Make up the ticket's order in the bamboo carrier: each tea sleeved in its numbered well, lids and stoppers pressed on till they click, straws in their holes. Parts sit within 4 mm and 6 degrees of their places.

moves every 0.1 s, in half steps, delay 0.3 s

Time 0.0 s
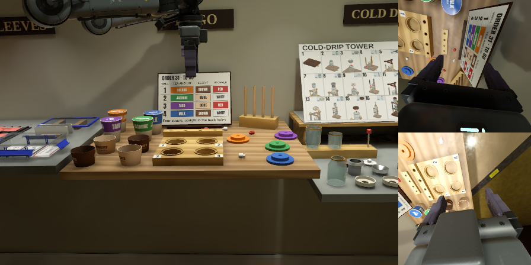C516 R495529498500600500495500400094e416482455 L487522615500600500505500600094e409487574

hold
B500500498
B499502491
B498504483
B497505474
B496507466
B495509458
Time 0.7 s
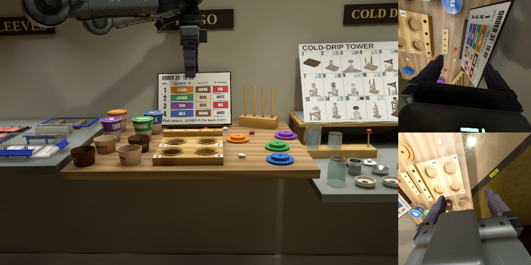C516 R495529497500600500494500400094e415482455 L488522614500600500506500600094e409487574

B495510451
B494511444
B493512438
B493514433
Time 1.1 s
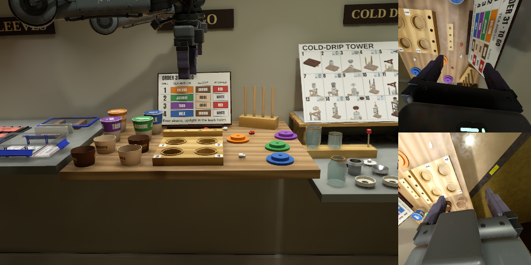C516 R492529487500600500482500402094e409482454 L499522604500600500518500598094e415487574

B493515429
B492515426
B492515423
B492516421
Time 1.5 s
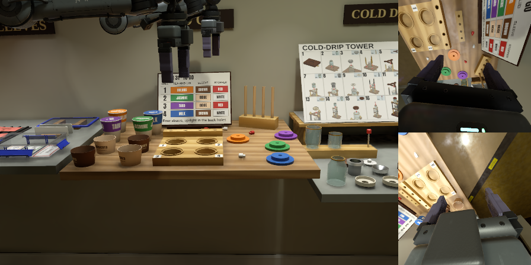C516 R484529471500600500463500407094e397482455 L514522585500600500537500593094e425487572

B492517420
B492517420
B492516421
B492516423
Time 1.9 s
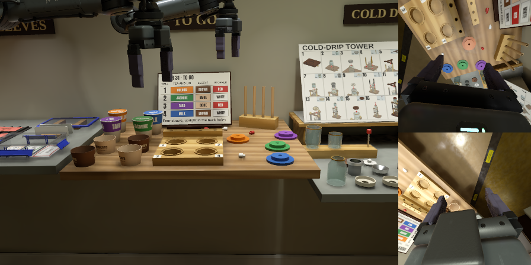C516 R471529454500600500441500419094e383482460 L528522557500600500558500581094e438487566

B492515426
B493514430
B493513434
B493513440
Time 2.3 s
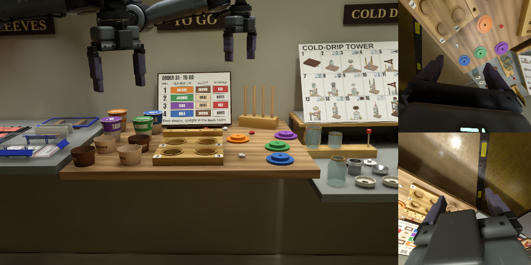C516 R454529440500600500424500436094e370482468 L534522527500600500576500565094e449487557

B494512446
B495510452
B496508459
B497506467
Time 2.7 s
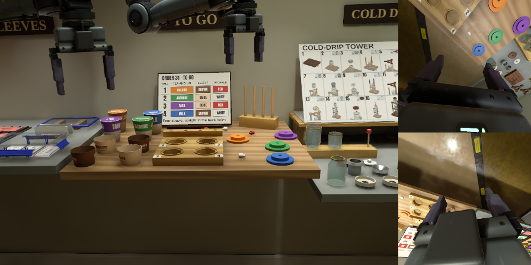C516 R438529433500600500412500452094e360482477 L533522503500600500588500548094e457487548

B497505476
B498503484
B500501492
hold
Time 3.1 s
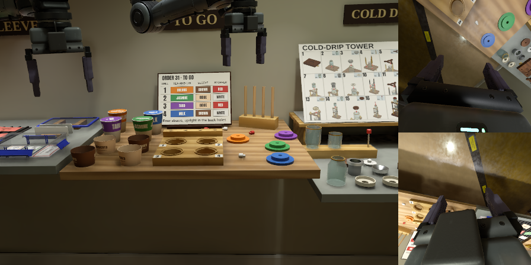C516 R428529430500600500407500463094e356482483 L531522488500600500593500538094e460487542

hold
hold
hold
hold
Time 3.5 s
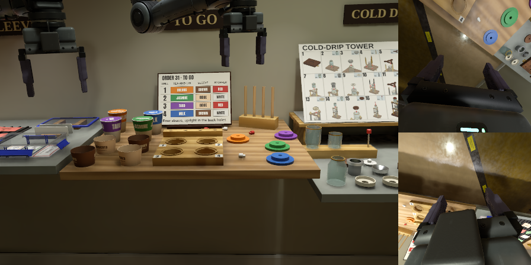C516 R426529429500600500406500465094e355482485 L530522485500600500593500536094e461487540

L488508503500504500460
L470518508500508500460
L446534518500514500460
L428546523500520500500
L419554525500524500500
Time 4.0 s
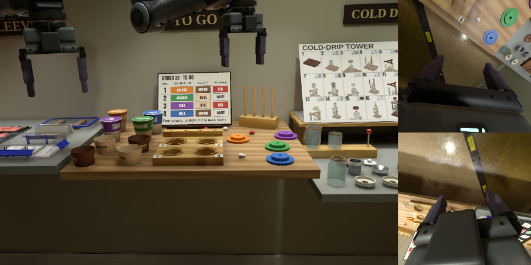C516 R426529429500600500406500465094e355482485 L529523485500600500594500534094e460487540

L417554524500526500460
L416554526500524500464
L414554525500524500500
L414554525500526500500
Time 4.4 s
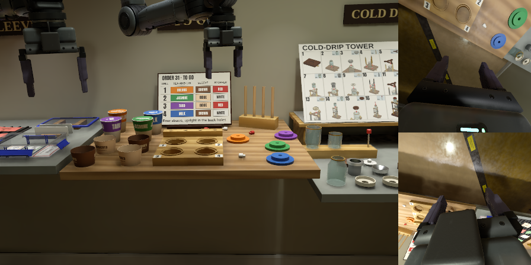C516 R426529430500600500406500465094e355482485 L517531489500600500597500523072e447489549

L416554526499524502500
L416554526499524502500
L414554525500524500500
L416554526500524500500
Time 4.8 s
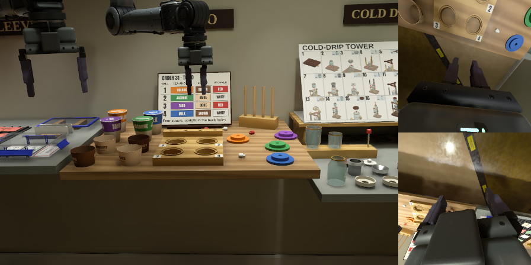C516 R426529430500600500406500465094e355482485 L498543495501600500600499504029e434488562

L416554526500524500500
L414554525500524500500
L416554526499526502500
L416554526499526502500
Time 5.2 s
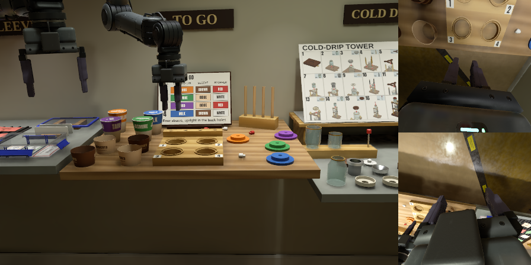C516 R426529430500600500406500465094e355482485 L477557501500600500598500483029e427483575

L417556524500526500500
L423560525500526500500e527494519
L434562521499526502500
L452554514499520502500
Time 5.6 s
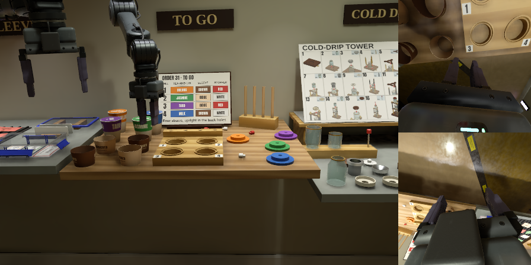C516 R426529430500600500406500465094e355482485 L458569507500600500593500464029e432479587

L475542506500510500500
L490524502500504500500
L497510501
hold
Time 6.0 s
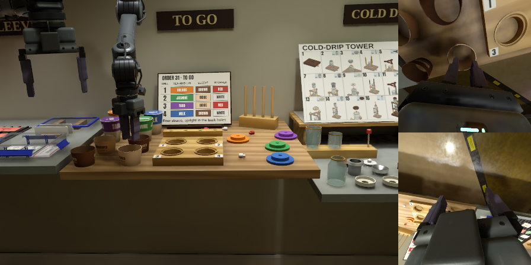C516 R426529430500600500406500465094e355482485 L443582512500600500585500447029e437479588

hold
hold
L500500500
L500504500
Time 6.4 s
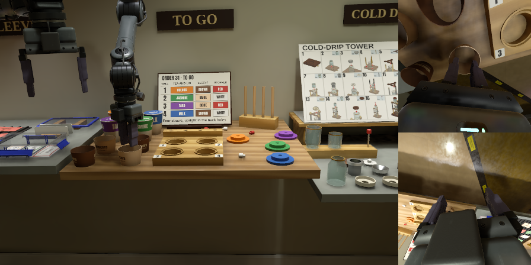C516 R426529430500600500406500465094e355482485 L442585512500600500584500446029e437480587

L500518500
L501532498
L501532498
L500522500
L499514502
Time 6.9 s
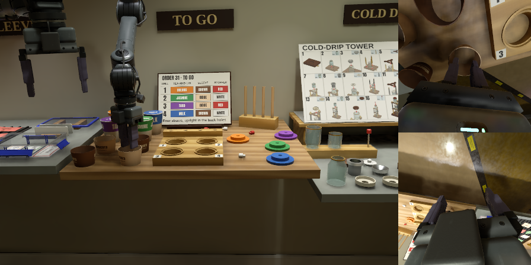C516 R426529430500600500406500465094e355482485 L442587512500600500584500446029e437480586

L500508500500500500516
hold
L500500500
hold
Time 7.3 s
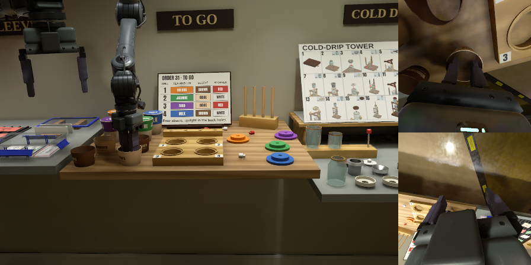C516 R426529430500600500406500465094e355482485 L442593512500600500584500446029e437482583

hold
hold
hold
hold
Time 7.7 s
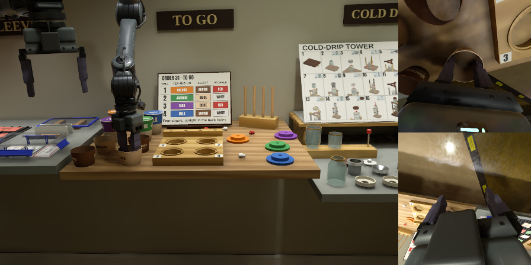C516 R426529430500600500406500465094e355482485 L442593512500600500584500446044e437482583

L502484501
L510468502
L537454506
L565446507
L585452512
L593464513
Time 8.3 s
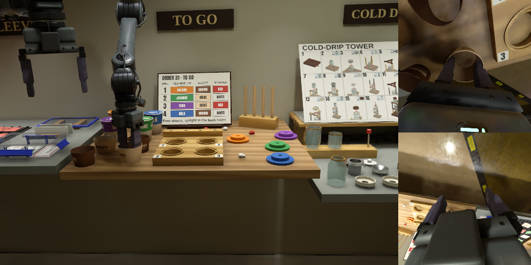C516 R426529430500600500406500465094e355482485 L443589512500600500584500446044e438481585

L597478513e482506487
L594490511e487512475
L567510508e502512475
L537524506
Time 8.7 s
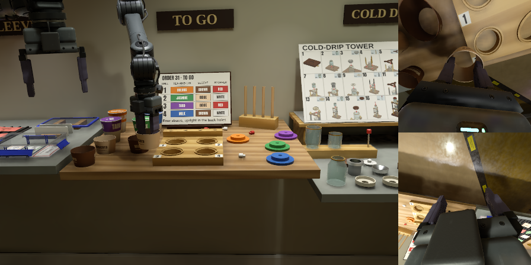C516 R426529430500600500406500465094e355482485 L460579514500600500584500446044e437479589

L513522501
L504510500
hold
hold
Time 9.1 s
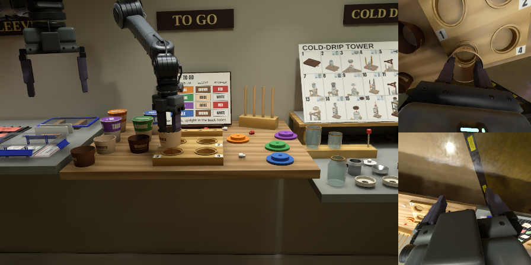C516 R426529430500600500406500465094e355482485 L475580516500600500584500446044e436481584

hold
L500514500
L501526498
L501520498
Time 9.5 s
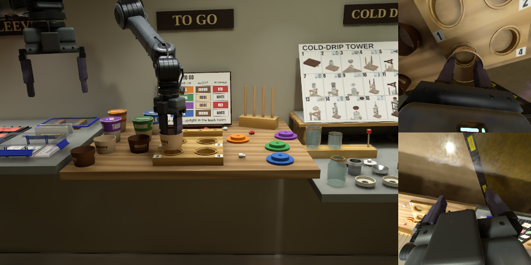C516 R426529430500600500406500465094e355482485 L476582516500600500584500446044e437482583

L498510499
L498504499
hold
L501500498500500500490
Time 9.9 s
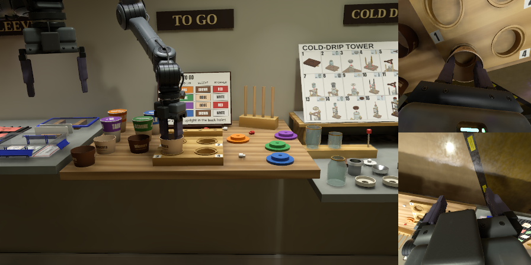C516 R426529430500600500406500465094e355482485 L476586516500600500584500446044e439482582

L500500500500500500490
L500500500500500500490
hold
hold
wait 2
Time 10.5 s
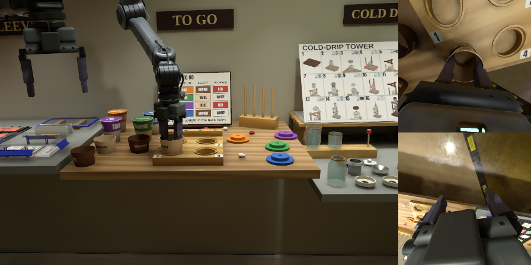C516 R426529430500600500406500465094e355482485 L476586516500600500584500446044e439482582

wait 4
L500486500
L497468501
L485448500
L468440499500500500495
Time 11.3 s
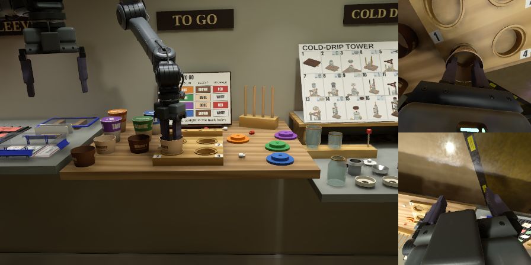C516 R426529430500600500406500465094e355482485 L476586516500600500584500446034e439482582

L437458498
L409482497
L399498494
L400506493
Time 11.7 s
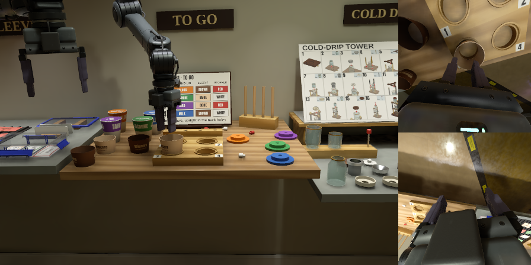C516 R426529430500600500406500465094e355482485 L471574515500600500584500446034e435480586

L401510495
L401510497e520502500
L401508495
L399508494
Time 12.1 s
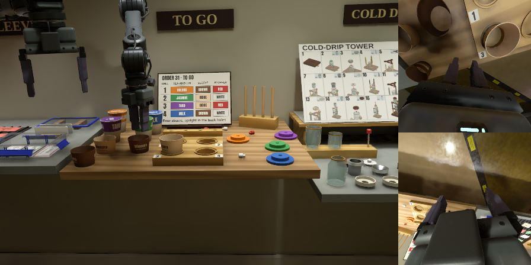C516 R426529430500600500406500465094e355482485 L449574514500600500584500446029e438477593

L399510494
L399514494
L403520496
L412526496
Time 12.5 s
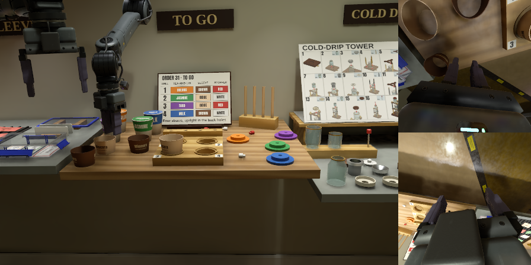C516 R426529430500600500406500465094e355482485 L429576514500600500584500446029e443478592

L438530496
L466530498
L487520499
L496508498
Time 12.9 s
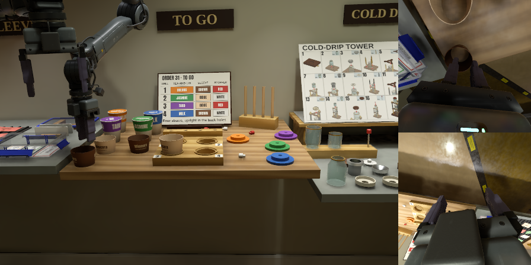C516 R426529430500600500406500465094e355482485 L406581513500600500584500446029e440482583

L500502500
hold
hold
L501518503
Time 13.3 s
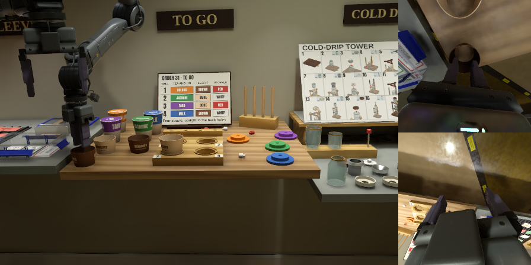C516 R426529430500600500406500465094e355482485 L404585512500600500584500446029e437483580

L501534503
L500532500
L498524499
L500514500
L500508500500500500516
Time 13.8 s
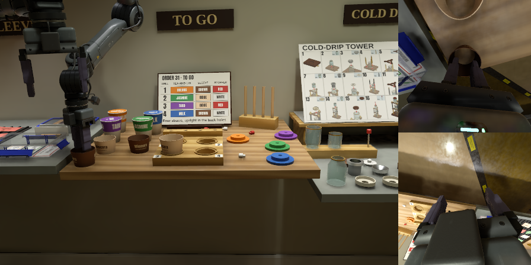C516 R426529430500600500406500465094e355482485 L404589513500600500584500446029e436483579

hold
L501500498
hold
hold
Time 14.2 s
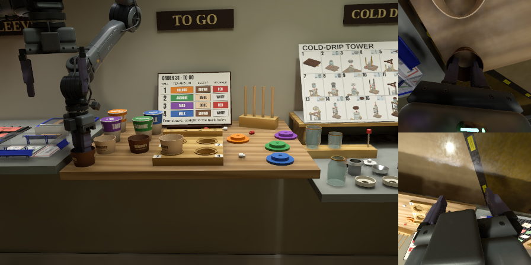C516 R426529430500600500406500465094e355482485 L404593513500600500584500446029e434484577

hold
hold
hold
L500484500500504500500
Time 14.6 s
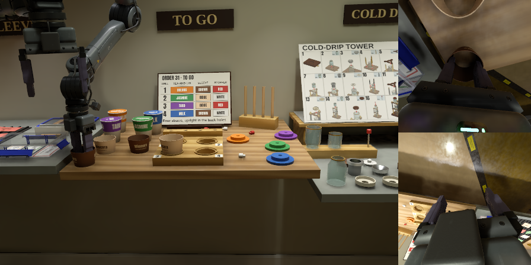C516 R426529430500600500406500465094e355482485 L404593513500600500584500446045e434484577

L504466500500510500500
L523446502500518500500e535492529
L543432502500526500500e554488535
L564440504500532500500e562484537
L580456503500536500500
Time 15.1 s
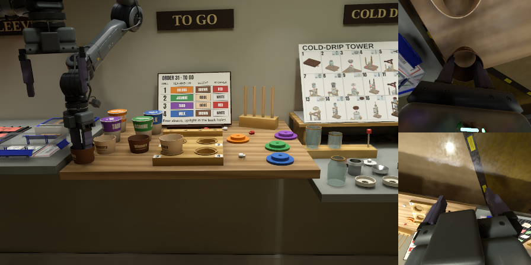C516 R426529430500600500406500465094e355482485 L404589513500600500582500443045e437484579

L593470502500534500500
L600480501500532500500
L604486503500530500500
L602486502500530500500
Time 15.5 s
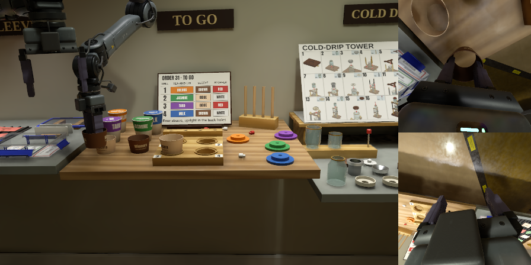C516 R426529430500600500406500465094e355482485 L417576513500600500566500425045e449480586

L602486502500528500500e484492517
L602488502500528500500e477498507
L601488504500530500500e482504496
L604486503501530498500e488510484
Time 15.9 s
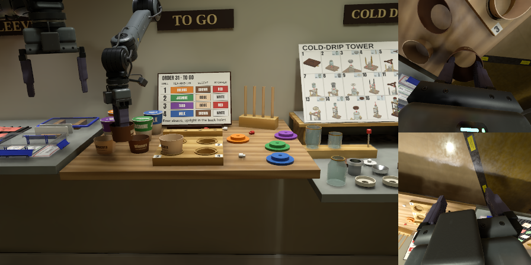C516 R426529430500600500406500465094e355482485 L437573513500600500549500413045e452476593

L605486501501528498500e494516475
L602488502500528500500e504518467
L602488502500530500500
L602490502500530500500
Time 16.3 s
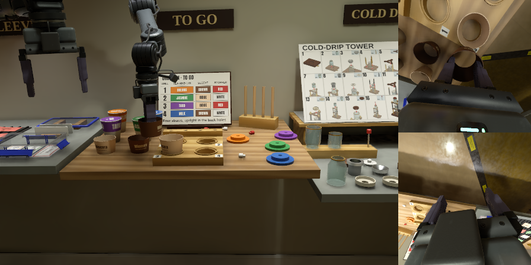C516 R426529430500600500406500465094e355482485 L463569514500600500525500403045e448477593

L596500501500532500500
L589516502500534500500
L574540502500536500500e574492481
L555558500500534500500
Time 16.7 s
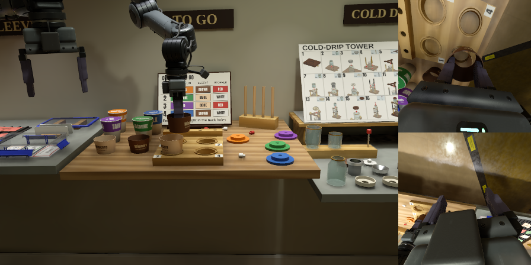C516 R426529430500600500406500465094e355482485 L486567514500600500503500400045e452481585

L530558500501524498500
L514546502501516498500
L502528501
L500512500500502500500
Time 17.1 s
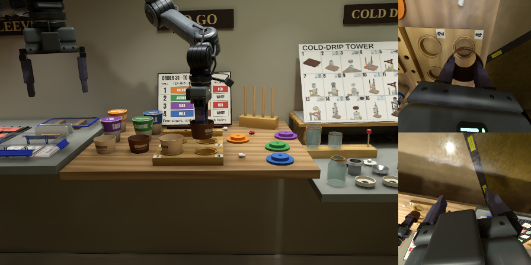C516 R426529430500600500406500465094e355482485 L501573515500600500479500402045e468480580

L500502500
hold
hold
hold
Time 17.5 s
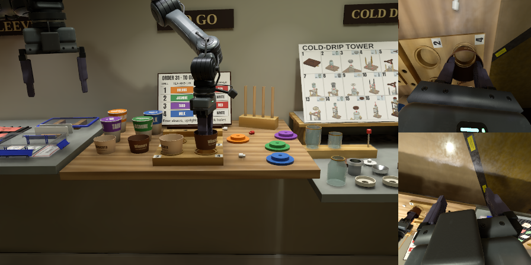C516 R426529430500600500406500465094e355482485 L504582515500600500469500405045e472479578

L500512500
L497524501
L498520499
L500510500
hold
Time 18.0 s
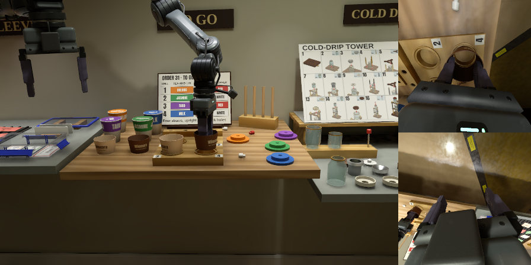C516 R426529430500600500406500465094e355482485 L504582515500600500469500405045e472479578

hold
L500500500498500499490
L500500500498500499490
L499500502500500500490
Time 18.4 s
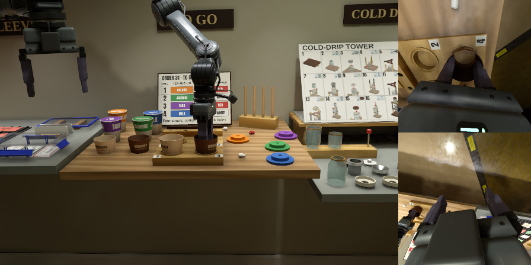C516 R426529430500600500406500465094e355482485 L504586515500600500469500405045e473479577

hold
hold
hold
hold
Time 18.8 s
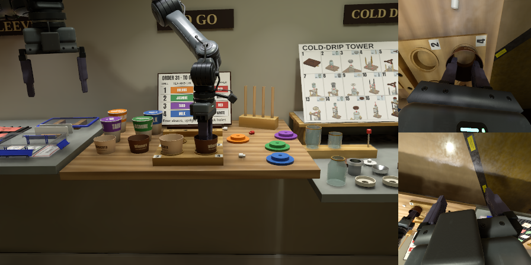C516 R426529430500600500406500465094e355482485 L504586515500600500469500405035e472479577

hold
L498486499500500500497
L498468499500502500500
L491446505500506500500e487496525
L480434511500510500500e479494532
L455454522502518501500e480488539
L437480529502526501500e486482546
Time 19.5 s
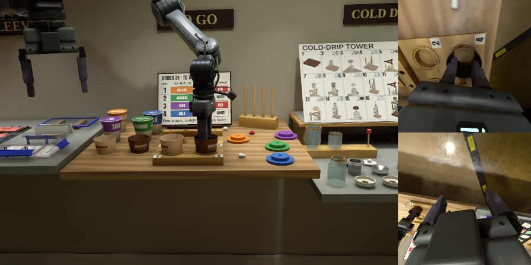C516 R426529430500600500406500465094e355482485 L504582515500600500469500405035e472479579

L421500535500532500500e489476554
L415508539500532500500
L410510541499530502497
L410512539499530502500
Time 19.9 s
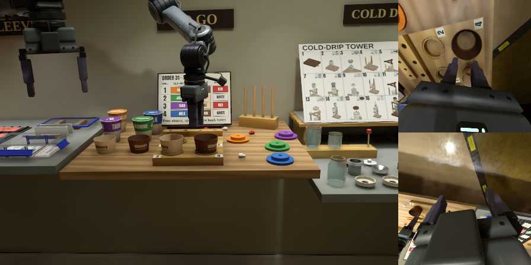C516 R426529429500600500406500465094e355482485 L495572519500600500456500410032e468476588

L410512541500530500500
L410512541500528500500
L411514541500528500500e509478519
L413516538500532500500e509486510
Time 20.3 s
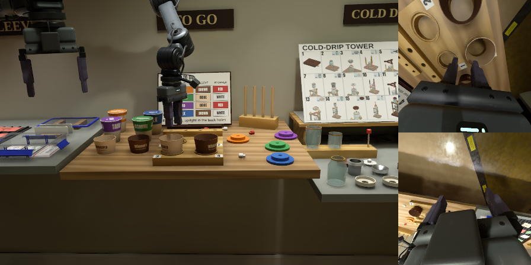C516 R426529430500600500406500465094e355482485 L478574527500600500438500421032e468469599

L421522535500530500500
L435528528500526500500
L456530520500520500500
L473530512499514502500
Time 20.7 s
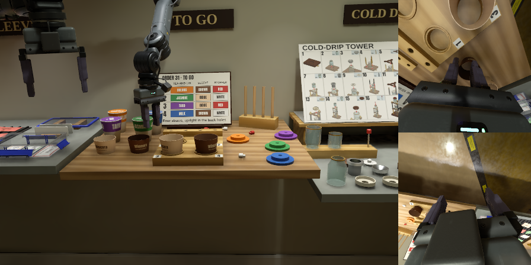C516 R426529430500600500406500465094e355482485 L455577537500600500420500440029e471464604

L488522503
L497510501
L500502500500500500500
hold
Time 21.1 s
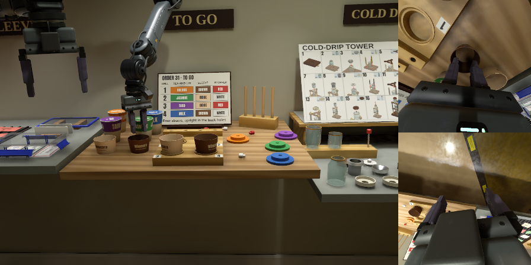C516 R426529430500600500406500465094e355482485 L444584542500600500411500454029e472466601

hold
L503518499
L503534499
L500532500
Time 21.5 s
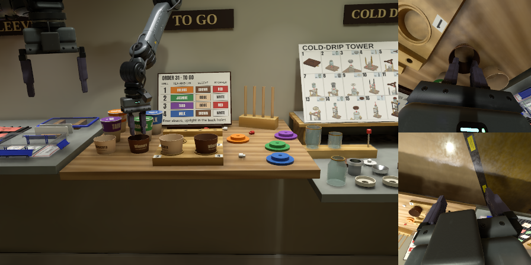C516 R426529430500600500406500465094e355482485 L444585542500600500411500455029e471467600

L500522500
L500514500
L500508500500500500517
hold
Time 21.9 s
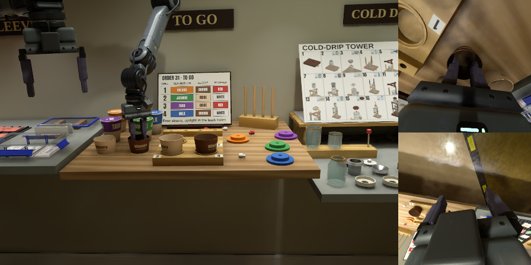C516 R426529430500600500406500465094e355482485 L444591542500600500411500455029e470469598

hold
hold
hold
L500500500
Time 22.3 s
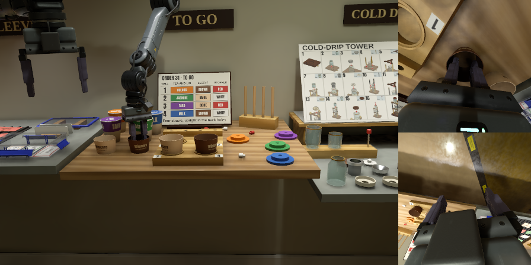C516 R426529430500600500406500465094e355482485 L444593542500600500411500455033e469470597

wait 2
L503484499e500492511
L509468500
L535454505
L563444506
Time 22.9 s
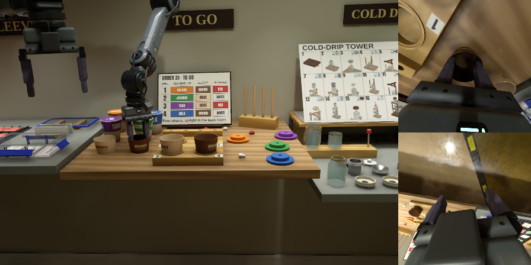C516 R426529430500600500406500465094e355482485 L444593542500600500411500455045e469470597

L584450507e541458525
L593464507
L596478506
L593490507
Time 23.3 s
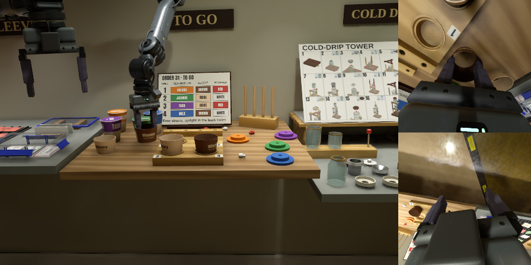C516 R426529430500600500406500465094e355482485 L454581542500600500411500455045e475464602

L566510505
L533528504
L511524500e491514491
L503510499
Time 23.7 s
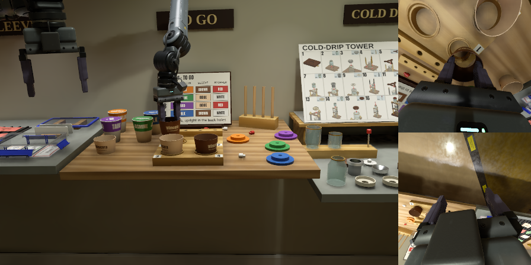C516 R426529430500600500406500465094e355482485 L475578544500600500411500455045e484457603

hold
hold
hold
L501514503
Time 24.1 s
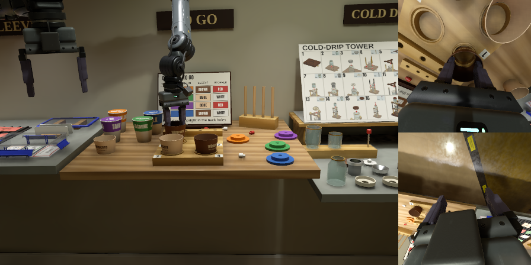C516 R426529430500600500406500465094e355482485 L477582544500600500411500455045e484458601

L502524501
L501518498
L498510499
L499504502
hold
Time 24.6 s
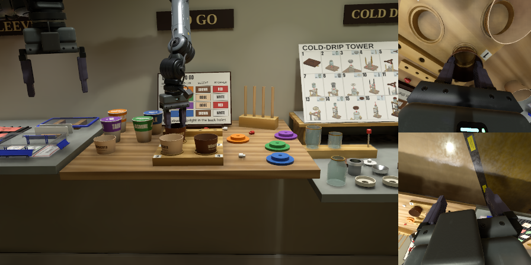C516 R426529430500600500406500465094e355482485 L478584544500600500411500455045e483460600

L500500500500500500490
L500500500500500500490
L500500500500500500490
hold
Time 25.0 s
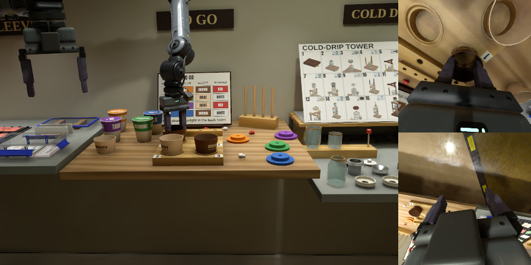C516 R426529430500600500406500465094e355482485 L477586544500600500411500455045e483461600

hold
hold
hold
hold
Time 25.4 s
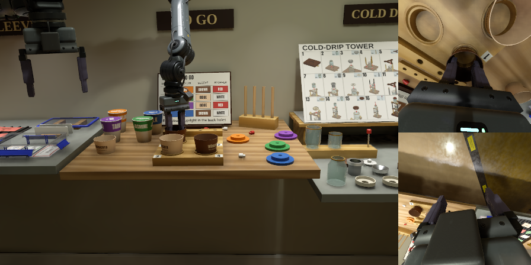C516 R426529430500600500406500465094e355482485 L477586544500600500411500455035e483461600

L500484500
L496468498500500500497
L480452500
L456446500e497476527
L428464499
L405488497
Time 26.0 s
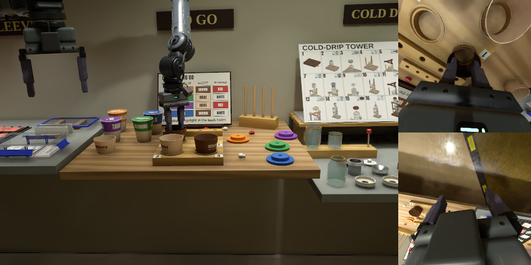C516 R426529430500600500406500465094e355482485 L477581544500600500411500455035e484459601

L397502495
L399506496
L399508496e460528495
L397510495500500500497e458532490
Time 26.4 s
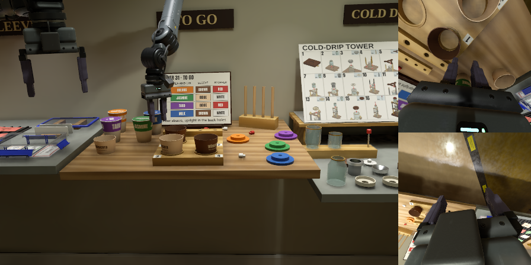C516 R426529430500600500406500465094e355482485 L459574544500600500411500455032e481457605

L399510496e462534483
L401512495e462536477
L403520496e458538472
L409526497e455538469
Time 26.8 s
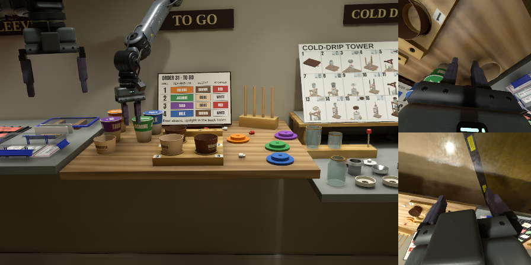C516 R426529430500600500406500465094e355482485 L437576543500600500411500454032e473463604

L437530498e461530474
L465532500e471520482
L487522501e483510490
L496510500
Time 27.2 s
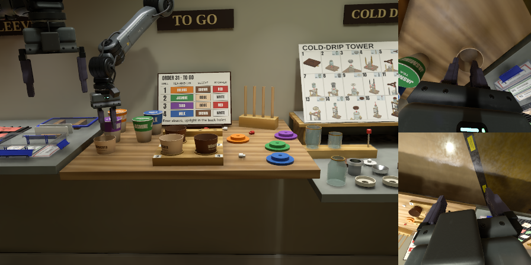C516 R426529429500600500406500465094e355482485 L416581542500600500411500455029e463471598

L503502499
hold
hold
hold
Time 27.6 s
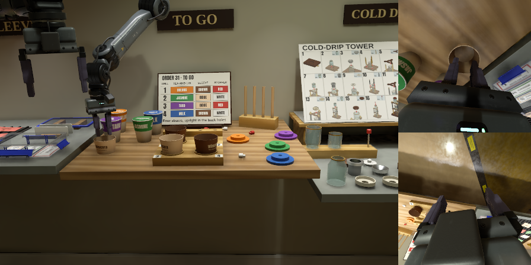C516 R426529430500600500406500465094e355482485 L413585542500600500411500455029e459474595

L500518500
L503534499498500499500
L501532498
L500522500
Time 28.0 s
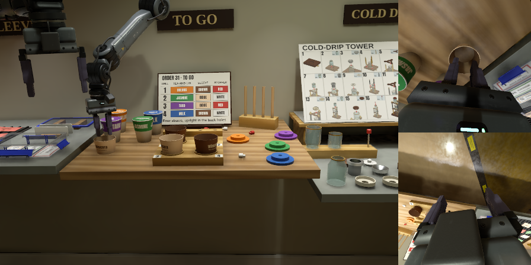C516 R426529430500600500406500465094e355482485 L414585542500600500411500454029e459474595

L500514500
L500508500500500500517
hold
hold
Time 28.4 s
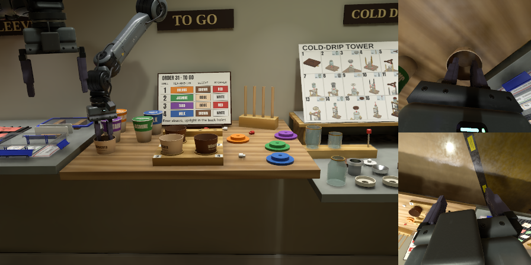C516 R426529430500600500406500465094e355482485 L414592542500600500411500454029e457476593

hold
hold
hold
hold
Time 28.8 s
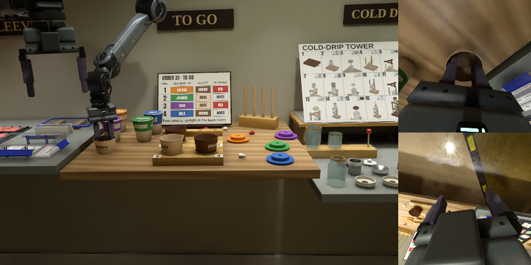C516 R426529430500600500406500465094e355482485 L414593542500600500411500454042e456476592

hold
L502486501500502500500
L506466501500506500500
L522442501500512500500e540478524
L539426500500518500500e558468528
L563432502500522500500e569460527
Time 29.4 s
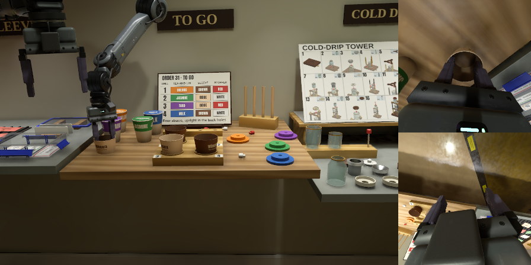C516 R426529430500600500406500465094e355482485 L414591542500600499411500455045e457476593

L583450500500524500500
L596466501500522500500
L602478502500520500500
L603484500500520500500e550458511
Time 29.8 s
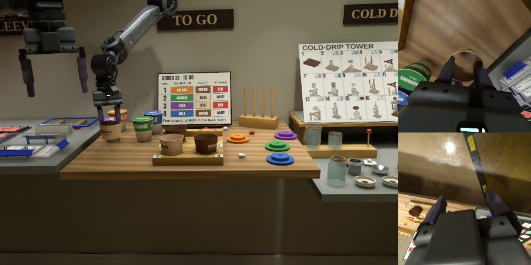C516 R426529430500600500406500465094e355482485 L422577542500600499406500467045e469469598

L605486501500518500500
L602488502500518500500
L605488501502518501500
L603488500502518501500e554460487
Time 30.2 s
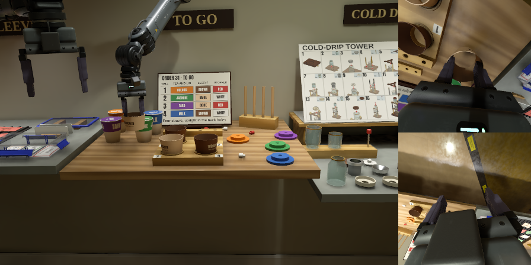C516 R426529430500600500406500465094e355482485 L445571542500600499401500483045e483459601

L602488502500518500500e550460485
L599488503500518500500e550458481
L602488502500520500500e549458478
L605498501500522500500e541466477
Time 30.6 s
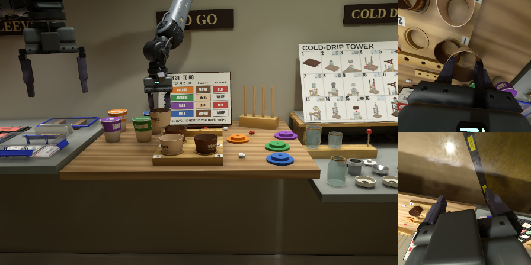C516 R426529429500600500406500465094e355482485 L468568542500600499400500497045e495450599

L600512501500522500500
L583538500500524500500
L562562499500524500500
L533564499500518500500
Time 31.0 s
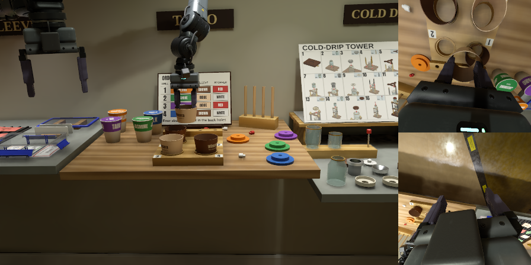C516 R426529430500600500406500465094e355482485 L491567543500600499401500512045e506441595

L513550499501512498500
L504528502
L500510500
L500502500
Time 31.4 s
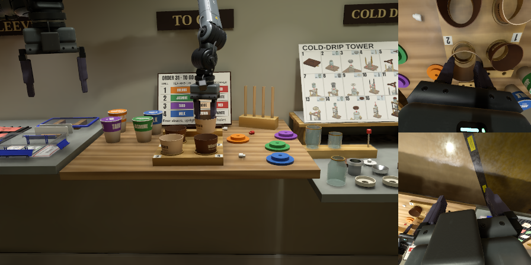C516 R426529430500600500406500465094e355482485 L505578542499600499404499528045e505448589

hold
hold
L500512500
L500524500
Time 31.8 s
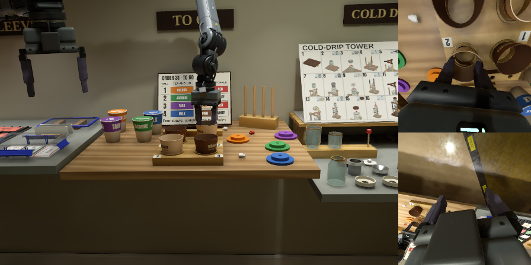C516 R426529430500600500406500465094e355482485 L505581542500600500405500531045e504451588

L498520499497500501500
L500510500
hold
hold
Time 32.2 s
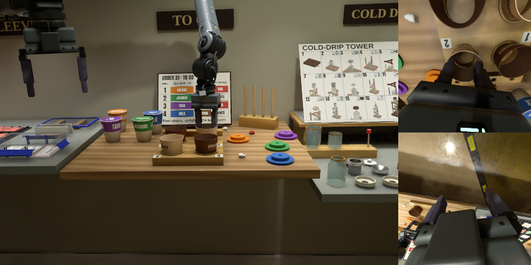C516 R426529430500600500406500465094e355482485 L505585542500600500405500531045e502453587

L500500500500500500490
L501500503500500500490
L502500501500500500490
L500500500
hold
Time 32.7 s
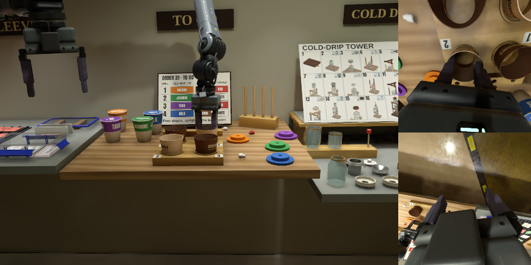C516 R426529430500600500406500465094e355482485 L505585542500600499405500531045e502454587

L500500500500500500497
L500500500
hold
hold
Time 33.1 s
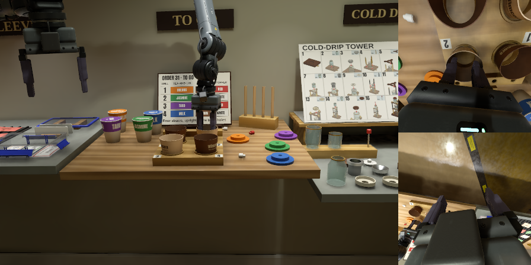C516 R426529430500600500406500465094e355482485 L505586543500600499405500531032e502454587

L500482500
L497462501
L486442511e520452524
L469432521500496500540
L443448540500494500540
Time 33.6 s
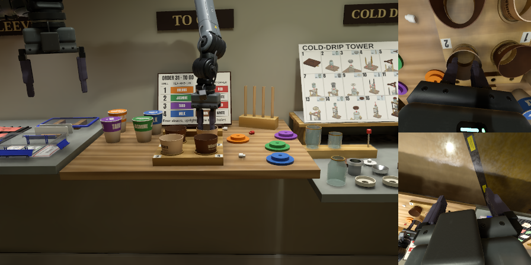C516 R426529430500600500406500465094e355482485 L505583542500600499405500531032e503452588

L424472553500492500540
L409490562502492501540
L409496560500494500540
L409498560500494500540
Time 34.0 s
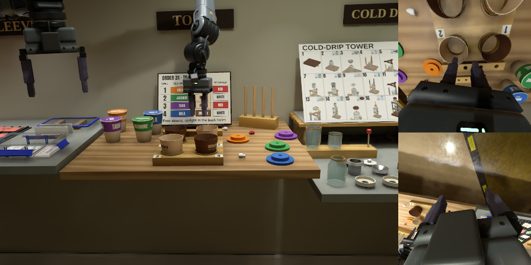C516 R426529430500600500406500465094e355482485 L496571549500600499404500528032e507440593

L411498561500494500527
L412498559500494500500e485502515
L410498563500494500500e488508508
L412498559500494500500e483514508
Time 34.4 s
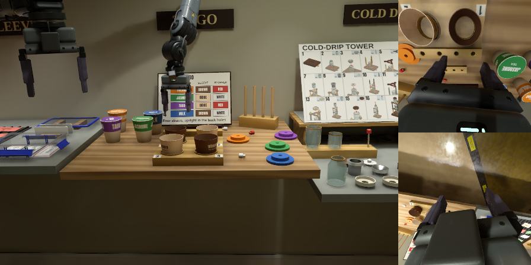C516 R426529430500600500406500465094e355482485 L476570563500600499403500523085e504437600

L409498562500492500500e479522508
L411498561500492500500e467524516
L411498561500494500500e461528518
L409498560500494500500e459532514
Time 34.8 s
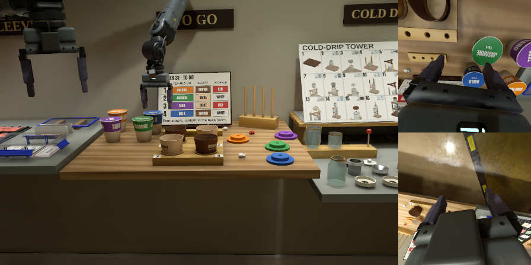C516 R426529430500600500406500465094e355482485 L456569577500600500402500518091e500439603

L412498559500494500500e451532516
L412498559500494500500e443530520
L411500561500494500500e440534517
L411508561500492500500e434532516
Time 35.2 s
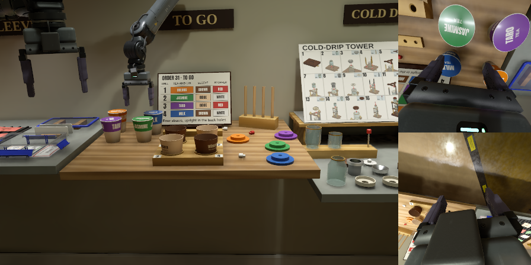C516 R426529430500600500406500465094e355482485 L439569589500600500401500513091e492445607

L418516555500492500500
L440524541500494500500
L466528522
L488522508
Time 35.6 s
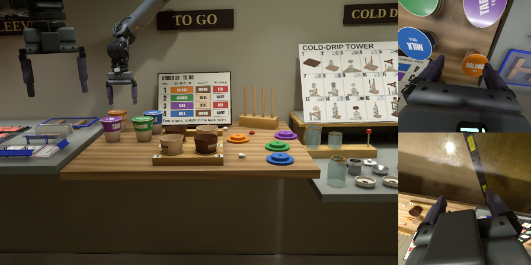C516 R426529430500600500406500465094e355482485 L417570604500600500400500507091e478452611

L497510501
L502502501
hold
hold
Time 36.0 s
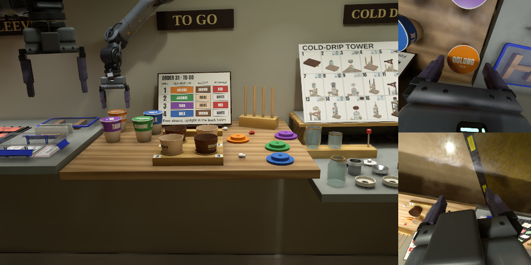C516 R426529430500600500406500465094e355482485 L410575608500600499400500505091e468456612

L502516501502498501500
L505530502502498501497
L504530500
L499522502
L498514499
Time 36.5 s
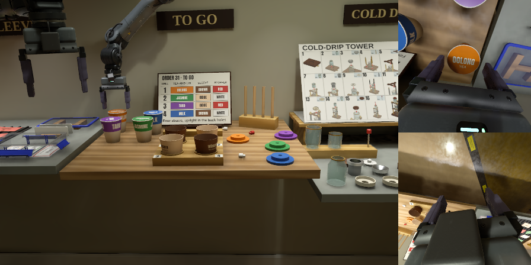C516 R426529430500600500406500465094e355482485 L410576609500600500400500505091e468457612

L500508500
L500504500500500500497
hold
L500500500500500500497
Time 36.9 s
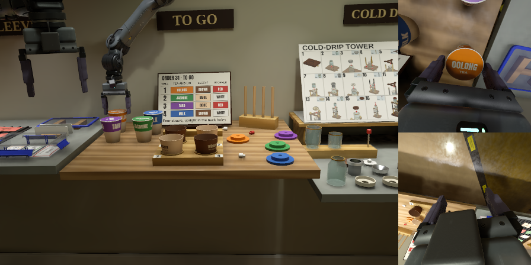C516 R426529430500600500406500465094e355482485 L411581609500600500400500505088e466459610

hold
L500500500500500500497
hold
L500500500500500500497
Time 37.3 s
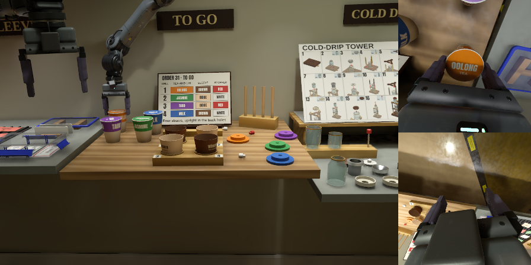C516 R426529430500600500406500465094e355482485 L411582609500600500400500505082e466459610

hold
L500500500500500500497
L500496500
L500484500500500500497
L503464499
L511436490
L523416478e558468502
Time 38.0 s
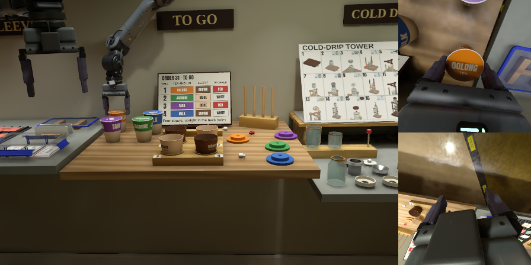C516 R426529430500600500406500465094e355482485 L411582609500600500400500504079e466459610

L540420463e574472487
L556434448
L565452437
L570468431
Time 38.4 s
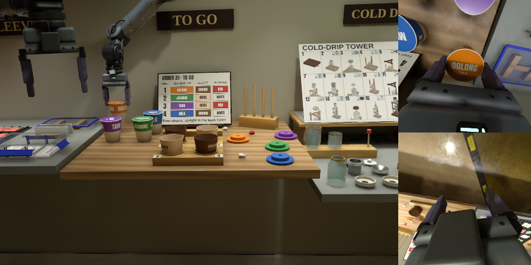C516 R426529430500600500406500465094e355482485 L412571607500600500400500504079e474454612

L574478428
L576482429
L576482429
L577482427
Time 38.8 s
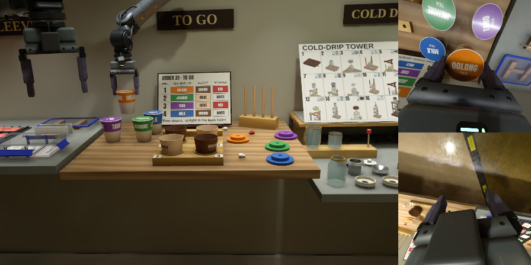C516 R426529430500600500406500465094e355482485 L427558593500600500400500505079e491447606

L577482427
L574480428e548454460
L575480426
L576482429
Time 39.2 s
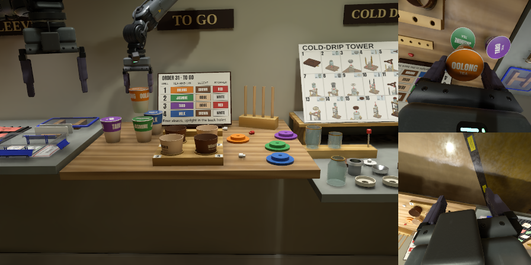C516 R426529430500600500406500465094e355482485 L444554577500600500400500505079e506439597

L577486427
L573494430
L568518436
L559540446
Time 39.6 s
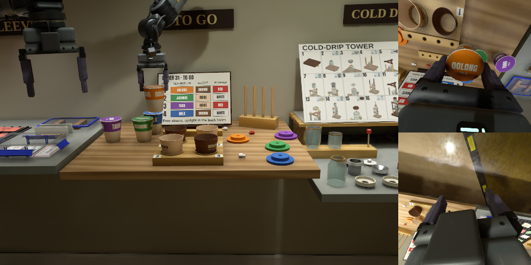C516 R426529430500600500406500465094e355482485 L460550560500600500400500505079e516428587

L535548465
L514544484
L502526496
L500510500
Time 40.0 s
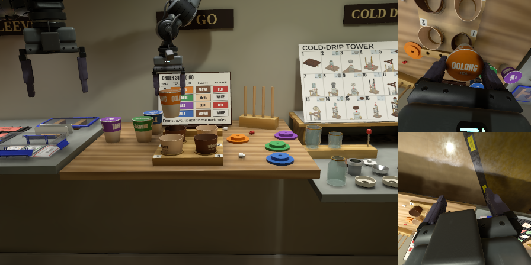C516 R426529430500600500406500465094e355482485 L475553546500600500400500504079e519429582

hold
hold
hold
L500516504504500500500
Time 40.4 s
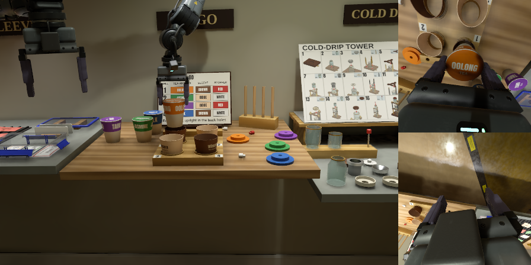C516 R426529430500600500406500465094e355482485 L477560544500600500400500504079e516434583

L502534505507500499500
L499550502
L502558501
L500554500
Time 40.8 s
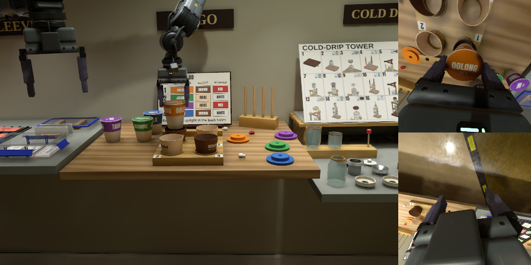C516 R426529430500600500406500465094e355482485 L477563544500600502400500504079e516436583

L500544500
L500532500
L500522500
L503512499
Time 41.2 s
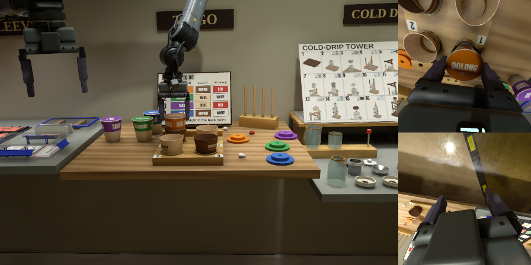C516 R426529430500600500406500465094e355482485 L477575544500600503400500504079e510446583

L500508500500500500512
hold
L500500500
hold
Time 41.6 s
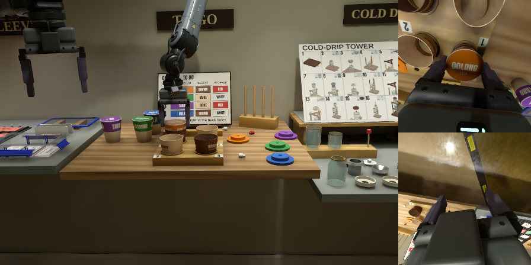C516 R426529430500600500406500465094e355482485 L477579544500600503400500505079e508450582

hold
hold
hold
hold
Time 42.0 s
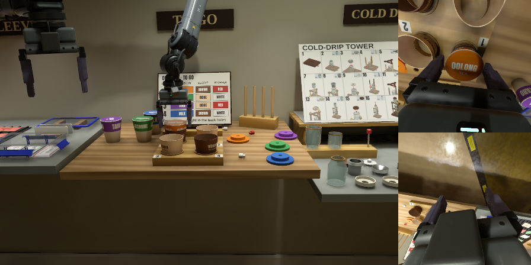C516 R426529430500600500406500465094e355482485 L477580544500600503400500505091e507450582

L499482502
L494464504
L469452515
L438450525
L416464535498500499500
L405482541
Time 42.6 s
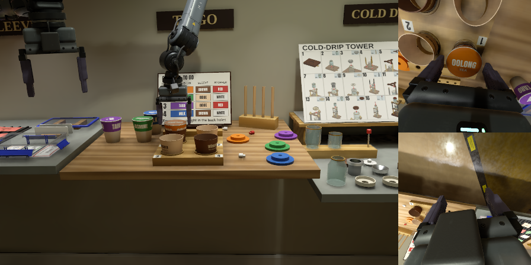C516 R426529430500600500406500465094e355482485 L477576545500600503400500505091e509448583

L400494543497500501500
L400498543
L404500543
L402502542
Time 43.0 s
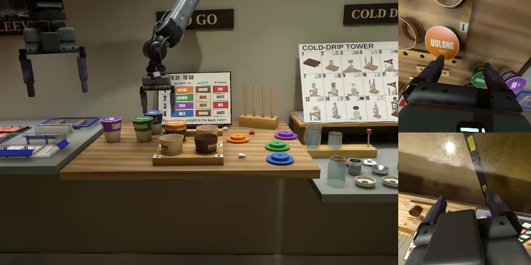C516 R426529430500600500406500465094e355482485 L460568552501600503400500504091e508446587

L402502544
L402502542498502499500e433544523
L403510540
L410518539498500499500
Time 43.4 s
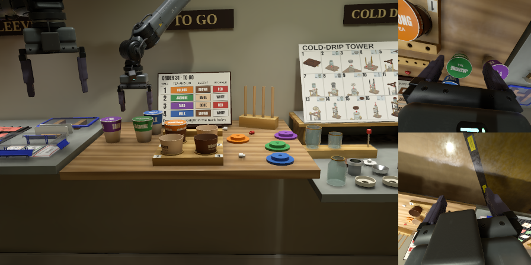C516 R426529430500600500406500465094e355482485 L438568562500600502400500505091e498454592

L436526526
L465530515
L489522506
L497510501
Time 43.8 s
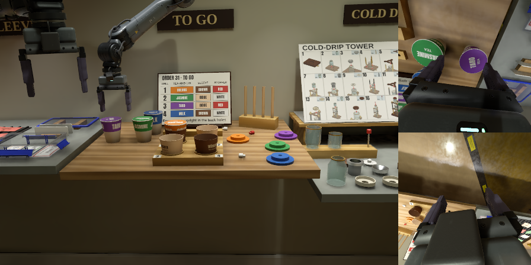C516 R426529430500600500406500465094e355482485 L417570571500600501400500505091e483464596

hold
hold
hold
L502516501497500501500
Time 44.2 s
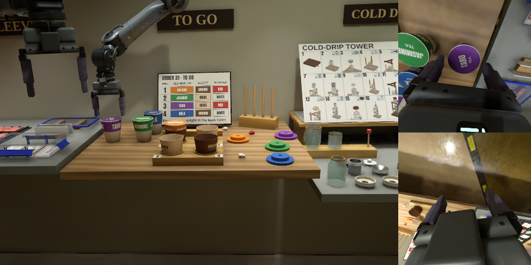C516 R426529430500600500406500465094e355482485 L412575573500600501400500505091e477467596

L503530499497500501497
L501530498
L500522500
L499514502
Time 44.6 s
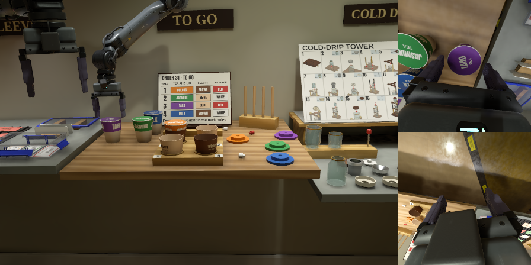C516 R426529430500600500406500465094e355482485 L412577573500600499400500505091e477467596

L500508500500500500497
hold
L500500500500500500497
hold
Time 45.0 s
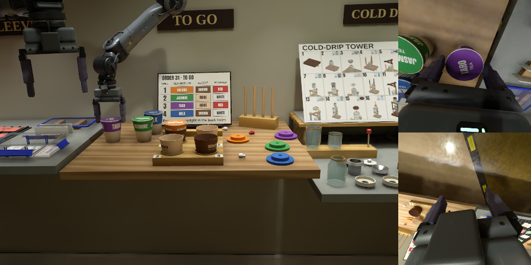C516 R426529430500600500406500465094e355482485 L412582573500600499400500505085e475469595

L500500500500500500497
hold
L500500500500500500497
hold
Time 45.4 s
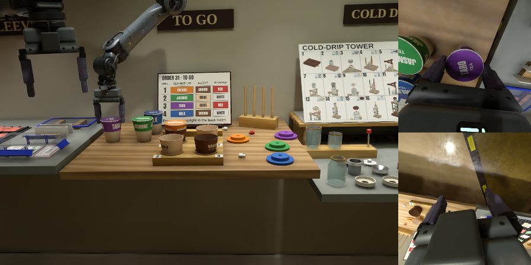C516 R426529430500600500406500465094e355482485 L412582573500600499400500505082e475469595

L500500500500500500497
hold
L500500500500500500497
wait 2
L500484500
L501462498
L510436491
L525416478
L543420462
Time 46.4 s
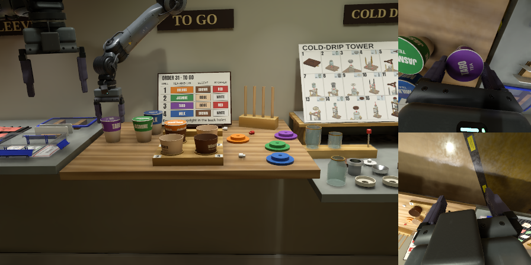C516 R426529430500600500406500465094e355482485 L412581573500600499400500505079e476469595

L559434447
L571454435e561458490
L578472430e560456489
L579482430
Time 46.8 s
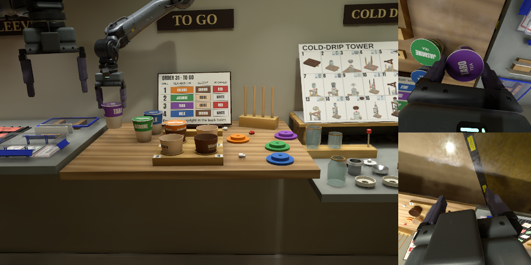C516 R426529430500600500406500465094e355482485 L418565568500600499400500505079e486462595

L578484428
L578484428
L579482430
L581482431
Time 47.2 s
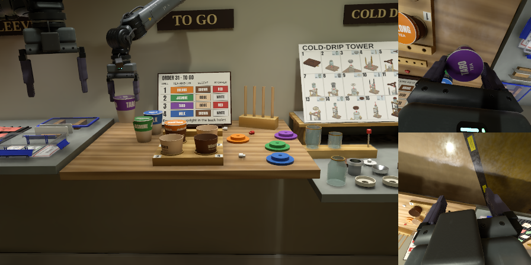C516 R426529430500600500406500465094e355482485 L432558555500600499400500505079e499453592

L579484432
L579486432
L579490432
L577504431
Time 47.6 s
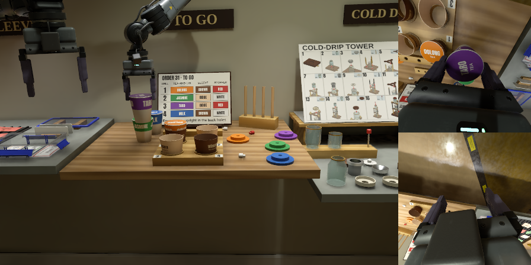C516 R426529430500600500406500465094e355482485 L452553537500600499400500505079e506448588

L569522439
L545534459
L522538481
L504528495
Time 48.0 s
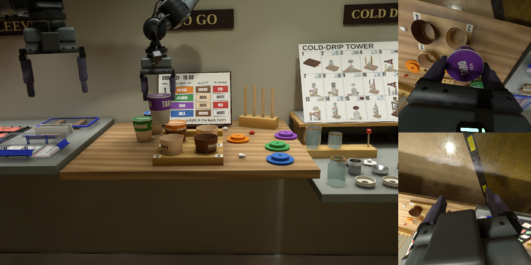C516 R426529430500600500406500465094e355482485 L469552522500600499400500505079e509449580

L502512501
hold
hold
hold
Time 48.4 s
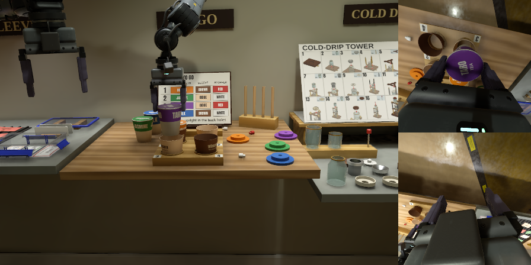C516 R426529430500600500406500465094e355482485 L476559516500600500400500505079e507454577

L500516500
L500534500503500499500
L497550501
L500558500e475530498
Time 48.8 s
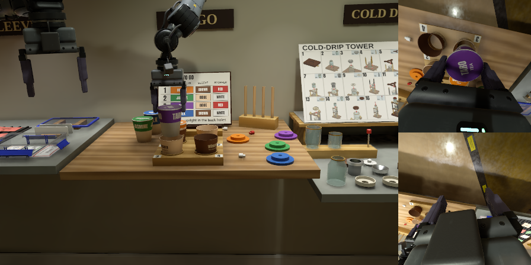C516 R426529430500600500406500465094e355482485 L476560516500600499400500505079e507454577

L502554501
L500544500
L501532498
L500522500
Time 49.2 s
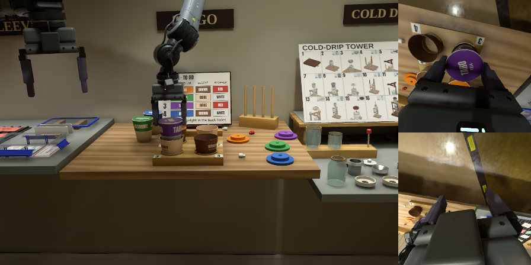C516 R426529430500600500406500465094e355482485 L476572516500600501400500505079e503460575

L499512502
L500506500500500500512
hold
L500500500
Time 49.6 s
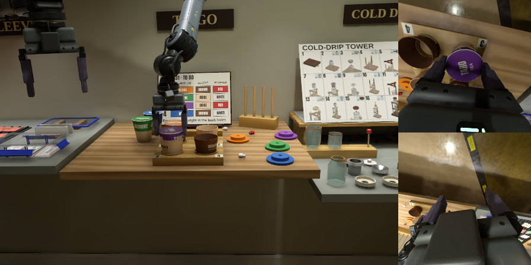C516 R426529430500600500406500465094e355482485 L476579516500600501400500505079e500463574

hold
hold
hold
hold
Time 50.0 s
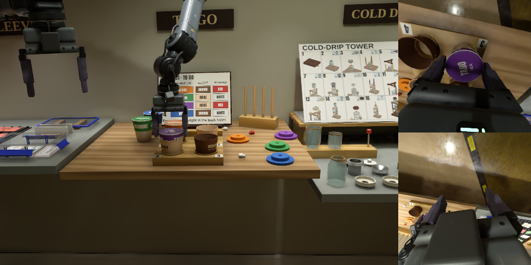C516 R426529430500600500406500465094e355482485 L476580516500600500400500505089e500464574

hold
L499486502
L497470507
L485456528
L471452550
L458464569
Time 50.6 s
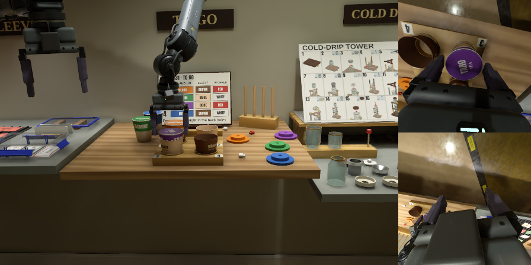C516 R426529430500600500406500465094e355482485 L476578516500600500400500505091e500463574

L453478580
L449490585e503466543
L451496585e497472540
L449500585e495478535
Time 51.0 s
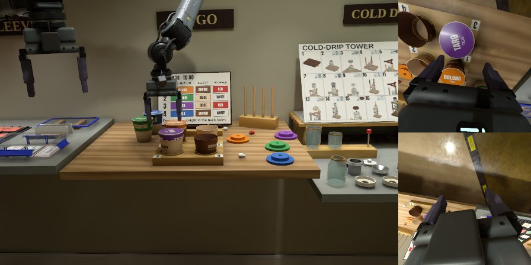C516 R426529430500600500406500465094e355482485 L470569526501600501400500505091e504455581

L450500583e492482532
L449500585
L452504584
L452512582
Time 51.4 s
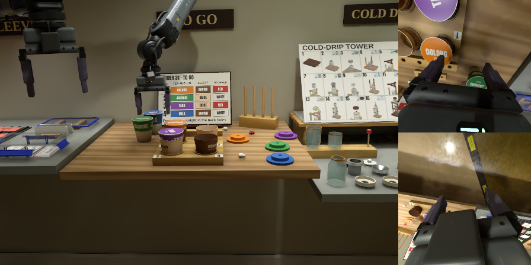C516 R426529430500600500406500465094e355482485 L457568547500600501400500505091e504449589

L456520574
L468526552
L484530526
L496520509
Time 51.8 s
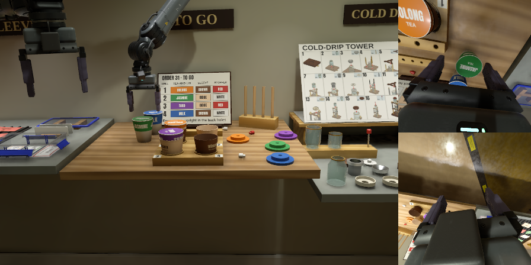C516 R426529430500600500406500465094e355482485 L448569564500600501400500505091e500448596

L498508504
L502504501
hold
hold
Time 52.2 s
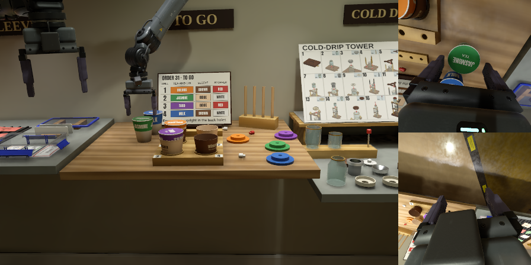C516 R426529430500600500406500465094e355482485 L443575572500600500400500505091e496451598

hold
L500514500497500501500
L503528499497500501497
L501528498
L500522500
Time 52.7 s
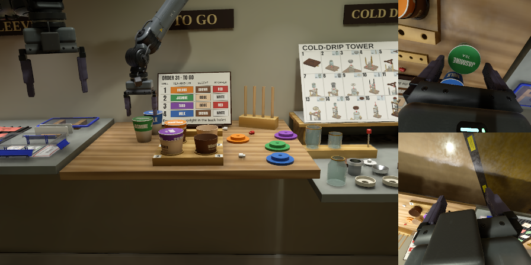C516 R426529430500600500406500465094e355482485 L444575572500600500400500505091e495452598

L499514502500500500497
L500508500500500500497
L500504500500500500497
L500500500500500500497
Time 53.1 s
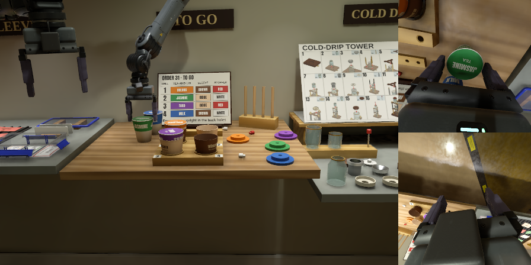C516 R426529430500600500406500465094e355482485 L444581571500600499400500505088e493455597

L500498500500500500497
L500500500500500500497
L500500500500500500497
L500498500
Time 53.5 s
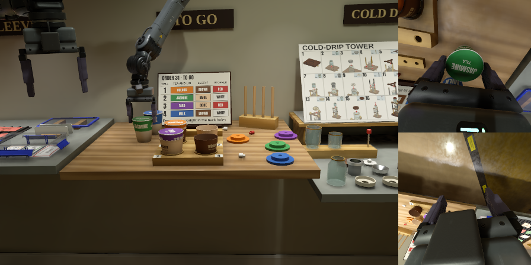C516 R426529430500600500406500465094e355482485 L444582571500600499400500505082e492455597

L500484500500500500497
L503464499500500500497
L516436494500500500497
L529414489
L549414478
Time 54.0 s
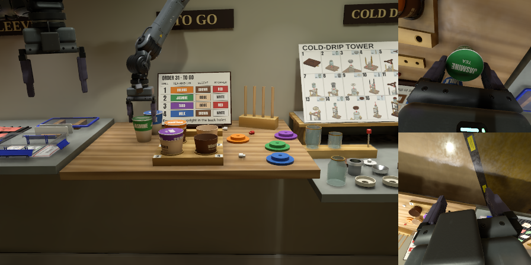C516 R426529430500600500406500465094e355482485 L444581571500600499400500505079e493454597

L565426468
L579444461
L589458459
L593466458
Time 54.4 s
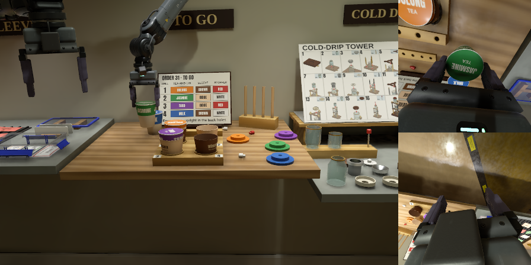C516 R426529430500600500406500465094e355482485 L450564569500600499400500505079e504442596

L595470455
L594472457
L594472457
L596476457
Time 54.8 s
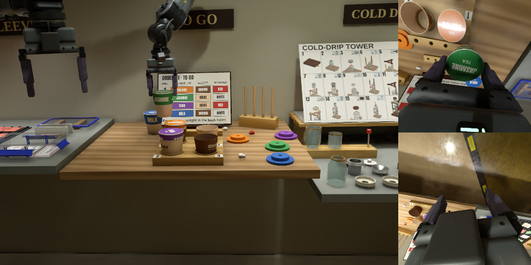C516 R426529430500600500406500465094e355482485 L466554561500600499400500505079e517426586

L594488457
L584518459
L570546466
L539554480
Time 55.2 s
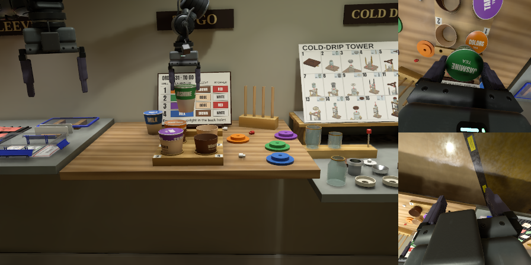C516 R426529430500600500406500465094e355482485 L490548550500600499400500505079e523414579

L517546492
L503528499
L499510502
L502502501
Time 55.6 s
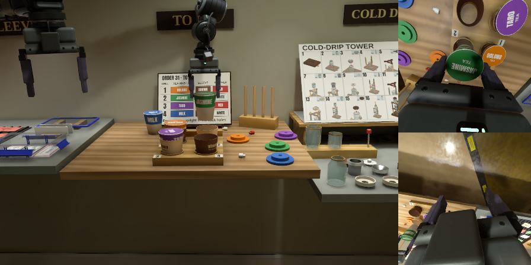C516 R426529430500600500406500465094e355482485 L505556543499600499400499505079e522421579

hold
hold
hold
L499514502502500501500
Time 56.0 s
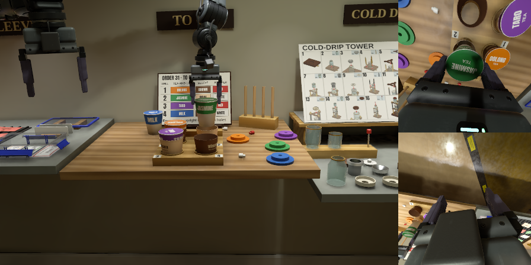C516 R426529430500600500406500465094e355482485 L505560542500600499400500505079e520425580

L499534502504500500500
L497550501
L500558500e472560509
L500556500
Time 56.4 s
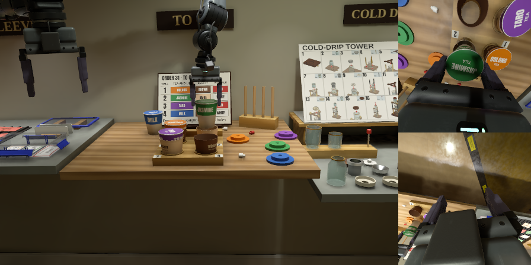C516 R426529430500600500406500465094e355482485 L505561543500600500400500505079e520427580

L500546500
L501532498
L502520501
L500512500
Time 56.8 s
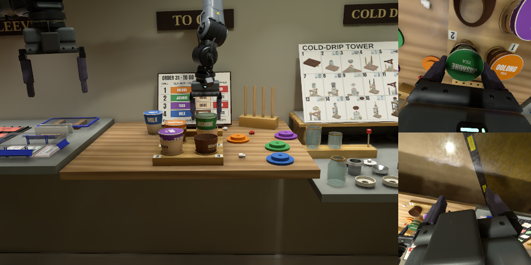C516 R426529430500600500406500465094e355482485 L505575543500600501400500505079e514440582

L502506501500500500512
L500502500
hold
hold
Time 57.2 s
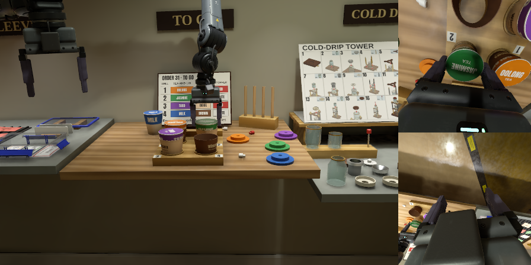C516 R426529430500600500406500465094e355482485 L505579543500600501400500505079e512445581

hold
hold
hold
hold
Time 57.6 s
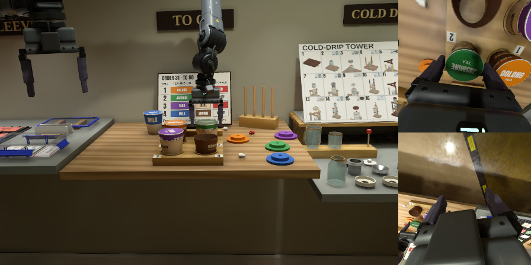C516 R426529430500600500406500465094e355482485 L505580543500600501400500505091e511445581

L500486500
L496470505
L479458523
L456454544
L438466560
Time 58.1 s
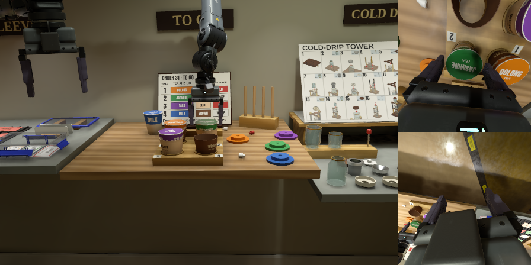C516 R426529430500600500406500465094e355482485 L505577543500600501400500505091e512444581

L431482566
L427492570
L429496571498500499500
L430500569
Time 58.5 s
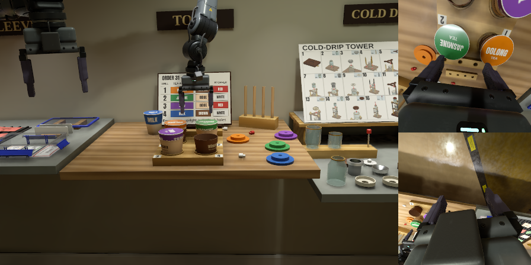C516 R426529430500600500406500465094e355482485 L495569553500600501400500505091e516434584

L427500570
L427498570
L429500571
L429500571
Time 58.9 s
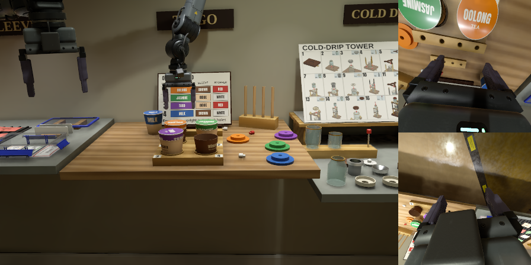C516 R426529430500600500406500465094e355482485 L479568569500600500400500505091e514432589

L429502571
L432510568
L435518561
L454526543
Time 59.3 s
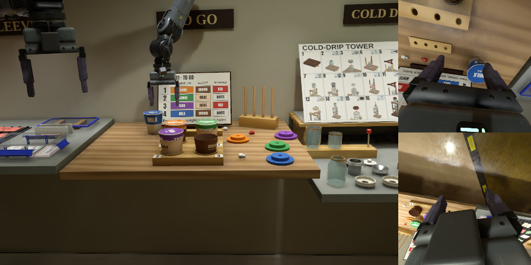C516 R426529430500600500406500465094e355482485 L465568583500600500400500505091e508435596

L476530524
L492520507
L497508501
hold
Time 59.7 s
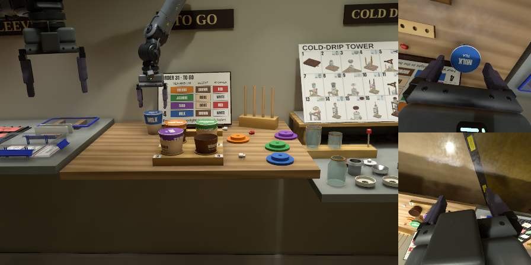C516 R426529430500600500406500465094e355482485 L451573597500600500400500505091e498441603

L500502500
hold
hold
L502514501497498501500
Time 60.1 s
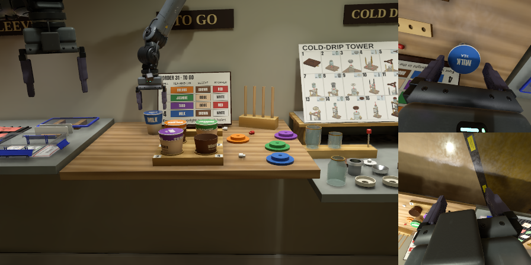C516 R426529430500600500406500465094e355482485 L450575597500600500400500505091e496444604

L502528501497498501497
L500530500
L501524498
L501514498
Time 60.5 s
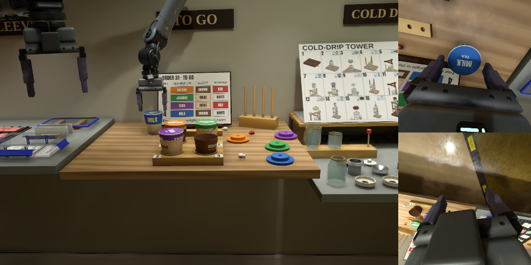C516 R426529430500600500406500465094e355482485 L451576597500600500400500505091e495444604

L502506501500500500497
L500502500
L500502500500500500497
hold
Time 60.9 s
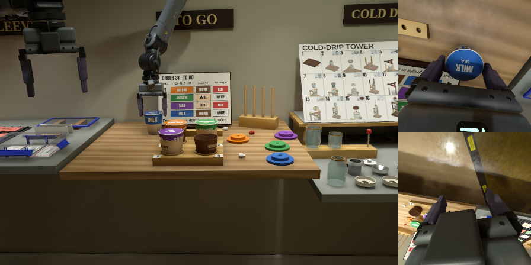C516 R426529430500600500406500465094e355482485 L451582597500600499400500505085e493448604

L500500500500500500497
hold
L500498500500500500497
hold
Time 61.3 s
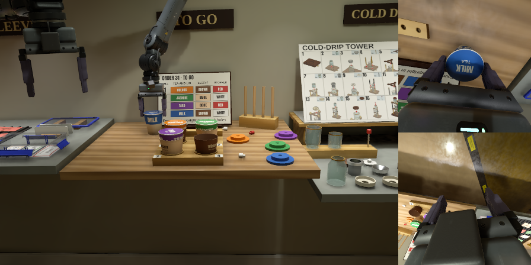C516 R426529430500600500406500465094e355482485 L451582597500600499400500505079e493448604

L499500502500500500497
L499500502500500500497
L500496500
L500482500
L503460497500500500497
L511434485
L522414466
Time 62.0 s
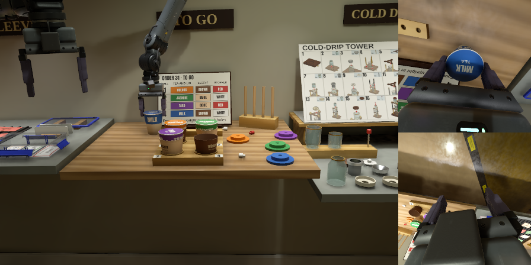C516 R426529430500600500406500465094e355482485 L451582597500600499400500505079e493448604

L538420445
L548436427
L554456414
L558470410
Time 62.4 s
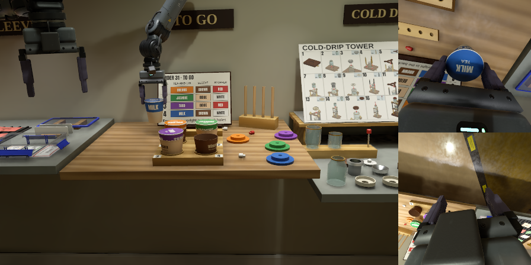C516 R426529430500600500406500465094e355482485 L454566592500600499400500505079e501439602

L560476411
L561476409
L561478409
L559478408
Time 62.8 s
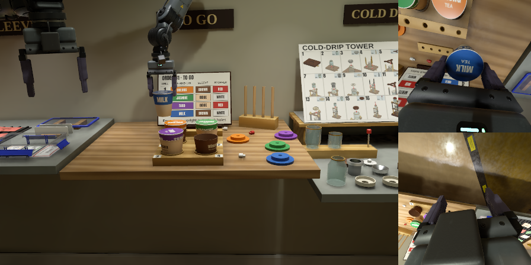C516 R426529430500600500406500465094e355482485 L466557573500600499400500505079e513428592

L559476408
L559476408
L560478411
L561478409
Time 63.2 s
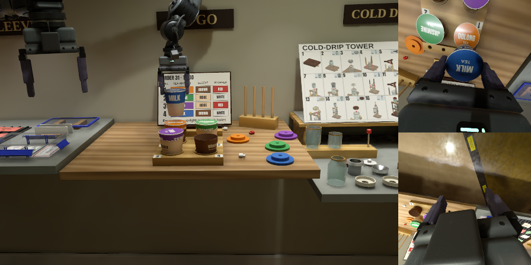C516 R426529430500600500406500465094e355482485 L479552552500600499400500505079e520423584

L561484409
L558494410
L552522418e480576487
L544550432
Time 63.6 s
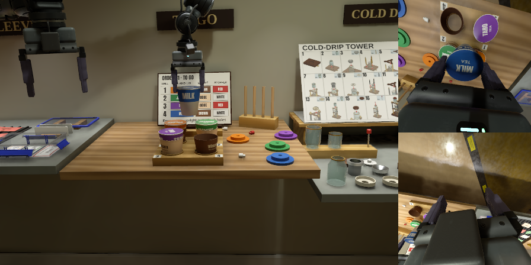C516 R426529430500600500406500465094e355482485 L493547532500600499400500505079e522423579

L523558462
L511550485
L503532497
L501512498
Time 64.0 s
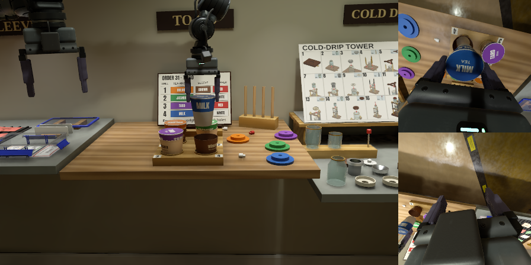C516 R426529430500600500406500465094e355482485 L503554515499600499400499504079e518438576

hold
hold
hold
L500516504503500499500
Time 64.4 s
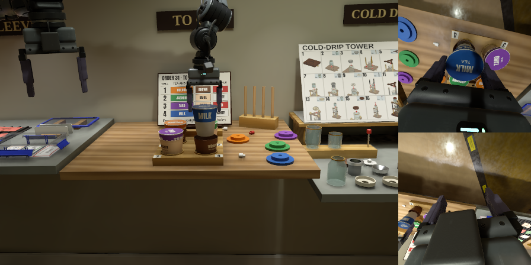C516 R426529430500600500406500465094e355482485 L504560514500600499400500505079e515444574

L500536504504500500500
L497552501
L500558500
L500554500
L500544500
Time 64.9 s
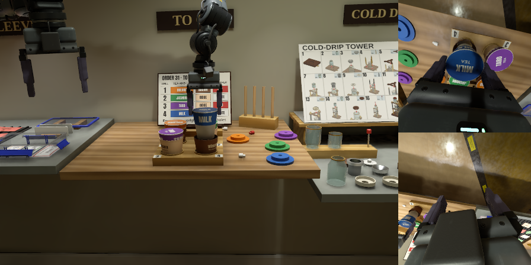C516 R426529430500600500406500465094e355482485 L504564515500600501400500505079e513448573

L500532500
L502522501501500498500
L503512499
L500508500500500500512
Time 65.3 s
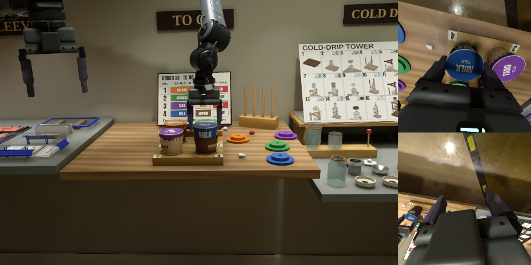C516 R426529430500600500406500465094e355482485 L504576515500600501400499505079e509455570

hold
hold
hold
hold
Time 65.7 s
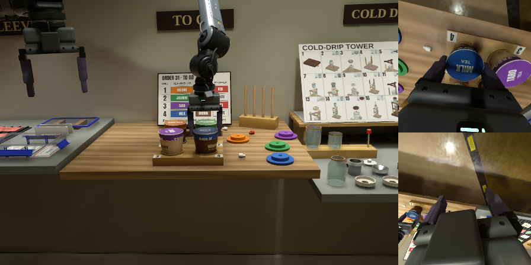C516 R426529430500600500406500465094e355482485 L504580515500600501400500505079e507458569

hold
L500486500
L503468499
L521450498
L539438496500500500475
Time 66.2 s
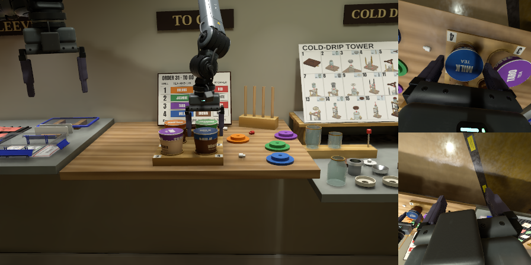C516 R426529430500600500406500465094e355482485 L504580515500600501400500505091e507458569

L563444491
L582458488
L591468488
L594472490
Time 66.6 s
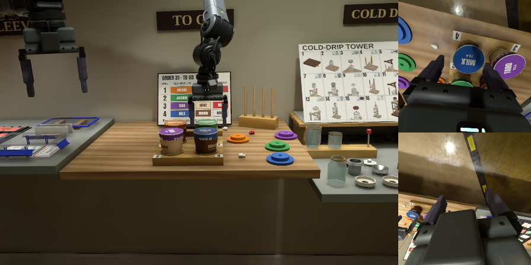C516 R426529430500600500406500465094e355482485 L508570514500600501400500505091e512451571

L593474489498500499500
L593474487
L595476488
L593478487
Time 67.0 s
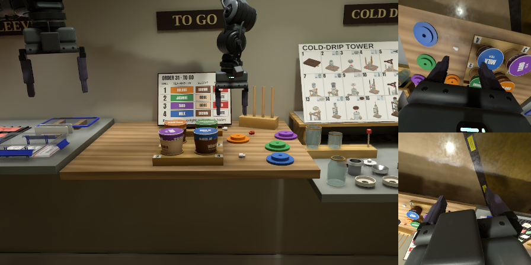C516 R426529430500600500406500465094e355482485 L527562512500600501400500505066e516445568

L593486489500502500500
L588494489
L563508491
L535520496
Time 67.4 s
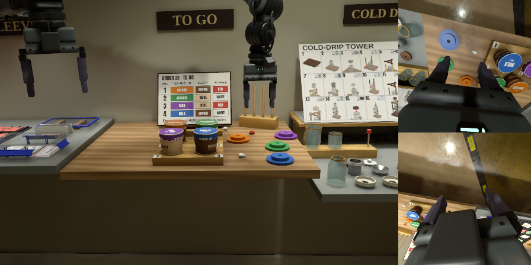C516 R426529430500600500406500465094e355482485 L548556509500600500400500505066e518444561

L513520499
L504510500
hold
hold
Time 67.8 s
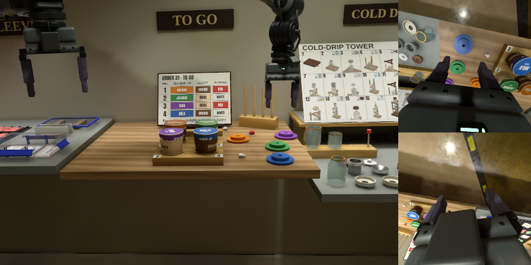C516 R426529430500600500406500465094e355482485 L562558507500600500400500505066e517447548

L500502500
R500508500e500506500 L500508500e497512503
R500520500e500520500 L500520500e498524504
R499532502e500534500 L499534502e501534503
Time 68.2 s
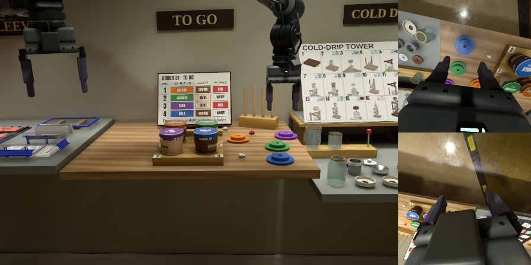C516 R426529430500600500406500465094e355482485 L563559507500600500400500505066e517448547

R500542500e500540500 L500542500e500540500
R500552500e499542502 L500550500e497546492
R500550500e499542502 L500550500e497546492
R500542500e500540500 L500542500e498542499
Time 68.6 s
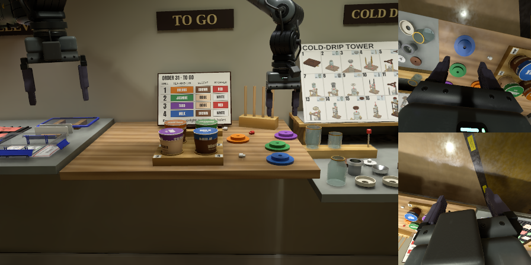C516 R426535430500600500406500465094e355486485 L563565507500600500400500505066e516453547

R501538498e500540500 L502538501e500540500
R500538500e500540500 L500540500e500538500
R500538500e500540500 L499540497e501538503
R500540500e500540500 L501538498e501540503
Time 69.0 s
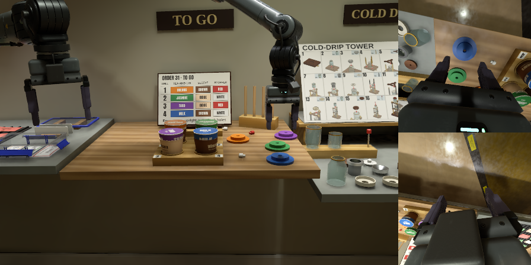C516 R426545430500600500406500465094e355496485 L563574507500600500400500505066e516463546

R500542500e500540500 L502540501e498542499
R500538500e500540500 L499540502e500540500
R500538500e500540500 L500540500e501538503
R500534500e501540498 L501534498e503536508
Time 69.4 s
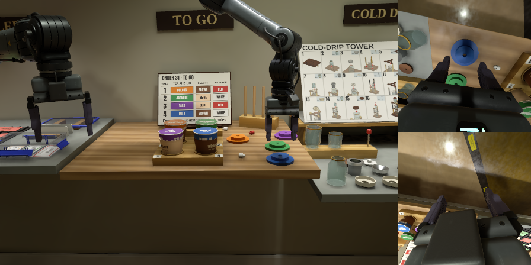C516 R426555430500600500406500465094e355505485 L563584507500600500400500505066e516472546

R500522500e501534498 L500522500e504528511
Re500518500 Le503514508
L502500501
hold
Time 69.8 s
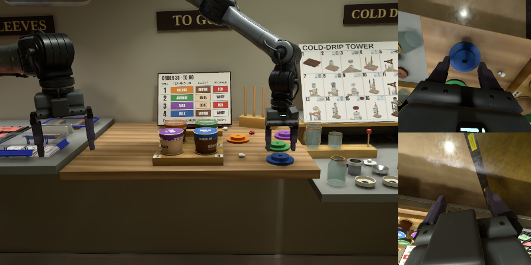C516 R426563430500600500406500465094e355514485 L563592507500600500400500505066e516480546

R500504500
hold
L500504500
L500514500
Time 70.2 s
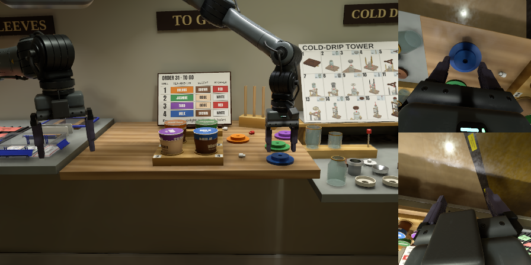C516 R426563430500600500406500465094e355516485 L563592507500600500400500505066e517482547

L498524499497500501496
L498526499
L500520500
L500514500
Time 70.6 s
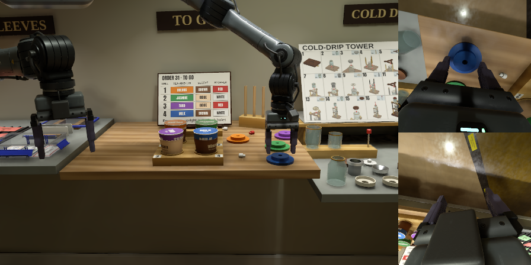C516 R426563430500600500406500465094e355516485 L563595507500600500400500505066e516483546

R500500500 L500510500
L502504501500500500496
hold
L500500500500500500496
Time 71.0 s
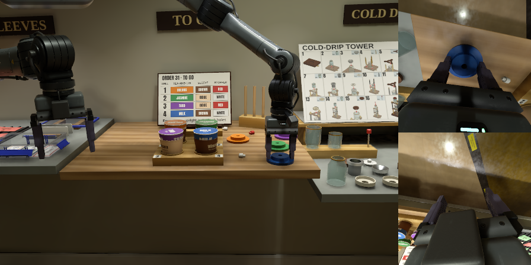C516 R426563430500600500406500465094e355516485 L563599507500600499400500505062e514485542

hold
L500502500500498500496
hold
hold
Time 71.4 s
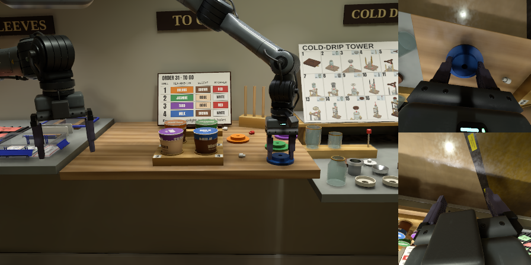C516 R426563430500600500406500465094e355516485 L563599507500600499400500505055e514485541

L496486500
L490470502
L476456505
L456446505
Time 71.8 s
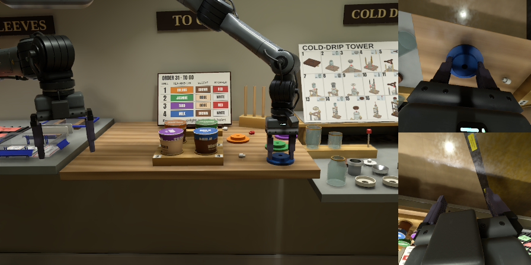C516 R426563429500600500406500465094e355516485 L563599507500600499400500505055e514485541

L437442509
L423444510
L413448509
L408452509
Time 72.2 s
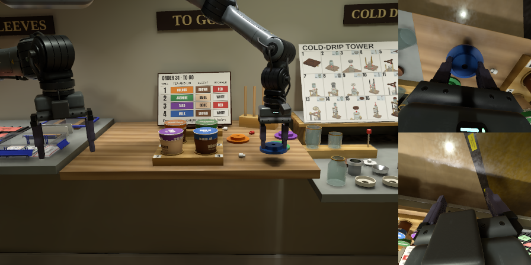C516 R426563430500600500406500465094e355516485 L556588508501600499400501504055e518480556

L407454511
L410456510
L410456510
L410456510
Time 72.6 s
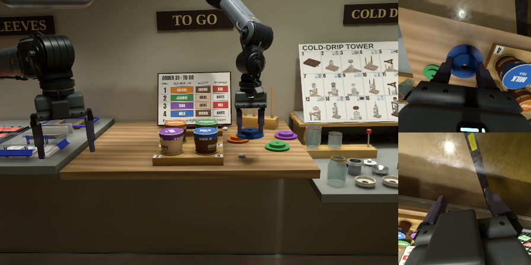C516 R426563430500600500406500465094e355516485 L539578510501600499400501505055e521467570

L408466509
L410482510
L430504510
L461524504
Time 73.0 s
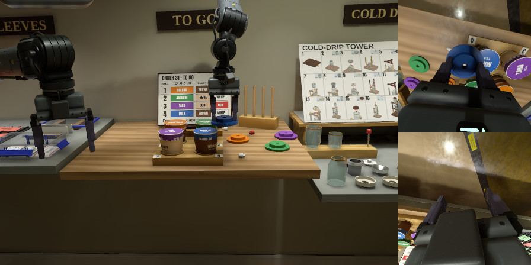C516 R426563430500600500406500465094e355516485 L517567513500600499400501505055e524456574

L485526500
L496514498
hold
L502502501
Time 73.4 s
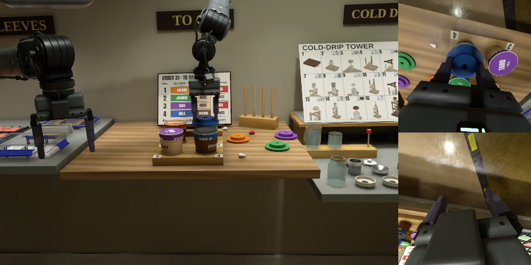C516 R426563430500600500406500465094e355516485 L504569515500600499400500505055e523457575

hold
hold
L500516500
L500532500
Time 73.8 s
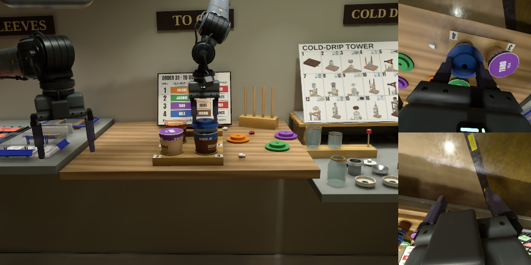C516 R426563430500600500406500465094e355516485 L504570515500600499400500505055e522459575

L500526500
L501512498498500499510
L503504499498500499507
hold
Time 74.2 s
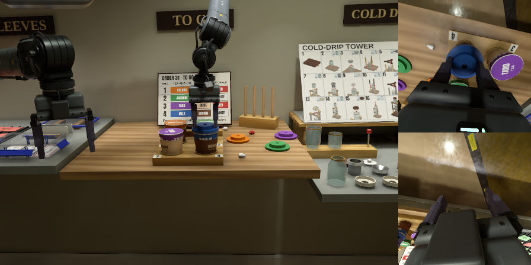C516 R426563430500600500406500465094e355516485 L504573515500600499400500505055e522462575

hold
hold
hold
hold
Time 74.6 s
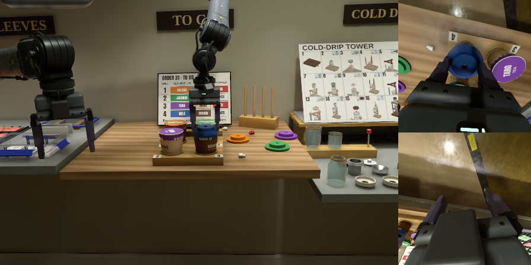C516 R426563430500600500406500465094e355516485 L504575515500600499400500505065e521463575

hold
L500506500
L500514500
L497520501
L498524499
L498526499
L497530501
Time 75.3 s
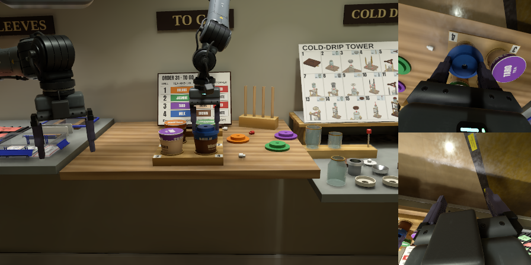C516 R426563430500600500406500465094e355516485 L504575515500600499400500505062e521464575

hold
hold
L497516501
L500496500
L502462501499498502500
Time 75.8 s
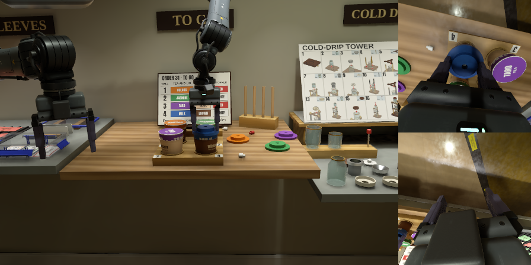C516 R427563430500600500406500465094e355516485 L504575515500600499400500505062e521464575

L511428505500494500500
L547442517500488500500
L576476530500480500504
L591500536500478500500
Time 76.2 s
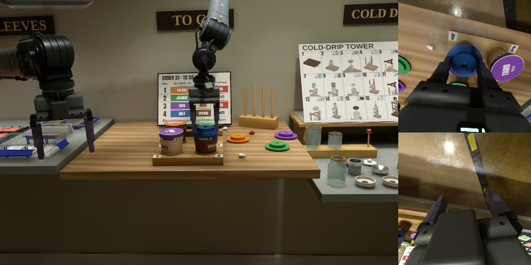C516 R426563430500600500406500465094e355516485 L504572515499600499400499504062e522461575

L591512536500480500500
L591518536500480500500
L593520537500482500500
L594520535500482500500
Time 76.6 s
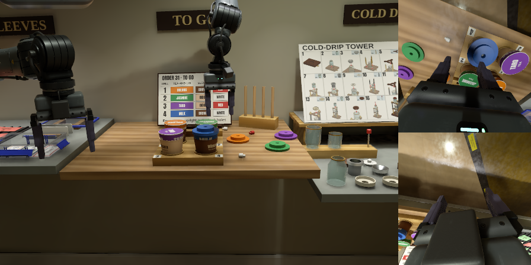C516 R426563430500600500406500465094e355516485 L516564519500600499400500493062e525443574

L591520536500480500500
L589522536500480500500
L590524534501480498500
L588530533501480498500
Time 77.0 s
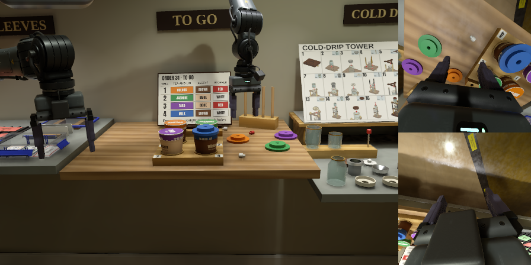C516 R426563430500600500406500465094e355516485 L539569528500600499403499476066e525442574

L580536531501480498500
L554538522500486500500
L528536510502492501500
L512524503
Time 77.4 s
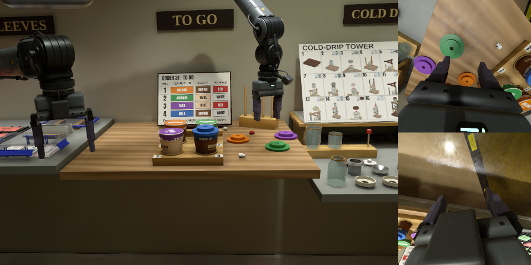C516 R426563430500600500406500465094e355516485 L559574536500600499408499462066e524452575

L503510499
hold
hold
hold
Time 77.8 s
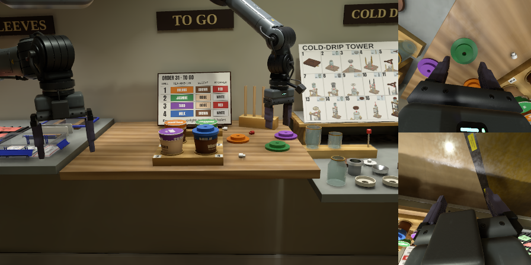C516 R426563429500600500406500465094e355516485 L567581539499600500411499455066e522464572

R500504500 L500504500
R500518500e500518500 L500518500e498520504
R500534500e500536500 L500534500e498536505
R499542502e500544500 L497544501e499542502
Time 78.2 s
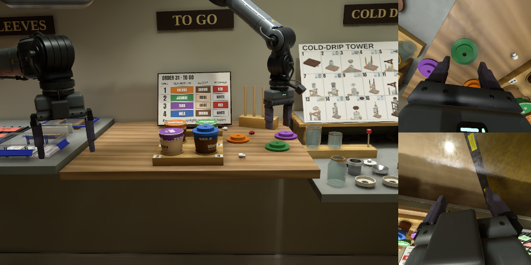C516 R426563430500600500406500465094e355516485 L567582539500600500411500455066e522464572

R500540500e500542500 L500542500e499540502
R500534500e500536500 L503532499e501532503
R500518500e500520500 L500518500e501518503
L500504500
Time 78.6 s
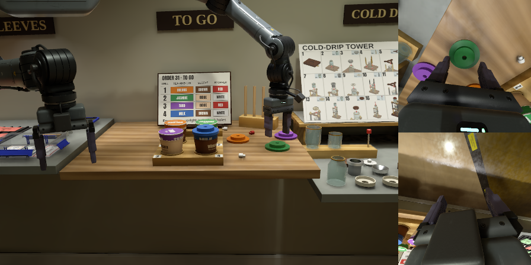C516 R426570430500600500406500465094e355522485 L567589539500600500411500455066e521471572

hold
hold
hold
L501512498
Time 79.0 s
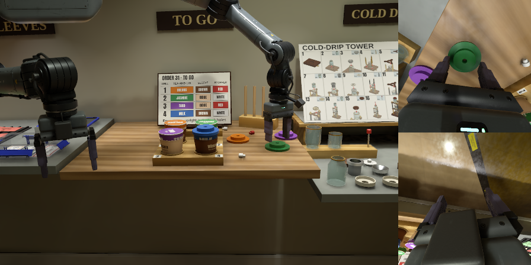C516 R426574430500600500406500465094e355527485 L567593539500600500411500455066e522476573

L502522496499498497496
L499524497
L499520502500500500500
L502514501
L501508498500500500496
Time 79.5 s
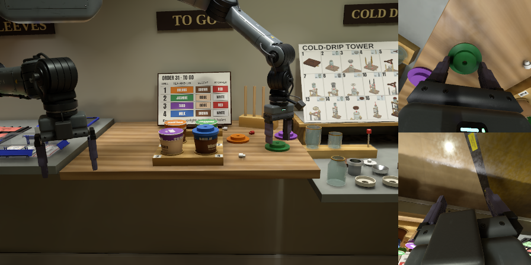C516 R426574430500600500406500465094e355527485 L568595539500600500411500455066e521478572

hold
L500502500500500500496
hold
L500502500500500500496
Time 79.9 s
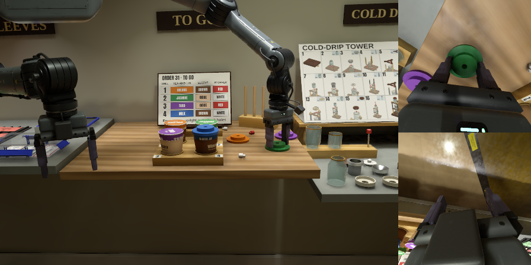C516 R426574430500600500406500465094e355527485 L568599539500600499411500454058e520481570

L500498500
L496486500
L490470502
L472450503
L447438505500500500500
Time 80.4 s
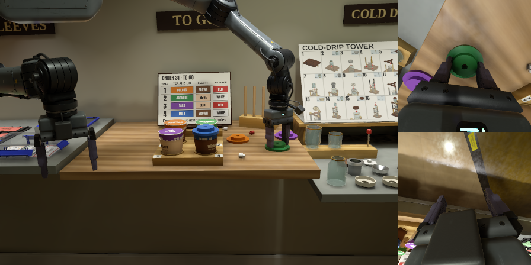C516 R426574430500600500406500465094e355527485 L568599539500600500411500454056e520481570

L426440504
L411448502
L404452503
L404454505
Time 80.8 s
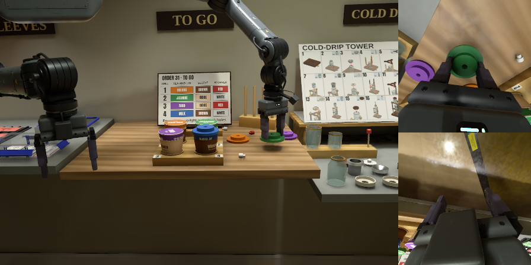C516 R426574430500600500406500465094e355527485 L561588539501600500411501454056e523465576

L405456506
L405456506
L406456504
L408458505
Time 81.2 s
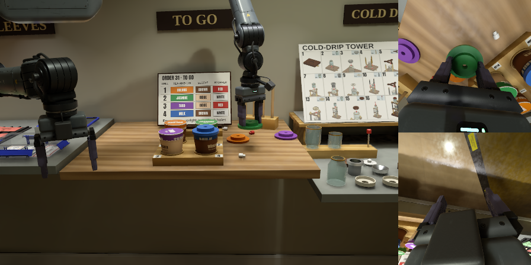C516 R426574430500600500406500465094e355527485 L541577540501600500411501454056e526439569

L405468506
L410484506
L437508503
L467526501
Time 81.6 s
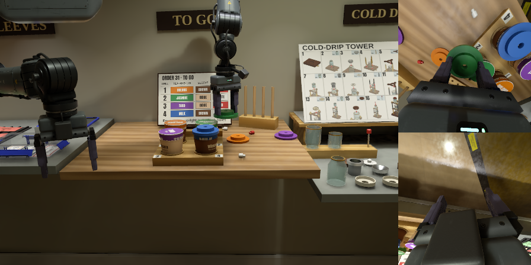C516 R426574430500600500406500465094e355527485 L522569541501600500411501454056e524426565

L487524501
L497512501
hold
hold
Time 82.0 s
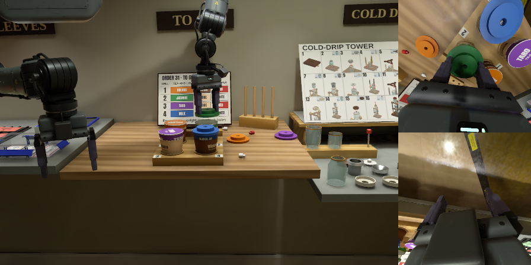C516 R426574430500600500406500465094e355527485 L505568542500600500411500454056e525429566

hold
L501518498
L503532499
L500526500
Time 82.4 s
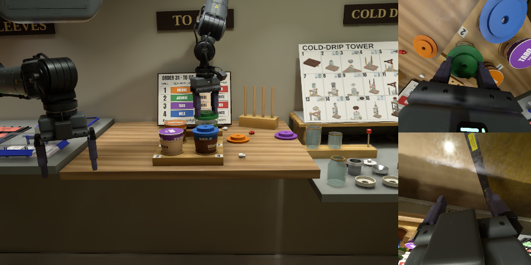C516 R426574430500600500406500465094e355527485 L505570542500600500411500454056e525431567

L500512500500500500510
L502504501500500500506
hold
hold
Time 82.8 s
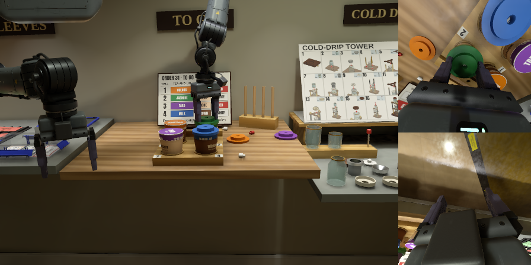C516 R426574430500600500406500465094e355527485 L505575542500600500411500454056e526436569

hold
hold
hold
hold
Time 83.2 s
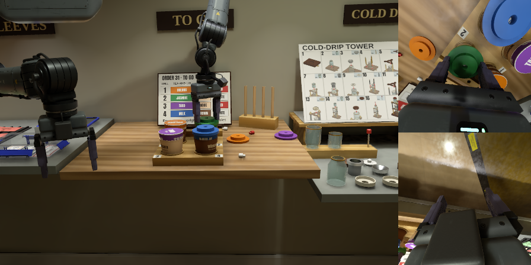C516 R426574430500600500406500465094e355527485 L506575542500600500411500454062e526437569

L498508499
L498516499
L500520500
L500524500
L500528500
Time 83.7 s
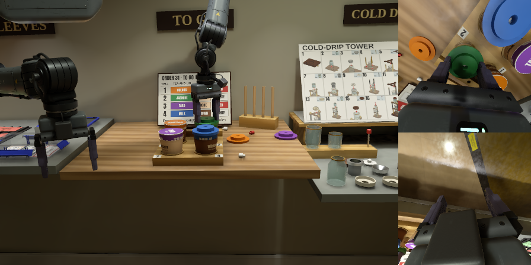C516 R426574430500600500406500465094e355527485 L505575542500600500411500454062e526437570

L500530500
hold
hold
L500514500
L500492500498498499500
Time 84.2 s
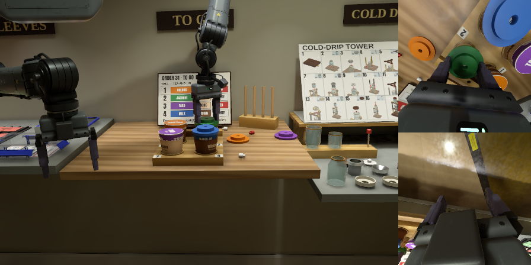C516 R427574430500600500406500465094e355527485 L506575542500600500411500454062e526438570

L504454502498492499500
L514422508500486500504
L538440528500478500500
L558482546500470500500
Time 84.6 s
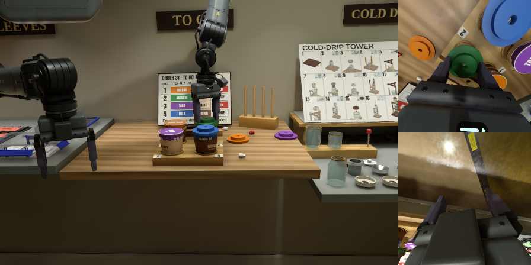C516 R426574430500600500406500465094e355528485 L505574542500600499412499453062e526437569

L570520555500470500500
L573544557500474500500
L570558555500476500500
L565566551500476500500
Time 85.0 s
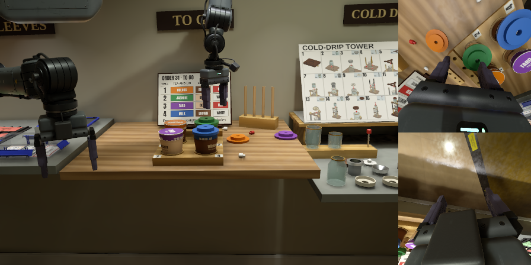C516 R426574430500600500406500465094e355527485 L515564550500600499422500437066e523421565

L556578542500476500500
L541584531501476498500
L522572519501480498500
L508552506501488498500
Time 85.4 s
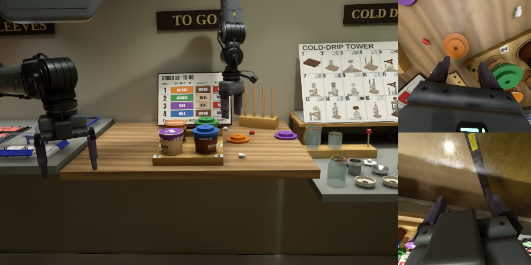C516 R426574430500600500406500465094e355527485 L531578561500600499436499424066e525431570

L504530500
L501512498500498500500
hold
hold
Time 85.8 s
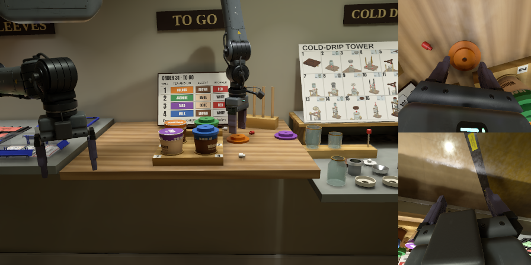C516 R426574430500600500406500465094e355527485 L535591565500600500445500416066e525447575

L500500500
hold
L500502500
L501510498500502500500
L501520498502502501496
L501524498
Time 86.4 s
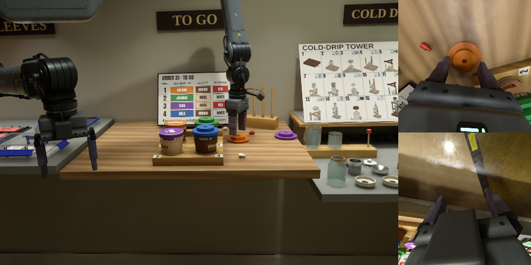C516 R426574430500600500406500465094e355527485 L535593564500600500446500416066e525449576

L500522500
L499514502
L502508501
L503502499500500500496
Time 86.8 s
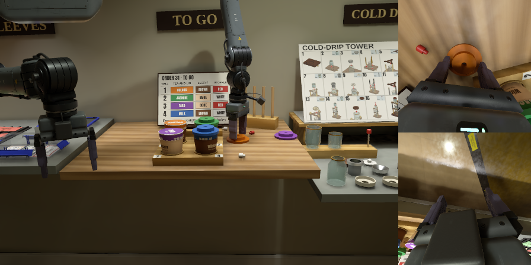C516 R426574430500600500406500465094e355527485 L535597564500600500445500416066e525453577

L500500500
L500500500500500500496
hold
hold
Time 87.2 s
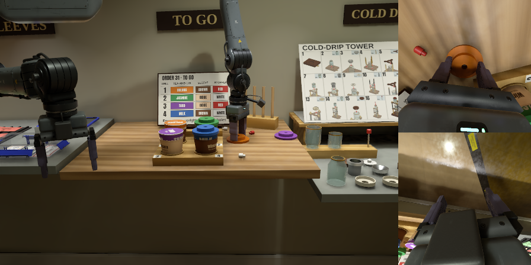C516 R426574430500600500406500465094e355527485 L535599564500600500445500416058e524455578

L500500500500500500496
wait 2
L500484500
L497464503500498500500
L490436509500494500500
L477418516500492500500
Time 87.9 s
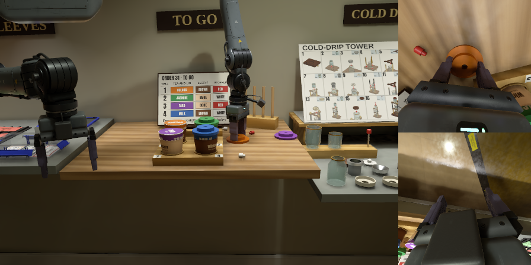C516 R426574430500600500406500465094e355527485 L535598564500600500445500416056e524455577

L458422530500492500500
L435438543500492500500
L418458551499492502500
L411474552499492502500
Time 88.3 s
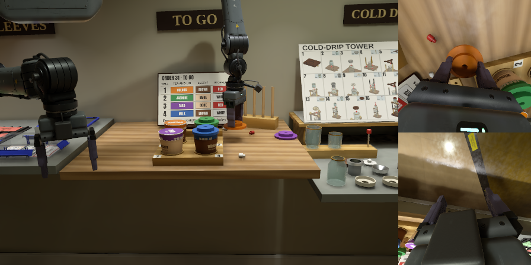C516 R426574430500600500406500465094e355527485 L532583567500600500449501414056e525441573

L405480541500492500500
L401478526500494500500
L402474500500494500500
L406474475500492500500
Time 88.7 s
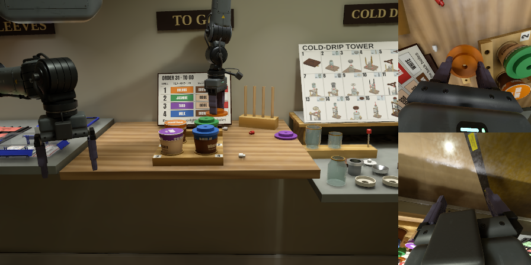C516 R426574430500600500406500465094e355527485 L513575578500600500455500411056e525430570

L418474448499492502500
L432476426499494502500
L448478411500494500500
L457482404500492500500
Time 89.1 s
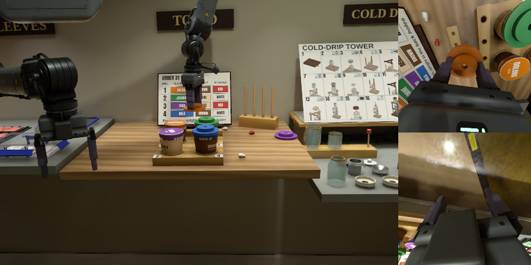C516 R426574430500600500406500465094e355527485 L492569576500600501460501408056e524430570

L465492401499492502500
L474504407499492502500
L483520435500492500500
L493532466
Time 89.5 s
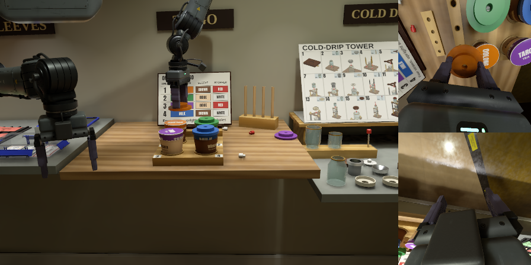C516 R426574430500600500406500465094e355527485 L481564556500600500465500406056e524431570

L497524488
L499510497
hold
hold
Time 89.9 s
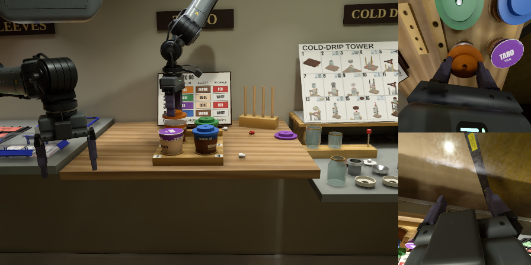C516 R426574430500600500406500465094e355527485 L477569544500600500469500405056e525444574

hold
L501518503
L503534503502500501500
L501528503
L500512500500500500510
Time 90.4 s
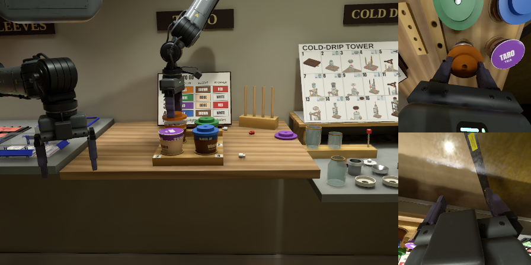C516 R426574430500600500406500465094e355527485 L477570544500600500469500405056e525446575

L500502500500500500506
hold
hold
hold
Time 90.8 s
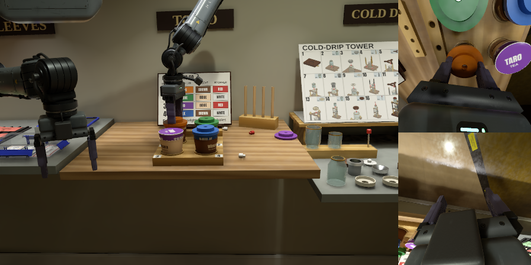C516 R426574430500600500406500465094e355527485 L478575544499600500469500405056e525451576

hold
hold
hold
L500508500
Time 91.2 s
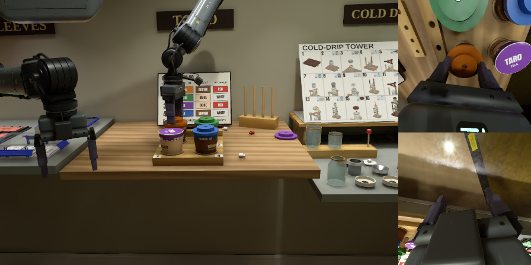C516 R426574430500600500406500465094e355527485 L478575544499600501469500405064e525452576

L500516500
L500520500
L500524500
L500528500
L500532500
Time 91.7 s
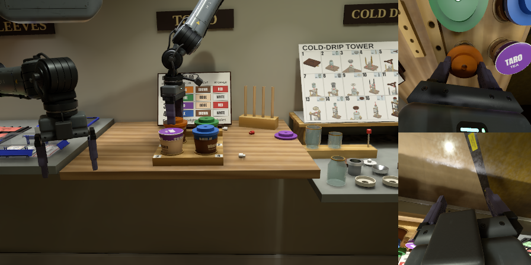C516 R426574430500600500406500465094e355527485 L478575544499600500469500405062e525452576

hold
hold
L500514500
L500494500500498500500
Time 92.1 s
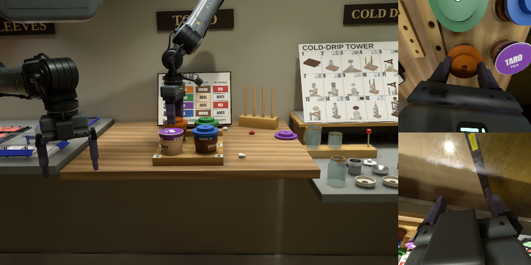C516 R427574430500600500406500465094e355527485 L478575544499600500469500405062e525453576

L502464501500490500500
L505440502500482500500
L515446505500474500500
L524464506500466500504
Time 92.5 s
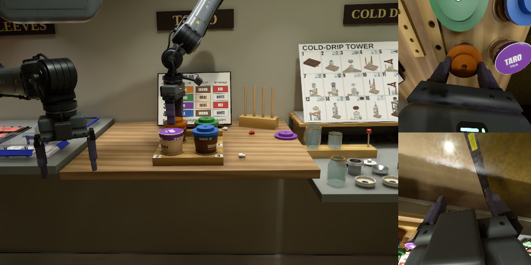C516 R426574430500600500406500465094e355528485 L477574544499600500471500404062e525451576

L529480509500462500500
L531490509499462502500
L532496508499462502500
L533500508500462500500
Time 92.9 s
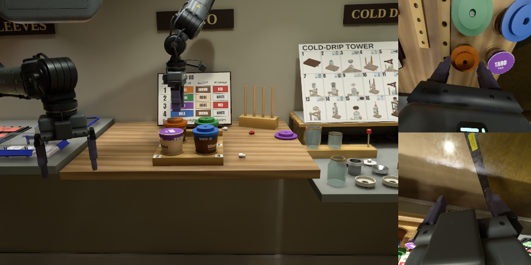C516 R426574430500600500406500465094e355527485 L482564545500600500493500400062e525436572

L535502509500462500500
L537504510500462500500
L540506509500462500500
L543508512500462500500
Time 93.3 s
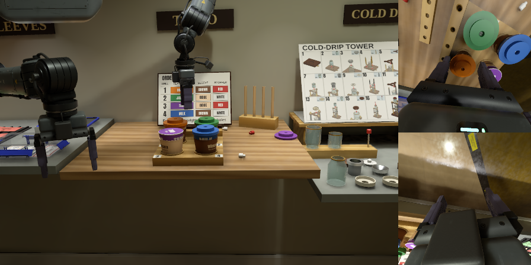C516 R426574430500600500406500465094e355527485 L489563547499600499522500403066e524429571

L545510511500462500500
L547512512500462500500
L547512512500462500500
L547510512500462500500
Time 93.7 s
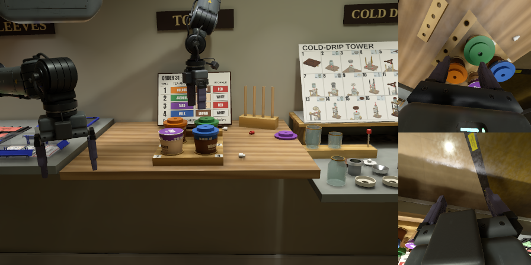C516 R426574430500600500406500465094e355527485 L498564549499600499550500413066e523425570

L547510512501464498500
L547512512501464498500
L547512512500462500500
L547512512500462500500
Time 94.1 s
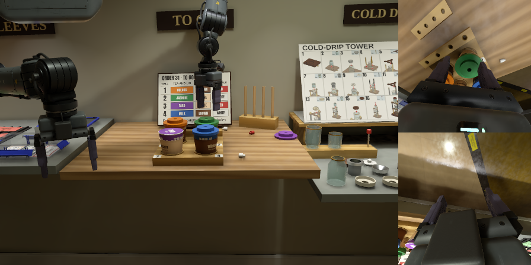C516 R426574430500600500406500465094e355527485 L509567552499600499573500432066e523424571

L547512512500462500500
L547512512500462500500
L547510512500462500500
L547510512500462500500
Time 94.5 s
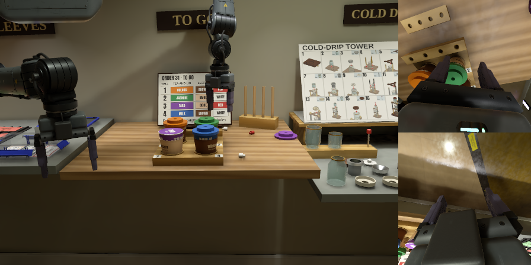C516 R426574430500600500406500465094e355527485 L519569555500600499590500456066e523426572

L547512512500462500500
L546512514500462500500
L547510512500462500500
L547510512500464500500
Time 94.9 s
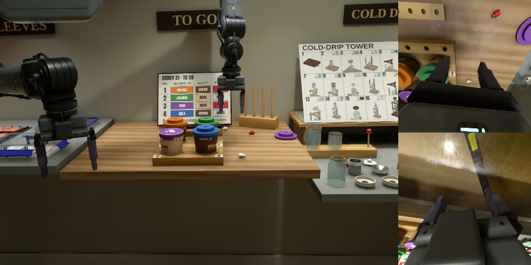C516 R426574430500600500406500465094e355527485 L530572557500600499599500484066e523428574

L547512512500464500500
L549512513500462500500
L547512512502462501500
L547510512503462499500
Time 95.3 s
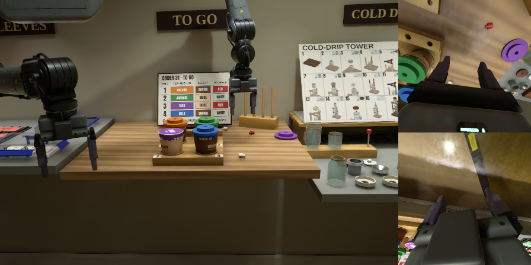C516 R426574430500600500406500465094e355527485 L540574560500600499599500513066e523431575

L547510512501462498500
L547510512500462500500
L547512512500462500500
L547512512500462500500
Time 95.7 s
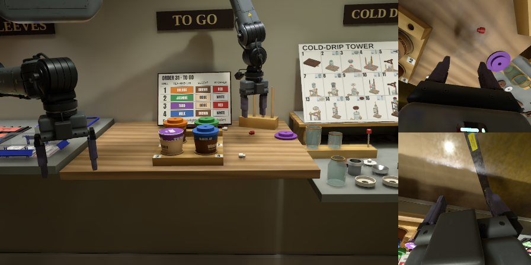C516 R426574430500600500406500465094e355527485 L551577563500600500591500542066e524436576

L544512513500462500500
L545510511500462500500
L543512511500462500500
L542512510501464498500
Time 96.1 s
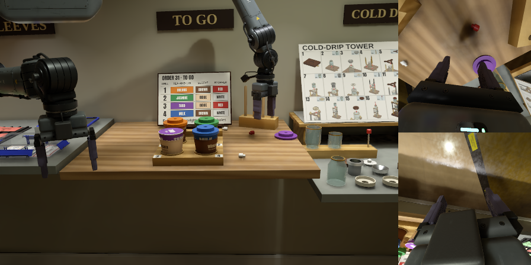C516 R426574430500600500406500465094e355527485 L562579566500600499574500567066e524443577

L537512510501464498500
L533514508500462500500
L530514507500462500500
L530516507500462500500
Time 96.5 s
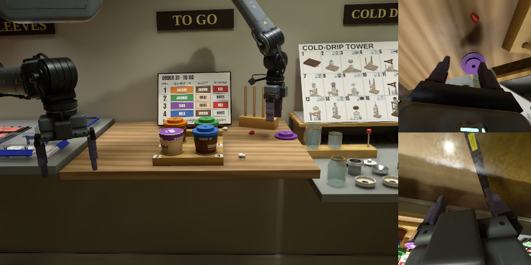C516 R426574430500600500406500465094e355527485 L570582568500600500555500584066e525450577

L535526509500462500500
L535534509500466500500
L520524505500480500500
hold
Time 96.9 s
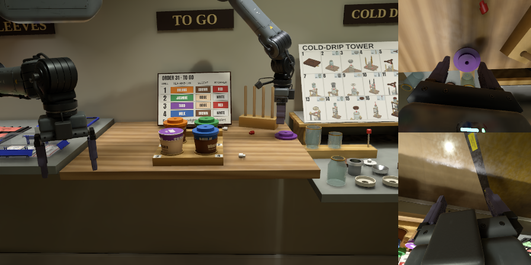C516 R426574430500600500406500465094e355527485 L578586570500600499524501597066e524459576

hold
L501500503501500498500
hold
L500500500
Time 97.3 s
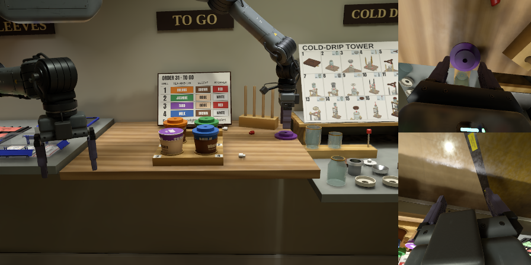C516 R426574430500600500406500465094e355527485 L582590571500600499512501599066e523470573

L503500499500498500500
L504510500500492500500
L502520501500488500500
L499516502500492500500
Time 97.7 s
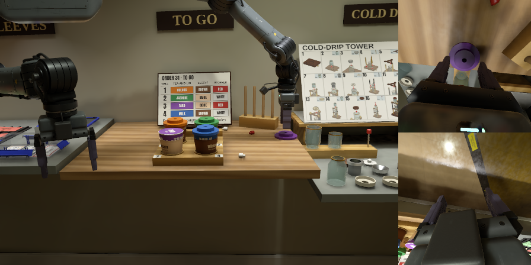C516 R426574430500600500406500465094e355527485 L582590571500600500511500599066e523469573

L500508500
hold
hold
hold
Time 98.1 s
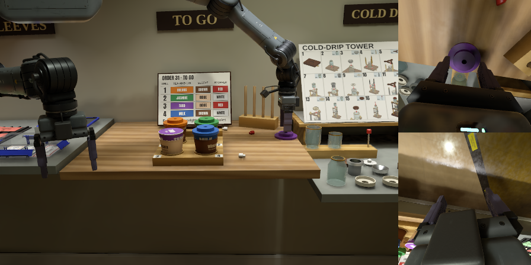C516 R426574430500600500406500465094e355527485 L582593571500600499505501600066e522474572

L504510502502498501500
L504522500502498501496
L500526496
L501520498
L502512501500500500496
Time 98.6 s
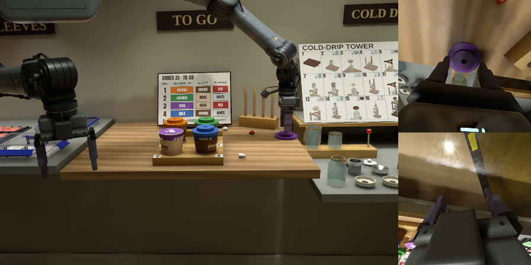C516 R426574430500600500406500465094e355527485 L583594572500600500505500600066e522476570

L502508501
L500504500500502500496
hold
L500500500500500500496
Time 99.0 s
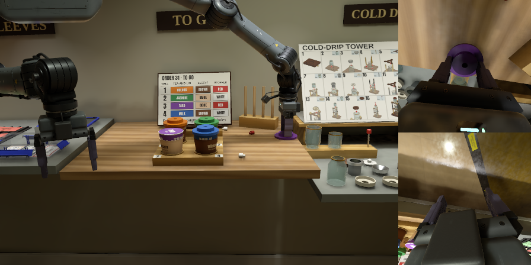C516 R426574430500600500406500465094e355527485 L583598571500600500504500600058e520483565

hold
L500498500
L499484502
L496468500500504500500
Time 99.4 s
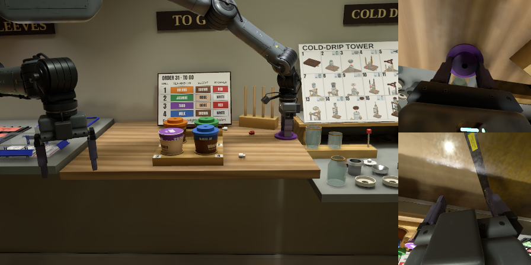C516 R426574430500600500406500465094e355527485 L583599571500600500505500600055e520484565

L487452494500508500500
L473444486500510500500
L461442478500514500500
L439448466499516502500
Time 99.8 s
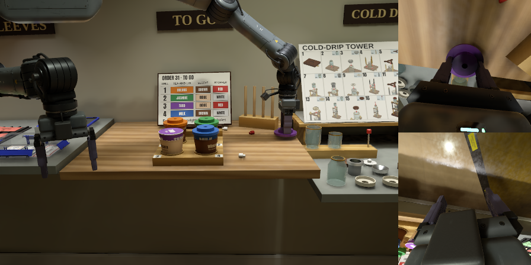C516 R426574430500600500406500465094e355527485 L582594571500600500507500600054e522478569

L417456456499518502500
L407464454499518502500
L405472453499516502500
L404474450499516502500
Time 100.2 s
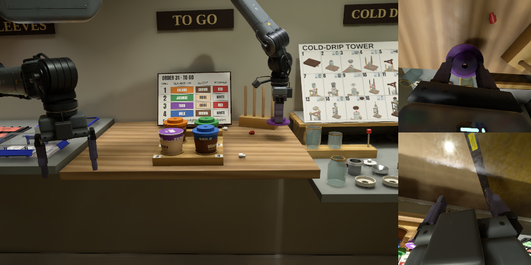C516 R426574430500600500406500465094e355527485 L574583566501600501516499599054e525455576

L404474450499516502500
L406474451499516502500
L408474450499516502500
L408474450499516502500
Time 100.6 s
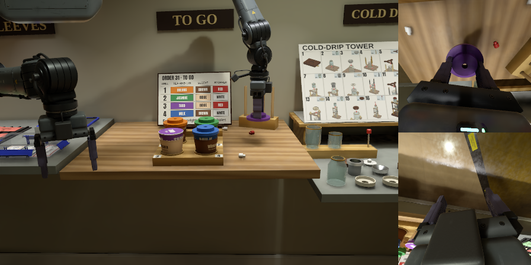C516 R426574430500600500406500465094e355527485 L551575554501600500530500595054e524438575

L407474454500516500500
L408474452500516500500
L408474452501516503500
L408474450499516502500
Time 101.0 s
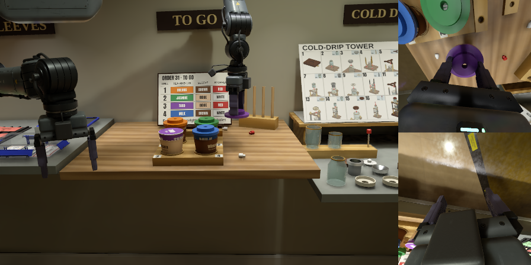C516 R426574430500600500406500465094e355527485 L530569544500600500542500591054e523431575

L408474452500516500500
L408474452500516500500
L406476451500516500500
L406482451502516501500
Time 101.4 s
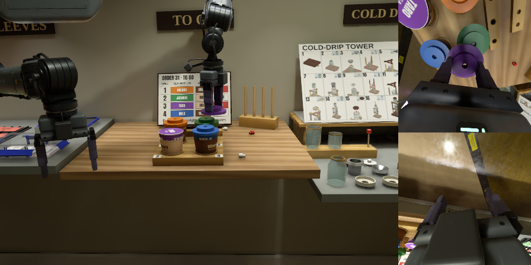C516 R426574430500600500406500465094e355527485 L509563533500600500553500585054e523431574

L409492453502518501500
L418520457500520500500
L433546463500522500500
L459554479500516500500
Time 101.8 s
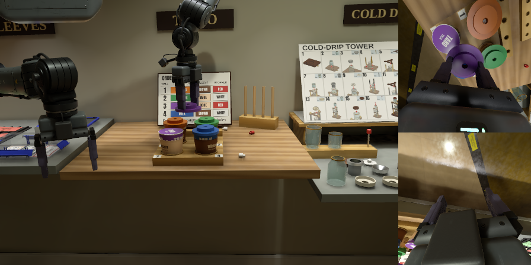C516 R426574430500600500406500465094e355527485 L488558522500600500563500577054e525447574

L485546493501510498500
L499528502
hold
L500502500
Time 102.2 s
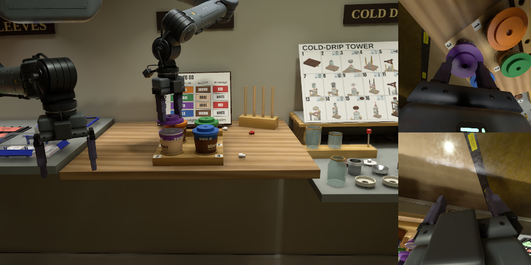C516 R426574429500600500406500465094e355527485 L476567516500600500573500568054e521478570

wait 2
L500502500
L500508500499500502500
L501516503
L502520501
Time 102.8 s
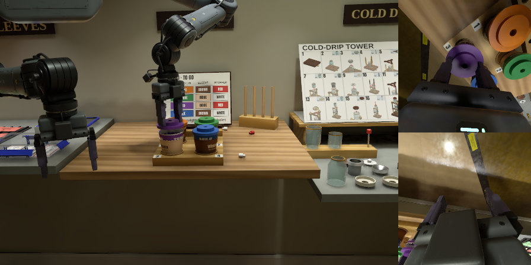C516 R426574430500600500406500465094e355527485 L476570516500600500574500567054e520480570

L500520500
L498514499
L500508500500500500510
L500504500500500500507
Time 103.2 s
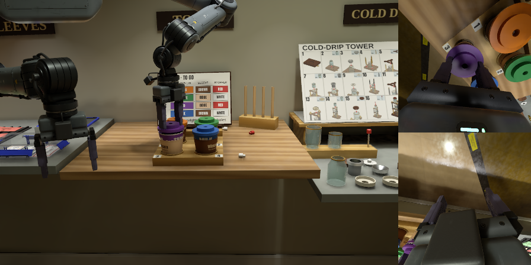C516 R426574430500600500406500465094e355527485 L476573516500600500574500567054e520481571

hold
hold
hold
hold
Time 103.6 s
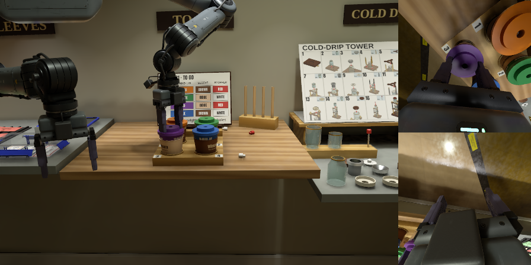C516 R426574430500600500406500465094e355527485 L476575516500600500574500567054e519482571

hold
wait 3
L500508500
L500514500
L500518500
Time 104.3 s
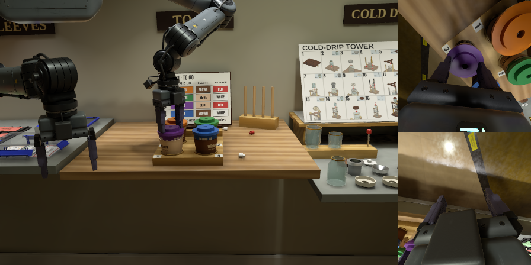C516 R426574430500600500406500465094e355527485 L476575516500600500574500567061e519482571

L500524500
L500528500
L500530500
hold
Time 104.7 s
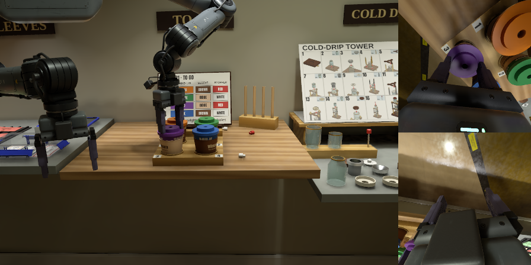C516 R426574430500600500406500465094e355527485 L476575516500600500574500567061e519482571

hold
L500514500
L500494500
L502456505501498503500
L508420512502494505470
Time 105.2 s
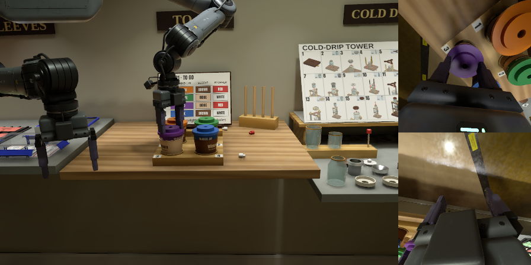C516 R426574430500600500406500465094e355527485 L476575516500600500574500567061e519482571

L523428537505488509500
L532454560509484510500
L541480575508484512500
L549502581506484511500
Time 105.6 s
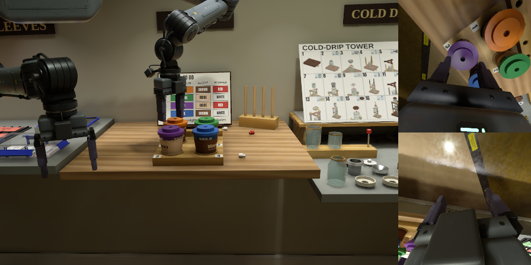C516 R426574430500600500406500465094e355527485 L477566517498600501573501569061e522475571

L554514585504484511500
L555520588505486509500
L557524589505488509500e492442483
L555524588505486509500
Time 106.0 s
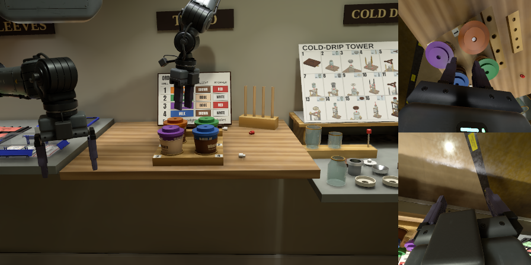C516 R426574430500600500406500465094e355527485 L487561535488599506562502578032e525442573

L553524587505486509500
L551524586505486509500
L553524587505488509500
L553524587505488509500
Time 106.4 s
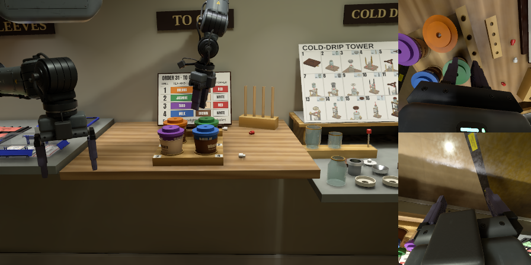C516 R426574430500600500406500465094e355527485 L499566555481598508553503584031e524427570

L551524586505486509500
L551524586506486507500
L552528585506486507500
L551536582507484510500
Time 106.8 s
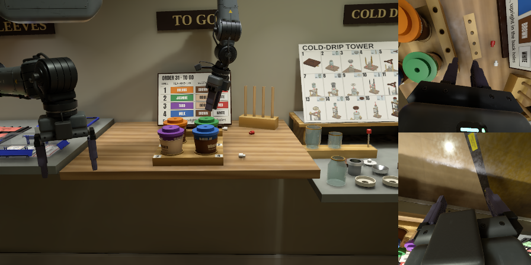C516 R426574430500600500406500465094e355527485 L510571572474596509546504589031e524428571

L543552574507484510500
L535568559507486510500
L521566540506488507500
L510556517505492504500
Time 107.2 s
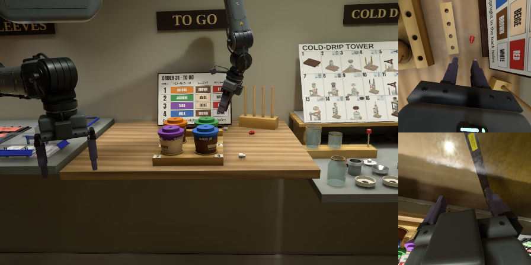C516 R426574430500600500406500465094e355527485 L523579593465593510533502594031e525438574

L505536504504496502500
L503516499
L503504499
hold
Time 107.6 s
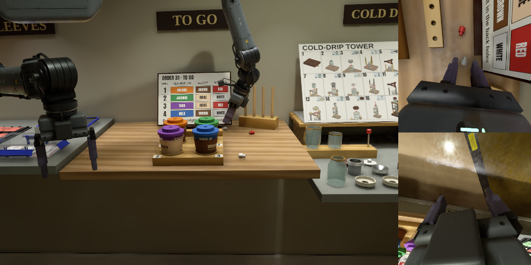C516 R426574430500600500406500465094e355527485 L527591600459591510526501597031e523456579

hold
hold
L502510501
L502522501
L498526499499500502500
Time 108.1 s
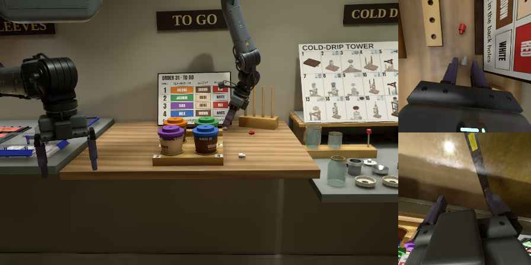C516 R426574430500600500406500465094e355527485 L527593600459591511526500597031e523459580

L498522499
L500514500
L502508501
hold
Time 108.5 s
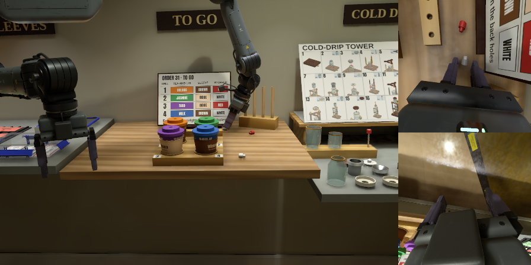C516 R426574430500600500406500465094e355527485 L527596600459591511526500597031e522463580

hold
L500500500500500500468
hold
hold
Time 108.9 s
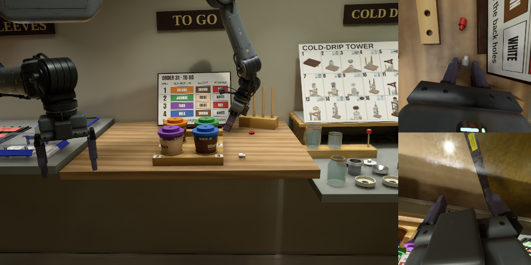C516 R426574430500600500406500465094e355527485 L527599600459590510526500597031e521466581

hold
hold
hold
hold
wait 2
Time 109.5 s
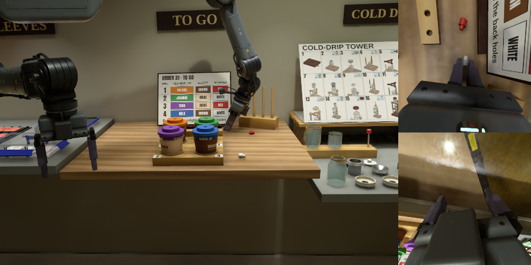C516 R426574430500600500406500465094e355527485 L527599600459590510526500597014e521466581

hold
L500492500496504498500
L500482496491508496500
L497468483485514495500
L492462470476522494500
L491468467472524494500
L491478472472524494500
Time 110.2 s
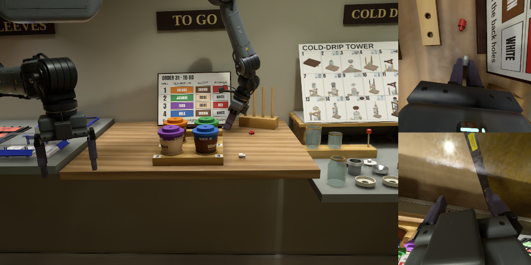C516 R426574430500600500406500465094e355527485 L527597599460591509529503596014e522463581

L492482474472524494500
L494484473472524494500
L493484473472526494500
L492482470472526494500
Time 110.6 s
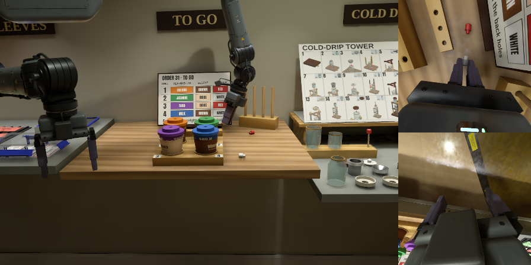C516 R426574430500600500406500465094e355527485 L525591593465594498545519587014e524452579

L490482469472524494500
L489482466473524492500
L488482464473524492500
L489480462472524494500
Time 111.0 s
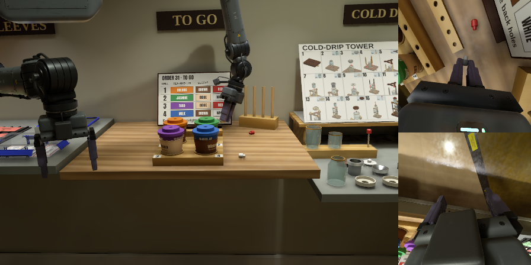C516 R426574430500600500406500465094e355527485 L523587587468593484562534571014e524449578

L488480464472524494500
L488480464472524494500
L486480463472524494500
L484478462472526494500
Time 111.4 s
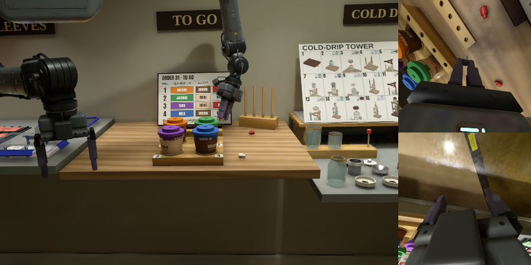C516 R426574430500600500406500465094e355527485 L521583580469591472574542552014e524447578

L486478463472526494500
L486478463472524494500
L486480463473524492500
L485480465473524492500
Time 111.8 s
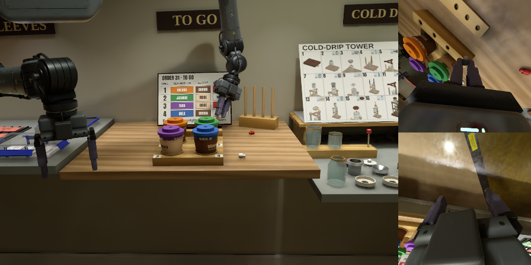C516 R426574430500600500406500465094e355527485 L518578572467585459584546527014e524446577

L485478465472524494500
L485478465472524494500
L485480465472524494500
L486482467472526494500
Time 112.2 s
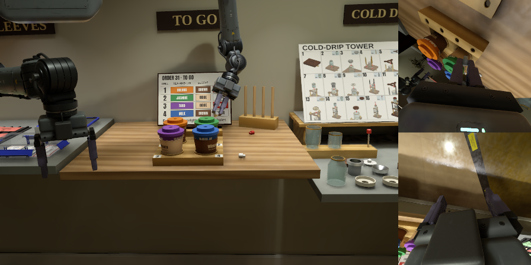C516 R426574430500600500406500465094e355527485 L515574563462577449590544500014e524446578

L487482470472526494500
L488484473472524494500
L487486475473524492500
L489488475473524492500
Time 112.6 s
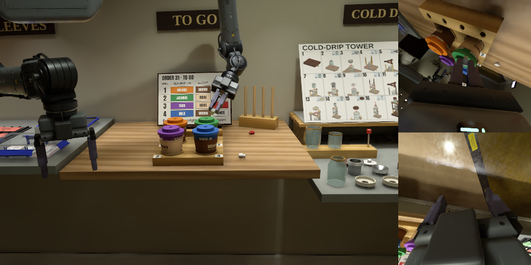C516 R426574430500600500406500465094e355527485 L511568555454566441589536471014e524448578

L490490478472524494500
L489490480472524494500
L485494474472524494500
L485500469475524493500
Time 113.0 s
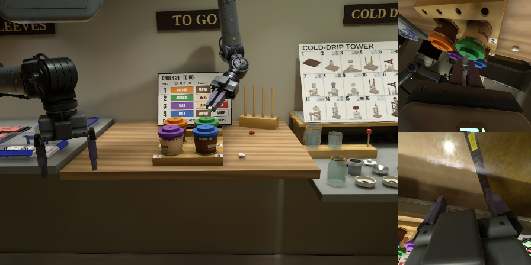C516 R426574430500600500406500465094e355527485 L508565549445556437582522448014e524451579

L490508478480518495500
L495510491486512496500
L496510498493506497500
L500506500
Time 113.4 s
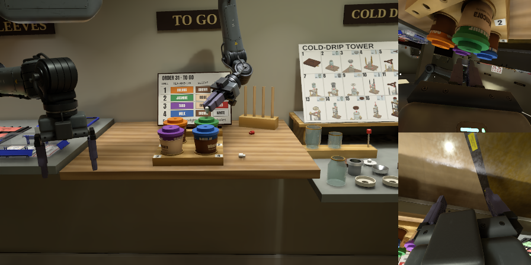C516 R426574430500600500406500465094e355527485 L505564543436545438572506430014e523456580

hold
hold
hold
hold
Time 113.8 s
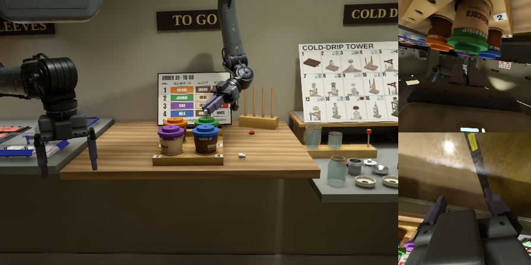C516 R426574430500600500406500465094e355527485 L505566542433542439567499426014e523459580

hold
L500512500
L500520500501502503500
L500516500
L500508500500500500512
L500504500
hold
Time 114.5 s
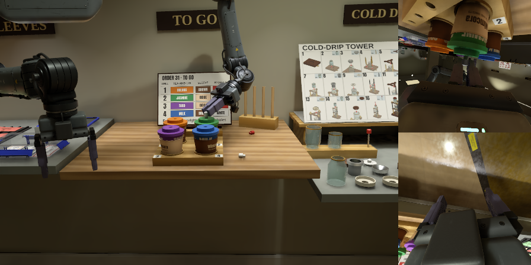C516 R426574430500600500406500465094e355527485 L505568542433542439567500426014e522462581

hold
hold
hold
L500488500
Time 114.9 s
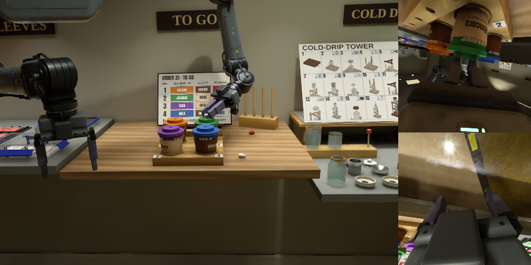C516 R426574430500600500406500465094e355527485 L505569542433542439567500426022e522463581

L500476500
L496478498
L493484497
hold
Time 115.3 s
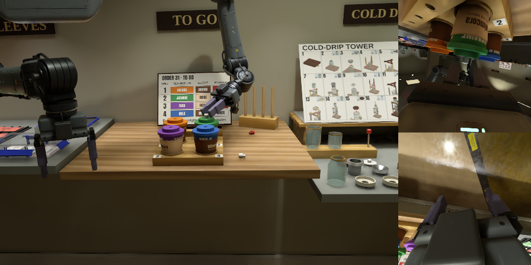C516 R426574430500600500406500465094e355527485 L505568542433542439567500426026e522462581

L498498499
L500500500500500500474
L500500500
hold
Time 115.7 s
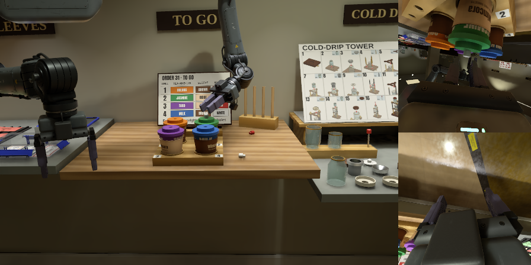C516 R426574430500600500406500465094e355527485 L504565542433542439567500426026e523458580

hold
hold
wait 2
L500504500
L500508500
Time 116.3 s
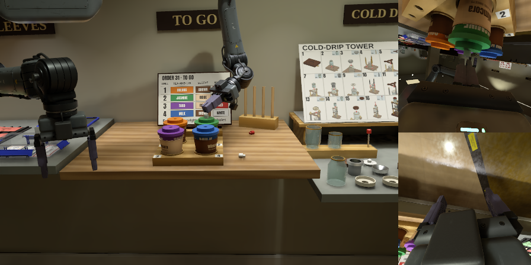C516 R426574430500600500406500465094e355527485 L504565542433542439567500426000e523458580

L500512500
L500514500
L499514502
hold
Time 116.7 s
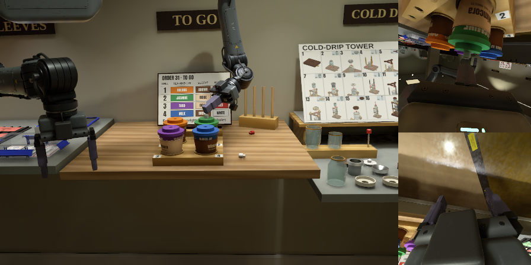C516 R426574430500600500406500465094e355527485 L504566542433542439567500426000e523459580

hold
L495514502
L495516502
L492520503
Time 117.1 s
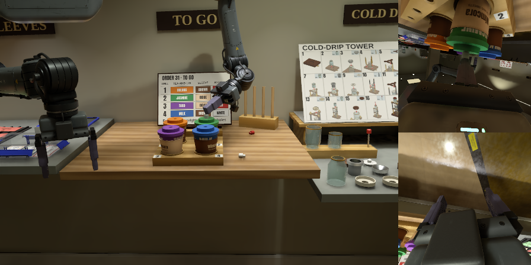C516 R426574430500600500406500465094e355527485 L504566541432541439567499426000e522460581

L491522505
L493524506
L491524505
hold
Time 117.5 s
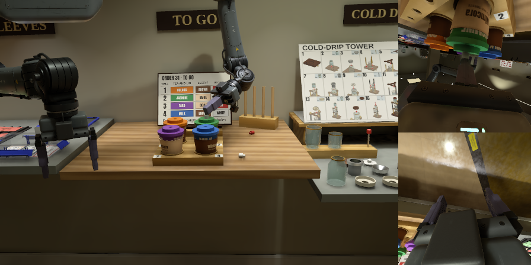C516 R427574430500600500406500465094e355527485 L504566541432540439567499426000e522461581

hold
hold
L494508504
L497496507510498493500
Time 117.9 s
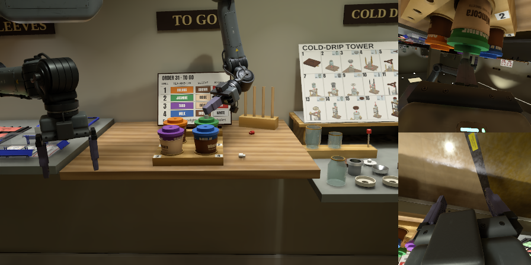C516 R427574430500600500406500465094e355527485 L504566542431539439566499425000e522462581

L514488517514502484500
L537486530518504475500
L545500536520506470500
L543516537522506470500
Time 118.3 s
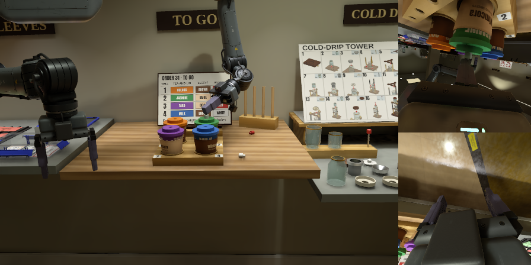C516 R426574430500600500406500465094e355527485 L503566543432542439567500426000e523459580

L544524539521506472500
L550530544522508470500
L557534549522508470500
L560536551521506472500
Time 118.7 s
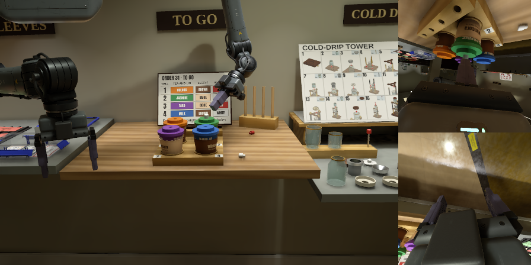C516 R426574430500600500406500465094e355527485 L511565549440560448564498424000e525445576

L560538551521506472500
L560538551522506470500e504506491
L560536551520506470500e503508493
L559536550520506470500
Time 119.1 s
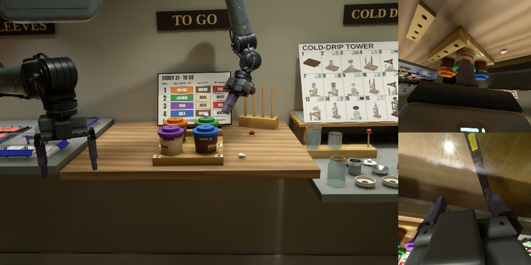C516 R426574430500600500406500465094e355527485 L524573560455582464559497419000e525442574

L555534544522506470500
L550532540522506470500
L548536539519506471500
L545540537518506475500
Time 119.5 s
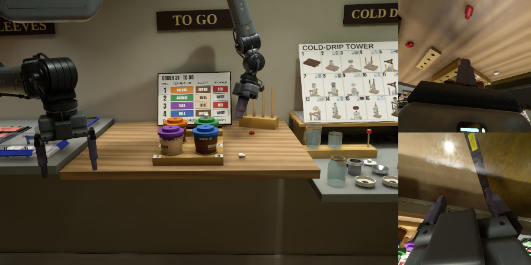C516 R426574430500600500406500465094e355527485 L538581572474594479554497416000e526444573

L532540527515504481500
L519536515511502485526
L508524506
L504510502
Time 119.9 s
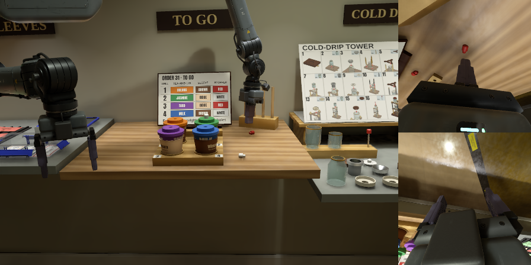C516 R426574430500600500406500465094e355527485 L549589580493600495550499413000e525448575

L502502501501500498500
hold
hold
hold
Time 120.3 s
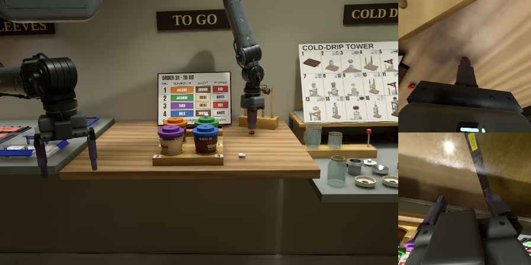C516 R426574430500600500406500465094e355527485 L551595583500600499549500413000e524453578

hold
hold
L500512500
L502524501501502503500
L500528500
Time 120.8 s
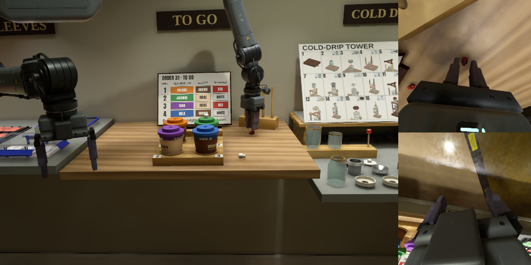C516 R426574430500600500406500465094e355527485 L551595583501600500549500413026e524453577

L501522498
L501514498
L500508500
hold
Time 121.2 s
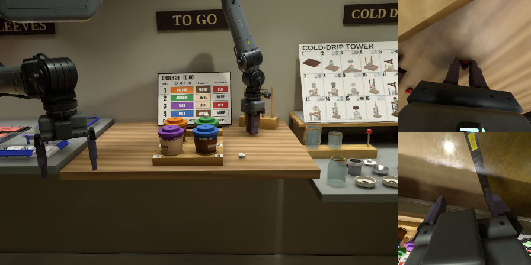C516 R426574430500600500406500465094e355527485 L552599583499600500548500412026e523458580

hold
hold
L500500500500500500474
hold
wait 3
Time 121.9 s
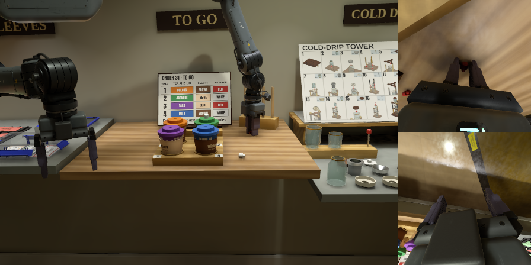C516 R426574430500600500406500465094e355527485 L552601582499600500548500412026e522460580

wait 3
L500496500500504500500
L500492500500512500500
L500488500500522500500
L499488502500530500500
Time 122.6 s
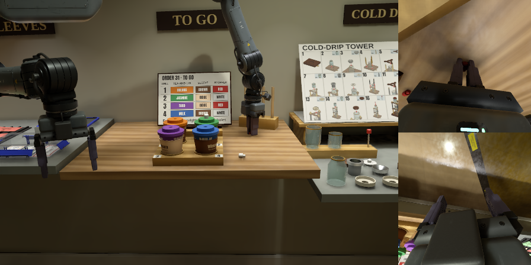C516 R426574430500600500406500465094e355527485 L552601582499600500548500412014e522460580

L497490501500534500500
L497490497498536499500
L498490495498538499500
L497492497500538500500
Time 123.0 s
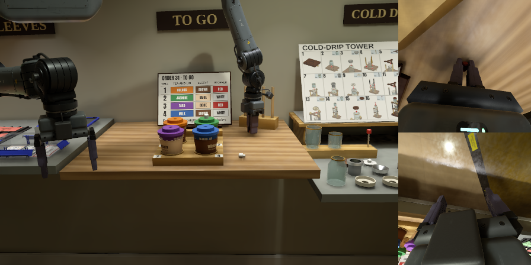C516 R426574430500600500406500465094e355527485 L552599582500600500537500407014e523458579

L495492496500536500500
L495492496500536500500
L495494496500538500500
L494494495500538500500
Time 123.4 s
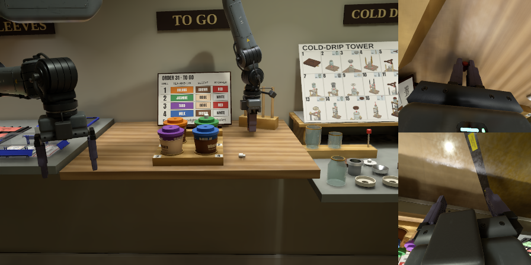C516 R426574430500600500406500465094e355527485 L551597582500600500506500400014e524455578

L494496495500536500500
L495498496500536500500
L497502497500536500500
L497504497500536500500
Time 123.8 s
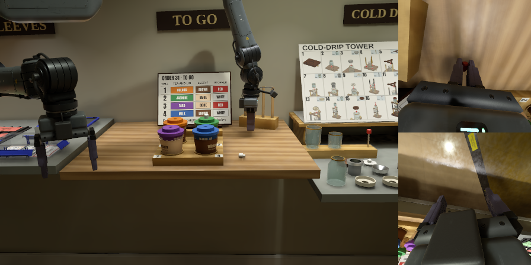C516 R426574430500600500406500465094e355527485 L550595581500600500477500403014e524453577

L498506499500536500500
L498508499500536500500
L500508500500528500500
L501508498500518500500
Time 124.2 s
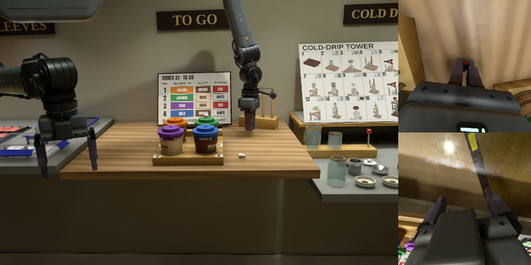C516 R426574430500600500406500465094e355527485 L549595580500600500451500413014e524453577

L501506498500510500500
L500504500
hold
hold
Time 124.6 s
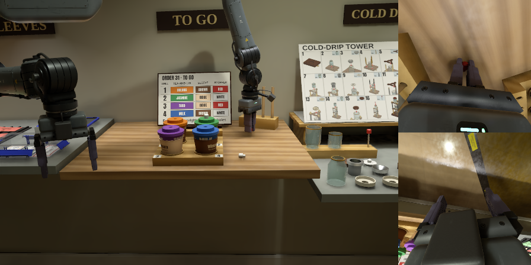C516 R426574430500600500406500465094e355527485 L549597580500600500433500426014e524455578

hold
L500512500
L502520501
L500518500
L500508500500500500520
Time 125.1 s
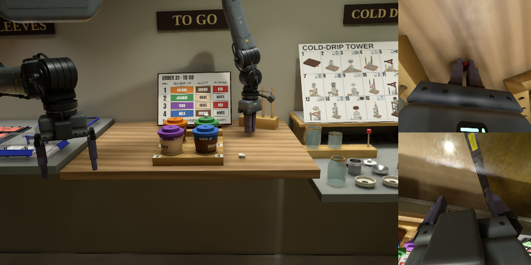C516 R426574430500600500406500465094e355527485 L549597580500600500432500427014e524455578

L500502500
hold
hold
hold
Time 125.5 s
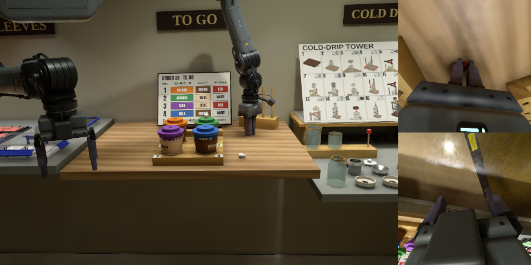C516 R426574430500600500406500465094e355527485 L549601580500600500432500427014e523459580

hold
hold
hold
hold
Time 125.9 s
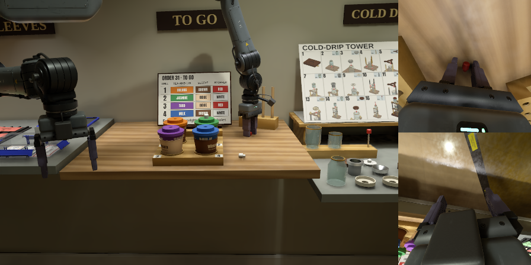C516 R426574430500600500406500465094e355527485 L549601580500600500432500427034e523459580

L500492500502500501500
L500484500505502504500
L500478500512504512500
L499472497518504519497
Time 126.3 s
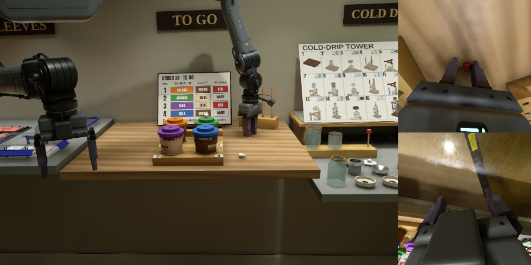C516 R426574430500600500406500465094e355527485 L549601580500600500432500427034e523459580

L502468495521506521500
L506470492523506521500
L505480494523506521500
L500492496522506523500
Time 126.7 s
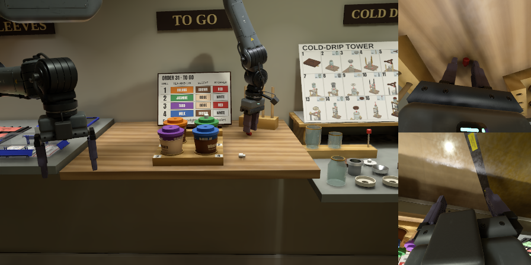C516 R426574430500600500406500465094e355527485 L549595580490599511430500429034e524457578

L495502498518504519500
L492510499512502512500
L495510502506502507500
L497506501
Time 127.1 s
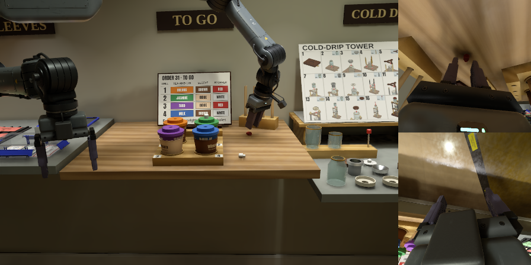C516 R426574430500600500406500465094e355527485 L550592578475593527427500432031e522468577

hold
hold
hold
L503506499503490499500
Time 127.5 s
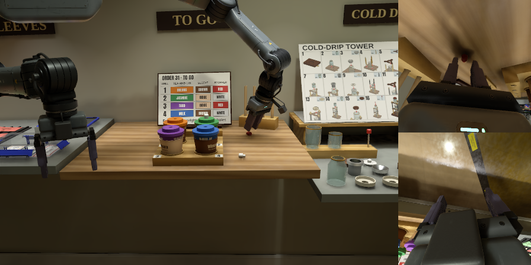C516 R426574430500600500406500465094e355527485 L549593578472591530426499433031e521476573

L505514498503482499500
L502524496502488501500
L498528499
L498522499
L502512501
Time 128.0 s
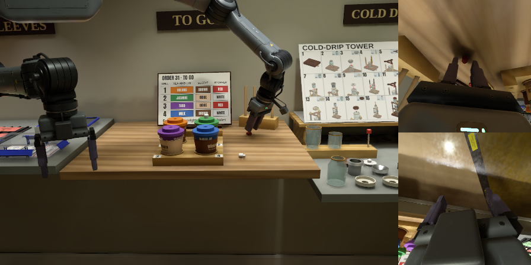C516 R426574430500600500406500465094e355527485 L549594578470591530430500429031e520480571

hold
L500500500
L500500500500500500469
L500500500
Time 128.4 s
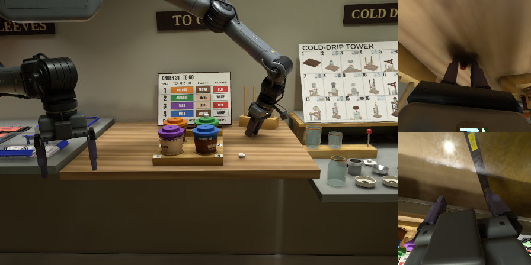C516 R426574430500600500406500465094e355527485 L549599578469590530432501427031e518486567

hold
hold
hold
hold
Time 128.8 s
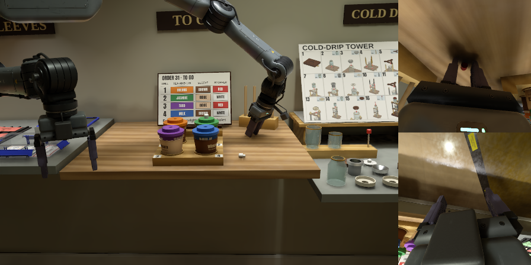C516 R426574430500600500406500465094e355527485 L550599578469590530432501427031e518486566

hold
hold
hold
hold
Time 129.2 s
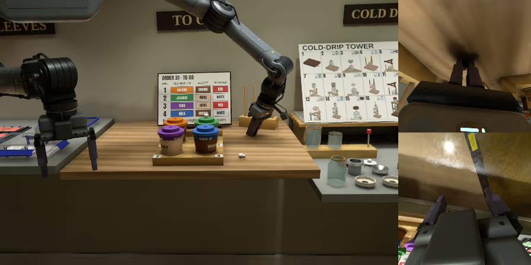C516 R426574430500600500406500465094e355527485 L550599578469590530432501427014e518486567

L500486500496502498500
L501470498491504496500
L503456497486506492500
L498450490480508491500
L487446481477510492500
Re500502500 L474448471475512493500e526356472
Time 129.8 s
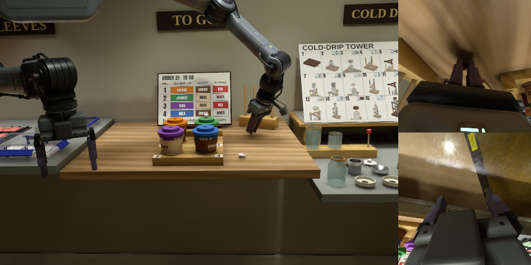C516 R426574429500600500406500465094e355527485 L549596578471592527431500428014e520480572

L463448466473512492500
L453450464472510490500
L446454458470512489500
L440460447468514488500
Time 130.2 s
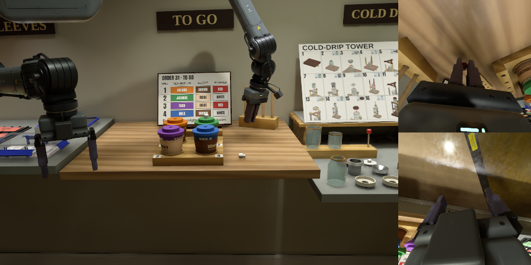C516 R426574429500600500406500465094e355527485 L546583573480597512424493436014e525451575

L434464442466514487500
L430466440466514487500
L428466440468514488500
L428466440468514488500
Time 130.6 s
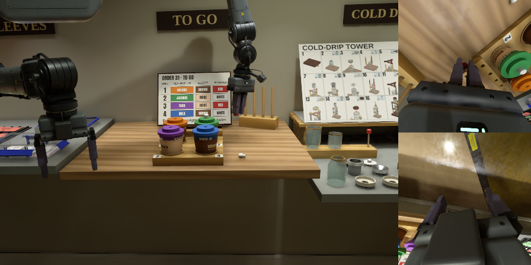C516 R426574430500600500406500465094e355527485 L533573562489599491417486446014e525431569

L429466438468514488500e498494499
L428466440468514488500e501502503
L427466439468514488500e502514510
L427466439468514488500
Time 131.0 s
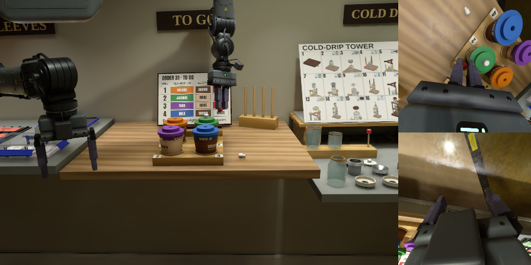C516 R426574430500600500406500465094e355527485 L519567551495596471411483457014e523424569

L426466441468514488500
L428466441468514488500
L428468441468514488500
L434478446468514488500
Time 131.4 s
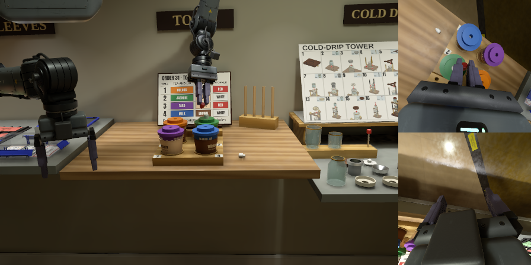C516 R426574430500600500406500465094e355527485 L500558536500585447405483473014e524427570

L441490452468514488500
L450506460469514486500
L460522467471514487500
L469540475470514489500
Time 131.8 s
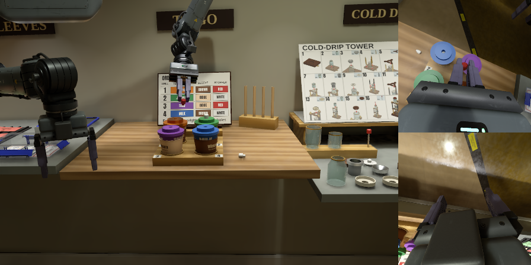C516 R426574430500600500406500465094e355527485 L485552523501570428402488487014e524439576

L478550481470514489500
L485550489476512489500
L495542496485508493500
L501526498493504497500
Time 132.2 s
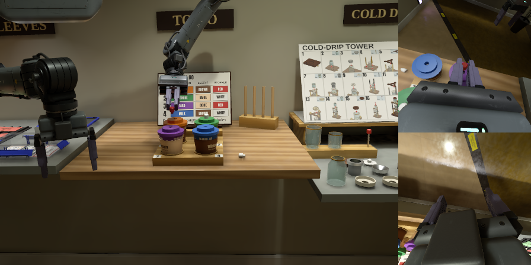C516 R426574430500600500406500465094e355527485 L477558517498551414400496500014e522460582

L500510500
L500502500
hold
hold
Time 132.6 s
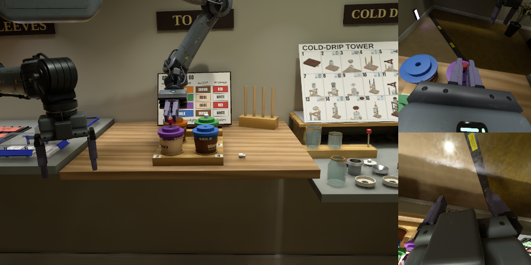C516 R426574430500600500406500465094e355527485 L476566515496542409400500505014e517474585

L501512503502500501500
L501520503
L500516500
L500508500500500500512
L500504500
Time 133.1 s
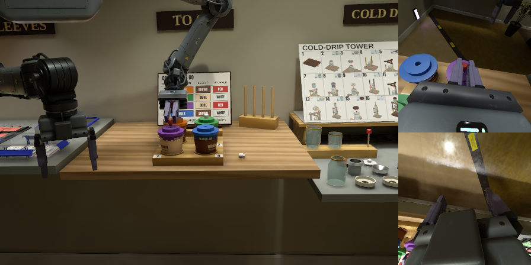C516 R426574430500600500406500465094e355527485 L476567516496542409400500505014e517475585

hold
hold
hold
L500500500
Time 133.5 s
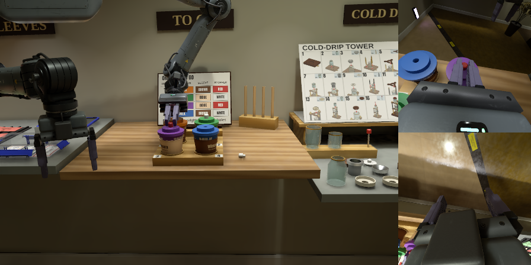C516 R426574430500600500406500465094e355527485 L476569516495542409400500505014e516476585

hold
hold
L500488500
L500476500
L499478497
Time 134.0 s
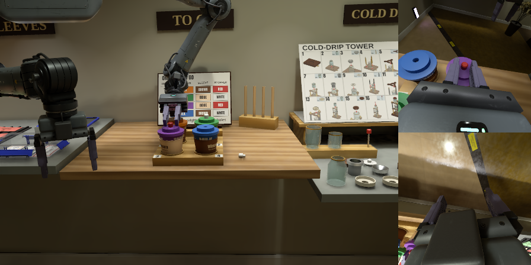C516 R426574430500600500406500465094e355527485 L476569516495542409400500505026e516476585

L497484497
L497492497
hold
hold
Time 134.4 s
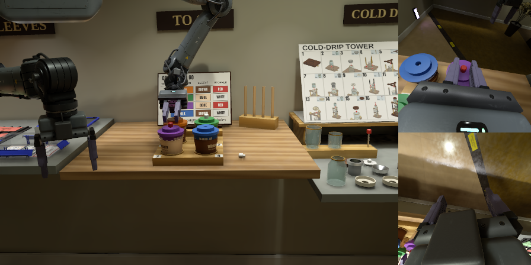C516 R426574430500600500406500465094e355527485 L476566516495542410400500505026e517473585

L500500500500500500474
hold
hold
hold
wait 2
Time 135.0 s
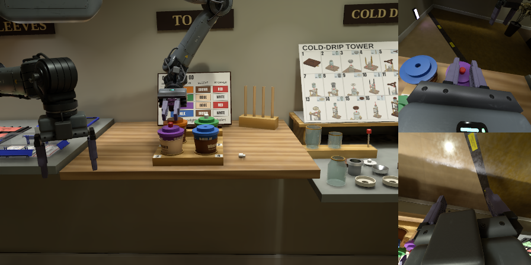C516 R426574430500600500406500465094e355527485 L475565515495542410400500505026e518473585

hold
hold
L500502500
L500508500
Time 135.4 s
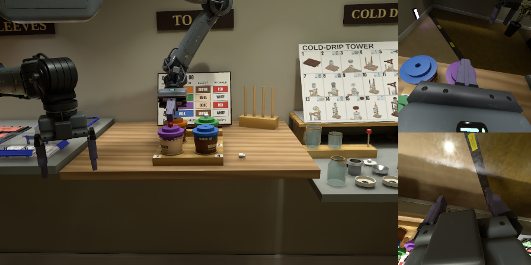C516 R426574430500600500406500465094e355527485 L475565515495542410400500505000e518473585

L500512500
L500514500
L500514500
hold
hold
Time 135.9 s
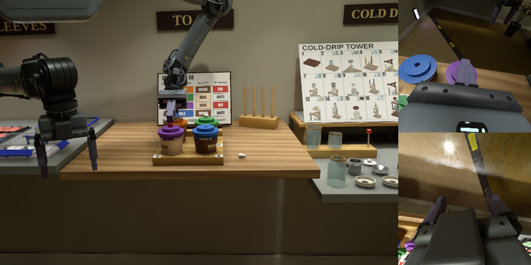C516 R426574430500600500406500465094e355527485 L476566515495542409400500505000e517474585

hold
L495514506
L494516508
L493520510
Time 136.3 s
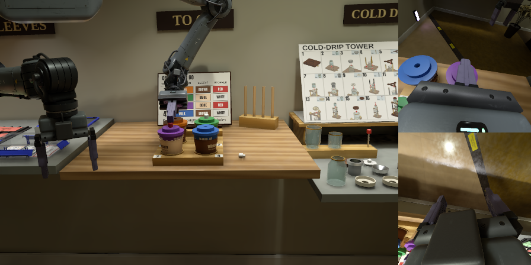C516 R426574429500600500406500465094e355527485 L476566514496540409400500505000e517475585

L494522508506500501500
L494524508
hold
hold
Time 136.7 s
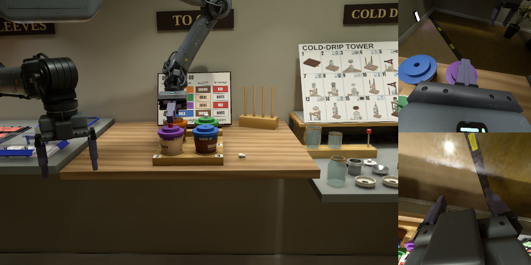C516 R426574430500600500406500465094e355527485 L476566515496540408400500505000e516476585

R496496500 L494520508
R496484500e499484497 L494508508e499488497
R497468501e501466498 L495490506e499472497
R500454500e500458500 L498468499e500456500
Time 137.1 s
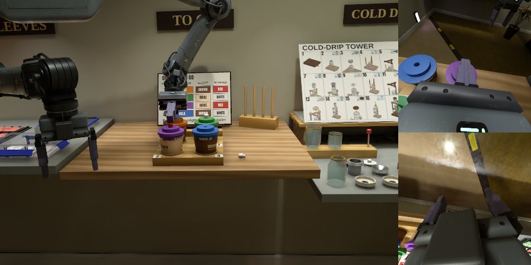C516 R426574430500600500406500465094e355527485 L476566515496539408400500505000e516476585

R500448500e500458500 L501448498e504446500
R500452500e500458500 L502450501e505450498
R500460500e500458500 L500460500e501460498
R500462500e500458500 L498462499e499462502
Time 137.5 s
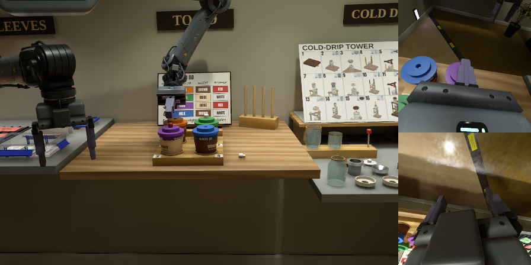C516 R426566430500600500406500465094e355521485 L475561516496542409400500505000e516471585

R500460500e500458500 L499460502e499460502
R500464500e500460500 L501464503e498464499
R500476500e499462502 L500476500e496474500
hold
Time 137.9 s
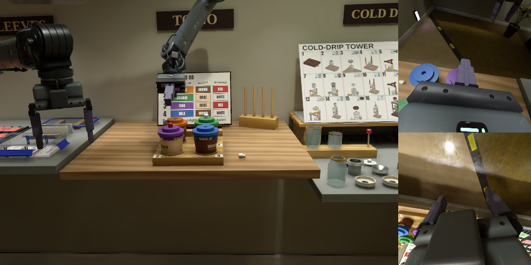C516 R426556430500600500406500465094e355512485 L475551516496542410400500505000e517460585

hold
L500500500
hold
hold
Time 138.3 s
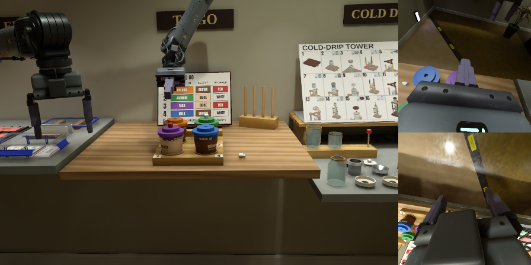C516 R426552430500600500406500465094e355505485 L475547516495543410400500505000e516454585

L504504511503496503532
L510512526506490505500
L518522548512482508500
R500500500 L522530563515474511500
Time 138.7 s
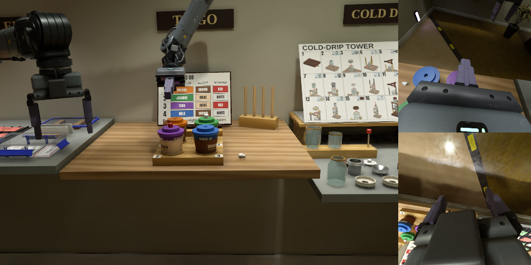C516 R426552430500600500406500465094e355505485 L475547516496543410400499504000e516455585

L525536571517470512500
L527538571518470513500
L528536574518470513500
L528536574519470511500
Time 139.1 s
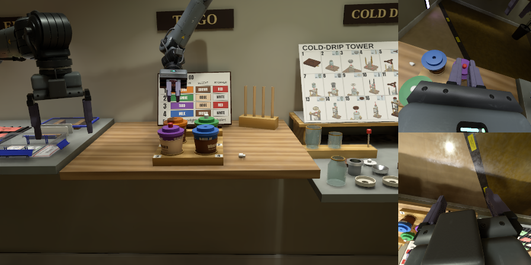C516 R426552430500600500406500465094e355505485 L479553528506551414401493488024e515455587

L526538575521472512500
L526536575518472513500
L527534576518470513500
L525536577518470513500
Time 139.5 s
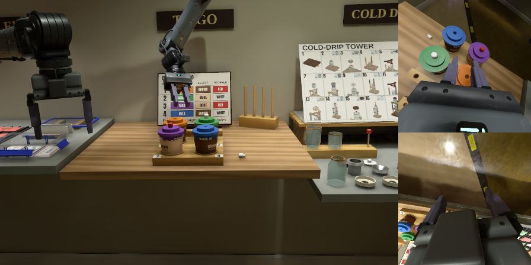C516 R426552430500600500406500465094e355505485 L485561544519564426407487465032e513456590

L525536577518470513500
L525536577520470513500
L525536577520470513500
L525534577519472511500
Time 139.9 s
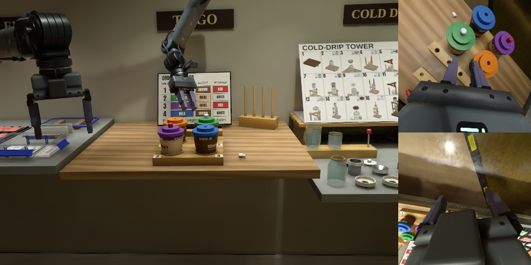C516 R426552430500600500406500465094e355505485 L491569561527576441419484443032e512456592

L521534575519472511500
L521534575520470513500
L520534568520470513500
L516532562520470513500
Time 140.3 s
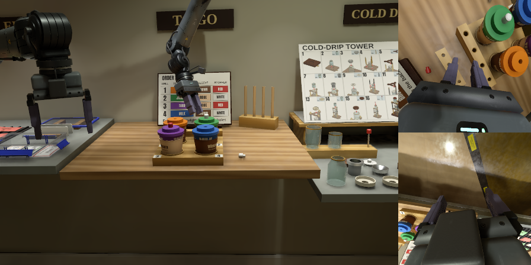C516 R426552430500600500406500465094e355505485 L497577578531586459436487425032e512455593

L514536557518472513500
L516540553517474512500
L510540542513480510500
L504536526510486507500
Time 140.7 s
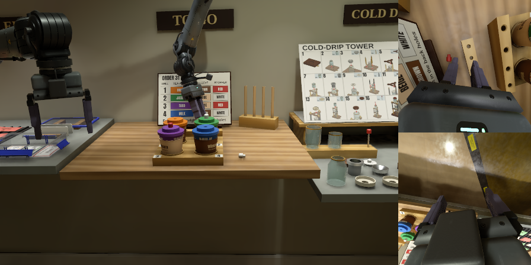C516 R426552430500600500406500465094e355505485 L500584592529593477453493412032e513453592

L501524512
L501510503502498501500
hold
hold
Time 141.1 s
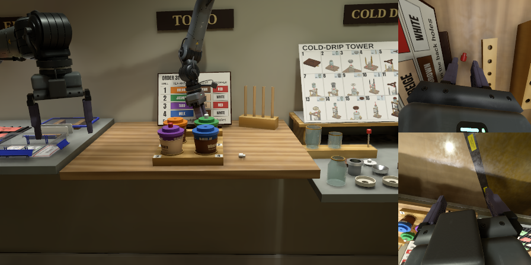C516 R426552430500600500406500465094e355505485 L503592601525596491468499405032e512456592

L501492498502500505494
L503484499505502513500
L517486497507504523500
L528496495508504530500
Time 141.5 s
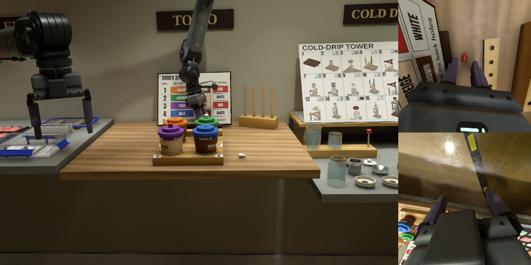C516 R426552430500600500406500465094e355505485 L503593601524597492469500405032e512456592

L521510496510504526500
L507520499509502519500
L497518501504500511500
L500508500
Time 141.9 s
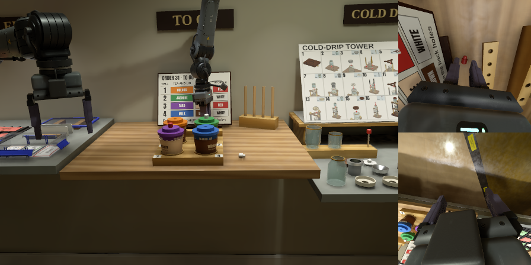C516 R426552430500600500406500465094e355505485 L507592601507600497467499406026e516450588

hold
hold
hold
L500512500
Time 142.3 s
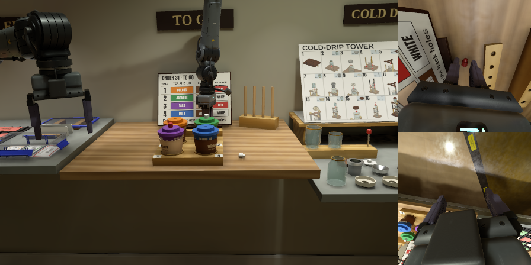C516 R426552430500600500406500465094e355505485 L507595601500600500466500406026e517451587

L498524499500502500500
L498526499
L501522498
L503514499
L500508500
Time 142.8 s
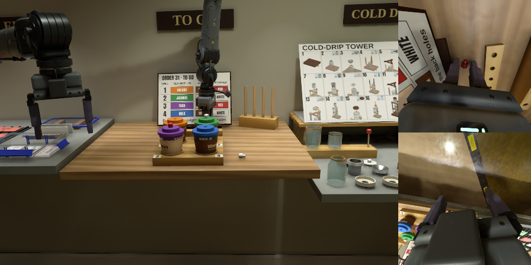C516 R426552430500600500406500465094e355505485 L507597600500600500466500406026e516453587

hold
hold
L500500500500500500474
hold
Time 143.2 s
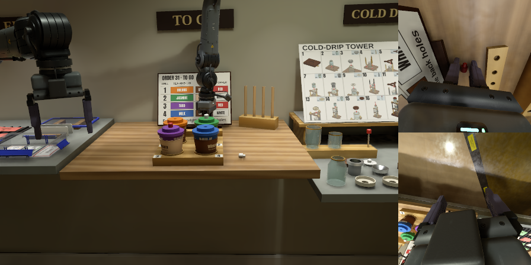C516 R426552430500600500406500465094e355505485 L507601600500600500465500406026e514457588

hold
hold
hold
hold
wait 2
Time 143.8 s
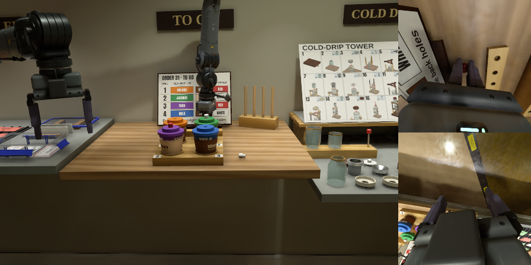C516 R426552430500600500406500465094e355505485 L507601600500600500465500406015e514457588

L503486499
L509470495
L535462485500502500500
L562464473500504500500
L578478463500506500500
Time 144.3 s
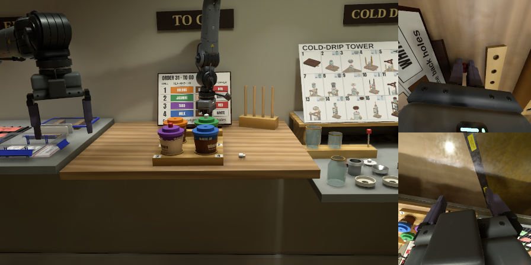C516 R426552430500600500406500465094e355505485 L507599600500600500465500406014e515456588

L580496463
L555516474500504500500
L528528486
L508524497
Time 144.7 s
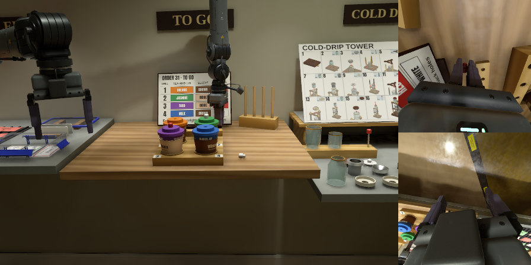C516 R426552430500600500406500465094e355505485 L521593594500600500462500407014e519448584

L502512501
L502504501500500500500
hold
hold
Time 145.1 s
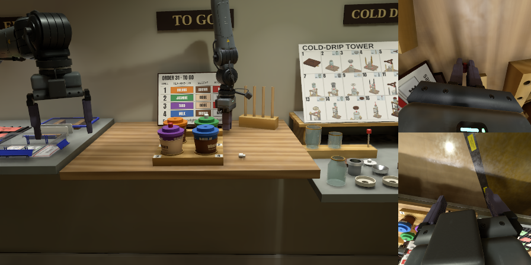C516 R426552430500600500406500465094e355505485 L527597591500600500461500408014e518452584

L500510500
L500518500
L498516499
L501508498500500500520
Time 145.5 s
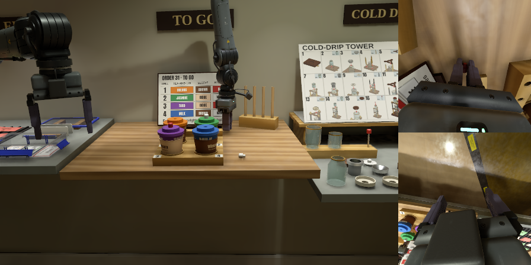C516 R426552430500600500406500465094e355505485 L527598591500600500461500408014e518453584

L501502498
hold
hold
hold
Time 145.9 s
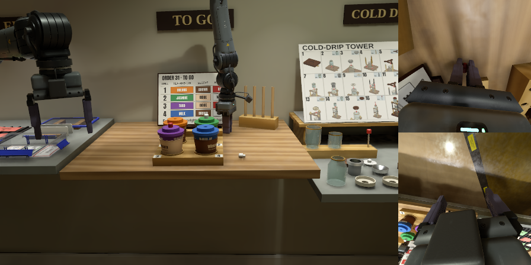C516 R426552430500600500406500465094e355505485 L527601591500600500461500408014e516456584

hold
hold
hold
hold
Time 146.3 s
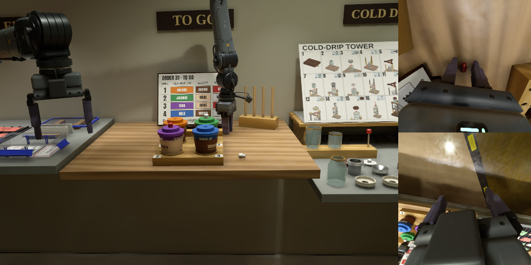C516 R426552430500600500406500465094e355505485 L527601591500600500461500408034e516456584

L502494501499500497500
L502486501497500492500
L500476500494500484500
L495470502491500476497
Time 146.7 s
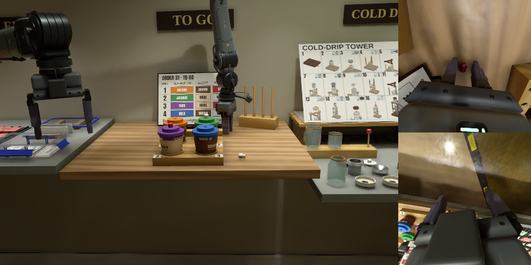C516 R426552430500600500406500465094e355505485 L527600591500600500461500408034e516456584

L489468504488500473500
L484470506486500472500
L484478506487500470500
L489492504488500473500
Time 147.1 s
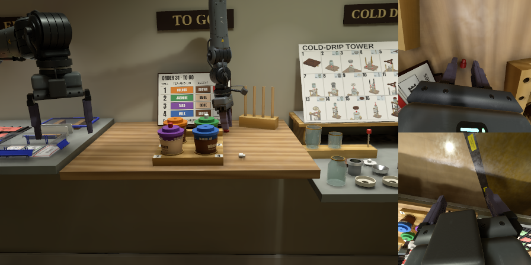C516 R426552430500600500406500465094e355505485 L527595591514599494461500408034e517451585

L496506500490500478500
L500512500493500486500
L501510498497500492500
L502506501
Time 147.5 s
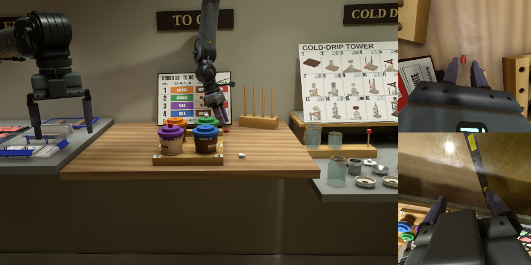C516 R426552430500600500406500465094e355505485 L524591592532594486461500408031e515452589

hold
hold
hold
L502506501
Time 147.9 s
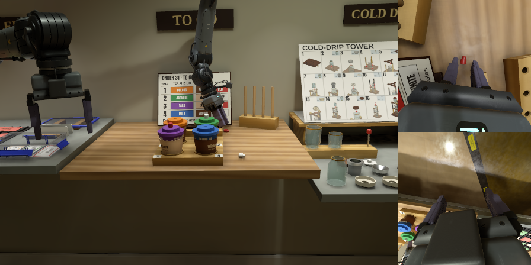C516 R426552430500600500406500465094e355505485 L524593592539591484461500408031e512457591

L503514503
L501524503
L500530500
L500524500
L500510500
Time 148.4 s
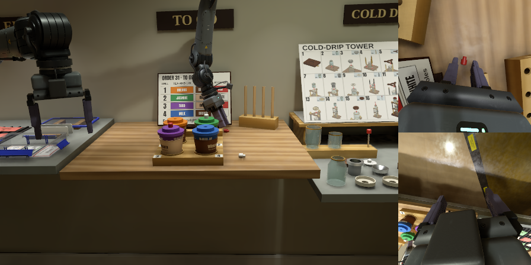C516 R426552430500600500406500465094e355505485 L525595593539591484461500408031e511458591

L502502501
L502500501500500500469
L500500500
hold
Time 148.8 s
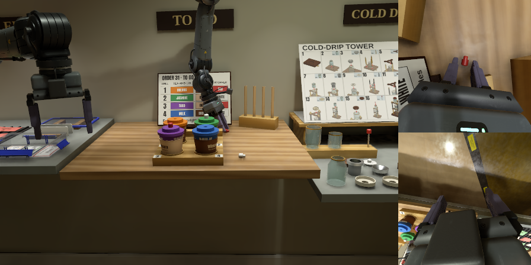C516 R426552430500600500406500465094e355505485 L524599593539591483461500408031e509463591

hold
hold
hold
hold
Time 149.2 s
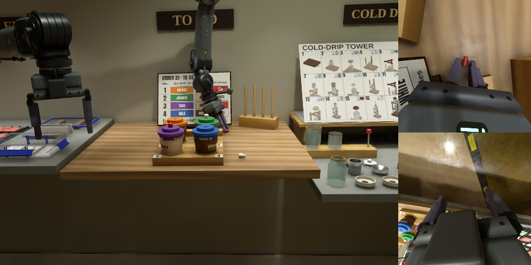C516 R426552430500600500406500465094e355505485 L525599593539591483461500408015e509463591

hold
L498490499500500504500
L495478496500496511500
L483464484498492519500
L471458472499490526500
L470466469500488530500
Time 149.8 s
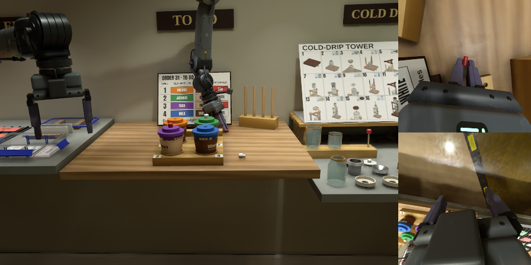C516 R426552430500600500406500465094e355505485 L524599593538591484461499408014e510461591

L472474470498486534500
L468478473498486534500
L467478472498486534500
L465478467498486534500
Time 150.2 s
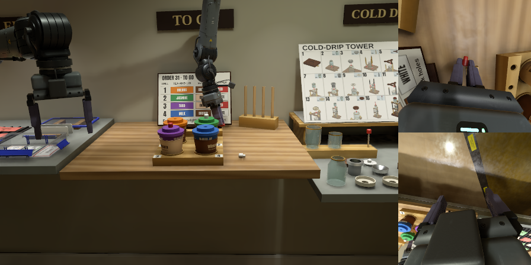C516 R426552430500600500406500465094e355505485 L519591588522596485469493405014e517450587

L464476462500486535500
L461474461500486535500
L461472461499486532500
L461472461499486532500
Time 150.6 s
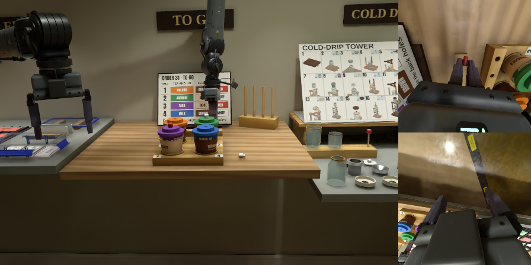C516 R426552430500600500406500465094e355505485 L512586581498599485483485403014e521442583

L460472458498486534500
L460472458498486534500
L462472459499486532500
L462472459499488532500
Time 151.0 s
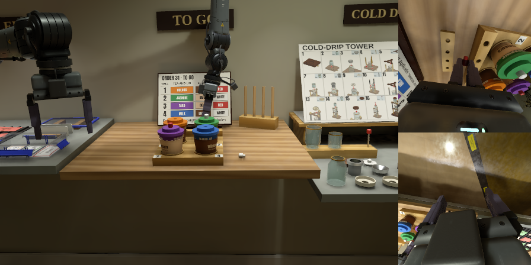C516 R426552430500600500406500465094e355505485 L503579572475595483498482402014e523437581

L462470459498488534500
L462470459498486534500
L464472462499486532500
L466476463499486532500
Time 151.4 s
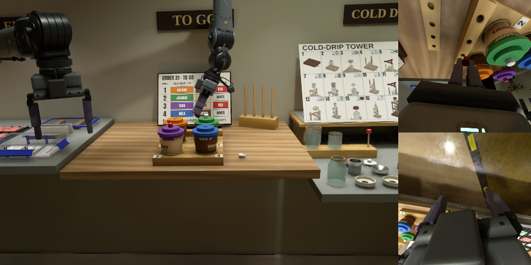C516 R426552430500600500406500465094e355505485 L495574564456587479511482402014e523435580

L470478465498486534500
L473482468498486534500
L474484471499486532500
L471490467499486532500
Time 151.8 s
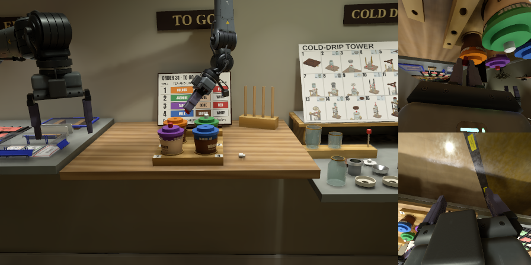C516 R426552430500600500406500465094e355505485 L486567554436572472527487405014e523437580

L472496465500488530500
L480506476499490526500
L490514489499492517500
L497512497
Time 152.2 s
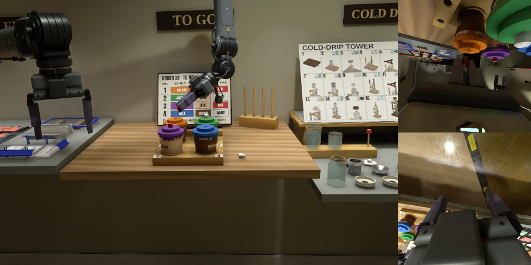C516 R426552430500600500406500465094e355505485 L481563548425556464539493408014e521444581

L501506498
L500502500500500500500
L499502502
hold
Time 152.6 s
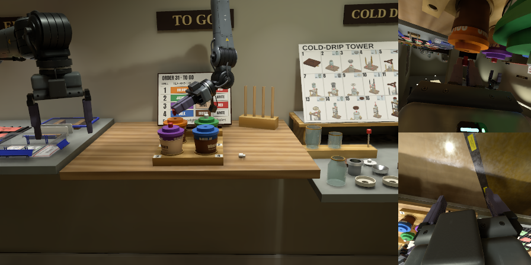C516 R426552430500600500406500465094e355505485 L477565544419542459546500411014e519453581

hold
L502512501
L502522501
L498518499
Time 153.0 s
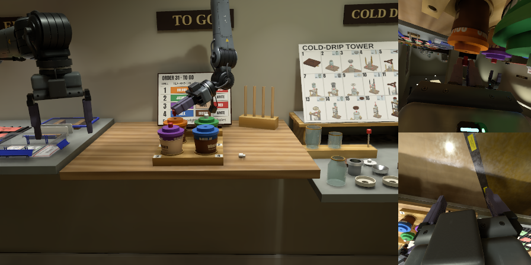C516 R426552430500600500406500465094e355505485 L477566544419542459546500411014e518453581

L501508498501500498512
hold
L500502500
hold
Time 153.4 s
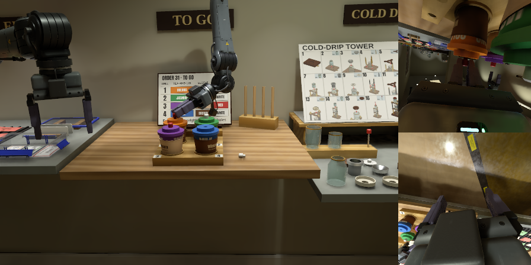C516 R426552430500600500406500465094e355505485 L477569544419542459546500411014e517456581

hold
hold
hold
hold
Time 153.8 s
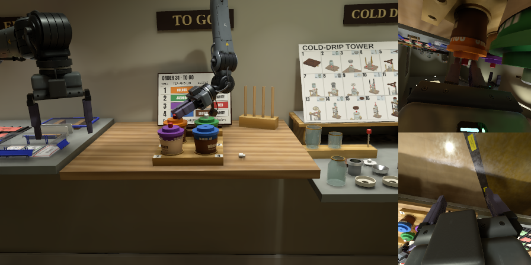C516 R426552430500600500406500465094e355505485 L477569544420543459546500411026e517457581

L500486500
L498476499
L496478498
L490484498
L492492499
hold
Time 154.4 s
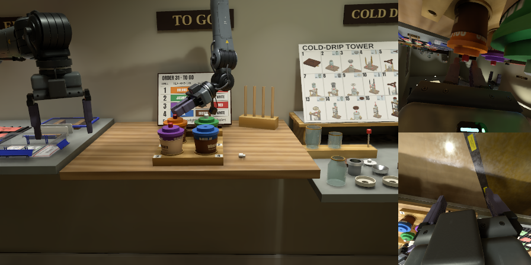C516 R426552430500600500406500465094e355505485 L477567544420543459546500411026e518454581

hold
L498500499499500502474
hold
hold
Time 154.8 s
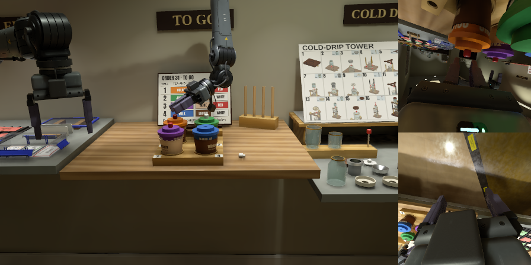C516 R426552430500600500406500465094e355505485 L476565544420543459546500411026e519452581

hold
hold
hold
hold
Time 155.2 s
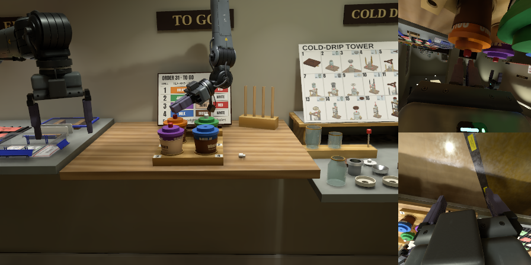C516 R426552430500600500406500465094e355505485 L475564543419542459546500411012e519452581

L500504500
L500510500
L500512500
L500512500
L502512501
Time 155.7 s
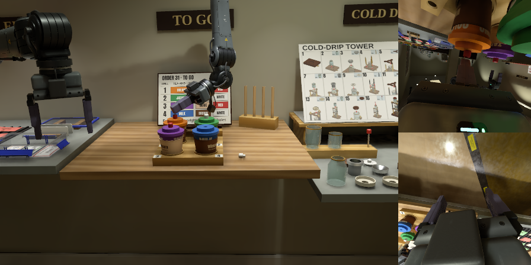C516 R426552430500600500406500465094e355505485 L475565544419542459546500411000e519452581

hold
hold
L497510503
hold
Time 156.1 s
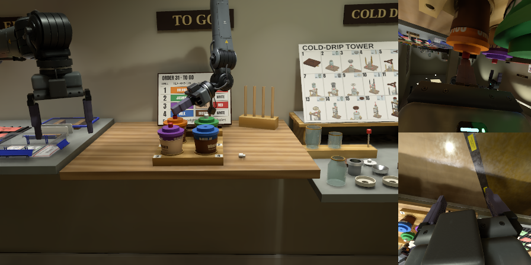C516 R426552430500600500406500465094e355505485 L476566543419541458546500411000e518455581

L498514505
L498518505
L498520505
L497522507
hold
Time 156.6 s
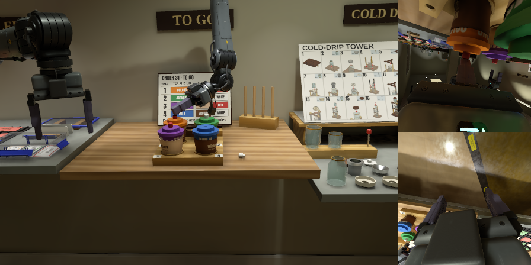C516 R426552430500600500406500465094e355505485 L476566543418540458546500411000e518455581

L496524505
hold
hold
L497508503
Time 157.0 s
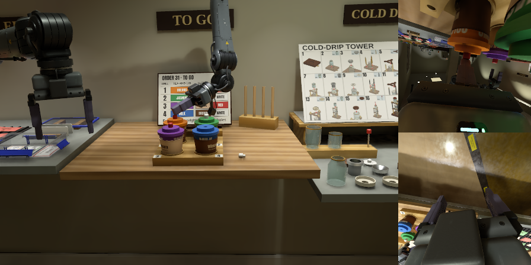C516 R426552430500600500406500465094e355505485 L476566544418539458546500411000e517456581

L499492502506502487500
L513472495505508480500
L533460486503514473526
L544474480503518469500
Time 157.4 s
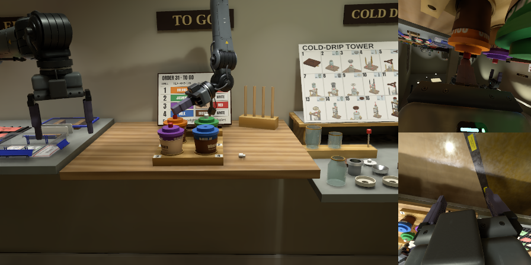C516 R426552430500600500406500465094e355505485 L476566544419541458545500411000e518455581

L545496478503518469500
L552510473503518469500
L561516471505518469500
L568520465503518469500
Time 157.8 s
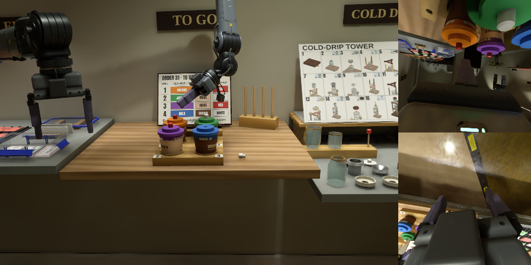C516 R426552430500600500406500465094e355505485 L482560541424556467536494407000e523441579

L572526462504520467500
L574528461504520467500
L577528460503518469500
L576530462503518469500
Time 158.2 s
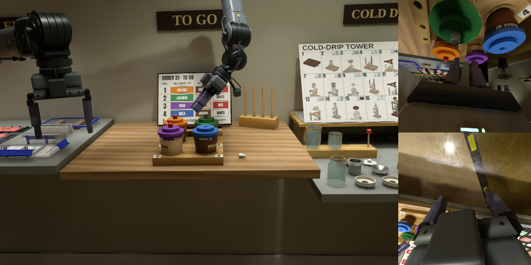C516 R426552430500600500406500465094e355505485 L497564534438576479519489402026e524439577

L573530460503518469500
L566534466503518469500e500534470
L561538471504518467500e499534469
L553544474504518467500
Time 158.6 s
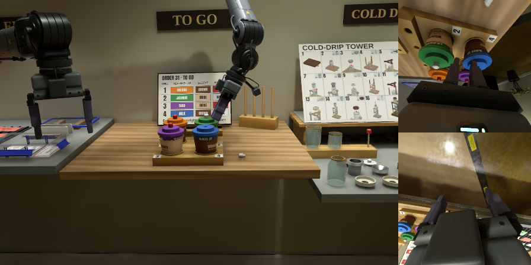C516 R426552430500600500406500465094e355505485 L512569526453588488504489401026e523446573

L545554478503518469500
L536562483503518469500
L530566487503516469500
L518558493502512475500
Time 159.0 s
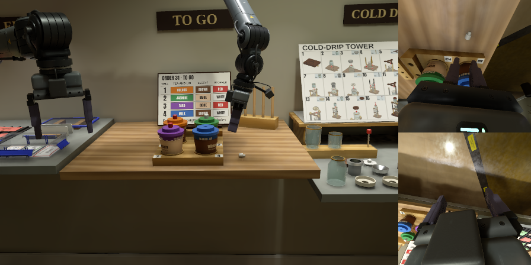C516 R426552430500600500406500465094e355505485 L527579518478597496486493401026e523454567

L507542499501508483500
L504524502
L502510501499502497500
L500504500
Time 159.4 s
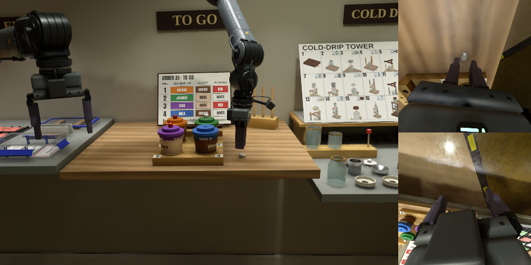C516 R426552430500600500406500465094e355505485 L532592516497600500474499404026e519464561

L500502500500500500500
hold
hold
L500512500
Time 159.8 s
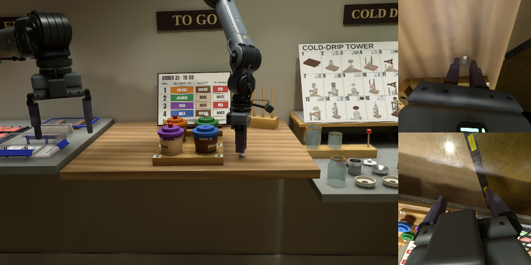C516 R426552430500600500406500465094e355505485 L533594516500600500472500404026e518466561

L500524500
L500526500
L500522500
L502514501
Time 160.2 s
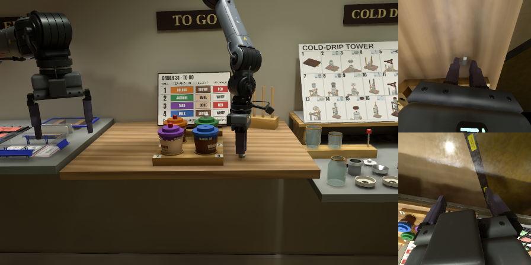C516 R426552430500600500406500465094e355505485 L533596516500600500472500404026e518467560

L500508500
hold
hold
L500500500500500500474
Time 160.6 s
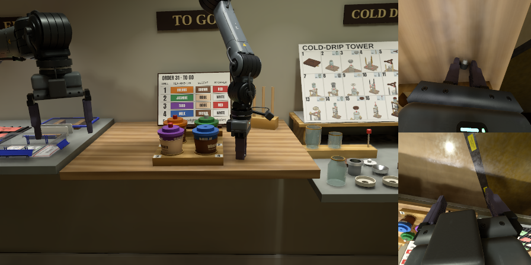C516 R426552430500600500406500465094e355505485 L533601516500600500472500404026e516471558

hold
hold
hold
hold
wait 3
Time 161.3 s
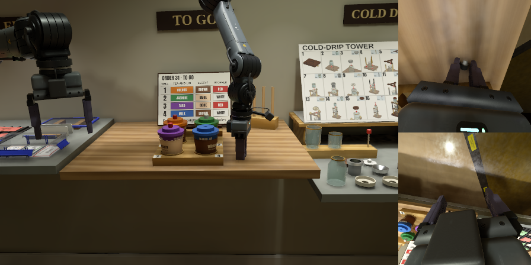C516 R426552430500600500406500465094e355505485 L533601516500600500472500404017e516471558

L500492500500502500500
L503482499500508500500
L509474500500518500500
L515472500500528500500
L525476502500532500500
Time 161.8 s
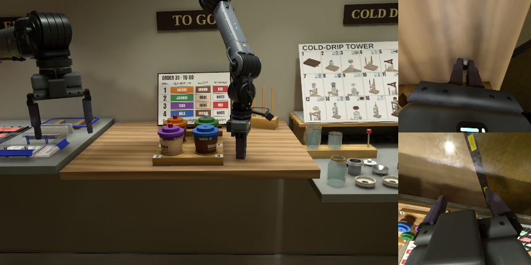C516 R426552430500600500406500465094e355505485 L533600516500600500472500404014e516471558

L532484501500534500500
L532496501500534500500
L523508502500532500500
L511514500500524500500
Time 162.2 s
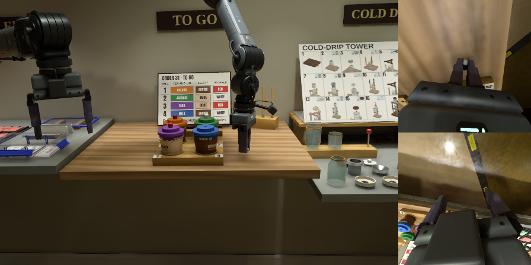C516 R426552430500600500406500465094e355505485 L535595516500600500457500410014e519466559

L504516500500516500500
L503512499500508500500
L500508500
hold
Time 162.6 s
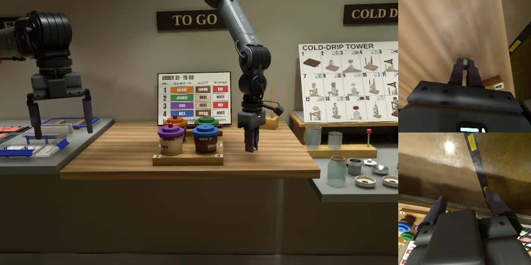C516 R426552430500600500406500465094e355505485 L541595516500600500435500424014e519467557

hold
hold
L502512501
L501520503501502498500
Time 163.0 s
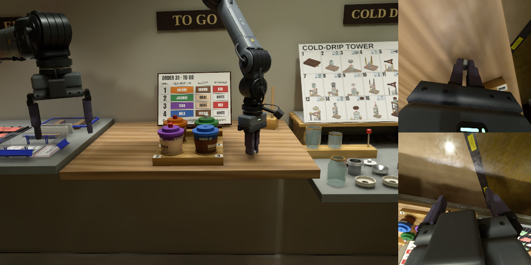C516 R426552430500600500406500465094e355505485 L542597516500600500432500427014e518468555

L497518501
L500510500500500500520
hold
hold
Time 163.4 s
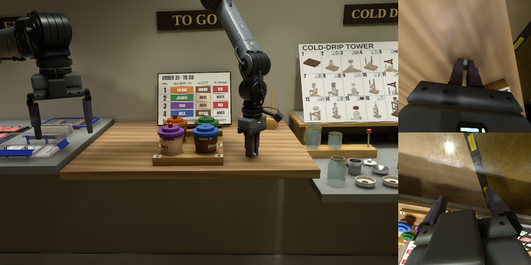C516 R426552430500600500406500465094e355505485 L542599516500600500432500427014e517470554

hold
hold
hold
hold
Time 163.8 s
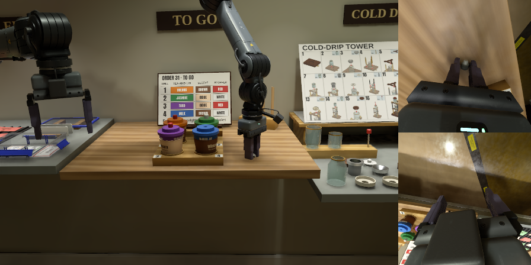C516 R426552430500600500406500465094e355505485 L542601516500600500432500427031e516471553

hold
hold
L500490500498500499500
L500480500497498497500
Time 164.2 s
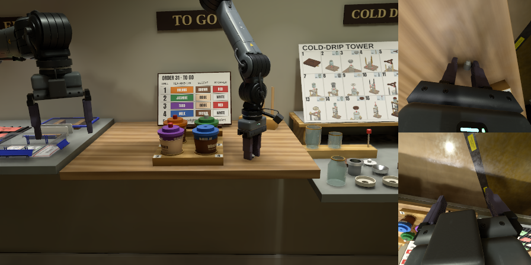C516 R426552430500600500406500465094e355505485 L542601516500600500432500427034e516471553

L499470502491498490500
L495464502485498485497
L489468504482496481500
L486478502482496481500
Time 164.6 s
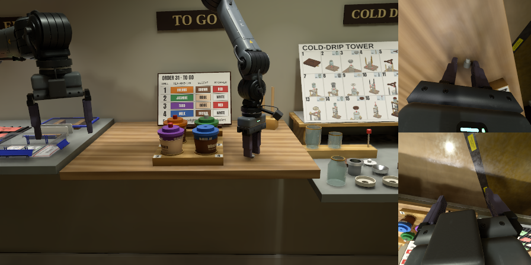C516 R426552430500600500406500465094e355505485 L542598516502600498432500427034e518469556

L489494500487496485500
L496508498491498491500
L501512498494500495500
hold
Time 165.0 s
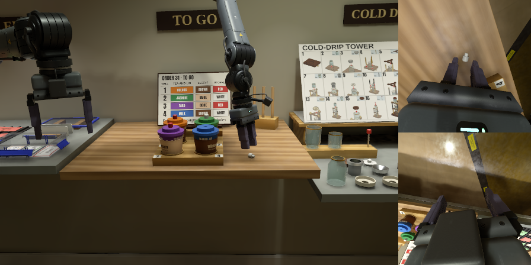C516 R426552430500600500406500465094e355505485 L539592517516598486434500425031e520460566

L500504500
hold
hold
hold
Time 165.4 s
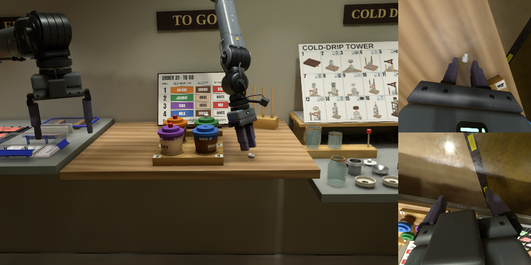C516 R426552430500600500406500465094e355505485 L539593517520597483434500425031e520461568

L500510500502504501500
L499522497502506501500
L497526497500504500500
L498522499
L501514503
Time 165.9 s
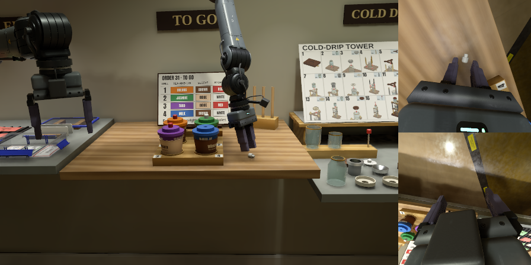C516 R426552430500600500406500465094e355505485 L539595517519597483433500425031e519462567

L502508501
hold
hold
L500498500500500500469
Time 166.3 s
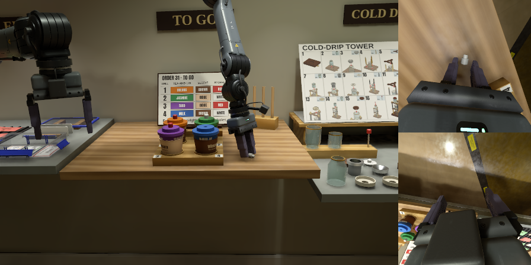C516 R426552430500600500406500465094e355505485 L539599516519597483432500427031e518466565

hold
L500500500
hold
hold
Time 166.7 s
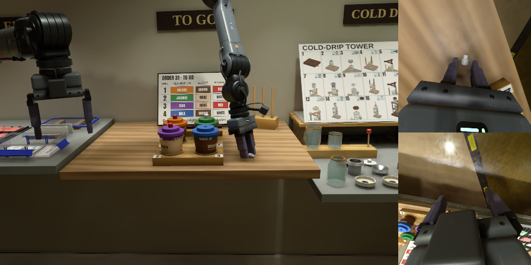C516 R426552430500600500406500465094e355505485 L539600516519597483432500427031e518466565

hold
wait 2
L500492500501498503500
L497482501501496507500
L495472502501490518500
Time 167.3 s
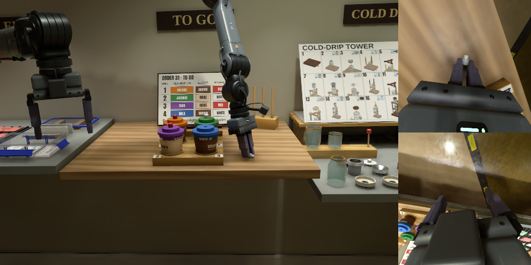C516 R426552430500600500406500465094e355505485 L539600516519597483432500427014e518466565

L488466501504486526500
L484462502504484530500
L480462500505482533500
L478464501506482531500
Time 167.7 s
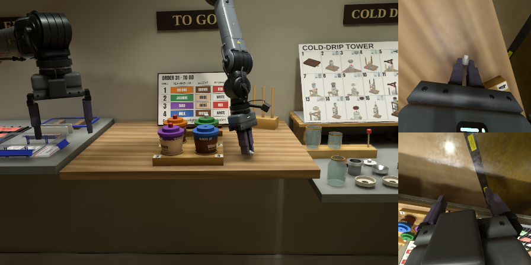C516 R426552430500600500406500465094e355505485 L538596517513598484435496424014e519463566

L476468500506482531500
L474470499503482532500
L472468499503482532500
L469468501506482531500
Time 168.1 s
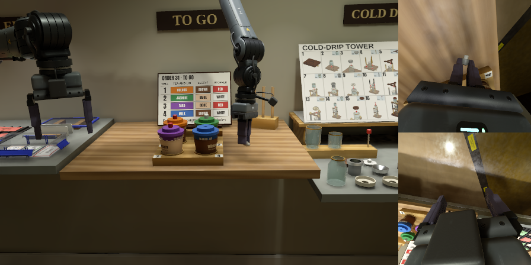C516 R426552430500600500406500465094e355505485 L534588517492599488448485416014e521458566

L466468498504482530500
L466468498503482532500
L467468501505482533500
L466466498503482532500
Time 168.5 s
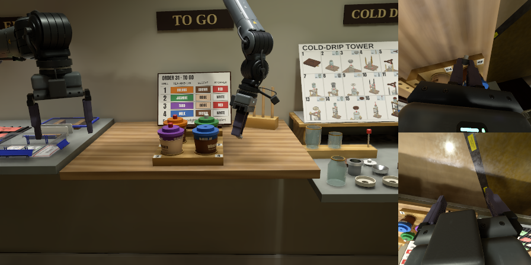C516 R426552430500600500406500465094e355505485 L528581517470595488465478409014e522457565

L466466498504484530500
L467468501506484531500
L467466496503482532500
L467468496503482532500
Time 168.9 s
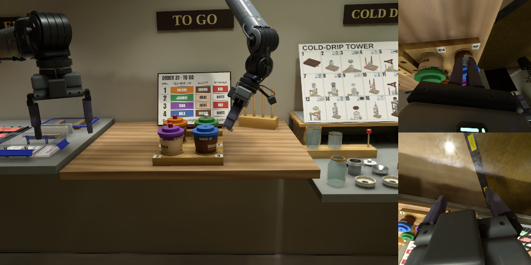C516 R426552430500600500406500465094e355505485 L521574516452587486482475405014e522456565

L470470500504482530500
L471472496504482530500
L475478498503482532500
L477484496503482532500
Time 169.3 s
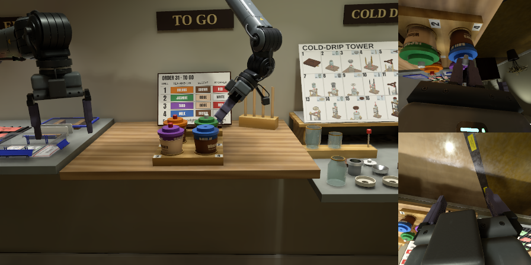C516 R426552430500600500406500465094e355505485 L513566516433572480504476403014e522458564

L477490496504482530500
L481498498506484531500
L484504497505484533500
L488512492504482530500e482538442
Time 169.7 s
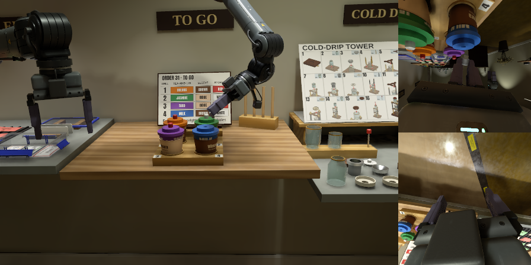C516 R426552430500600500406500465094e355505485 L507561515421555471523482404014e521461562

L492518494503482528500e478538455
L496518498503486523500e475538467
L498514499502492516500e479532478
L500510500501496507500e487520490
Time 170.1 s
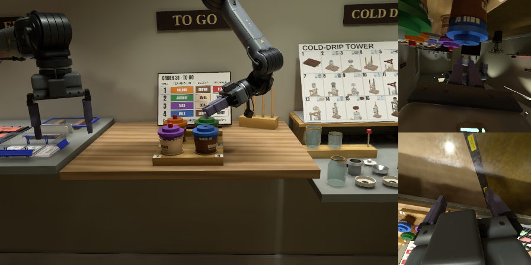C516 R426552429500600500406500465094e355505485 L504562514415536462538493408014e517470551

Le493508497
L499502502
hold
hold
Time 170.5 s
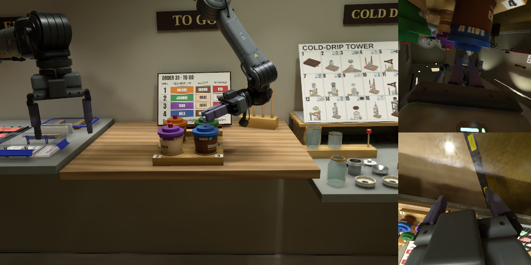C516 R426552430500600500406500465094e355505485 L503565514414526456545500411014e513477545

hold
L502512501
L502522501
L498518499
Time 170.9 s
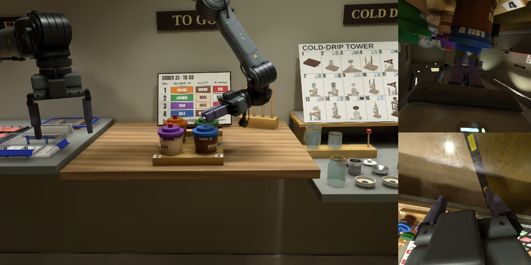C516 R426552430500600500406500465094e355505485 L503565514414526456545500411014e513477545

L500510500500500500512
hold
hold
hold
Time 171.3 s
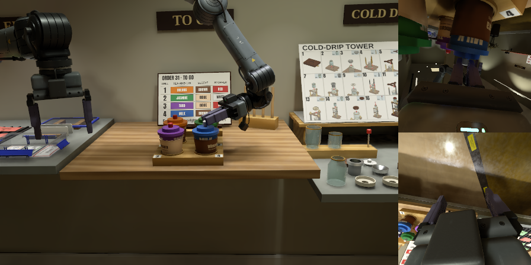C516 R426552430500600500406500465094e355505485 L503568514414526456545500411014e510480544

hold
hold
L500490500
L499480502
L499480502
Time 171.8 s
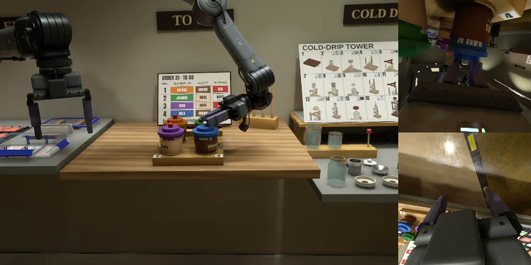C516 R426552430500600500406500465094e355505485 L503569514414526456545500411026e510480543

L496486500
L496492500
hold
hold
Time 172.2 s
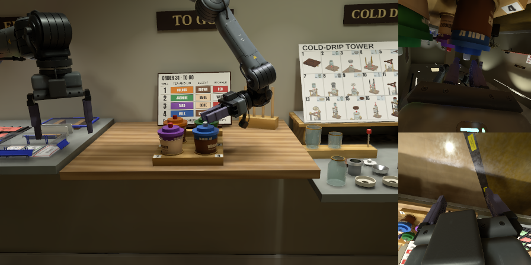C516 R426552430500600500406500465094e355505485 L503565515414526456545500411026e512477545

L500500500500500500474
hold
hold
hold
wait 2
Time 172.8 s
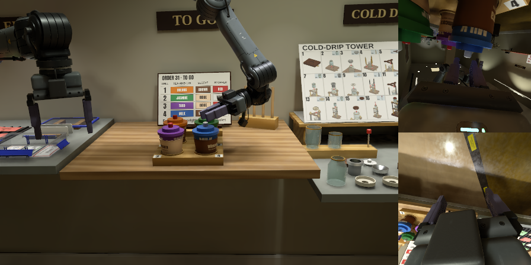C516 R426552430500600500406500465094e355505485 L503564515414526456545500411026e513476546

hold
hold
hold
L500504500
L500508500
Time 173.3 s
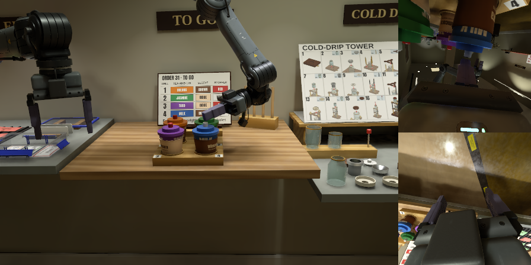C516 R426552430500600500406500465094e355505485 L503564515414526456545500411000e513476546

L498512499
L500514500
L499514502
hold
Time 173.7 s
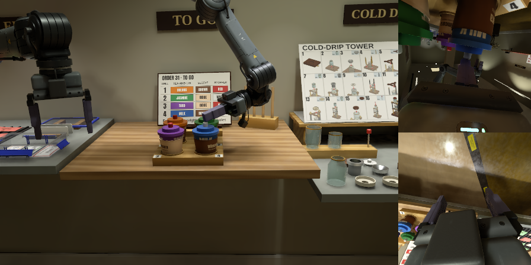C516 R426552430500600500406500465094e355505485 L503565515414526456545500411000e513477546

hold
hold
L493514506
L491518505
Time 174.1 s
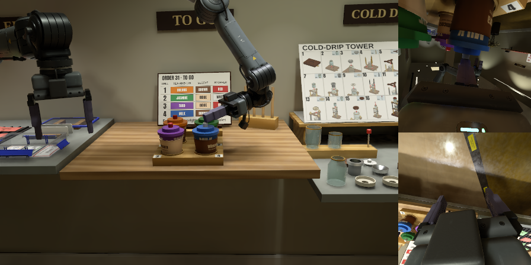C516 R426552430500600500406500465094e355505485 L503566514414524456546500411000e511478545

L491520505
L490522507
hold
hold
L492506507
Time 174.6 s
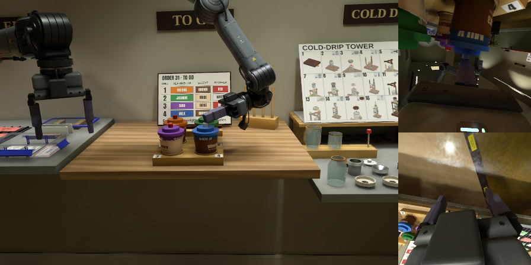C516 R427552429500600500406500465094e355505485 L503566514414523455546500411000e511479544

L494488513504502491500
L508472532504506482500e536452538
L523460556503512473523e539438564
L529468572503516469500e532432585
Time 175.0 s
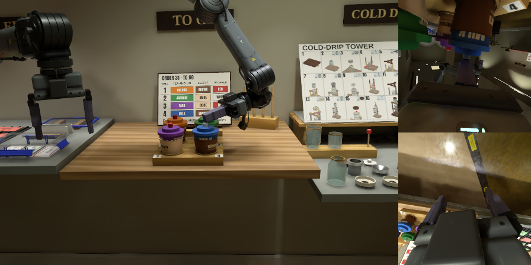C516 R426552429500600500406500465094e355505485 L503566515413523456545500411000e511478545

L531480582504518467500e524428594
L537486589504518467500e519420585
L542488593504516467500
L544490598502516466500
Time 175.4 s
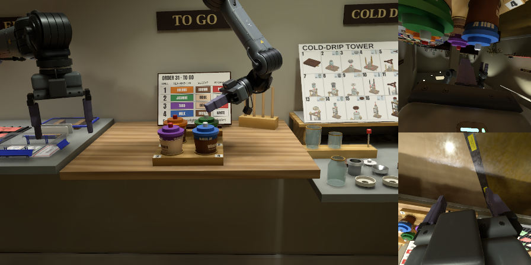C516 R426552430500600500406500465094e355505485 L506559525416539463538494408000e519466559

L544492598502516466500
L544492597504516467500
L544490598503518469500
L543488600501518468500
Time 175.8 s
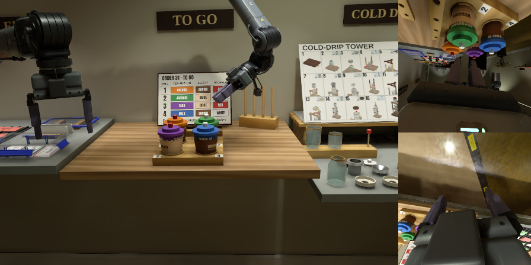C516 R426552430500600500406500465094e355505485 L515557546425561474523488403023e522448575

Re501500498 L545488601502516466500e504434491
L546488602502516466500
L547490600502516466500
L546488602502516466500
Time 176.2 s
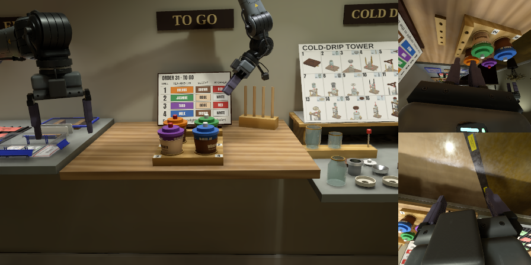C516 R426552430500600500406500465094e355505485 L525555568440579485507487401023e525427575

L547488600502518466500
L547490596503518464500
L544492588502516466500
L537498578503516469500
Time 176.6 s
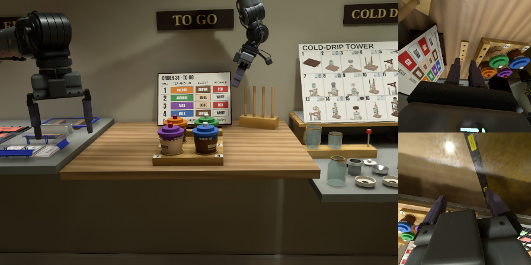C516 R426552430500600500406500465094e355505485 L535552590461592493491489401023e525419575

L533504569503516469500
L527516552502512475500
L517526536501508483500
L509522519500504489500
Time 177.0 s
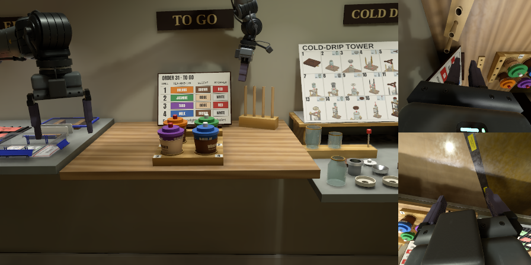C516 R426552430500600500406500465094e355505485 L545550610485599498476495403023e524418576

L502512505
hold
hold
hold
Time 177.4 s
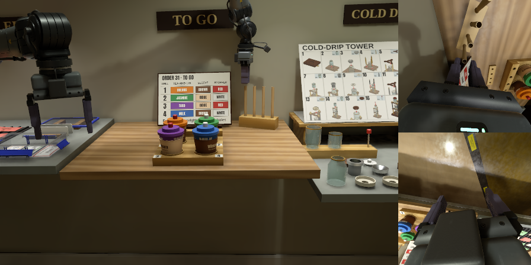C516 R426552430500600500406500465094e355505485 L549554619500600500469500405023e524424579

L503510499
L503520497
L501528498
L500534500
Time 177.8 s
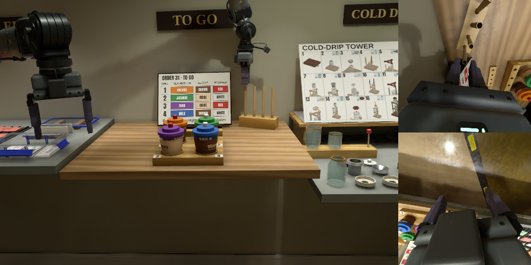C516 R426552430500600500406500465094e355505485 L549555619500600500469500405023e524424579

L500538500
L500540500502500501497
L500534500502500501496
L500524500500500500500
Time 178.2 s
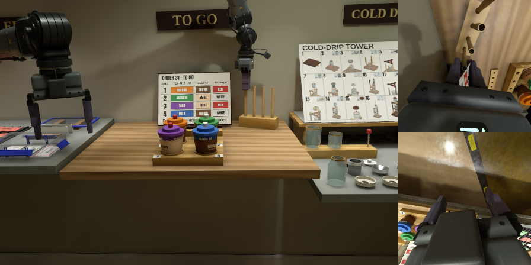C516 R426552430500600500406500465094e355505485 L550562618500600500469500405023e523429581

L500516500
L500508500500500500497
hold
L500500500500500500497
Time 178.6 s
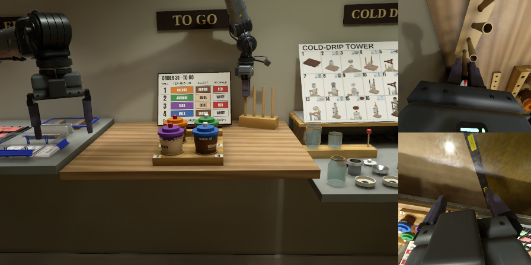C516 R426552430500600500406500465094e355505485 L550568619499600500469500405019e522436583

hold
L500500500500500500497
hold
hold
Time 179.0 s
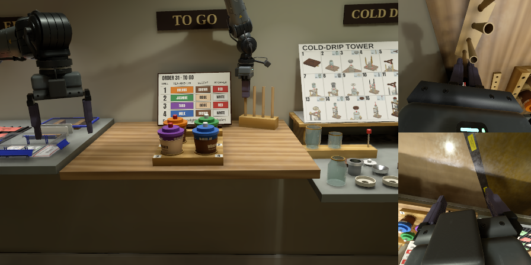C516 R426552430500600500406500465094e355505485 L550569619499600500469500405011e522437583

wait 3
L500484500
L500464500
L502446501
L496436498
L473440481
L447450461
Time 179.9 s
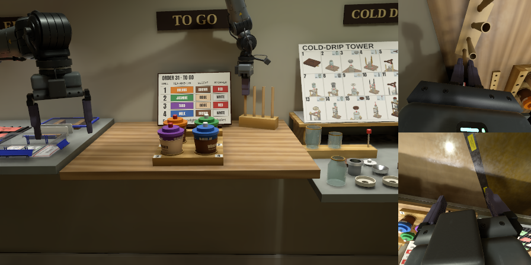C516 R426552430500600500406500465094e355505485 L549565618499600500469500405011e522433582

L428468446
L418486439
L412496437
L412498437
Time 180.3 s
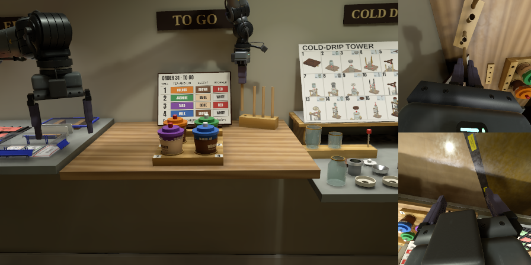C516 R426552430500600500406500465094e355505485 L545553616500600500469500405011e524419577

L413498435
L413498435
L412500437
L412500437
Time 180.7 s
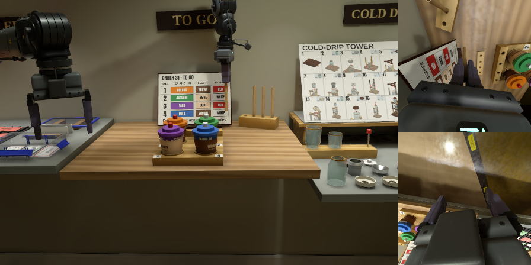C516 R426552430500600500406500465094e355505485 L525550601500600500469500405011e524410572

L412498437
L412498437
L412500437
L413502435
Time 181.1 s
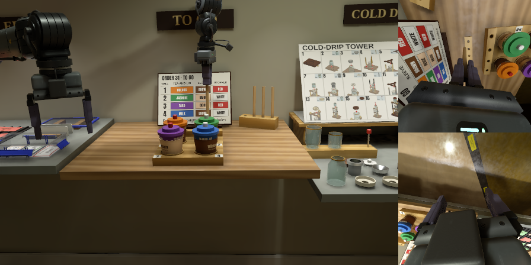C516 R426552430500600500406500465094e355505485 L507550588500600500469500405011e524408571

L414508437499500502500
L421514443
L441524456
L466530474
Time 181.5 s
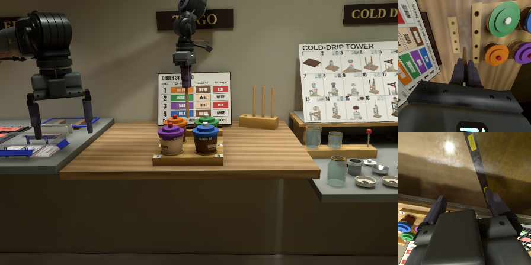C516 R426552430500600500406500465094e355505485 L485549572500600500469500405011e525413574

L486522492
L496510498
L502504501
hold
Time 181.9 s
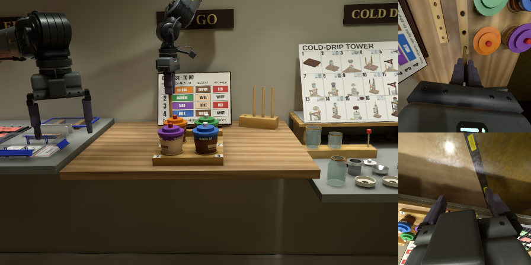C516 R426552430500600500406500465094e355505485 L472554562499600500469500405011e524426578

hold
hold
L500518500501500498500
L499538502
L496546500
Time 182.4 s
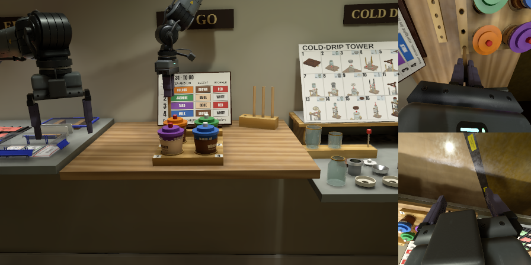C516 R426552430500600500406500465094e355505485 L472556562499600500469500405011e524428578

L498542499
L501534498
L500524500
L502514501
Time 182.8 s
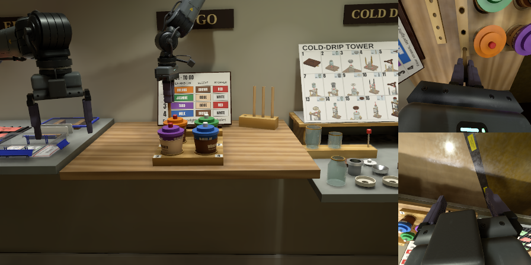C516 R426552430500600500406500465094e355505485 L471563562500600500469500405011e523435580

L500508500500500500513
hold
hold
hold
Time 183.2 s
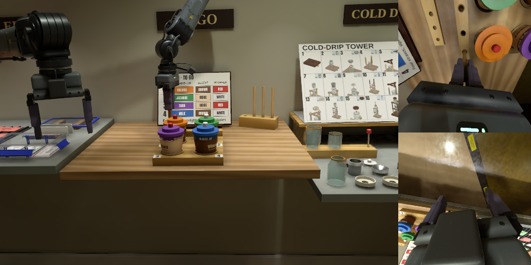C516 R426552430500600500406500465094e355505485 L471568562500600500469500405011e522440581

hold
hold
hold
hold
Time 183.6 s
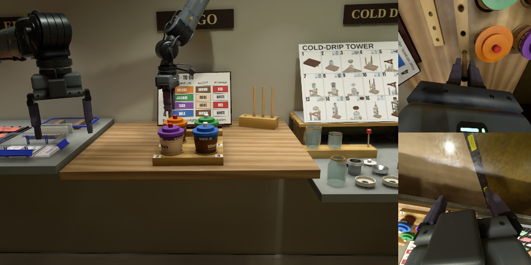C516 R426552430500600500406500465094e355505485 L471569562500600500469500405024e522441581

hold
hold
hold
hold
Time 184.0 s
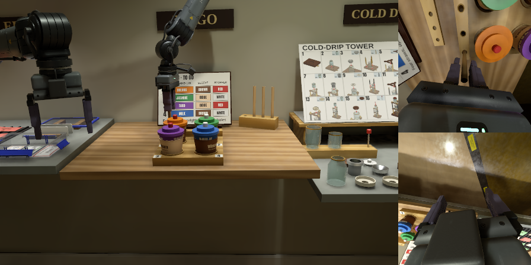C516 R426552430500600500406500465094e355505485 L471569562500600500469500405024e522441581

L500484500
L500466500
L504440502
L510418507
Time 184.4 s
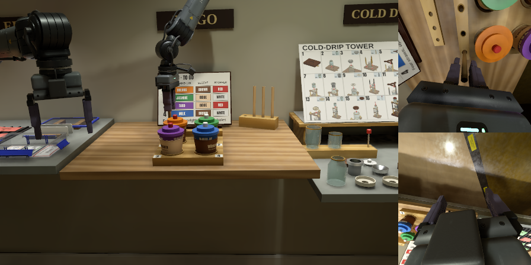C516 R426552430500600500406500465094e355505485 L472569562500600500469500405024e522441581

L529414518
L549426528
L567450541
L581474549
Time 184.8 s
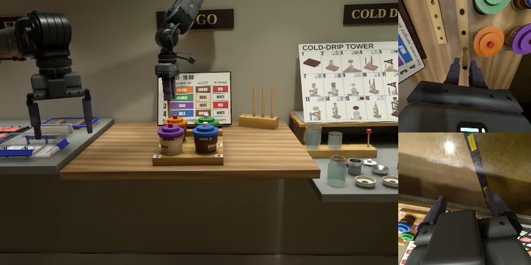C516 R426552430500600500406500465094e355505485 L473556563500600500469500405024e524428578

L586492552
L586502552
L588504553
L588504553
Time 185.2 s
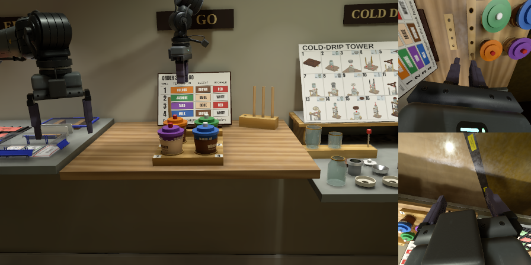C516 R426552430500600500406500465094e355505485 L487544571500600500469500405024e524407571

L588504553
L586504554
L586504554
L586506552
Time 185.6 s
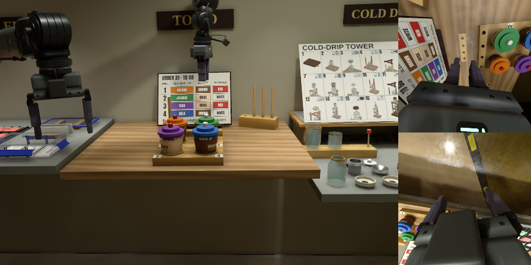C516 R426552430500600500406500465094e355505485 L506545583499600500469500405024e523402569

L588506553
L586504552
L586504552
L588508553
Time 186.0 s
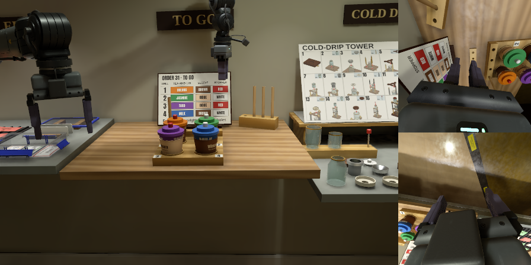C516 R426552430500600500406500465094e355505485 L526546595499600500469500405024e524404570

L585516549
L577522548
L553530533
L529532518
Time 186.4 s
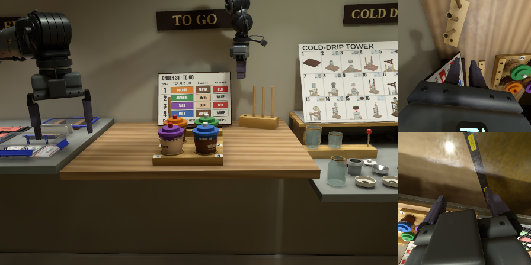C516 R426552430500600500406500465094e355505485 L546547606499600500469500405024e524412574

L513524506
L505510502
L502502501
hold
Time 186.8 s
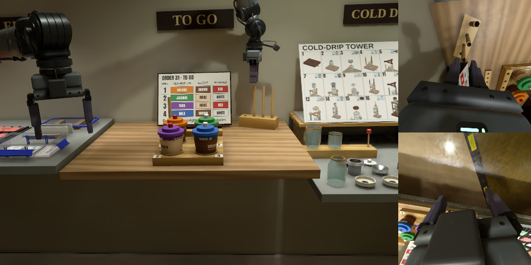C516 R426552430500600500406500465094e355505485 L558553614499600500469500405024e524423579

hold
L500508500
L500520500498500499500
L498528499
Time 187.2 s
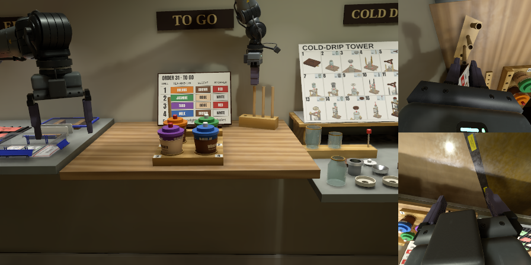C516 R426552430500600500406500465094e355505485 L558555614500600500469500405024e524425579

L498534499
L501540498
L500542500501500498497
L499534502501500498496
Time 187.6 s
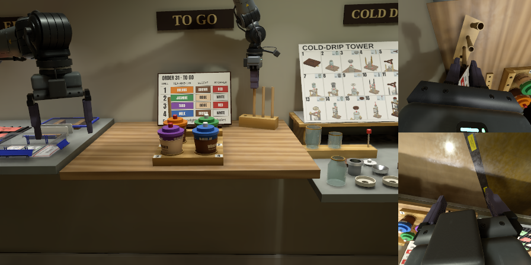C516 R426552430500600500406500465094e355505485 L558559614500600499469499405024e523428580

L500524500
L501514498500500500497
L500508500
L502502501500500500497
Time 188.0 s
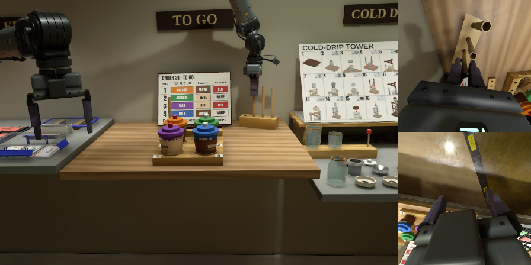C516 R426552430500600500406500465094e355505485 L558567614500600500469500405020e522436582

hold
L500500500500500500497
hold
L500498500500500500497
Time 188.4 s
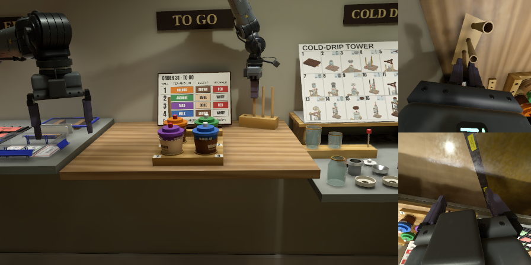C516 R426552430500600500406500465094e355505485 L558569614500600500469500405014e522438583

L500484500
L500468500
L500450500
L496440498
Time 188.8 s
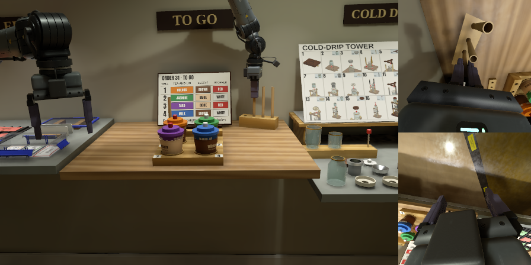C516 R426552430500600500406500465094e355505485 L558568614500600500469500405011e522438583

L479440484
L457448468
L437466454
L422482443
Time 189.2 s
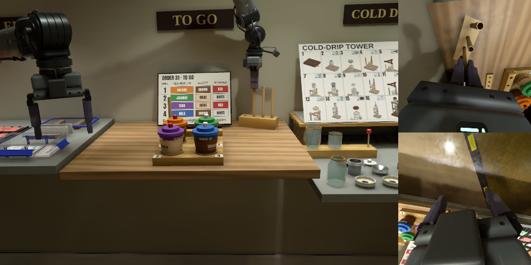C516 R426552430500600500406500465094e355505485 L557557613501600500469500405011e523428580

L416492438
L416498438
L417500441
L417498441
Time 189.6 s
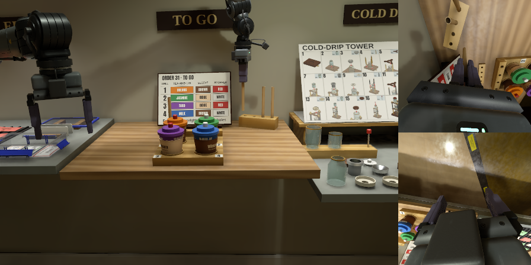C516 R426552430500600500406500465094e355505485 L543550602501600500469500405011e524413574

L418498439
L418498439
L416500438
L417500441
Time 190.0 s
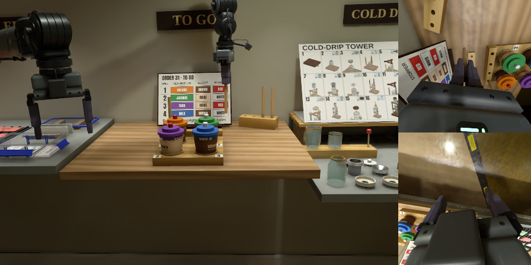C516 R426552430500600500406500465094e355505485 L524550589501600500469500405011e524407571

L417500441
L418500439499500502500
L420508440
L426516445
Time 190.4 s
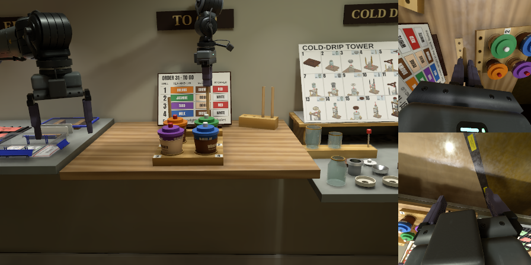C516 R426552430500600500406500465094e355505485 L505549576501600500469500405011e524406571

L445526460
L469530477
L488520492
L498510499
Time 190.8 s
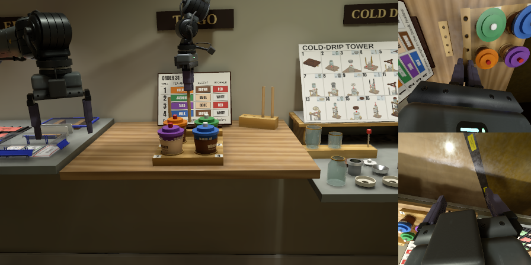C516 R426552430500600500406500465094e355505485 L488552563500600499469499405011e525413573

hold
L500500500
hold
hold
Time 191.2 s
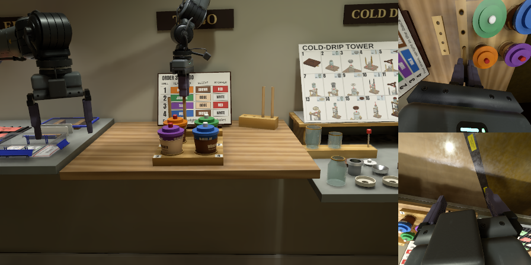C516 R426552430500600500406500465094e355505485 L486556562500600499469499405011e525420575

L500520500501500498500
L499538502
L497546501
L500544500
L501534498
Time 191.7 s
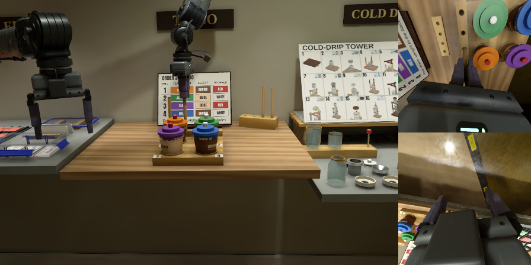C516 R426552430500600500406500465094e355505485 L486559562501600500469500405011e525422576

L498522499
L500514500
L500508500500500500513
hold
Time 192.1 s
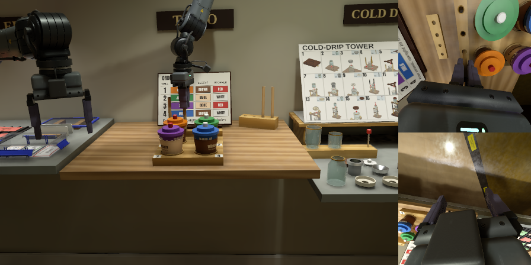C516 R426552430500600500406500465094e355505485 L486567562501600500469500405011e524431579

hold
hold
hold
hold
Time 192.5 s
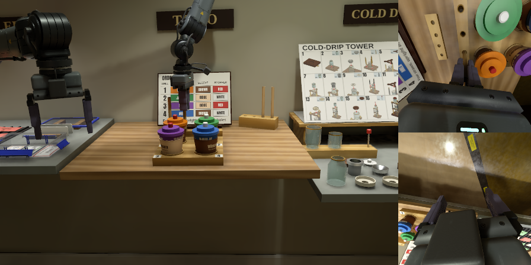C516 R426552430500600500406500465094e355505485 L485569562501600500469500405011e524434579

hold
hold
hold
hold
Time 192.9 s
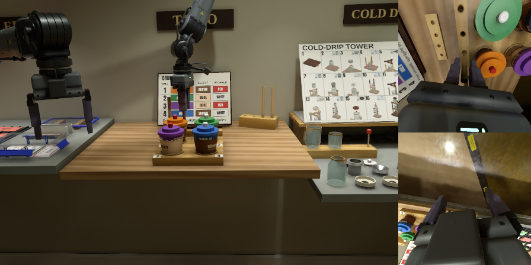C516 R426552430500600500406500465094e355505485 L485569562501600500469500405024e524433579

hold
hold
hold
hold
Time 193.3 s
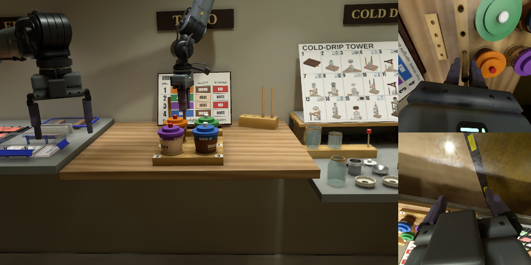C516 R426552430500600500406500465094e355505485 L485569562501600500469500405024e524433579

hold
hold
hold
hold
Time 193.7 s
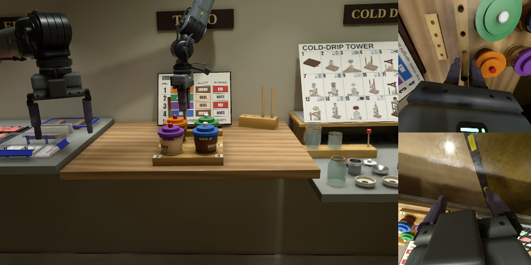C516 R426552430500600500406500465094e355505485 L485569562501600500469500405024e524433579

hold
hold
hold
L500484500
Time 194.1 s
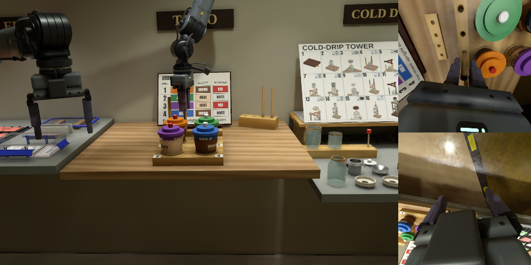C516 R426552430500600500406500465094e355505485 L485569562501600500469500405024e524433579

L502464501
L507436503
L512414508
L533414519
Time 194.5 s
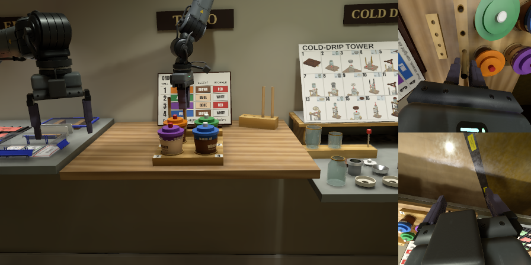C516 R426552430500600500406500465094e355505485 L485566562501600500469500405024e524432579

L555428533
L574454544
L586480552
L590496553
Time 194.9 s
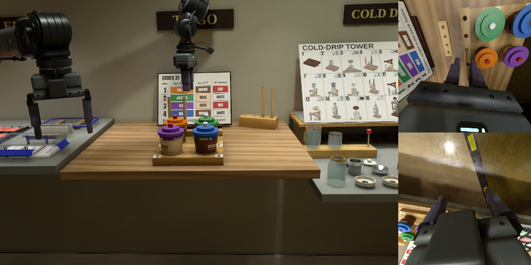C516 R426552430500600500406500465094e355505485 L491549565501600500469500405024e525413573

L592502554
L592504554
L592504554
L590504553
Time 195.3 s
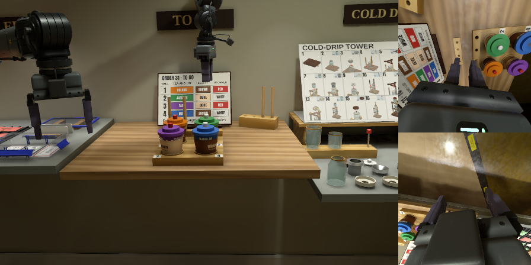C516 R426552430500600500406500465094e355505485 L510545576500600500469500405024e523401569

L592506554
L592506554
L592504554
L590506553
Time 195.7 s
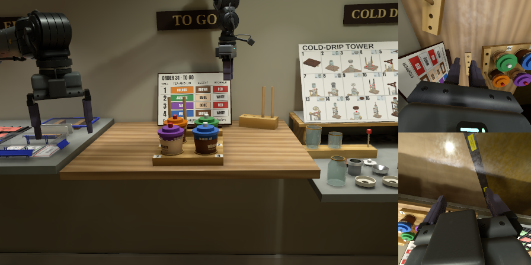C516 R426552430500600500406500465094e355505485 L528545586500600499469500405024e523402569

L590508553500500500500
L588514553
L582522548
L560530533
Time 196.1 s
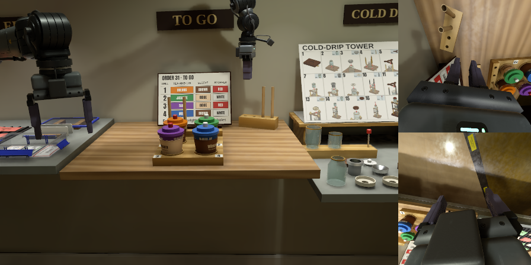C516 R426552430500600500406500465094e355505485 L549547598500600499469500405024e524409573

L533534519
L514524508
L504510502
hold
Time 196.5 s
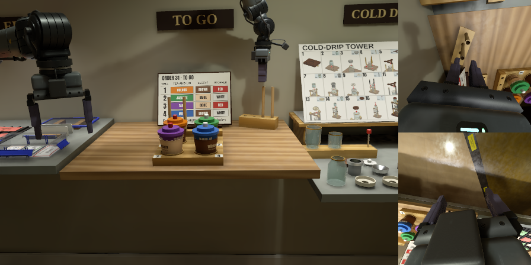C516 R426552430500600500406500465094e355505485 L565551608499600499469499405024e524423578

hold
hold
L499510502502500501500
L501520503
L500528500
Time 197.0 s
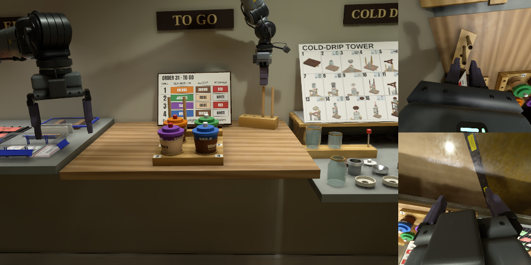C516 R426552430500600500406500465094e355505485 L567555609500600499469500405024e524427579

L499534502
L500540500
L501542498500500500497
L500534500500500500496
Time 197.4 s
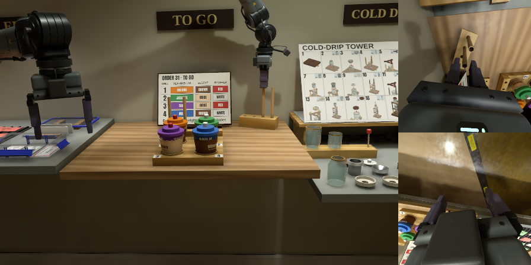C516 R426552430500600500406500465094e355505485 L567558610499600500469500405024e523431580

L500524500
L500514500
L500508500
L500502500501500498497
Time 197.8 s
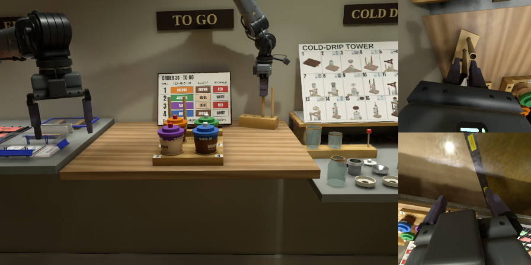C516 R426552430500600500406500465094e355505485 L567567610499600500469500405024e522439582

hold
L500500500500500500497
hold
L500500500500500500497
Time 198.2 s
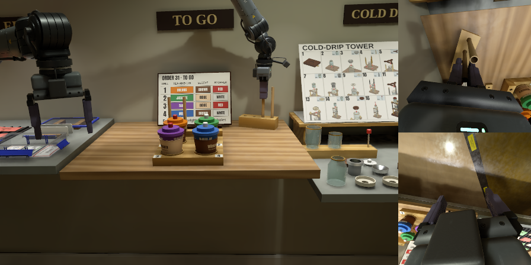C516 R426552430500600500406500465094e355505485 L567569610500600500469500405017e521441582

hold
L500500500500500500497
hold
hold
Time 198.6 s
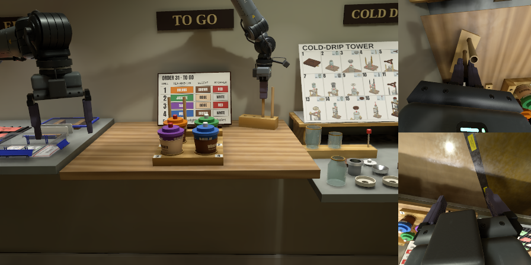C516 R426552430500600500406500465094e355505485 L567569610500600500469500405011e521441582

L500484500
L500464500
L504444502
L496436498
L473440481
L447450461
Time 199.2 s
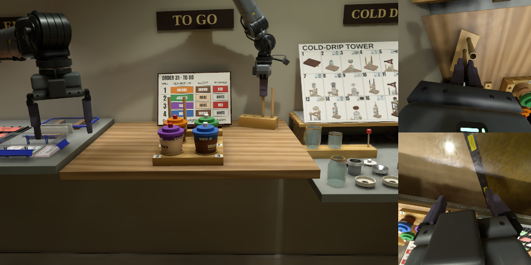C516 R426552430500600500406500465094e355505485 L567567609500600500469500405011e522437582

L428468446
L418486439
L412496437
L412498437
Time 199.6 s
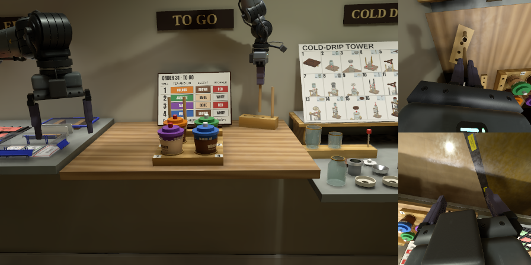C516 R426552430500600500406500465094e355505485 L563553607500600501469501405011e524420577

L412498437
L412498437
L414498437
L412500437
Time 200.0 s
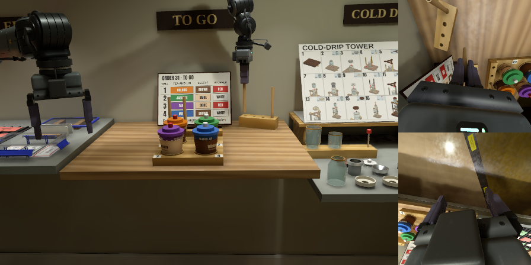C516 R426552430500600500406500465094e355505485 L543550592500600501469501405011e524409572

L412500437
L412500437
L416506438
L421516443
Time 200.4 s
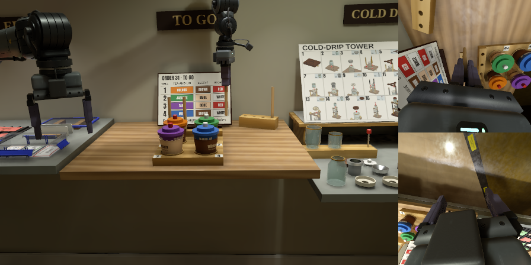C516 R426552430500600500406500465094e355505485 L523550578500600501469501405011e523404570

L442526459
L467530476
L487522490
L497510497
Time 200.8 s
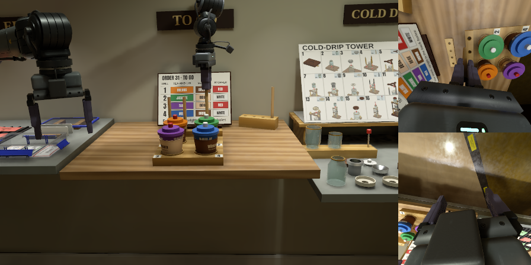C516 R426552430500600500406500465094e355505485 L504551564500600501469501405011e524408572

hold
hold
hold
L500520500
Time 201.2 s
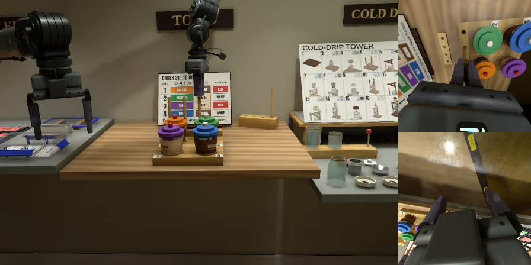C516 R426552430500600500406500465094e355505485 L499556561500600501469501405011e525415574

L500540500
L499546502
L499542502
L500534500
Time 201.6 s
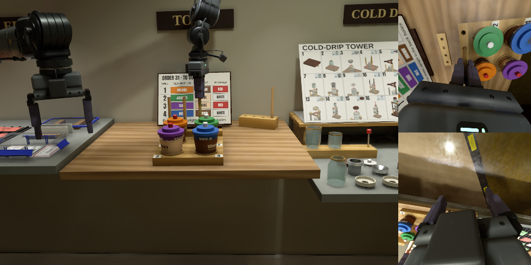C516 R426552430500600500406500465094e355505485 L500559561500600500469500405011e525417574

L500524500
L500514500
L500508500500500500513
hold
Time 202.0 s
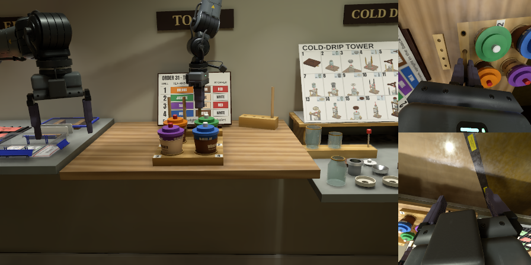C516 R426552430500600500406500465094e355505485 L500567561500600500469500405011e525426577

hold
hold
hold
hold
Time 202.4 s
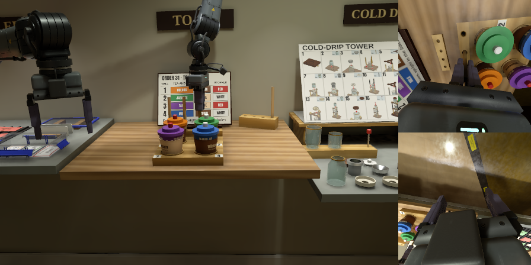C516 R426552430500600500406500465094e355505485 L500569561500600500469500405011e524429577

hold
hold
hold
hold
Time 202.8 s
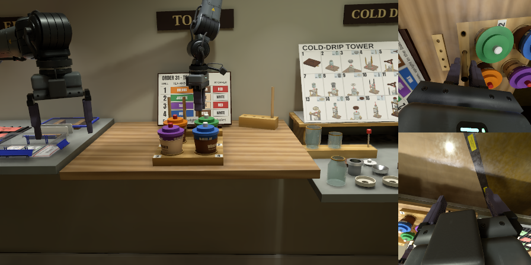C516 R426552430500600500406500465094e355505485 L500569561500600500469500405024e524429577

hold
L500484500
L500466500
L504440502
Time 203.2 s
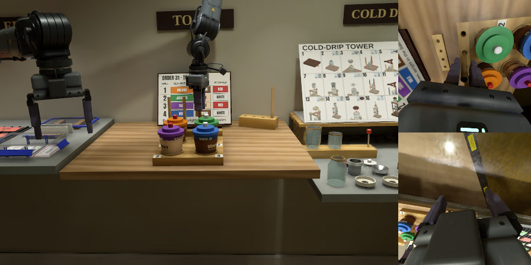C516 R426552430500600500406500465094e355505485 L500569561500600500469500405024e524429577

L509418504
L528414517
L547424528
L566448538
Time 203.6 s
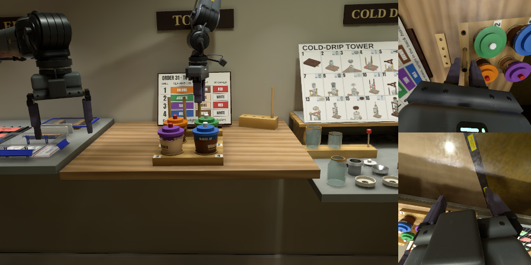C516 R426552430500600500406500465094e355505485 L500559561500600500469500405024e525421575

L580472547
L587492550
L587502550
L586506552
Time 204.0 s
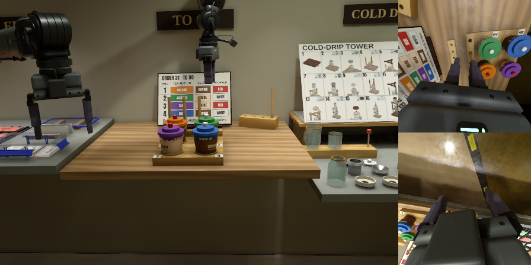C516 R426552430500600500406500465094e355505485 L512545568500600500469500405024e523401569

L586506552
L586506552
L587504550
L587504550
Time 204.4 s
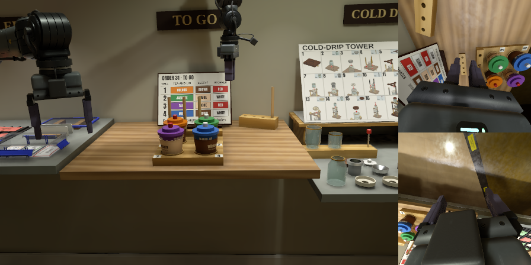C516 R426552430500600500406500465094e355505485 L531545579500600500469500405024e522400569

L589506551
L589508551
L585510549
L584516548
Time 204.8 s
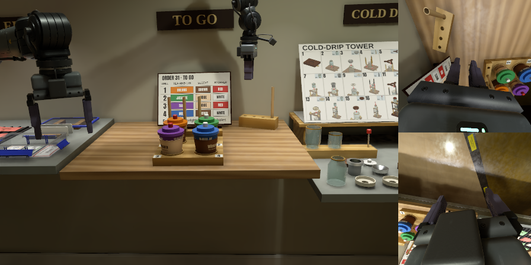C516 R426552430500600500406500465094e355505485 L551546590499600500469500405024e523406572

L578522546
L556530532
L532532517
L513524506
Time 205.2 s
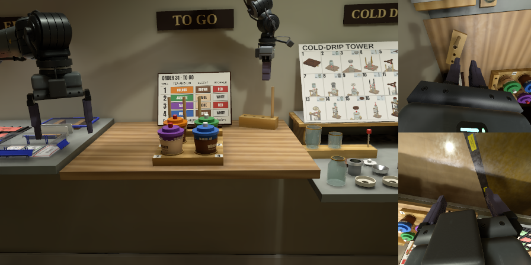C516 R426552430500600500406500465094e355505485 L568548600499600500469500405024e524418576

L504510502
L502502501
hold
L500500500498500499500
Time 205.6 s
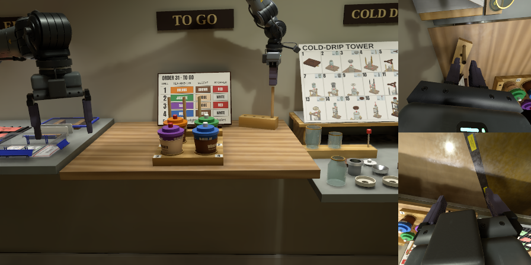C516 R426552430500600500406500465094e355505485 L576555605499600500469500405024e524430579

hold
hold
L500510500
L500520500502500501500
L498528499
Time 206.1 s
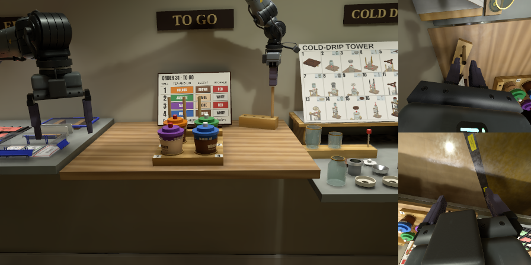C516 R426552430500600500406500465094e355505485 L576555605500600500469500405024e524431580

L500532500
L500538500
L500542500500500500497
L498536499
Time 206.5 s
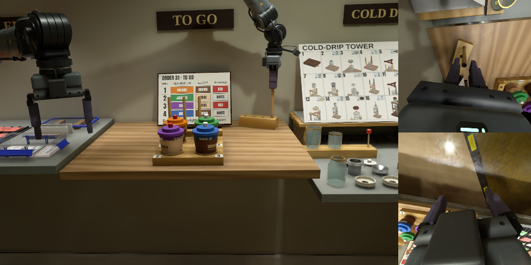C516 R426552430500600500406500465094e355505485 L576558605499600500469500405024e523434580

L500524500501500498496
L503514499
L500508500500500500497
hold
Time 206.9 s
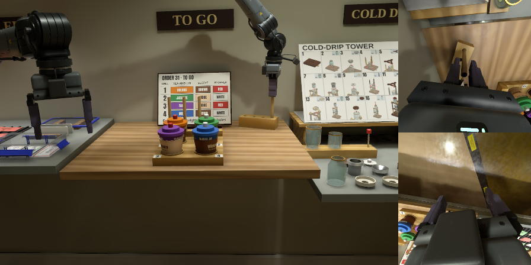C516 R426552430500600500406500465094e355505485 L576567605499600500469500405024e521444581

L502500501500500500497
hold
L500500500500500500497
hold
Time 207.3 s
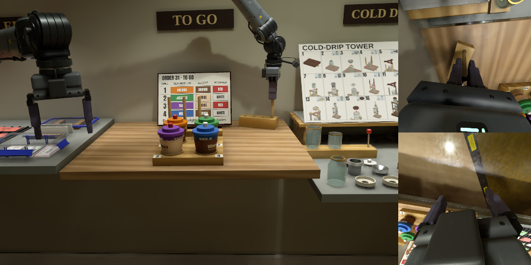C516 R426552430500600500406500465094e355505485 L576569605500600500469500405017e521446581

L500500500500500500497
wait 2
L500484500
L500468500
L502450501
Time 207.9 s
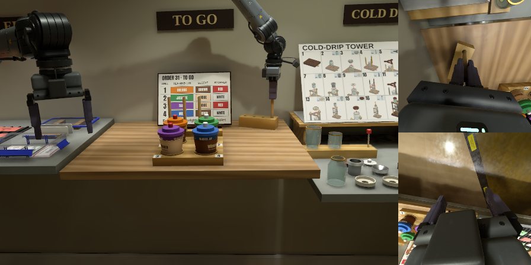C516 R426552430500600500406500465094e355505485 L576569605500600500469500405011e520446581

L497440497
L481438485
L458448470
L436466456
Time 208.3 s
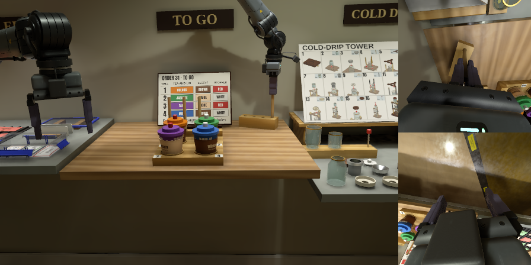C516 R426552430500600500406500465094e355505485 L576564605500600500469500405011e522439581

L422482445
L417492441
L416496438
L415498440
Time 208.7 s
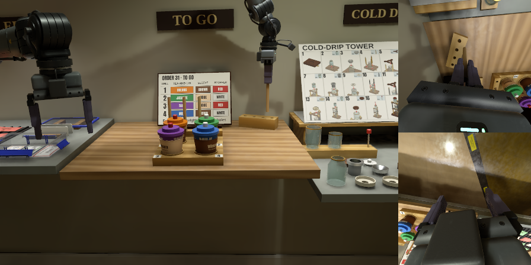C516 R426552430500600500406500465094e355505485 L568551599500600501469501405011e525420576

L418500439
L419500442
L418498439
L417500441
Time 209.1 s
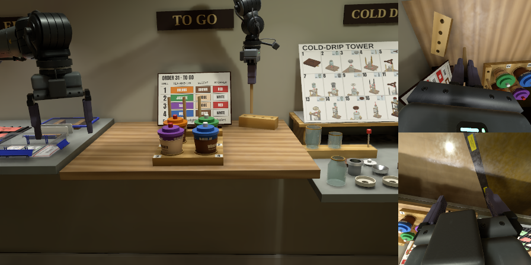C516 R426552430500600500406500465094e355505485 L549550585500600500469501405011e524409572

L417502441
L419508442
L426516445
L447524461
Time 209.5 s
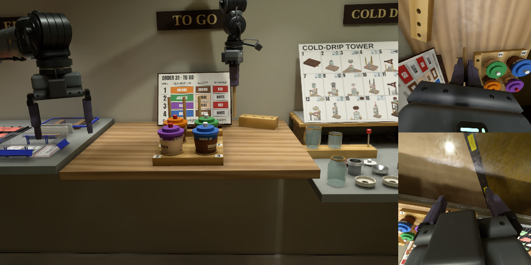C516 R426552430500600500406500465094e355505485 L531550572500600500469500405011e523404570

L470528478
L489520491
L496510498
L500504500
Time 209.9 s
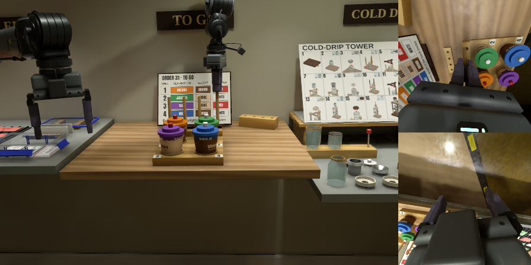C516 R426552430500600500406500465094e355505485 L515553561500600501469500405011e524408572

hold
hold
L502518501
L501538503
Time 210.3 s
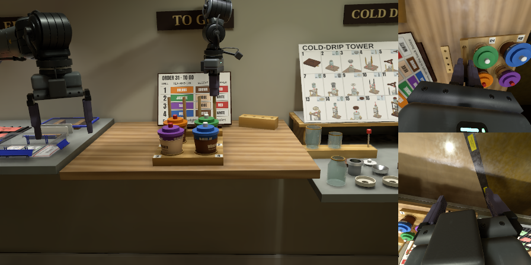C516 R426552430500600500406500465094e355505485 L513556560500600500469500405011e525412573

L499546502
L500542500
L500534500
L500524500
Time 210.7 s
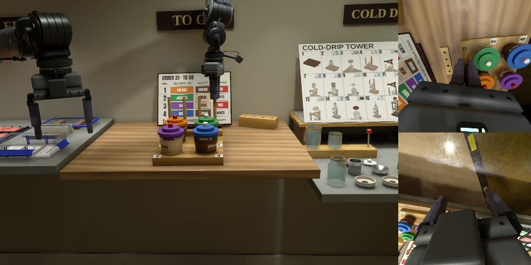C516 R426552430500600500406500465094e355505485 L514559560500600500469500405011e525416574

L500514500
L500508500500500500513
hold
hold
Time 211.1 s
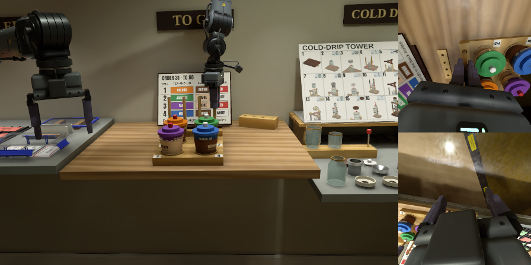C516 R426552430500600500406500465094e355505485 L514567560500600500469500405011e525424576

hold
hold
hold
hold
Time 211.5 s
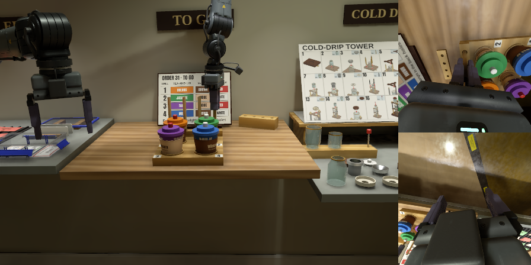C516 R426552430500600500406500465094e355505485 L514569560500600500469500405011e525426576

hold
hold
L500498500
L500484500
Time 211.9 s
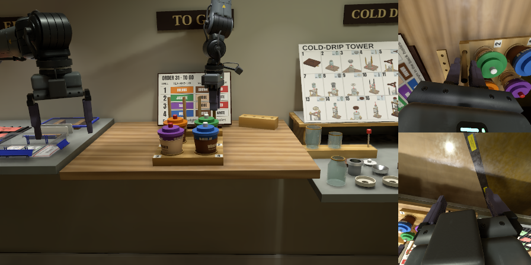C516 R426552430500600500406500465094e355505485 L514569560500600500469500405024e525426576

L500466500
L502440501
L500418500
L492404499
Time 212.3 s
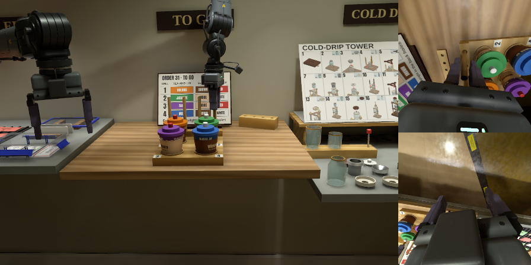C516 R426552430500600500406500465094e355505485 L513568560500600500469500405024e525424576

L480404495500500500540
L461414494500500500540
L449430492499500502540
L453454492499500502540
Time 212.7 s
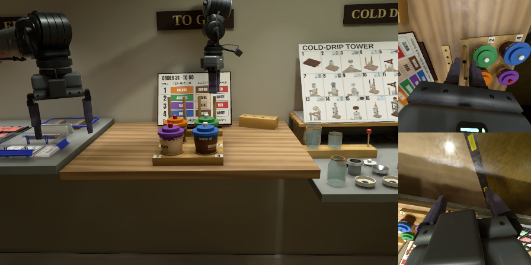C516 R426552430500600500406500465094e355505485 L513550560500600500469500405024e524406571

L466476493500500500540
L481490498500500500540
hold
hold
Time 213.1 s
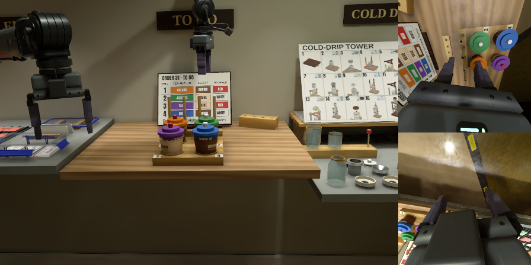C516 R426552430500600500406500465094e355505485 L505535559500600500469500405046e519391567

hold
L500500500
hold
hold
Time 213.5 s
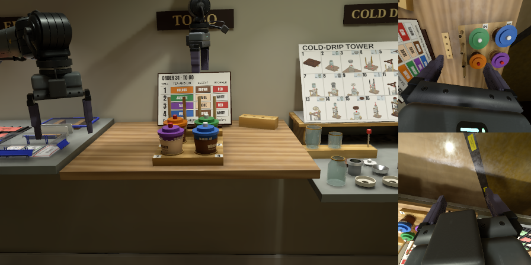C516 R426552430500600500406500465094e355505485 L501533558500600500469500405094e519390566

hold
hold
hold
hold
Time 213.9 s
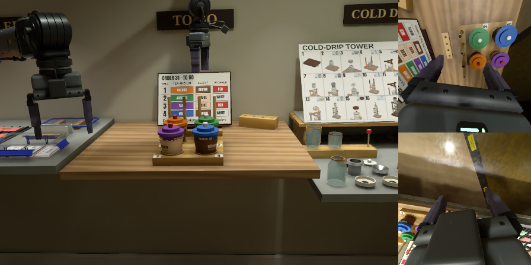C516 R426552430500600500406500465094e355505485 L501533558500600500469500405094e519390566

hold
hold
hold
hold
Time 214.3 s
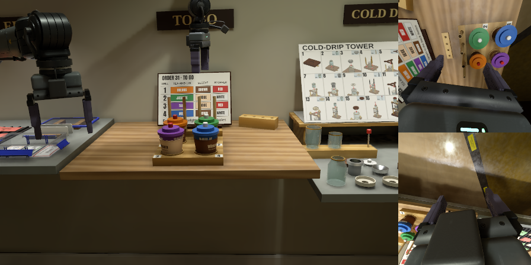C516 R426552430500600500406500465094e355505485 L501533558500600500469500405094e519390566

done
